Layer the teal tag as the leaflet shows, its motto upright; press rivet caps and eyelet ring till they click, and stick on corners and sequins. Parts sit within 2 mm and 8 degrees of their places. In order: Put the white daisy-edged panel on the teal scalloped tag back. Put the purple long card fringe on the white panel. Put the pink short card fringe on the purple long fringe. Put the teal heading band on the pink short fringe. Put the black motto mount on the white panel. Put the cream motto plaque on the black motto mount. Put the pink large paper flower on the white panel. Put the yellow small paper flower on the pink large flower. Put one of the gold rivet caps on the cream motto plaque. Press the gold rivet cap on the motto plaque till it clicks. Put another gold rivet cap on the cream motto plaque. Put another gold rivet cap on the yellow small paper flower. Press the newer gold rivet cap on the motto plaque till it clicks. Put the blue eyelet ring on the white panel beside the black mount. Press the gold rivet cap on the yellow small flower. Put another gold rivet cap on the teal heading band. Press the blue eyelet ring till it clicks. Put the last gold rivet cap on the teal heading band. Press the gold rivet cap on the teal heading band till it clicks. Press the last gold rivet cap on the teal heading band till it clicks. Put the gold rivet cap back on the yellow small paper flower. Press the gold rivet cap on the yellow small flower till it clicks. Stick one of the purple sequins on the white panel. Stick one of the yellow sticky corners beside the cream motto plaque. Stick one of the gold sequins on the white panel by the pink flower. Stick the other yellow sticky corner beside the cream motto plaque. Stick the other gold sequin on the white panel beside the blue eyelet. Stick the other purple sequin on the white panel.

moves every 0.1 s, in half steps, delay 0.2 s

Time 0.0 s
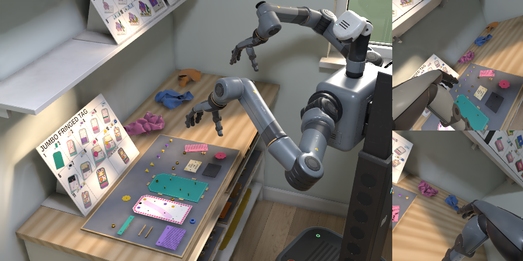C532 R545714714501600500426500567096t517487622i529606624m506607625r482607621e632683752 L504727616499600500574501432096t517513622i529394623m506393625r482393621e575721539

hold
R500496500 L500496500
R500484500e500484500 L500484500e500484500
R500468500e500468500 L500468500e502468500
R502456500e500456500 L502456500e500458500
R502448500e500454498 L502448500e496456501
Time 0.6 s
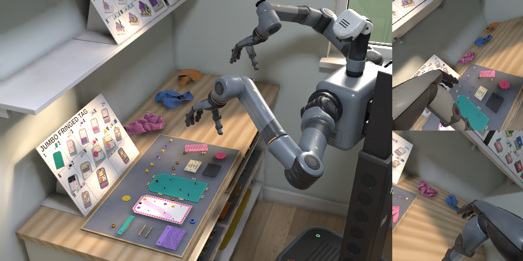C532 R544711714501600500426500567096t517487622i529606624m506607625r482607621e632681752 L504724616499600500574501432096t517513622i529394623m506393625r482393621e575720539

R500448500e500456498 L500448500e496456501
R500456500e500460500 L500456500e498460500
R500462500e500460500 L500462500e500460500
R500464500e500460500 L500462500e502460500
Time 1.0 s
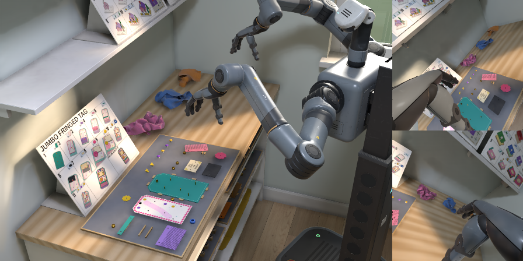C532 R545702714501600500426500567096t517487622i529606624m506607625r482607621e632672752 L504714616499600500574501432096t517513622i529394623m506393625r482393621e574710539

R502462500e500460500 L500460500e500460500
R502460500e500460500 L500458500e500460500
R500460500e500460500 L500460500e500460500
R500464500e500462502 L500466500e502462498
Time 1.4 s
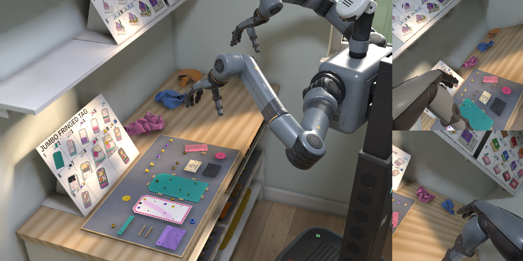C532 R545692714501600500426500567096t517487622i529606624m506607625r482607621e632663752 L504705616499600500574501432096t517513622i529394623m506393625r482393621e574701539

R500476500e500468502 L500476500e507466497
hold
hold
hold
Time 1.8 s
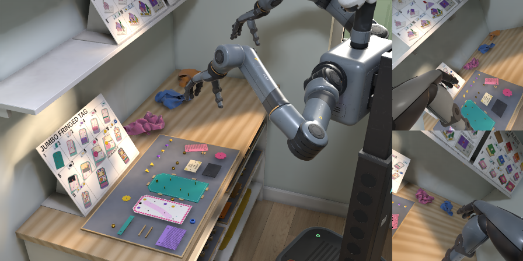C532 R545686714501600500426500567096t517487622i529606624m506607625r482607621e632655752 L504698616499600500574501432096t517513622i529394623m506393625r482393621e575693539

hold
hold
hold
B500500504
B500500510
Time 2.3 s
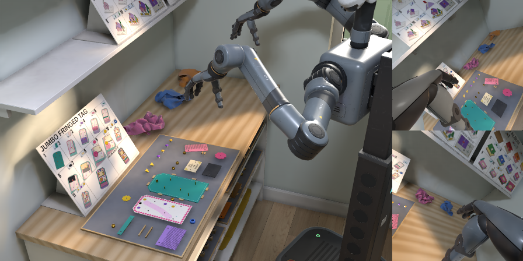C532 R545686714501600500426500567096t517487622i529606623m506607625r482607621e632655752 L504698616499600500574501432096t517513622i529394623m506393625r482393621e575693539

B500500517
B500500524
L501500496 B500500531
R500498498 B500500537
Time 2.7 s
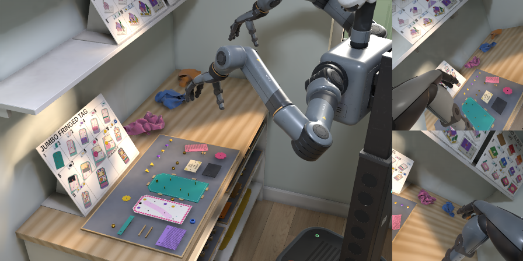C532 R542686711501600500424500565096t517487622i529606623m506607625r482607621e629655752 L505698611499600500576501435096t517513622i529394623m506393625r482393621e577693537

B500500542
B500500547
R498500498 B500500552
B500500558
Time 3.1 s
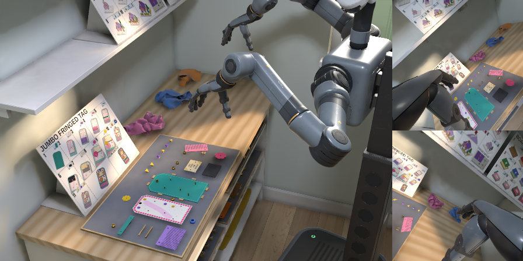C532 R535686698501600500417500556096t517487622i529606623m506607625r482607621e617655749 L509698595499600500583501444096t517513622i529394623m506393625r482393621e588693530

B500500563
L502500498 B500500567
B500500571
B500500574
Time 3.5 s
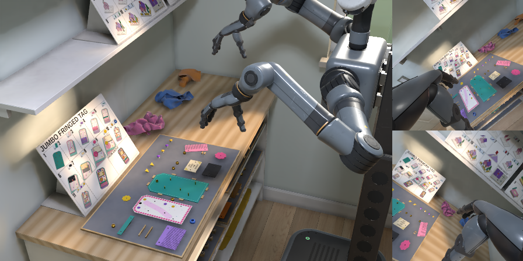C532 R525686677501600501408500540096t517487622i529606624m506607625r482607621e599655742 L519698571499600500591501460096t517513622i529394623m506393625r482393621e608693522

B500500577
B500500581
B500500583
L502500498 B500500584
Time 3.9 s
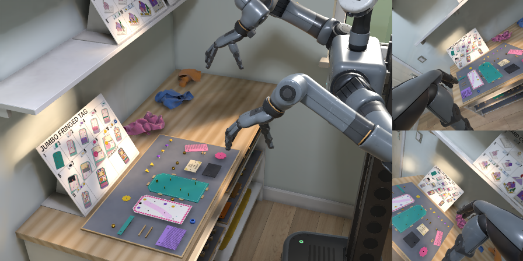C532 R520686649501600501402500518096t517487622i529606624m506607625r482607621e577654729 L538698544499600500598501481096t517513622i529394623m506393625r482393621e634693516

B500500585
L502498500 B500500586
B500500586
B500500587
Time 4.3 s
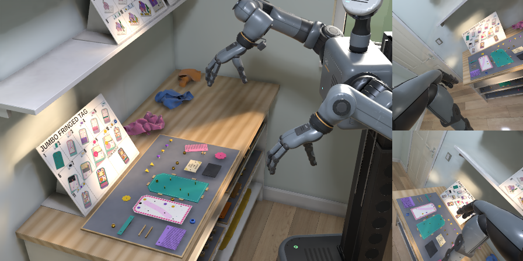C532 R521686616500600501400500493096t517487622i529606623m506607625r482607621e557654709 L565698519499600499600501506096t517513622i529394623m506393625r482393621e665693517

B500500585
B500500583
B500500581
B500500580
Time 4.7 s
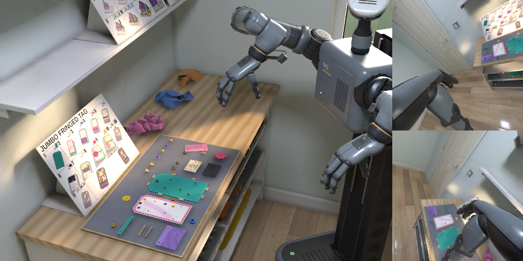C532 R530686589500600501404500471096t517487622i529606624m506607625r482607621e542654684 L594698504499600499596501529096t517513622i529394623m506393625r482393621e696693526

B500500576
B500500572
B500500568
L498500502 B500500564
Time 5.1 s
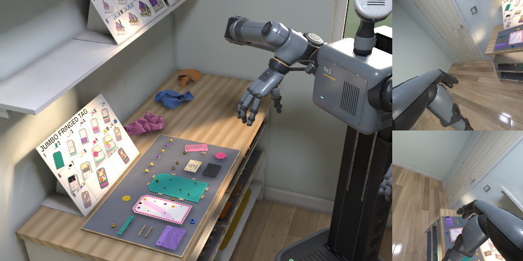C532 R547686560500600501415500447096t517487622i529606624m506607625r482607621e534654657 L631698495500600499585501553096t517513622i529394623m506393625r482393621e721693541

B500500560
B500500555
B500500550
B500500543
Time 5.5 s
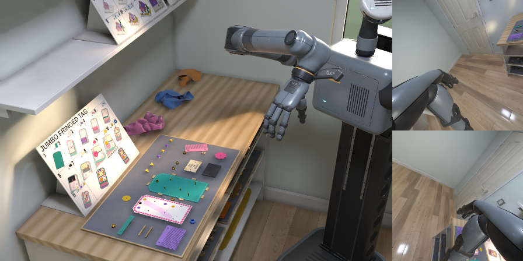C532 R561686544500600501425500433096t517487622i529606624m506607625r482607621e532654635 L655698494500600499575501566096t517513622i529394623m506393625r482393621e738693557

L498498500 B500500537
R498500502 B500500531
R498500502 B500500525
R498500502 L498500502 B500500519
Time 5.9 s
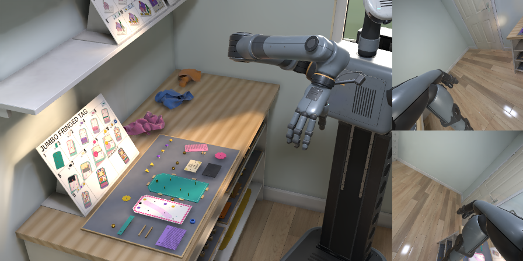C532 R576686533499600501436500423096t517487622i529606624m506607625r482607621e534654619 L677698497500600499564501577096t517513622i529394623m506393625r482393621e749693570

B500500512
R498500502 L498500500 B500500506
B504500501
B512500500
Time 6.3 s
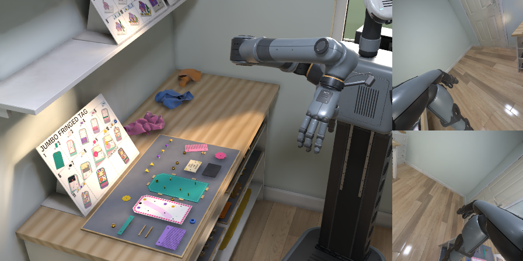C532 R582686529499600501440500420096t517487622i529606624m506607625r482607621e535655613 L684698499500600499560501580096t517513622i529394623m506393625r482393621e753693576

B524500499
B535500499
B544500499
B553500499
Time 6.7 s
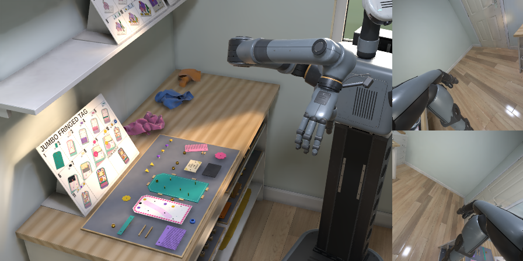C532 R579685526499600500440500420096t517487622i529606624m506607625r482607621e532655608 L681698496500600498560501580096t517513622i529394623m506393625r482393621e750693572

B559500499
L498500500 B563500499
L498500500 B566500499
B566500499
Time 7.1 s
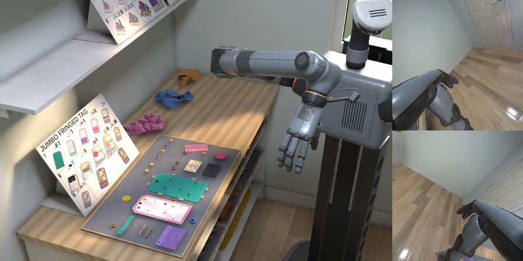C532 R563686505499600501440500420096t517487622i529606624m506607625r482607621e519655591 L665698474500600499560501580096t517513622i529394623m506393625r482393621e736693555

B565500499
B560500500
B555500500
B547500500
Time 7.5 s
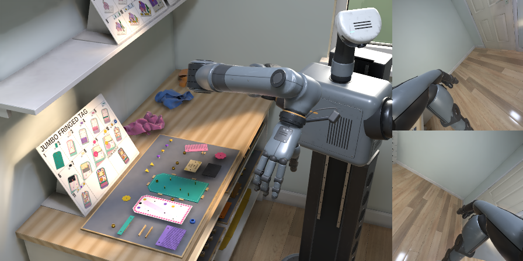C532 R545686482500600501440501420096t517487622i529606624m506607625r482607621e501655568 L647698451500600499560501580096t517513622i529394623m506393625r482393621e719693531

B538500500
B527500500
B516500500
B506500499
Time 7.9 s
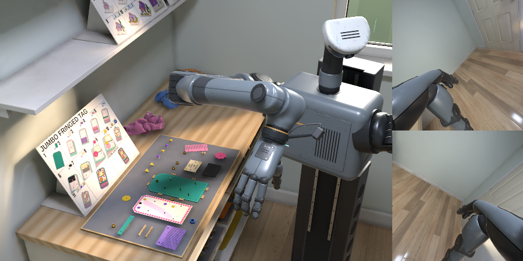C532 R534686468500600501440501420096t517487622i529606623m506607625r482607621e489655552 L636699436500600499560500580096t517513622i529394623m506393625r482393621e706693514

B501500494
B499500487
B499500477
R494502499 L494500497 B500500468
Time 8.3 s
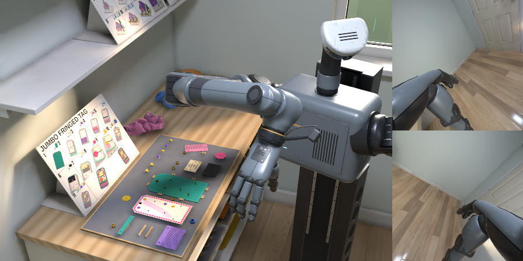C532 R532686466499600501439500421096t517487622i529606623m506607625r482607621e486655549 L633698434500600499561501579096t517513622i529394623m506393625r482393621e704693511

B500500460
R496500501 B500500453
B500500447
L499498504 B500500441
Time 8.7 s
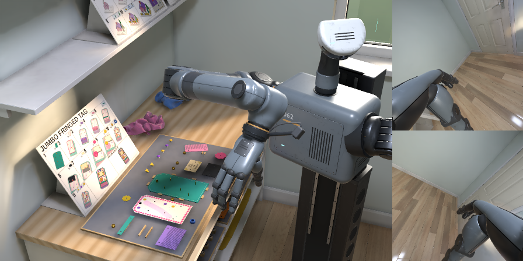C532 R521686473500600501431501427096t517487622i529606623m506607625r482607621e484655559 L618698430500600499569501573096t517513622i529394623m506393625r482393621e698693502

L498500502 B500500435
R498500502 B500500429
B500500425
B500500421
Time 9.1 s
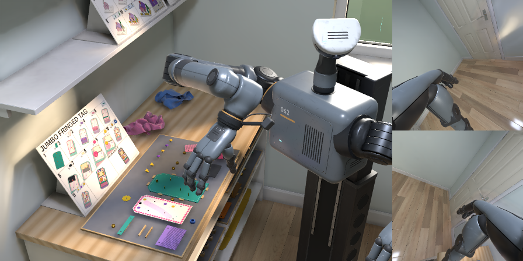C532 R504686489500600501419500441096t517487622i529606623m506607625r482607621e484655579 L592698429500600499581501559096t517513622i529394623m506393625r482393621e683692485

L500498502 B500500419
B500500418
B500500417
R500500500 B500500417
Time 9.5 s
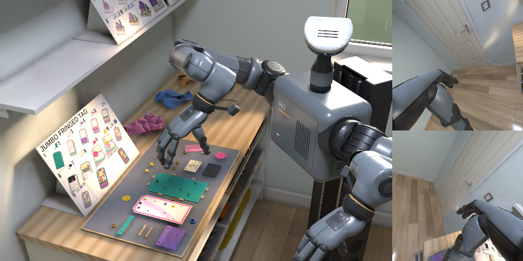C532 R486686514500600501408500462096t517487622i529606623m506607625r482607621e488655606 L557698435500600499593501538096t517513622i529394623m506393625r482393621e661692468

B500500417
B500500419
B500500423
B500500426
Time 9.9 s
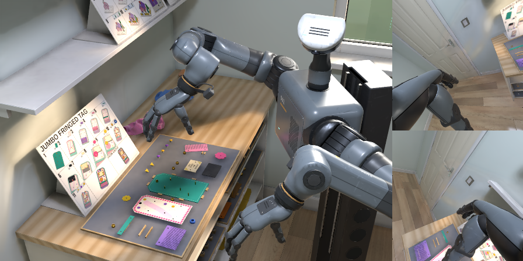C532 R475686543500600501401500486096t517487622i529606623m506607625r482607621e499655632 L524698449499600499599501514096t517513622i529394623m506393625r482393621e632692456

B500500430
B500500435
B500500441
L502500500 B500500448
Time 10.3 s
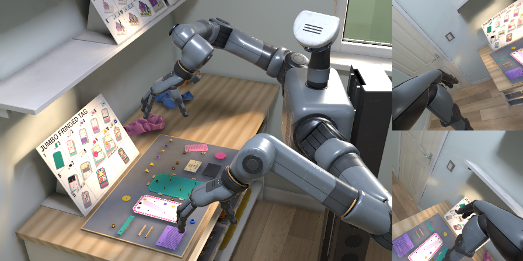C532 R471686571501600501400500508096t517487622i529606623m506607625r482607621e515655653 L499698469499600499600501492096t517513622i529394623m506393625r482393621e605692451

B500500455
B500500463
R501500496 B500500471
L501500496 B500500479
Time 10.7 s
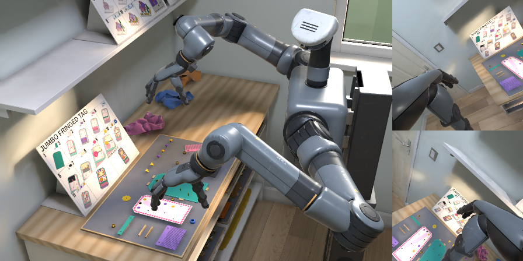C532 R472686591501600501403500523096t517487622i529606623m506607625r482607621e529655665 L484698485499600499597501477096t517513622i529394623m506393625r482393621e585692451

B500500488
R500498498 L502500498 B500500496
L502500498
hold
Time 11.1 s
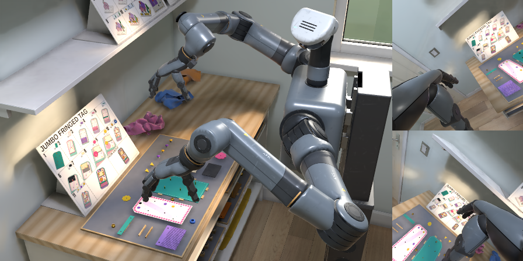C532 R473686597501600501404500528096t517487622i529606623m506607625r482607621e535655670 L480698491499600500596501472096t517513622i529394623m506393625r482393621e577693453

R500500500
hold
hold
hold
hold
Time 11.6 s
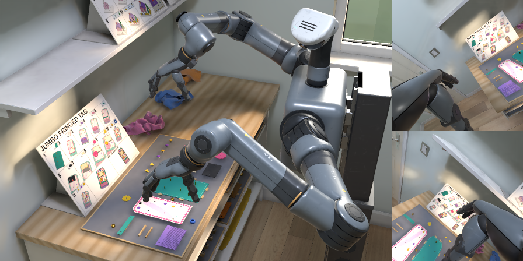C532 R473686597501600501404500528096t517487622i529606623m506607625r482607621e535654669 L480698491499600500596501472096t517513622i529394623m506393625r482393621e577693453

Lm500502500
Lm500519499r501511501
Lm500544486r504542495
Li500501500m500556464r505563468
Lm500542457r504552450
Lr501525456
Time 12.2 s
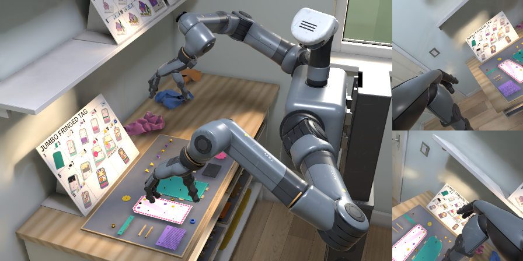C532 R473686597501600501404500528096t517487622i529606623m506607625r482607621e535654669 L480698491499600500596501472086t517513622i529394623m506426618r485421620e577693453

Lm500505486
Lm500502494r500501493
Lm500500495r500499495
Rm500498500
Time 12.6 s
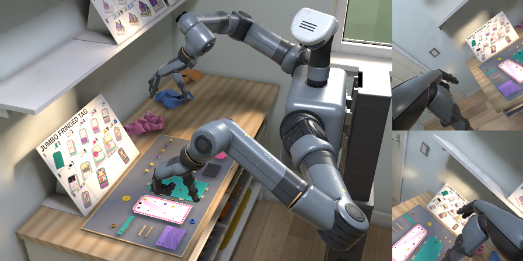C532 R473686597501600501404500528096t517487622i529606623m506607625r482607621e535654669 L480698491499600500596501472071t517513622i529395624m506456579r487461571e577693453

Rm500481499r501490501
Rm500456486r504458495
Ri500499500m500444464r505437468
Rm500458457r504448448
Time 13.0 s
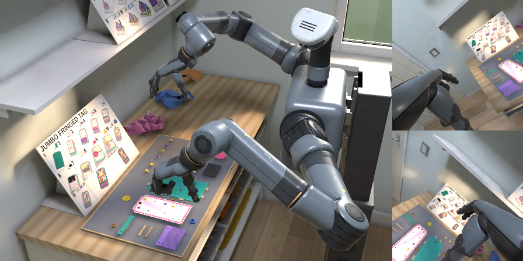C532 R473686597501600501404500528096t517487622i529606623m506595624r483600622e535654669 L480698491499600500596501472071t517513622i529395623m506456575r487460567e577693453

Rm500481468r501476454
Rm500495486r500496476
Rm500498494r500500492
Rm500500496
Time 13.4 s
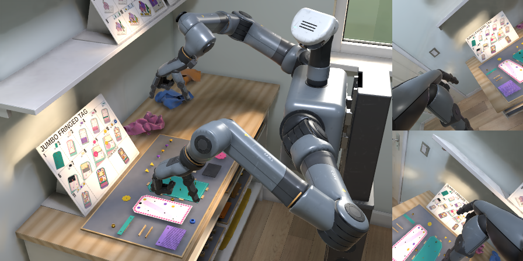C532 R473686597501600501404500528071t517487622i529605624m506544580r487540571e535654669 L480698491499600500596501472071t517513622i529395623m506456575r487460567e577693453

R500500500
R499504496496500499500
R496508489492500501500
R490512482488502502500e498506502
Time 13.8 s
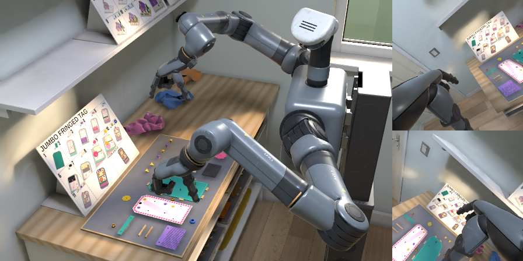C532 R473686597501600500404500528071t517487622i529605624m506544576r487540567e535654669 L480698491499600500596501472071t517513622i529395623m506456575r487460567e577693453

R490518474481502503500e498508502
R487522466475502502500e496514501
R486526459469504502500e495518503
R485530451464506501500e493522503
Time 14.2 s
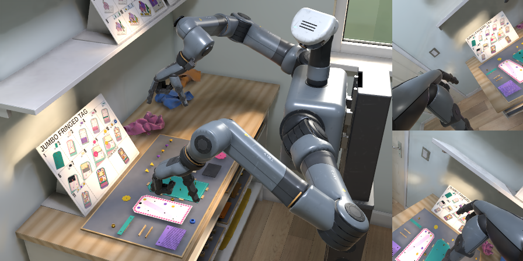C532 R471689591499599489404502529071t517487622i529605624m506544575r487540567e534656670 L480698491499600500596501472071t517513622i529395623m506456575r487460567e577693453

R486530445458506500500e493528505
R486528441450508499500e495530507
R489528436444510496500e495532507
R492526432440512493500e495536507
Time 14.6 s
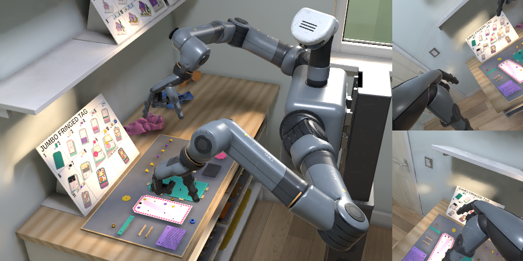C532 R468695579498592462406511531071t517487622i529605624m506544575r487540567e533661670 L480698491499600500596501472071t517513622i529395623m506456575r487460567e577693453

R494520430435512488500e495536505
R496514433430514483500e497542508
R497508437424518479500e497546508
R499504441419518474500e497548506
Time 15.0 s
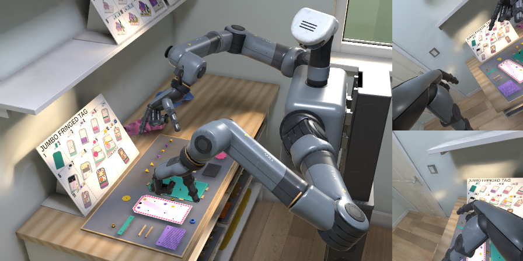C532 R466699563499566425410532530071t517487622i529605624m506544575r487540567e531668670 L480698491499600500596501472071t517513622i529395623m506456575r487460567e577693453

R501498450415518471500e499552506
R500490460412520465500e501554508
R498486471411520460500e502554502
R496484485409518458500e504552503
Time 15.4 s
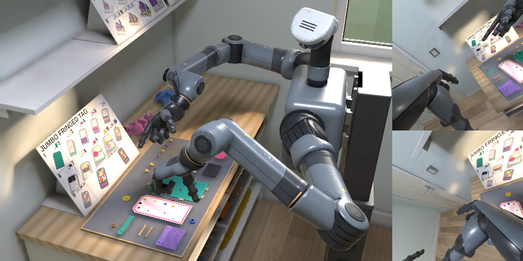C532 R466698550494513401423563513071t517487622i529605624m506544575r487540567e531678671 L480698491499600500596501472071t517513622i529395623m506456575r487460567e577693453

R494482499406516452500e506552503
R484472512394516436500e505552497
R466460521387518416500e499542490
R449462527389516405500e495534481
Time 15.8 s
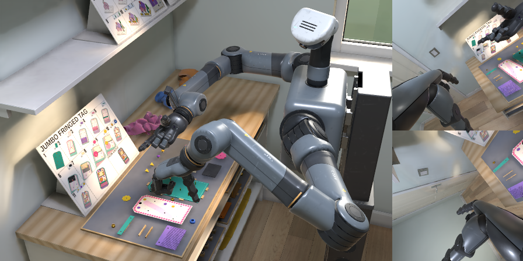C532 R464692548474452416450581470071t517487622i529605624m506544575r487540567e531689672 L480698491499600500596501472071t517513622i529395623m506456575r487460567e577693453

R432480534393516401500e493528479
R430498538397516406500e491524476
R431522540400520408500e493526477
R435542543402522411500e493522477
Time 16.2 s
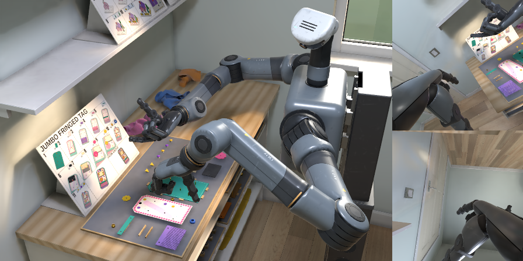C532 R450685556424442472493551414071t517487622i529605624m506544575r487540567e530696668 L480698491499600500596501472071t517513622i529395623m506456575r487460567e577693453

R441562540406524413500e493520477
R452576535411528418500e495520477
R463588531417532421500e495518477
R476596527422534426500e495518477
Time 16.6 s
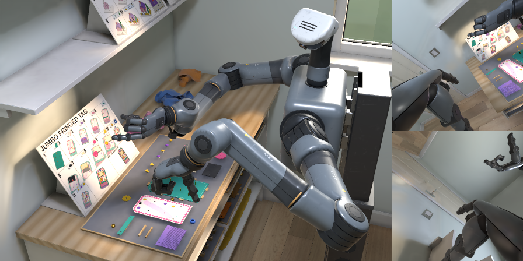C532 R436697566401499511489485402071t517487622i529605624m506544575r487540567e529701663 L480698491499600500596501472071t517513622i529395623m506456575r487460567e577693453

R488602525428538429500e497518479
R496608528431546431500e499520480
R503614535439552436500e501520482
R512618542446556441500e502520486
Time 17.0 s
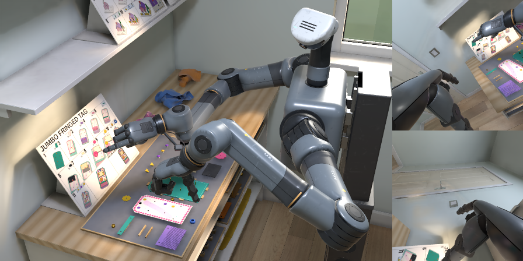C532 R432717572418554519452454426071t517487622i529605624m506544575r487540567e528705659 L480698491499600500596501472071t517513622i529395623m506456575r487460567e577693453

R520614543454560445500e504522486
R526604540461558452500e504520486
R532590531470552459500e504516488
R534578527477546464500e503514490
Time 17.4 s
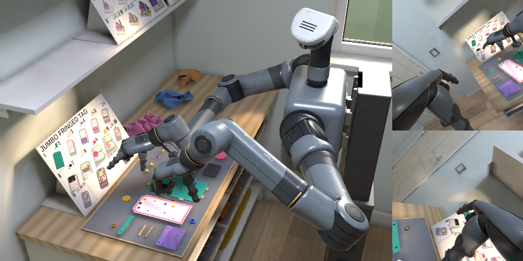C532 R436747581464592513408467480071t517487622i529605624m506544575r487540567e529710655 L480698491499600500596501472071t517513622i529395623m506456575r487460567e577693453

R533564521482540469500e503514490
R530550517485534476500e503510492
R524538514490526482500e501506494
R517526509496518487500e501504496
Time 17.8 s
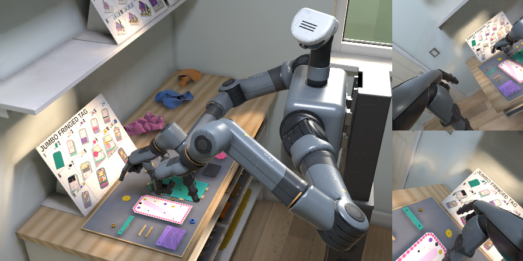C532 R444762586489599504402489513071t517487622i529605624m506544575r487540567e530714653 L480698491499600500596501472071t517513622i529395623m506456575r487460567e577693453

R510514503497510491500
R504504501
hold
hold
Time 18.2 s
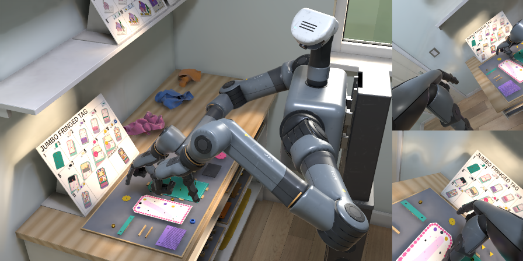C532 R448768588500600500404500528071t517487622i529605624m506544575r487540567e530715652 L480698491499600500596501472071t517513622i529395623m506456575r487460567e577693453

R500500502
L500502500
L498510498500498500500
L495520493500496498500e498512502
L491530491500494498500e500520502
L487542490500494498500e497524504
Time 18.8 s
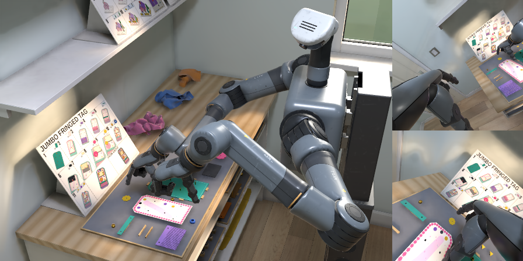C532 R448768588500600500404500528071t517487622i529605624m506544575r487540567e530715652 L480700490499600500596501473071t517513622i529395623m506456575r487460567e577693453

L487554492501494496500e495530505
L487564494501492494500e493536507
L486576498501492494500e495544509
L487582506499494496500e492548513
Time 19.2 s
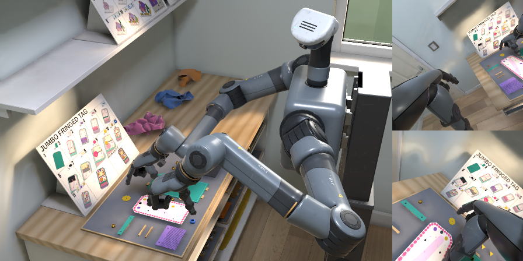C532 R448768588500600500404500528071t517487622i529605624m506544575r487540567e530715652 L477708488502600500597498476071t517513622i529395623m506456575r487460567e577698453

L487588516499496496500e492552515
L488594528501496494500e489554519
L490596541501500496500e487554522
L492596555499502496500e484558524
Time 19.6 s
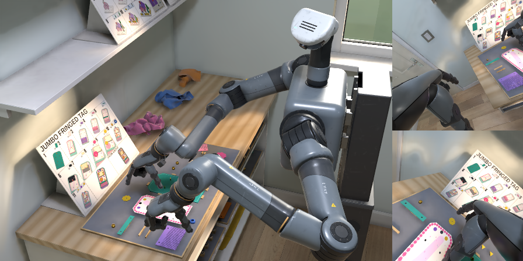C532 R448768588500600500404500528071t517487622i529605624m506544575r487540567e530715652 L474729490507600501598493482071t517513622i529395623m506456575r487460567e575708456

L496590570498506498500e482558528
L498584583498508498500e481556530
L502578593500510500500e481554534
L507568602500514502500e481552536
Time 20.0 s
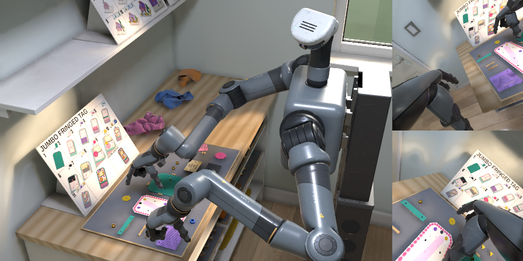C532 R448768588500600500404500528071t517487622i529605624m506544575r487540567e530715652 L472747500510599500597490480071t517513622i529395623m506456575r487460567e571721461

L512558609501516504500e480550537
L514548611501518504500e478544537
L518536610501518506500e479540535
L521526604503518507500e481534534
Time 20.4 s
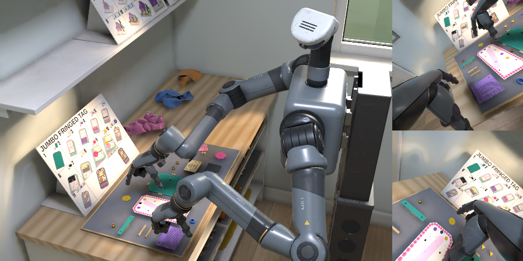C532 R448768588500600500404500528071t517487622i529605624m506544575r487540567e530715652 L473764525509600498595491470071t517513622i529395623m506456575r487460567e566732469

L522518596503516507500e483530532
L523512588503514507500
L523508574503514507500
L519504560503512507500
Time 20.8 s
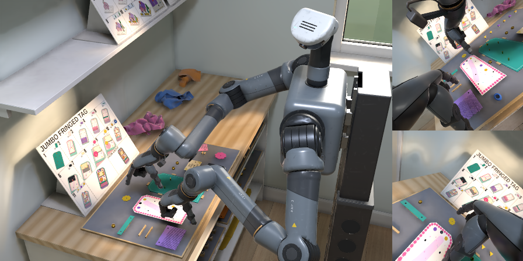C532 R448768588500600500404500528071t517487622i529605624m506544575r487540567e530715652 L477769547504600498591495458071t517513622i529395623m506456575r487460567e561740476

L516500545503508505500
L512500530502506502500
L506500515
hold
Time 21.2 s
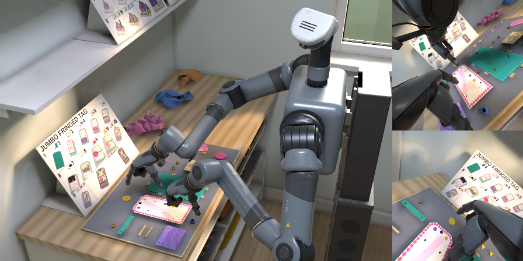C532 R448768588500600500404500528071t517487622i529605624m506544575r487540567e530715652 L481770559500600500587499451071t517513622i529395623m506456575r487460567e559743481

L500500500502500500500
hold
hold
R494516501501502496500t500505501i499490501 L502512510502496502500t500495501i499510501
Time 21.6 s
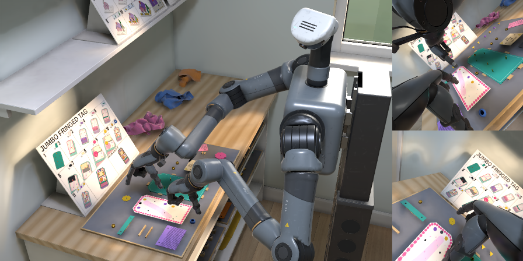C532 R448768588500600500404500528071t517487622i529605624m506544575r487540567e530715652 L481770560500600500587500450071t517513622i529395623m506456575r487460567e559744481

R488538502499506492500t500510502i499485501 L505528521503492507500t500490502i499516501
R479560503498508488500t500510501i499485497 L507546533504486511500t500490501i499515497
R473572504496510485500t500511500i499487490 L510556540506484513500t500489500i499513490
R477560503498510490500t500511494i499487485 L509548536506486513500t500489494i499513485
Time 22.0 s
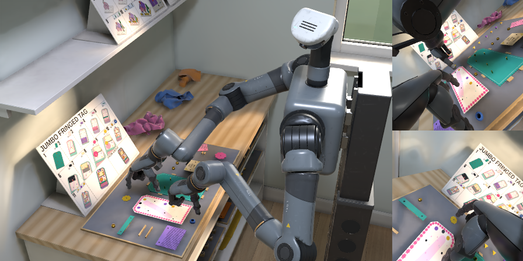C532 R446774588504600499405504531058t517494623i528593625m506544575r487540567e530716650 L481774563496600501589504454057t517506623i528408625m506456575r487460567e561745483

R486540502499506494500t500513488i499489488 L506532525505490509500t500487488i499511488
R494520501t500512485i499489494 L504516513t500488485i499510494
R498506500498502500500t500511489i499492499 Lt500489489i499508499
Rt500511495 L500500500500500502500t500489495
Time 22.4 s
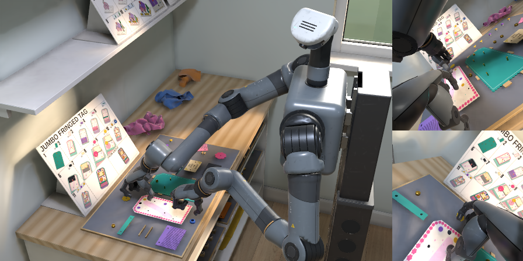C532 R442785589512599498407512536034t517510616i527576610m506544575r487540567e529718640 L483783570489599504592512463033t517490616i527424609m506456575r487460567e568750490

R500500500500500500500t500502500i500497499m500500499 Lt500498500i500503499
Rt501509498i499489496m500500497r500500498 Lt501491498i499511496m500500498r500500498
R500498500t500502499i500499500m500499500r500500499 Lt500498499i500500499m500500499r500501500
R500500500t500503499i500502501m500500501r500500501 L500502500t500497499i500498501m500500501r500500501
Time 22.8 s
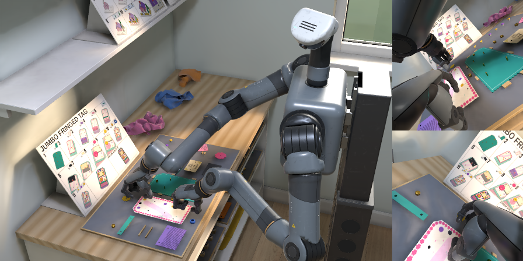C532 R442785589512599497408513536021t517519609i526569609m506544575r487540567e529718639 L483783570488599504592513463020t517481609i526431609m506456575r487460567e568750491

R504508499r500500501 L494510497m500500501r500500501
R509518497502498502500 L489520494498498498500
R506520499 L490522497
R502516500 L496520499
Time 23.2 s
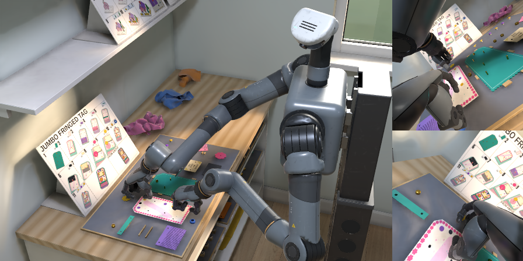C532 R443787588512599497408512536017t518523608i526568609m506544575r487540567e529719639 L482785570488599504592512463016t518477608i526431609m506456575r487460567e568750491

R502512500 L500514500
L500508500
R502504498e498494502 L498504502
R504502499 L496500501
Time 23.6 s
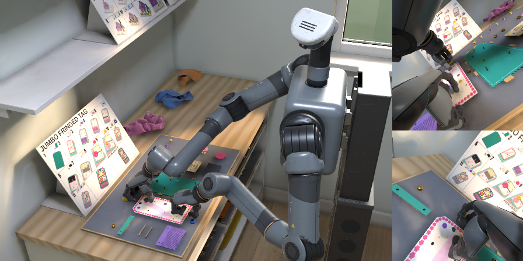C532 R444790588511599498407511536017t518523608i526569609m506544575r487540567e530720639 L481789569489599503592511463017t517477608i526431609m506456575r487460567e568750491

R504500499 L496500501
R506498499 L493500503
R506498499
R504500499 L496498501
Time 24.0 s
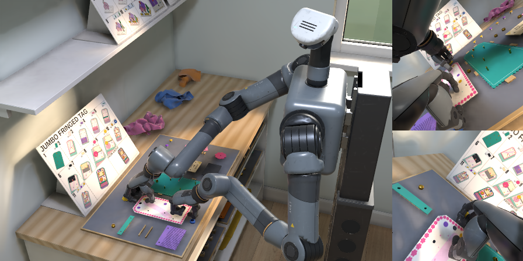C532 R444790588511599498407511536017t518523608i526569609m506544575r487540567e530720639 L480789570489599503592511463017t517477608i526431609m506456575r487460567e568751492

R504498499 L496496501t500499500
R502494498 L498494502
R502490498 L500490500
R502488498i500497499 L500486500t500498499
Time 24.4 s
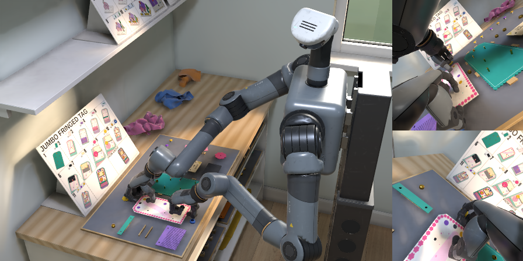C532 R445790588511599498407511536018t518523608i526571610m506544575r487540567e530720640 L479789570489599503592511464017t517478608i526431609m506456575r487460567e567751492

R502486498 L498484500
R500486498i500496498 L498486500t500497499
R500492498 L498490500
Ri500495498
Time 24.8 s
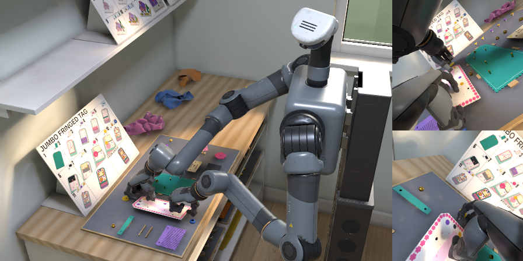C532 R445787588511599498407511536018t517523608i526571610m506544575r487540567e530719641 L479786570489599504592511464017t517478608i526431609m506456575r487460567e566751492

hold
Lt500496498
Ri500495498
L500500502
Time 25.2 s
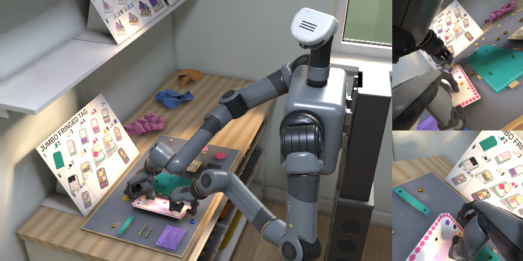C532 R445786588511599498407511536018t517523608i526571609m506544575r487540567e530719641 L479785570489599503592511464017t517478608i526431609m506456575r487460567e566751492

R505506497498498498500i500494498 L498504502
R505512497 L496510501500502502500
R505516497 L496512501
R505516495 L496510501t500496498
R505512495i500493498 L496508501
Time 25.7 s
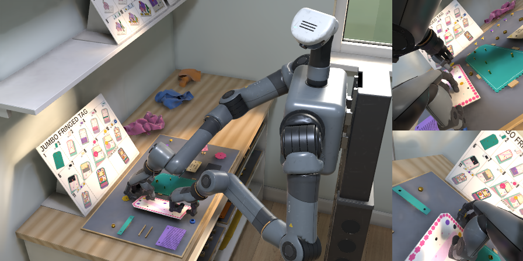C532 R445787588512599497407512536018t517523608i526571609m506544575r487540567e530719641 L479787570489599503592511463017t517477608i526431609m506456575r487460567e566751492

R505508495 L498506502t500495498
R500506498i499492498 L500502500
R498506500i499491497 L502502498
R498504500 L502500498
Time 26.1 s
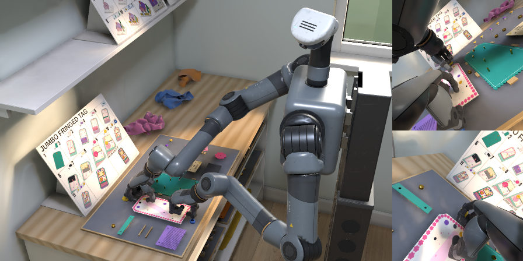C532 R445789588512599498407512536018t517523608i526571609m506544575r487540567e530720640 L479789570489599503592512463017t517477608i526431609m506456575r487460567e567751492

R500502498 L502500500
R503500496 L498500502t501496499
R507500495i500497499 L495498503
R509500495 L493498503
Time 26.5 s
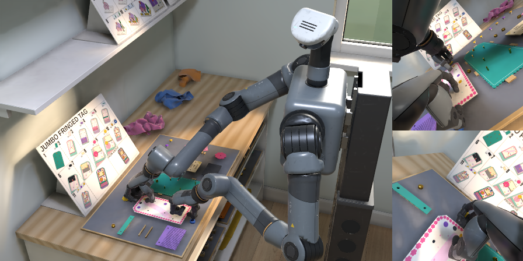C532 R444790588512599498407512535016t517523608i526566608m506544575r487540567e530720639 L480789570489599503592512463016t517476607i526431609m506456575r487460567e568751492

R509502495i500497499 L491498505t501496499
hold
hold
R505502497 L494498501
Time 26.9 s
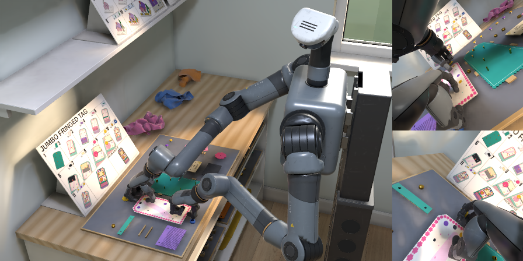C532 R445790588512599498407512536018t518523608i526570609m506544575r487540567e530720640 L480789570489599503592512463016t517477608i526431609m506456575r487460567e567751492

R505498497 L494494501
R505492497i500493497 L494490501
R505488495 L496484501t500495498
R507488495i500492496 L498482502
R507488497i499491496 L498484502t500494498
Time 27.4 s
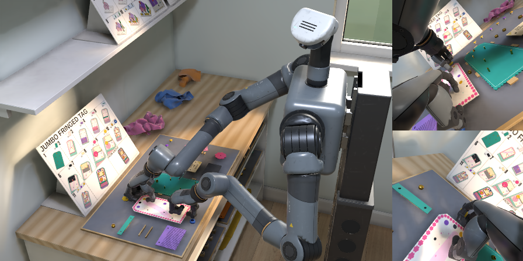C532 R445789588512599498407512536018t518523608i526571610m506544575r487540567e530720640 L479788570489599503592512463017t518477608i526431609m506456575r487460567e567751492

R505494497 L496490501
hold
Ri499491497
R505500493 Lt500493497
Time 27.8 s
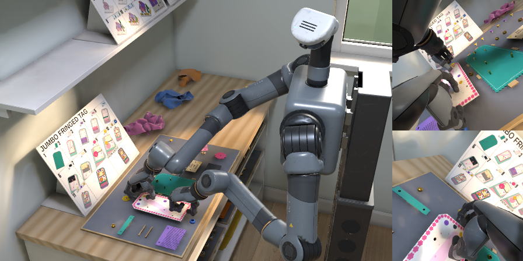C532 R445786588512599498407512536018t517523608i526570609m506544575r487540567e530719641 L479786570489599503592512463017t517478608i526431609m506456575r487460567e566751492

R507498495 L497496504
R510492503i499491497 L500488514502500500500
R514488516 L504482525e486506512
R521492534500498498500i499490496 L510484542e485510522
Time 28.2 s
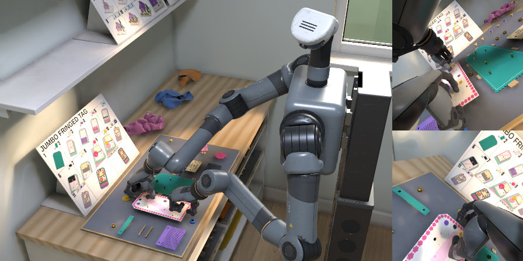C532 R445786589512599498407512536018t518523608i526570609m506544575r487540567e530719641 L480786570489599503592512463017t517478608i526431609m506456575r487460567e566751492

R525498548 L516490555502500500500t500492497
R530502557502498498500e519500561 L523496566502498498500
R533502564i499490496 L526496571t501492497
R535502566503498496500 L526496573502500500500
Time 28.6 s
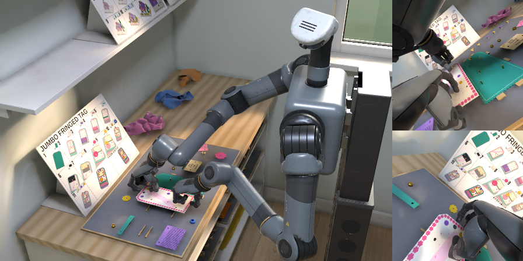C532 R448784598512599498407512536017t518523608i526570609m506544575r487540567e532720650 L483784579490599505592511464017t517477608i526431609m506456575r487460567e565753496

R533502566503496496500 L524496572504500499500
R530504559503496496500 L523498566t501492497
R527506549 L520500558
R521510535 L512502542502500500500
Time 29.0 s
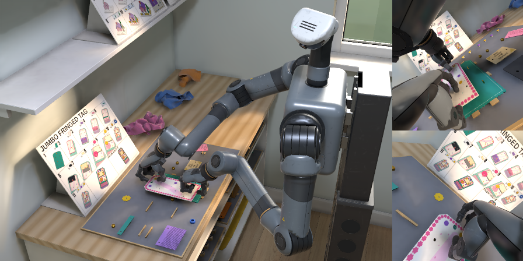C532 R453784611513599500407512535017t518523608i526569609m506544575r487540567e537720663 L488784593491599506593511464017t517477608i526431609m506456575r487460567e564756507

R517512523e511496520 L506506527t501492497
R511510508 L502504514502500500500
R506506499500498498500 L497500506
hold
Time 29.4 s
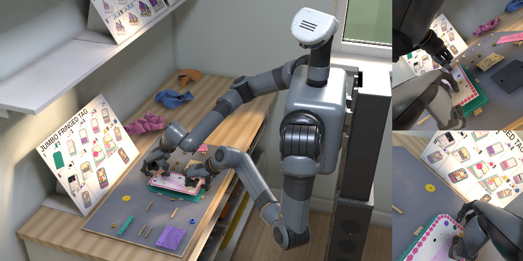C532 R457785620514599501407513535017t518523608i526569609m506544575r487540567e542719670 L492785602491599507593510465016t517477608i526431609m506456575r487460567e564758514

Ri499491497
L496498501
R507506495 L496500501
R509508495500500500500 L496504499
R509512497 L496508499
R507514497 L496508501
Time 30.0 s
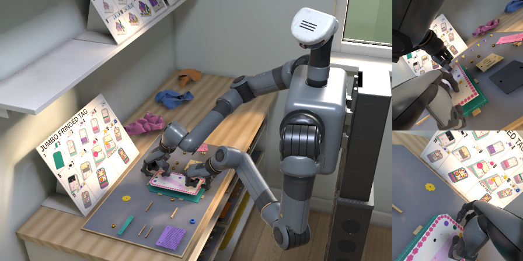C532 R457786620514599501407513535017t518523608i526569609m506544575r487540567e542719671 L493785603491599507593511465016t517476607i526431609m506456575r487460567e564758514

R507516495 L496510501t502492497
R507516495 L496510501e493500495
R507516495 L496510501
R505514495 L496510501
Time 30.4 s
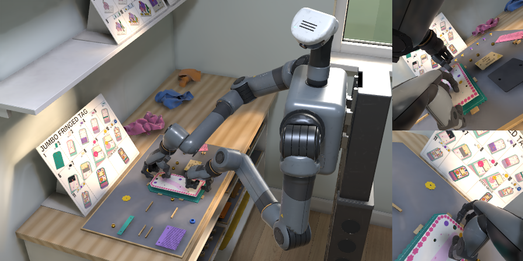C532 R457788620514599501407513536017t518523608i526569609m506544575r487540567e542720670 L493787603491599507593511465016t517476607i526431609m506456575r487460567e565758514

R505512495i499491496 L496506501
L496504499t500492498
R502506498 L498502500
R498504500 L502500498
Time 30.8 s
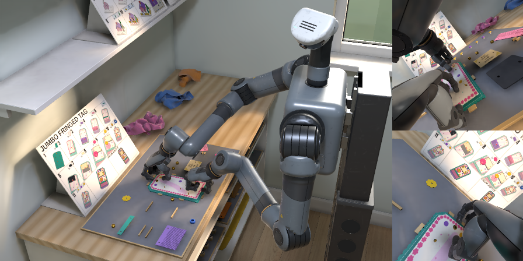C532 R457790620514599501407513536017t518523608i526569609m506544575r487540567e542721669 L493790603491599507593511465016t518476607i526431609m506456575r487460567e564758513

R496502499 L505498497
R496500499i500495497 L505498497
Ri500497498 Lt500495498
Ri500498499 Lt500497499
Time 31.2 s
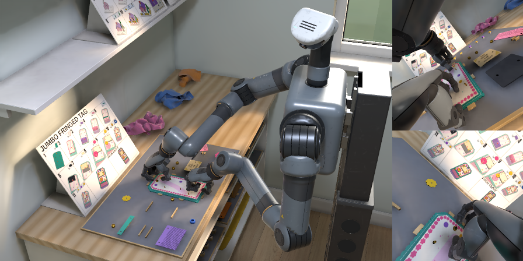C532 R457791621514599501407513535015t518523608i526565607m506544575r487540567e542721669 L494790602491599507593511465014t518474607i526431609m506456575r487460567e565758512

Ri500499500 Lt500498499
Ri500500501 Lt500499500
Ri500501501 Lt500501500
Ri500502501
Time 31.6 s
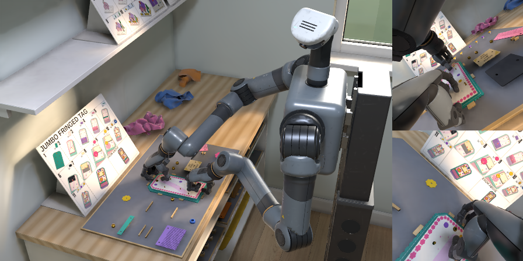C532 R456791621514599501407513535015t518523608i526564607m506544575r487540567e542721669 L494790602491599507593511465012t517472606i526431609m506456575r487460567e565757512

Lt500502500
Ri500503501 Lt500503501
Lt500503501
R500492500 L502494500
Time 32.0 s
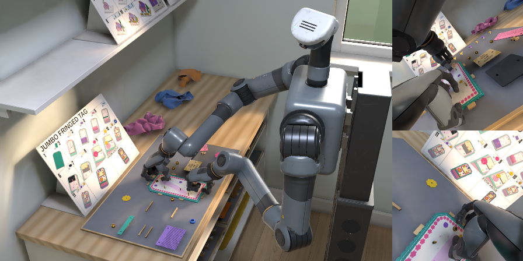C532 R456791621515599501407513535016t518523608i526566608m506544575r487540567e542721669 L494790602491599507593511465013t517473606i526431609m506456575r487460567e565757512

R500484500t500499500i500503500 L500486500t500502500i500499500
R507478509498490500500t500493500i501508500 L496480489t500507500i501493500
R515476522498476502500t500489503i501512503 L490476474t500513504i501488504
R528474543495460503500 L482476455498498498500t499516512i501484512
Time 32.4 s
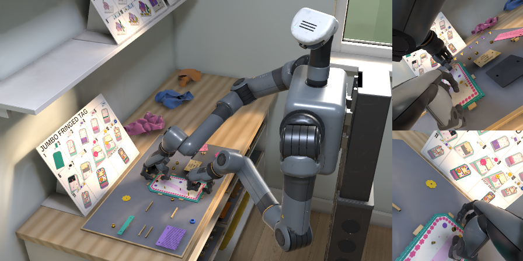C532 R456790621514599501407513535017t517523608i526569609m506544575r487540567e542721669 L494788602491599507593511465016t517476607i526431609m506456575r487460567e565758512

R538474558491444503500t500495503e558458585 L475476438497498495500t499516515i501484515
R546478572491432503500i500501501e570444589 L471482423497498495500t500514511i501486510
R551486576491424505500e571436579 L466490414496496497500
R552492574491424503500e561428564 L466496416496496497500i500497501
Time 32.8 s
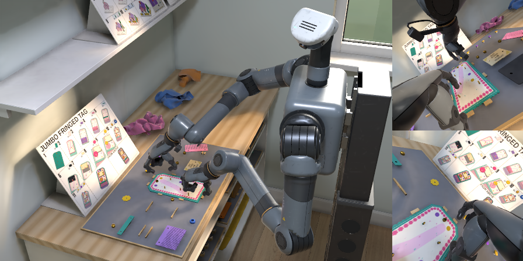C532 R462784629512599502401512507033t517513610i527580612m506544575r487540567e550715683 L490783593493600507593509466042t516493619i527413621m506456575r487460567e565756507

R546496570491430503500e540424544 L469500423497498495500t500502500
R543500567493436503500e524428530 L470500429497498495500
R539500564493440503500e517448519 L472500431496496497500
R536498560496442501500e517480511 L474502433496496497500
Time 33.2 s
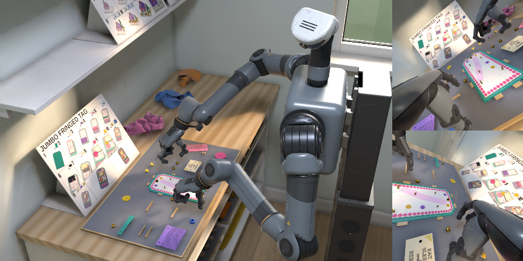C532 R472782645509600502412509454034t517512611i527580612m506544575r487540567e563700697 L484782575495600504594506467054t517501624i528405625m506456575r487460567e566753497

R539498562496436501500e525516506 L472500431496498497500
R546500570495428503500e524530504 L469500423496498497500
R548500572495426503500 L469500421496496497500
R543504567497432504500 L470500427496496497500
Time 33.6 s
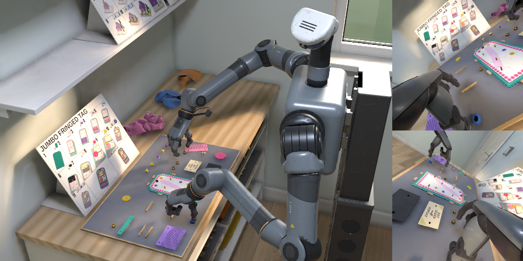C532 R480782659505600503441505419034t517512611i527580612m506544575r487540567e568695700 L478782560497600502595503469055t517502623i528405625m506456575r487460567e566749489

R534510556498444502500 L475498440496498497500
R526514540498460500500 L482496455498498498500
R517512523500476498500 L490496474
R507508509500488498500 L496498489
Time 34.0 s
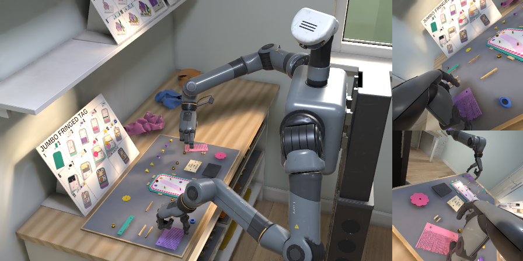C532 R488783672501600502482502402034t517512611i527580612m506544575r487540567e570699700 L472782545499600500596501471055t517502623i528405625m506456575r487460567e566744482

L500500498498500500500
R500500500
L500500500
L500506500
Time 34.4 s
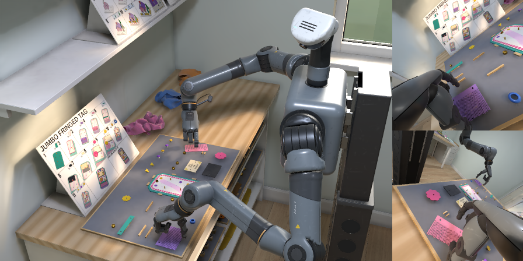C532 R491785676501600501498501400034t517512611i527580612m506544575r487540567e568701699 L471781541500600499596500471055t517502623i528405625m506456575r487460567e566743480

L502516500
L502522498
L502522498
L502518500
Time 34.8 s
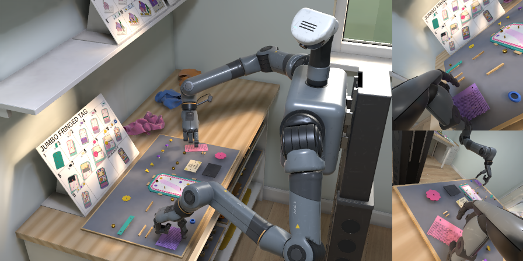C532 R491785676501600501498501400034t517512611i527580612m506544575r487540567e568701699 L471783541500600499596500471055t517502623i528405625m506456575r487460567e566744481

L500512500
L500506500
L500502500
hold
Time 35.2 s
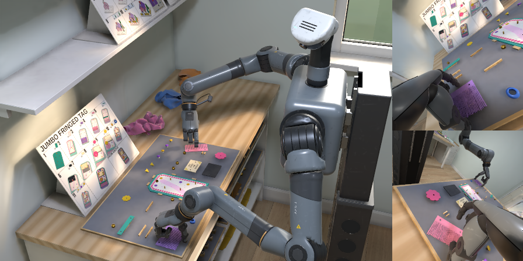C532 R491785676501600501498501400034t517512611i527580612m506544575r487540567e568701699 L471786540500600499596500471055t517502623i528405625m506456575r487460567e567744481

Lt500496500i500502500
Lt500493498i499505500
Lt500494497
Lt500495495i500505497
Li500505495
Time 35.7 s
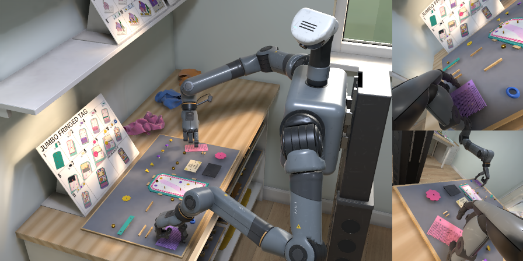C532 R491785676501600501498501400034t517512611i527580612m506544575r487540567e568701699 L471787540500600499596500471048t517497622i528408625m506456575r487460567e567744481

Lt500497500i500503501
Lt500494500i499506501m500500497r500500497
Lt500494499i499505500
Li500505498m500500497r500500497
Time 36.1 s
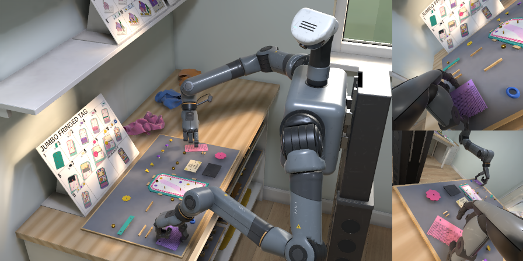C532 R491785676501600501498501400034t517512611i527580612m506544575r487540567e568701699 L471787540500600499596500471042t517494619i527413622m506456575r487460567e567744481

Lm500500497r500500497
Lm500500497r500500497
hold
Lt500502502i500497501m500501500r500499500
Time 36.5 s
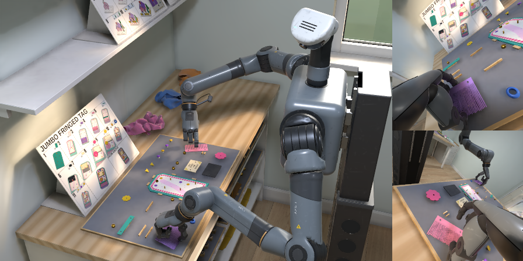C532 R491785676501600501498501400034t517512611i527580612m506544575r487540567e568701699 L471787540500600499596500471034t517488618i527419622m506456570r487460563e567744481

Lt500509505i501491502m500500503r500500503
Lt500513505i501488502m500500505r500500505
Li501490502m500500505
Lt500507501m500500503r500500503
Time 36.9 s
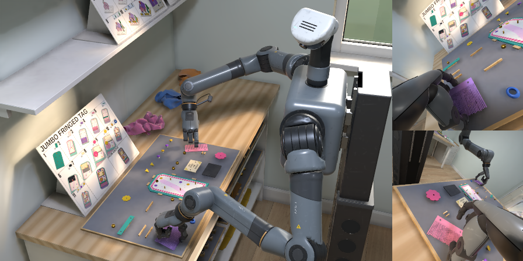C532 R491785676501600501498501400034t517512611i527580612m506544575r487540567e568701699 L471787540500600499596500471042t517493621i527413624m506457571r487459563e567744481

hold
hold
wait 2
L500500502500506502500t500498501
L500500502501510504500t500493501i500504501m500500498r500500498
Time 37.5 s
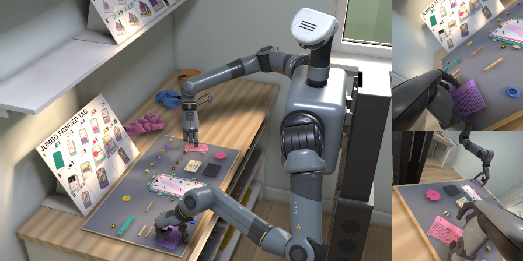C532 R491785676501600501498501400034t517512611i527580612m506544575r487540567e568701699 L471787540500600499596500471055t517503623i528405625m506456575r487460567e567744481

L500500500501508504500t500499500i500501500m500499500r500500499
L498500500t500498500i500501500
Lt500496500i500504500m500500498r500500498
Li500505500m500500497r500500497
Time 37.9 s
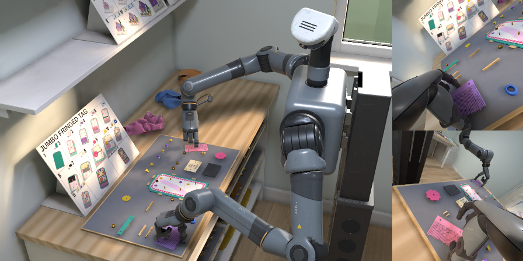C532 R491785676501600501498501400034t517512611i527580612m506544575r487540567e568701699 L471787541498600500594502466051t517499624i528407626m506456574r487460566e568743480

Lt500499500i500501500m500500501r500500501
Lt500498496i500501497
Lt500498496i500502497
Lt500498497i500502497
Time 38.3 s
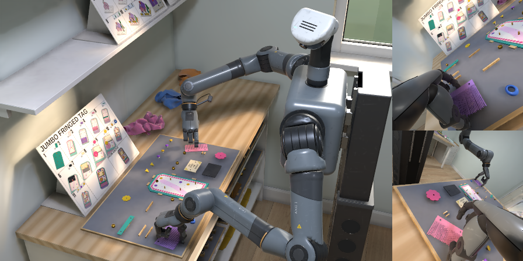C532 R491785676501600501498501400034t517512611i527580612m506544575r487540567e568701699 L470787541498600500594502466047t517497624i527410626m506456573r487460565e567743480

Lt500496501i500503502m500500499
Lt501493502i500505503m500500497r500500497
hold
Lt501494499i500507500m500500497r500500497
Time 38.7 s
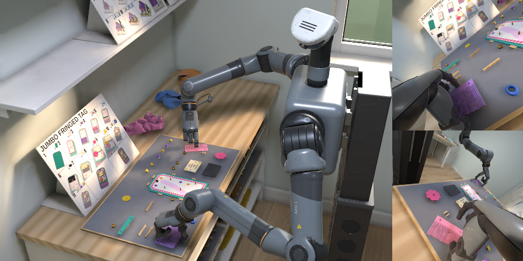C532 R491785676501600501498501400034t517512611i527580612m506544575r487540567e568701699 L470787541498600500594502466045t517495621i527411624m506456574r487460566e567743480

Lm500500497r500500497
Lm500500497r500500497
Lt500496499m500500497r500500497
Lm500500497r500500497
L500496500
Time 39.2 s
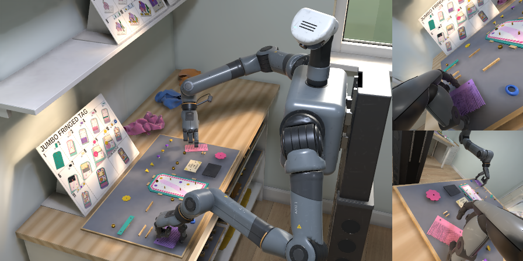C532 R491785676501600501498501400034t517512611i527580612m506544575r487540567e568701699 L470787541498600500594502466043t517492622i527410625m506456570r487460561e567743480

L500490500m500500497r500499499
L500482500
L502478502
L506478513
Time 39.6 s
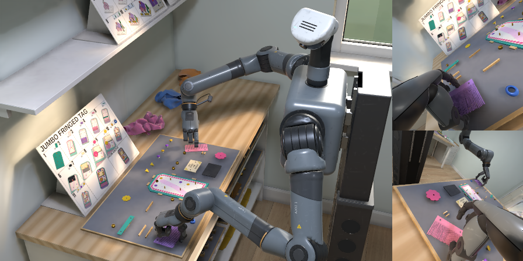C532 R491785676501600501498501400034t517512611i527580612m506544575r487540567e568701699 L470786541497600500594502466043t517492621i528410625m506456567r487459559e567743480

L512480528
L521486548
L527494565500498502500
L533498578
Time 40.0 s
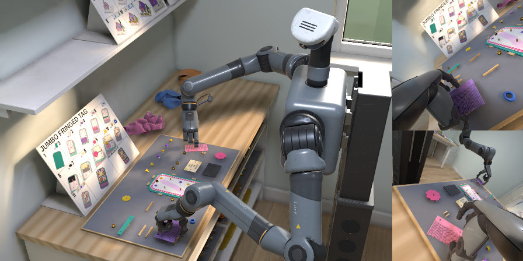C532 R491785676501600501498502400034t517512611i527580612m506544575r487540567e568701699 L472781544497600500594502466043t517492621i528410625m506456565r487459559e566743480

L536498586500498502500
L537500588
L537500588502498500500e490524551
L537500588502498500500e490522553
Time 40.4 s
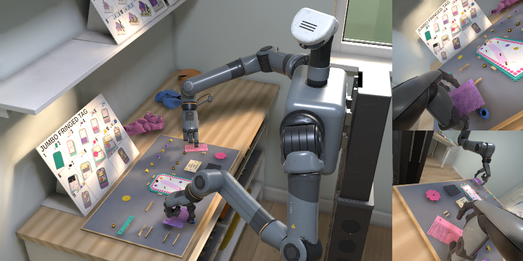C532 R491785676501600502498502400034t517512611i527580612m506544575r487540567e568701699 L478781560496600499595503468043t517492621i528410625m506456565r487459559e566749489

L537498588502498502500e491522557
L537498588502498502500e491522559
L536498586e491518559
L533500578502498500500e494514556
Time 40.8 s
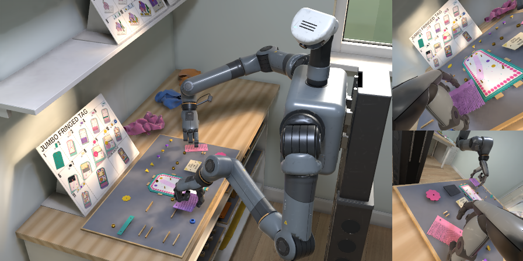C532 R491785676501600502498502400034t517512611i527580612m506544575r487540567e568701699 L485781577496600500595504469043t517492621i528410625m506456565r487459559e564754501

L529500565e495508550
L521502548
L513504532
L508504515500500500500
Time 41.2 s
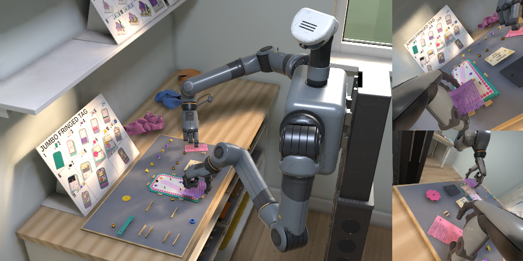C532 R491785676501600501498501400034t517512611i527580612m506544575r487540567e568701699 L492781595495600500596505471043t517492621i528410625m506456565r487459559e562758513

hold
hold
hold
R504514499499502504500 L500506500502496500500
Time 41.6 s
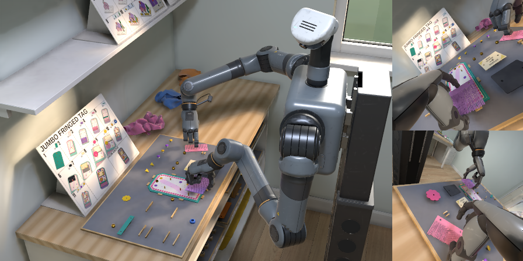C532 R491785676501600501498501400034t517512611i527580612m506544575r487540567e568701699 L495781601494600500596505471043t517492621i528410625m506456565r487459559e562758516

R508528499497504506500 L500512500502494500500
R506530499 L500512500500496500500
R502524500
R500518500 L498504498
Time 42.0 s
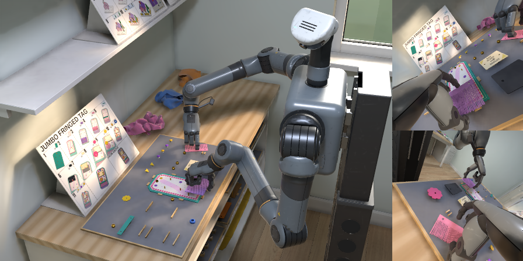C532 R492789676499600500496500400034t517512611i527580612m506544575r487540567e570702699 L495783601494600501596506474043t517492621i528410625m506456565r487459559e563758516

R498512500t500503497i500497497 L500506498
R498508500t500502500i500498500m500500499 L500512498
R500508500t500505499i500496499m500500497r500500497 L500516500t501498500i500506500r500499499
Ri500496499 L500512500t500499500i500502500r500500499
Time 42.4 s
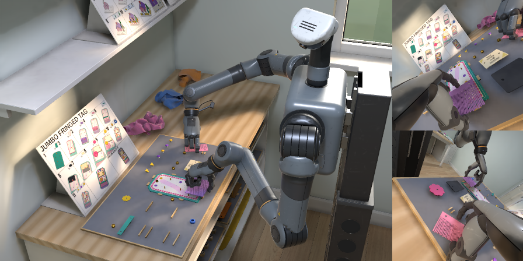C532 R492792676499600500496500400031t517514610i527579611m506544575r487540567e569704698 L495784600494600501596506474043t517492621i528410625m506456565r487459559e563758516

Rt500504499m500500497r500500497 L500506500t500500501i500500501r500501500
Rm500500497r500500497 Lt500501502i500499501r500501501
Rt500504498i500497498m500500497r500500497 Lt500502501i500498500
Rm500500497r500500497 Lt500502501i500498500
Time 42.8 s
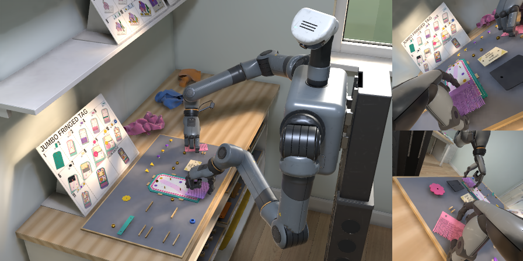C532 R492793676499600500496500400028t518516609i527576610m506544572r487540564e569705698 L495787600494600501596506474045t517493622i528408625m506456565r487459558e563758516

Rm500500497r500500497 Lt500502501i500498500
Rm500500497r500501498 Lt500504501m500501503r500500502
Rm500500497r500501498 Lt500504500m500500506r500501505
R501496496 L500494500t500504500m500501507r500501506
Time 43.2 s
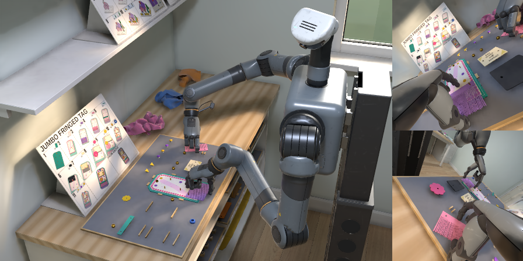C532 R492793676499600500496500400028t517516608i527576609m506544568r487540560e569705698 L495787600494600501596506474048t516496624i528406625m506456565r487459559e563758516

R501490496 L500488500m500500506r500500505
R500484500 L500486500m500500504
R500478498500502500500 L498486498t501497500i500502500r500500502
R500474484500512500500e515478510 L487484492500498500500t501494496i500508495
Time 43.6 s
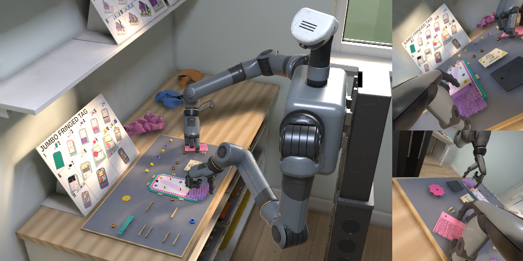C532 R492792676499600500496500400028t517516608i527576609m506544566r487541558e569704698 L495785600494600501596506474052t516500624i528406625m506457573r487460565e563758516

R501474466500528500500e524470516 L472484482t500489489i499511490
R503476442500546500500 L456490469500498500500t500488485i499512485
R505478426500560498500 L443496459498496498500t500489487i499511488
R505484426500560500500e528464512 L443500461t500490493i499510493
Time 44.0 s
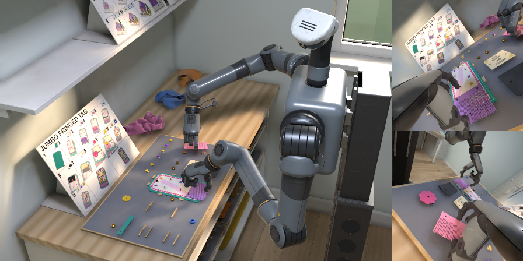C532 R492787671499600501481501402028t517516608i527576609m506544565r487541558e572700701 L490782598494600501597506475038t517491617i527417618m506456574r487460567e562758516

R504492434498554502500e521466509 L449502464500498500500t500490497i499510498
R503496440498550502500e514488504 L452500467500498500500t500499500i500503500
R503498440498548500500e520510503 L454500469500496500500t501499499i500503499m500500498r500500498
R505500438498546500500e525544498 L456500471500496500500t500499500i500503500m500500501r500499500
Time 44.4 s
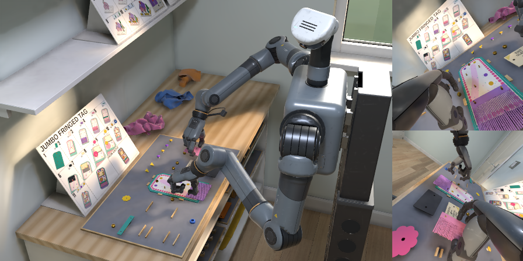C532 R493784656499600501442501419027t517516608i527576609m506544565r487541558e578693703 L479782589496600500597504477019t517478607i526430609m506456574r487460567e558757513

R503500436500546502500e534576491 L454500469498498498500t500497500m500500501r500500501
R501500437500550502500e535602479 L452500467498498498500t500496501r500500501
R501502425500562502500e528626460 L441500459500496500500t500499500
R501504409502578502500 L428500451500496500500t500497499i500503499m500500497r500500497
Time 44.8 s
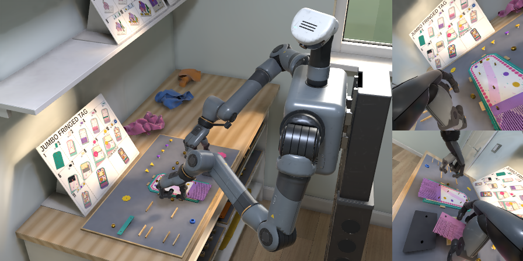C532 R494783642500600501418500443027t517516608i527576609m506544565r487541558e583701703 L469782582497600500598503479016t517477607i526433609m506456575r487460567e553756512

R499506401502586502500 L419500445498496498500t500500499i500500501m500499500r500500499
R499512399502588502500 L417502443498494498500t500499500i500502500m500500499e454482485
R500516407502580502500 L418502441i500498501m500500502r500500502
R502516417502570500500 L419500444500496500500i500499500
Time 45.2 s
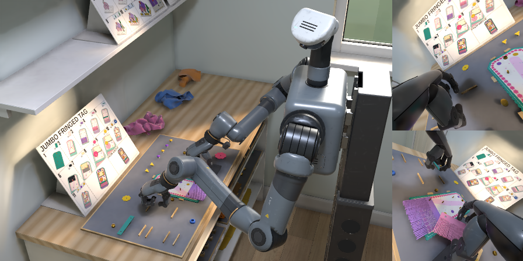C532 R494784622500600499400500497027t517516608i527576609m506544565r487541558e585730690 L453782572498600499598502482013t517475607i526434609m506456574r487460565e546754510

R503516438502552500500 L428504451500496498500m500500501
R504518458502534500500t501504499i499495499r500501500e477528438 L438512456500496498500
R503514480502518498500 L452516469500496500500
L469514479
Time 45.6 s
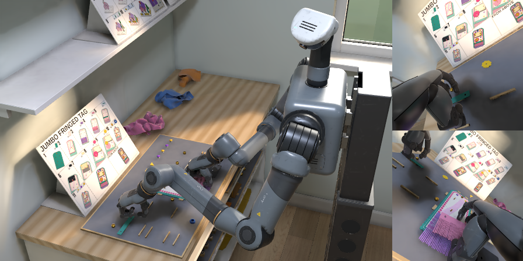C532 R495787606499600500409499541027t517517608i527576609m506544565r487541558e578748666 L437783560500600499599500485013t518474607i526433609m506456575r487460567e536750507

R500500500500500500500 L485508490
hold
hold
R496500499500504498500
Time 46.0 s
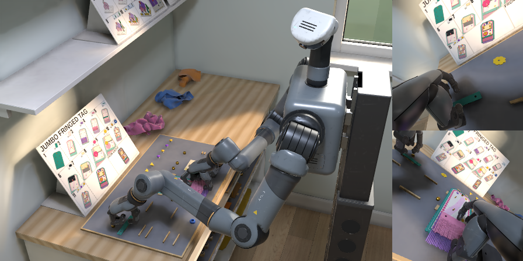C532 R495788605499600501411499546027t517517608i527576609m506544565r487542558e577749662 L431785556500600500599500486013t518474607i526433609m506456575r487460567e533749507

R494502499500506498500 L500502500
R496502499 L502508500
L502514502
R500502500 L502516502
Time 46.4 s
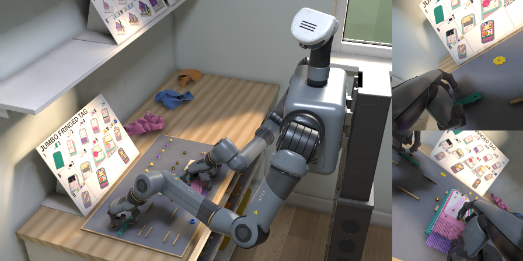C532 R494788605500600501412500548027t517517608i527576609m506544565r487542558e576750661 L431785556500600500599500486013t518474607i526433609m506456575r487460567e533749507

R500506500 L502514500
R500510500 L502512500
R500512500 L500506500
hold
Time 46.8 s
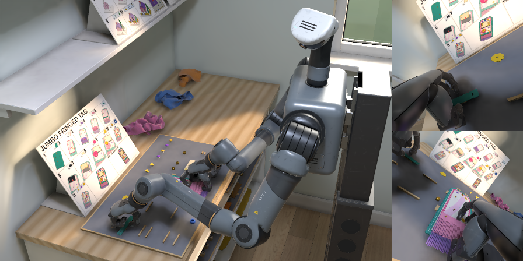C532 R494789605500600501412500548027t517517608i527576609m506544565r487542558e576750661 L432789556500600499599500486013t518474607i526433609m506456575r487460567e533749508

L500500500
R500502500t501503500i500496499 Lt500497500i500503500
Rt500501500i500499500 Lt500495500i500505500
Rt500499500i500501500 Li500505500
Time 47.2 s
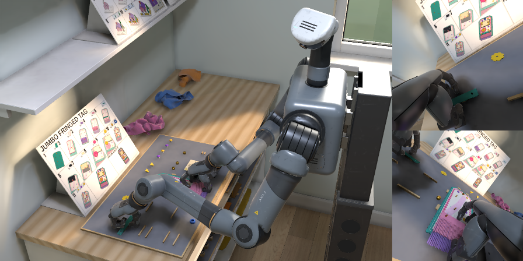C532 R494790605500600501412499548027t517516608i527576609m506544565r487542558e576750661 L432789556500600499599500486013t518474607i526433609m506456575r487460567e534749508

Ri500502500 Li500505500
Rt500498500i500503501 Li500505500
R500502500t500497502i500503503 Lt500499500i500505500
Rt500496503 Lt500498500i500505500
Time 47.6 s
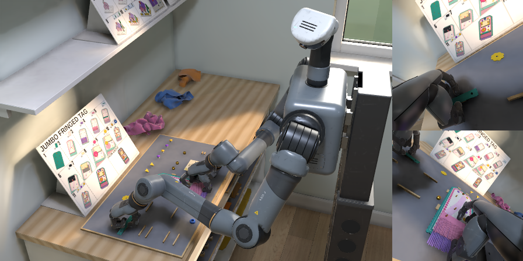C532 R494790605500600501412499548029t517516608i527577609m506544565r487542558e576750661 L432789556500600499599500486005t518470607i525439609m506456575r487460567e534749508

Rt500496503 Lt500497500i500505500
Rt500495502 Lt500500499i500501499
Rt500495502 Lt500498498i500503497m500500498r500500498
Rt500495502 Lt500497498i500504497m500500497r500500497
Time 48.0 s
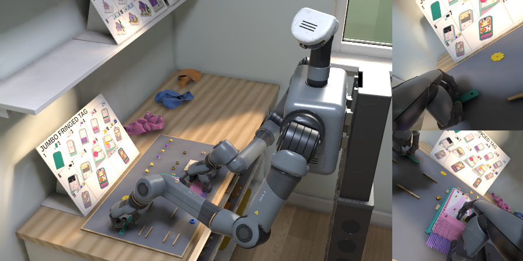C532 R494790605500600501412500548031t517515609i527580612m506544565r487542558e576750661 L432789556500600500599500486003t518469608i525443610m506456575r487460567e534749508

Lt500495499m500500497
Lm500500497r500500497
Li500504498m500500497r500500497
Lt501495498m500500497r500500497
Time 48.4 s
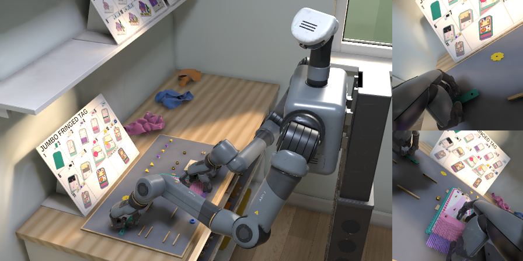C532 R494790605500600500412500548033t518512610i527580612m506544565r487542558e576750660 L432789556500600499599500486003t517470608i525443609m506456572r487460564e534749508

R502504500
R502496500 L500496500m500500497r500500497
R502486502502500500500t499493505i500503503m500500501r500500501 L500490500
R502476512502496500500t499496504m500499505r500499504 L500484500
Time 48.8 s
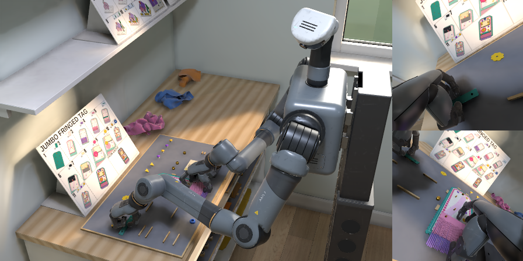C532 R494790605500600500412500548034t518512611i527580612m506544565r487542558e576750661 L432789556500600500599500486003t517469608i525443609m506456569r487460561e534749508

R506472529502490500500t500500502i500502502m500500506r500499505 L502478502m500500498r500499499
R508474552500484500500m500500506r500499505 L512474512
R510476568500480500500t500503499m500500505r500499504e534468572 L527474524
R512484581500474500500r500499503 L547478539
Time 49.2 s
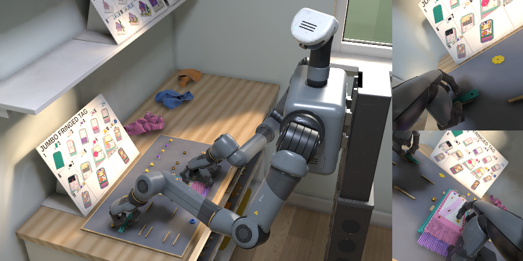C532 R495786608500600502411499545040t517507615i527583615m506543570r487541562e577749664 L432786556500600500599500486003t517469608i525443609m506456566r487459559e533749508

R513492587500472500500m500500502 L561480552
R513498589500472500500r500500501 L574488562
R513498591500470500500e556428575 L581496567
R513494589500470500500e552418570 L583500569
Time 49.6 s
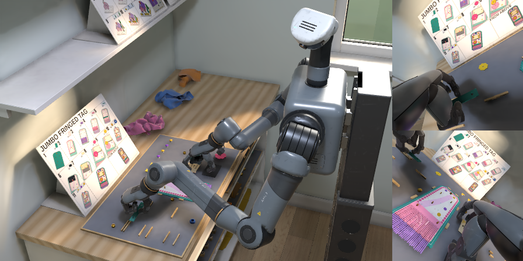C532 R497782627500600501403500526037t517510614i527583615m506543575r487540566e587740680 L443781566500600499599500486003t517469608i525443609m506456565r487459558e537751509

R513490589500472500500 L583500569
R513488579498474498500 L583500569e529512523
R510488568498478500500 L585500569e527510524
R507492550500484500500 L585504569500500498500e524508526
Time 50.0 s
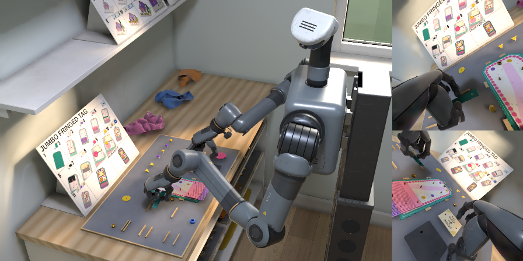C532 R500781647500600502400500504037t517510614i527583615m506544575r487540566e598724695 L461781581500600499599500486003t517469608i525443609m506456565r487459558e545755514

R505496533500490500500 L581510567e506502513
R502496516 L574514562e502502510
L561516552e497500510
L545516537e488498502
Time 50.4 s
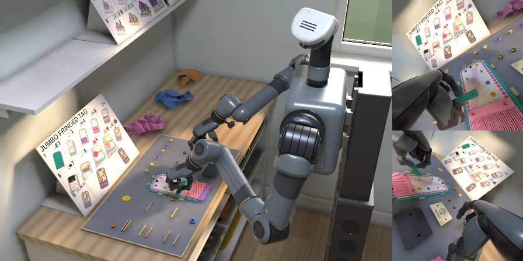C532 R501779657500600501400500493037t517510614i527583615m506544575r487540566e603711700 L479782596500600499599500487003t517469608i525443609m506456565r487459558e549757519

R500500500 L531516523e490498501
L516510513
hold
L500500500
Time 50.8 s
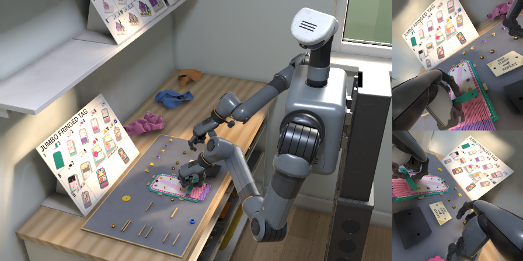C532 R501779657500600501400500493037t517510614i527583615m506544575r487540566e603710701 L487786604500600499599500487003t517469608i525443609m506456565r487459558e548756520

hold
hold
L496506499500506500500
L494510499500510500500
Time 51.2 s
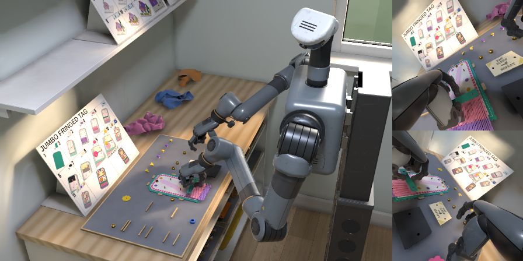C532 R501779657500600501400500493037t517510614i527583615m506544575r487540566e603710701 L488786604500600499599500487003t517469608i525443609m506456565r487459558e548756520

L496508497
L498506498
L500506500
R500500500 L500506500
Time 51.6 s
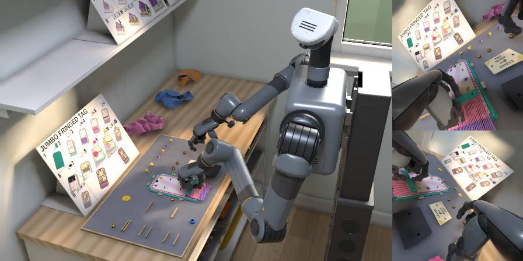C532 R501779657500600501400500493037t517510614i527583615m506544575r487540566e603710701 L487787603500600499598500482003t517469608i525443609m506456565r487459558e548756519

L500508500
L500508500t501496498i500503499r500499500
L500506500t500499500i500501500
L500504500t500501500i500499500r500501500
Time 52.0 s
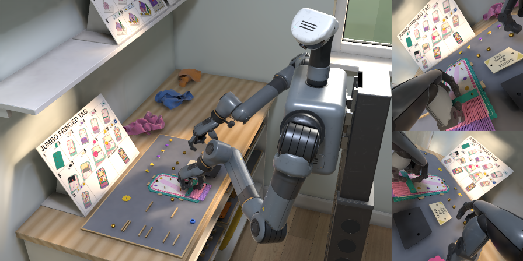C532 R501779657500600501400500493037t517510614i527583615m506544575r487540566e603710701 L487789604500600499598500482003t517469608i525443609m506456565r487459558e548756518

Lt500502500r500501500
Lt500503500i500498500
Lt500504501i500497500
Lt500505501i500496500
Lt500505501
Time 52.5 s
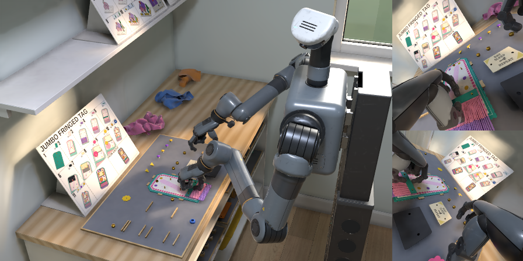C532 R501779657500600501400500493037t517510614i527583615m506544575r487540566e603710701 L487789604500600499598500482004t517470607i525442609m506456565r487459558e548756518

Lt500505501
L500496500
L500488500
L493486505502502510500t500500501i500498500m500500502r500500501
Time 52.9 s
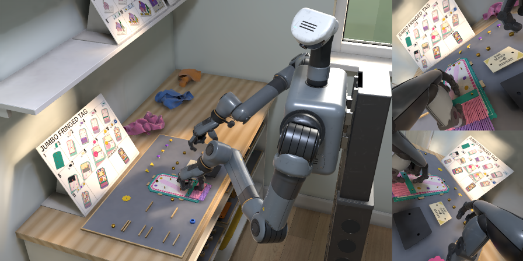C532 R501779657500600501400500493037t517510614i527583615m506544575r487540566e603710701 L487789604500600499598500482011t517475607i525438609m506456565r487459558e548756518

L486490510505502521500t500496500m500500505r500501504
L489498506504500517500t500495500m500500506r500501506
L496506501t500496499m500500506r500501506
L500508500m500500505r500500504
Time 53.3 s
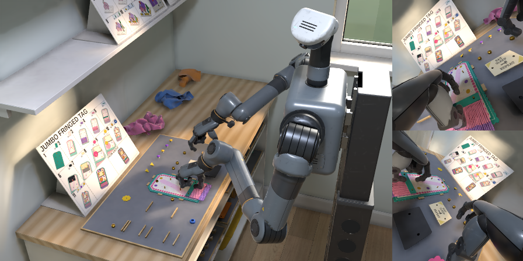C532 R501779657500600501400500493037t517510614i527583615m506544575r487540566e603710701 L485787605493600501598507481012t517476609i525437609m506456567r487459560e548756518

L500506500
Lt500499500r500500501
L500504500r500500501
hold
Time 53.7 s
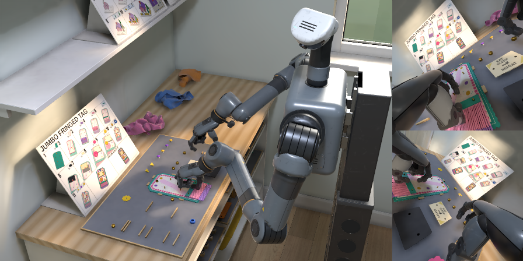C532 R501779657500600501400500493037t517510614i527583615m506544575r487540566e603710701 L484788605490599501598510482008t517472608i525436609m506456574r487460566e548756517

L500506500
L500500500
L500494500
L498492500
hold
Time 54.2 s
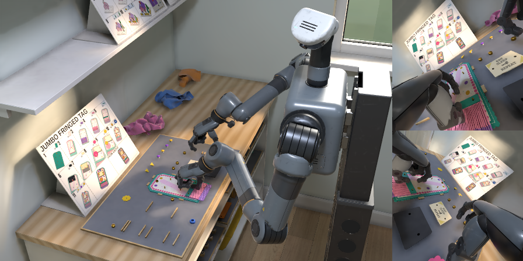C532 R501779657500600501400500493037t517510614i527583615m506544575r487540566e603710701 L484788605490600501598510482008t517471608i525436609m506456575r487460567e548756517

hold
hold
L487490494500496500500t500505500i501495500
R501502496500502500500 L468480487500492498500t500508501i501492500
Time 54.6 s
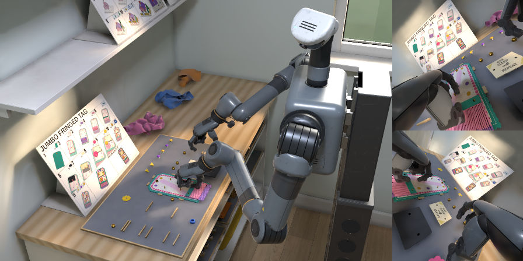C532 R501779657500600501400500493037t517510614i527583615m506544575r487540566e603710701 L484787605490600501598510482008t517471608i525436609m506456575r487460567e548756517

R509506481500514500500 L447474478501488496500
R522512463502532500500 L430476469501486496500t500504500e467492505
R535516443502552500500 L415484463501482496500e461488506
R541518429502566502500 L407492460501478496500t500501499
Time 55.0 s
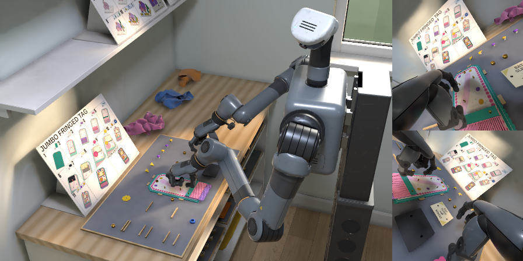C532 R503780654500600501400500501037t517510614i527583615m506544575r487540566e603712700 L476783602492600501599508488019t517478609i526429609m506456575r487460567e545756519

R533516438502558502500 L403496457501478496500
R523514457500538502500 L405498460501478496500
R511510479500520500500 L405496462499478496500
L407492462499480496500
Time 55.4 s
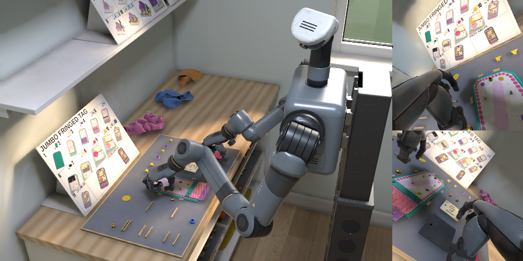C532 R510783641499600502409499540037t517510614i527583615m506544575r487540566e605732688 L456781592495600501600505504020t517479608i526429609m506456575r487460567e537753521

L415488463498482498500
L428488467498484498500e456474512
L447490476500488498500
L466492485500492500500
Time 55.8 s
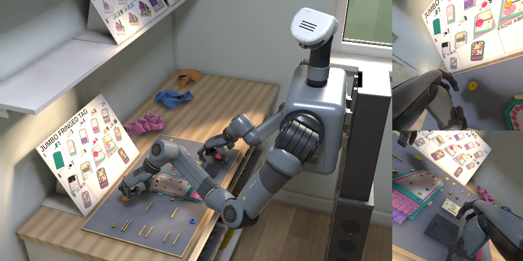C532 R511785640499600502411499546037t517510614i527583615m506544575r487540566e605736684 L437780584499600500598501519020t517479608i526428609m506456575r487460567e527748526

L485496494
hold
L500500498
hold
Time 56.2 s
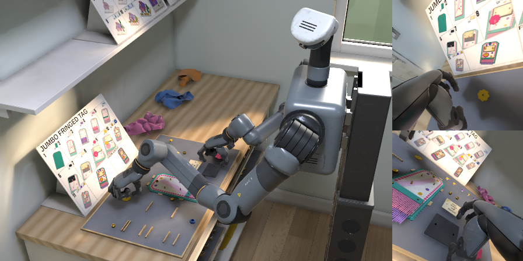C532 R511785640500600502411499545037t517510614i527583615m506544575r487540566e605736684 L431778581500600500597500524020t517479608i526428609m506456575r487460567e522745527

R500502498
R499512496500500498500
R499522496
R499522496498502498500e494504497
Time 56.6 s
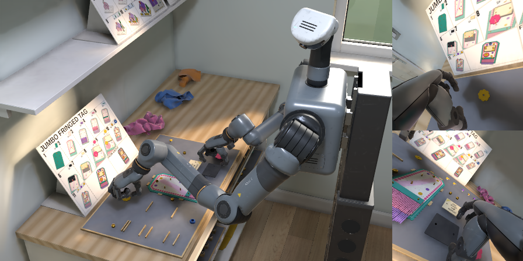C532 R511785639500600502411499545037t517510614i527583615m506544575r487540566e605736684 L431778581500600500597500523020t517479608i526428609m506456575r487460567e522745527

R500520498
R500514500500500500500
R500510500
R500504500
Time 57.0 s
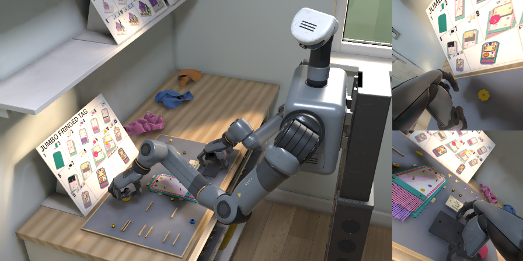C532 R511790639501600501411501546037t517510614i527583615m506544575r487540566e604737683 L431778581500600500597500523020t517479608i526428609m506456575r487460567e522745527

hold
Rt501503496i500497496
Rt501505494i500494494
Rt500505495
Rt500505497i500495498
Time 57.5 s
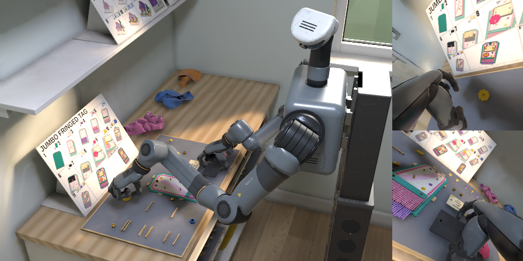C532 R511790639501600501411500546034t517512612i527581612m506544575r487540566e604737683 L431778581500600500597500523020t517479608i526428609m506456575r487460567e522745527

Rt500501501i500499501
Rt501503501i500496500m500500497r500500498
Ri500495499r500500497 L498500498
R500496500t500503500m500500497 L491500480
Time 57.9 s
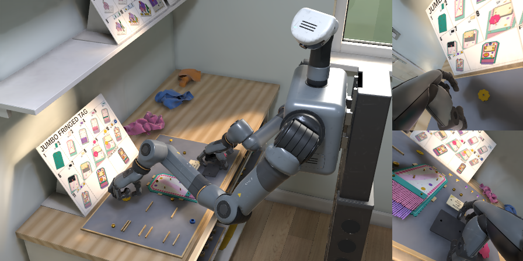C532 R511790639501600501411500546030t517515609i527579610m506544575r487540566e604737683 L431778581500600500597500523020t517479608i526428609m506456575r487460567e522745527

R500492500m500500497r500500497 L485500463
R500484500t500504499m500500497r500500497 L484500457
R498478498m500500497 L484500459500498500500
R487474492m500500497r500500497 L491500476
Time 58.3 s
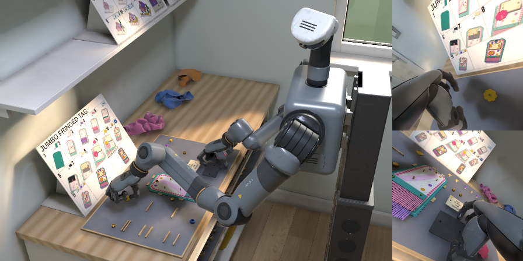C532 R511790639501600501411500546030t517514610i527578610m506544571r487540563e604737683 L429778577500600500597500523020t517479608i526428609m506456575r487460567e522745525

R470474485
R449478478m500500497r500501498
R430482469
R418492464e414520469
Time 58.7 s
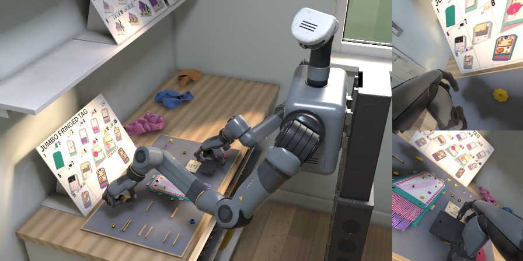C532 R506784637501600501411500546030t517514610i527578610m506544567r487540559e600738683 L427778572500600500597500524020t517479608i526428609m506456575r487460567e522745523

R411498460e408514464
R407506458e411512456
R409512458e416508453
R418514464e428502457
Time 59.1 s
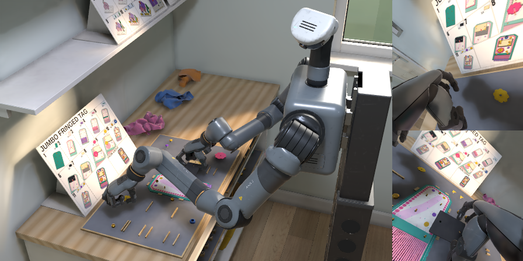C532 R488783628502600502411501546030t517514610i527578610m506544565r487541559e582743675 L427778572500600500597500524020t517479608i526428609m506456575r487460567e522745523

R430516469e441496461
R449516476e460496472
R466514485
R485510494
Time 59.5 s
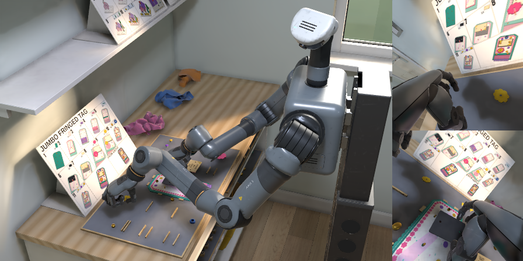C532 R471786621502600502411501546030t517514610i527578610m506544565r487541559e566743666 L427778572500600500597500524020t517479608i526428609m506456575r487460567e522745523

hold
R500500500
hold
hold
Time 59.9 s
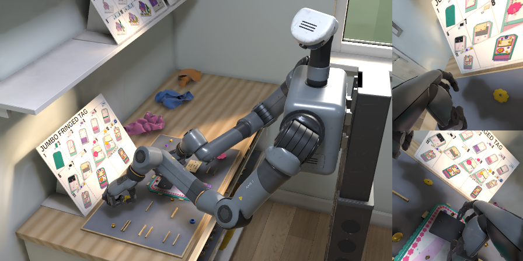C532 R468788619501600502411500546030t517514610i527578610m506544565r487541559e562743663 L427778572500600500597500524020t517479608i526428609m506456575r487460567e522745523

R500500500500502502500
R500502500498504502500
R500504498
R500504500500502500500
R500506500
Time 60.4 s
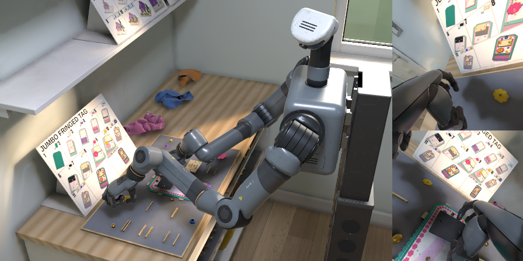C532 R468788619501600501412500547030t517514610i527578610m506544565r487541559e562743663 L427778572500600500597500524020t517479608i526428609m506456575r487460567e522745523

R500508500
R500510500t502504499m500501500r500501499
R500512500t502503499i500497499
R500508500t501501500i500499500m500501500r500501500
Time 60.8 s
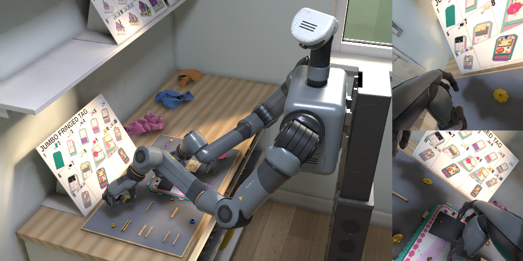C532 R468789619501600501412500548030t517514610i527578610m506544565r487541559e562744662 L427778572500600500597500524020t517479608i526428609m506456575r487460567e522745523

R500504500t499500501i500501501m500499500r500499501
Rt499499502i500502502
Rt499498503i500503503
Ri500502503
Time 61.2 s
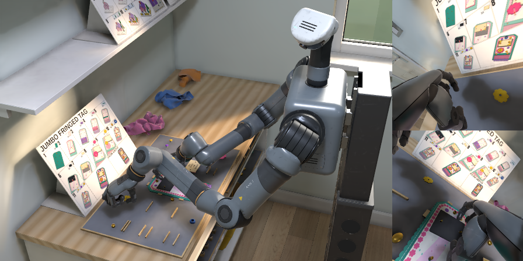C532 R468791619500600501412500548031t517514610i527578610m506544565r487542559e563744662 L427778572500600500597500524020t517479608i526428609m506456575r487460567e522745523

hold
Rt500497503
Rt500496502i500501501
Rt500496503
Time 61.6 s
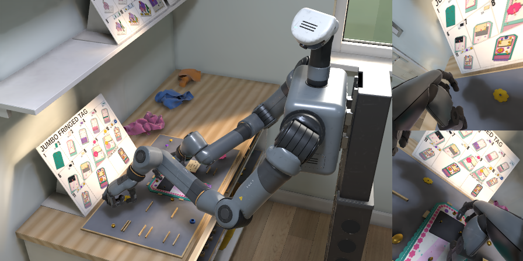C532 R468790619500600501412500548032t517514612i527580613m506544565r487541559e563744662 L427778572500600500597500524020t517479608i526428609m506456575r487460567e522745523

Rt500495502
hold
Rt499494502
R504508501
R504502501
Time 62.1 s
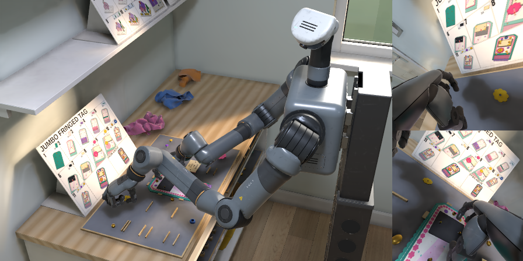C532 R468790619500600501412500548032t517513613i527581614m506544565r487541559e562744662 L427778572500600500597500524020t517479608i526428609m506456575r487460567e522745523

R504498501t499494501
R502494500
R504488503t501501496i500499497m500500510r500499508
R510480512t501504500i500498500m500500509r500499507
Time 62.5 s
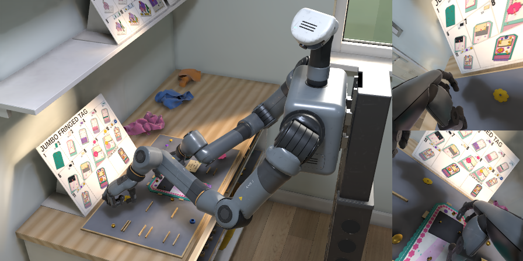C532 R468789619501600501412500548037t516509615i527581614m506544565r487541559e562744662 L427778572500600500597500524020t517479608i526428609m506456575r487460567e522745523

R523476524t501507499i500496499m500501504r500500503
R539474540500498500500t500502500i500499500m500501502r500500502
R550476556t500503498i500498498m500501500r500501500e551492552
R561484566t500503499i500498499m500500497r500501498e564488558
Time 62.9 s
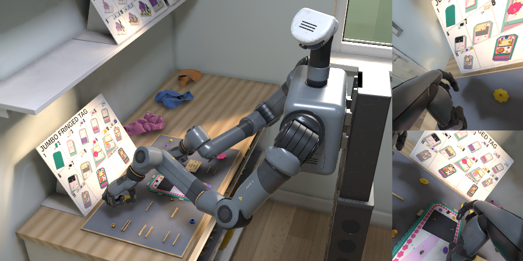C532 R471785623500600501412500548032t517513614i527578613m506544573r487540565e565744665 L427778572500600500597500524020t517479608i526428609m506456575r487460567e522745523

R562494570500498500500m500500497r500500497
R559504565t500498498i500503500m500500502r500499502
R552510556
R539514540m500500504r500500503
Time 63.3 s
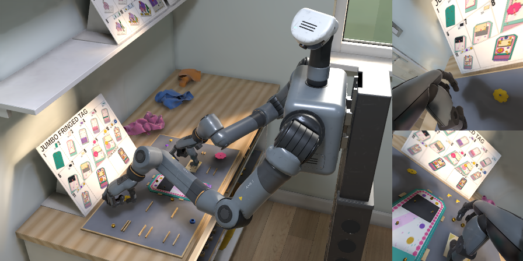C532 R482782635500600501411500547028t517515612i527576612m506544571r487541563e579742676 L427778572500600500597500524020t517479608i526428609m506456575r487460567e522745523

R524514528502498498500
R510510514
R503504505
hold
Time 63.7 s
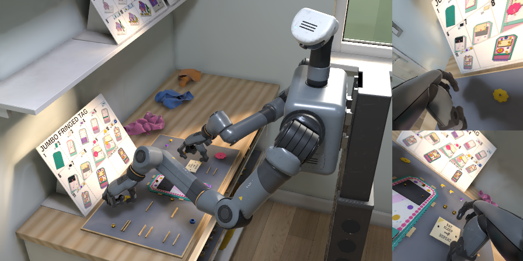C532 R491785645500600501411500546033t517513610i527580612m506544575r487540567e590739682 L427778572500600500597500524020t517479608i526428609m506456575r487460567e522745523

hold
R502510498498502500500
R502522498
R500526498500502500500
R500520500e498500500
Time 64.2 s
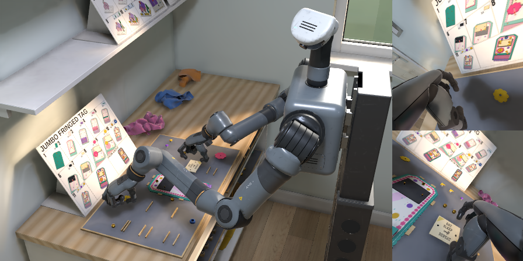C532 R492785646501600501411500546033t517512610i527580612m506544575r487540567e591739682 L427778572500600500597500524020t517479608i526428609m506456575r487460567e522745523

R500514500
R500508500
R500504500
hold
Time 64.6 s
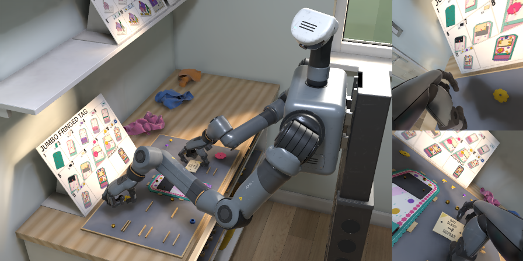C532 R492791645501600501412500547033t517512610i527580612m506544575r487540567e591739682 L427778572500600500597500524020t517479608i526428609m506456575r487460567e522745523

hold
Rt500503498i500497498
Rt500505497i499495497
Rt500505498
Rt500504499i500496499
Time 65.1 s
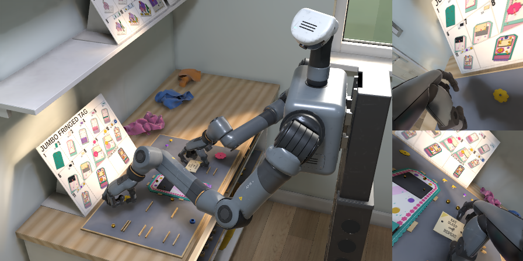C532 R492791645501600501412500547032t517513610i527579611m506544575r487540567e591739681 L427778572500600500597500524020t517479608i526428609m506456575r487460567e522745523

Rt500501500i500499500
Rt501503499i500497499m500500498r500500499
Rt501504499i500496499m500500497r500500497
R500496500
R500490500m500500497r500500497
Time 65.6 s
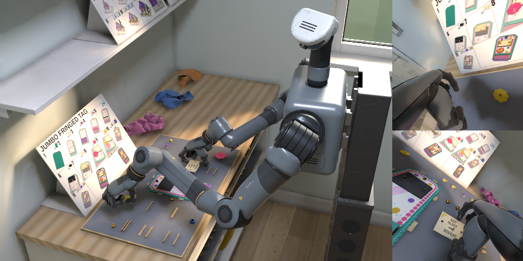C532 R492791645501600501412500547026t517517608i527575609m506544575r487540566e591739682 L427778572500600500597500524020t517479608i526428609m506456575r487460567e522745523

R500482500m500500497r500500497
R498478498m500500497r500500497
R490476486
R478476472m500500497r500501497
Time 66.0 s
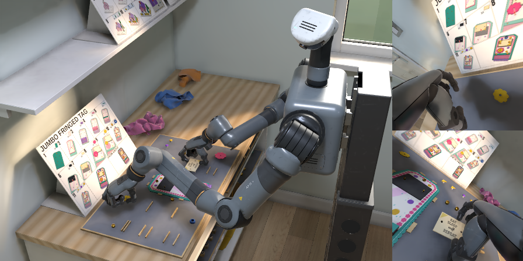C532 R492790645501600501412500547026t517517608i527575609m506544571r487540563e591739682 L427778572500600500597500524020t517479608i526428609m506456575r487460567e522745523

R464478458
R450484444
R439498434m500500498r500501499e422512454
R434510427e421510448
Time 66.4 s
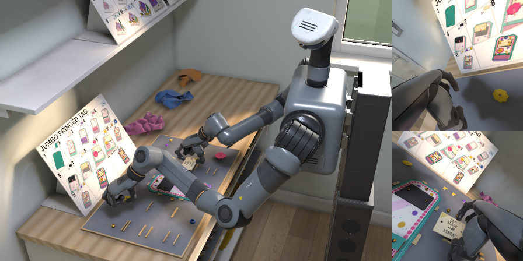C532 R487784640501600501412500547026t517517608i527575609m506544567r487541559e585741679 L427778572500600500597500524020t517479608i526428609m506456575r487460567e522745523

R439514432e429508447
R448516442e442504453
R461516460
R474514474
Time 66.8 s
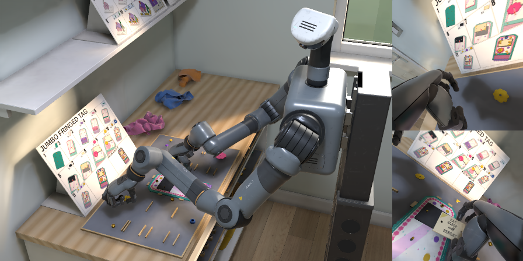C532 R475785627501600501412500547026t517517608i527575609m506544566r487542558e568743668 L427778572500600500597500524020t517479608i526428609m506456575r487460567e522745523

R490508486
R499502496
R500500500
hold
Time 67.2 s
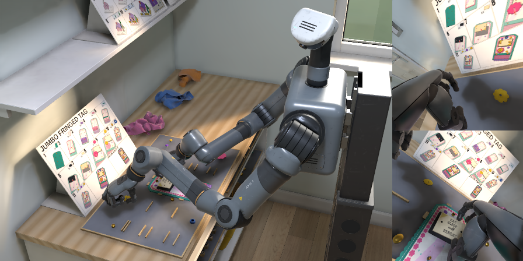C532 R468788618501600501412500547026t517517608i527575609m506544565r487542558e562743662 L427778572500600500597500524020t517479608i526428609m506456575r487460567e522745523

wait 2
R500502500500502500500
R500504500
R500506500
R500506500
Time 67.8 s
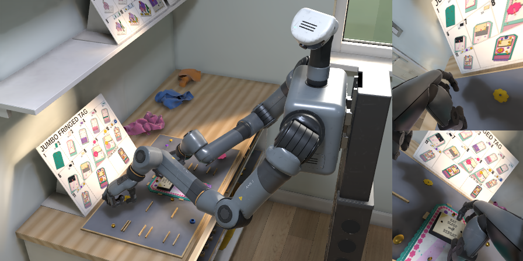C532 R468788618501600501412500547026t517517608i527575609m506544565r487542558e562744662 L427778572500600500597500524020t517479608i526428609m506456575r487460567e522745523

R500506500
R500506500
R500508500i500497499
R500508500t500501500i500499500
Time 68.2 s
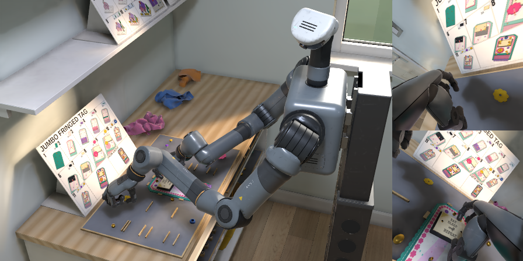C532 R468789618501600501412500547026t517517608i527575609m506544565r487542558e562744662 L427778572500600500597500524020t517479608i526428609m506456575r487460567e522745523

Rt500499500i500501500
Rt500498500i500502500
Rt500497500i500503500
Rt500497501i500502501m500500503r500499503
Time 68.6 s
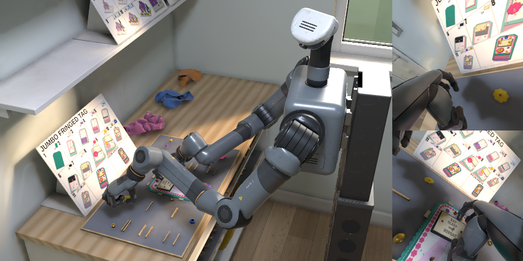C532 R468791618501600501412500547027t517517608i527576609m506544565r487542558e562744661 L427778572500600500597500524020t517479608i526428609m506456575r487460567e522745523

Rm500500506r500499505
Rt500499501m500500506r500499505
Ri500501500m500500505r500499504
Rm500500502
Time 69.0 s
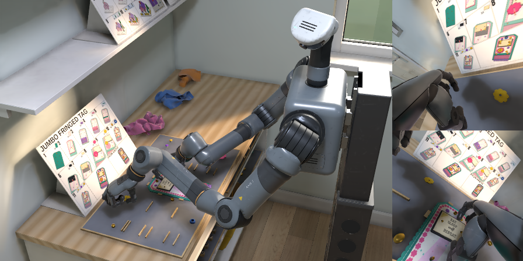C532 R468790618501600501412500547031t517514609i527578610m506544570r487541562e562744661 L427778572500600500597500524020t517479608i526428609m506456575r487460567e522745523

hold
hold
hold
R500494500m500500501r500500501
R502486502500498500500t500499501i500501502m500500502r500500502
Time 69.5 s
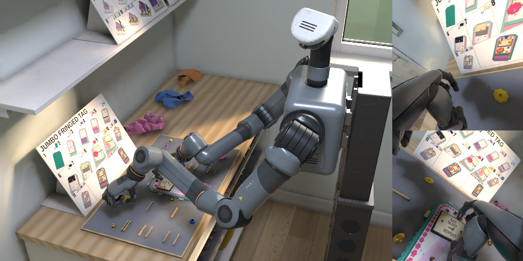C532 R468791618501600501412500547031t517514609i527579610m506544573r487540565e562744661 L427778572500600500597500524020t517479608i526428609m506456575r487460567e522745523

R513478510500492500500
R525476520500484500500
R542476532500472498500
R554476544500462498500
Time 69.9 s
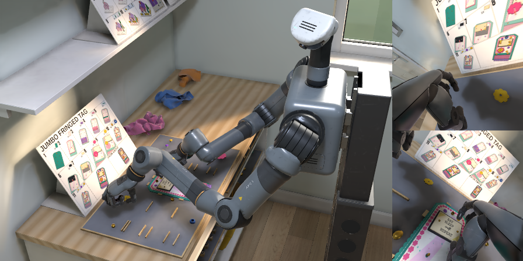C532 R469788619501600501411500545032t517513610i527580611m506544574r487540566e563744663 L427778572500600500597500524020t517479608i526428609m506456575r487460567e522745523

R565482554500456500500e574462588
R570488557498452500500
R574494560498450498500
R574496558500448498500
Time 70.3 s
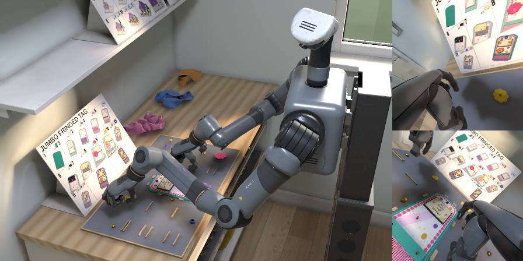C532 R480783629501600502402500521033t517513610i527580611m506544575r487540567e576739678 L427778572500600500597500524020t517479608i526428609m506456575r487460567e522745523

R574498558500448498500
R574500560498450498500
R574502562498450498500
R570502559498450498500
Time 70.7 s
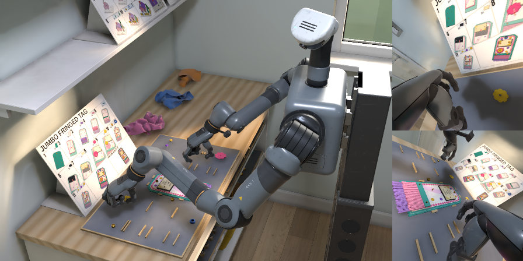C532 R498782643501600502403501477033t517513610i527580611m506544575r487540567e594723695 L427778572500600500597500524020t517479608i526428609m506456575r487460567e522745523

R565506554498454498500
R554510546498462498500
R539512536498474498500
R524514526498484500500
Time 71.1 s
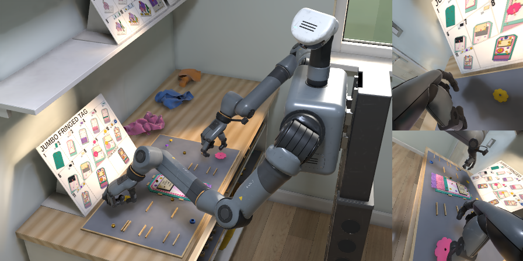C532 R512783655501600502417502445033t517513610i527580611m506544575r487540567e604698704 L427778572500600500597500524020t517479608i526428609m506456575r487460567e522745523

R512510514500492500500
hold
hold
hold
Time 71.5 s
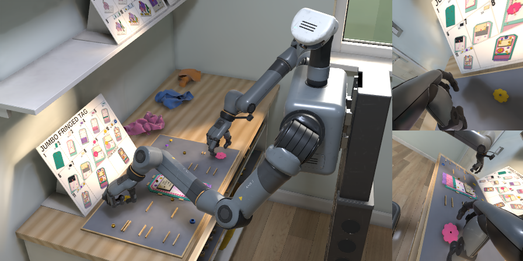C532 R517785660501600501423501436033t517513610i527580611m506544575r487540567e604689705 L427778572500600500597500524020t517479608i526428609m506456575r487460567e522745523

R500510498
R502522498500500502500
R502524498
R502520500
R500514500
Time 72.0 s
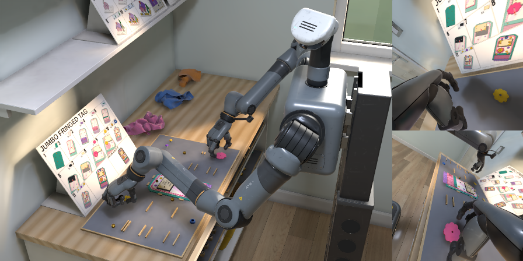C532 R517788660500600501423501436033t517513610i527580611m506544575r487540567e604691705 L427778572500600500597500524020t517479608i526428609m506456575r487460567e522745523

R500508500
hold
hold
R500500500t500503498i500497498
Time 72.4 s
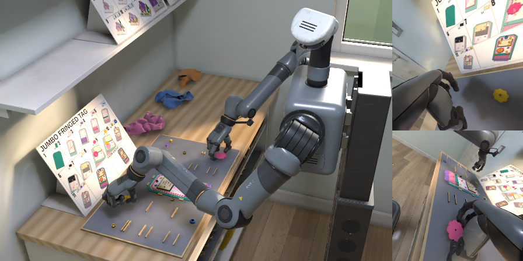C532 R517791660500600501423501436033t517513610i527580611m506544575r487540567e604693704 L427778572500600500597500524020t517479608i526428609m506456575r487460567e522745523

Rt500505498i499495498
hold
Rt500504499i500497499
Rt500505499i499495499
Rt500504500
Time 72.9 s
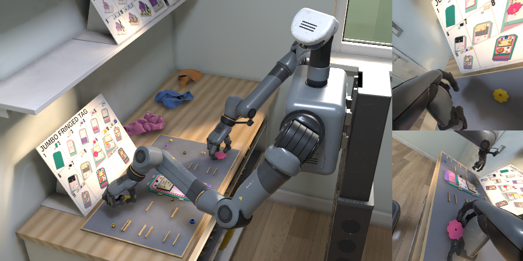C532 R517791660500600501423501436027t517517608i527575610m506544575r487540567e604693704 L427778572500600500597500524020t517479608i526428609m506456575r487460567e522745523

Rt501501499i500498499
Rt501503499i500496499m500500497r500500497
hold
R500496500t501504499m500500497r500500497
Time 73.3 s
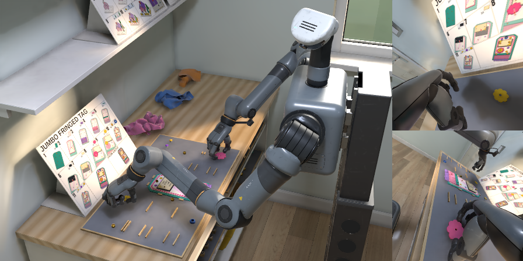C532 R517791660500600501423501436025t517518608i526574609m506544575r487540567e604693704 L427778572500600500597500524020t517479608i526428609m506456575r487460567e522745523

R500490500m500500497r500500497
R500484498t500504499m500500497r500500497
R499478496i500495498m500500497r500500497
R492476487500494500500e491484503
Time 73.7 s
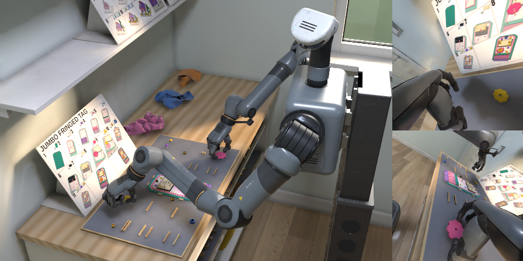C532 R517790660500600501423501436024t517518608i526574609m506544571r487540563e604693704 L427778572500600500597500524020t517479608i526428609m506456575r487460567e522745523

R481476475500488500500m500500497r500501498e477496503
R468478457498482500500e465512503
R458482441498476500500e452536499
R448488430500470500500m500501499r500501499e436552495
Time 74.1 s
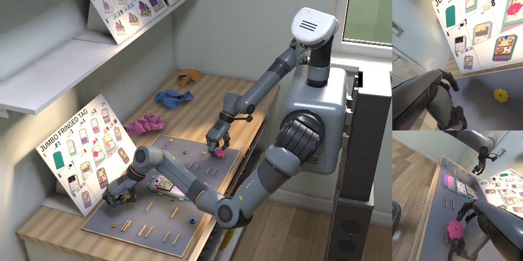C532 R515785657500600501426501433024t517518608i526574609m506544568r487540560e602690705 L427778572500600500597500524020t517479608i526428609m506456575r487460567e522745523

R443494423500468500500e423558489
R441498420500468500500e416556481
R441500418500466500500e409548474
R441500420500466500500
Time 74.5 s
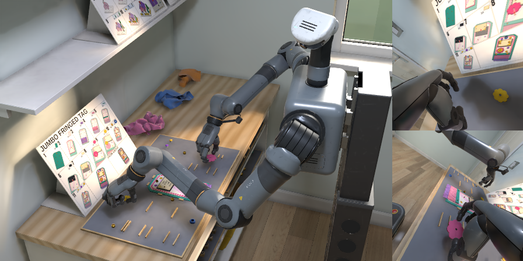C532 R506783644500600501439500421025t517518608i526574609m506544566r487542559e589700704 L427778572500600500597500524020t517479608i526428609m506456575r487460567e522745523

R443500421500468500500
R443506421500468500500
R443512423500468500500
R446514429500470500500
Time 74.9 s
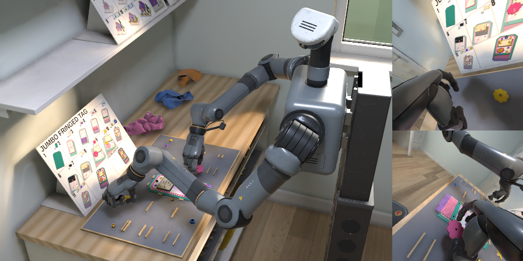C532 R492783624500600501464501407025t517518608i526574609m506545565r487542558e569710696 L427778572500600500597500524020t517479608i526428609m506456575r487460567e522745523

R455514439500474502500
R468514455500482502500
R480514471500490502500
R490508486500496502500
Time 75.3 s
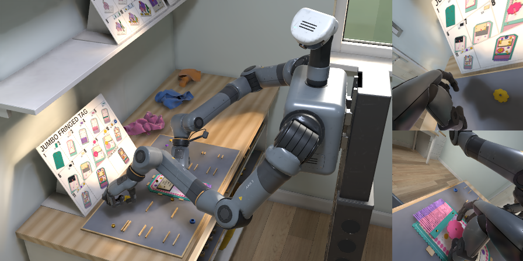C532 R482786610501600501484501401025t517518608i526574609m506545565r487542558e551716683 L427778572500600500597500524020t517479608i526428609m506456575r487460567e522745523

R496502497500498500500
hold
hold
R498502502500502502500
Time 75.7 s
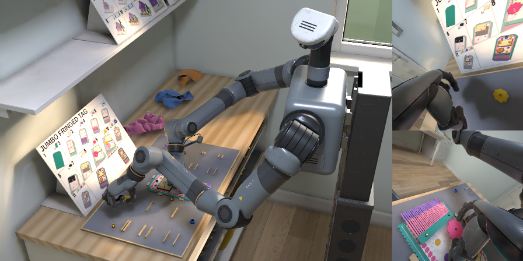C532 R478788605500600501491501400025t517518608i526574609m506545565r487542558e547717678 L427778572500600500597500524020t517479608i526428609m506456575r487460567e522745523

R495504503499502504500
R495506503
R498504502
R500504500
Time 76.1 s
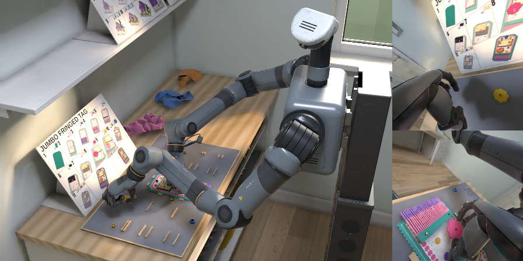C532 R477789605499600501491501400025t517518608i526574609m506545565r487542558e547717679 L427778572500600500597500524020t517479608i526428609m506456575r487460567e522745523

R500506500
R500510500
R500512500t501503499i500496499
R500508500t500501500i500499500
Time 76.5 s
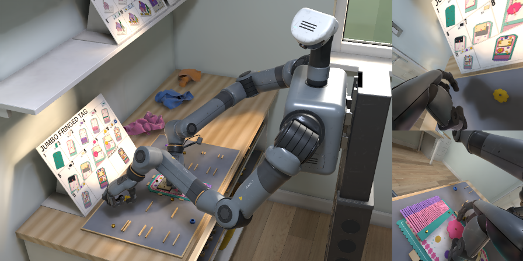C532 R477789605499600501490501400025t517518608i526574609m506545565r487542558e547718678 L427778572500600500597500524020t517479608i526428609m506456575r487460567e522745523

R500504500t500499500i500501500
Rt500498500i500502500
Rt500497500i500503500
Rt500497500i500503500
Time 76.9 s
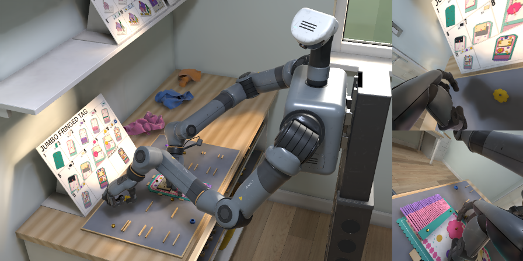C532 R477791605498600501491501400025t517518608i526574609m506545565r487542558e547719678 L427778572500600500597500524020t517479608i526428609m506456575r487460567e522745523

Ri500503500
Ri500503500 L500500502
R502490500 L500504514500490500500
R502478502t501503500i500498501m500499509r500498508 L502508529500478500500
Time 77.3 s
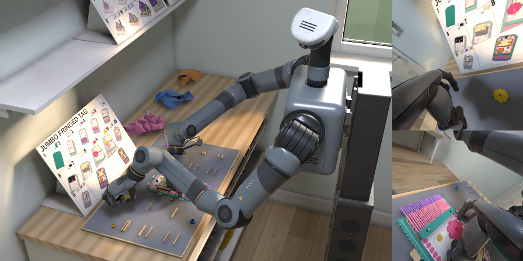C532 R477792605499600501491500400030t517515608i527577609m506545565r487542558e547719678 L427778572500600500597500524020t517479608i526428609m506456575r487460567e522745523

R496472516500510500500t500508500i499491500 L503512549500466500500e482484556
R493474533500522500500t501512500i499488500r500499507 L504516565500456500500e468470566
R490476555498536500500t500506500i500497500 L504516569500452502500e461458573
R485478575498548500500t500501499i500499499m500500499r500500499 L503514563500454502500e468456580
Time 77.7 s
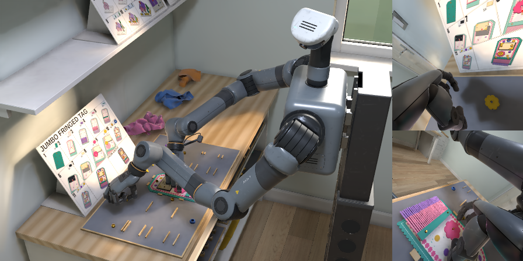C532 R476787607499600501485501401023t517519608i526573609m506544573r487540565e548717680 L427781580500600500590500543020t517479608i526428609m506456575r487460567e520743530

R481484588500558500500t500495500i500498500m500500501r500500501 L501512547500464502500e481462572
R480492594500562500500t500499500i500495500 L502512531500476500500e492472553
R483502586498558500500t500503500m500500501r500500501 L502508514500488500500
R485512573500548502500
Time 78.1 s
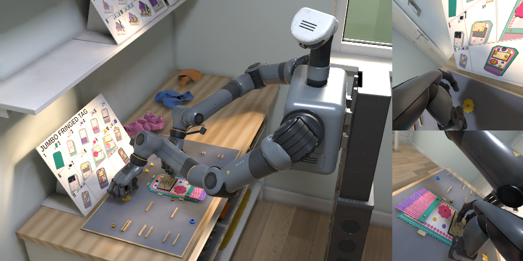C532 R473783624499600501450500414018t517522608i526569609m506544574r487540566e557714688 L428784592500600499573501568020t517479608i526428609m506456575r487460567e514735546

R488516555500536502500t500505500i500499500
R491516535500524500500t500500499i500498499r500500499
R495510518500512500500t500502499i499496498m500500497r500500497
Rt499500500i500499500m500500501r500501500
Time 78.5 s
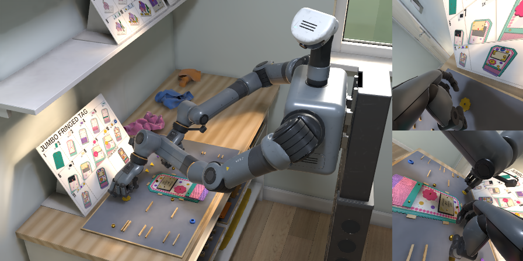C532 R470785639499600500424499435012t517526608i526566609m506544575r487540567e565714693 L428785593500600499571501570020t517479608i526428609m506456575r487460567e513733549

Rt500501500i500499500m500500499r500501500
R500500500502500500500i500502501m500500501r500500502
hold
Rm500500501
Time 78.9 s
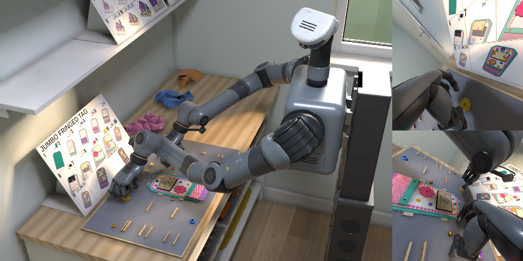C532 R469786640499600500422499437010t517527607i525563608m506544574r487541566e566715693 L428785593500600500571501570020t517479608i526428609m506456575r487460567e513733549

L500502500
L502512502500498498500
L505524505
L503526505
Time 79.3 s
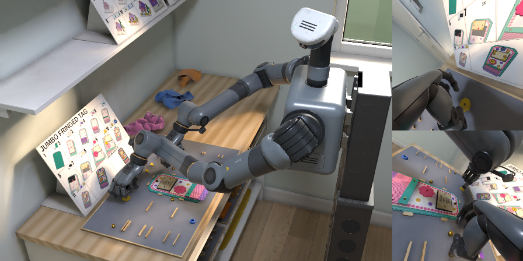C532 R469786640499600501422500437011t517527607i526565609m506544575r487540567e566715693 L428785593500600499571500570020t517479608i526428609m506456575r487460567e513733549

L502522502502500500500
L500516500
L500512498t500497500i500503500
Lt500495500i499505500
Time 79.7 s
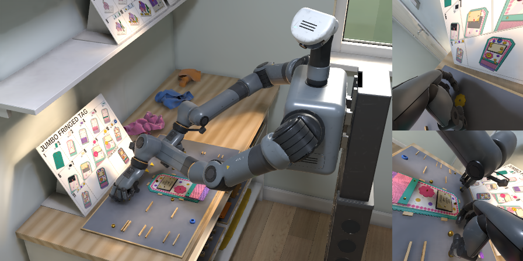C532 R469786640499600501422500437011t517527607i526565609m506544575r487540567e566715693 L429790594501600500571499571020t517479608i526428609m506456575r487460567e514732551

hold
Li500505500
Lt500498500i500505500
Lt500503500i500501500
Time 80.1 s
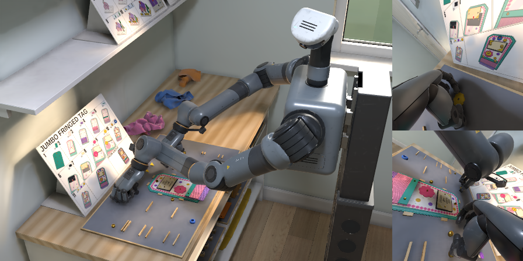C532 R469786640499600501422500437011t517527607i526565609m506544575r487540567e566715693 L429791594500600500571499571014t517475608i526433609m506456575r487460567e514733551

Lt500500499i500503498m500500499r500500499
Lt501498499i500503498m500500497r500500497
Lt501496499i500504498
L500496500m500500497r500500497
L500490500t500497499m500500497r500500497
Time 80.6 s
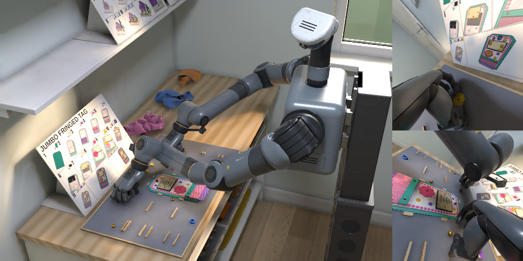C532 R469786640499600501422500437011t517527607i526565609m506544575r487540567e566715693 L429791594501600500571499571014t517476608i526434609m506456573r487460565e514733551

L500484500m500500497r500500497
L502478500500502500500m500500497r500500497
L510476503500512500500
L521476505500526500500m500500497r500499498
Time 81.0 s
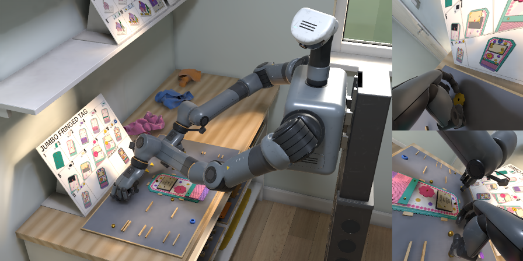C532 R469786640499600501422500437011t517527607i526565609m506544575r487540567e566715693 L429789594501600500571499571013t517475608i526434609m506456569r487460561e514733551

L533476507500544500500e510534433
L547476509500558498500e507532412
L557482511500570498500r500499499e521536414
L563488513500578498500
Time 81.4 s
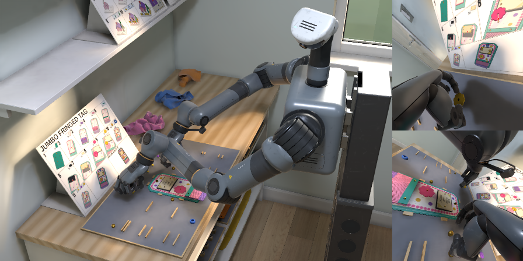C532 R469786640499600501422500437011t517527607i526565609m506544575r487540567e566715693 L434783595500600500586500551013t517475608i526434609m506456566r487459559e516738542

L563494513500580498500
L563500513502580498500
L561502513502580498500
L561502513502580498500e505490428
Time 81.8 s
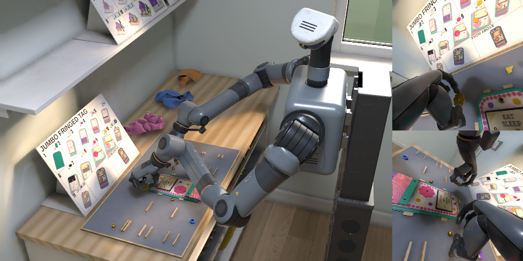C532 R469786640499600501422500437011t517527607i526565609m506544575r487540567e566715693 L445781598501600500600499503013t517475608i526434609m506456566r487458558e521744524

L561502513502580498500e496480435
L563504513502580498500e490474442
L561508513502580498500
L559514513502578498500
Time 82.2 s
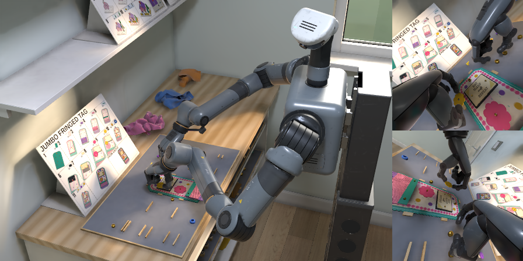C532 R469786640499600501422500437011t517527607i526565609m506544575r487540567e566715693 L458781601500600500584499446013t517475608i526434609m506456566r487458558e523743509

L553516510502570498500
L545516509502562498500
L531516507500546498500
L519514505500528498500
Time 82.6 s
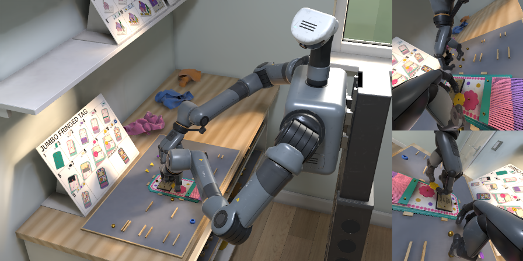C532 R469786640499600501422500437011t517527607i526565609m506544575r487540567e566715693 L471784604500600500541500409013t517475608i526434609m506456566r487458558e519737500

L510508503500514498500
hold
hold
L496502499500498500500
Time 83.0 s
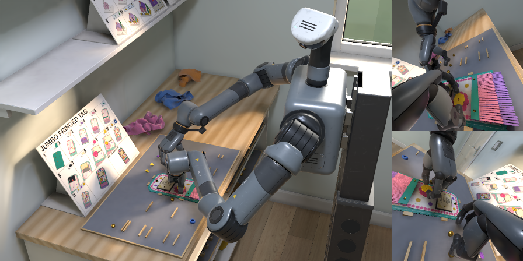C532 R469786640499600501422500437011t517527607i526565609m506544575r487540567e566715693 L477787605501600500518500402013t517475608i526434609m506456566r487458558e516733500

L494502499500496502500
R502510502 L498502500500496502500
R504520503500500498500 L500504500
R504524501 L500506500
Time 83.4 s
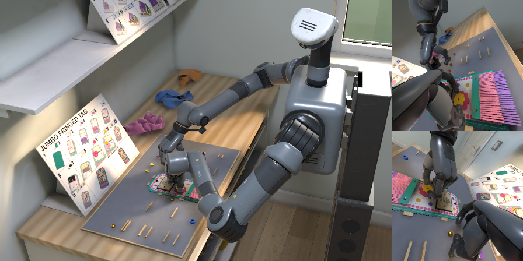C532 R469787640499600501422500437011t517527607i526565609m506544575r487540567e566715693 L476787605500600500520500402013t517475608i526434609m506456566r487458558e516734500

R500518498 L500506500
R500514500 L500506500
R500508500 L500508500
R500504500
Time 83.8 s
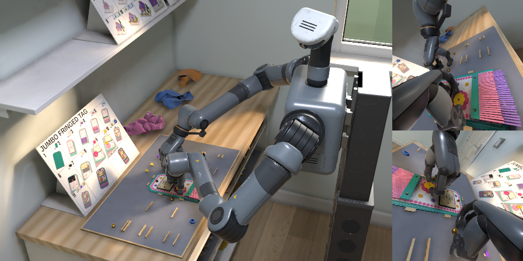C532 R470791640500600501422500437011t517527607i526565609m506544575r487540567e566717692 L476788605500600500520500402013t517475608i526434609m506456566r487458558e516734500

hold
hold
Rt500502500i500498500 Li500503500
Rt500504500i500495500 Lt501499500i500501500
L500502500t500501500i500499500
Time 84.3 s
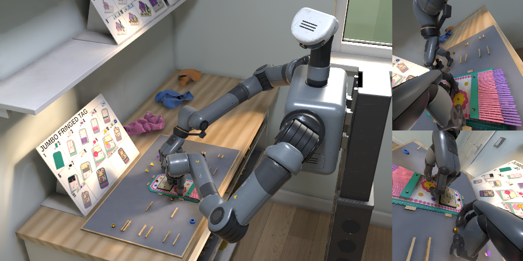C532 R470792641500600501422500437011t517527607i526565609m506544575r487540567e566717691 L476789605500600500520500402013t517475608i526434609m506456566r487458558e516734500

Rt500503500i500495500 Lt500502500
Rt500502500i500495500 Lt500503500i500498500
Ri500495500 Lt500503500i500497500
Rt500502500i500495500 Lt500503500i500497500
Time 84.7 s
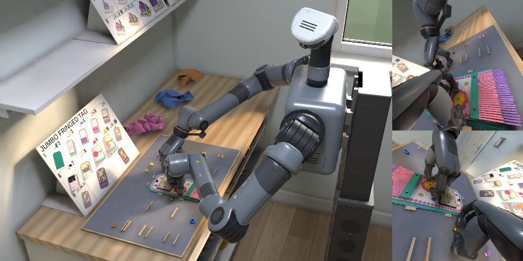C532 R470792640500600501422500437005t517530607i525560609m506544575r487540567e566717691 L476789605500600500520500402014t517475608i526434609m506456566r487458558e516734500

Rt500503500i500495500 Li500497500
Rt500501500i500497500
Rt500502499i500498498m500500499r500500499 Lt500501501i500498500
Rt501504498i500497497m500500497r500500497
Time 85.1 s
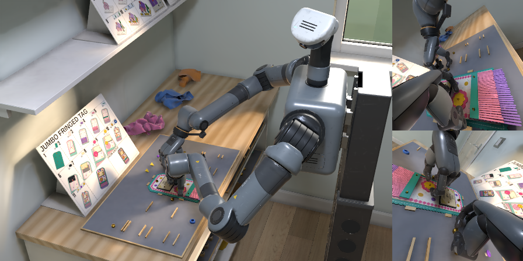C532 R470792640500600501422500437001t517532608i525555609m506544575r487540567e566717691 L476789605500600500520500402018t517479607i526431609m506456566r487458558e516734500

hold
Rt501505498i500495498m500500497r500500497 Li500501500
Rm500500497r500500497
Rm500500497r500500497
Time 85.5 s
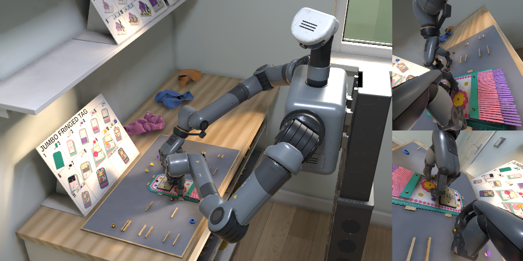C532 R470792641500600501422500437001t517532607i525555609m506544573r487540565e566717691 L476789605500600500520500402020t517479608i526429609m506456566r487458558e516734500

Rm500500497r500500497 L500500500
R500496500 L500492500
R500490500m500500497r500501498 L498484498500498500500t501497500i500502500m500500509r500502509
R500482500e499486508 L494476483500490500500t501494499i500504500
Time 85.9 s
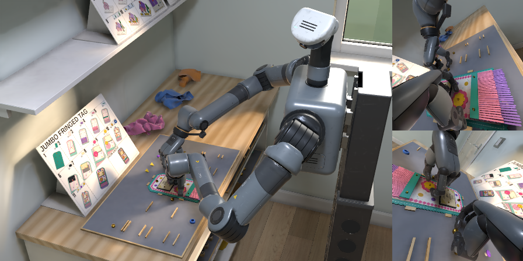C532 R470792640500600501422500437001t517532608i525554609m506544569r487540561e566717691 L476789605500600500520500402019t517479608i526431609m506456566r487458558e516734500

R501478496500502500500 L491474464500478500500r500501507
R499476480500506500500m500501498r500501498 L485474439500464500500
R496476459500510500500 L480474420500452500500t500502500
R493484436500516500500 L476478414500450500500t500500499i500502499m500500499r500500498
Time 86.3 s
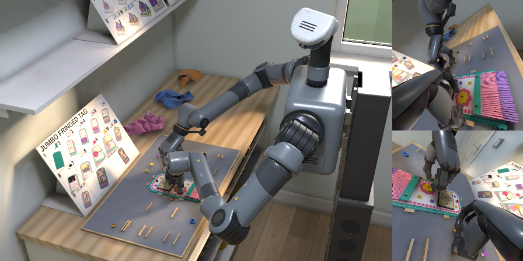C532 R470789641500600501422500437001t517532608i525554609m506544566r487541559e566715693 L475785603500600500525500403014t518475608i526433609m506456574r487460566e518734497

R493494422500520500500 L478480418500452500500t500499500i500500501m500500501r500499500
R494504434500518502500 L483484437500462500500t500499500i500501500m500501500
R495510455500512502500 L488488460500474502500i500500501m500500501r500500501
R499510480500506500500 L495494481498488502500t499499500
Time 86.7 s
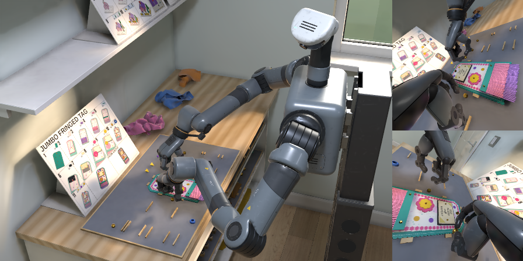C532 R469785630500600501417501445001t517532608i525554610m506545565r487542558e563721688 L471780586500600500556500417012t518475607i526435608m506456574r487460566e528734485

R501504494
hold
R500500500
hold
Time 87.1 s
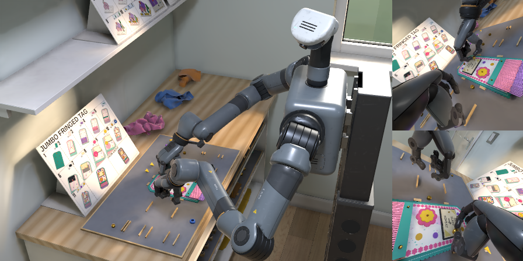C532 R468787622500600501413500452001t517532608i525554609m506545565r487542558e562725685 L469778578499600500569500428011t517473607i526435609m506456575r487460567e531734482

R498502500
R496506497
R496508497
R498508500
R500506500
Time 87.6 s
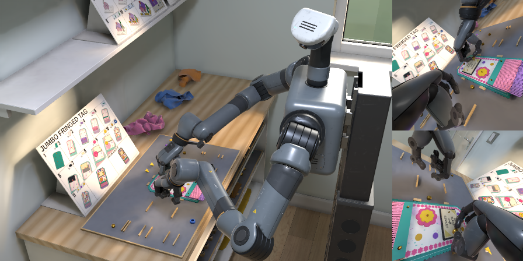C532 R468787621500600501413500451001t517532608i525554609m506545565r487542558e562725684 L469778578499600500569500427010t517473607i526435609m506456575r487460567e531734482

R502506500t501504499i500496498 L500498500
R500504500t500501499i500499499
R500504500t500499500i500501500
R500504500502500500500t500498500i500502500
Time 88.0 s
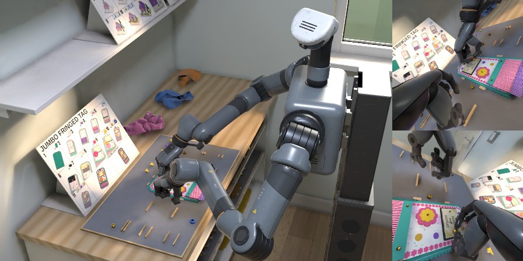C532 R467789621499600501413500451001t517532608i525554609m506545565r487542558e562726684 L469778578499600500569500427010t517473607i526435609m506456575r487460567e531734482

Rt500498500i500503500
Rt500497500i500503500
Rt500495500i500506500m500500502r500500501 L500500500
Rt500498500i500506500m500499505r500499505
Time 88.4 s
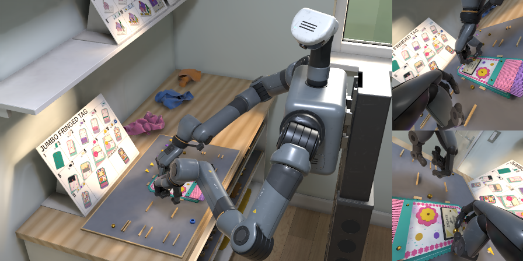C532 R467789621499600502413500451003t517531607i525556609m506545565r487542558e562726683 L469778578499600500569500427010t517473607i526435609m506456575r487460567e531734482

Rt500501500m500499507
Rm500499507r500499506
Rm500500505r500499505
hold
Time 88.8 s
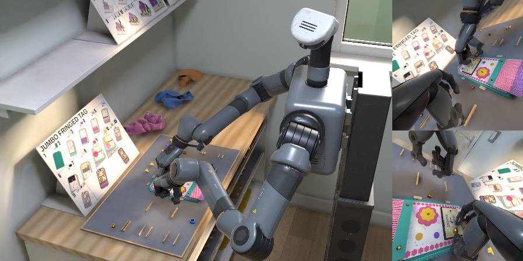C532 R467789621499600502413500451009t517528607i525562609m506544569r487541561e562726683 L469778578499600500569500427010t517473607i526435609m506456575r487460567e531734482

hold
R502488500m500500501
R500480498
R493484491
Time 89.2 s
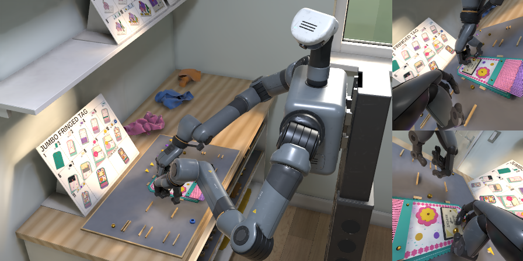C532 R467789621499600502413500451008t517529607i525563609m506544574r487540566e562726683 L469778578499600500569500427010t517473607i526435609m506456575r487460567e531734482

R486494486
R490502488
R497508495
R500508502
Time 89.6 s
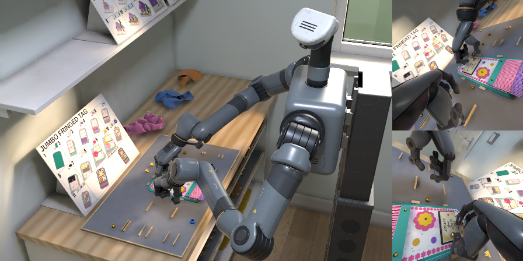C532 R466786620499600502413500451007t517530607i525563609m506544575r487540566e560725683 L469778578499600500569500427010t517473607i526435609m506456575r487460567e531734482

R502506502
R500504500
R500504498
R500506498
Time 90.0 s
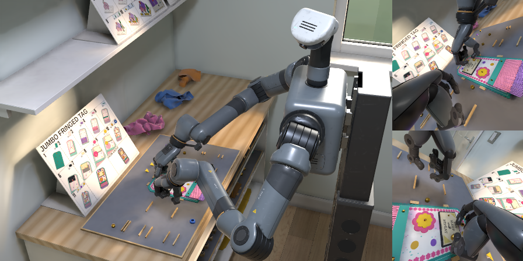C532 R465788619499600502413500451007t517530607i525563609m506544575r487540566e560726682 L469778578499600500569500427010t517473607i526435609m506456575r487460567e531734482

R500510500
R500512500t501501501
R500516500
R500520500t501501502
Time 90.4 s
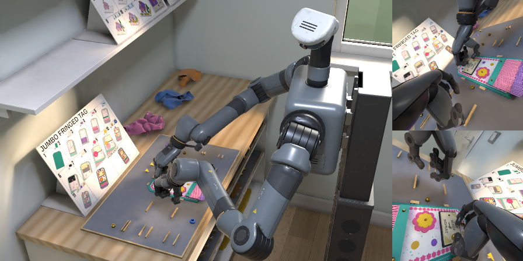C532 R465788619499600502413500451008t517529606i525563609m506544575r487540566e560726682 L469778578499600500569500427010t517473607i526435609m506456575r487460567e531734482

R500522500
Rt501501503
R500518500
R500508500
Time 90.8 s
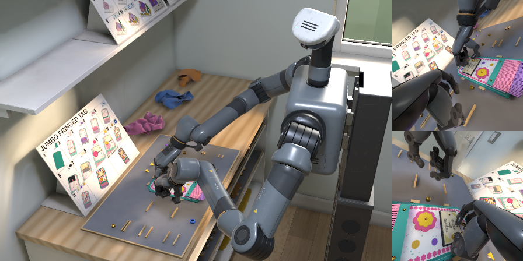C532 R465789619499600502413500451007t517530606i525563609m506544575r487540566e560727682 L469777578499600500569500427010t517473607i526435609m506456575r487460567e531734482

R500498500
R500492498498502500500t501500503
R500488498
R500490500t500499500
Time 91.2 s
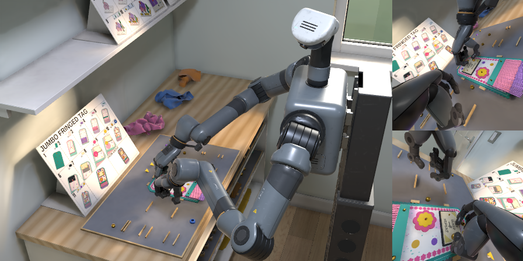C532 R465788619499600502413500451007t517530608i525563609m506544575r487540566e560726682 L469778578499600500569500427010t517473607i526435609m506456575r487460567e531734482

Rt499500499
Rt499500498
hold
R501498504t500497499i500502500 L500502502
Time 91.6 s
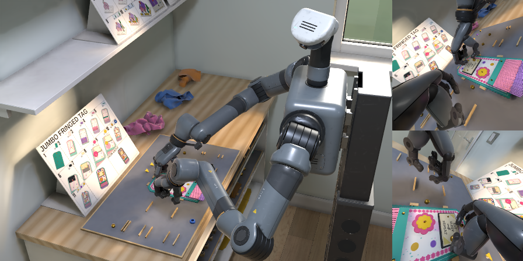C532 R465786619499600501412500452007t518530609i525563609m506544575r487540566e560726682 L469778578499600500569500428010t517473607i526435609m506456575r487460567e531734482

R507488521500506500500 L500506514500502500500
R512480542500514500500 L502512531500506500500
R518482567500522500500 L501520547500508500500
R523490590500528500500 L502526555500510500500
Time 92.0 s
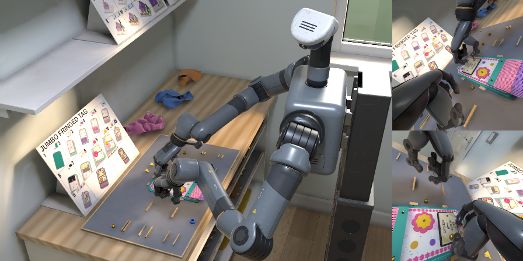C532 R466785621499600501411500454009t517528607i526564609m506544575r487540566e561725683 L469778579499600500568500427010t517473607i526435609m506456575r487460567e531734483

R526502599500530500500e556486533 L501522549500508500500
R523510592500530500500e551488526 L501516535500506500500
R518514569502524500500 L502510516
R512514544502516500500
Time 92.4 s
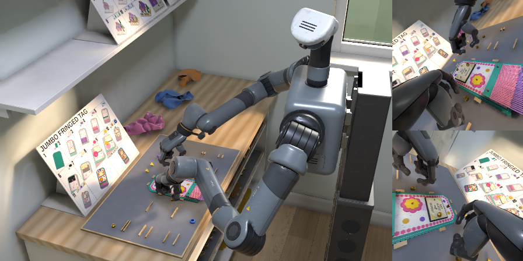C532 R470783639499600501404500472010t517528607i526565609m506544575r487540566e572723690 L469783589500600499564500423010t517473607i526435609m506456575r487460567e527738491

R505510521
hold
hold
hold
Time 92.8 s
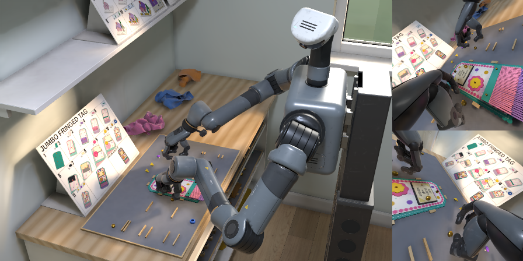C532 R473786650499600502401500484010t517528607i526565609m506544575r487540566e578723693 L469784591500600499563500422010t517473607i526435609m506456575r487460567e526738493

L500510498
L500520498
L500524500
L500520500
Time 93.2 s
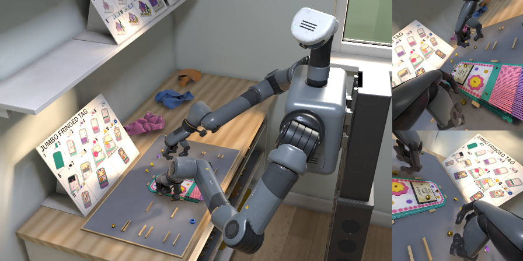C532 R473786650499600502401500484010t517528607i526565609m506544575r487540566e578723692 L469786591500600499563500422010t517473607i526435609m506456575r487460567e526738493

L500514500
L500508500
hold
hold
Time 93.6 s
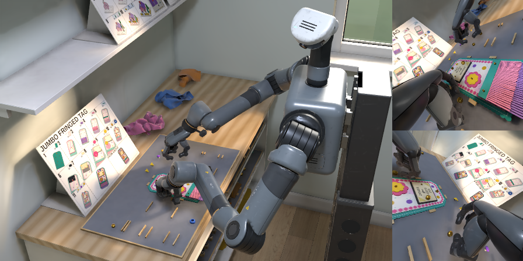C532 R473786650499600502401500484010t517528607i526565609m506544575r487540566e577723692 L469790591500600499563500422010t517473607i526435609m506456575r487460567e527739494

Lt501498501i500503500
Lt500496501i499505500
Lt500496500i499505500
Lt500497500i500505500
Lt500498500i499505500
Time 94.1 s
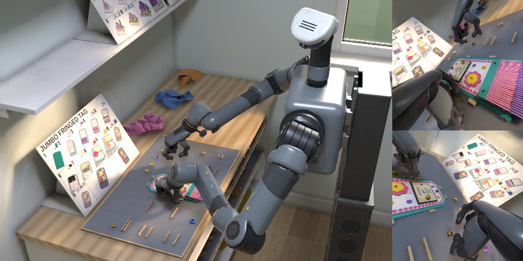C532 R473786650499600502401500484010t517528607i526565609m506544575r487540566e577723692 L469790591500600499563500422006t517470608i525439609m506456575r487460567e527740494

Lt500498500i499505500
Lt500497500i499505500
Lt500496500i499506500
Lt501499499i500502499m500500499
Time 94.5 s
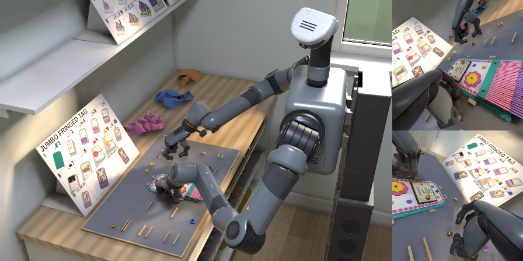C532 R473786650499600502401500484010t517528607i526565609m506544575r487540566e578723692 L469790591500600499563500422001t517468608i525444609m506456575r487460567e527740494

L500502498t501496497i500504496m500500497r500500497
L500502498i500503496
L500496500t501494497i500505497m500500497r500500497
L500490500t501494498m500500497r500500497
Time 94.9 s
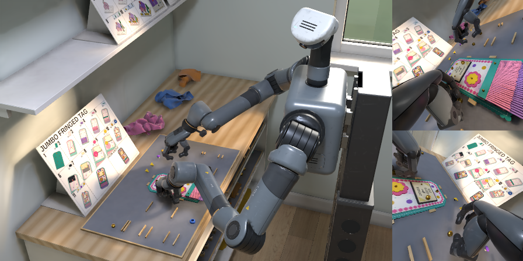C532 R473786650499600502401500484010t517528607i526565609m506544575r487540566e578723692 L469790591500600499563500422001t517468608i525445609m506456573r487460565e527739494

L500482500
L500478502m500500497r500500497
L491476517
L483478534m500500497r500499498
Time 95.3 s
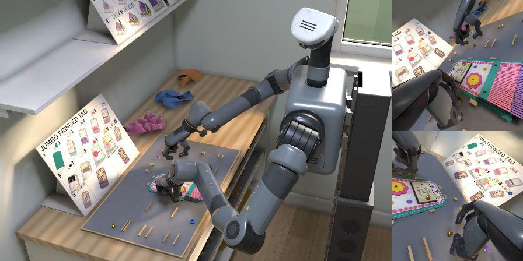C532 R473786650499600502401500484010t517528607i526565609m506544575r487540566e578723692 L469787591500600500563500422000t517468608i525445609m506456570r487460562e527739493

L473482557
L467490570m500500497r500499498
L471502560
L482510538
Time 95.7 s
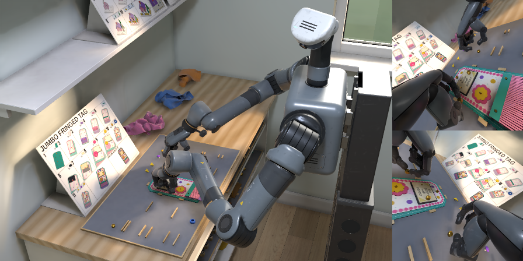C532 R473786650499600502401500484010t517528607i526565609m506544575r487540566e577723692 L464783600500600500563500422000t517467608i525445609m506456567r487459559e522739500

L493508517
hold
L500500500
hold
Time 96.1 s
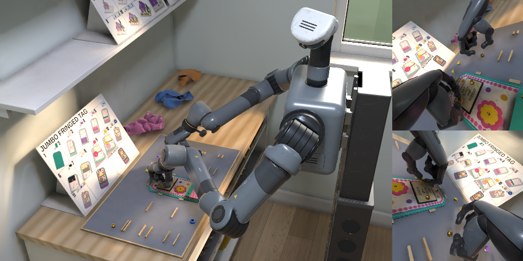C532 R473786650499600502401500484010t517528607i526565609m506544575r487540566e578723692 L461784607500600499563499422000t517467608i525445609m506456565r487459558e518739509

R500502500
R502512500 L500504500
R504520499498502498500 L502506502
R504522499 L502508502
R502520500 L500508500
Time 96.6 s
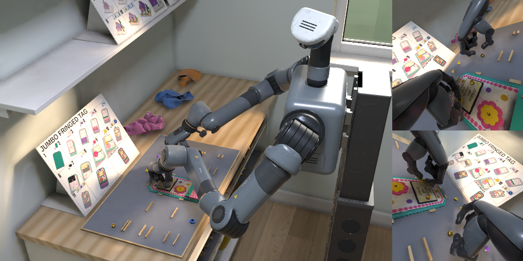C532 R473787650499600502401500484010t517528607i526565609m506544575r487540566e578723692 L461785608500600500563500422000t517467608i525445609m506456565r487459558e518739509

R500514500 L500508500
R500508500 L500508500
R500504500
hold
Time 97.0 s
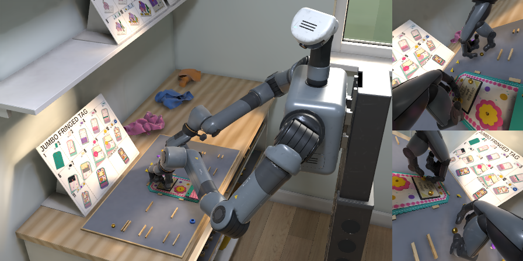C532 R474791650501600501401501485010t517528607i526565609m506544575r487540566e578725691 L461786608500600500563500422000t517467608i525445609m506456565r487459558e518740510

hold
Rt500503500i500497500 Lt501496498i499504498r500499500
Rt500505500i499495500 Lt501499499i500501499r500499500
Ri499495500 Lt500501500i500499500r500501500
Ri499494499 Lt500502500i500498500r500501500
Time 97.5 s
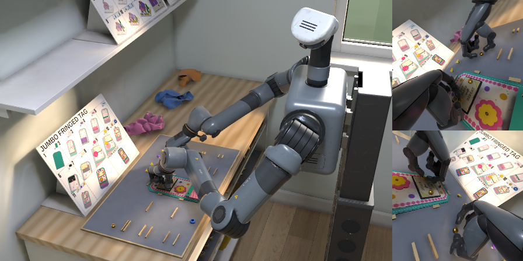C532 R474792650500600501401501485010t517528607i526564609m506544575r487540566e578725691 L461787608500600500563500422000t517467608i525445609m506456565r487458558e518740510

Ri499494499 L500502500t500502500i500497500
Rt500501500 Lt500503500i500497500
Rt500502500i500495500 Lt500505500i500494500m500500502r500500501
Rt500499500i500500501 Lt500502500m500500505r500501505
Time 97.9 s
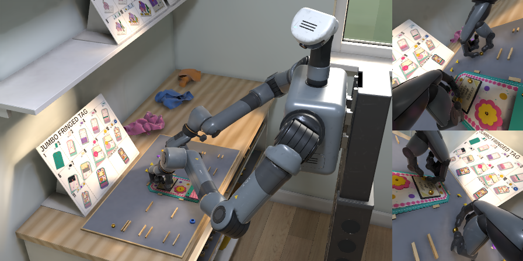C532 R474792650500600501401501485001t517533607i525557609m506544575r487540566e578725691 L461787608500600500563500422002t517469608i525444609m506456565r487459558e519740510

Rt501502499i500498499m500500499r500500499 Lt500499500m500500506r500501506
Rt501503498i500497498m500500497r500500497 Lm500500506r500501506
Rt501505498i500495497 Lm500500505r500500504
Rm500500497r500500497 Lt501499500
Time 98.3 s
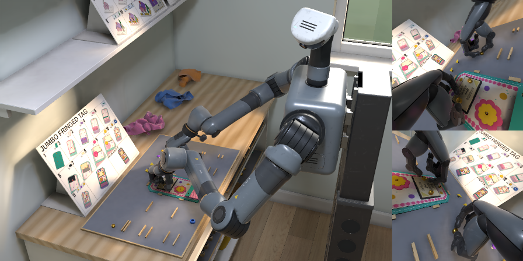C532 R474792650500600501401501485001t517532608i525555609m506544575r487540566e578725691 L461787608500600500563500422008t517472608i525438609m506456570r487460562e519740510

Rm500500497r500500497
Rm500500497 Lr500500501
Rt500505498m500500497r500500497
L500498500
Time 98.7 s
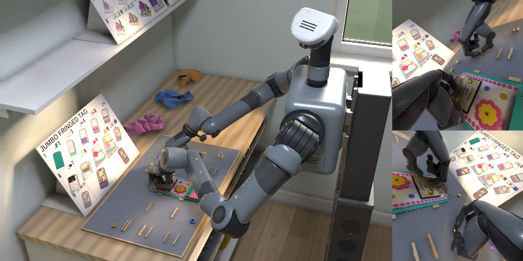C532 R474792650500600501401501485001t517532608i525555609m506544571r487540562e578725691 L461787608500600500563500422006t517470608i525438609m506456574r487460566e519740510

Ri500496498m500500497r500501498 L500490500
L500482502
L497486510
Rm500501499r500501499 L493496519
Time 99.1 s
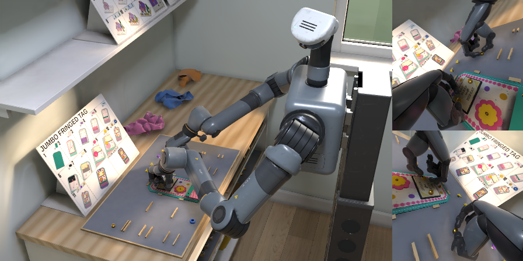C532 R474792650500600501401501485000t517533608i525555609m506544568r487540559e578725691 L461786608500600500563500422006t518470608i525438609m506456574r487460567e518740510

L494504515
L497506506
L502506500
L502506498
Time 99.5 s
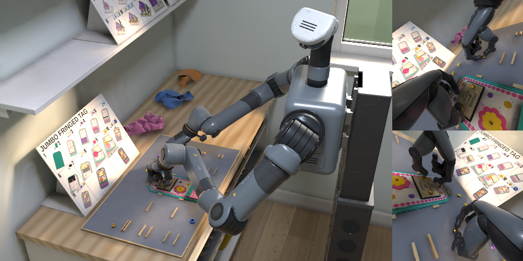C532 R474792650500600501401501485001t516533608i525555609m506545565r487542558e578725691 L459785611500600500563500422006t518470608i525438609m506456574r487460567e517739512

L500506500
L500506500
L500508500
L500512500
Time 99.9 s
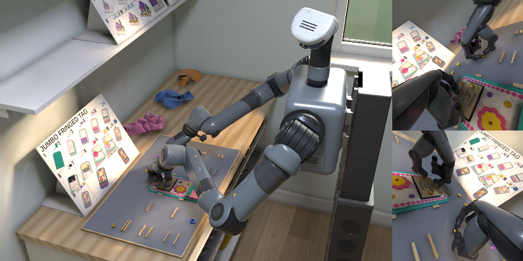C532 R474792650500600501401501485001t516533608i525555609m506545565r487542558e578725691 L460786611500600500563500422006t518470607i525438609m506456574r487460567e517740513

L500516500
L500518498t499501501
L500522500
L498524500t500501502
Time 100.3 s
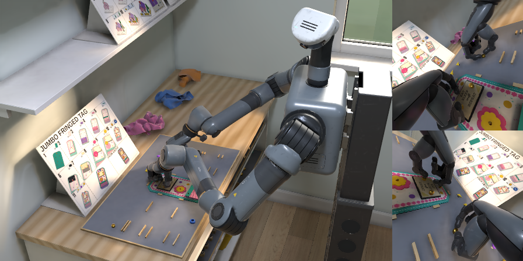C532 R474792650500600501401501485001t516533608i525555609m506545565r487542558e578725691 L460786611500600500563500422006t517470606i525438609m506456574r487460567e517740513

Lt500501503
L498520500
L498510500t501501504
L498500498
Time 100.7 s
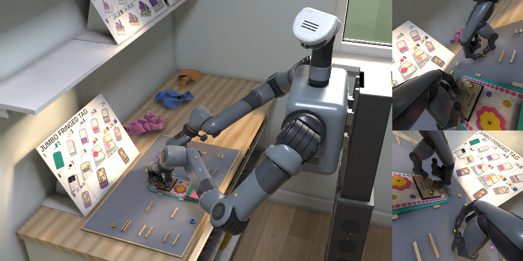C532 R474791649500600501401500485001t516533608i525555609m506545565r487542558e578725691 L460787611500600500563500422006t517470605i525438609m506456574r487460567e517740513

L498494498t501501504
L500490498
hold
L500496500t500500499
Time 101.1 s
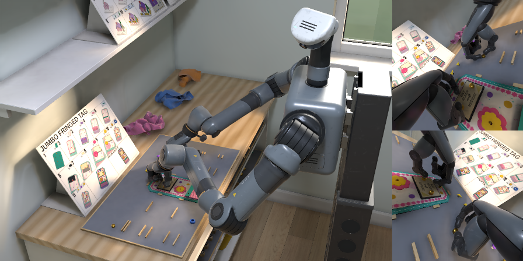C532 R474792650500600501401501485001t516533608i525555609m506545565r487542558e578725691 L459786611500600499563499422006t518470608i525438609m506456574r487460567e517740513

Lt500499498
hold
L502496498t499502499i500497500
R500496500t502505498 L508488487500502500500t500506500i501494500
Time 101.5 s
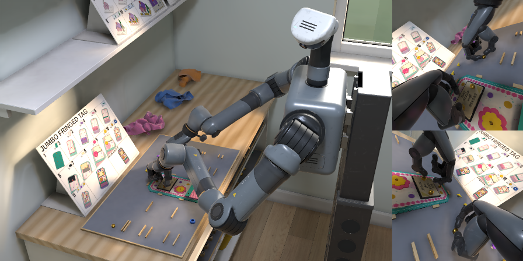C532 R474792650500600501401501485001t516533608i525555609m506545565r487542558e578725691 L460785611500600500563500422007t518470609i525438609m506456574r487460567e517740512

R500490500 L516480472500504500500t500506500
R500482498 L525480453500506500500e508490445
R503478496 L536484437500510500500
R502476484 L544492424500512500500
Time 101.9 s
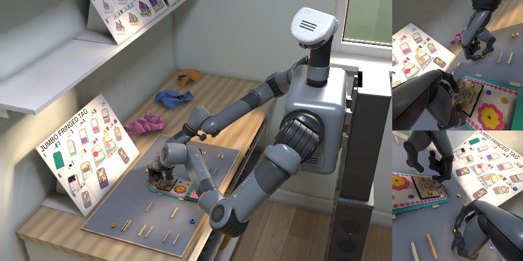C532 R474791650501600501401501485001t517533608i525555609m506545565r487542558e578725691 L461782608500600500562500421013t518474608i526433609m506456574r487460567e518739509

R503474468 L549498416500512498500
R506474446 L549500414500512498500
R508478430 L549502414500512498500
R508488416 L549502412500512498500
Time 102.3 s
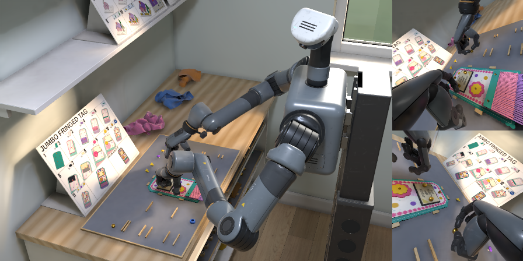C532 R474786646500600501401501485001t517533608i525555609m506545565r487542558e577724692 L470780592499600500555500417015t518476608i526432609m506456574r487460567e524736492

R510496408e472526470 L547502414498512498500
R510502406 L542506423498510498500
R510504406502498500500 L536514435500510498500
R509510414 L527518452
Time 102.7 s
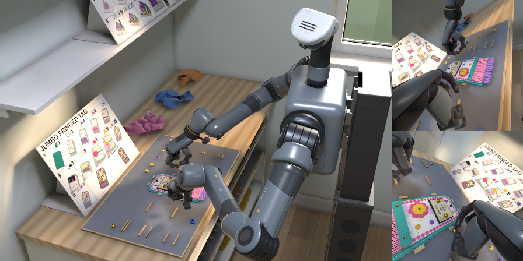C532 R476783629500600501401500485001t517533608i525555609m506545565r487542558e573729687 L481780574499600500547500412015t518476608i526432609m506456574r487460567e534727474

R506514430 L519516470500504500500
R506518448 L508508485
R505516466
R502510484 L500500500
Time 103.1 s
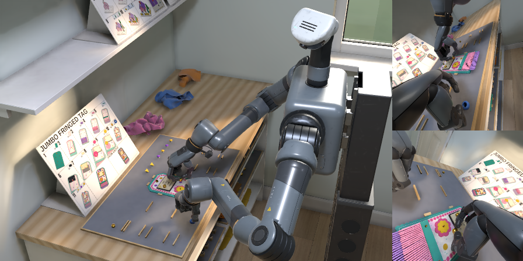C532 R478784612500600502401501484001t517533608i525555609m506545565r487542558e567736677 L487783564500600500543500410015t518476608i526432609m506456574r487460567e541719465

hold
hold
R496502499498500500500 L500516500
R492504499 L498528500498502500500
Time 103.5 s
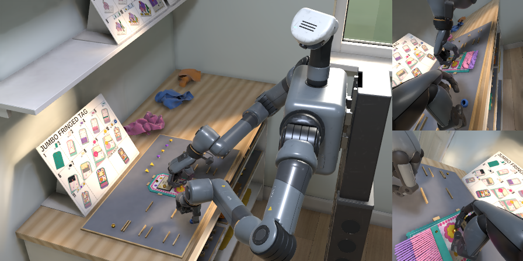C532 R478787606500600502401500484001t517533608i525555609m506545565r487542558e566738674 L487784563499600500542500409015t518476608i526432609m506456574r487460567e541718465

R494506499498500502500 L500530500
R498508500 L500526500
R500508500 L500518500
R500504500 L500510500
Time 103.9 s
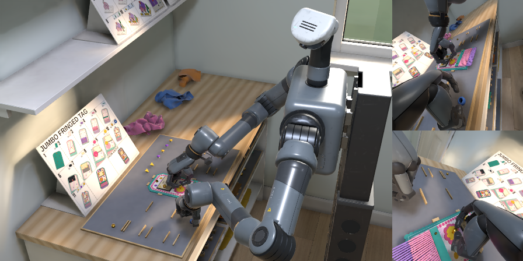C532 R477787606500600501401500484001t517533608i525555609m506545565r487542558e566738674 L487788562500600499542499409015t518476608i526432609m506456574r487460567e541720466

R500502500 L500506500
hold
hold
R500502500t501504499 Lt500497500i500503500
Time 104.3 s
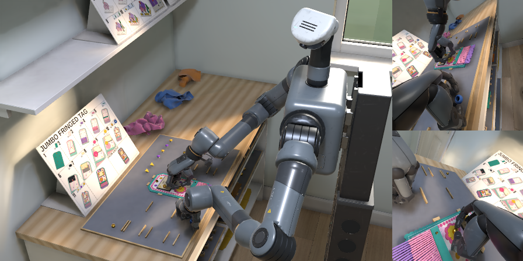C532 R477788606500600501401500484001t517533608i525555609m506545565r487542558e567738674 L487791562500600499542499409015t518476608i526432609m506456574r487460567e542722467

Rt500501500i500499500 Lt500495500i500505500
Rt500499500i500501500
Rt500498500i500502500 Li500505500
Rt500497500i500503500 Lt500498500i500505500
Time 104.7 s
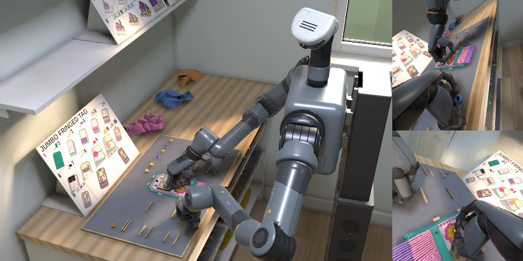C532 R477789606499600501401500484001t517533608i525555609m506545565r487542558e567738674 L487791562500600499542499409011t518473608i526435609m506456574r487460567e542722467

Rt500497500i500503500 Lt500498500i500505500
Rt500497500i501506500m500499503r500499503 Lt500498500i500505500
Rt500499500m500500505r500499505 Lt500501499i500501499
Rt500501500m500499507r500499506 Lt500498498i500502498m500500498r500500498
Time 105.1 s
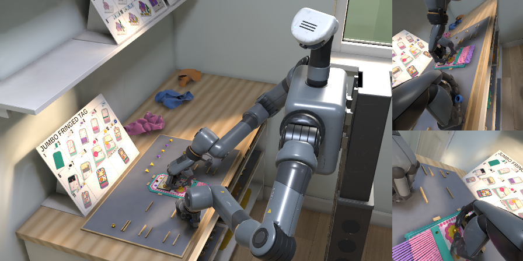C532 R477789606500600501401500484006t517530608i525558609m506545565r487542558e567738674 L487791563500600499542500409007t518471608i525439609m506456574r487460567e542722467

Rt500501500r500499505 Li500502498m500500497r500500497
Rm500500504 Lt500496499i500503499
Rr500500502 Lm500500497r500500497
Rm500500502 Lm500500497r500500497
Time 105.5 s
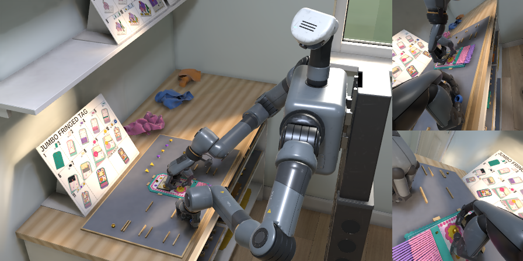C532 R477789606500600501401500484007t517530608i525563609m506544572r487541564e567739674 L487791562500600499542499409006t517471607i525440608m506456573r487460565e542722467

Rr500500501 Li500504499m500500497
Lm500500497r500500497
hold
R500490500 Lm500500497r500499498
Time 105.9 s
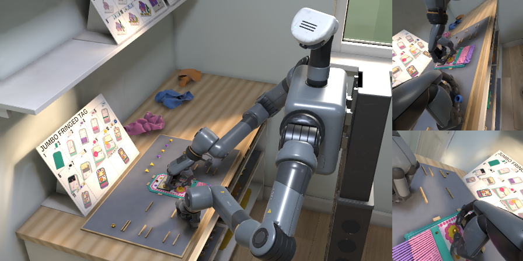C532 R477789606500600501401500484007t517530608i525563609m506544575r487540566e567738674 L487791562500600499542499409006t517470607i525440608m506456569r487460561e542722467

R498482498
R491486495502500498500
R483496489 Lt501497499r500499499
R485504492
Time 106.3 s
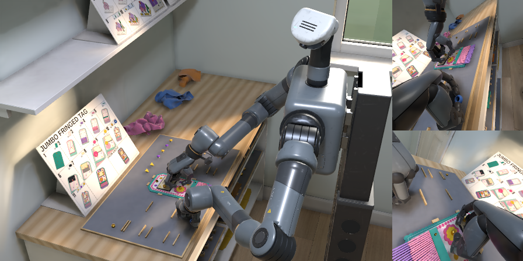C532 R477787606499600501401499484007t517530608i525563609m506544575r487540566e566738674 L487791562500600499542499409006t517470607i525440608m506456566r487459559e542722467

R494506497
R500506500
R500506500
R500506500
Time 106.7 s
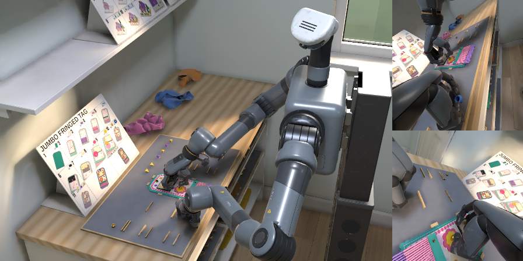C532 R475787604500600502401501484007t517530608i525563609m506544575r487540566e563738672 L487791562500600499542499409006t517470607i525440608m506456565r487458558e542722467

R500506500
R500508500
R500510500
R500514502
R500518502e500498502
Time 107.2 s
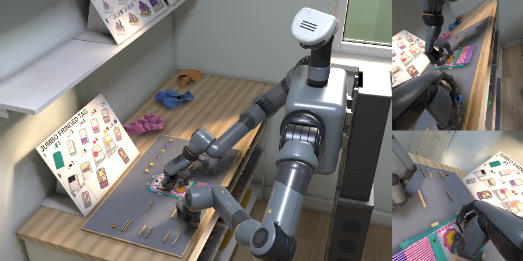C532 R475788604500600501401500484007t517530607i525563609m506544575r487540566e564738672 L487791562500600499542499409006t517470607i525440609m506456565r487458558e542722467

R500522502t501501502
R500526502
R500524502
R500520502
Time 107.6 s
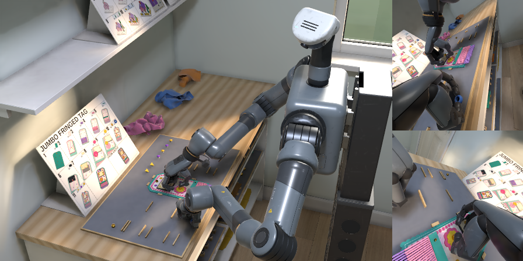C532 R475788604500600501401500484007t517530606i525563609m506544575r487540566e563738672 L488791562499600499542499409006t517470607i525440609m506456565r487458558e542722467

R498512502 L496502501
R498500502t501500504
R500494502
R500490500t501500503
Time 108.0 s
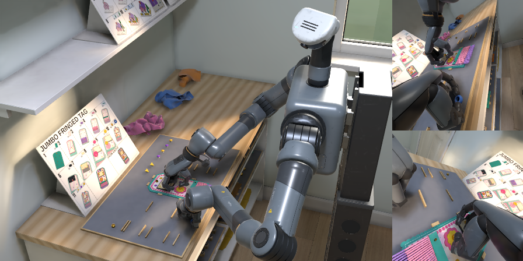C532 R475788604500600502401501484007t517530606i525563609m506544575r487540566e563738672 L488791562500600499542499409006t517471607i525440609m506456565r487458558e542722467

hold
Rt500500499
hold
Rt499500498
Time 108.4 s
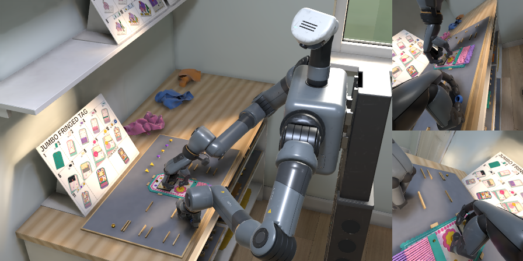C532 R475786604500600502401500484006t518530610i525563609m506544575r487540566e563738672 L487791562500600499542499409006t517471607i525440609m506456565r487458558e542722466

R499498504t499497499i500502500 L498500500
R500490514 L498496500
R502480531i500502500 L500492500
R504480551t500499500 L500484500
R508486568 L500478502
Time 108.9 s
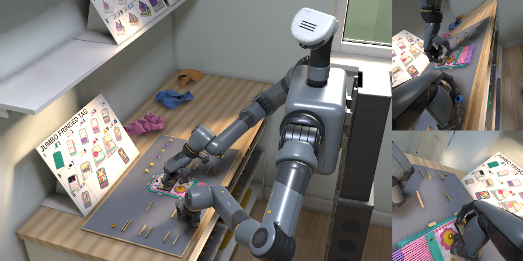C532 R475785606500600502401500484009t517529608i526564609m506544575r487540566e564737673 L487791562500600499542499409006t517470607i525440609m506456565r487458558e542722466

R508492580 L494476515500502500500
R507498590e537468550 L484474528500504500500
R507500592e537464548 L471476546500508500500
R507500592e538464542 L461476561500512500500
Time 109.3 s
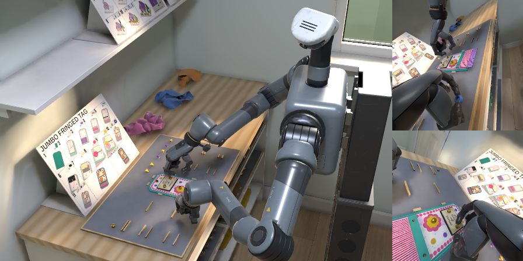C532 R476782622500600501401500484010t517528608i526565609m506544575r487540566e570733682 L486786564499600499541499409006t517470607i525440609m506456565r487458558e540720466

R508500592e537464538 L455482572500514500500
R508500592e535462536 L452488580500514500500
R509500590 L451494584500514500500t501496499i499505498
R507500592 L449498583500514502500
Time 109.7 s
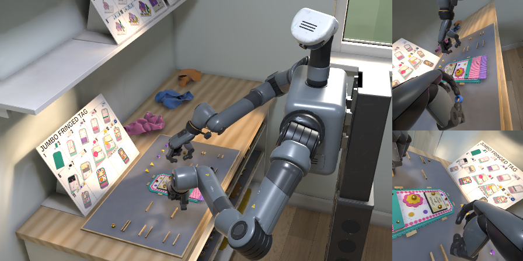C532 R478782642500600501401501484010t517528608i526565609m506544575r487540566e578725691 L477782578500600499532499405006t517470607i525440609m506456565r487458558e529724475

R506506582 L449502583500514502500
R506512570 L449506583500514500500
R504518551 L449510581502514500500
R503516535 L452514580502514502500
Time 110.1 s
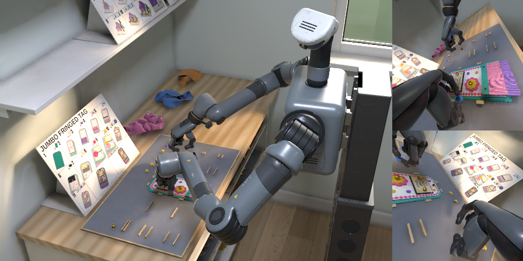C532 R479783661500600501401501484010t517528608i526565609m506544575r487540566e585717697 L466781596500600499522499402005t517471608i525441609m506456565r487458558e515728493

R502508516 L455516574502514502500
R501502504 L460516563500512502500
L471514544500508502500
L482514528
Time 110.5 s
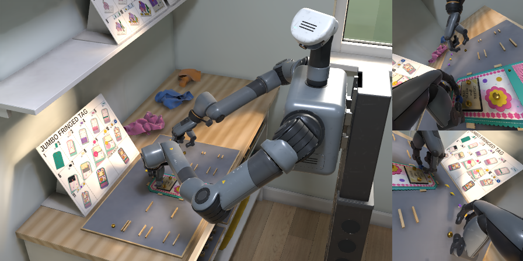C532 R480786667501600501401501484010t517528608i526565609m506544575r487540566e586715699 L456785613500600499511499401006t517471608i525441609m506456565r487458558e505728513

L490510513
hold
hold
hold
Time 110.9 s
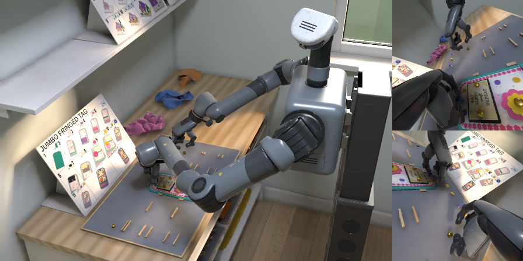C532 R480786667501600501401501484010t517528608i526565609m506544575r487540566e587715699 L452787619499600499509499400006t517471608i525441609m506456565r487458558e503727523

R502512500 L504502501502500500500
R506522501500502502500 L508504501
R506524501 L506506501502500498500
R502520500 L502506500
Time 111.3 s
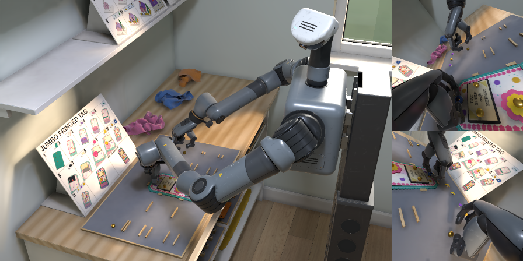C532 R480788667500600501401501484010t517528608i526565609m506544575r487540566e587716698 L453787619499600500509500400006t517471608i525441609m506456565r487458558e503727523

R500516500 L500506500
R500510500 L500506500
hold
hold
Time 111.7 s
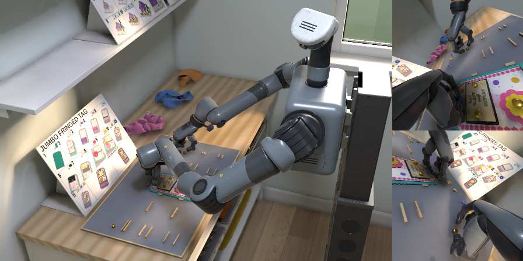C532 R480792667500600501401500485010t517528608i526565609m506544575r487540566e587718697 L453789619500600500509500400006t517471608i525441609m506456565r487458558e504728523

Rt501503500i500497500 Lt501497499i500503498
R500500500t500505500i499495500 Lt501499500i500501500
Ri499495500 Lt500501500i500499500
Ri500494500 Lt500502500
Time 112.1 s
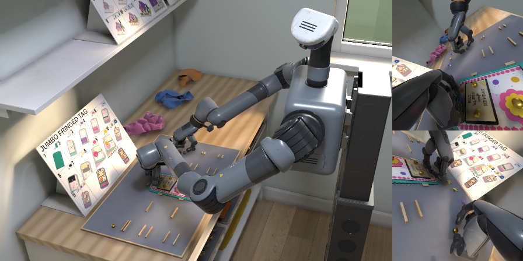C532 R481792667500600501401500485008t517529608i525564609m506544575r487540566e587718697 L453789619500600500509500400006t517471608i525441609m506456565r487458558e504728523

Ri499494500 Lt500502500i500498500
Rt500501500i499494500 Lt500503500i500497500
Rt500503500i499494500 Lt500503500i500496500
Rt500500499i500499499 L500500500t500501500i500496500m500500503r500501503
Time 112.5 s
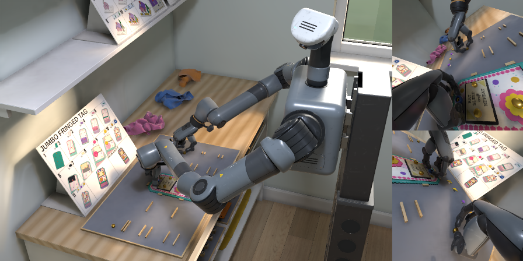C532 R481792667500600501401500485001t517533608i525556610m506544575r487540566e587719697 L453789619500600500509500400009t517473608i525439609m506456565r487458558e504728523

Rt501503498i500497497m500500499r500500499 Lt500499500m500500506r500501505
Rt501504497m500500497r500500497 Lm500500506r500501506
Rt501505498i499495498 Lm500500506r500501505
Rm500500497r500500497 L500500500
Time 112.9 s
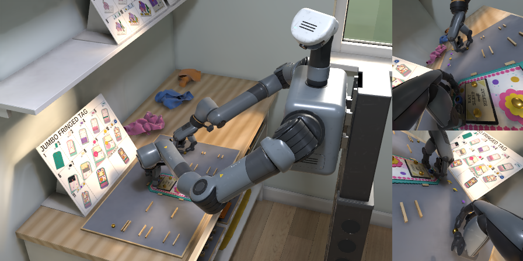C532 R481792667500600501401500485001t517532608i525555609m506544574r487540566e587718697 L453789619500600500509500400012t517474608i526435609m506456570r487459562e504728523

Rm500500497r500500497 Lr500500502
Rm500500497r500500497 Lm500500501
Lr500500501
Rm500500497r500501497 L500498500
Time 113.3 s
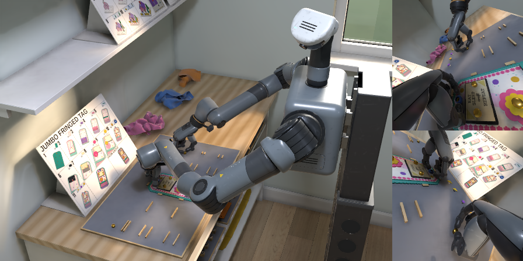C532 R481792667500600501401500485000t517532608i525554610m506544570r487540562e587718697 L453789619500600500509500400011t517474608i526435609m506456574r487460566e504728523

L500486500
L500476502
Rm500501498r500501499 L502482514
L504494527
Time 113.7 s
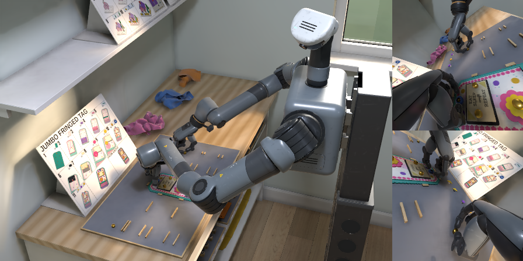C532 R481792667500600501401500485000t517532608i525554610m506544567r487541559e587718697 L453788619500600500509501400011t517474608i526435609m506456574r487460567e504727523

L505504523
L501508508
L500506500
L500506498
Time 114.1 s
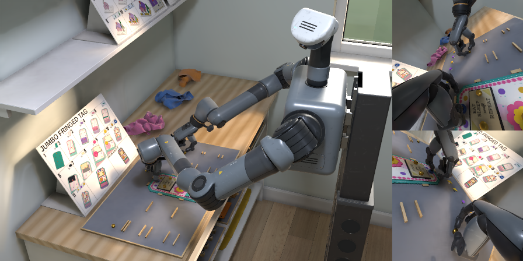C532 R481792668500600501401500485001t517532608i525554610m506545566r487542558e587718697 L454786623500600500509500400011t517474608i526435609m506456574r487460567e503727526

L500506500
L500506500
L500508500
L500512500t500499500
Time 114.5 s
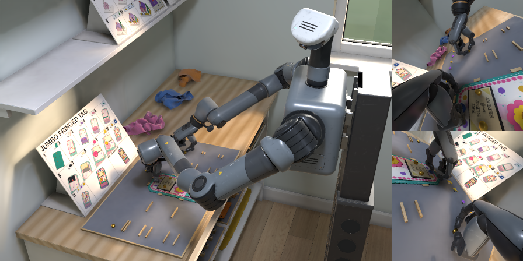C532 R481792667500600501401500485001t517532608i525554610m506545566r487542558e587718697 L454787623500600501509501400011t517473607i526435609m506456574r487460567e503727526

L500516500
L500520500
L500522500t500500502
L500524500
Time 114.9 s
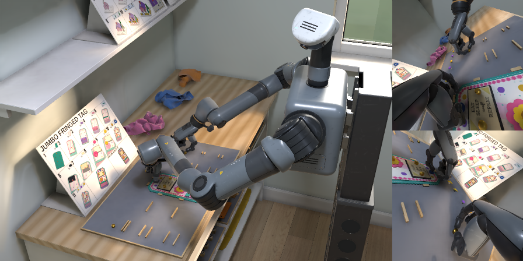C532 R481792667500600502401500485001t517532608i525554610m506545566r487542558e587718697 L454788623500600500509500400010t517473606i526435609m506456574r487460567e503727526

R497502504 L502524502
L502520502
L502512502t500501503
L502500502500500500500
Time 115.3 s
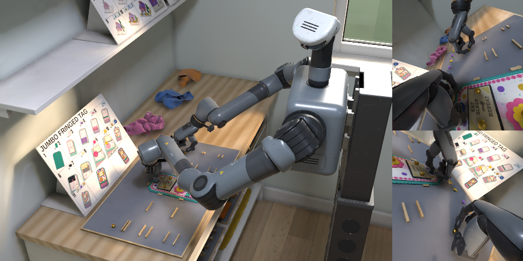C532 R481792667499600502401500485001t517532608i525554610m506545566r487542558e587718697 L454788623499600500509500400010t517473606i526435609m506456574r487460567e503727527

L502494502t500501503
R498500500 L500490498
L500490498
Lt500499499
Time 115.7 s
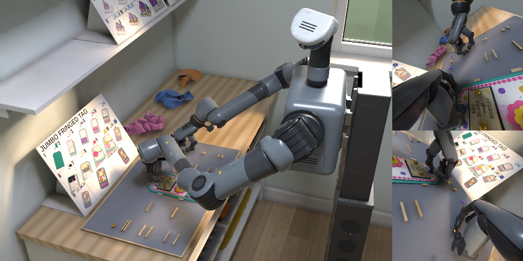C532 R481792668500600501401500485001t516532608i525554610m506545566r487542558e587718697 L454787623500600500509500400012t517474609i526435609m506456574r487460567e503727526

hold
hold
R500496500 L492490485500494500500t500499499
R500490500 L483480467500488500500
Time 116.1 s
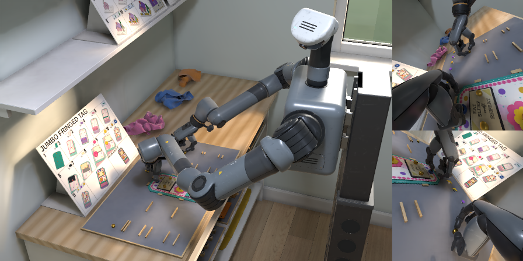C532 R481792668500600501401500485001t516532608i525554610m506545566r487542558e587718697 L454786623499600500509500400011t517473608i526435609m506456574r487460567e503727526

R500482498 L472474445500478500500
R503478496 L462476428500470498500
R504476484 L454486416500466498500
R506476471 L451496408500462500500
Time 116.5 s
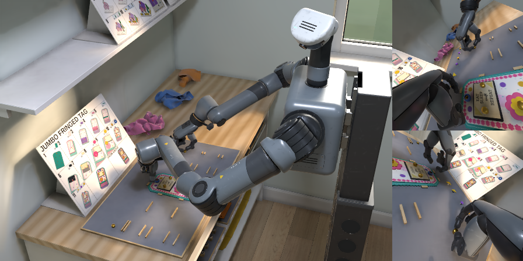C532 R481789667500600501401500485001t516532608i525554610m506545566r487542558e587717698 L449781615499600500521500402010t517472608i526435609m506456574r487460567e503727519

R512478449 L449500406500460500500e517496440
R516480432500500498500 L449500406500462500500
R520488418 L449500406500462500500
R521496410e490528484 L450502404500460500500
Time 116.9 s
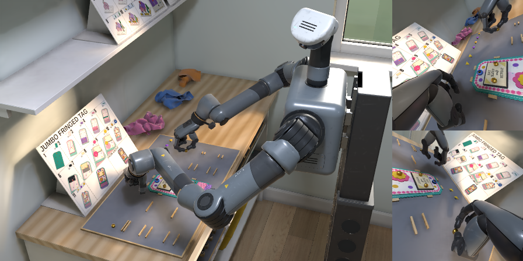C532 R482784659500600501401500485001t516532608i525554610m506545565r487542558e588717698 L439780594500600500548500412010t517472608i526435609m506456574r487460567e507726506

R522500408 L447500405500460500500
R520502408500498500500 L449502407498462500500
R520502408 L454508416498466500500
R522502408 L460514427500470500500
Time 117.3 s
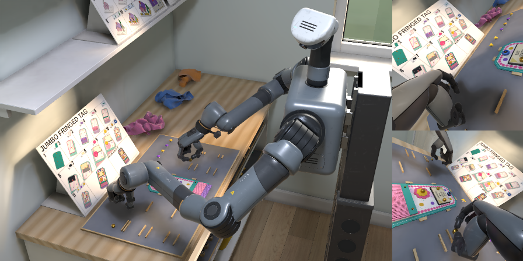C532 R487783640500600502401500485001t516532608i525554610m506545565r487542558e586723694 L428780573500600501572500430010t517472608i526435609m506456574r487460567e511726497

R518506420 L472516445500476502500
R517512430 L483516465498484502500
R512516449 L490508484
R507516467 L497502495
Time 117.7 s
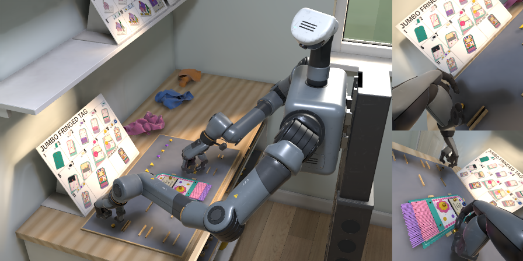C532 R491784621500600502401500484001t516532608i525554610m506545565r487542558e583732687 L420783559500600500584500446010t517472608i526435609m506456574r487460567e513726493

R504510484 L500500500500500500500
hold
hold
hold
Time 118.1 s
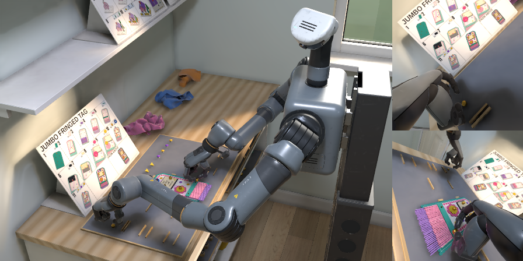C532 R493786615500600502401500484001t516532608i525554610m506545565r487542558e581737682 L419784558500600500585500448010t517472608i526435609m506456574r487460567e513727493

R494500499 L502512498
R488502496498500500500 L504522499500498500500
R490506497 L504524499
R496506497 L500518498
R500506500 L500512500
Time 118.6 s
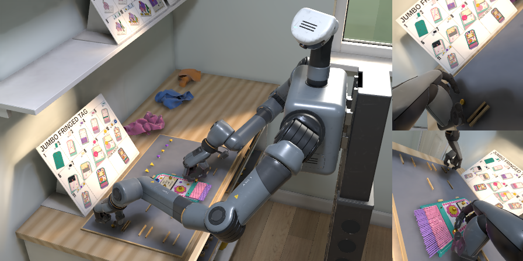C532 R492786615500600501401500484001t516532608i525554610m506545565r487542558e581737682 L420785558500600500585500448010t517472608i526435609m506456574r487460567e514728494

R502506500 L500508502
hold
hold
Rt502504498i500497498 Lt500498500i500503500
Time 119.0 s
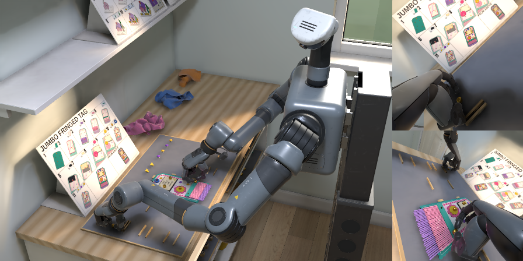C532 R491788614500600501401500484001t516532608i525554610m506545565r487542558e581738681 L420789557500600500586500449010t517472608i526435609m506456574r487460567e514729495

Rt501501499i500499499 Lt500496500i499505500
Rt500499500i500501500 Li499505500
R500502500t500498500i500501500 Lt500497500i499505500
Ri500502500 Li499505500
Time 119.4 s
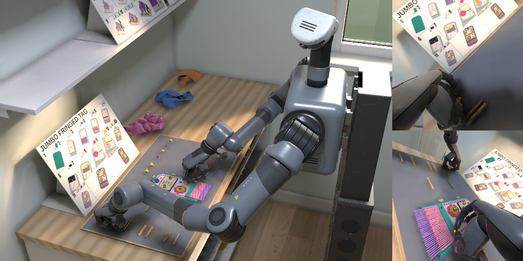C532 R491788614500600501401500484001t517532608i525554609m506545565r487542558e581738681 L420789557500600500586500449007t517471608i525437609m506456574r487460567e514729495

Rt500497500i500503500 Lt500498500i499505500
Rt500495500i501507500m500500501r500500501 Lt500497500i499505500
Rt500498500i501507500m500499505r500499505 Lt500496500i499506500
Rt500501500m500500506 Lt500499499i500502499
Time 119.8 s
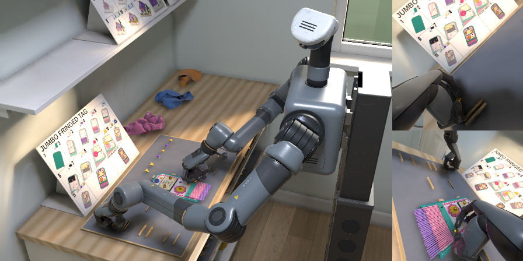C532 R491788614500600501401500484004t517530608i525556609m506545565r487542558e581738681 L420789557500600500586500449001t517468608i525443609m506456574r487460567e514729495

Rm500500506r500499505 L502502498t501497498i500503497m500500498r500500498
Rm500500505r500499504 Lt501497497i500503496m500500497r500500497
Lt501494498i499505497
Rr500500502 Lm500500497r500500497
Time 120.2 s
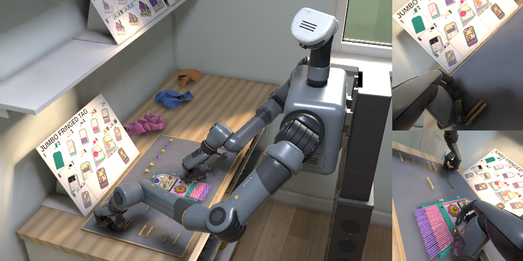C532 R491788614500600501401500484008t517529608i525563609m506544571r487541563e581738681 L420789557500600500586500449000t517467608i525445610m506456574r487460566e514729495

Lt501495499i500505499m500500497r500500497
Rr500500501 Lt501497499i500504499m500500497
R500498500 Lr500499498
R500490500 Lt501496498
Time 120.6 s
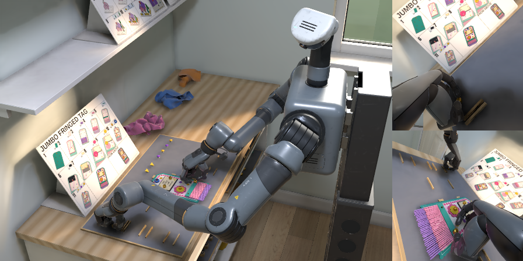C532 R491788614500600501401500484008t517529608i525563609m506544574r487540566e581738681 L420789557500600500586500449000t517467608i525445610m506456570r487460562e514729495

R498484500 Lr500499500
R491488495502500500500
R483496491
R487502492t501501500e482498495
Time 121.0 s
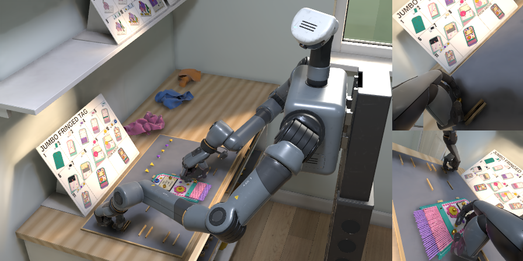C532 R491786614500600501401500484008t517529608i525563609m506544575r487540567e580737682 L420789557500600500586500449000t517467608i525445610m506456568r487459560e514729495

R494506497
R500506500
R502506500
R500506500
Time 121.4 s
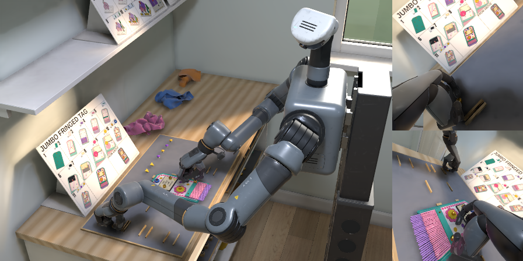C532 R489786613500600502401500484007t517530608i525563609m506544575r487540567e577737681 L420789557500600500586500449000t517467608i525445610m506456568r487459561e514729495

R500506500 Li500504498
R500508500
R500510500
R500514500t500499501
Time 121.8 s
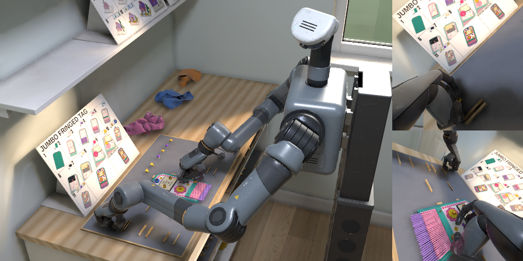C532 R489787613500600501401500484007t518530607i525563609m506544575r487540567e577737680 L420789557500600500586500449000t517467608i525445610m506456568r487459561e514729495

R500518500 Lr500500499
R500522500 Lm500500499
R500524502t500500502
R500522502
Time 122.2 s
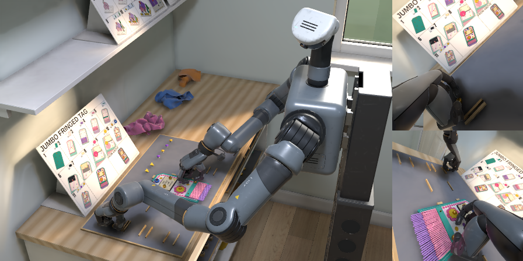C532 R489788613500600501401500484007t517530606i525563609m506544575r487540567e578738680 L420789557500600500586500449000t517467608i525445610m506456568r487459561e514729495

R500518502
R500508502
R500498502t501500504
R500492502t501499504
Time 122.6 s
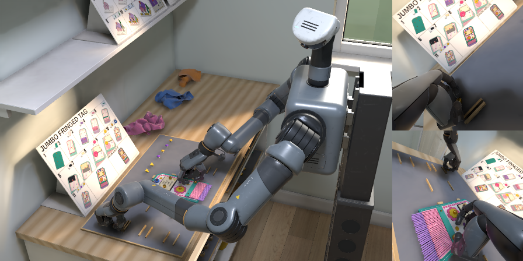C532 R489788613500600501401500484007t516530605i525563609m506544575r487540567e578738680 L421789557500600500586500449000t517467608i525445610m506456567r487459560e514729495

R500488500t501499503 Lt502495498i500504497
R500490500 Lt502494498i500505497m500499499r500499499
Rt500500499 Lm500499498
Rt500500498 Lt501495498
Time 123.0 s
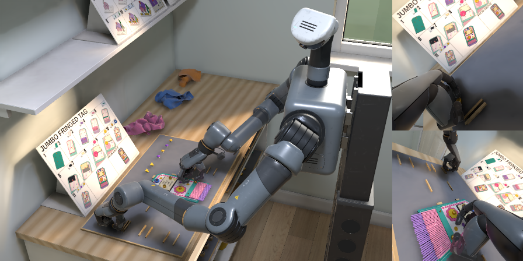C532 R489787613500600501401501484007t517530609i525563609m506544575r487540567e577737680 L420789557500600500586500449000t517468608i525446610m506456567r487459560e514729495

Lt501496498i500503498m500501500
R498498502t499498499i500502500 Lm500501502r500501501
R490490513 L500496500
R480480527500498500500t500499500 L500490500
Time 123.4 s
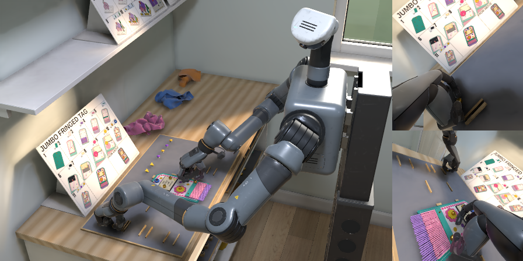C532 R489786613500600501401500484007t518530608i525563609m506544575r487540567e577737681 L420789557500600500586500449001t517468608i525446609m506456566r487458559e514729495

R467482546500494502500 L498484500
R455490560500494502500 L502478502
R445494573500494502500 L513474510
R440496580500492502500e484460528 L526476516
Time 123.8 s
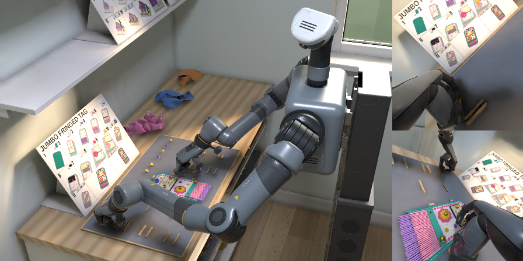C532 R486783617500600501401500483010t517528608i526565609m506544575r487540567e576734683 L420788557500600500586500449000t517468608i525445609m506456568r487459560e514728494

R439498584500490502500e480458525 L545476527
R439498584497492504500e479462519 L561478535
R439498584497492504500 L574488543
R439500582499492504500 L580496546
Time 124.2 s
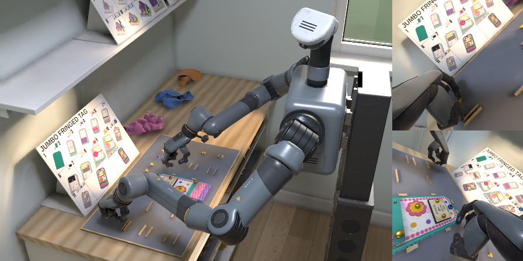C532 R472782635499600501403499476010t517528608i526565609m506544575r487540567e573726689 L425782561500600500586500449000t517468608i525445609m506456568r487459560e516728491

R444506575499494504500 L582500549t501495498i500504498m500500501r500500501e521518495
R454512564500494502500 L581500551
R467514546500496502500 L581500551m500500499r500500499
R477512529 L582500549t502494498i500505497m500499498
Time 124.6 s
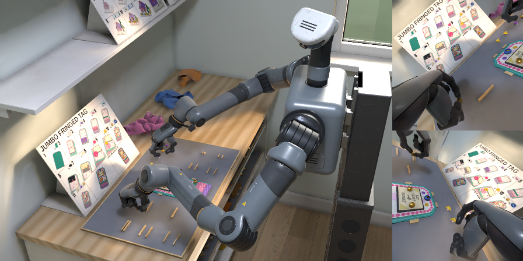C532 R460783651497600500404497471010t517528608i526565609m506544575r487540567e567720691 L440780569500600500586500449000t517468608i525445609m506456568r487459560e522732489

R490508515 L584500549r500499498
R497502504 L582498549m500499498
L584500549
L582500549
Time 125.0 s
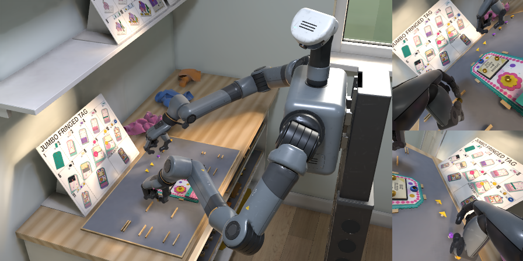C532 R453786660496600499405496469010t517528608i526565609m506544575r487540567e563718689 L460780582500600500586500449001t517468608i525445609m506456567r487458559e527738491

L572506543
R500500500 L561510535
L547514527t501495498i500504498e510512514
R500500500 L530514519m500501501
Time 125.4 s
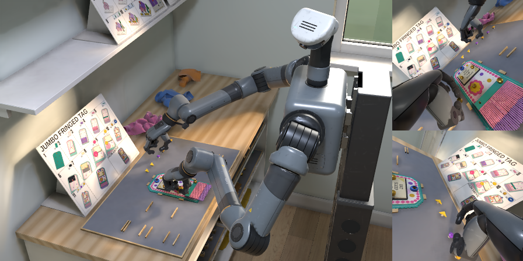C532 R453786660496600500405496469010t517528608i526565609m506544575r487540567e563718689 L477781592500600500586500449001t517468608i525445609m506455565r487458559e531743496

L515510508t501496498r500501501
Lm500501502
Lm500500502r500501502
L500500500
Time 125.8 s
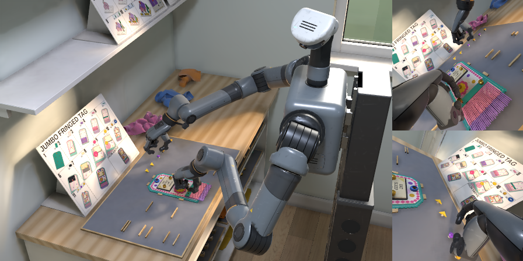C532 R453786660496600500405496469010t517528608i526565609m506544575r487540567e563718689 L484784596500600499586500449001t517468608i525445609m506456566r487458559e533745498

R500502500500498500500
R504510503 L496504499
R505518505 L492506499
R504522503 L494508499
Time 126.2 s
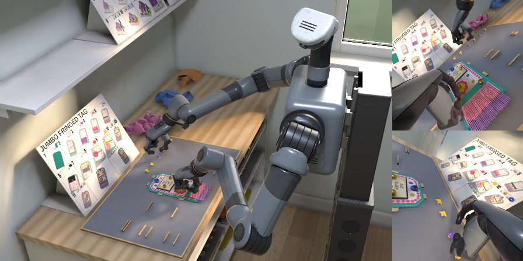C532 R453786660496600500405496468010t517528608i526565609m506544575r487540567e563718689 L484784596500600499586500449001t517468608i525445609m506456568r487459561e533746498

R500518500 L498510500
R500512500 L500510500
R500508500 L500508500502500500500
hold
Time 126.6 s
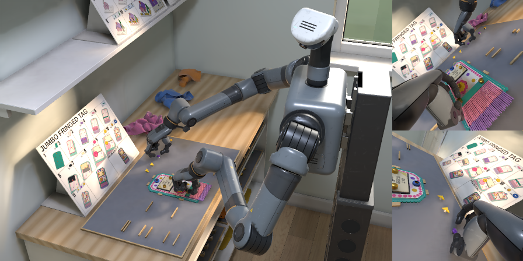C532 R454790661496600500405496468010t517528608i526565609m506544575r487540567e563720689 L483786596500600499586500449001t517468608i525445609m506456568r487459561e533746498

hold
Rt500503500i500497500 Lt501497499i500502499
Rt500505500i500495500 Lt500499500i500501500
Ri500495500 L500504500t500501500i500499500
Ri500494500 Li500498500
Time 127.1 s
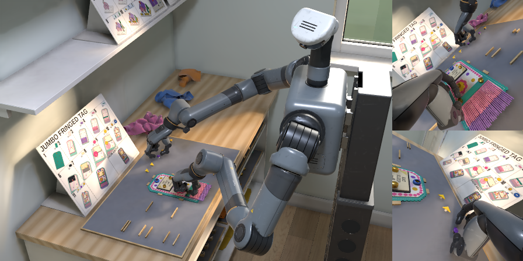C532 R454791661496600500405496468009t518529608i526564609m506544575r487540567e563720688 L483786596500600500586500449001t517468608i525446609m506456568r487459561e534746498

Ri500494500 Lt500502500i500497500
Rt500499500i500494500 Lt500503500i500497500
Rt500497499i500494499 Lt500506501i500494500m500500501r500500501
Rt500501499i500498498 Lt500504500i500494500m500500504r500501503
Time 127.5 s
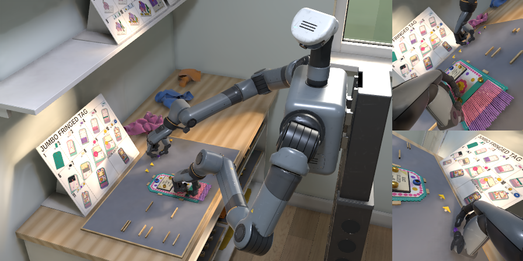C532 R454791661496600500405496468001t518533608i525557609m506544575r487540567e563720688 L483787596500600500586500449002t517469608i525444609m506456568r487459561e534746498

Rt500504498i500497497m500500497r500500497 Lt500500499m500500505r500501504
Lt500497499m500500505r500501504
Rt501505498i500496498m500500497r500500497 Lr500500503
Rm500500497r500500497 Lt500498500
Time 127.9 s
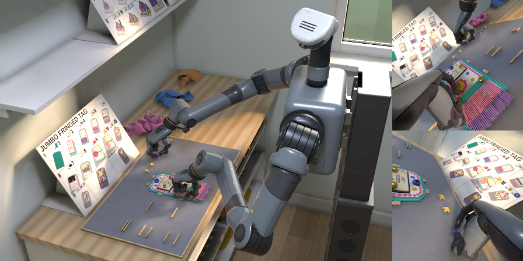C532 R454791661496600500405496468002t517532608i525555609m506544574r487540566e563720688 L483787596500600500586500449010t517473608i525438609m506456571r487460563e534746498

R500500500m500500497r500500497 Lm500500501
Rm500500497r500500497
hold
Rm500500497r500501498 L502498500
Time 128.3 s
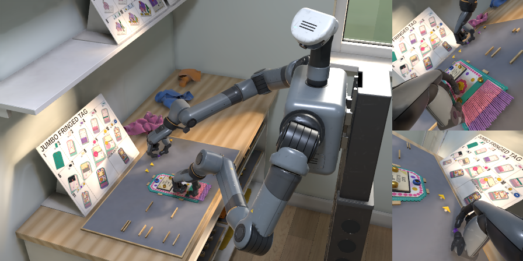C532 R454791661496600500405496468002t517532608i525556609m506544570r487540562e563720688 L483787596500600500586500449007t517471607i525437609m506456574r487460566e534746498

L500488500
L500480500
Rm500500499r500501499 L493486507498500500500
L487496516
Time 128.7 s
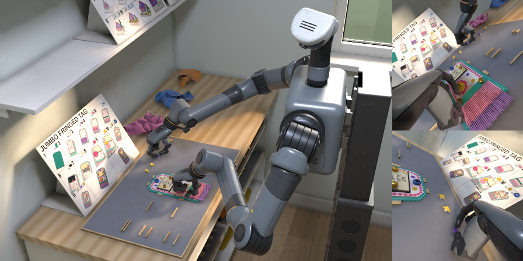C532 R454791661496600500405496468002t517532607i525556609m506544566r487541559e563720688 L483785596500600500586500449007t517470608i525437609m506456575r487460566e534746498

L492502515
L497506504
L500508498
L500506498
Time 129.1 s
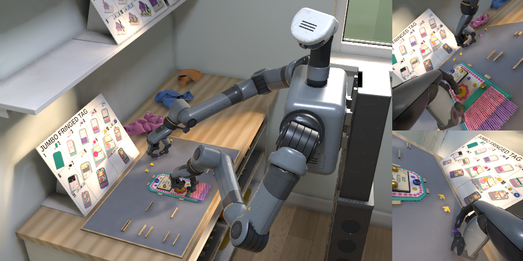C532 R454791661496600500405496468002t517532608i525556609m506544566r487542559e563720688 L481784599500600499586499449007t517470608i525437609m506456575r487460566e532746501

L500504500
L500504502
L500508500
L500510500
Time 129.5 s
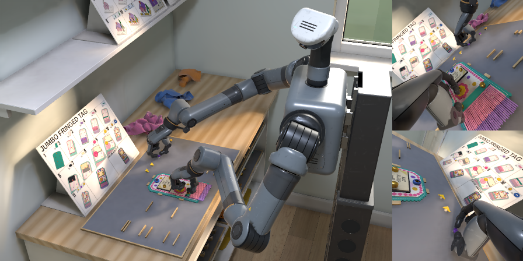C532 R454791661496600500405496468002t517532607i525556609m506544566r487542558e563720688 L481785599500600499586500449007t517470607i525437609m506456575r487460566e532746501

L500514500
L500518500
L500520500t501499502
L498524500
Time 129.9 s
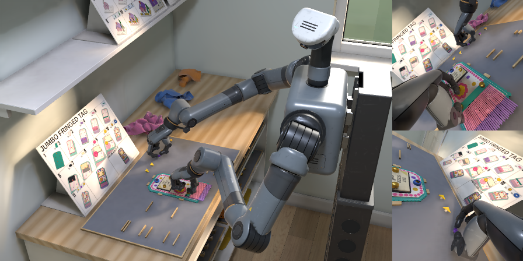C532 R454791661495600500405496468002t517532607i525556609m506544566r487542558e563720688 L481786599500600500586500449007t517470606i525437609m506456575r487460566e532746501

L498522500
L498520500t502499503
L498510500t502500504
L498500500
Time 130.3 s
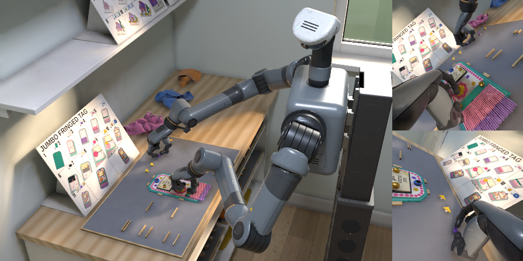C532 R454791660495600500405496468002t517532607i525556609m506544566r487542558e563720688 L481786599500600500586500448006t516470605i525437609m506456575r487460566e532746501

L498492500t502500505
L500490500
L500492500
Lt499500498
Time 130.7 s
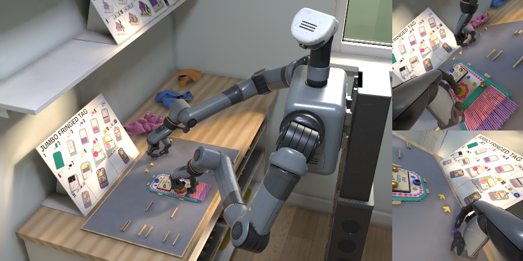C532 R454791661496600500405496468002t517532607i525556609m506544566r487542558e563720688 L481785598500600499586499449006t518470610i525437609m506456575r487460566e532746501

hold
hold
Rt501504499i500497499
Rt500501500i500499500
Rt500499500i500501500
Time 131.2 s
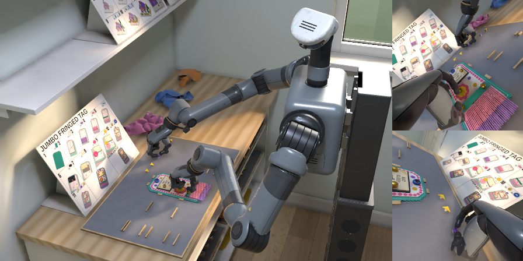C532 R454791661496600500405496468002t517532607i525556609m506544566r487542558e563720688 L481784599500600499586500449006t518470608i525437609m506456575r487460566e532746501

Rt500498500
Rt500497500i500503500
Rt500494501i501509500m500500503r500499503
Rt500496500m500500506r500499505
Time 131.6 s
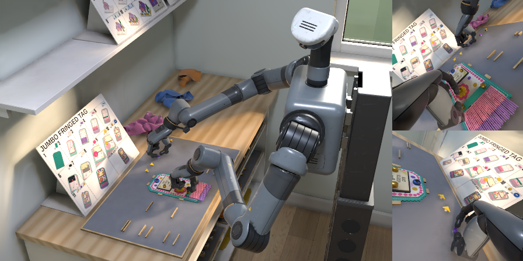C532 R454791661496600500405496468003t517531608i525556610m506544566r487542558e563720688 L481784598500600499586500449006t518470608i525437609m506456575r487460566e532746501

Rt500499500m500500506r500499506
Rm500500505r500499505
Rm500500504
hold
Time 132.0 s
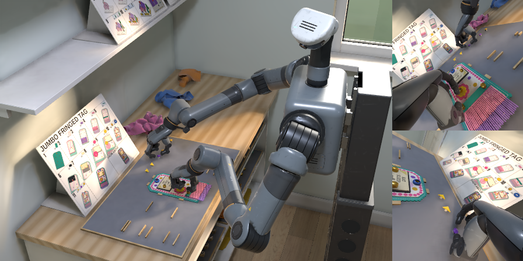C532 R454791661496600500405496468011t517527608i526565610m506544571r487541564e563720688 L481784598500600499586500449006t518470608i525437609m506456575r487460566e532746501

Rr500500501
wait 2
R500494500
R500490500
R500486500
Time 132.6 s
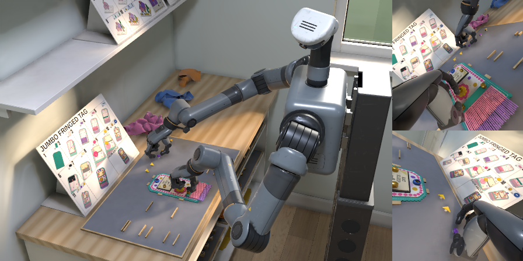C532 R454791661496600500405496468010t517528608i526565610m506544575r487540567e563720688 L481784598500600499586500449006t518470608i525437609m506456575r487460566e532746501

R502482498t500502500i500496499
R506478485t500501500i500498499
R511476467498502502500t501503499i500496498m500500498r500500498 L500498500500502500500t500501500i500499500
R516476444493506503500t500504500i500497500m500500501r500500501 L502494500500512500500
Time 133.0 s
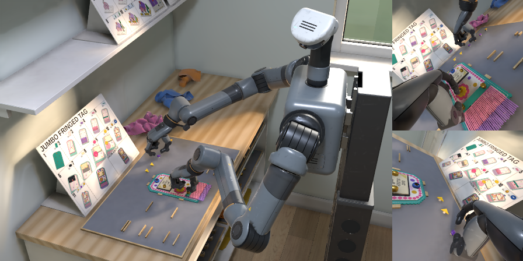C532 R454788660496600500405496468009t517529608i525563609m506544575r487540567e563719689 L481784598500600499586500449006t518470608i525437609m506456575r487460566e532746501

R523480425490508502500t500500499i500498500m500499500r500501500 L502492498500526500500
R528488409489510504500t500499500i500499501m500500501r500500501 L503494496502544500500e473466464
R531496403489512504500 L505498495502558500500t500501499
R531502399487510504500t500502499i500497499m500500499r500500499 L505500493502570500500
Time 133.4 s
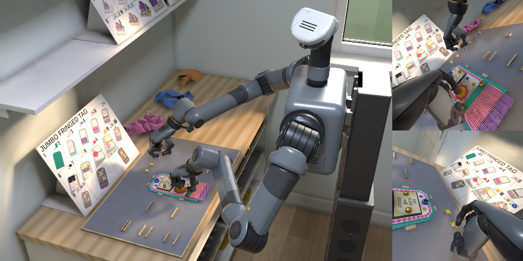C532 R458783647493600495404492473005t517531607i525560609m506544575r487541566e567722689 L482783599500600499578500437008t517470608i525436609m506456575r487460566e530744499

R531504401487510504500t499500500i500499500m500500501r500499500 L505500495504576499500
R527508411490510502500t500503500i500498499m500500499r500500499 L505500495504570499500
R523512425491508503500t500502501i500502501m500500501r500500501 L503500494502560500500
R518516444493506503500 L503504496502546500500
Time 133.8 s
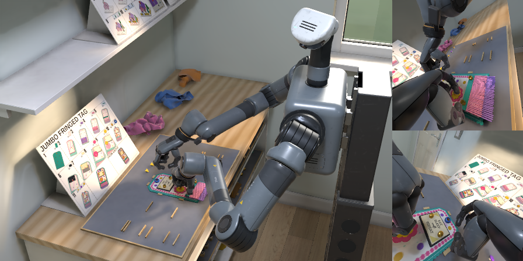C532 R465783625489599486402487482004t517531607i525559608m506544575r487540566e571733683 L482783598499600501536501407008t517471607i525436609m506456575r487460566e521733490

R512516463496504501500 L502506498502530498500
R507510483e501506492 L500506498500514498500
R503504494498500500500e500498502
hold
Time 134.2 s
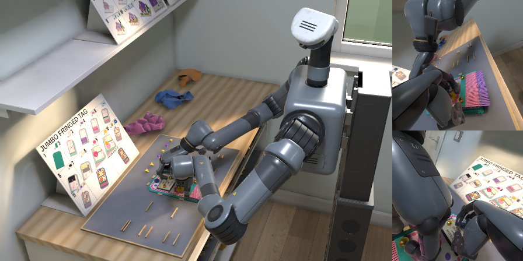C532 R468786615487598483402485487003t517533608i525560609m506544575r487540567e574740675 L483784597499600502508502400009t517471607i525436609m506456575r487460566e514724489

L502500500500500500500
R500502500
R496506499
R494512497
R496514497
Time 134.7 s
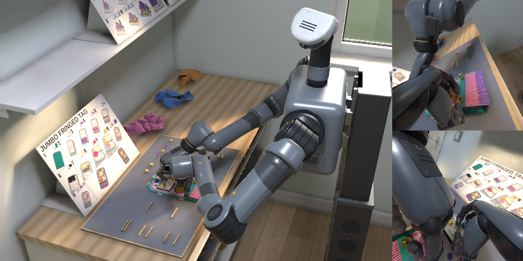C532 R468786614487598482402485487003t517533608i525560609m506544575r487540567e574740675 L483784597500600502506502400009t517471607i525436609m506456575r487460566e514723489

R500512500
R500508500
R500506500
R500510500 L499506504
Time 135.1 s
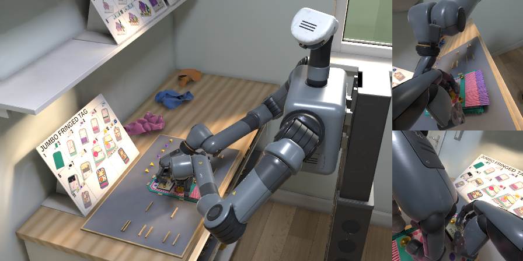C532 R467789614488598482402485487003t517533608i525560609m506544575r487540567e573741674 L483784597500600502506502400009t517471607i525436609m506456575r487460566e514723489

R500514500 L501514506500502502500
R500516500 L501516504
R502522500t500499501 L500514500
R500526500 L498510500
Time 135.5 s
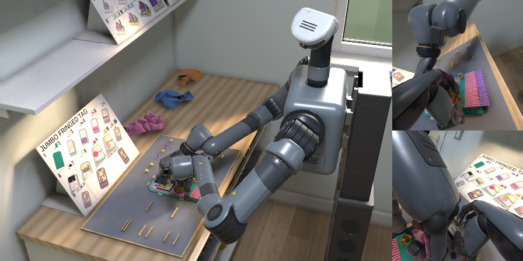C532 R467790613487598482402485487002t517533607i525560609m506544575r487540567e574741674 L483785598500600502506502400009t517471607i525436609m506456575r487460566e514724490

R500530500t499497503
L496504501
Rt499496504 Lt500497500i500503499
Rt498495504 Lt500495500i500505499
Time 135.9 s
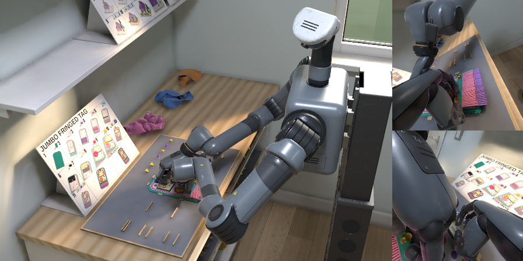C532 R467791613487597482402484487001t518535605i525560609m506544575r487540567e574742673 L484787598499600502505502400009t517471607i525436609m506456575r487460566e514725490

Rt498495505 Li500505500
Rt498495505i500499500 Lt500502500i500505500
Rt498494505 Li500505500
Rt498494506 Li500505500
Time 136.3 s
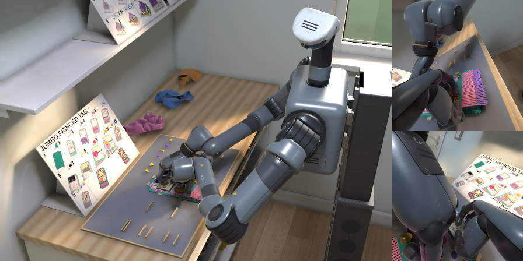C532 R467791613487597482402484487001t518535605i525560609m506544575r487540567e574742673 L484788598499600502505502400004t517469607i525440609m506456575r487460566e514725491

Li500505500
Rt497493506i500501500 Lt501495498i500504497m500500499
Rt497493507 Lt501486495i499510492m500500497r500500497
Rt497492507 Lt503479490i499517486
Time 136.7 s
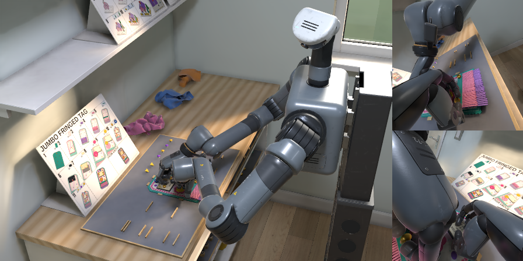C532 R467791613487598482402484487001t518534605i525560609m506544575r487540567e573742673 L484787598499600502505502400004t517471607i525445609m506456575r487460566e514725491

Li499518486m500500497r500500497
Rt497491508 Li499517487m500500497r500500497
Lt504481490i498518485m500500497r500500497
Rt497490508 Lm500500497r500500497
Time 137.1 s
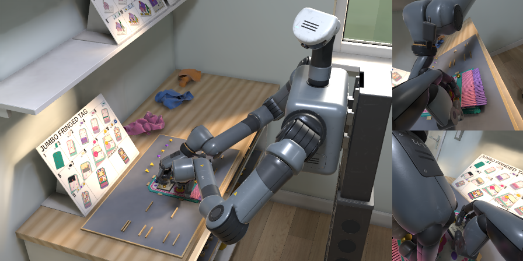C532 R467791613487598482402484487001t517534606i525560608m506544575r487540567e573742673 L484788598499600502506502400000t517466606i525446608m506456572r487460563e514725490

Ri500500501 Lt505478489i498521484m500500497r500500497
Rt498489507 Lt504484492i499516489m500500498
Lt502494498i500506497m500500501r500500501
Rt498488507 Lt501501500i500499500
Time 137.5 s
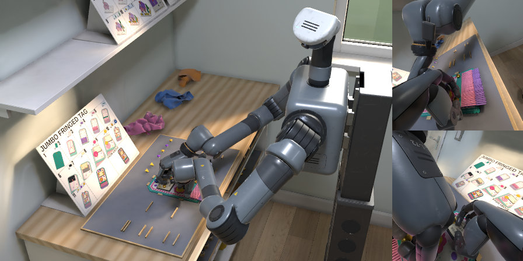C532 R467790613487598482402484486001t517534607i525560609m506544575r487540567e573742673 L484788598499600502506502400000t516466606i525446608m506456568r487460560e514725490

Lt500502500i500498500
Rt499488507 Lt500502499i500497499
Rt499487507i500501500 Lt500502499i500497499
Lt500504500i500496499
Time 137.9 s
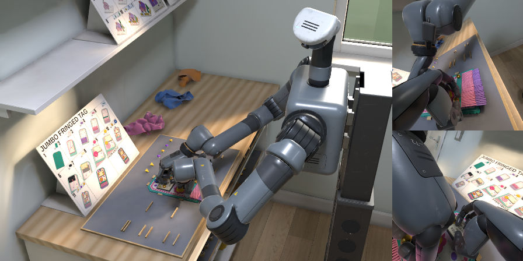C532 R467790613487598482402484486001t517534607i525560609m506544575r487540567e573742673 L484787598499600502506502400000t516467607i525445609m506456569r487460560e514725490

Lt500504500i500496499
Lt501502500i501496500m500500502r500500502
Rt498487507 Lt501499501i500497501m500500504r500500504
L496502501502500500500t501498501m500500504r500500504
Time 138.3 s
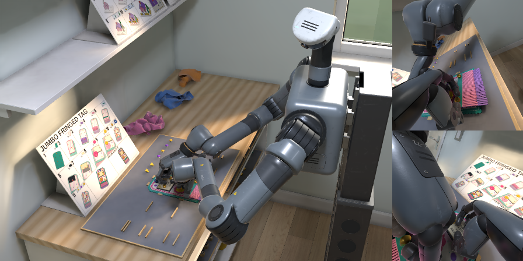C532 R467790613487598482402484486002t517533608i525560609m506544575r487540567e573742673 L484787598499600502506502400006t515471606i525441608m506456569r487460561e514725490

L494502501504500499500m500500504r500500504
L494504501506500499500
Rt498487506
Lt501500501
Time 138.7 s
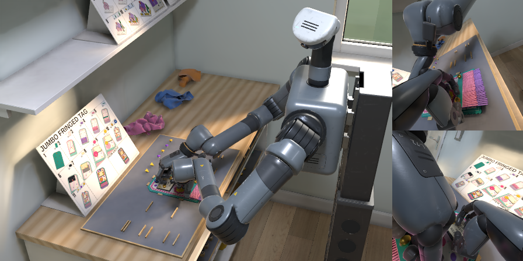C532 R467790613487598482402484486002t517533608i525560609m506544575r487540567e573742673 L484787598498600503505503400007t516470607i525438609m506456573r487460565e514725490

hold
Rt499488506 Lt501496500i500505500
Rt499488505 Lt500495500
Lt500498500i500505500
Lt500502500i500505500
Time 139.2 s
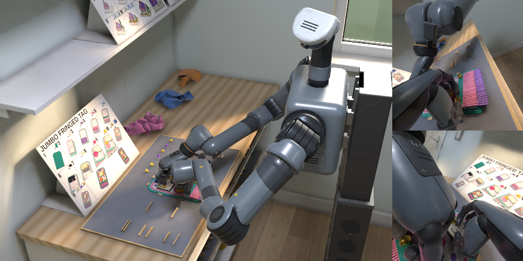C532 R467790613487598482402484486003t517532607i525560609m506544575r487540567e573742673 L483787598498600505505505400005t517469608i525439609m506456575r487460566e515725490

Lt500501500i500501500
Lt501497498i500502498m500500499
Rt499489505 Lt501494497i500503497m500500497r500500497
Lt501495498
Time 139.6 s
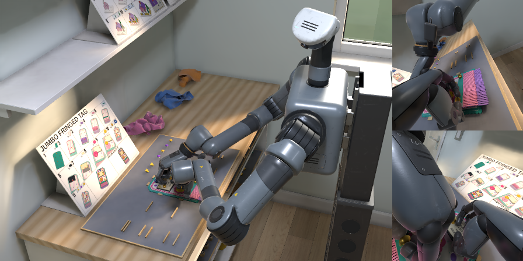C532 R467790613487598482402484486004t517532606i525560609m506544575r487540567e573742673 L483787598499600505505505400003t517469608i525444609m506456575r487460566e515725490

Lt501495499i500504499m500500497r500500497
Rt499490505 Lm500500497r500500497
Lm500500497r500500497
Rt499491504 Lm500500497r500500497
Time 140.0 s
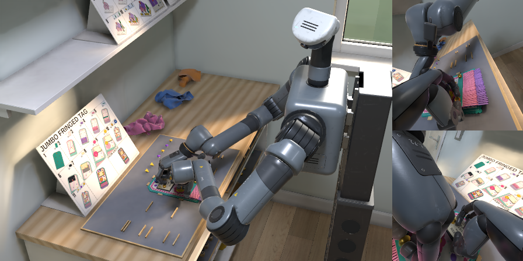C532 R467790613487598482402484486004t518531606i525560608m506544575r487540567e573742673 L483788598499600505506505400001t517468607i525444608m506456572r487460564e515725490

Ri500501501
Rt499492503 Lm500500497r500499497
hold
Rt499493503
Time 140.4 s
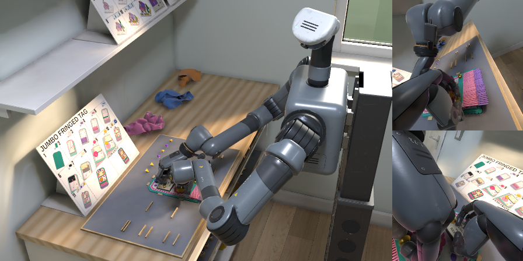C532 R467791613487598482402484486004t518531605i525560608m506544575r487540567e573742673 L483787598499600505505505400001t517468607i525444609m506456568r487460560e515725490

Rt498492503i500501502 Lm500500497r500499498
Rt499494502
hold
Rt498495502
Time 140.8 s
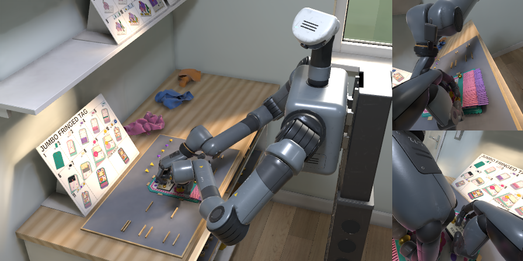C532 R467791613487598482402484487005t518531604i525560609m506544575r487540567e573742673 L483787598499600505505505400001t517468607i525444609m506456564r487458557e515725490

Rt498494503
hold
Rt497493503i500502501
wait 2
Rt497494503
Rt497493504
Rt497494503
Rt496493504
Rt497494503
Rt496493504
Rt497494503i500502502
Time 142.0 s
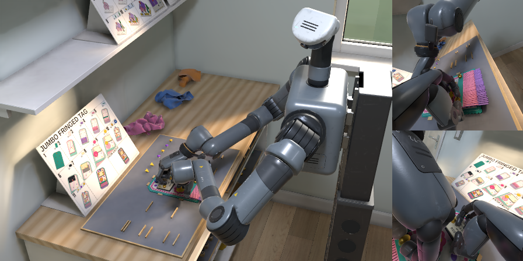C532 R467791613487598482402484487005t518530603i525560609m506544575r487540567e573742673 L483787598499600505505505400001t517468607i525444609m506456563r487458556e515725490

Rt496493504
Rt497494503i500502502
Rt497493504
Rt497495503
hold
Rt498495503 Lt500495498i500504498m500499500r500499500
hold
Rt498495504i500502501
hold
Rt498495503
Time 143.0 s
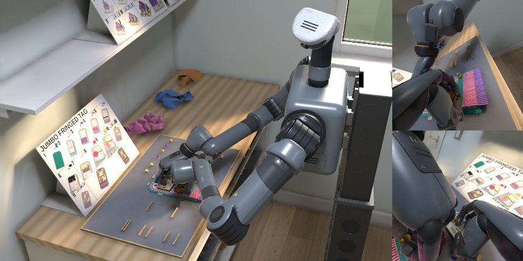C532 R467791613487598482402484487008t517528603i525560609m506544575r487540567e573742673 L483787598499600505506505400001t517468607i525444609m506455563r486457556e515725490

hold
Rt497492505
Rt498494504
Rt498495503
Rt497492505
Rt498495503
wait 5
Rt498495504
hold
Rt498494503
hold
hold
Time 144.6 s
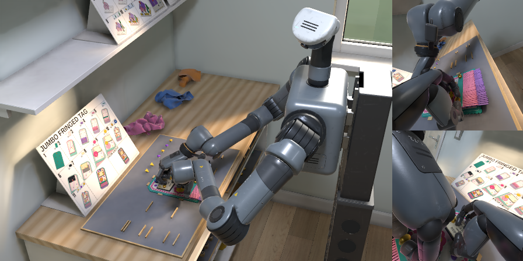C532 R467791613487598482402485487007t517528603i525560609m506544575r487540567e573742673 L483787598498600505506505400001t517468607i525444609m506455563r486457556e515725490

Rt498495504 Lt501494498i500504497
Lt501493497i500506496m500500501
R504532501t498495503 L494502501502500500500t502487494i499511493m500500502r500501501
R502534498t498495504 L492502501502498498500t503481491i499516489m500500501
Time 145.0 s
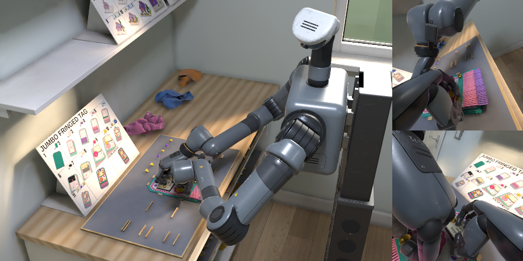C532 R467791613487598482402484487008t517528603i525560609m506544575r487540567e573742673 L483788598499600505506505400001t517468607i525444609m506455563r486457556e515725490

Rt498495503i500501501 L492498501t504480490i499517488
Rt498495504 L492492501t504478488i498519485m500500499r500499500
Rt499495504 L492488501i498520484
L491482503t504477487i498522483r500499499
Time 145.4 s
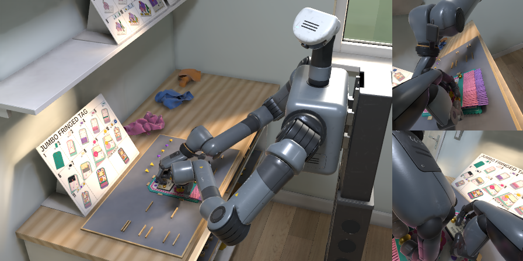C532 R467791613487598482402484487008t517528602i525560609m506544575r487540567e573742673 L483787598499600506506506400000t516466607i525444609m506455565r487458557e515725489

Ri500502502 L491480503t505477487
Rt498494505 L491478503
Rt498496504
Rt498495504 Lt505477484
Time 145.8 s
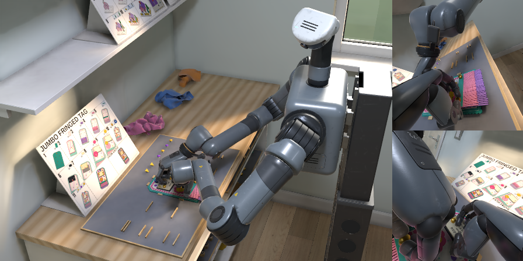C532 R467791613487598482402485487008t517527602i525560609m506544575r487540567e573742673 L483787598500600506507506400000t516465608i525444611m506455564r486457556e515725489

Rt498496504
Rt498495504
Rt499497504
Rt498496504i500503502
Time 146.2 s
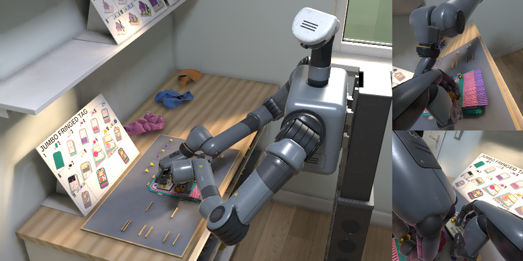C532 R467791613487598482402485487008t517527602i525560609m506544575r487540567e573742673 L484786598500600506507506400000t515465609i525444611m506455564r486457556e515725489

Rt499497504
hold
Rt499497503
Rt498497504
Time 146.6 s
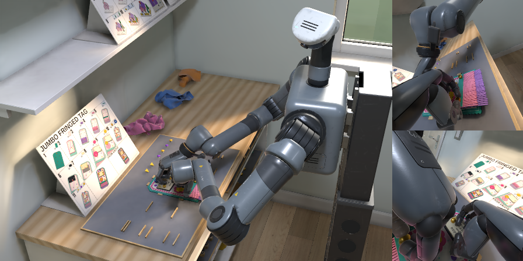C532 R467791613487598482402484487008t517528602i525560609m506544575r487540567e573742673 L484786598500600506507506400000t515465609i525444611m506455564r486457556e515725489

Rt499498503
Rt498498504
Rt499498504
R504534499t499497505
Rt500499505i500500501
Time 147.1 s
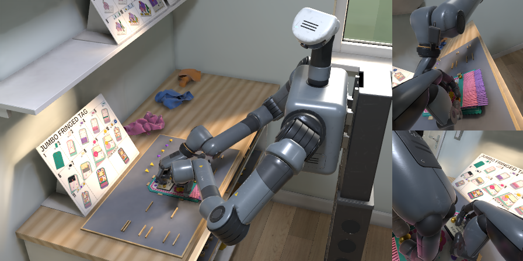C532 R467791614487597482402484487007t517528602i525560609m506544575r487540567e573742673 L484786598500600506507506400000t515465609i525444611m506455564r486457556e515725489

Rt500500505 L491482503
Ri500499500 L494482501
Rt500501505 L496482501
Rt499501504 L501496496t508480488
Rt500500503i500496498m500500499
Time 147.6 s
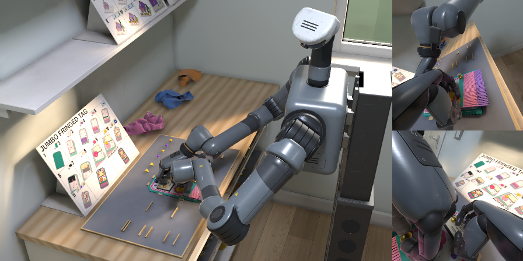C532 R467791614487598482402485487005t518531603i525561609m506544575r487540567e573742673 L483785598499600507507507400000t513463606i525445610m506455564r486457556e515724489

Rt501508500i499488493m500500497r500500497
Rt502514497i499483489
Ri499488492m500500497r500500497
Rt498495506i501511506m500500502r500500502
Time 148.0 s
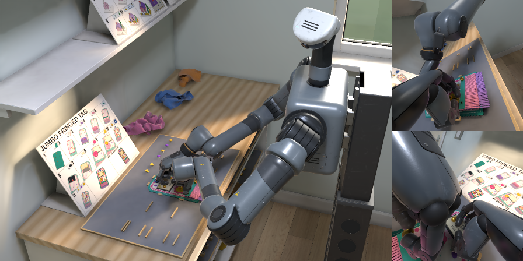C532 R468791614487598482402485487002t518533603i525559608m506544575r487540567e573742673 L484784598499600506506506400000t511461605i525445610m506455564r486457556e515724488

Rt498493508i501513507 Lt510482490i498522481
Rt497491508i501515507
Rt497491508i501511505
Rt497490508i501509504
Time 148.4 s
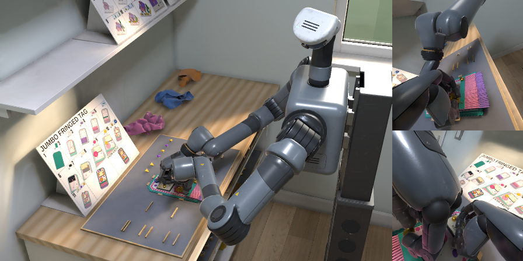C532 R468791613487597482402484487000t519538603i525556607m506544574r487540566e574742673 L484784598499600506506506400000t511461605i525445610m506455564r486457556e515724488

Rt496489508
Rt496488508 L494504501
Rt495487508i500505502 L490506501
Rt495487508
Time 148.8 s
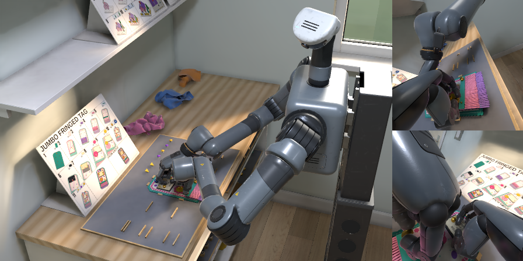C532 R467791614487597482402484487000t519537604i525562609m506544575r487540567e574742673 L484784598499600506506506400000t511461605i525445610m506455564r486457556e515724488

Rt495486509
Rt494485509i500504502
Ri500503502 Lt511482491i498522480
R500534498t494484508 L494502499
R502524498t493483508i500502501 L495500493503500496500
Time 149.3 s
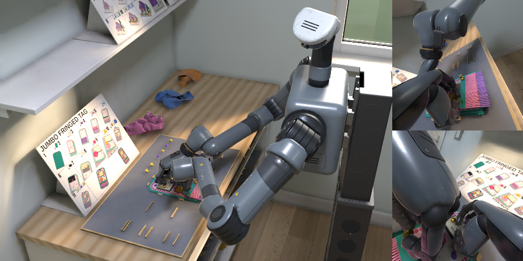C532 R467791613487597482402484487001t519536606i525562610m506544575r487540567e573742673 L483784598499600506506506400000t511461605i525445610m506455564r486457556e515724489

R502514498 L496498485505500495500
R504504499t494483507i500502500 L498498473509500491500
R506494501 L501500464512500486500
R506484499i500501500 L502502458515500484500
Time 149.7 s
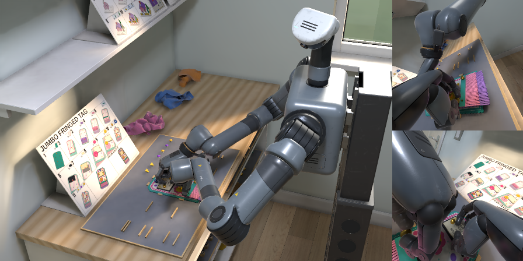C532 R467790613487598482402485487003t517533609i525562610m506544575r487540567e573742673 L483784596501600508507508401000t511462605i525445610m506455564r486457556e515723487

R502478500500496500500t498493502i500497499 L500504458517500484500
R498472500502486500500t502505498 L502510460515500484500
R497474495504470501500t504512495 L501512466512500486500
R494482487504450499500t504512494 L502514474510500489500
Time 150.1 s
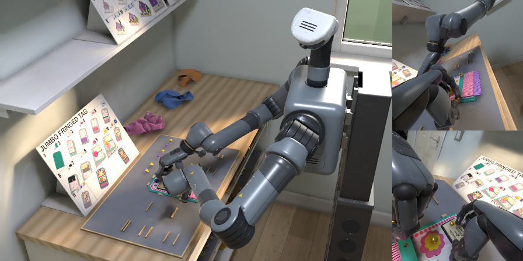C532 R468786613488598482402485486018t512519614i525563610m506544575r487540567e573741675 L484784588511598519508518402000t512462605i525445610m506455564r486457556e518718479

R492492485507436497500t503508496 L501514482507500493500
R490496484505428495500 L499514490
R490498486503426494500 L500512498500500498500
R490498488501426496500 L500512500t512482491i499522479
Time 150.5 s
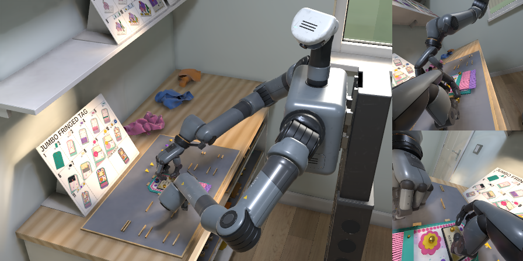C532 R467783611494598483412487453005t516531608i525561609m506544575r487540567e563728682 L484787582518595527509525404000t512462605i525445610m506455564r486457556e521718476

R490496484499424496500 L500512500
R491494480495424495500 L502510500
R491496480493428495500 L502508500
R492500483493440495500 L500506500
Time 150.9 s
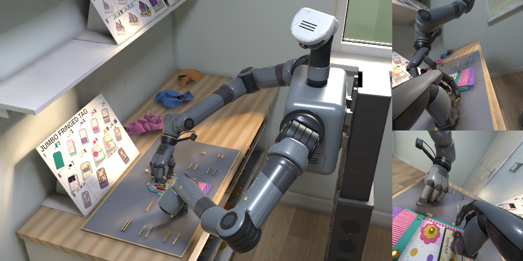C532 R465783609505599485444491418003t517533608i525561609m506544575r487540567e547715680 L484789582519594527509525404000t512462606i525445610m506455564r486457556e522719477

R496506487494458497500
R497508493496474497500 Lt507489496i499514489
R498506498498488498500 L500506498t501499499i500502499
Lt500501500i500499500
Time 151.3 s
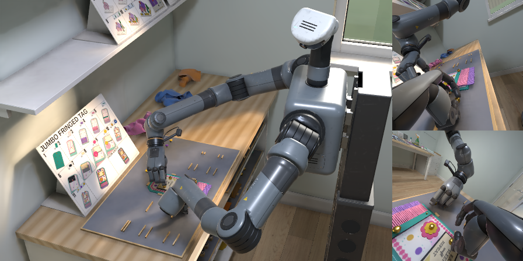C532 R464783605516598485491487401003t517532608i525561609m506544575r487540567e535715664 L484790582519594527510525404000t512462606i525445610m506455564r486457556e522720477

R500502500502500500500 Lt500502500i500498500
Lt499503500i500498500
Lt499504500i500498499
R500500500 Lt501510501i501492499m500501504r500501503
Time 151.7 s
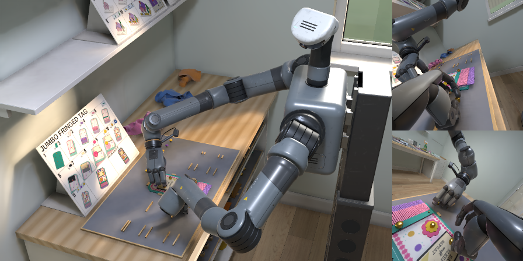C532 R464784605517597486496486401003t517532608i525561609m506544575r487540567e533715661 L484790582519595527509525404000t512463606i525443610m506455564r486457556e522720477

Lt504512502i501492498m500501507r500501505
Lt504514503i500495499m500501507r500501505
Lt505513504i500499500m500500506r500501505
L505506495t505512503i500501501m500500504r500501505
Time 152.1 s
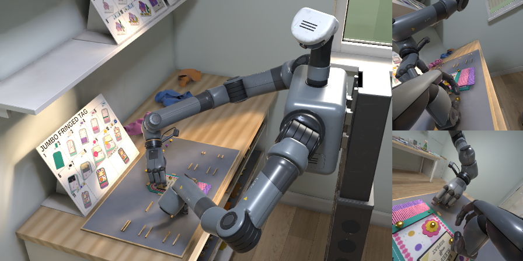C532 R464783605517598486496487401003t517532608i525561609m506544575r487540567e533715661 L484789583519595527509525404003t514466605i525437609m506456567r487458559e521720478

L505502495i500501500m500500503r500501504
L505498495i500501500m500500502r500501503
L503490496
L500484500493498505500t499499499i500502498
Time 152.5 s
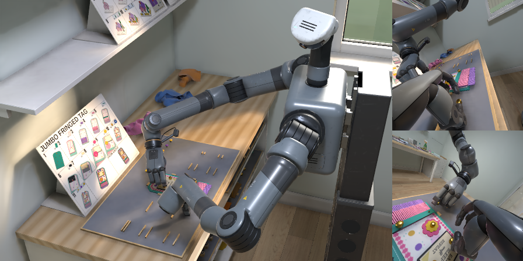C532 R464784605517598486496487401003t517532608i525561609m506544575r487540567e533715661 L484789582519595526509525404013t519476608i525436609m506456574r487459565e521719477

L498482502475494517500t498490497i499507496m500500497r500500498
L499482504464492525500t497499499i500498500m500500501r500500501
L499484506466490525500t498496501m500500501r500500501
L499492506475492520500t499499501
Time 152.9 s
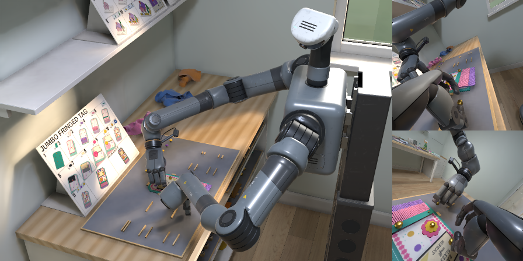C532 R464784604517598486496487401003t517532608i525561609m506544575r487540567e533715661 L484787581514597518510517402012t519477607i525439607m506456574r487460566e520716476

L498496502
L498498500497498504500
hold
hold
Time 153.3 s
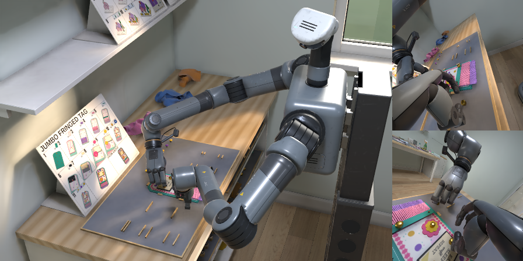C532 R464784605517598486496487401003t517532608i525561609m506544575r487540567e533715661 L483785582500600500514500401011t517473608i526435609m506456575r487460567e519716478

L498512500
L496524499
L498524500
L498520500
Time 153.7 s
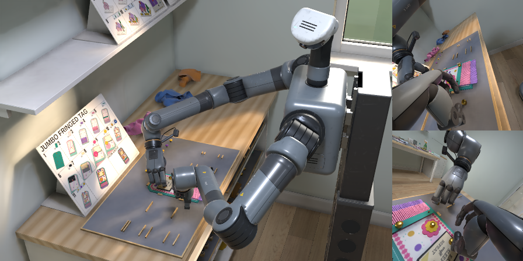C532 R464784605517598486496487401003t517532608i525561609m506544575r487540567e533715661 L483785582499600500515500401010t517473607i526435609m506456575r487460567e519717478

L500516500
L502510500
hold
hold
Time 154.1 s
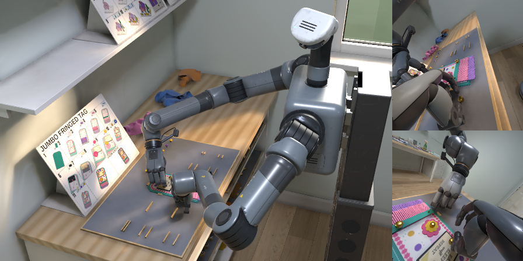C532 R464784605517598486496487401003t517532608i525561609m506544575r487540567e533715661 L482790582499600500515500401010t517473607i526435609m506456575r487460567e519719479

Lt500498500i500502500
Lt500495500i500505500
hold
Li500505500
Li500505500
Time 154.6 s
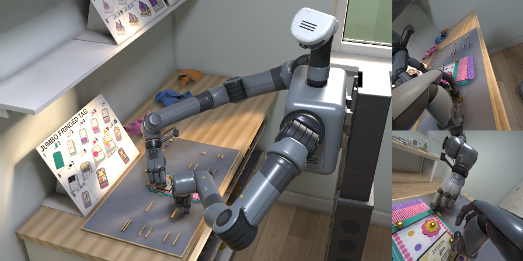C532 R464784605517598486496487401003t517532608i525561609m506544575r487540567e533715661 L482790582499600500515500401008t517471607i525437609m506456575r487460567e520719479

Lt500499500i500505500
Lt500498500i500505500
Lt500501500i500501500
Lt500499499i500501499m500500499r500500499
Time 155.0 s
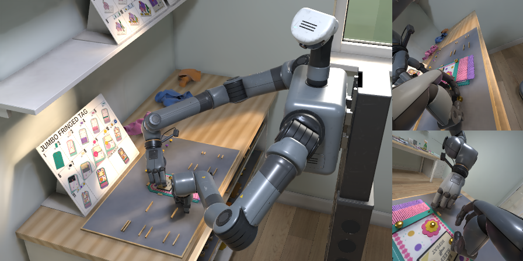C532 R464784605517598486496487401003t517532608i525561609m506544575r487540567e533715661 L482790582499600500515500401001t517468607i525443609m506456575r487460567e520719479

Lm500500497r500500497
Lt501496499i500503499
L500496500m500500497r500500497
L500490500m500500497r500500497
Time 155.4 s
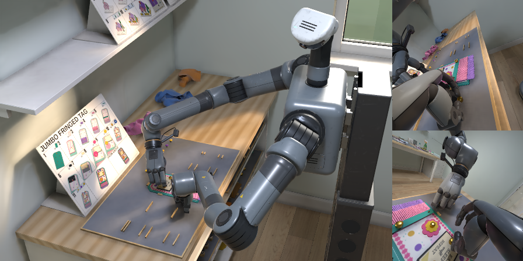C532 R464784605517598486496487401003t517532608i525561609m506544575r487540567e533715661 L482790582499600500515500401001t517468607i525444609m506456574r487460566e520719479

L500484500i500503499m500500497r500500497
L502478502m500500497
L502474516500498500500t501496498i500504498m500500497r500499498
L499476534500496500500
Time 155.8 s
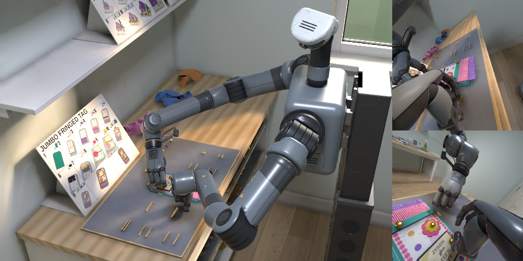C532 R464784605517598486496487401003t517532608i525561609m506544575r487540567e533715661 L482789582499600500515500401000t517467608i525445609m506456570r487460562e519718478

L500480555500492500500r500499498
L500486567500490500500
L500498557500492500500m500499499
L500508538500494502500
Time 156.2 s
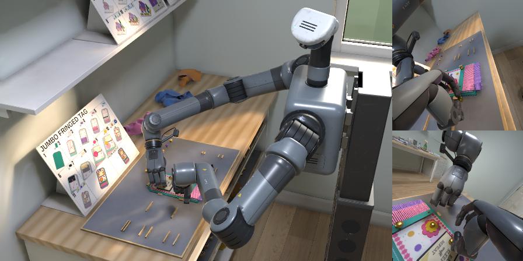C532 R464784605517598486496487401003t517532608i525561609m506544575r487540567e533715661 L482784588499600500518500402000t517467608i525445609m506456567r487459560e517720482

L501508518m500500499
Lm500500499r500499499
hold
hold
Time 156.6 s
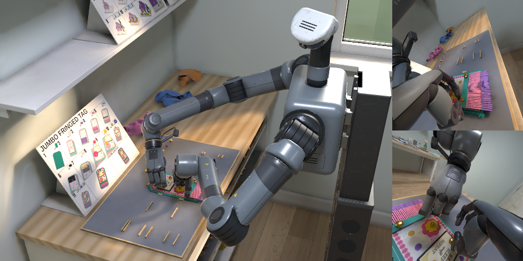C532 R464784605517598486496487401003t517532608i525561609m506544575r487540567e533715661 L482784597499600500523500403000t517467608i525445609m506455566r487458559e515726490

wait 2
L504498499
hold
L502498500
hold
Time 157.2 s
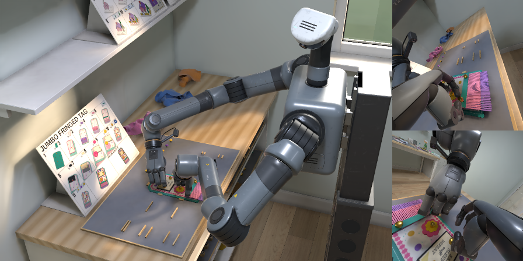C532 R464784605517598486496487401003t517532608i525561609m506544575r487540567e533715661 L483784597499600500523500403000t517467608i525445609m506455566r487457558e516726489

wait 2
L500502500500500498500
L498504500
L498508500
L500510500
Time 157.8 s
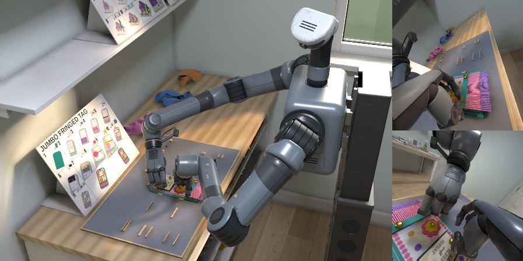C532 R464784605517598486496487401003t517532608i525561609m506544575r487540567e533715661 L483784597499600500523500403000t517467608i525445609m506455566r487457558e516726489

L502508500
L500506500t500497499
L500504500t500499500i500501500
Lt500501500i500499500
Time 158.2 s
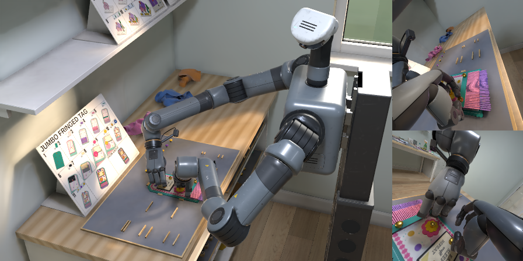C532 R464784605517598486496487401003t517532608i525561609m506544575r487540567e533715661 L483786597500600500523500403000t517467608i525445609m506455566r487457558e516727490

Lt500501500i500498500
Lt500502500i500497500
Lt500503500i500497500
Lt500504500i500494500m500500502r500501502
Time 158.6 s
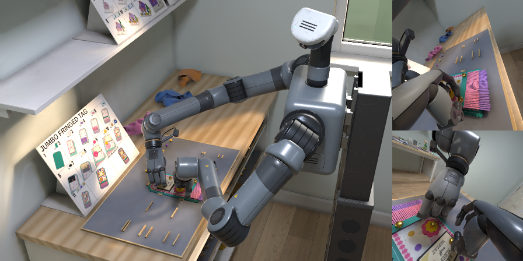C532 R464784605517598486496487401003t517532608i525561609m506544575r487540567e533715661 L483786597500600500523500403002t517468608i525444609m506455566r487457558e516727490

Lt500501500m500501505r500501505
Lm500500506r500501505
Lm500500506r500501505
Lm500500504r500501504
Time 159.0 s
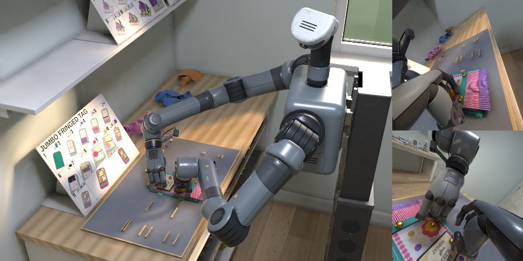C532 R464784605517598486496487401003t517532608i525561609m506544575r487540567e533715661 L483786597500600500523500403007t517471608i525438609m506456569r487459561e516727490

Lm500500503
hold
Lm500500501r500500501
hold
hold
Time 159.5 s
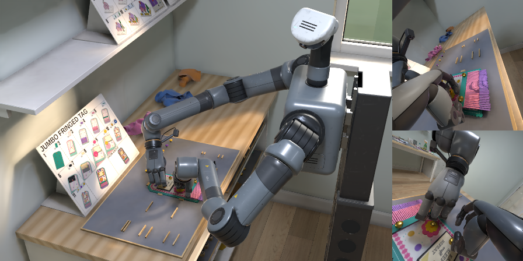C532 R464784605517598486496487401003t517532608i525561609m506544575r487540567e533715661 L483786597500600500523500403007t517470608i525437609m506456575r487460567e516727490

L504500501
L506498499
L508498499
L506498499
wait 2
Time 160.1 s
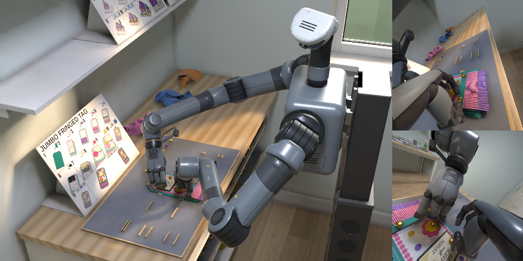C532 R464784605517598486496487401003t517532608i525561609m506544575r487540567e533715661 L484786597500600500523500403007t517470608i525437609m506456575r487460567e516727489

Lt500497500i500503500
Lt500495500i499505500
hold
Lt500497500i499505500
Lt500498500i499505500
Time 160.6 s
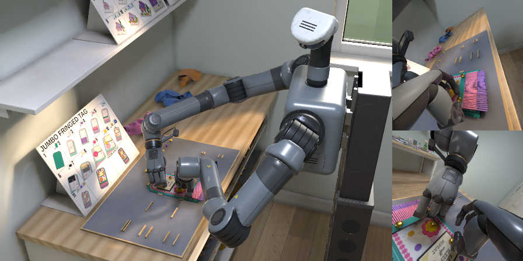C532 R464784605517598486496487401003t517532608i525561609m506544575r487540567e533715661 L484786597500600500523500403005t517469608i525439609m506456575r487460567e517727489

Lt500502500i500501500
Lt501500498i500502498m500500499r500500499
Lt501497498i500503498m500500497r500500497
Lt501497498i500503498
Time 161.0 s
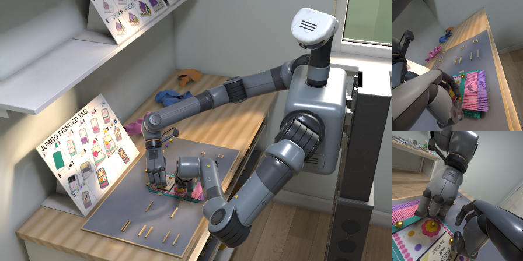C532 R464784605517598486496487401003t517532608i525561609m506544575r487540567e533715661 L484786597500600500523500403000t517466608i525444610m506456575r487460567e516727489

Lt501496499i500504498m500500497r500500497
Lm500500497r500500497
Lm500500497r500500497
Lt500498499i500502499m500500497r500500497
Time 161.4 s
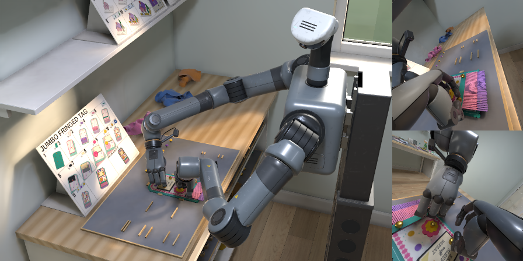C532 R464784605517598486496487401003t517532608i525561609m506544575r487540567e533715661 L484786597500600500523500403000t517467607i525444609m506456572r487460564e517727489

Lr500499498
L498500500r500499500
L496500501
L496500501
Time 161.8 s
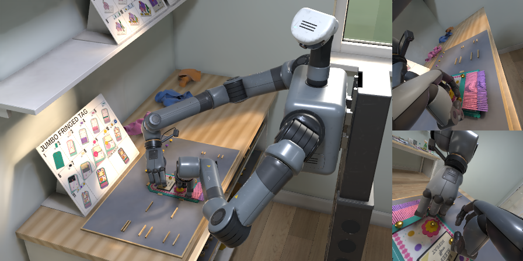C532 R464784605517598486496487401003t517532608i525561609m506544575r487540567e533715661 L484786597500600500523500403000t517467607i525444609m506456568r487459560e516727489

L496500501
hold
hold
L498502500
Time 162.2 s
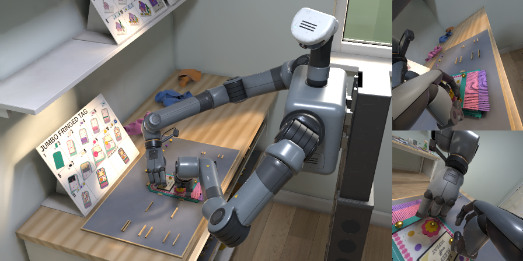C532 R464784605517598486496487401003t517532608i525561609m506544575r487540567e533715661 L483786597500600500523500403000t517467607i525444609m506456568r487459561e516727490

hold
L500500500
hold
Lm500500501
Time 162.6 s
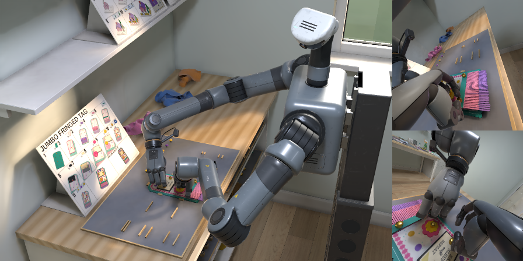C532 R464784605517598486496487401003t517532608i525561609m506544575r487540567e533715661 L483786598500600500523500403000t517467607i525444609m506456568r487459561e516727490

Lt500499500i500501500m500500501
Lt500501500i500499500m500500499
Lt500502500i500498500m500500499
Lt500503500i500497500
Lt500504500i500494500m500500502r500501502
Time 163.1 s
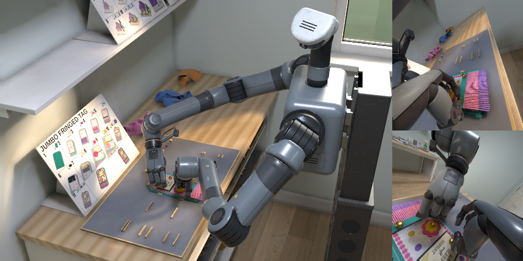C532 R464784605517598486496487401003t517532608i525561609m506544575r487540567e533715661 L483786598500600500523500403001t517467607i525444609m506456568r487459561e516727490

Lt500502500m500500505r500501504
Lm500500506r500501504
Lr500500503
L500490500m500500503r500500502
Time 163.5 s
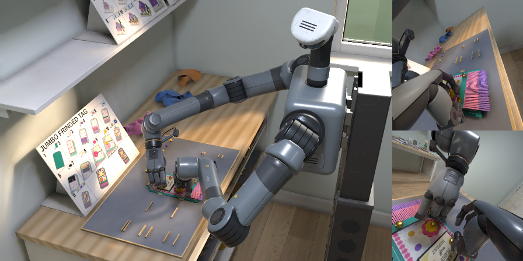C532 R464784605517598486496487401003t517532608i525561609m506544575r487540567e533715661 L483786598500600500523500403007t517470607i525438609m506456571r487460563e516727490

L500484502
L500486512r500500501
L501496522
L501504518
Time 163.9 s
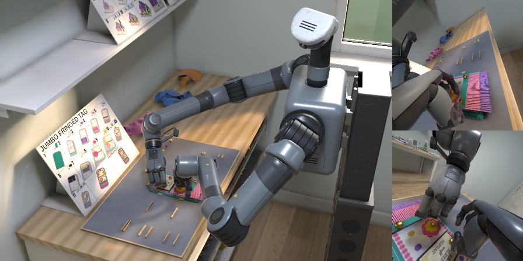C532 R464784605517598486496487401003t517532608i525561609m506544575r487540567e533715661 L483784598500600500523500403007t517470607i525437609m506456575r487460566e516726490

L501506508
L500506500
L500506498
L500506498
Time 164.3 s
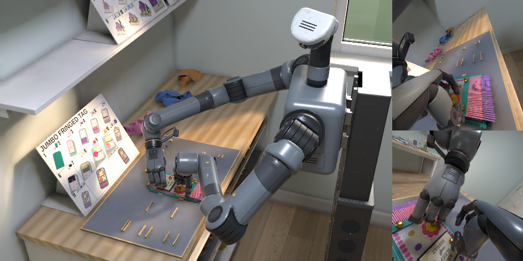C532 R464784605517598486496487401003t517532608i525561609m506544575r487540567e533715661 L483785601500600500523500403007t517470607i525437609m506456575r487460566e515728493

L500506500
L500508500t501500501
L500510500
L502514500
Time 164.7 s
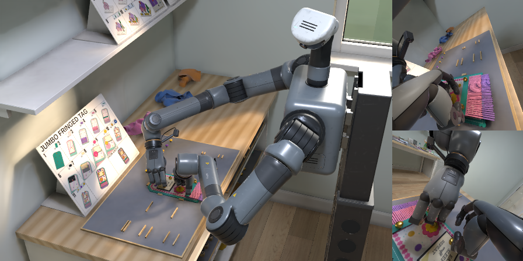C532 R464783605517598486496487401003t517532608i525561609m506544575r487540567e533715661 L483785601500600500523500403007t517470607i525437609m506456575r487460566e515728493

L502518500
L502522500t500499502
L502524500t500499503
L502522500498500500500
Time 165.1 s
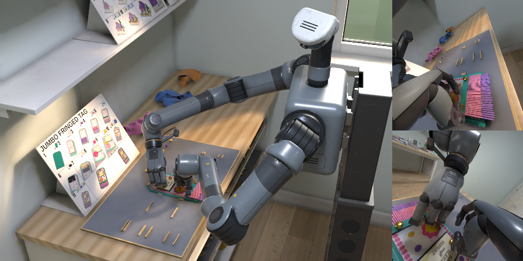C532 R464783604517598486496487401003t517532608i525561609m506544575r487540567e533715661 L483786601499600500523500403007t517470606i525437609m506456575r487460566e515728493

L500520500
R495502503 L500510502
L500500502t500500504
L500494502t500500504
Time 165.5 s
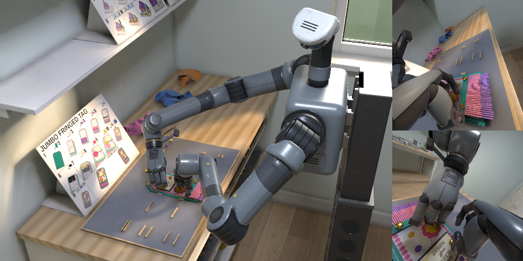C532 R464783604517598486496487401003t517532608i525561609m506544575r487540567e533715661 L483786601499600499523499403006t517470606i525437609m506456575r487460566e515728493

L500490500
hold
L500496500t500500499
Lt500500498
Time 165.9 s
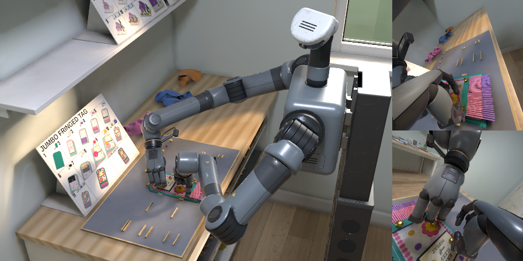C532 R463784605517598486496487401003t517532608i525561609m506544575r487540567e533715661 L483785601499600499523499403006t517470610i525437609m506456575r487460566e515728493

hold
L498498502502504500500t500501498i500499500
R500504500501500496500 L485496508502520500500t500501499
R498508502503500492500 L469494516504538499500
R493510503503498492500 L463498521504544499500
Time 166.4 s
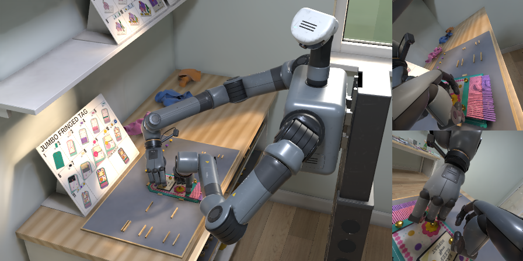C532 R463784605517598486496487401003t517532608i525561609m506544575r487540567e533715661 L483784601499600500522500402006t517470608i525437609m506456575r487460566e514727493

R495510503503498492500 L467506519504540501500
R498506502 L482504511504524501500
L495500503
hold
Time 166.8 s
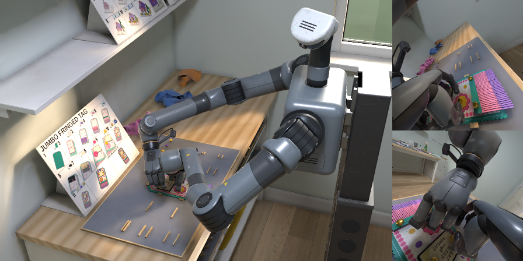C532 R463786605523597488496489401003t517532608i525561609m506544575r487540567e531714656 L476784605500600502493502400008t517471607i525437609m506456575r487460566e506720499

L500500498500500500500
L500500500
hold
hold
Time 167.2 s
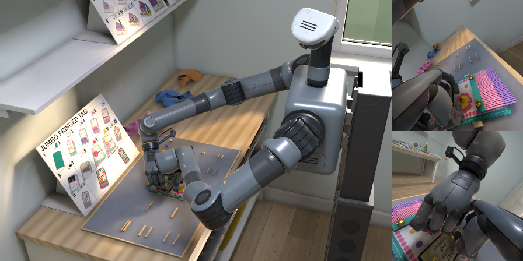C532 R463785605523597489496489401003t517532608i525561609m506544575r487540567e530714655 L476784605500600504489504401008t517471607i525436609m506456575r487460566e505720500

R502506500502500500500
R502510502
R502510500 L502506502
R500508500 L501510504500502500500
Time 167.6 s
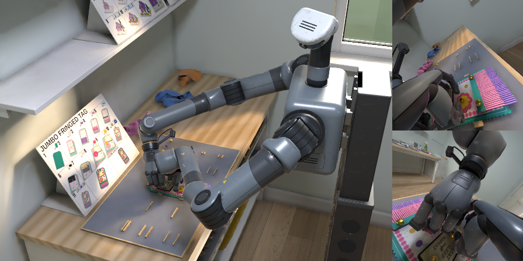C532 R463786606523597489496490401003t517532608i525561609m506544575r487540567e530714655 L475784605500600503489503401008t517471607i525436609m506456575r487460566e505720500

R500510500 L502512502
R500512502 L500510500
R500514500 L500508500
R500518500 L500506500
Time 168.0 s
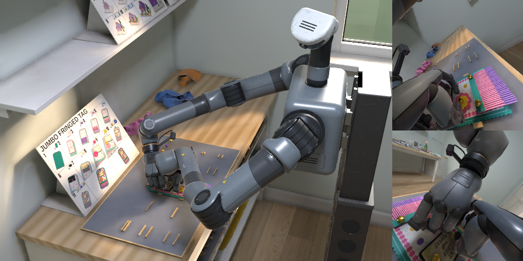C532 R463788606523597489496490401003t517533608i525561609m506544575r487540567e530715654 L476786606500600503488503401008t517471607i525436609m506456575r487460566e505721501

R502522498 L500506500
R502522498t498498502
R503522496
Rt497496504 L496502499t500497500i500503500
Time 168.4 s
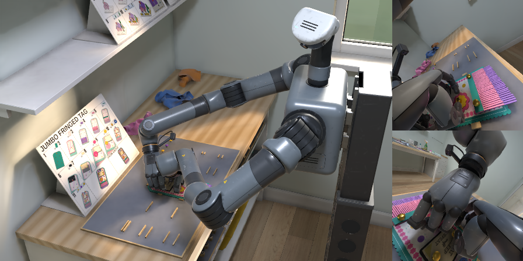C532 R463789606523597490496490401002t519534605i525561609m506544575r487540567e530715652 L476787606500600503488503401008t517471607i525436609m506456575r487460566e505721501

Rt497496505 Lt500495500i499505500
Rt496495506
Rt496495507 Lt500501500i499505500
Li499505500
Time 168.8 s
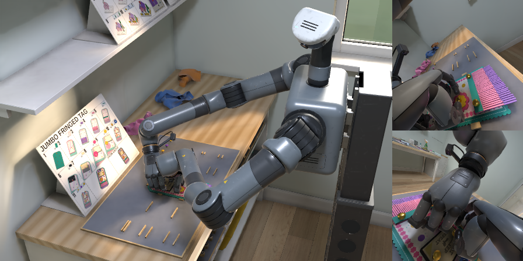C532 R463790606523597490496491401001t519535603i525561609m506544575r487540567e530715651 L476787606500600503488503401006t517469608i525438609m506456575r487460566e505722501

Rt495494508 Li499505500
Li499505500
Rt495493508 Lt500498500i500501500
Rt494493508 Lt501496499i500502498m500500499r500500499
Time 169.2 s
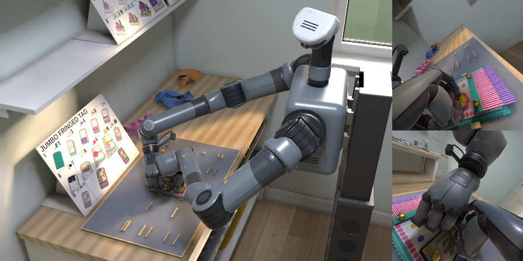C532 R463789606523597490496491401002t519534605i525561609m506544575r487540567e530715651 L476787606500600504488503401002t517470608i525445609m506456575r487460566e505722501

Rt494492508 Lt501494498i500503497m500500497r500500497
Li500504497
Lm500500497r500500497
Rt494491507 Li500505498m500500497r500500497
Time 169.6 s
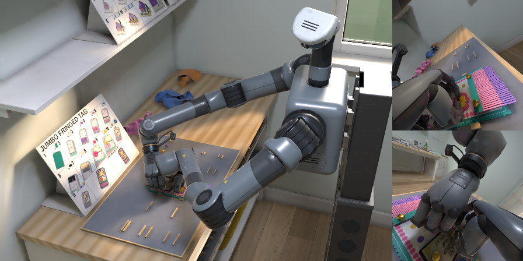C532 R463789606522597490496491401002t518534607i525561609m506544575r487540567e530714652 L476787606499600503488503401001t517468608i525445609m506456574r487460565e505721501

Lm500500497
Rt493491506 Lm500500497r500500497
hold
Rt493491506 Lm500500497r500499498
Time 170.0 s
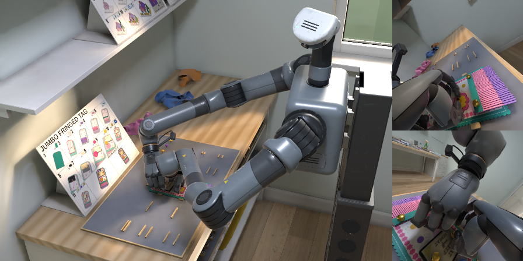C532 R463788606522597490496491401002t518534607i525561609m506544575r487540567e530714652 L476787606499600504488503401001t517468607i525445609m506456570r487459561e505721501

Rt493491506 L496502499t501495498i500506496
L498500500t501494498m500500497r500499498
R502530498 L498498500i500507496m500499498r500499498
L498496500t501492497i499508495m500499498
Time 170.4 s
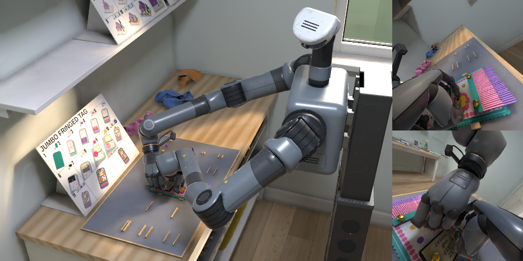C532 R463788606522597490496491400002t518533607i525561609m506544575r487540567e530714652 L476787606499600503488503401001t517468607i525445610m506456566r487459559e505721501

R502532498t493490506 L498494500t501491497i499510494r500499499
R502534498t492490506 L498492502t502490496i499511493
Rt492490506 L498490502t502490495i499512491
R502532498t492490506 L498490502t503488494i499513490
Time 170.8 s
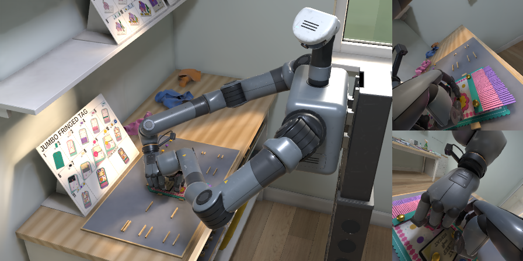C532 R463789606523597490496491400002t518533606i525561609m506544575r487540567e529714651 L476786606499600503488503401000t516467608i525445610m506455564r486458557e505721501

L498488502i499514489
Rt491491506 L498486502t503486493i499516489
Rt491491506
L497486504
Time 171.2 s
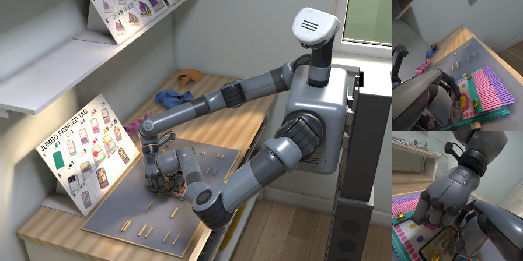C532 R463789606523597490496491400003t519533605i525561609m506544575r487540567e529714651 L476786606500600503488503401000t516466608i525445611m506455564r486457557e505721501

hold
hold
hold
hold
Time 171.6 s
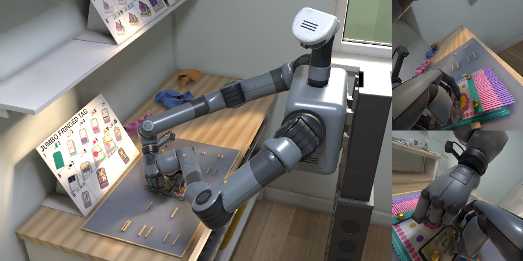C532 R462789606523597490496491400003t517533604i525561609m506544575r487540567e529714651 L477786606500600503488503401000t515466609i525445612m506455564r486457557e505721501

L498488502t505486493i499517487
R507530497 Lt505485492i499518486
L500486500t505484492i499519486
Rt493491507 Li499519485
hold
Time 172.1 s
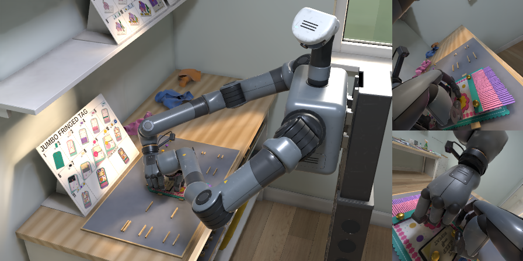C532 R462789606523597490496491400003t517533604i525561609m506544575r487540567e529714651 L477786606500600503488503401000t516466609i525445612m506455564r486457557e505721500

R506530499 L500486500
hold
R507530497 Lt504484490i499519485
hold
Rt494491507
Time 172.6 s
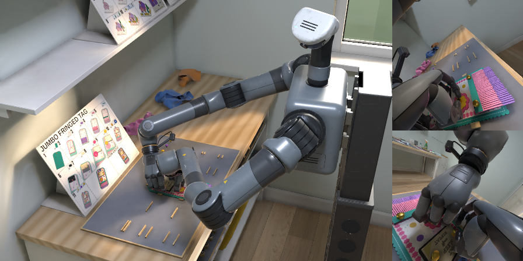C532 R462790606523597490496491400002t517533603i525561609m506544575r487540567e529715651 L477786606500600503488503401000t516465610i525445613m506455564r486457557e505721500

hold
hold
R507532497 Lt505481488i498521483
R507536497 Lt506480487i499522482
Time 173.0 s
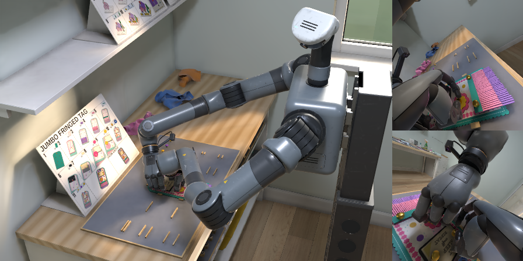C532 R462790606523597490496491400003t518533603i525561609m506544575r487540567e529715651 L477786606500600503488503401000t515465609i525445613m506455564r486457557e505721500

R507538497 L500484502t506479487i498523481
L500482502
L500480502
R509536495 L498478502
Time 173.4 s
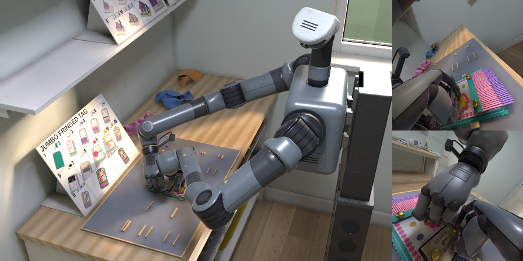C532 R462790606523597490496491400002t518533602i525561609m506544575r487540567e529714649 L477786605500600503488503401000t514465609i525445613m506455564r486457557e505721500

hold
Lt504493498i499505497m500500501r500500501
Rt494491509 Lt506490496i500507494
L494504501t505491497i499507495
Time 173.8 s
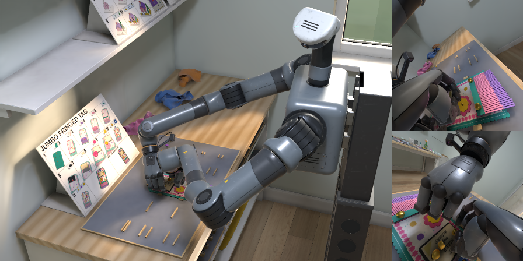C532 R463790606522597491496491400003t517533602i525561609m506544575r487540567e529714649 L477782606499600503488503401000t514457604i524455606m506455564r486457557e505720499

Rt495492509 Lt504498500i500501499m500501502r500501501
Lt504500501i500500499m500501503r500501503
R494504499500500500500 Lt504499500i500501499m500501504r500502504
Rt495492509 Lt504492496i499508494r500501503
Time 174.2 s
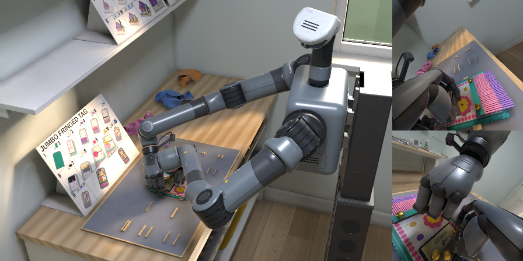C532 R462790606522597491496491400003t517533602i525561609m506544575r487540567e529714649 L477782606499600503488503401000t514457606i524453608m506455565r486457558e505720499

Lt504489493i499511492m500499500r500500499
Rt501501501 Lt504491495i500508494m500499498
Rt501503501 Lt503497498i500503497m500500499
R504506503t502503500 Lt503499499i500501498m500500499
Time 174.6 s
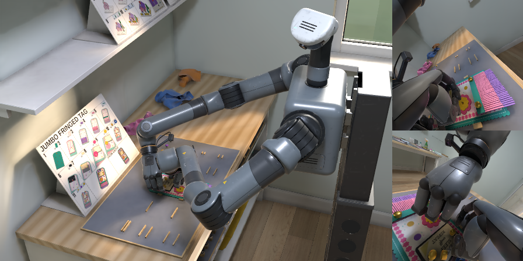C532 R461790606523597491496492400009t514527609i525561609m506544575r487540567e529714650 L477783605500600503488503401000t515457606i524452608m506456569r487459561e505720499

Rt503503500 Lm500500497r500499497
Rt503503500 Lt503497498i500503497
R503504496t502502500 Lt502502500i500499500m500500497
R503504496t502502500 Lt501503501i500497501m500499498r500499499
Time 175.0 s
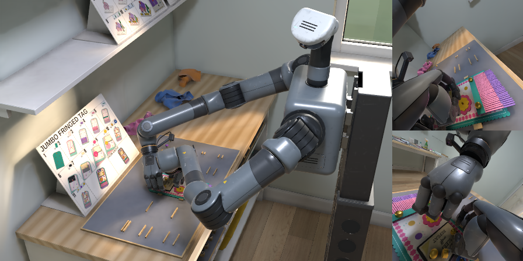C532 R461790606522597491496492400005t515531608i525561609m506544575r487540567e529714650 L477783606500600503488503401000t514458605i524451607m506455566r487458559e505720499

Lt501503501m500500501r500500501
Lm500501503r500501503
Rt502502499 Lm500501504
Lt502497499i500503498m500500503r500501503
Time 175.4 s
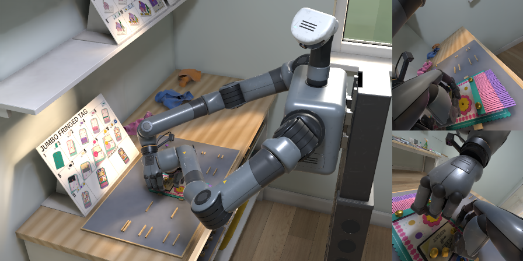C532 R461790606522597491496491400004t517532608i525561609m506544575r487540567e529714650 L477783606500600503488503401000t514460606i524449608m506455563r486457557e505720499

Lt503490495i499510494m500500502
Lt504484491i499515489m500500499r500500499
Lt502490494i499509493m500500497r500499497
Lt502495497i500504497
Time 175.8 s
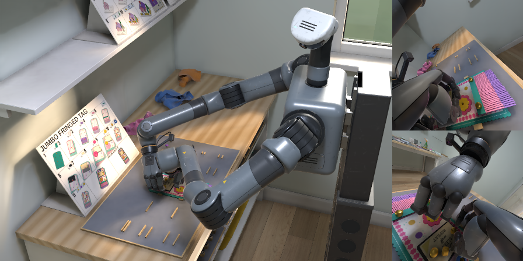C532 R461790607522597491496491400004t517532608i525561609m506544575r487540567e529714650 L477783606500600503488503401000t516459605i524450607m506456568r487459560e505720499

Lt502502501i500499501m500500497r500499498
Rt503503499 Lt501505502i500496502m500500497r500499498
Lm500499500r500499500
Lm500500503r500501502
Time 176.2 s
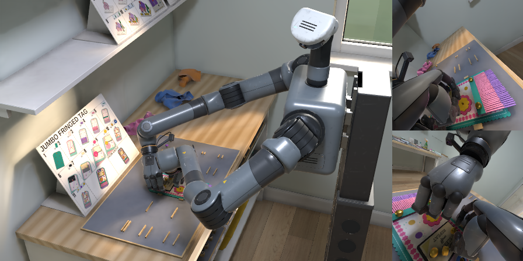C532 R461790606522597491496491400004t517532608i525561609m506544575r487540567e529714650 L477783606500600503488503401000t514458604i524451607m506456565r487458557e505720499

Lt502497499i500503499m500500504r500502504
Lt502490495i499510494
Lt504483491i499515489r500500501
Rt502503499 Lt503485492i499513490m500500497r500499498
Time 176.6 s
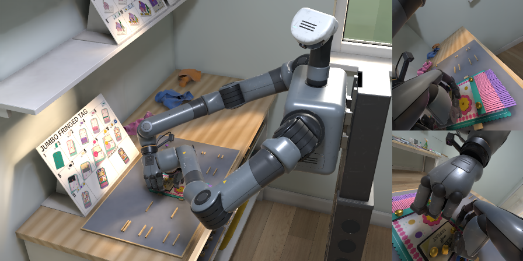C532 R461790607522597491496491400004t517532607i525561609m506544575r487540567e529714650 L477783606500600503488503401000t515461606i524448608m506456566r487458559e505720499

Lt503492496i500507495
Lt503499499i500502499r500499497
Lt502504502i500497502m500500497
Lt501504502i500497502m500499499r500499498
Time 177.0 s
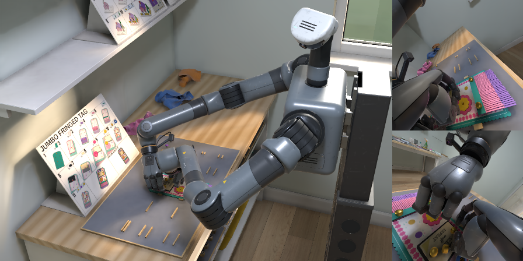C532 R461790607522597491496491400004t517532607i525561609m506544575r487540567e529714650 L477783606500600503488503401000t514456604i524452606m506456565r487458558e505720499

Li500497501m500500502r500500501
Lm500500504r500501503
Rt502504499 Lt501499500i500501500m500501504r500502504
Lt502492496i499508495m500500503
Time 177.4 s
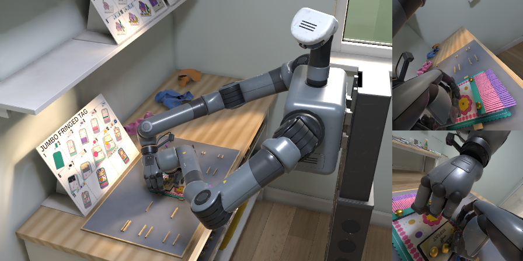C532 R461790607522597491496491400004t517532607i525561609m506544575r487540567e529714650 L477783606500600503488503401000t515460606i524449608m506455563r486457556e505720499

Lt504485492i499514490m500500501r500500501
Li499513491m500500497r500499498
Lt502493496i499507495m500500497
Lt502498499i500502499m500500497r500499497
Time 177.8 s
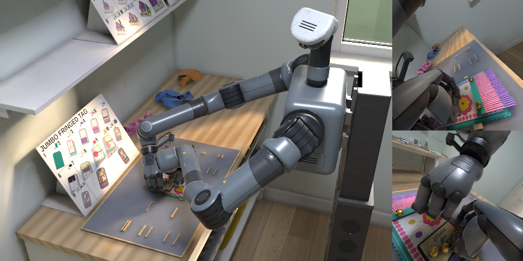C532 R461790607522597491496491400003t517532607i525561609m506544575r487540567e529714650 L477783606500600503488503401000t515458605i524451607m506456567r487459560e505720499

Lt501504502i500497502m500500497
Lt501504502i500497502m500499499
Lt501503501i500497501m500500502r500500501
Li500499500m500500504r500501502
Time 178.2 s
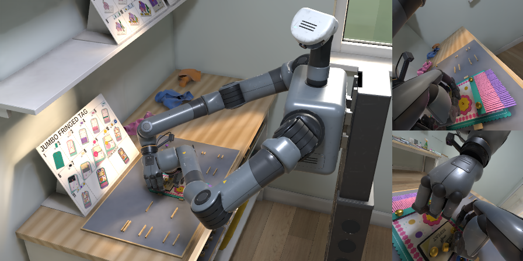C532 R461790607522597491496491400003t517533607i525561609m506544575r487540567e529714650 L477783606500600503488503401000t514458605i524451607m506456564r486457557e505720499

Lt502496498i500504497m500501504r500501503
Lt503488494i499511493
Lt504484491i499514490m500500499r500500501
Lt503488494i499510493m500500497r500499497
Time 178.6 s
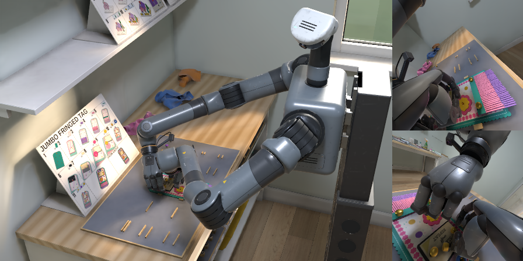C532 R461790607522597491496491400003t517533607i525561609m506544575r487540567e529714650 L477783606500600503488503401000t515461606i524448608m506456566r487458558e505720499

Lt503494497i500505497r500499497
Lt502500500i500501500m500500497
Lt501505502i500496502m500500497r500499498
Lm500499500r500500499
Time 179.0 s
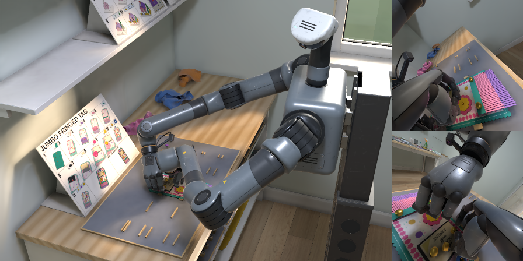C532 R461790607522597491496491400003t517533607i525561609m506544575r487540567e529714650 L477783606500600503488503401000t514457604i524452606m506456565r486457557e505720499

Lm500500503r500501502
Lt501498499i500502499m500500505r500502504
Lt502490495i499509494
Lt504484491i499515489m500500501r500500501
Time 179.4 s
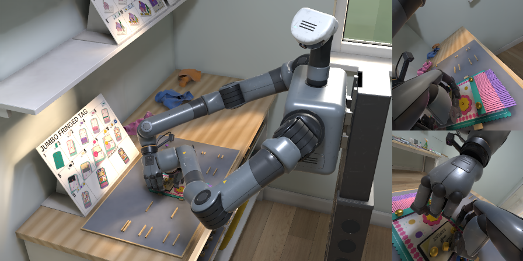C532 R461790607522597491496491400003t517533607i525561609m506544575r487540567e529714650 L477783606500600503488503401000t515461606i524448608m506456563r486457556e505720499

Lt503486492i499513491m500500497r500499498
Lt503493496i500506496
Lt502500500i500501500m500500497r500499498
Lt501504502i500496502m500500497r500499498
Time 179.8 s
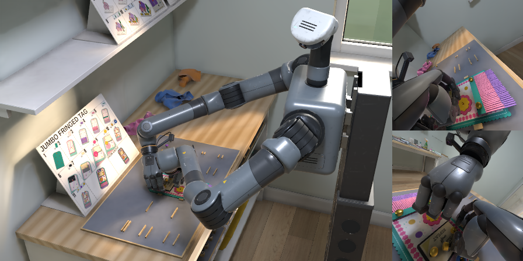C532 R461790607522597491496491400003t517533607i525561609m506544575r487540567e529714650 L477783606500600503488503401000t515457604i524452606m506456567r487458559e505720499

Lt501504502i500496502m500499499
Lm500500502r500501501
Lm500500504r500501503
Lt502494497i500506496m500501504r500501504
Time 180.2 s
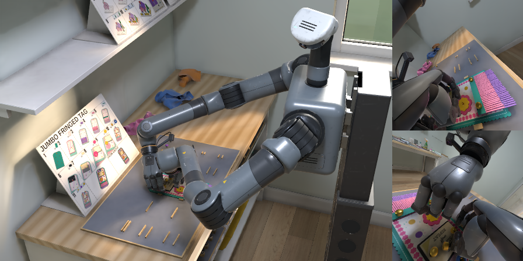C532 R461790607522597491496491400003t517533607i525561609m506544575r487540567e529714650 L477783606500600503488503401000t514459605i524450607m506456563r486457556e505720499

Lt503487493i499513491m500500502r500500502
Lt504484492i499515490m500500499r500500499
Lt503490495i500509494m500500497r500499497
Lt503496498i500503498m500500497
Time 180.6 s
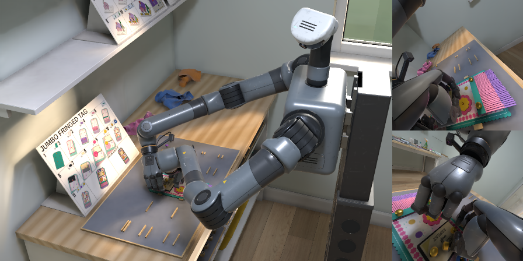C532 R461790607522597491496491400003t517533607i525561609m506544575r487540567e529714650 L477783606500600503488503401000t515458605i524451606m506456567r487458560e505720499

Lt502502501i500499501m500500497r500499498
Lt501505502i500496502m500499498r500499498
Lm500499501r500500501
Lm500500503r500501503
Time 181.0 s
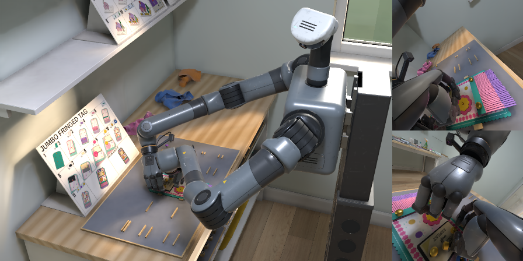C532 R461790607522597491496491400003t517533607i525561609m506544575r487540567e529714650 L477783606500600503488503401000t514457604i524451606m506456564r486457557e505720499

Lt501498499i500502499m500501505r500502504
Lt502490495i499509494
Lt504484491i499515489m500500501r500501500
Lt503486493i499513491m500500497r500499498
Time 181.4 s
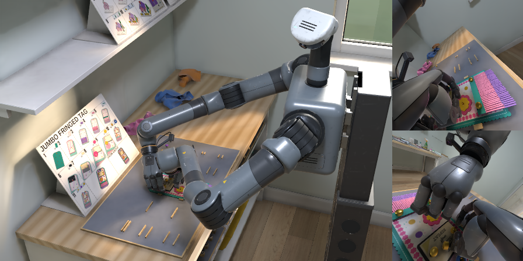C532 R461790607522597491496491400003t517533607i525561609m506544575r487540567e529714650 L477783606500600503488503401000t515461606i524448608m506455565r487458558e505720499

Lt502493497i499506496
Lt503498499i500502499m500500498r500500498
R503496496 Lt502503500i500498500m500500501r500501501
R503492496 Lt501511502i501489502m500500506r500501505
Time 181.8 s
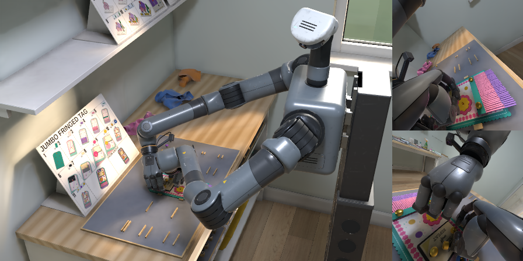C532 R461790607522597491496491400003t517533607i525561609m506544575r487540567e529714650 L477783606500600503488503401000t514456604i524452606m506456565r487458558e505720499

R503484496t502504498 Lt500517504i502482503r500502507
R505478497 Lt501515503i502483503m500500506r500502507
R503474496 Li501491501m500500506r500501505
R502472498t502501499i500502500 Lt501502500i500498500
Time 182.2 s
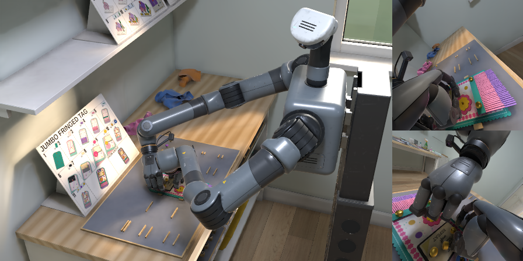C532 R461790607522597491496491400003t517533608i525561609m506544575r487540567e529714651 L476783606500600503488503401000t515463605i525445607m506456568r487459561e505720499

R505470507502508500500t502498500i500504500 Li500501500r500499501
R511476520506520501500t501496500 Lt501499500
R517486537510532501500t499495501 Lt501499500i500501500
R523496552512544504500e558494598 Lt501499500i500501500
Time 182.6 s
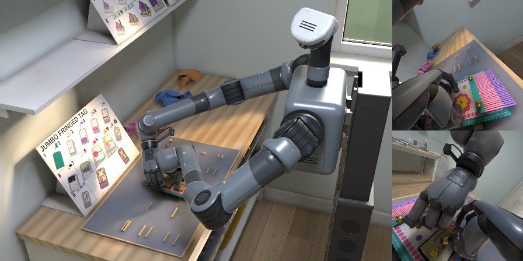C532 R462784607522597491494492401003t519534607i525562609m506544575r487540567e531714657 L477783605500600504488504401012t516474607i526433609m506456575r487460567e505720499

R525500562513554506500t498497501 Li500501500
R529500565513560506500 Li500501500
R531500565513562508500 L497492504499494504500t500499500
R530500567513562510500 L493486509497486510500i500501500
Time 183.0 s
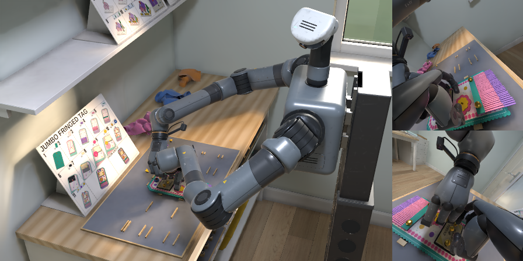C532 R465782616517598493468499405008t518529607i526565609m506544575r487540567e543712677 L477783606500600504488503401011t517473607i526434609m506456575r487460567e505720499

R529500565511562510500 L486490514495476519500t501499500
R529500565509564509500 L481496519496466526500
R524500558507556509500 L480500525498460530500
R521500552505550509500 L478502527499456534500
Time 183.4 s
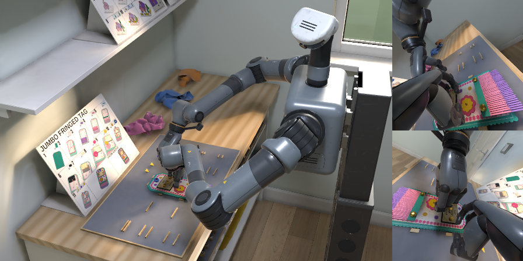C532 R471782633507600498425504434010t517528608i526565609m506544575r487540567e561709693 L474781607492600501498501400010t517472607i526435609m506456575r487460567e506721500

R514506541503538507500 L474502528502456539500
R508512527503526505500 L474500528504456539500
R504510515 L476502527505460537500
R501504504500504502500 L479504521505466533500
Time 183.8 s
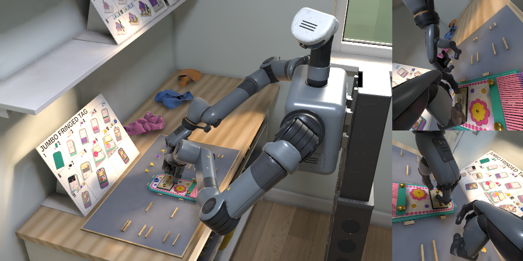C532 R476782644500600500406500466010t517528608i526565609m506544575r487540567e574712697 L468781612470595494529503404009t518472607i526436609m506456575r487460567e512732506

L485506516504476525500
L490506511504484517500
L495506505502492510500
hold
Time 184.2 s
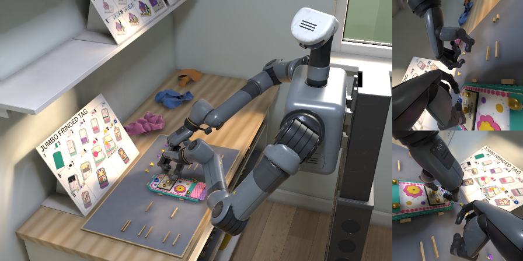C532 R476783646499600500404499471010t517528608i526565609m506544575r487540567e576714697 L463781617452587487550515415009t518472607i526436609m506456575r487460567e519742515

hold
hold
L501500490498498500500
L505500479498498502500
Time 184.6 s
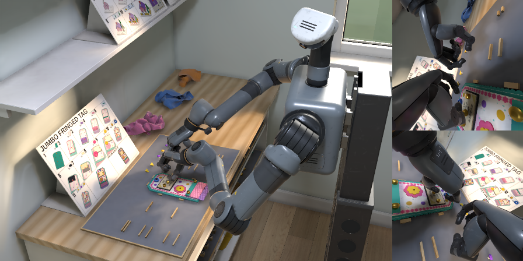C532 R476783645499600500404499471010t517528608i526565609m506544575r487540567e576714697 L462782617448584486553518417009t518472607i526436609m506456575r487460567e520743517

L508500473497498504500
L508502473498498502500
L504508484498498502500
L501512496
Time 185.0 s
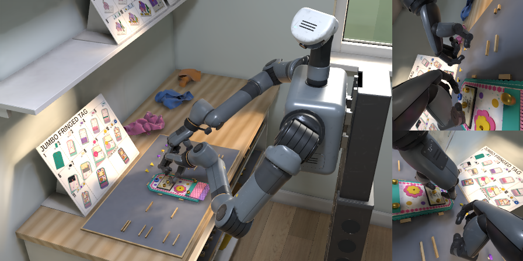C532 R476783645499600500404499471010t517528608i526565609m506544575r487540567e576714697 L463782614447584484553518417009t518472607i526436609m506456575r487460567e521743514

L500514500
L500512500e496498499
hold
L500504498
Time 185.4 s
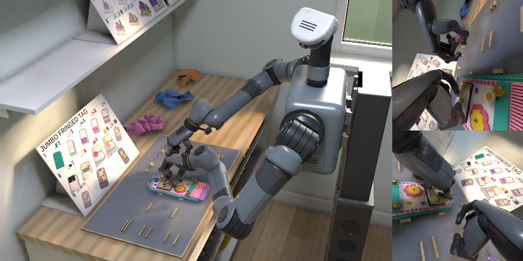C532 R476783645499600500404499471010t517528608i526565609m506544575r487540567e576714697 L464784612447583483554517418009t518472607i526436609m506456575r487460567e523744512

hold
Lt500496500i500505500
hold
Li500505500
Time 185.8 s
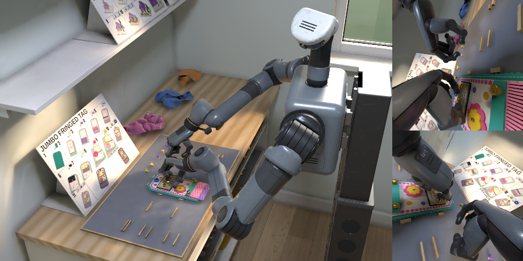C532 R476783645499600500404499471010t517528608i526565609m506544575r487540567e576714697 L464785611447583483554517418009t518472607i526436609m506456575r487460567e522743512

Lt500498500i500505500
Li500505500
Lt500498500i500505499
Lt500497500i500506499
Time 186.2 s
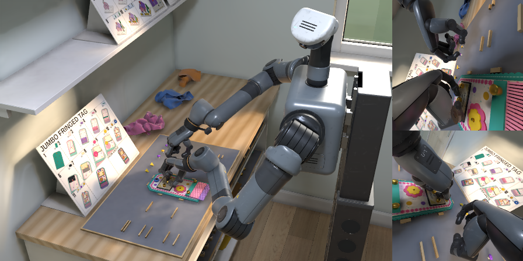C532 R476783645499600500404499471010t517528608i526565609m506544575r487540567e576714697 L464785611447583483554517418002t518468607i525442609m506456575r487460567e522743512

Lt500500499i500501499
Lt500497498i500503498m500500498r500500498
Li500503497m500500497r500500497
Lt501495498i500504498
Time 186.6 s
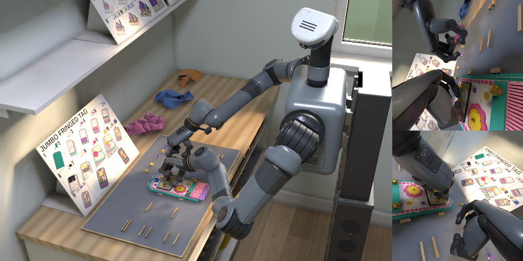C532 R476783645499600500404499471010t517528608i526565609m506544575r487540567e576714697 L464785611447583483554517418001t518468608i525445609m506456575r487460567e522743512

Lm500500497r500500497
Lm500500497r500500497
Lm500500497
Lm500500497r500500497
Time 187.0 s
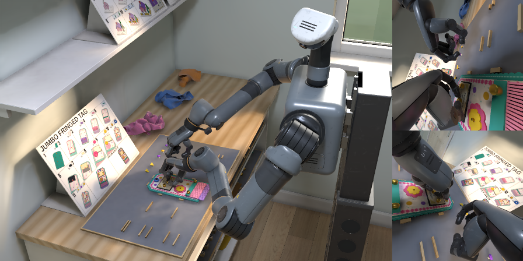C532 R476783645499600500404499471010t517528608i526565609m506544575r487540567e576714697 L464785611447583483554517418001t518468607i525445609m506456571r487460563e522743512

L500498500500500498500
L500494502501500494500t500496499m500500497r500499498
L496490501504500484500
L494490501508498471500
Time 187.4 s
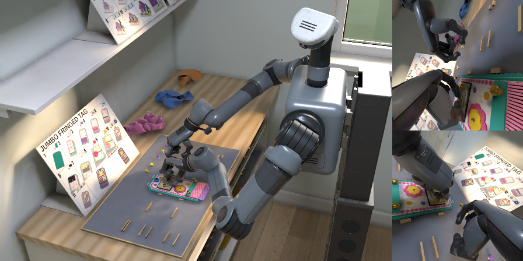C532 R476783645499600500404499471010t517528608i526565609m506544575r487540567e576714697 L464785611447583483554517418001t518467607i525445609m506456568r487460560e522743512

L492490501512498457500m500499499r500499499
L490492502514498444500
L487496504518500436500
L489498504518500434500
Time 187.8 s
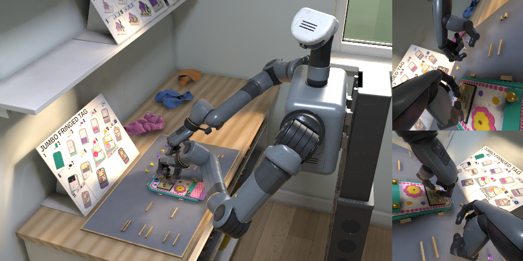C532 R476783645499600500404499471010t517528608i526565609m506544575r487540567e576714697 L463784612466593488558511419001t517468608i525445609m506456566r487458559e520742512

L490502502518498436500
L489502504518498436500
L491502505517498440500t501495498i499504498
L493502503516498448500
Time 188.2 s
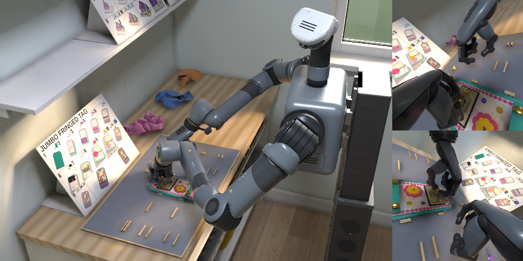C532 R476783645499600500404499471010t517528608i526565609m506544575r487540567e576714697 L463784613518598503559492419001t517467608i525445609m506455565r487458558e513737513

L496504501511498465500
L498500502504500484500
R500498500
hold
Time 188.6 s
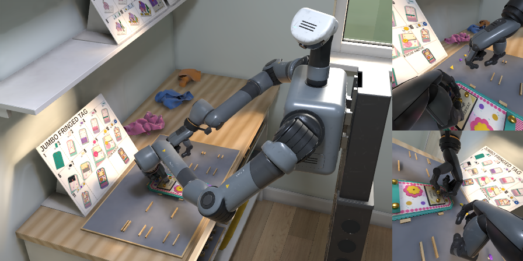C532 R476783645499600500404499471010t517528608i526565609m506544575r487540567e576714697 L462784615548586513555482418000t517467608i525445609m506455565r487458558e510734519

hold
hold
L500504500
L500508500
L500508500
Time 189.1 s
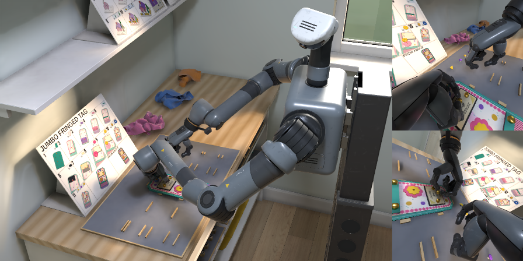C532 R476783645499600500404499471010t517528608i526565609m506544575r487540567e576714697 L462784615549586513554481418000t517467608i525445609m506455565r487458558e509733520

L500506500
L502504500
L502504500t501496498i500503498
Lt501499499i500501499
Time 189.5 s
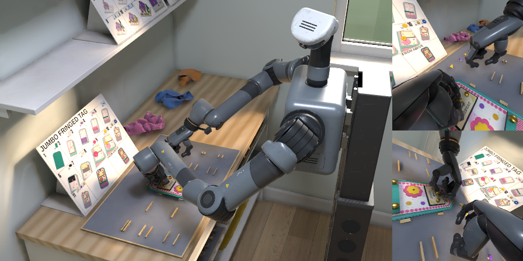C532 R476783646499600500404499471010t517528608i526565609m506544575r487540567e576714697 L462785615549586513555481418000t517467608i525445609m506455565r487458558e509734520

Lt500501500i500499500
Lt500502500i500498500
Li500497500
Lt500505500i501492500m500501503r500501503
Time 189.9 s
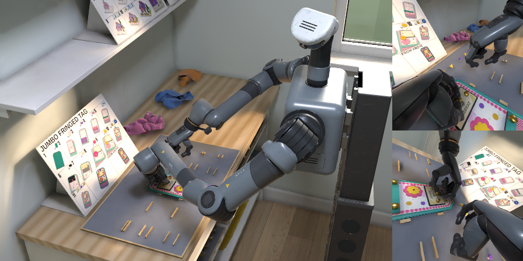C532 R476783646499600500404499471010t517528608i526565609m506544575r487540567e576714697 L463786615549586513555481418001t517468608i525445609m506455565r487458558e510734520

Lt500504500m500500505r500501505
Lt500502500m500500506r500501506
L500498500i500498500m500500506r500501505
L500494500t500499500
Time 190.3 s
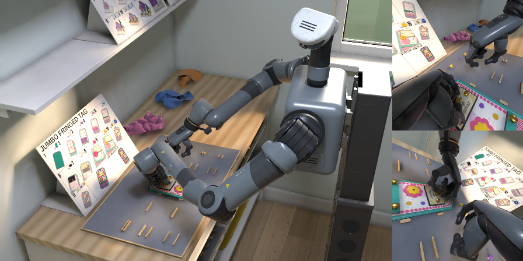C532 R476783645499600500404499471010t517528608i526565609m506544575r487540567e576714697 L463786615549586513555481418009t517472608i525438609m506456569r487459562e510734520

L500490500r500500502
L500486498m500500501r500500501
L498484498499500504500t500501500i500498500m500500501r500500501
L500486498493496519500
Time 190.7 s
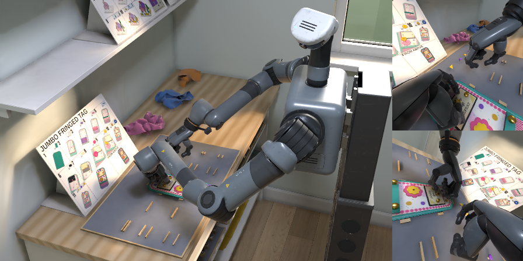C532 R476783646499600500404499471010t517528608i526565609m506544575r487540567e576714697 L463785615549586513554481418008t517471608i525437609m506456574r487460566e509734520

L504488499486494538500
L508492499484494550500
L508496499486494553500
L506498499489494547500
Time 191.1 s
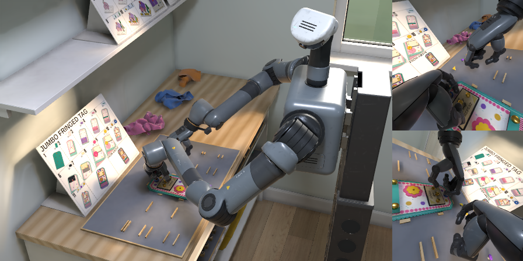C532 R476783646499600500404499471010t517528608i526565609m506544575r487540567e576714697 L462782614531595508560487421010t517472608i526435609m506456575r487460567e510734516

L504498499492494537500
L502502500495496521500
hold
L500500500
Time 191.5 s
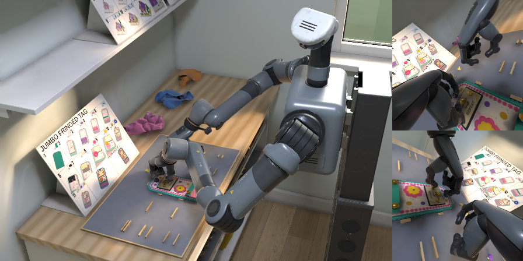C532 R476783645499600500404499471010t517528608i526565609m506544575r487540567e576714697 L462781614500600500566501425010t517472608i526435609m506456575r487460567e514737513

hold
L500502498
L500510498500492500500
L500516500500486502500
L502518502500490502500
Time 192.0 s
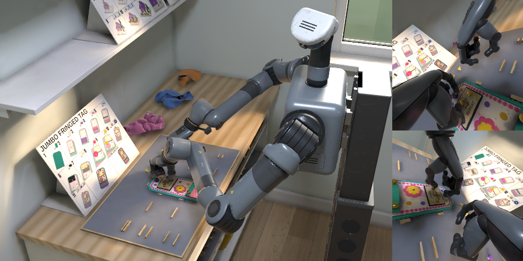C532 R476783646499600500404499471010t517528608i526565609m506544575r487540567e576714697 L462781614498600500566501425010t517472608i526435609m506456575r487460567e515738513

L502516500
L500512498
L500508500t500497500i500503500
L500504500t500495500i499505500
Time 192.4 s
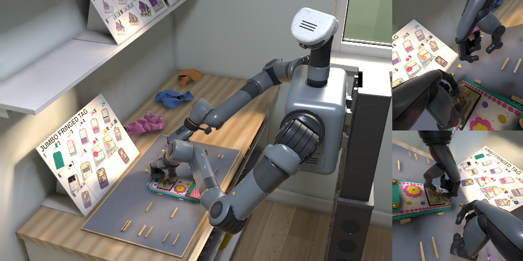C532 R476783646499600500404499471010t517528608i526565609m506544575r487540567e576714697 L462785614498600499571501430010t517472608i526435609m506456575r487460567e517740514

hold
Li499505500
Li499505500
Li499505500
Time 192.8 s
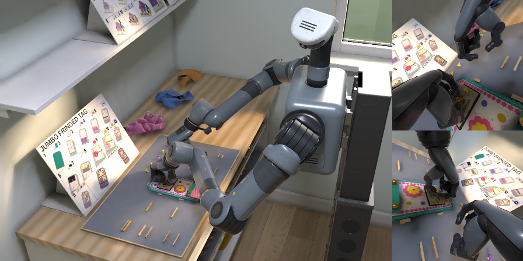C532 R476783646499600500404499471010t517528608i526565609m506544575r487540567e576714697 L462786613498600499571501430004t517468608i525439609m506456575r487460567e517740514

Lt500498500i499505500
Lt500496500i499505500
Lt501499499i500502499
Lt501497498i500503497m500500497r500500497
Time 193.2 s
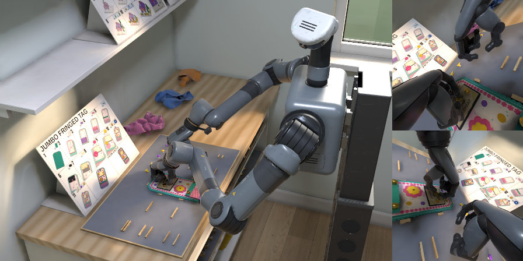C532 R476783645499600500404499471010t517528608i526565609m506544575r487540567e576714697 L462786613498600499571501430001t517467608i525444609m506456575r487460567e517740514

hold
L500496500t501494498i500505498m500500497r500500497
L500490500m500500497r500500497
L500482500t501496499i500504499m500500497r500500497
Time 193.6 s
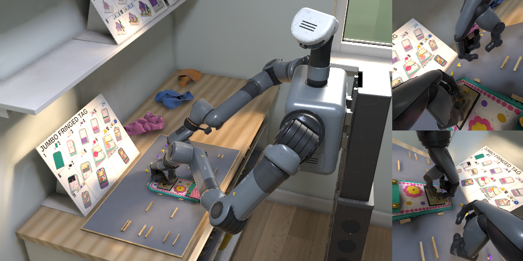C532 R476783646499600500404499471010t517528608i526565609m506544575r487540567e576714697 L462786613498600499571501430000t517467608i525445609m506456573r487460565e517740514

L502478498500502500500i500504498m500500497
L514476490500512500500r500499499e491486476
L529476480500524500500
L547492467500540498500
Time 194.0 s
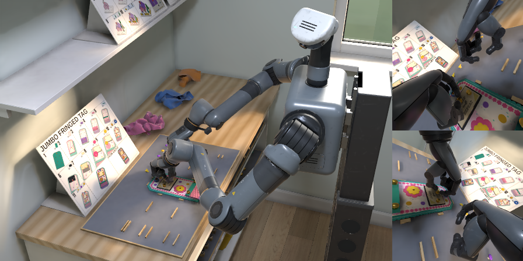C532 R476783646499600500404499471010t517528608i526565609m506544575r487540567e576714697 L462783613498600499571501429000t517467608i525445610m506456569r487460561e517740514

L559508458500550498500
L552516463500544498500i500504497
L536516477500530500500i500505497
L518510490498516500500t501495498m500500499r500500499
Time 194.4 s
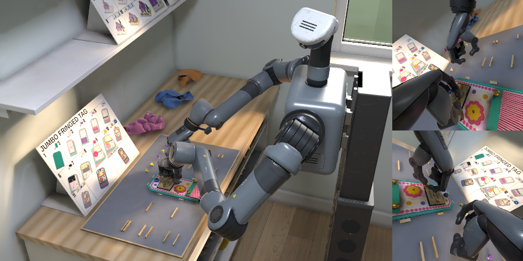C532 R476783645499600500404499471010t517528608i526565609m506544575r487540567e576714697 L471781607497600500549501413000t517467608i525445610m506456568r487459561e516735502

L507504497t501497499i500504498
L500500500500500498500
Lm500500501r500500501
hold
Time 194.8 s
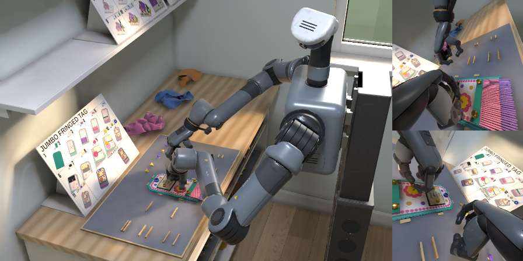C532 R476783646499600500404499471010t517528608i526565609m506544575r487540567e576714697 L476783604497600500536501407000t517467608i525445610m506456568r487459560e517733497

L500504502
L499506506498500498500
L499508506
L500510502
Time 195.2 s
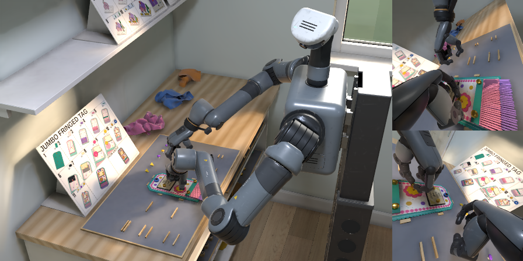C532 R476783645499600500404499471010t517528608i526565609m506544575r487540567e576714697 L476783604498600500537501407000t517467608i525445610m506456568r487459561e517733498

L500510500
L500508498
hold
Lt500497499i500503499
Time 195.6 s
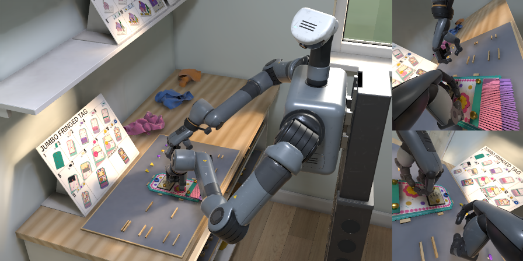C532 R476783646499600500404499471010t517528608i526565609m506544575r487540567e576714697 L476785605499600499536500407000t517467608i525445610m506456568r487459561e516734499

L500504500t500499500i500501500
Lt500501500i500499500
Lt500502500i500498500
Lt500503500i500497500
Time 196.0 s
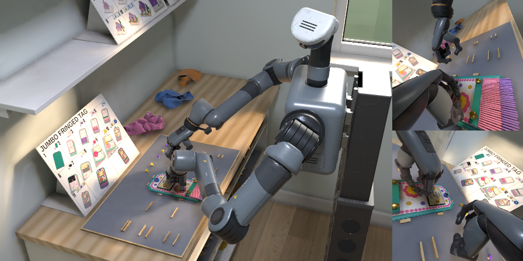C532 R476783646499600500404499471010t517528608i526565609m506544575r487540567e576714697 L476786605499600499536500407000t517467608i525445610m506456568r487459561e517734499

Lt500503500i500497500
Lt500505500i500494500m500500501r500500501
Lt500502500m500500504r500501503
Lt500499500m500500505r500501504
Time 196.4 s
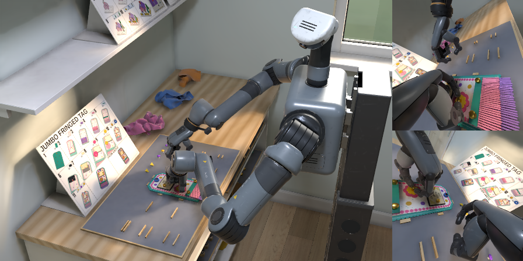C532 R476783646499600500404499471010t517528608i526565609m506544575r487540567e576714697 L476786605499600499536500407004t517470608i525442610m506456568r487459561e517734499

Li500499499r500501504
Lm500500503
hold
Lr500500501
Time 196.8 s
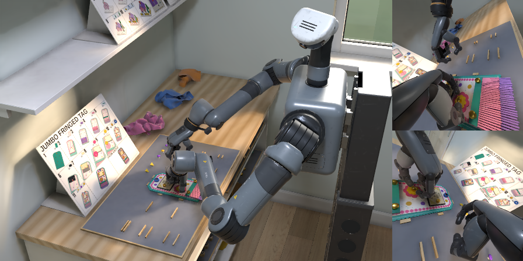C532 R476783645499600500404499471010t517528608i526565609m506544575r487540567e576714697 L476786605499600499536500407007t517471608i525437610m506456573r487460565e517734499

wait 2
L500490500
L500484502
L498488512
L495496521502500500500
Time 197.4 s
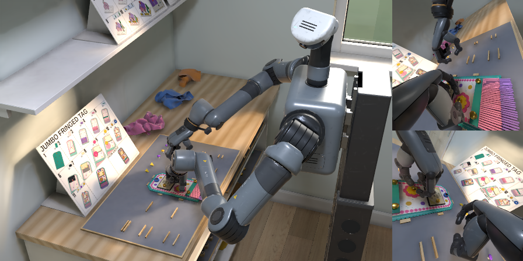C532 R476783646499600500404499471010t517528608i526565609m506544575r487540567e576714697 L476785605499600499536500407006t517470608i525438609m506456575r487460567e517734499

L495502518
L499506506
L500508498
L500506498
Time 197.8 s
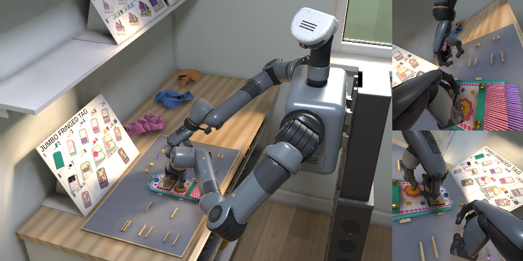C532 R476783646499600500404499471010t517528608i526565609m506544575r487540567e576714697 L475784608499600500536501407006t517470608i525438609m506456575r487460567e515734501

L500506500t500501500
L500508500
L500512500
L500514498
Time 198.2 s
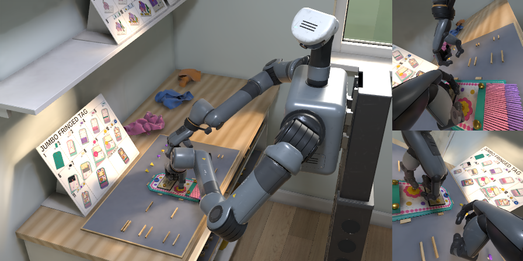C532 R476783645499600500404499471010t517528608i526565609m506544575r487540567e576714697 L475785608499600500536501407006t517470607i525438609m506456575r487460567e516734502

L502516498
L502520498
L500522500t501501502
L500526500t501501503
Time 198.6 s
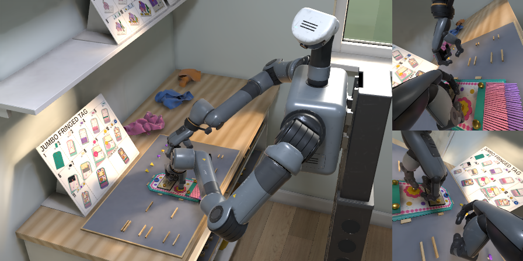C532 R476783645499600500404499471010t517528608i526565609m506544575r487540567e576714697 L475786608498600500536501407006t517470606i525438609m506456575r487460567e516734502

hold
L502522500t501501504
L502512500
L502502500t501501505
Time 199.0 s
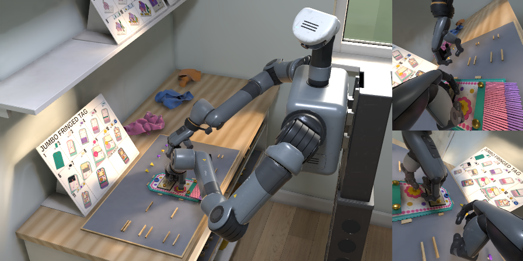C532 R476783645499600500404499471010t517528608i526565609m506544575r487540567e576714697 L475786608498600500536501407006t517469605i525438609m506456575r487460567e516734502

L500496500t501502505
L502492498
L502494498
Lt500501500
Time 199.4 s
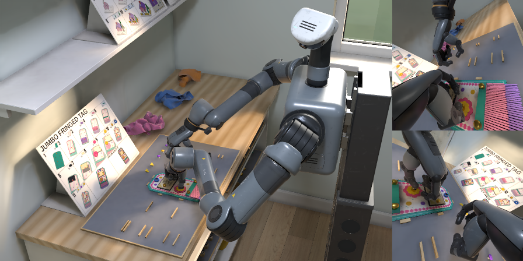C532 R476783646499600500404499471010t517528608i526565609m506544575r487540567e576714697 L475785608499600500536500407006t518470609i525438609m506456575r487460567e515734502

Lt499499498
Lt499499497
R498500502 L498498498
R486498510 L496488487500496500500
R469494520500498502500 L492480471500494500500
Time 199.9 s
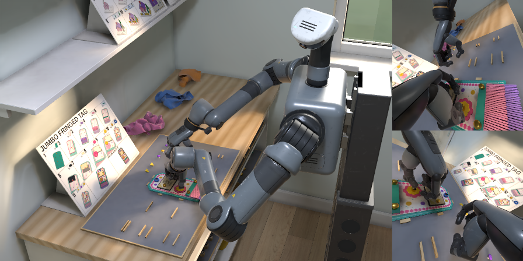C532 R476783646499600500404499471010t517528608i526565609m506544575r487540567e576714697 L475784608499600500536501407007t517470608i525438609m506456575r487460567e515734501

R449494531499496504500 L487480452500490500500
R433498541499496506500 L481486437500484500500
R428506546497496508500 L479494424500482500500
R431512544497496508500 L476498416498480500500
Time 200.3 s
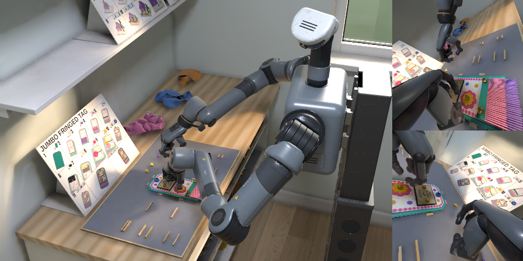C532 R469782650498600500405498470010t517528608i526565609m506544575r487540567e572713696 L474781602498600500541501409007t517470607i525437609m506456575r487460567e517732496

R448514535 L476500414498480500500
R466514523499500504500 L476498414500480500500
R484508512 L476494414500480500500
R495502503 L476490414500480500500
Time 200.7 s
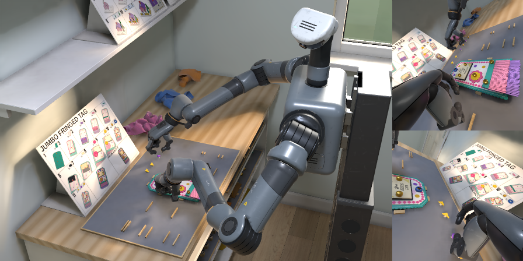C532 R455785658494600498406494467010t517528608i526565609m506544575r487540567e563712693 L469780584498600500554501416007t517470607i525437609m506456575r487460567e523729484

L479490424500482500500e523462455
L481492435498486500500e517466464
L485494451498488500500e514476476
L492496471500492500500e510486485
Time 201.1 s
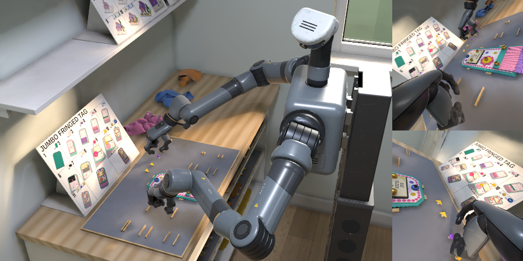C532 R453786660493600498406492467010t517528608i526565609m506544575r487540567e562713692 L464778564498600500566501425007t517470607i525437609m506456575r487460567e530722473

L496496485e507494493
Le502498498
hold
hold
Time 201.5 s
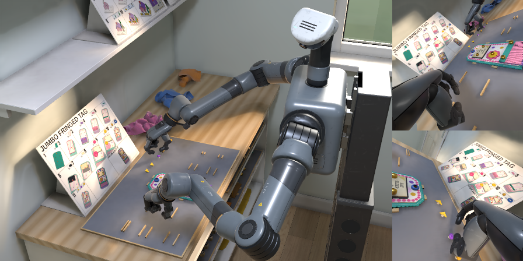C532 R453786660493600498406492467010t517528608i526565609m506544575r487540567e562713692 L462777558498600500570501428007t517470607i525437609m506456575r487460567e532718469

R505510505
R509518507500498498500
R507520505
R502514500
R502512500
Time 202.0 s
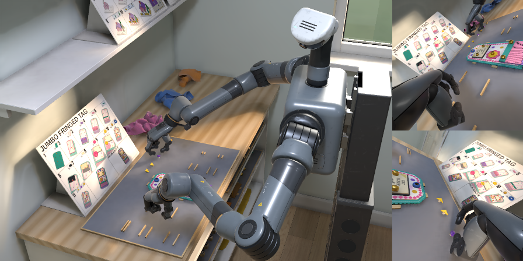C532 R454788661493600498406493467010t517528608i526565609m506544575r487540567e562713692 L462777558498600499570501428007t517470607i525437609m506456575r487460567e532718469

R500508502
hold
hold
Rt501503500i500497500
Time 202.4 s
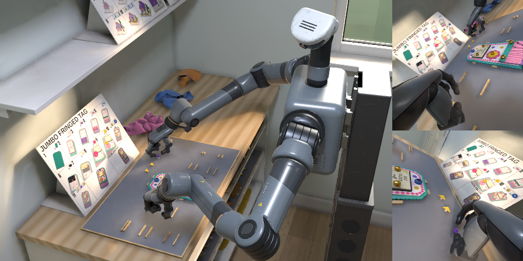C532 R454791661493600498406493466010t517528608i526565609m506544575r487540567e562714691 L462777558498600499570501428007t517470607i525437609m506456575r487460567e532718469

Rt500505500i499494500
hold
Ri500494500
Rt500501500i499494500
Rt500502500i499494500
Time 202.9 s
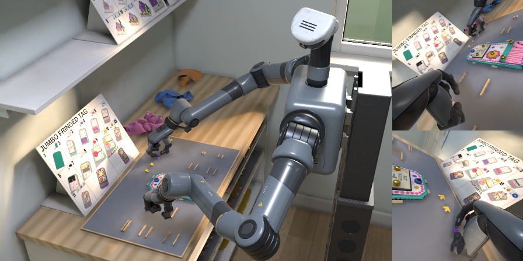C532 R454791661493600498406493467003t517532608i525560609m506544575r487540567e562714691 L462777558498600499570501428007t517470607i525437609m506456575r487460567e532718469

Rt500503500i499494499
Rt500504500
R502502500t500504500
Rt500505500
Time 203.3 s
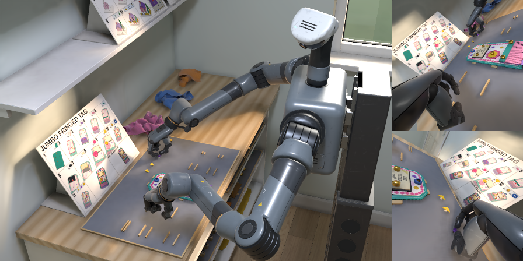C532 R454790661493600498406493466000t517534608i525554610m506544575r487540567e562714691 L462777558498600499570501428007t517470607i525437609m506456575r487460567e532718469

R500500500
R498496500t500505499
R498492500t500501499i500499500
R500484500t501503498i500496498m500500499r500500498
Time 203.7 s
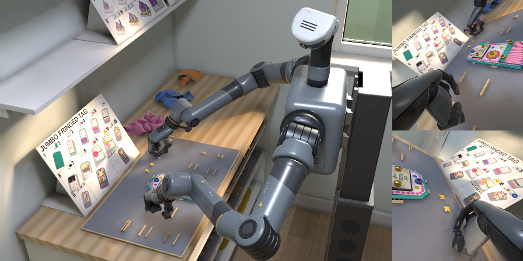C532 R455790661493600498406493467000t517538608i524551609m506544575r487540567e562714691 L462777558498600499570501428007t517470607i525437609m506456575r487460567e532718469

R502478498t501503498m500500497r500500497
R508474485500496500500t501502499i500498499r500500497
R517474468500490500500i500498499m500500497r500500497
R528478448502484500500m500500497r500500497
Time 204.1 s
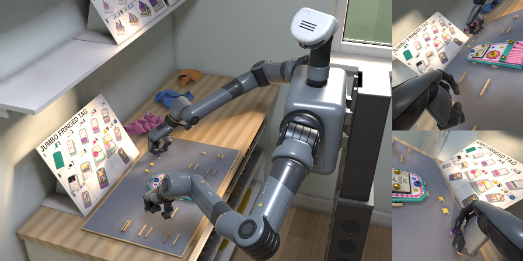C532 R455787661493600498406493467000t517539607i524550608m506544574r487540565e563713692 L462777558498600499570501428007t517470607i525437609m506456575r487460567e532718469

R539486431502480498500m500500497r500501498e509488509
R545496416500476498500
R548504410500472500500
R550514406500470500500i500499499
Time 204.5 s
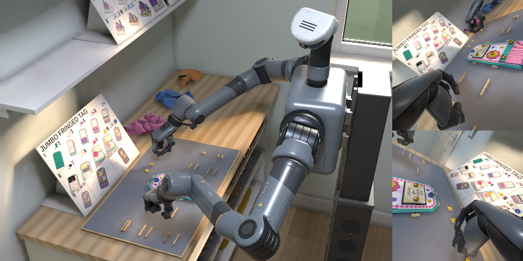C532 R459783652493600498409493458000t517539607i524550609m506544570r487541562e565711694 L462777558498600499570501428007t517470607i525437609m506456575r487460567e532718469

R550516408500472500500
R545516418500476498500t500501499
R539516429498478498500
R528516448498484500500
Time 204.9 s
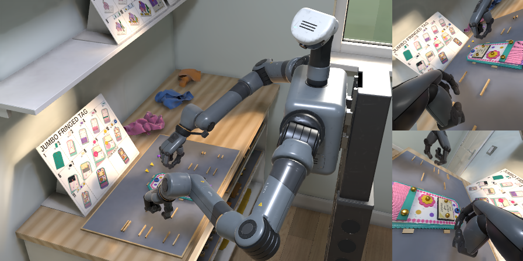C532 R471785631494600498421494439000t517539607i524550608m506544569r487541561e565713693 L462777558498600499570501428007t517470607i525437609m506456575r487460567e532718469

R517514466500490500500
R511510483500494500500
hold
hold
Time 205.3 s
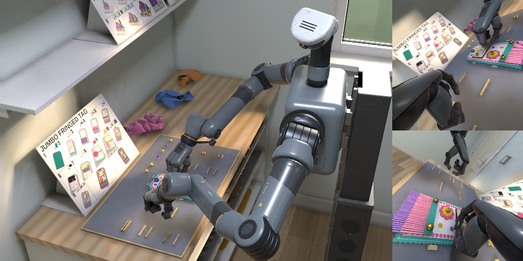C532 R477788619495600497429494430000t517539607i524550608m506544569r487541561e564716691 L462777558498600499570501428007t517470607i525437609m506456575r487460567e532718469

Rt501502499
R500498500i500498499 L500500502500498500500
R500494500 L502504514500492500500
R498488502 L505510531500484500500
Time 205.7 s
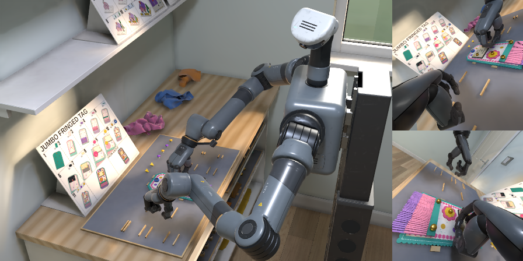C532 R478789618495600496430494429000t517539607i524550608m506544569r487541561e564716691 L462777558498600499570501428007t517470607i525437609m506456575r487460567e532718469

R492482515500506500500t500499500i500502500m500500501r500499501 L508516552500474500500
R483478532500510500500t500493501i501509501m500500504r500499504 L512522570500464500500
R472478552500516500500t500490502i501514501m500500506r500499505 L512524583500458500500
R459480569500522500500t500491501 L513524589500454500500
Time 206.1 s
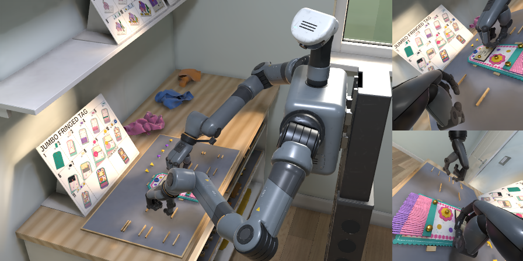C532 R477786620495600497428494431000t517538607i524551608m506544569r487541562e564715692 L463780566499600499580501440007t517470607i525437609m506456575r487460567e532726474

R453490582500526498500t500495500 L514520585500456502500
R448496589500528500500 L513516575500462502500e493544586
R446498591500530500500 L508514554500474502500
R446500591500530500500e490492499 L505516535500482502500
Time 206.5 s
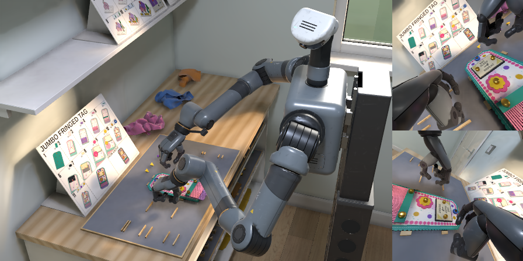C532 R468783636495600498417494444009t517529608i525564609m506544575r487540566e565712694 L466785584499600500595501469007t517470607i525437609m506456575r487460567e532743494

R451506582502526500500 L505518519
R459512569502522502500 L504516511
R470514550502516502500 L503514505
R481514534500512500500 L502510502
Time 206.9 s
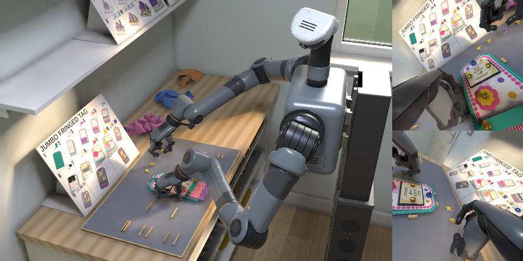C532 R458783652495600499408495460009t517529608i526564609m506544575r487540566e563711693 L467788591499600499598501480007t517470607i525437609m506456575r487460567e531747505

R489508517 L501506504
L503502507
L503498507
R502500500 L501498504
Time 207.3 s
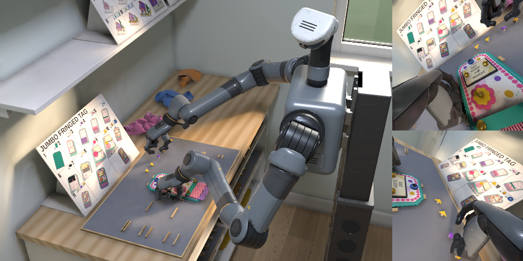C532 R453786660495600499405494469009t517529608i526564609m506544575r487540566e561712692 L467790592499600499598501480007t517470607i525437609m506456575r487460567e531747506

L501500504
hold
hold
hold
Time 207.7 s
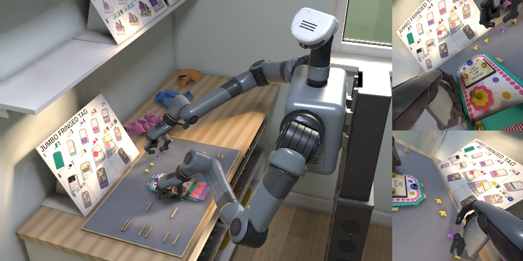C532 R453786660494600499405494469009t517529608i526564609m506544575r487540566e561712692 L468790593499600499598501480007t517470607i525438609m506456575r487460567e531748507

hold
L500502498
L500504498
Li500500501
L502502502
hold
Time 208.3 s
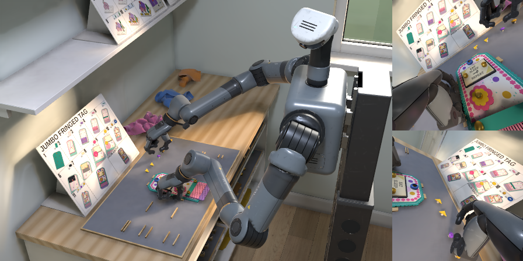C532 R453786660494600499405494469009t517529608i526564609m506544575r487540566e561712692 L468790593499600499598501480007t517470607i525438609m506456575r487460567e532748506

L504500503i500499500
hold
hold
hold
hold
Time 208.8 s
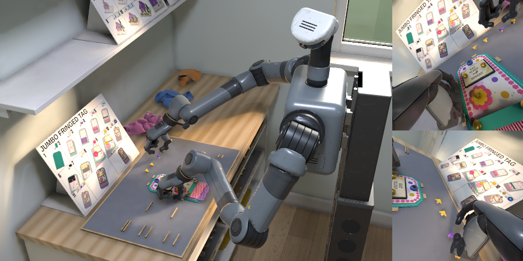C532 R453786660494600499405494469009t517529608i526564609m506544575r487540566e561712692 L468791594499600499598501480007t517470607i525437609m506456575r487460567e532748507

R502502500 L498496498
R504506503502498498500 L497490491i500501500
R504510503 L494482475500508498500
R502512500 L490474456500518498500
R502514500 L488470433500528498500
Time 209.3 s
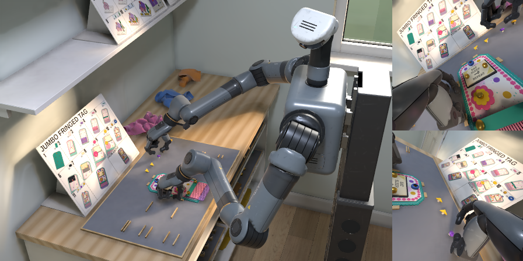C532 R454787661495600500405495468009t517529608i526564609m506544575r487540566e561712692 L468790593499600499598501480007t517470607i525437609m506456575r487460567e532748506

R502512500 L486470417500536498500
R502510500 L484470407500540498500e501430395
R500508500 L484472405500542498500
R500506498 L485476413500538498500
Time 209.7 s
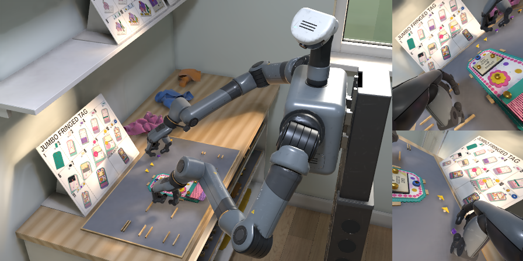C532 R454790661495600500405495468009t517529608i526564609m506544575r487540566e561713691 L465783577500600499590500457007t517470607i525438609m506456575r487460567e532741491

R500506498t501504500i500497500 L486482429500530498500
Rt500506500i499495500 L492490458500518498500
Ri499495500
Ri500494500 L500498500
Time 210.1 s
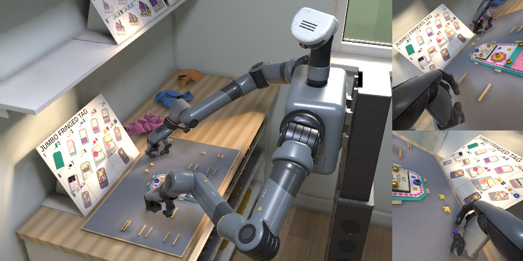C532 R454791661495600500406495468007t517530608i525563609m506544575r487540566e561714691 L462778560500600499577500436007t517470607i525438609m506456575r487460567e533724473

R500500502t500497499i499494499
Ri499494499
Rt500499499i500499499
Rt501504499i500498499m500500499r500500499
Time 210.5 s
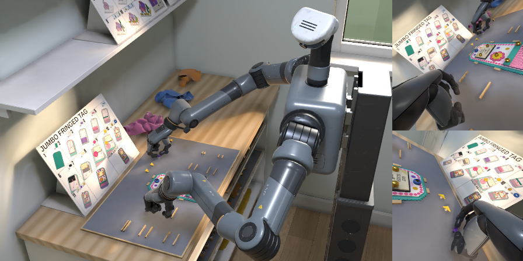C532 R454791661495600500406495468002t517532608i525556609m506544575r487540566e561714691 L462778560500600499576499435007t517470607i525438609m506456575r487460567e533722471

Rt501506498i500498498m500500497r500500497
hold
Rt501505498i500496498m500500497r500500497
Rm500500497r500500497
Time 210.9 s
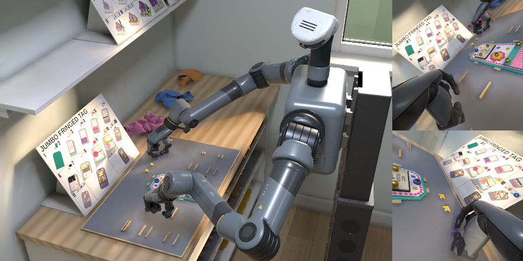C532 R454791661495600500405495468002t517532608i525555609m506544573r487540565e561714691 L462778560501600499576499435007t517470607i525438609m506456575r487460567e533722471

Rm500500497
Rm500500497r500500497
R500494500
R500490500m500500497r500501498
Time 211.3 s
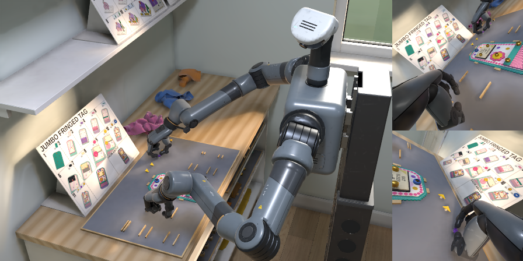C532 R454791661495600500405495468002t517532608i525555609m506544569r487540561e561714691 L462778560501600499576499435007t517470607i525438609m506456575r487460567e533722471

R500482500
R503478496
R508476485500496500500m500501499r500501499
R517476470500490500500
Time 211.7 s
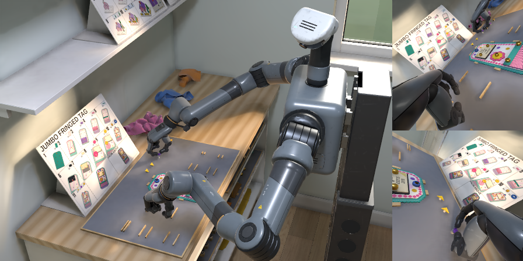C532 R454788661495600500405495468002t517532608i525555609m506544566r487541559e561713691 L462778560501600499576499435007t517470607i525438609m506456575r487460567e533722471

R528478448500484498500
R539482431500478498500
R547494418500474500500
R550506410500472500500
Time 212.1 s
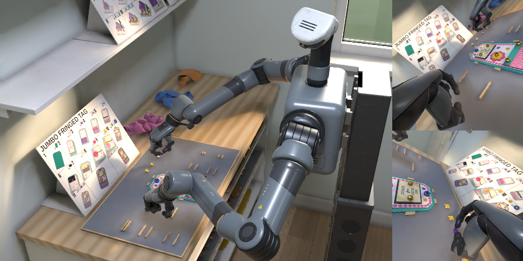C532 R458783652496600500409496459002t517532608i525555609m506545565r487542558e563711693 L462778560501600499576499435007t517470607i525438609m506456575r487460567e533722471

R552514407500472498500e498506498
R550516408500472498500
R545516418500476498500
R539516427498478498500
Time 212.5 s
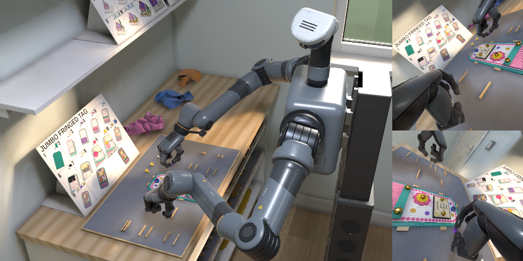C532 R469785633496600499419496441002t517532608i525555609m506545565r487542558e564712693 L462778560501600499576499435007t517470607i525438609m506456575r487460567e533722471

R528516448498484500500
R519514464498490500500
R510510485500496500500
R503502496500498500500
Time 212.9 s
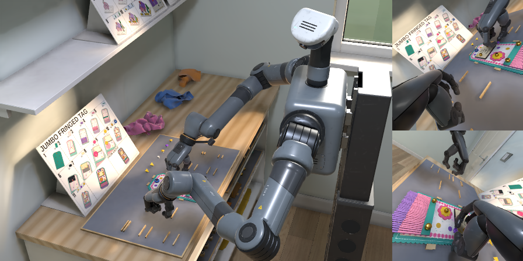C532 R477788619496600499428496430002t517532608i525555609m506545565r487542558e563715691 L462778560501600499576499435007t517470607i525438609m506456575r487460567e533722471

hold
hold
R496502497498500502500
R492504497
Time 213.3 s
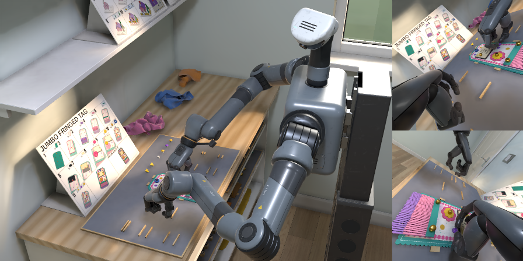C532 R478789618497600498429496429002t517532608i525555609m506545565r487542558e563716691 L462778560501600499576499435007t517470607i525438609m506456575r487460567e533722471

R494508497
R498508498
R500506500
R500506500t501504499i500497498
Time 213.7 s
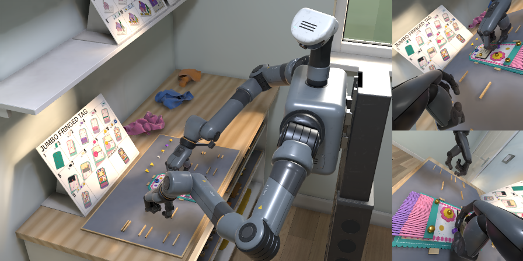C532 R477790617496600497429495429002t517532608i525555609m506545565r487542558e562717690 L462778560501600499576499435007t517470607i525438609m506456575r487460567e533722471

Rt500501500i500499500
R500502500t500499500i500501500
Rt500498500i500502500
Rt500497500i500503500
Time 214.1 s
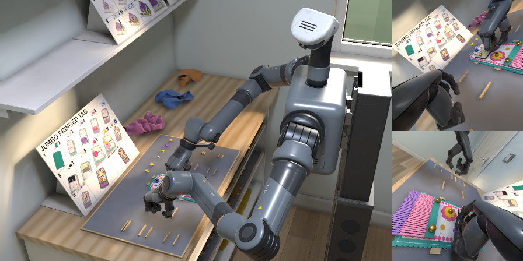C532 R477791617496600497429495429002t517532608i525555609m506545565r487542558e562718690 L462778560501600499576499435007t517470607i525438609m506456575r487460567e533722471

Rt500499500i500505500m500499504r500499503
Rt500501500m500500505r500499505
Rm500500506r500499506
Rm500500505r500499505
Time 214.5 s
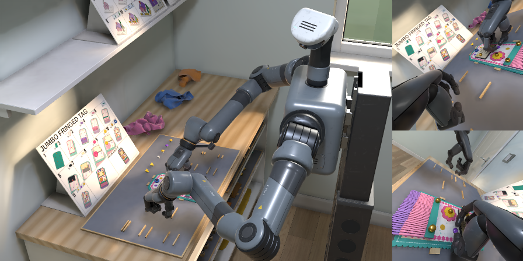C532 R477791617496600497429495429006t517530608i525559609m506544567r487541560e562718690 L462778560501600499576499435007t517470607i525438609m506456575r487460567e533722471

Rt500501500m500499504
Rr500500502
hold
Rm500500501r500500501
hold
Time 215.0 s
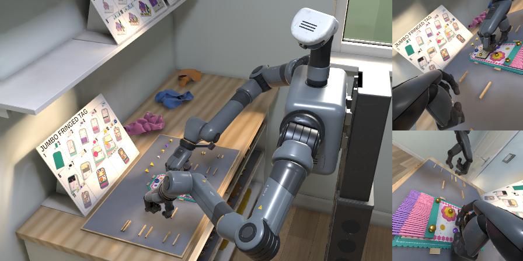C532 R477791617496600497429495429004t517531608i525561609m506543574r487540566e562718690 L462778560501600499576499435007t517470607i525438609m506456575r487460567e533722471

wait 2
R500492500
R500486498
R495490491505500497500
R492496485507500495500
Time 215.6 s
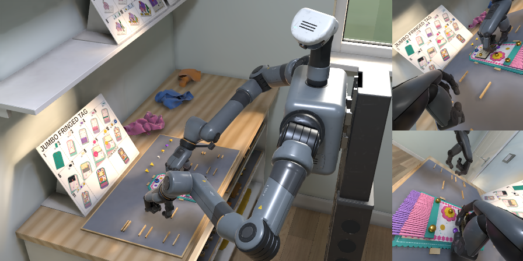C532 R477791617496600497429495429004t517531608i525561609m506544575r487540567e562717690 L462778560501600499576499435007t517470607i525438609m506456575r487460567e533722471

R494502485505500497500
R499510494502500498500
R500512500
R502510500
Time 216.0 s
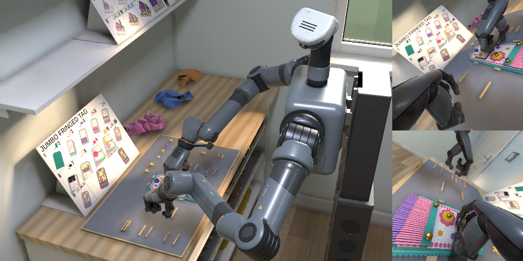C532 R476789615498600500429499429004t517531608i525561609m506544575r487540567e559717688 L462778560501600499576499435007t517470607i525438609m506456575r487460567e533722471

R502508500
R500508500
R500508500
hold
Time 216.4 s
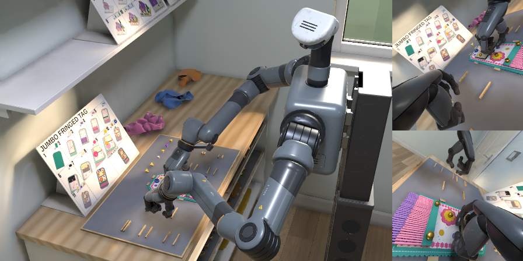C532 R476791615498600501429499429004t517532607i525561609m506544575r487540567e559718687 L462778560500600499576499435007t517470607i525438609m506456575r487460567e533722471

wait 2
R502498500t501499502
R502488500
R500482500
R498478502t499498500i500503500
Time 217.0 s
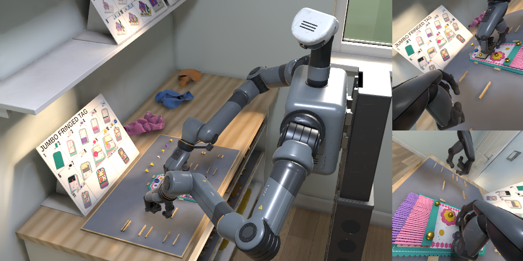C532 R476791615498600501429500429004t517532607i525561609m506544575r487540567e559718688 L462778560500600499576499435007t517470607i525438609m506456575r487460567e533722471

R490476511500498500500t499495499i500505500
R480476523500494500500
R464478539498488500500
R452482551498484500500t500499500
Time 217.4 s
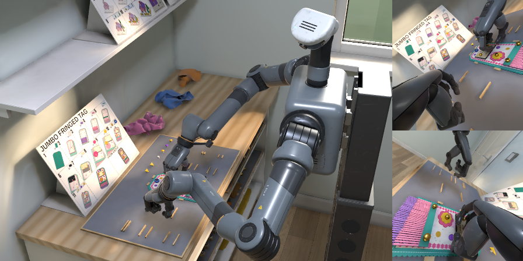C532 R475786616498600501430500429008t517529608i525563609m506544575r487540567e559715689 L462778560501600499576499435007t517470607i525438609m506456575r487460567e533722471

R444488562498480502500
R439494568498480502500
R435496569498480502500
R435498567498478502500
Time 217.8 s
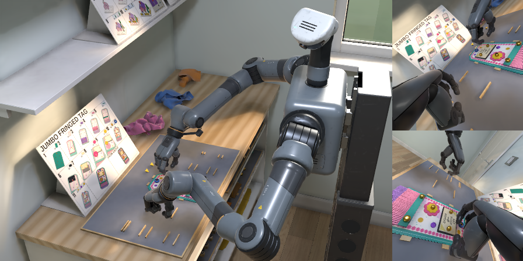C532 R467783624498600500437499423012t517526607i526566609m506544575r487540567e554708689 L462778560500600499576499435007t517470607i525438609m506456575r487460567e533722471

R445506558497480504500
R452512551497484504500
R466516539500488502500
R476514527500492502500
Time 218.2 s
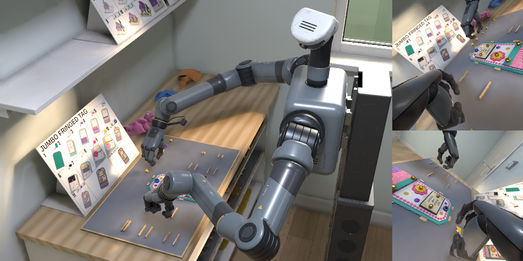C532 R452783641497600497451496413012t517526608i526566609m506544575r487540567e546709682 L462778560500600499576499435007t517470607i525438609m506456575r487460567e533722471

R488508514
R497502504502500500500
hold
hold
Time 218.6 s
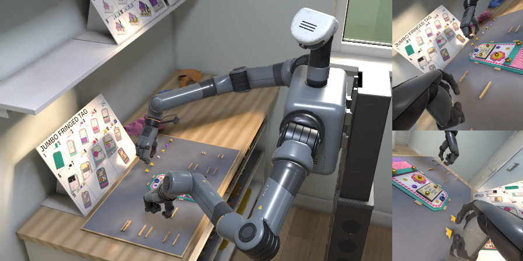C532 R446786646496600495457494410012t517526608i526566609m506544575r487540567e539711674 L462778560501600499576499435007t517470607i525438609m506456575r487460567e533722471

R501510504
R505520507500500498500
R504522503
R500518500
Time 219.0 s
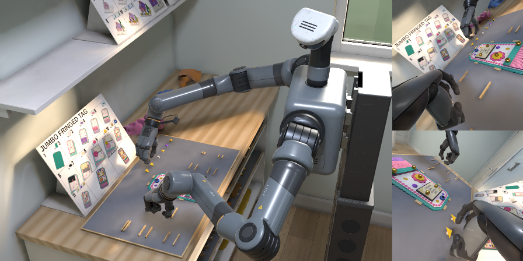C532 R446787647496600497457495410012t517526608i526566609m506544575r487540567e540711674 L462778560501600499576499435007t517470607i525438609m506456575r487460567e533722471

R500512500
R502508500
hold
R500502500
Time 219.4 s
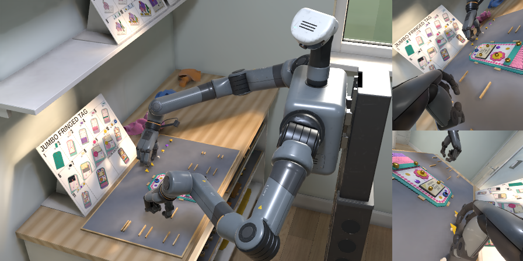C532 R447791647497600496456496410012t517526608i526566609m506544575r487540567e539713672 L462778560501600499576499435007t517470607i525438609m506456575r487460567e533722471

Rt501503500i500497500
Rt500505500i499495500
Ri499495500
Rt500503500i500495500
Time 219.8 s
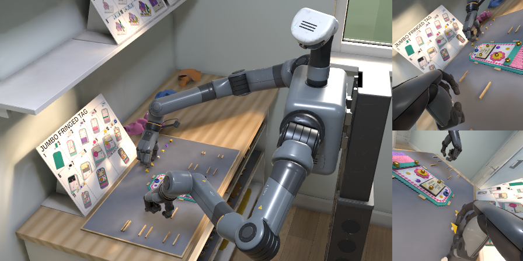C532 R447791647497600497457496410011t517527608i526565609m506544575r487540567e539713672 L462778560501600499576499435007t517470607i525438609m506456575r487460567e533722471

Ri499496500
Rt500501500
Rt500497500i500499499
Rt501500499i500497498m500500499r500500499
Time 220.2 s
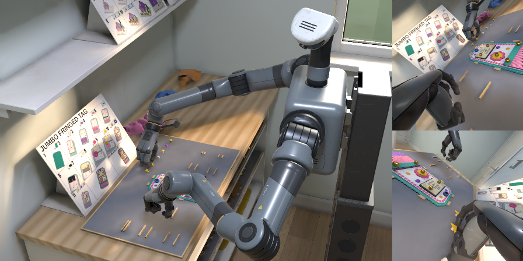C532 R447791647497600496457496410004t517531608i525559610m506544575r487540567e539713672 L462778560501600499576499435007t517470607i525438609m506456575r487460567e533722471

Rt501502498i500496497m500500497r500500497
Ri500496498
Rt500504499m500500497r500500497
Rm500500497r500500497
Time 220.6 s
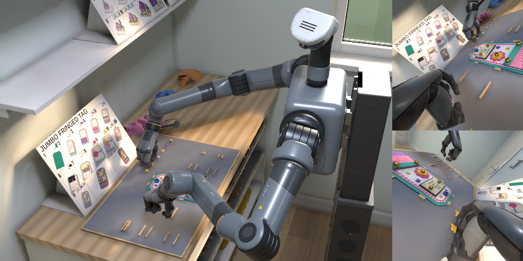C532 R447791647497600497457496410005t517530607i525558608m506544573r487540565e539713672 L462778560501600499576499435007t517470607i525438609m506456575r487460567e533722471

Ri500496499m500500497r500500497
Rm500500497r500500497
R500494500
R500488500m500500497r500501498
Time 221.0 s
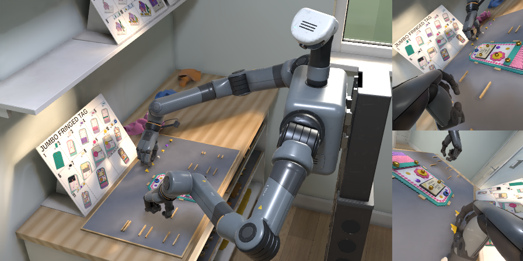C532 R447791647497600497457496410004t517530608i525558609m506544569r487540561e539713672 L462778560501600499576499435007t517470607i525438609m506456575r487460567e533722471

R500484500e502486510
R503480496
R506474485
R511476465t501504498m500501499r500501499
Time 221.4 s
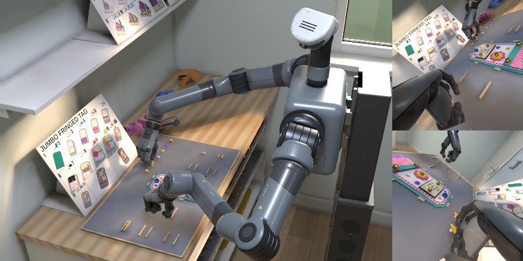C532 R447789647497600497457496410004t517530608i525558609m506544566r487541559e539712673 L462778560501600499576499435007t517470607i525438609m506456575r487460567e533722471

R518478444
R523482425
R530492409500500498500
R531502403e500496502
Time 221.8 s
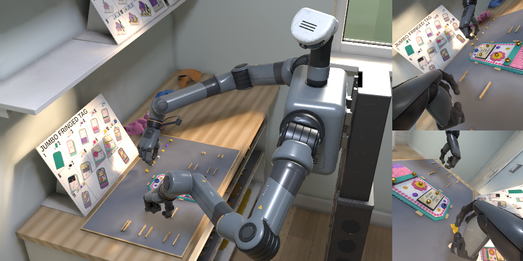C532 R450784638497600497456496410005t517530608i525558609m506545565r487542558e542709678 L462778560501600499576499435007t517470607i525438609m506456575r487460567e533722471

R528510407
R524514419
R519518442
R512516463
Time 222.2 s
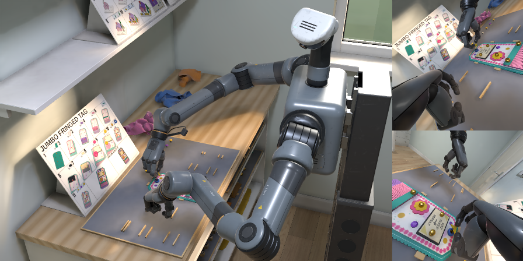C532 R456784618498600497456496410005t517530608i525558609m506545565r487542558e542709679 L462778560501600499576499435007t517470607i525438609m506456575r487460567e533722471

R507510483
hold
hold
R494502497500502502500
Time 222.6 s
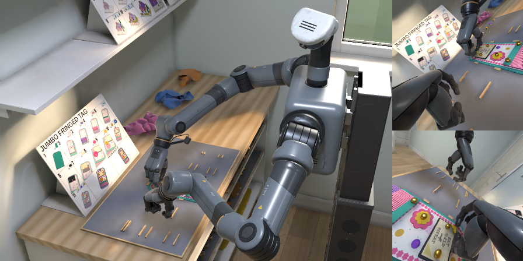C532 R458787611497600497456496410005t517530608i525558609m506545565r487542558e542711677 L462778560501600499576499435007t517470607i525438609m506456575r487460567e533722471

R490506497500506502500
R494510497
R498510500
R500510500
R500508500500502500500t501503499i500497498
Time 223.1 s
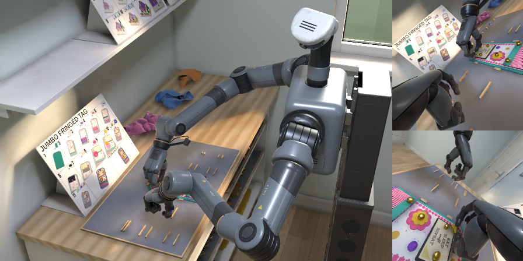C532 R457788610497600497454495411005t517530608i525558609m506545565r487542558e541712676 L462778560501600499576499435007t517470607i525438609m506456575r487460567e533722471

Rt500501500i500499500
R500502500t500499500i500501500
Rt500498500i500502500
Rt500497500i500503500
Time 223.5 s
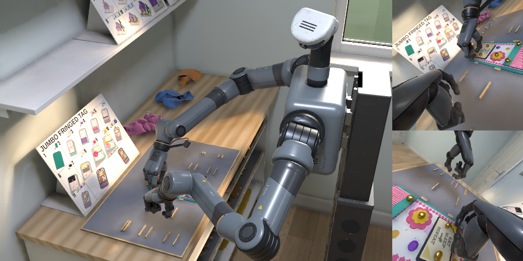C532 R457790610497600497453495412005t517530608i525558609m506545565r487542558e541713675 L462778560501600499576499435007t517470607i525438609m506456575r487460567e533722471

Rt500498500i500505500m500499504r500499503
Rt500501500m500500506r500499505
Rm500499507r500498506
Rm500500505r500499505
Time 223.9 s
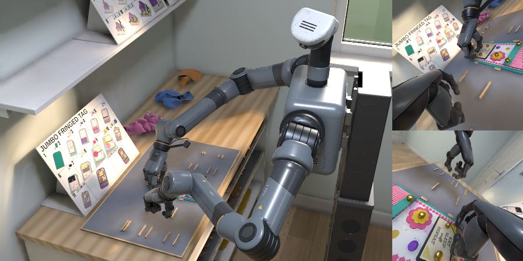C532 R457790610497600497453495412009t517528608i525561609m506544566r487542558e541713675 L462778560501600499576499435007t517470607i525438609m506456575r487460567e533722471

Rm500500504r500499504
hold
hold
R502496500
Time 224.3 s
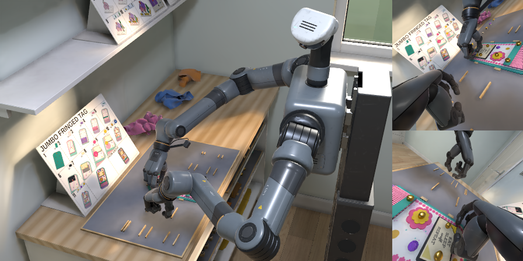C532 R457790610497600497453495412008t517529608i525563609m506544573r487540565e541713675 L462778560501600499576499435007t517470607i525438609m506456575r487460567e533722471

R502490502
R508492513504500499500
R515498520509500497500
R512504516507500497500
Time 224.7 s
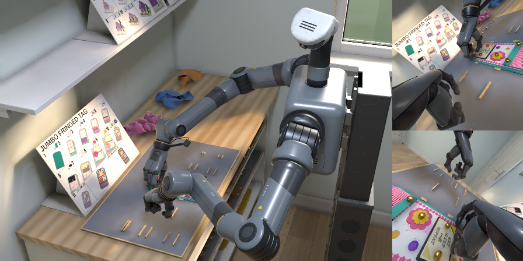C532 R457789611497600497453496412008t517529608i525563609m506544575r487540566e541712676 L462778560501600499576499435007t517470607i525438609m506456575r487460567e533722471

R503506507
R500510502
R500510498
R500508498
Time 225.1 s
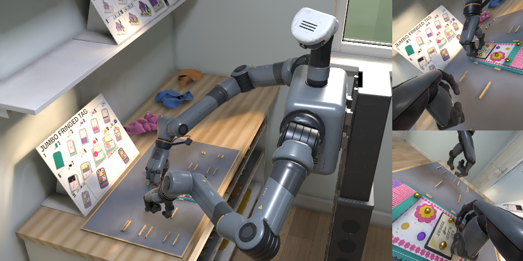C532 R459790614498600501453500412008t517529608i525563609m506544575r487540566e542711677 L462778560501600499576499435007t517470607i525438609m506456575r487460567e533722471

R502508500
hold
hold
hold
Ri500502502
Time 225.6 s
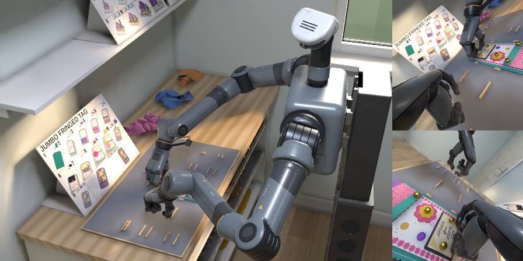C532 R459790614498600500453499412007t517529608i525562608m506544575r487540566e542712677 L462778560500600499576499435007t517470607i525438609m506456575r487460567e533722471

R502498502
R502488500
R500486500e495486503
R500486502502500500500t500499500i500501500
R500484516502506500500i500501499
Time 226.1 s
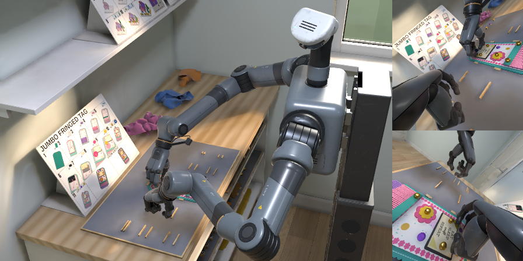C532 R459789614498600500453500412008t517529608i525564610m506544575r487540566e542711678 L462778560501600499576499435007t517470607i525438609m506456575r487460567e533722471

R499480532500512500500
R498476554498520502500
R499478575498528502500
R499486589498534502500
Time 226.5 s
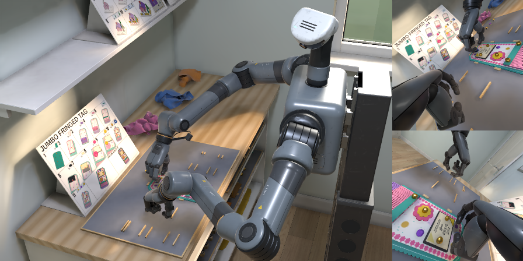C532 R459785619498600501448500415009t517529608i526565609m506544575r487540566e544708680 L462778560501600499576499435007t517470607i525438609m506456575r487460567e533722471

R496494594497536504500
R497500599497538504500
R495500600498538502500e540492528
R495500598498538502500e533492523
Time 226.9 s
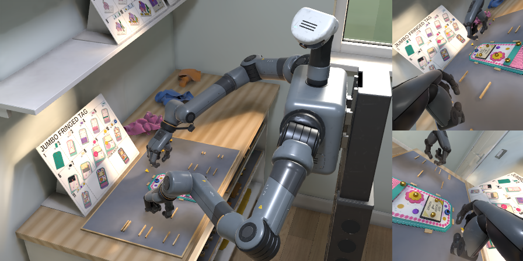C532 R458782638496600500428497431009t517529608i526565609m506544575r487540566e552706689 L462778560501600499576499435007t517470607i525438609m506456575r487460567e533722471

R496502596497538504500e533494521
R497508587497534504500e530502515
R499514577500528502500
R498516556500520502500
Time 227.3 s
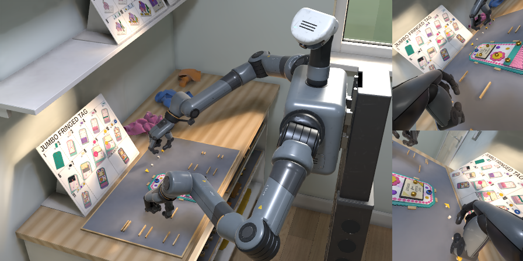C532 R457783659494600499411494454009t517529608i526565609m506544575r487540566e561704695 L462778560501600499576499435007t517470607i525438609m506456575r487460567e533722471

R499514536500514500500
R498508516500508500500
hold
hold
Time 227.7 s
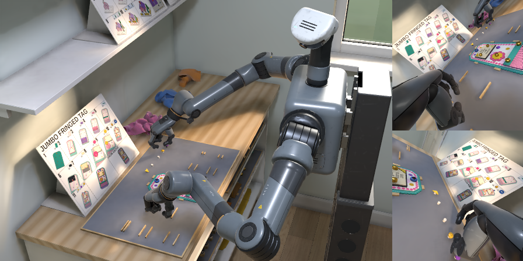C532 R457786670494600500406494467009t517529608i526565609m506544575r487540566e564706696 L462778560501600499576499435007t517470607i525438609m506456575r487460567e533722471

hold
R504510501
R508520501500498498500
R506520499
R502514500
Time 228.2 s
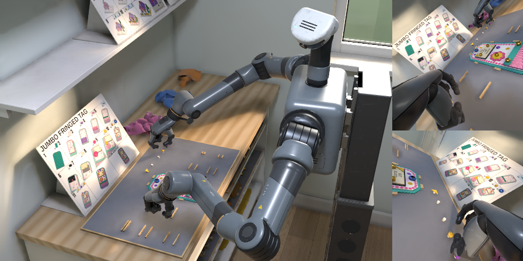C532 R457787670494600500406494468009t517529608i526565609m506544575r487540566e564707695 L462778560501600499576499435007t517470607i525438609m506456575r487460567e533722471

R500512500
R500508500
R500504500
hold
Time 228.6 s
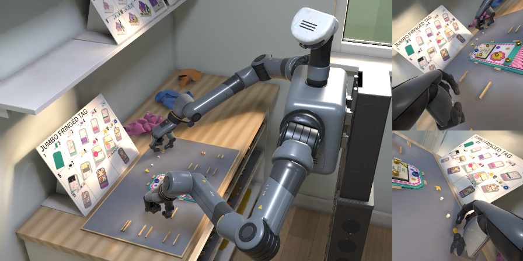C532 R458791670494600500406495467009t517529608i526565609m506544575r487540566e564708695 L462778560501600499576499435007t517470607i525438609m506456575r487460567e533722471

hold
Rt501503500i500497500
Rt500505500i499495500
hold
Rt500502500i500495500
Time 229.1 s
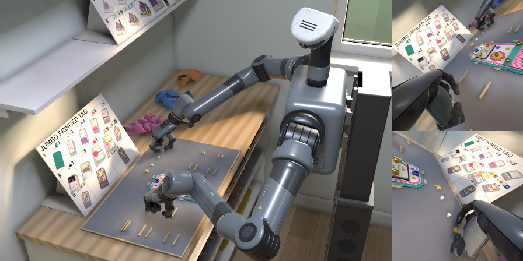C532 R458791671494600500406495467009t517529608i526564609m506544575r487540566e564709695 L462778560501600499576499435007t517470607i525438609m506456575r487460567e533722471

Rt500501500i499495500
Rt500496500i499495500
Ri499495500
Rt500501499i500499499
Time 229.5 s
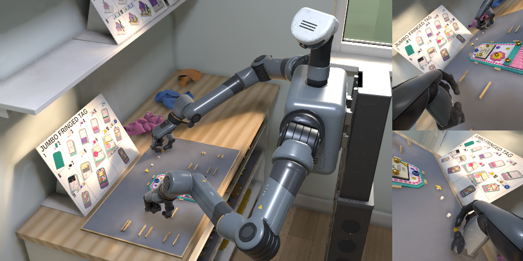C532 R458791670494600500406495467002t517533608i525558609m506544575r487540566e564708695 L462778560501600499576499435007t517470607i525438609m506456575r487460567e533722471

Rt501505498i500497497m500500498r500501498
Rm500500497r500500497
Rt501505499i500497498
Rm500500497r500500497
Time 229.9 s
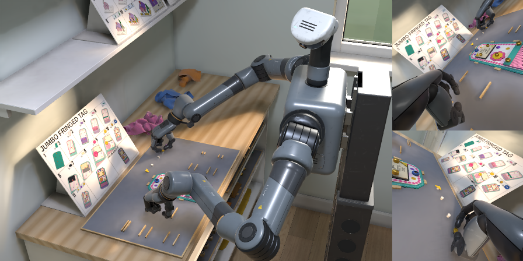C532 R457791670494600500406495467002t517531607i525556609m506544575r487540566e564709695 L462778560501600499576499435007t517470607i525438609m506456575r487460567e533722471

R500498500m500500497r500500497
R500494500m500500497r500500497
R500490500
R500484500m500500497r500501498
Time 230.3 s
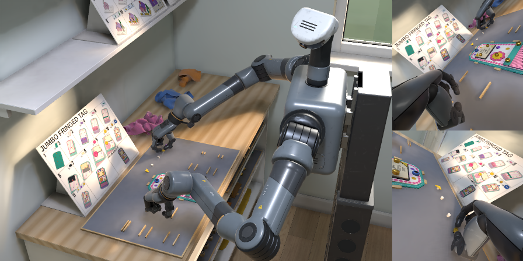C532 R458791671494600500406495467001t517532608i525556609m506544570r487540562e564708695 L462778560501600499576499435007t517470607i525438609m506456575r487460567e533722471

R502478498
R506476487500496500500
R514476472500488498500m500500498r500501499
R523478455500480498500
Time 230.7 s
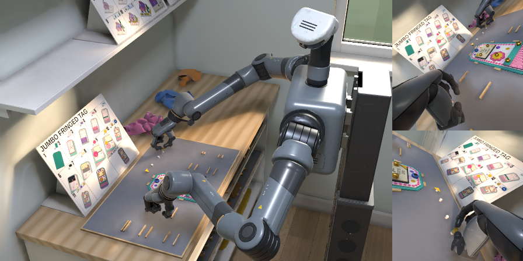C532 R458788670494600500406495467001t517532608i525556609m506544567r487541560e565707696 L462778560501600499576499435007t517470607i525438609m506456575r487460567e533722471

R531482440500476500500
R537492427498470500500
R540498419498466500500
R539500417498466500500
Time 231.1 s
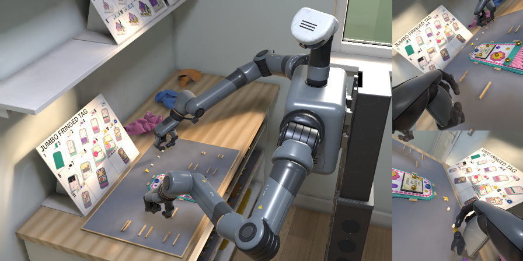C532 R462783661495600499411495455001t517532608i525556609m506544565r487542559e566704697 L462778560501600499576499435007t517470607i525438609m506456575r487460567e533722471

R541500415500466500500
R541500417500466500500e486496496
R541500417498466500500e484494496
R541500417498466500500
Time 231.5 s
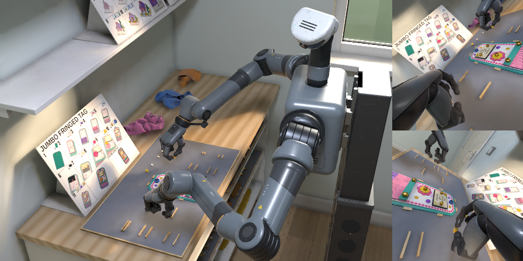C532 R471783643495600497425494434001t517532608i525556609m506544565r487542559e566703697 L462778560501600499576499435007t517470607i525438609m506456575r487460567e533722471

R540502419498466500500
R535506426498470500500
R531510438498474500500
R523514453498480500500
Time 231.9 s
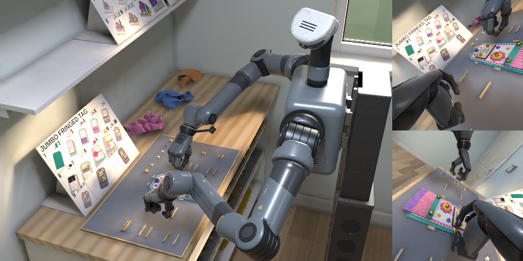C532 R480783625495600495444494417001t517532608i525556609m506544565r487542559e563703696 L462778560501600499576499435007t517470607i525438609m506456575r487460567e533722471

R515516470500488500500
R508510485500494500500
hold
hold
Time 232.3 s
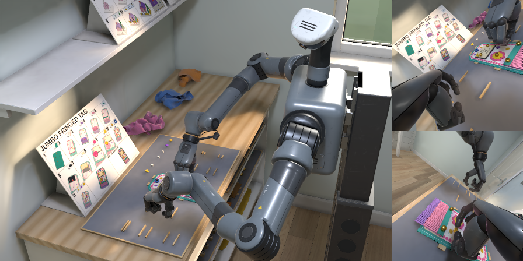C532 R485785615496600494457493410001t517532608i525556609m506544565r487542559e559706693 L462778560501600499576499435007t517470607i525438609m506456575r487460567e533722471

hold
R494504497
R488510496498500502500
R490516497
R496518499
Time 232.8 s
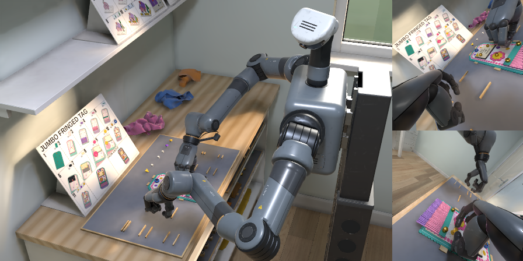C532 R485786614496600494458493409001t517532608i525556609m506544565r487542559e559707693 L462778560501600499576499435007t517470607i525438609m506456575r487460567e533722471

R500516500
R500512500t501504498i500498500
R500508500t500501499i500499500
R500504500t500499500i500501500
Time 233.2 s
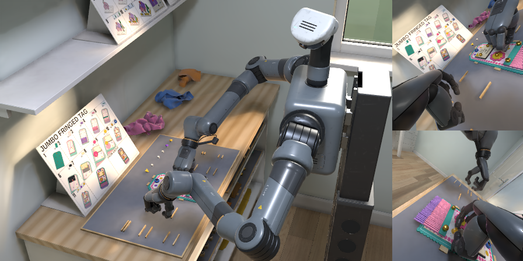C532 R484789613496600493458492409001t517532608i525556609m506544565r487542559e558709692 L462778560501600499576499435007t517470607i525438609m506456575r487460567e533722471

Rt500498500i500501499
Rt500497500i500502499
Rt500499500i500504500m500500503r500499503
Rm500500506r500499505
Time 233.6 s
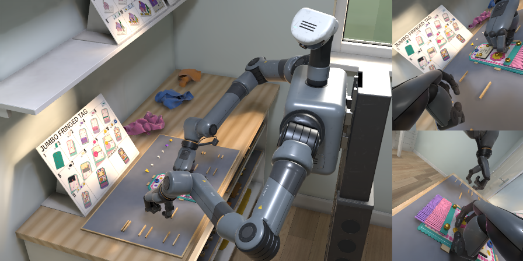C532 R484791613495600493458492409002t517532608i525557609m506544565r487542559e558709691 L462778560501600499576499435007t517470607i525438609m506456575r487460567e533722471

Rt500504500i500497500m500500509r500499508
Rt500506500m500500507
Rt500506500
Rt500504500i499496500
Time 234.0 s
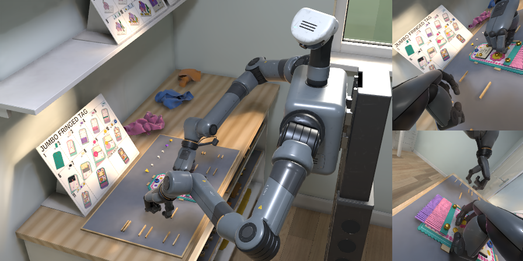C532 R484791613495600493458492409005t517531608i525560609m506544569r487541562e558709691 L462778560501600499576499435007t517470607i525438609m506456575r487460567e533722471

Rt500500499i500499500
Rt501502498i500498499m500500498r500500498
Ri500499499m500500497r500500497
R502502498t501504499i500497499
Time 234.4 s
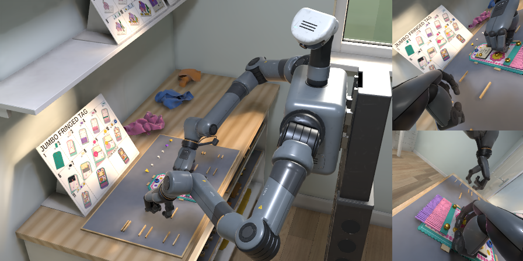C532 R484791614495600493458492409000t517535608i525554608m506544575r487541567e558709691 L462778560500600499576499435007t517470607i525438609m506456575r487460567e533722471

Rm500500497r500500497
Rm500500497r500500497
R502500500t500502500i500498500m500500497
Rm500500497r500500497
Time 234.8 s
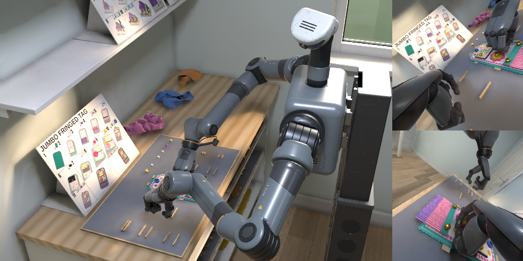C532 R484791613495600493458492409000t518538606i524552607m506544572r487541564e558710691 L462778560501600499576499435007t517470607i525438609m506456575r487460567e533722471

Rm500500497
Rt500502499i500498499m500500497r500501497
hold
hold
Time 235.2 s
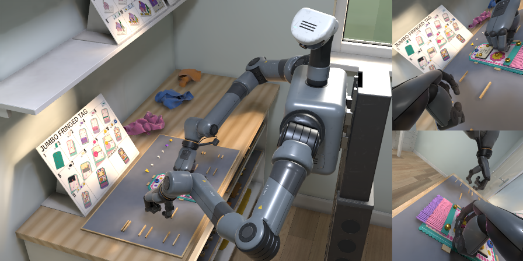C532 R484791613495600493458492409000t518539607i524551608m506544568r487541560e558709691 L462778560501600499576499435007t517470607i525438609m506456575r487460567e533722471

Rr500501499
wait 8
R500496500
R500494500
R500494500t500499500i500501500m500500502r500499502
Rt500496501i501506501m500500506r500498506
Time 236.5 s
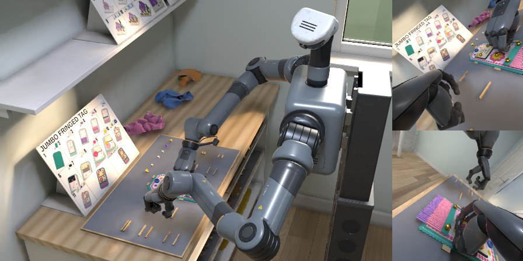C532 R484791613495600493458492409000t518539606i524551607m506544566r487542558e558709691 L462778560501600499576499435007t517470607i525438609m506456575r487460567e533722471

Rt500493501i501509501m500499508r500498508
Ri501508501m500500506
Rm500500504r500500504
hold
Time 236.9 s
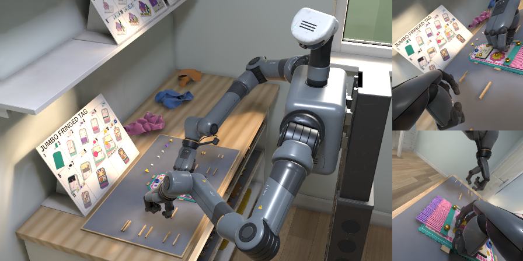C532 R484790613495600493458492409000t518537607i525554608m506544570r487541561e558709692 L462778560501600499576499435007t517470607i525438609m506456575r487460567e533722471

hold
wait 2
R499500496502492498500
R497500493504482499500
R495500493506478499500
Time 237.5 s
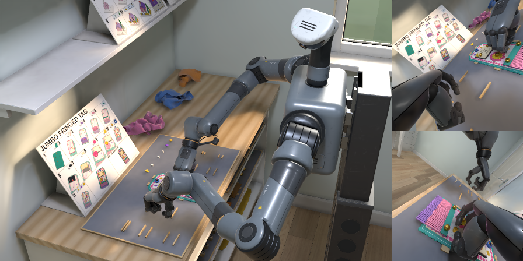C532 R484790613495600493458492409004t517532607i525561609m506543575r487540567e558709692 L462778560501600499576499435007t517470607i525438609m506456575r487460567e533722471

R497504495506482499500
R498504498504490499500
R500506502
hold
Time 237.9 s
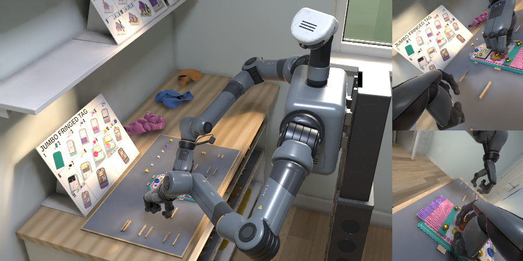C532 R483790612497600496471496404004t517532607i525561609m506543575r487540567e554708689 L462778560501600499576499435007t517470607i525438609m506456575r487460567e533722471

hold
R500500498
hold
hold
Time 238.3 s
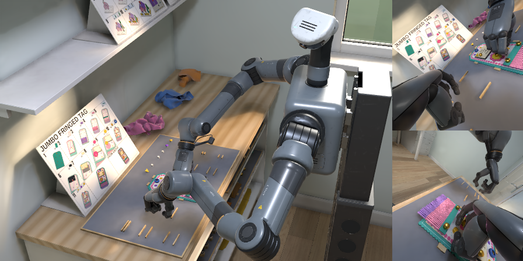C532 R483791612497600497472497404004t517532607i525561609m506543575r487540567e553709689 L462778560501600499576499435007t517470607i525438609m506456575r487460567e533722471

hold
Rt500506500i500496500
hold
Rt500501500i500496500
Ri500500501
Rt501502498i500498498m500500499r500500499
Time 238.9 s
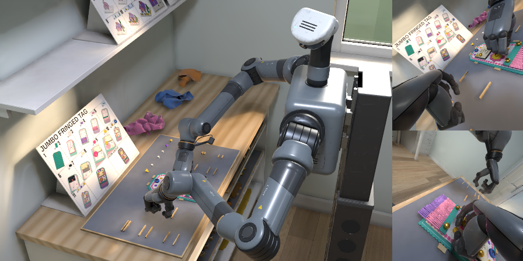C532 R483791612498600497472497404000t517534608i525558609m506543575r487540567e553709689 L462778560501600499576499435007t517470607i525438609m506456575r487460567e533722471

Rt501504498i500497498m500500497r500500497
hold
R502498502m500500497r500500497
R501498504m500500497r500500497
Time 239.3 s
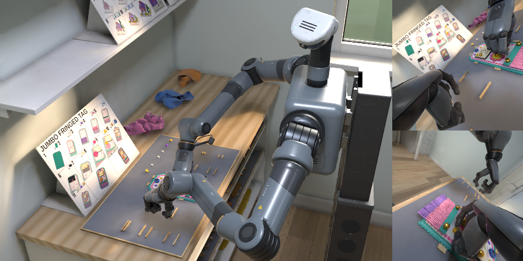C532 R483791612498600497472497404001t517533608i525558608m506544574r487540566e553709688 L462778560501600499576499435007t517470607i525438609m506456575r487460567e533722471

R503500505m500500497r500500497
Rm500500497r500500497
R502500502
Rm500500497r500501498
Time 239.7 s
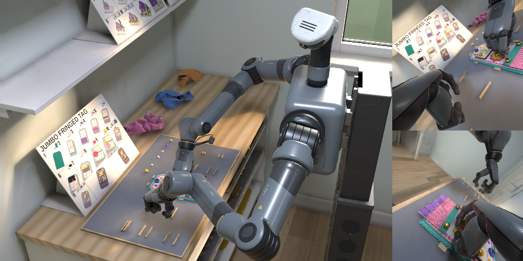C532 R484791613497600497472497404001t517534608i525558609m506544570r487540562e554709689 L462778560501600499576499435007t517470607i525438609m506456575r487460567e533722471

hold
hold
R502500502m500501498r500501499
Rt500503499m500501499
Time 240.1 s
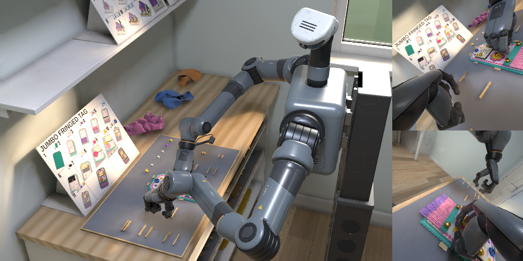C532 R484791613497600497472497404001t517534608i525558609m506544566r487541559e554708689 L462778560501600499576499435007t517470607i525438609m506456575r487460567e533722471

Rt500501500i500499500m500500501
Rt500499500i500501500m500499501r500499501
Rt500498500i500502500
hold
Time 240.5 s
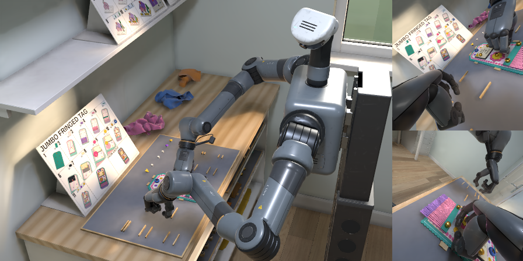C532 R484791613497600497472496404001t517533608i525557609m506544566r487542558e554708689 L462778560501600499576499435007t517470607i525438609m506456575r487460567e533722471

Ri500502500m500500503r500499503
Ri500502500m500500506r500499505
Rm500500506r500499505
Rm500500505r500500504
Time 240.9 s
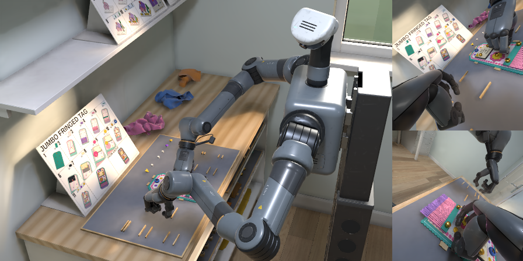C532 R484791613498600497472497404003t517532608i525559609m506543567r487541560e554708689 L462778560501600499576499435007t517470607i525438609m506456575r487460567e533722471

hold
Rm500500502r500500502
hold
R500492500
R502486502e497486504
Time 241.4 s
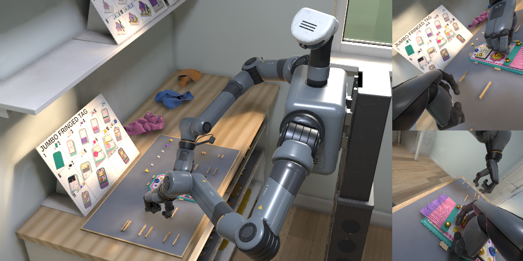C532 R484791613498600497472497404004t517531608i525561609m506543574r487540566e554708689 L462778560501600499576499435007t517470607i525438609m506456575r487460567e533722471

R500488514504500499500
R500496524507500497500
R501504518
R499510506502500498500
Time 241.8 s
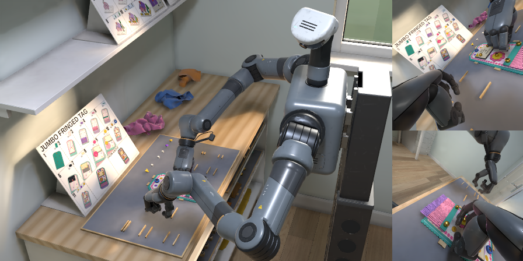C532 R484789615498600499472499404004t517531608i525561609m506543574r487540567e554706690 L462778560501600499576499435007t517470607i525438609m506456575r487460567e533722471

R500512500
R500510500
R502508500
R502508500
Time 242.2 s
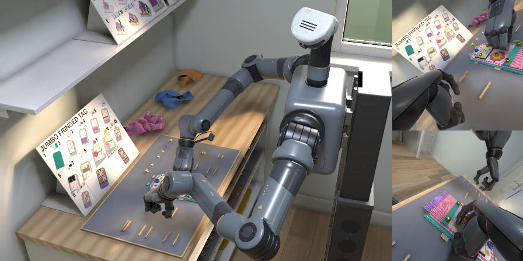C532 R484791617499600500472500404004t517531608i525561608m506543574r487540567e554706690 L462778560501600499576499435007t517470607i525438609m506456575r487460567e533722471

Ri500501502
hold
Ri500502503
R502506502
R502498502
R502488502i500503503
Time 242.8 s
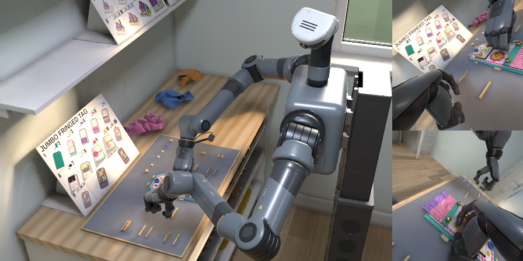C532 R484791617499600500472500404004t517531608i525560608m506543574r487540567e554707690 L462778560500600499576499435007t517470607i525438609m506456575r487460567e533722471

R502482500
R498478500t500498500i500502500
R487476506t500495500i500504499
R470476514498502502500
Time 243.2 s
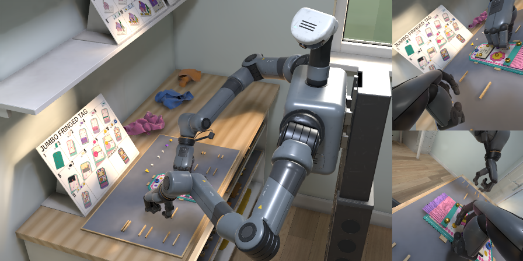C532 R484788617499600501472500404005t517531608i525562611m506543574r487540567e554705690 L462778560501600499576499435007t517470607i525438609m506456575r487460567e533722471

R448478523498506502500i500503499
R433482530498508500500i500501499
R420488537498510502500
R411496539498510502500e462506468
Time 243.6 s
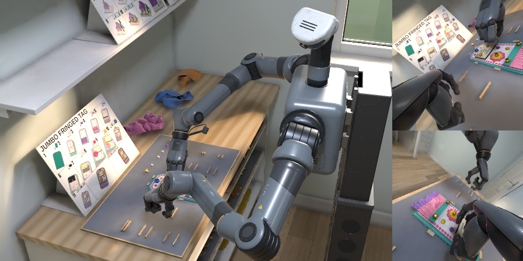C532 R478784620499600500470499405011t517527608i526566609m506543574r487540567e553704690 L462778560500600499576499435007t517470607i525438609m506456575r487460567e533722471

R411498541496510501500e457506461
R409498541495512503500
R417506538498510502500
R431512532500508502500
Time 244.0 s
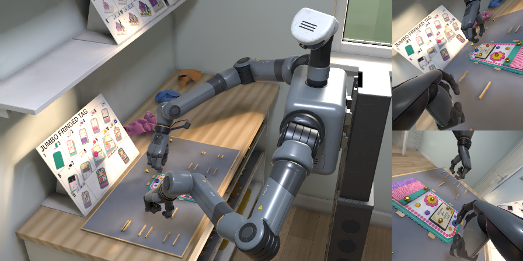C532 R457783629498600497462496408012t517527608i526566609m506543574r487540567e545705683 L462778560501600499576499435007t517470607i525438609m506456575r487460567e533722471

R448516523500506502500
R465514517500504502500
R482508510
hold
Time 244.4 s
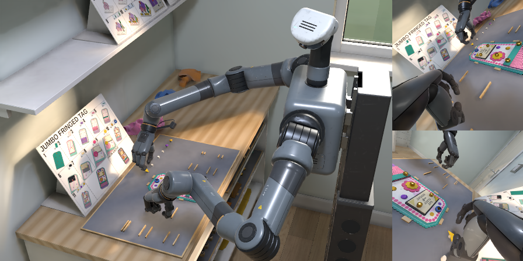C532 R443785635498600495457495410012t517527608i526566609m506543574r487540567e536709671 L462778560501600499576499435007t517470607i525438609m506456575r487460567e533722471

hold
hold
R506510503502502500500
R507520505
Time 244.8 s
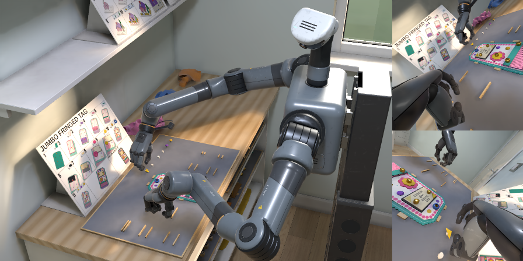C532 R442786636497600496457495410012t517527608i526566609m506543574r487540567e534709667 L462778560501600499576499435007t517470607i525438609m506456575r487460567e533722471

R505522505502502500500
R502518502
R500512500
R500508500
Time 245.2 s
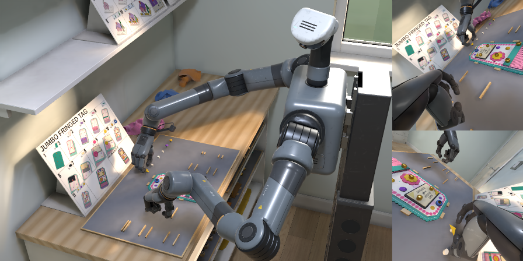C532 R443790637497600497456496410012t517527608i526566609m506543574r487540567e535711668 L462778560501600499576499435007t517470607i525438609m506456575r487460567e533722471

hold
hold
Rt501503500i500497500
R500500500t500505500i499495500
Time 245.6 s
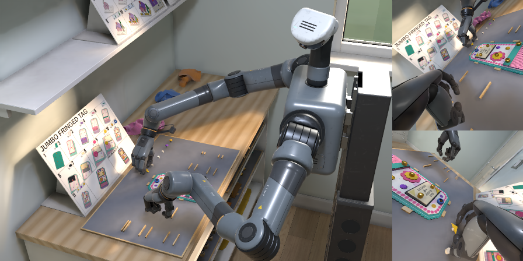C532 R443791637497600497456496410012t517527608i526566609m506543574r487540567e535712667 L462778560501600499576499435007t517470607i525438609m506456575r487460567e533722471

hold
Ri500495500
Ri499496500
Rt500501500
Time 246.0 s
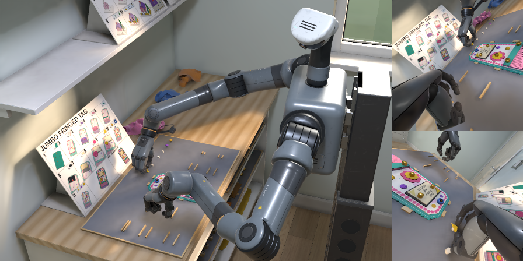C532 R443791637497600497456496410005t517531608i525562609m506543574r487540567e535712667 L462778560501600499576499435007t517470607i525438609m506456575r487460567e533722471

Rt500497500i500499500
Rt501500498i500498498m500500499r500500499
Rt501501498i500497498m500500497r500500497
hold
Rt501504499i500496499m500500497r500500497
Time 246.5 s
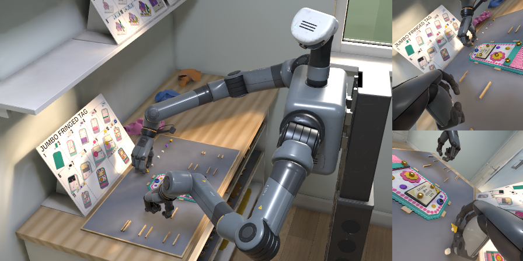C532 R443791637497600497456496410004t517530607i525559608m506543574r487540566e535712667 L462778560501600499576499435007t517470607i525438609m506456575r487460567e533722471

Rm500500497r500500497
Rm500500497r500500497
Rm500500497r500500497
R500496500m500500497
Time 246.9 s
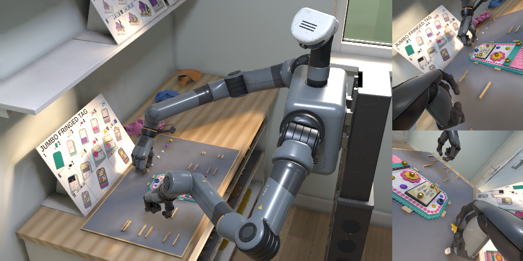C532 R443791637497600497456496410004t517530607i525558609m506543570r487540563e535712667 L462778560501600499576499435007t517470607i525438609m506456575r487460567e533722471

R500490500m500500497r500501498
R500482500
R502478500500502498500
R504476499500512498500m500501499r500501499e514480530
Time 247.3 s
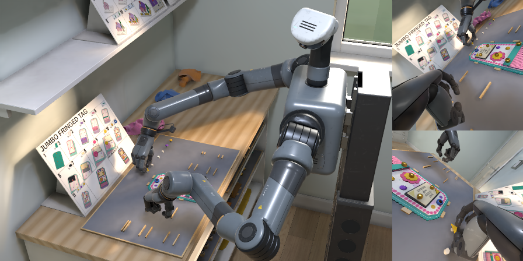C532 R443790637497600497456496410004t517530607i525558609m506543566r487541559e535711667 L462778560501600499576499435007t517470607i525438609m506456575r487460567e533722471

R509476495500526498500e523474548
R515478492500542498500
R522484491500552498500
R524492489498554498500e534484543
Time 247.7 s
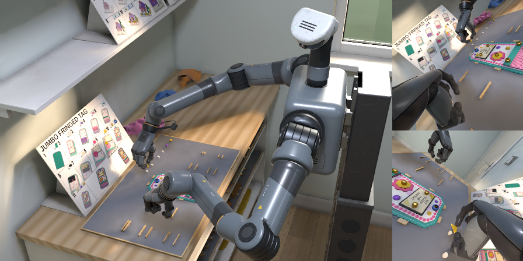C532 R444785636498600498443497418005t517530607i525558609m506544565r487542558e538707674 L462778560501600499576499435007t517470607i525438609m506456575r487460567e533722471

R522498485498556498500e542520531
R522502485498558498500e544548519
R522500485500566498500e544562506
R524500487502576498500
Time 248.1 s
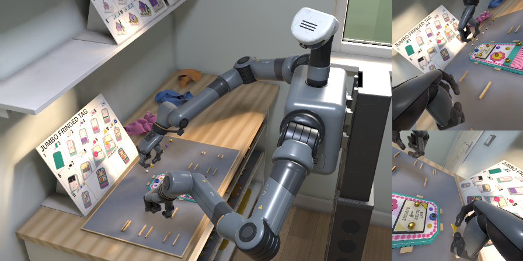C532 R449783633499600499415498447005t517530607i525558609m506544565r487542558e545705684 L462778560501600499576499435007t517470607i525438609m506456575r487460567e533722471

R526500486502582500500
R526500486502584500500
R524502485502582500500
R526502486502582500500
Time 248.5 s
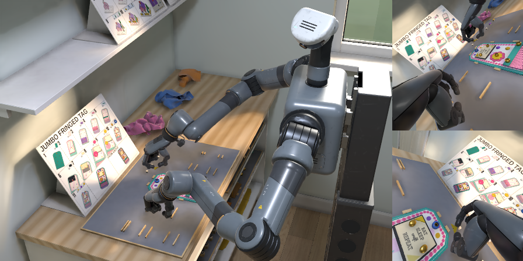C532 R455783630499600500400499500005t517530607i525558609m506544565r487542558e553718683 L462778560501600499576499435007t517470607i525438609m506456575r487460567e533722471

R528502486502584498500e480540442
R528502486504584499500e474534433
R529504484504584499500e468526431
R529504484504582499500e468520427
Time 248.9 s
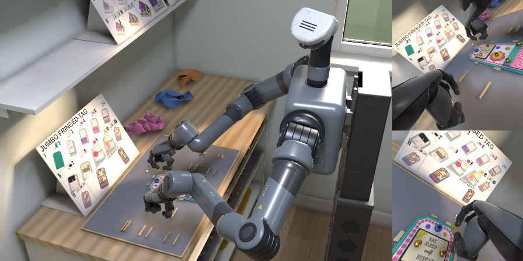C532 R460783627499600501414499551005t517530607i525558609m506544565r487542558e552729673 L462778560501600499576499435007t517470607i525438609m506456575r487460567e533722471

R530502486504584499500e472520419
R531502484502584498500e476516420
R527504482502570498500e453472461
R522504487503556496500e431424502
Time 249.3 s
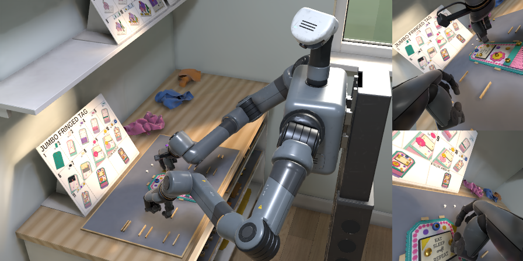C532 R467783623499600503467496594005t517530607i525558609m506544565r487542558e547734658 L462778560501600499576499435007t517470607i525438609m506456575r487460567e533722471

R519504497503550496500e434412508
R521504495503552496500e449430490
R522508491503556496500e463450476
R522512489502554498500e472470470
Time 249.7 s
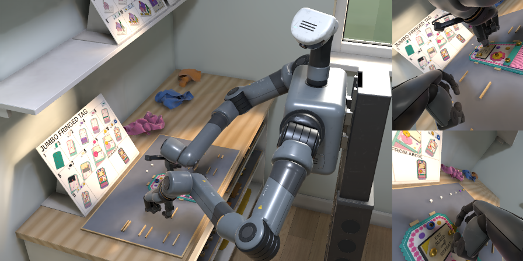C532 R470784621499600505503495600005t517530607i525558609m506544565r487542558e535723654 L462778560501600499576499435007t517470607i525438609m506456575r487460567e533722471

R515514492500542498500e486488474
R507514497500526498500e495500479
R502508498498512498500
R502502500
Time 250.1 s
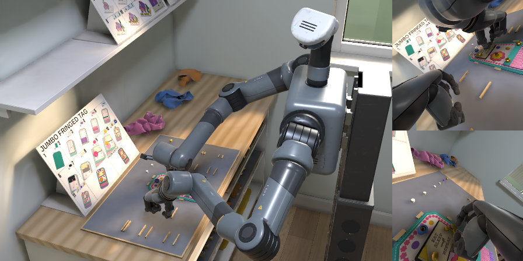C532 R474786619501600507539494592005t518530607i525558609m506544565r487542558e530716649 L462778560501600499576499435007t517470607i525438609m506456575r487460567e533722471

hold
hold
hold
R498502498500502498500
R499504496500504498500
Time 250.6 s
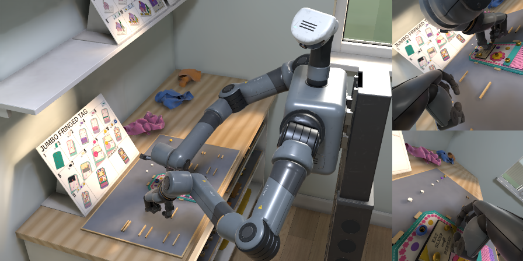C532 R475787619502600506544494590005t518530607i525558609m506544565r487542558e530716648 L462778560501600499576499435007t517470607i525438609m506456575r487460567e533722471

R501506494
R502508498
R502508500
R500506500t500503499
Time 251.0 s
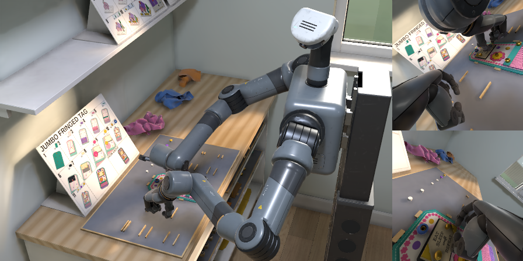C532 R475788618503600506545493589005t518530607i525558609m506544565r487542558e529717646 L462778560501600499576499435007t517470607i525438609m506456575r487460567e533722471

R500504500t500501500i500499500
R500504500t500499500i500501500
Rt500498500i500502500
Rt500497500i500503500
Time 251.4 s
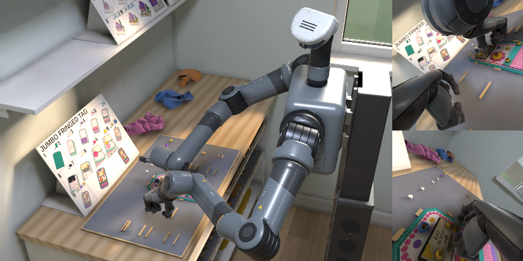C532 R475789618503600506545493589005t517530608i525558609m506544565r487542558e530717645 L462778560501600499576499435007t517470607i525438609m506456575r487460567e533722471

Rt500498500i500504500m500499503r500499503
Rt500501500m500500506r500499505
Rm500500506r500499506
Rm500500506r500499505
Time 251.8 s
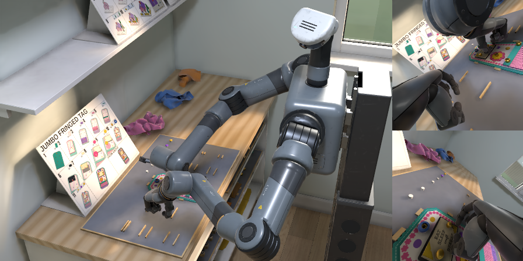C532 R475790618503600506545493589008t517528607i525561609m506544565r487542558e530717645 L462778560501600499576499435007t517470607i525438609m506456575r487460567e533722471

Rm500500504
Rm500500503r500500502
R500498500
R500494500
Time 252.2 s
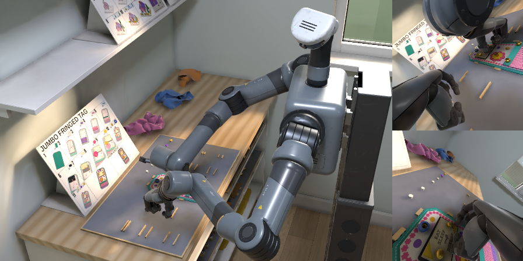C532 R475790618503600506545493589007t517529607i525563609m506544573r487540565e530717645 L462778560501600499576499435007t517470607i525438609m506456575r487460567e533722471

R500488498498500500500
R494490489494500501500
R489498480489500504500
R490504484491500503500
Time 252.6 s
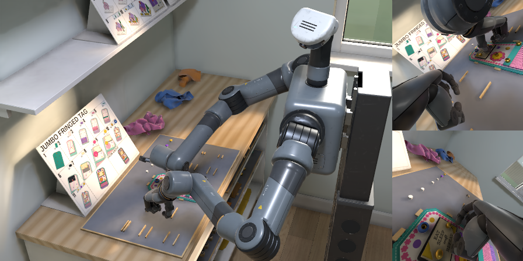C532 R475788618503600505545494589008t517529607i525563609m506544574r487540566e530717646 L462778560501600499576499435007t517470607i525438609m506456575r487460567e533722471

R497508493
R500510500
R502512500
R500508500
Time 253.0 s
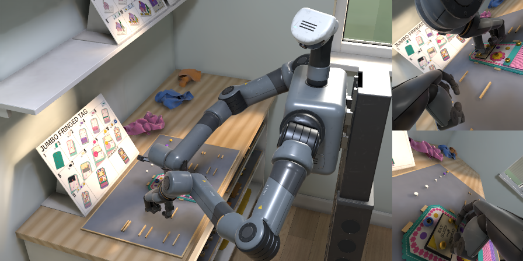C532 R473789615501600500545499589008t517529607i525563609m506544574r487540566e529717645 L462778560501600499576499435007t517470607i525438609m506456575r487460567e533722471

hold
R500506500i500501501
R500506500498500500500
hold
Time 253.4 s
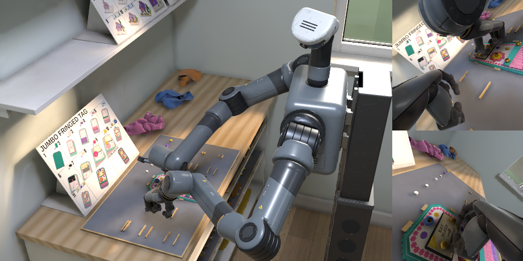C532 R473790615501600501546499589007t517529607i525562608m506544574r487540566e529718644 L462778560500600499576499435007t517470607i525438609m506456575r487460567e533722471

Ri500501502
R500496500
R500488500i500502502
R500486500
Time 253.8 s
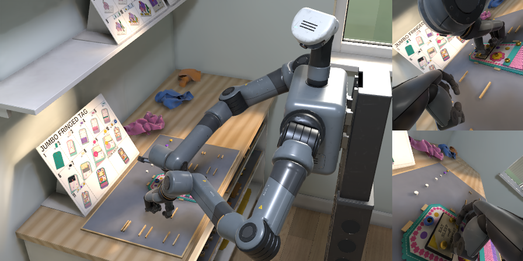C532 R473790615501600500546499589007t517530607i525563608m506544574r487540566e529718644 L462778560500600499576499435007t517470607i525438609m506456575r487460567e533722471

R500486502500498500500t500498500i500501500
R500482512500488500500i500501499
R498478528500476502500
R495476548500460502500
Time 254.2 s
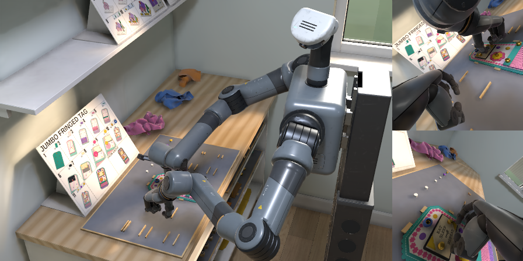C532 R473787615501600500544500590009t517529607i526564610m506544574r487540566e529717646 L462778560501600499576499435007t517470607i525438609m506456575r487460567e533722471

R495478562500446502500e516466583
R495486574500434502500e524458595
R494494582500426502500e536456600
R494500582500426502500e546458596
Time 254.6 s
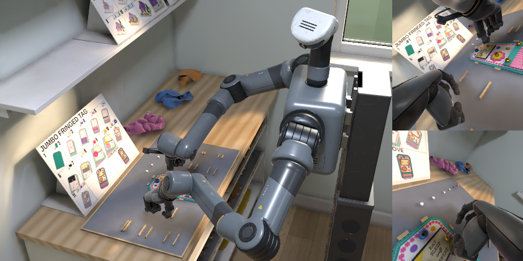C532 R472782626500600500511500599010t517528607i526565609m506544574r487540566e531712659 L462778560501600499576499435007t517470607i525438609m506456575r487460567e533722471

R492500584500424502500e555454591
R492500582500424502500e564454584
R492500584500424502500e571454577
R492498584499424504500e573454567
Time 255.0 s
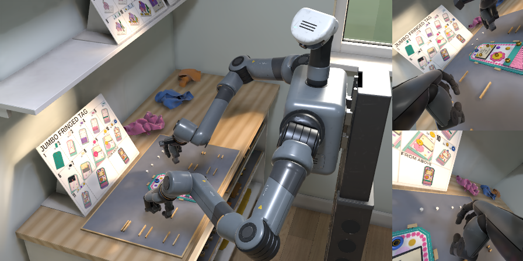C532 R470782642499600500462500593010t517528607i526565609m506544574r487540566e541703680 L462778560501600499576499435007t517470607i525438609m506456575r487460567e533722471

R492498584499424504500
R492498584499426504500
R489500585499424504500
R490500583499424504500e539464522
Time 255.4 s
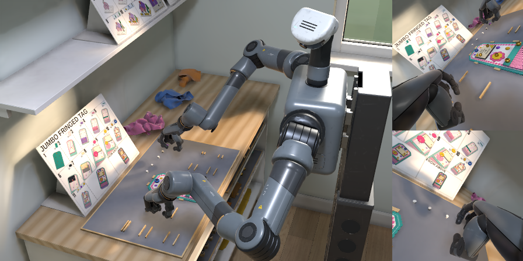C532 R468782662499600500414499551010t517528607i526565609m506544574r487540566e556693695 L462778560501600499576499435007t517470607i525438609m506456575r487460567e533722471

R490502583499426504500e513456508 Le500498498
R489506575497434504500
R488510565499444504500
R491514549499460504500
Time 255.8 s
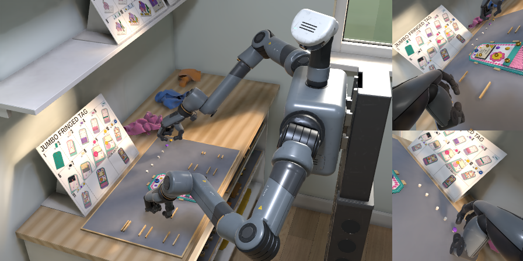C532 R467783678498600499400498503010t517528607i526565609m506544574r487540566e564685700 L462778560501600499576499435007t517470607i525438609m506456575r487460567e533722471

R491510535500472502500
R498506516500486500500
R499500506
hold
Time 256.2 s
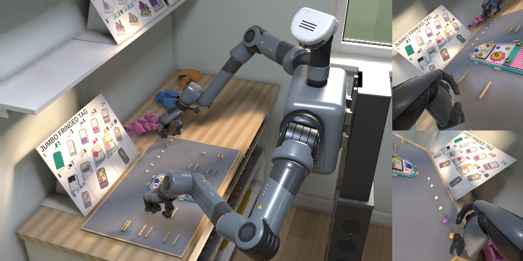C532 R465785689497600498405496470010t517528607i526565609m506544574r487540566e555678695 L462778560501600499576499435007t517470607i525438609m506456575r487460567e533722471

hold
R502512498504500503500
R504520501506498503500
R504520503504498503500
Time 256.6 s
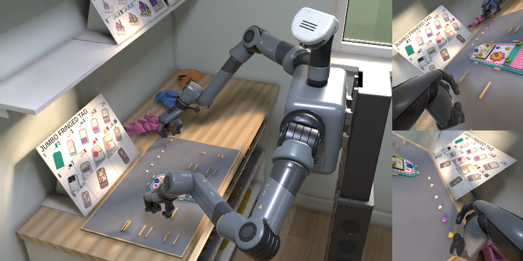C532 R465785690496600498405496468010t517528607i526565609m506544574r487540566e554678694 L462778560501600499576499435007t517470607i525438609m506456575r487460567e533722471

R500516502
R500514500
R498506498t500503500i500497500
R500502498t500505500i500495500
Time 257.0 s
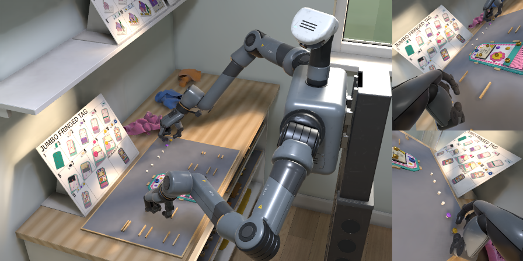C532 R465790690495600500406495467010t517528607i526565609m506544574r487540566e556683696 L462778560501600499576499435007t517470607i525438609m506456575r487460567e533722471

hold
Ri500495500
Ri500495500
Rt500501500i500495500
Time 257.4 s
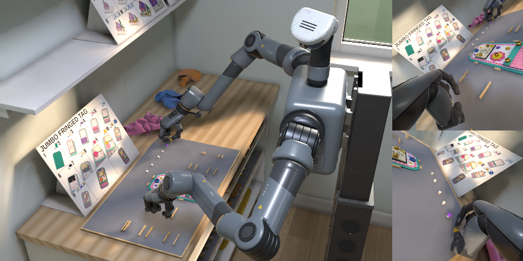C532 R465791690495600500406495467004t517532607i525560609m506544574r487540566e556684696 L462778560501600499576499435007t517470607i525438609m506456575r487460567e533722471

Rt500502500i500495500
Rt500499500i500499500
Rt500502499i500498498m500500499r500500499
Rt501503498i500497497m500500497r500500497
Rt501504498i500495497
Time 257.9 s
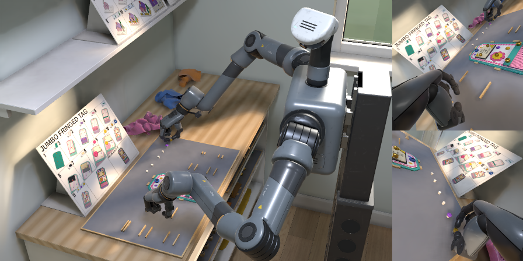C532 R465790690495600500406495467001t517532608i525556610m506544574r487540566e556684696 L462778560501600499576499435007t517470607i525438609m506456575r487460567e533722471

R500496500m500500497r500500497
R500490500i500495498m500500497r500500497
R500482500m500500497
R500478498m500500497r500500497
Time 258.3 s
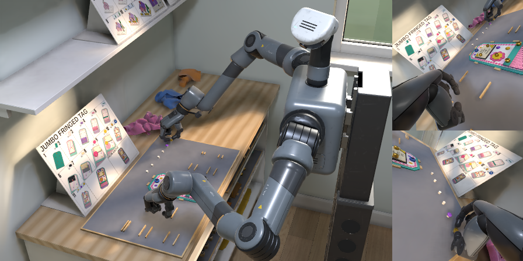C532 R465790690495600500406495467001t517532608i525556609m506544571r487540563e556684696 L462778560501600499576499435007t517470607i525438609m506456575r487460567e533722471

R498476486500492500500
R497476467500484500500t501505498m500500497r500501498
R494480443498474500500
R493484428498464498500
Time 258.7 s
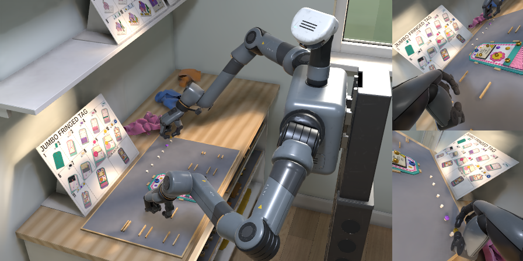C532 R465787690495600500406495467001t517532608i525556609m506544568r487540560e556680696 L462778560501600499576499435007t517470607i525438609m506456575r487460567e533722471

R491490414498456498500
R490494405498452500500e460502472
R490498403498452500500e469516477
R492500404498452500500e465526475
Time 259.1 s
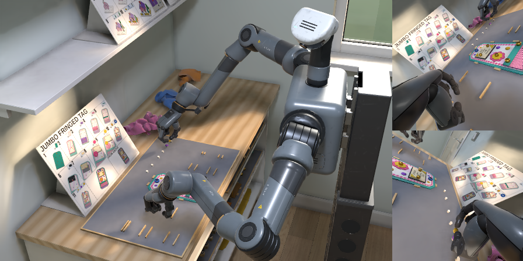C532 R464783674496600498418495443001t517532608i525556609m506544566r487541559e549675691 L462778560500600499576499435007t517470607i525438609m506456575r487460567e533722471

R490500403496450501500e464530470
R490502403496452501500e461530464
R490508402496452501500
R490512403496452501500e457540449
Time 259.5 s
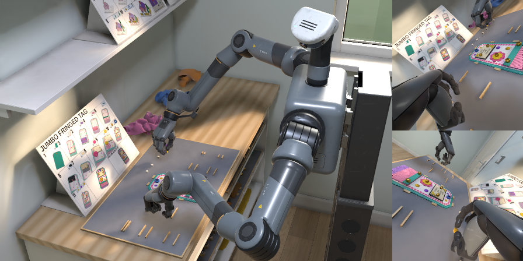C532 R462782653497600495445494417001t517532608i525556609m506544566r487541559e542680685 L462778560500600499576499435007t517470607i525438609m506456575r487460567e533722471

R493514414498456502500e463542450
R493516428498464502500e467536449
R494516447498474502500
R497516465498484502500
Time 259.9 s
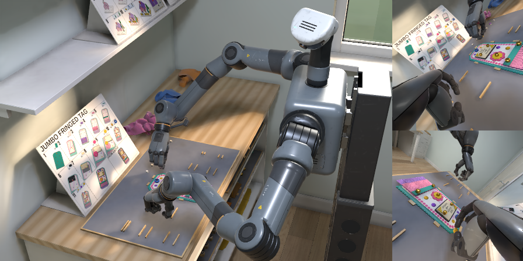C532 R460785632498600492477492403001t517532608i525556609m506544566r487541559e533687674 L462778560501600499576499435007t517470607i525438609m506456575r487460567e533722471

R499508482498492502500
hold
hold
R500500502500500500500
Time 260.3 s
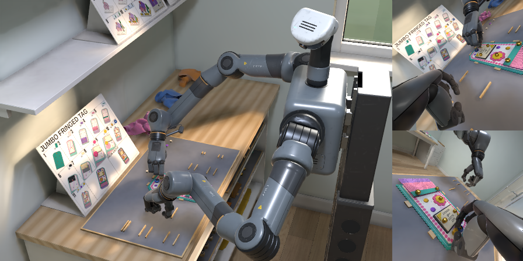C532 R459788623499600490491490401001t517532608i525556609m506544566r487541559e529692667 L462778560501600499576499435007t517470607i525438609m506456575r487460567e533722471

hold
hold
R498504500
R496506499498500502500
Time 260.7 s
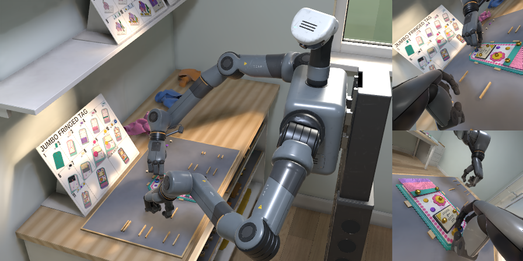C532 R459788623499599490491490401001t517532608i525556609m506544566r487541559e529693667 L462778560501600499576499435007t517470607i525438609m506456575r487460567e533722471

R496510499
R498512500
R500510500
R502508500
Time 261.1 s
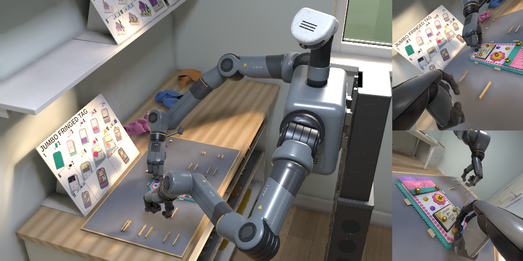C532 R459789623498599489491489401001t517532608i525556609m506544566r487541559e529695667 L462778560501600499576499435007t517470607i525438609m506456575r487460567e533722471

R500506500
R500502500
hold
hold
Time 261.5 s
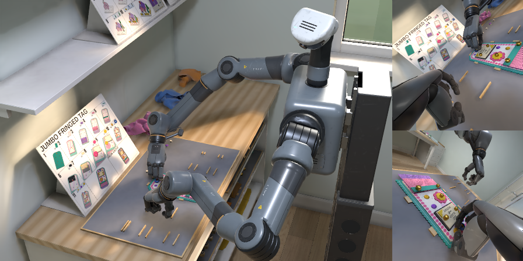C532 R459791623498599489491489401001t517532608i525556609m506544566r487541559e529696666 L462778560501600499576499435007t517470607i525438609m506456575r487460567e533722471

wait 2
R500502500t501504499i500497499r500501499
Rt500501500i500499500r500500499
Rt500499500i500501500r500499500
Rt500498500r500499501
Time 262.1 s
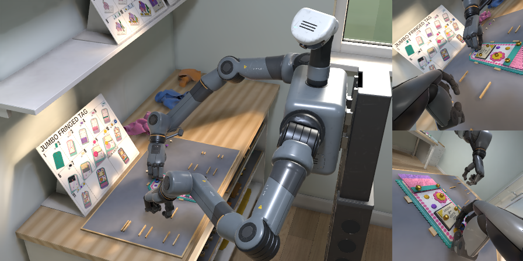C532 R459791623498599489491489401001t517532608i525556609m506544566r487542558e529696666 L462778560501600499576499435007t517470607i525438609m506456575r487460567e533722471

Rt500497500i500503500
Rt500497500
R500500500t500497500i500502500
hold
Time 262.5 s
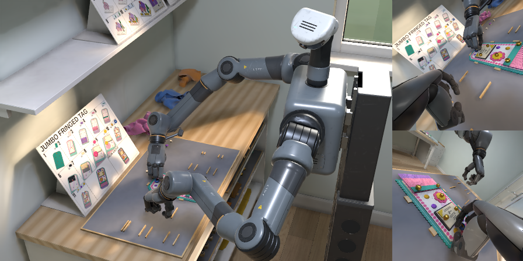C532 R458791623498599489491489401004t517531607i525558609m506544566r487541559e529696666 L462778560501600499576499435007t517470607i525438609m506456575r487460567e533722471

Rt500498501
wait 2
R500492500
R500484498
R501486490t500501500i500502500m500500503r500500502
R505496482t500503500m500500506r500499505
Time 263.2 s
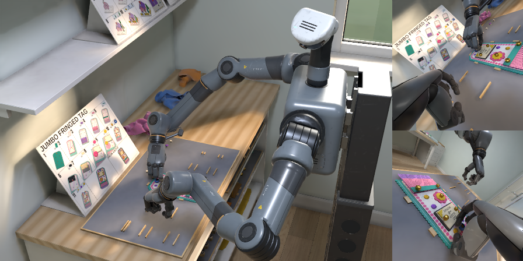C532 R458790623498599489491489401007t517528608i525559609m506544566r487541559e529696666 L462778560501600499576499435007t517470607i525438609m506456575r487460567e533722471

R504504486m500500506r500499506
R503508494m500500505
R500510500m500500504r500500503
R500510500
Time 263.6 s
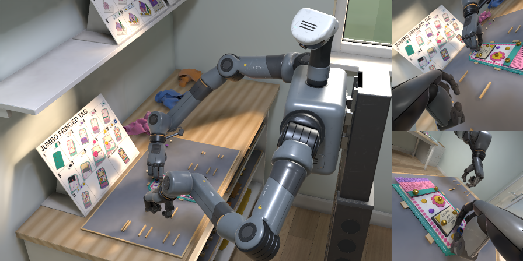C532 R459789621498599489491489401006t517530608i525561609m506544571r487540563e529694666 L462778560501600499576499435007t517470607i525438609m506456575r487460567e533722471

R500510500t500501500
hold
hold
R502508498
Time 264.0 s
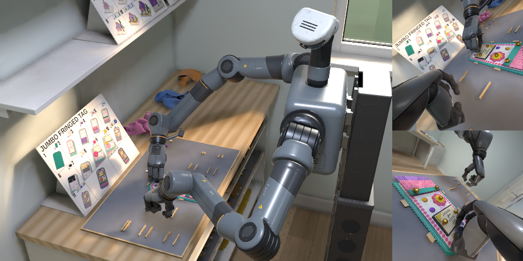C532 R459790621498599489491489401004t518532607i525561609m506544575r487540566e529695666 L462777560500600499576499435007t517470607i525438609m506456575r487460567e533722471

R502508498
Rt499499502
R502498500
R502490498t499498502
R500486500
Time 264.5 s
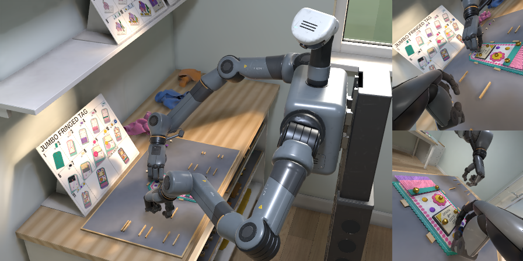C532 R459790621498599489491489401003t517533607i525561609m506544575r487540566e529695666 L462778560500600499576499435007t517470607i525438609m506456575r487460567e533722471

R500484502t500497500i500502500
R502482516500508500500t500497499i500504499
R503478535500516498500
R501474559500526498500i500502500
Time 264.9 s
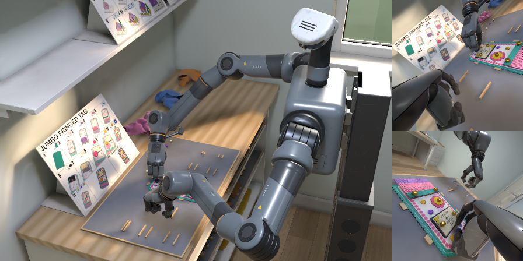C532 R459787621498599489491489401006t517530608i525562609m506544575r487540566e529693667 L462778560501600499576499435007t517470607i525438609m506456575r487460567e533722471

R503476575502536498500t501499500
R503486589503544496500
R503496600503548496500
R505500604502548498500
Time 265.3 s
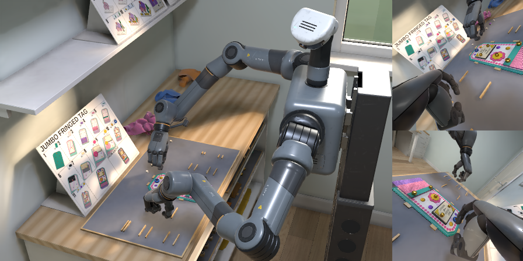C532 R459783635497600491468491406010t517528607i526565609m506544575r487540566e534687676 L462778560501600499576499435007t517470607i525438609m506456575r487460567e533722471

R505500604502548498500
R503500604502550498500
R503502602504548499500
R503508591504542501500
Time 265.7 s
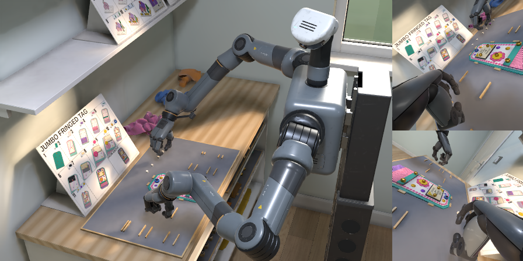C532 R460783655496600494440493421010t518528607i526565609m506544575r487540566e544683687 L462778560501600499576499435007t517470607i525438609m506456575r487460567e533722471

R503512577502536500500
R501516559502528500500
R500514538502518500500
R501508518502510500500
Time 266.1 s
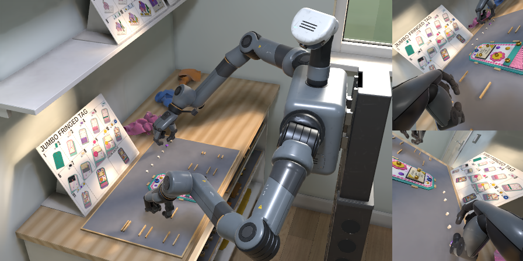C532 R460784676495600497416494446010t518528607i526565609m506544575r487540566e551683693 L462778560501600499576499435007t517470607i525438609m506456575r487460567e533722471

hold
hold
hold
hold
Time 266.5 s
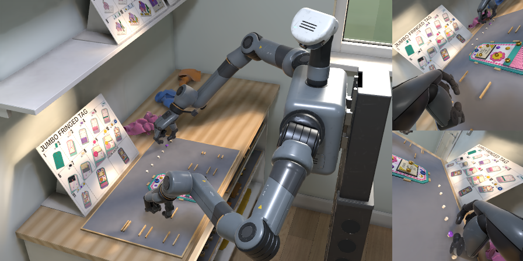C532 R460786680495600499412495452010t518528607i526565609m506544575r487540566e553685694 L462778560501600499576499435007t517470607i525438609m506456575r487460567e533722471

hold
R502510500500498500500
R504520501
R504520501
R502516500
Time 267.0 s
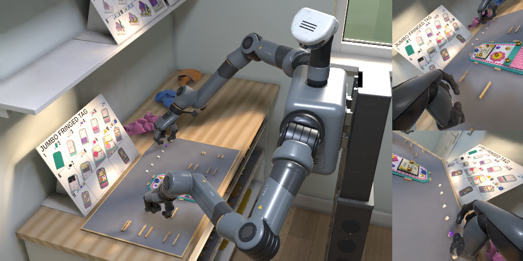C532 R461787680495600499413495451010t518528607i526565609m506544575r487540566e553686694 L462778560501600499576499435007t517470607i525438609m506456575r487460567e533722471

R500512500
R500508500
hold
hold
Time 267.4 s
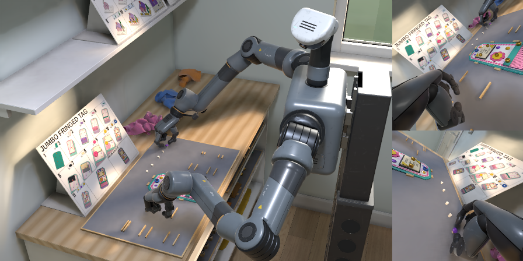C532 R461791680495600499413495451010t518528607i526565609m506544575r487540566e553689693 L462778560501600499576499435007t517470607i525438609m506456575r487460567e533722471

R500500500t500503500i500497500
Rt500505500i500495500
Ri500495500
Ri500495500
Rt500496500i500495500
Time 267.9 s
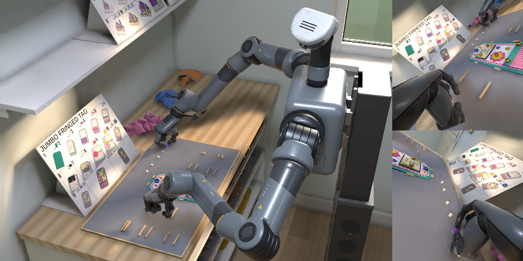C532 R461791680495600499413495451005t518531607i525561609m506544575r487540566e553689693 L462778560501600499576499435007t517470607i525438609m506456575r487460567e533722471

Ri500495500
R500500498500500498500i500495500
Rt500499500i500499499
R502500500t500503499i500498498m500500499r500500499
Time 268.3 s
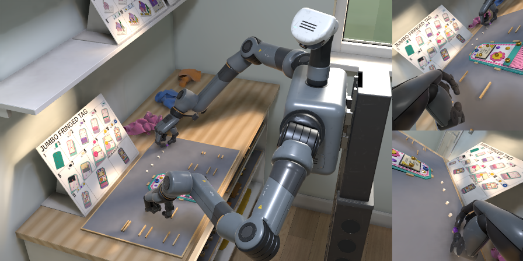C532 R461791680495600499413495451005t518529607i525556610m506544575r487540566e553689693 L462778560501600499576499435007t517470607i525438609m506456575r487460567e533722471

Rt500504499i500497498m500500497r500500497
Rt500504499i500496498
Rt500504499m500500497r500500497
Ri500496498m500500497r500500497
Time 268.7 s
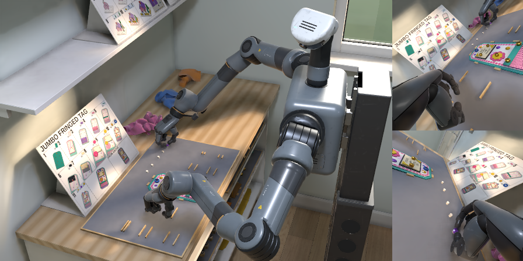C532 R461791680495600499413495451003t517530607i525555609m506544573r487540564e552689693 L462778560501600499576499435007t517470607i525438609m506456575r487460567e533722471

R500496500m500500497
R500490500m500500497r500500497
R500484500t501505498m500500497r500501498
R501478496
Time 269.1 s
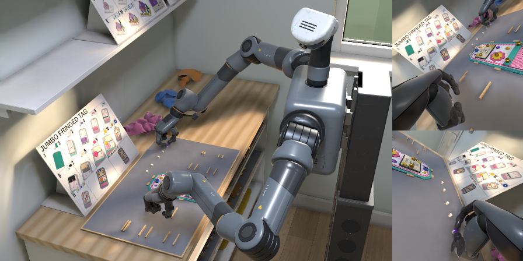C532 R461791680495600499413495451002t517530608i525554609m506544570r487540561e552688693 L462778560501600499576499435007t517470607i525438609m506456575r487460567e533722471

R498474484m500500497r500501499
R497476467
R494478447502502498500m500501499r500501499
R495482426503502496500
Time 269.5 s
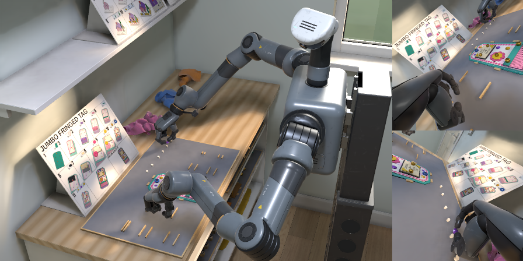C532 R461786679495600499413495451002t517530608i525554609m506544566r487541559e553685694 L462778560501600499576499435007t517470607i525438609m506456575r487460567e533722471

R493490412501502496500
R492498404501504496500
R490500402503504494500
R490500402503502494500
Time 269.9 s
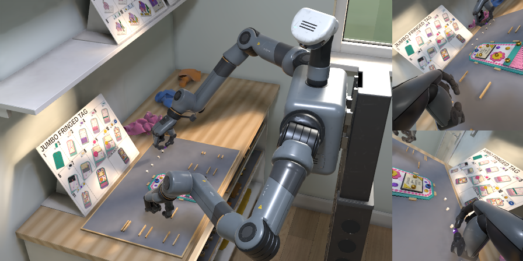C532 R460783661497600500412498453003t517531608i525554609m506545565r487542558e549679691 L462778560501600499576499435007t517470607i525438609m506456575r487460567e533722471

R490500402503502496500
R493504400503502496500
R492508404503504496500
R492512404501504496500
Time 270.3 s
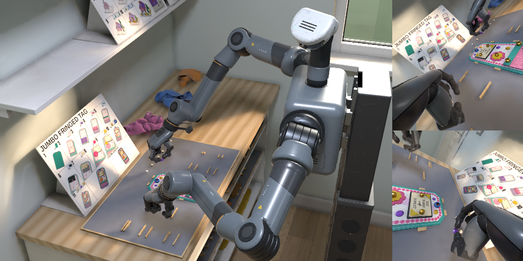C532 R458783640501600502411501455003t517531608i525554609m506545565r487542558e539675682 L462778560501600499576499435007t517470607i525438609m506456575r487460567e533722471

R493516412501502496500
R493516424502502498500
R494516445502502498500
R497514465
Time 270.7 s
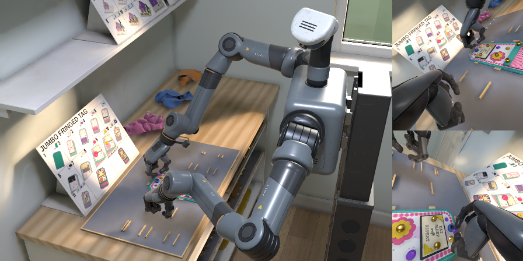C532 R456786620504600503410505457003t517531608i525554609m506545565r487542558e530675670 L462778560501600499576499435007t517470607i525438609m506456575r487460567e533722471

R498508484
hold
hold
hold
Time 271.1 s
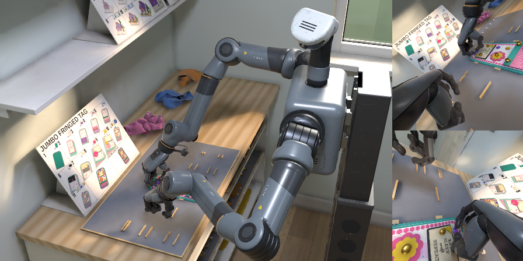C532 R455788613504600504410505457003t517531608i525554609m506545565r487542558e526677664 L462778560501600499576499435007t517470607i525438609m506456575r487460567e533722471

R496500499
R492502499
R490504499
R492504499
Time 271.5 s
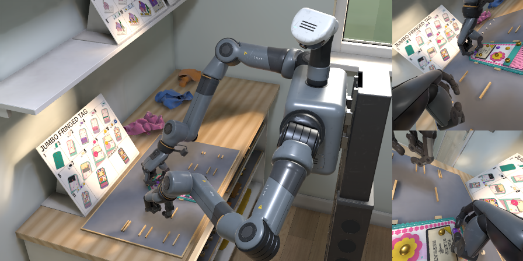C532 R455788613504600504410505458003t517531608i525554609m506545565r487542558e526677664 L462778560501600499576499435007t517470607i525438609m506456575r487460567e533722471

R496506499
R498508500
R500508500
R500506500
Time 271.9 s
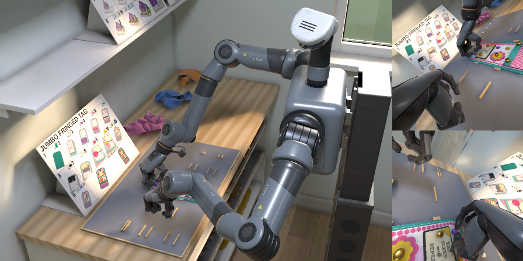C532 R453790613504600504410505457003t517531608i525554609m506545565r487542558e526678662 L462778560501600499576499435007t517470607i525438609m506456575r487460567e533722471

hold
hold
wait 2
R500502500t502504499i500497499
Rt501501500i500499500
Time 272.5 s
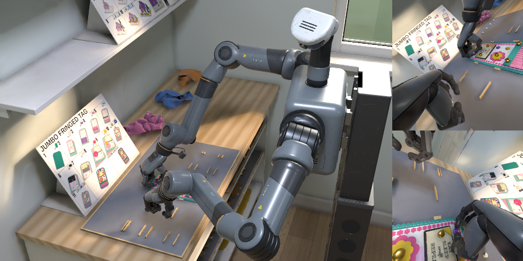C532 R453791613504600504410505457003t517531608i525554609m506545565r487542558e525680662 L462778560501600499576499435007t517470607i525438609m506456575r487460567e533722471

Rt500499500i500501500
Rt499498500
Rt499497500i500503500
Rt500499500i501506500m500499503r500499503
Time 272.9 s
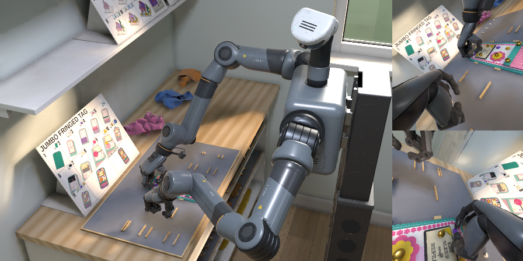C532 R453791613504600504410505457003t518530608i525555609m506545565r487542558e525680662 L462778560501600499576499435007t517470607i525438609m506456575r487460567e533722471

Rt500501500m500500505r500499505
Rt500503500m500499507r500499506
Rm500500506r500499505
hold
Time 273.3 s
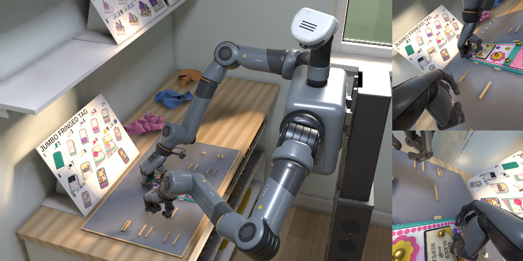C532 R453791613504600504410505457007t517529608i525560609m506544569r487541562e525680662 L462778560501600499576499435007t517470607i525438609m506456575r487460567e533722471

Rm500500502r500500502
Rr500500501
Rm500500501
hold
R500498500
R500492500
R498486500
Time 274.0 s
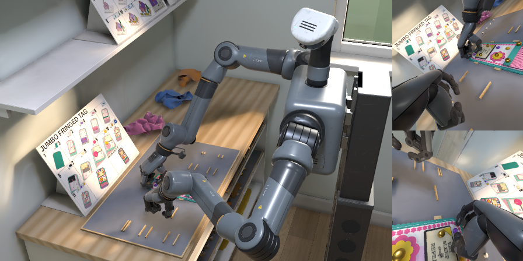C532 R453791613504600504410505457005t517531608i525561609m506544575r487540566e525680662 L462778560501600499576499435007t517470607i525438609m506456575r487460567e533722471

R495490493499500506500
R490496486497500510500
R493504491497500508500
R496508497
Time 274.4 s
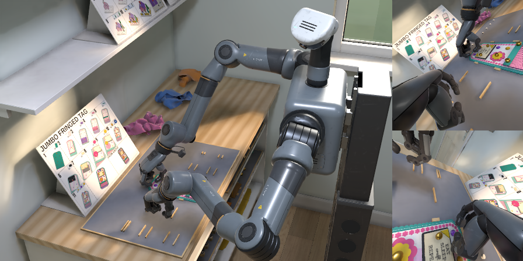C532 R453789612502600503410504458005t517531608i525561609m506544575r487540566e526679663 L462778560501600499576499435007t517470607i525438609m506456575r487460567e533722471

R500510500
R500508500
R500508500
hold
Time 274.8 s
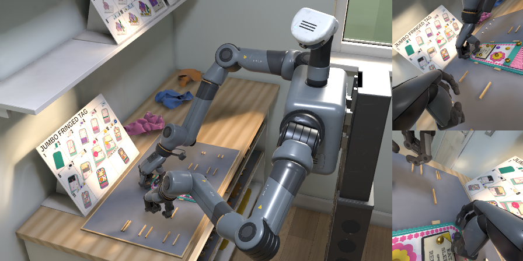C532 R451790611499600502409500458005t517531608i525561609m506544575r487540566e527684665 L462778560501600499576499435007t517470607i525438609m506456575r487460567e533722471

hold
Rt500500501
hold
hold
R502498500
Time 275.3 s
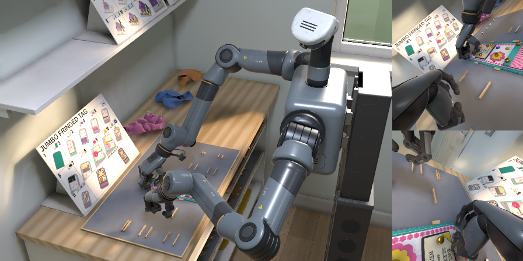C532 R451791611499600502409500458004t517532607i525561609m506544575r487540566e527684665 L462778560500600499576499435007t517470607i525438609m506456575r487460567e533722471

R502490500
R500490500
hold
hold
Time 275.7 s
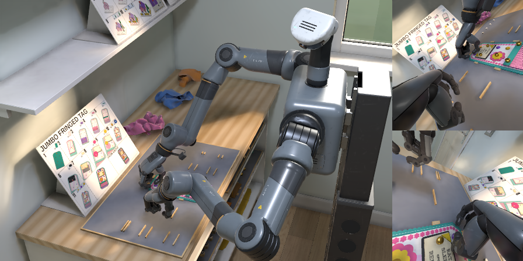C532 R451789611499600502409500458004t517532608i525561609m506544575r487540566e527683665 L462778560501600499576499435007t517470607i525438609m506456575r487460567e533722471

R500498500
hold
hold
R500494500 L498488500t500506500i500494500
R502486502t500497500i500503500 L496472501t500511501i501488500
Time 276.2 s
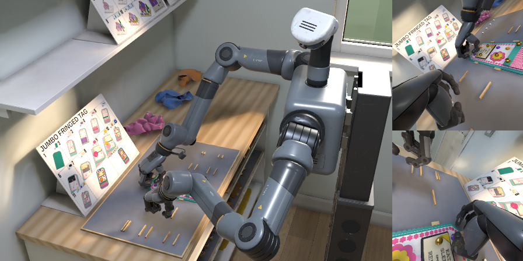C532 R451789611499600502409500458004t517532608i525561609m506544575r487540566e527682665 L462778560501600499576499435007t517470607i525438609m506456575r487460567e533722471

R506480511t500491500i501508500 L491454503500500502500t500515503i501484501
R513478522t500487501i501513500 L489448504t500511502
R520476539t500486502i501515501 L491456505
R528474555t500489501 L493468503
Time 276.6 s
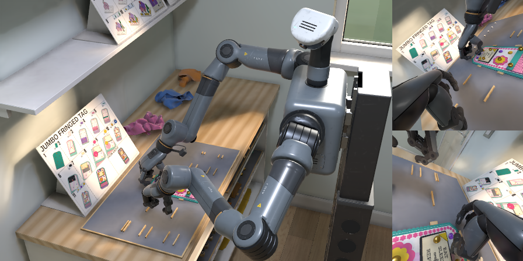C532 R452786613499600502409500458012t517527608i526566609m506544575r487540566e527680666 L461771560500600499576500435025t517482609i527424610m506456575r487460567e531720470

R533472564 L498484502
R536470570 L500494502502500502500
R536468572
R536464570 L502500500500500500500
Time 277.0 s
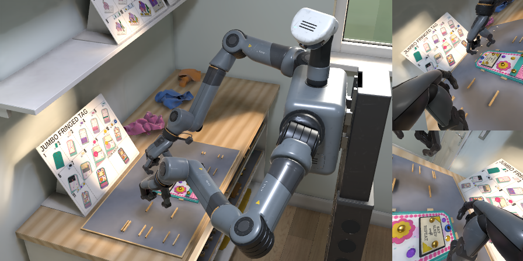C532 R458780625499600502409500458031t517514609i527579610m506544575r487540566e534675676 L460765561500600499576500435031t517486610i527421610m506456575r487460567e529717470

R536464572
R536464570 L500500500
R533468564
R528472555
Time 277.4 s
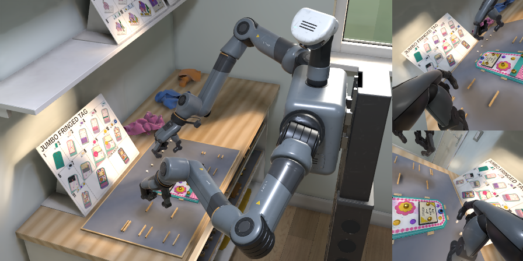C532 R466772641499600502409500458032t517513609i527579610m506544575r487540566e545667686 L460765561499600500576501435031t517486610i527421610m506456575r487460567e529717470

R520480539
R512488526
R506496513
hold
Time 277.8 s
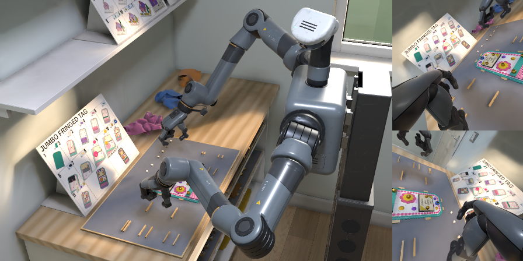C532 R471767651499600502409500458032t517513609i527579610m506544575r487540566e554661691 L460765561499600500576501435031t517486610i527421610m506456575r487460567e529717470

R500500500
hold
hold
hold
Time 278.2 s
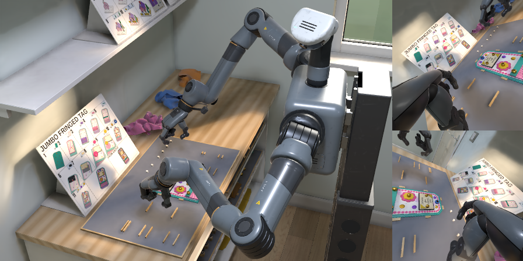C532 R472767653499600502409500458032t517513609i527579610m506544575r487540566e555660691 L460765561499600500576500435031t517486610i527421610m506456575r487460567e529717470

hold
hold
hold
hold
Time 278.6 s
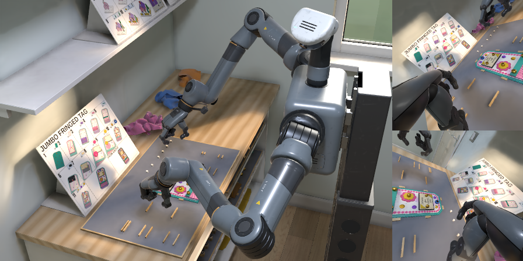C532 R472767653499600502409501458032t517513609i527579610m506544575r487540566e555660691 L460765561499600500576500435031t517486610i527421610m506456575r487460567e529717470

hold
hold
hold
hold
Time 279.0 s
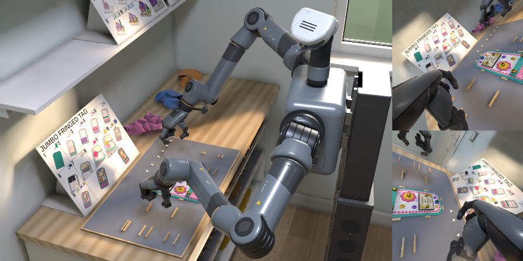C532 R472767653499600502409501458032t517513609i527579610m506544575r487540566e555660691 L460765561499600500576500435031t517486610i527421610m506456575r487460567e529717470

done
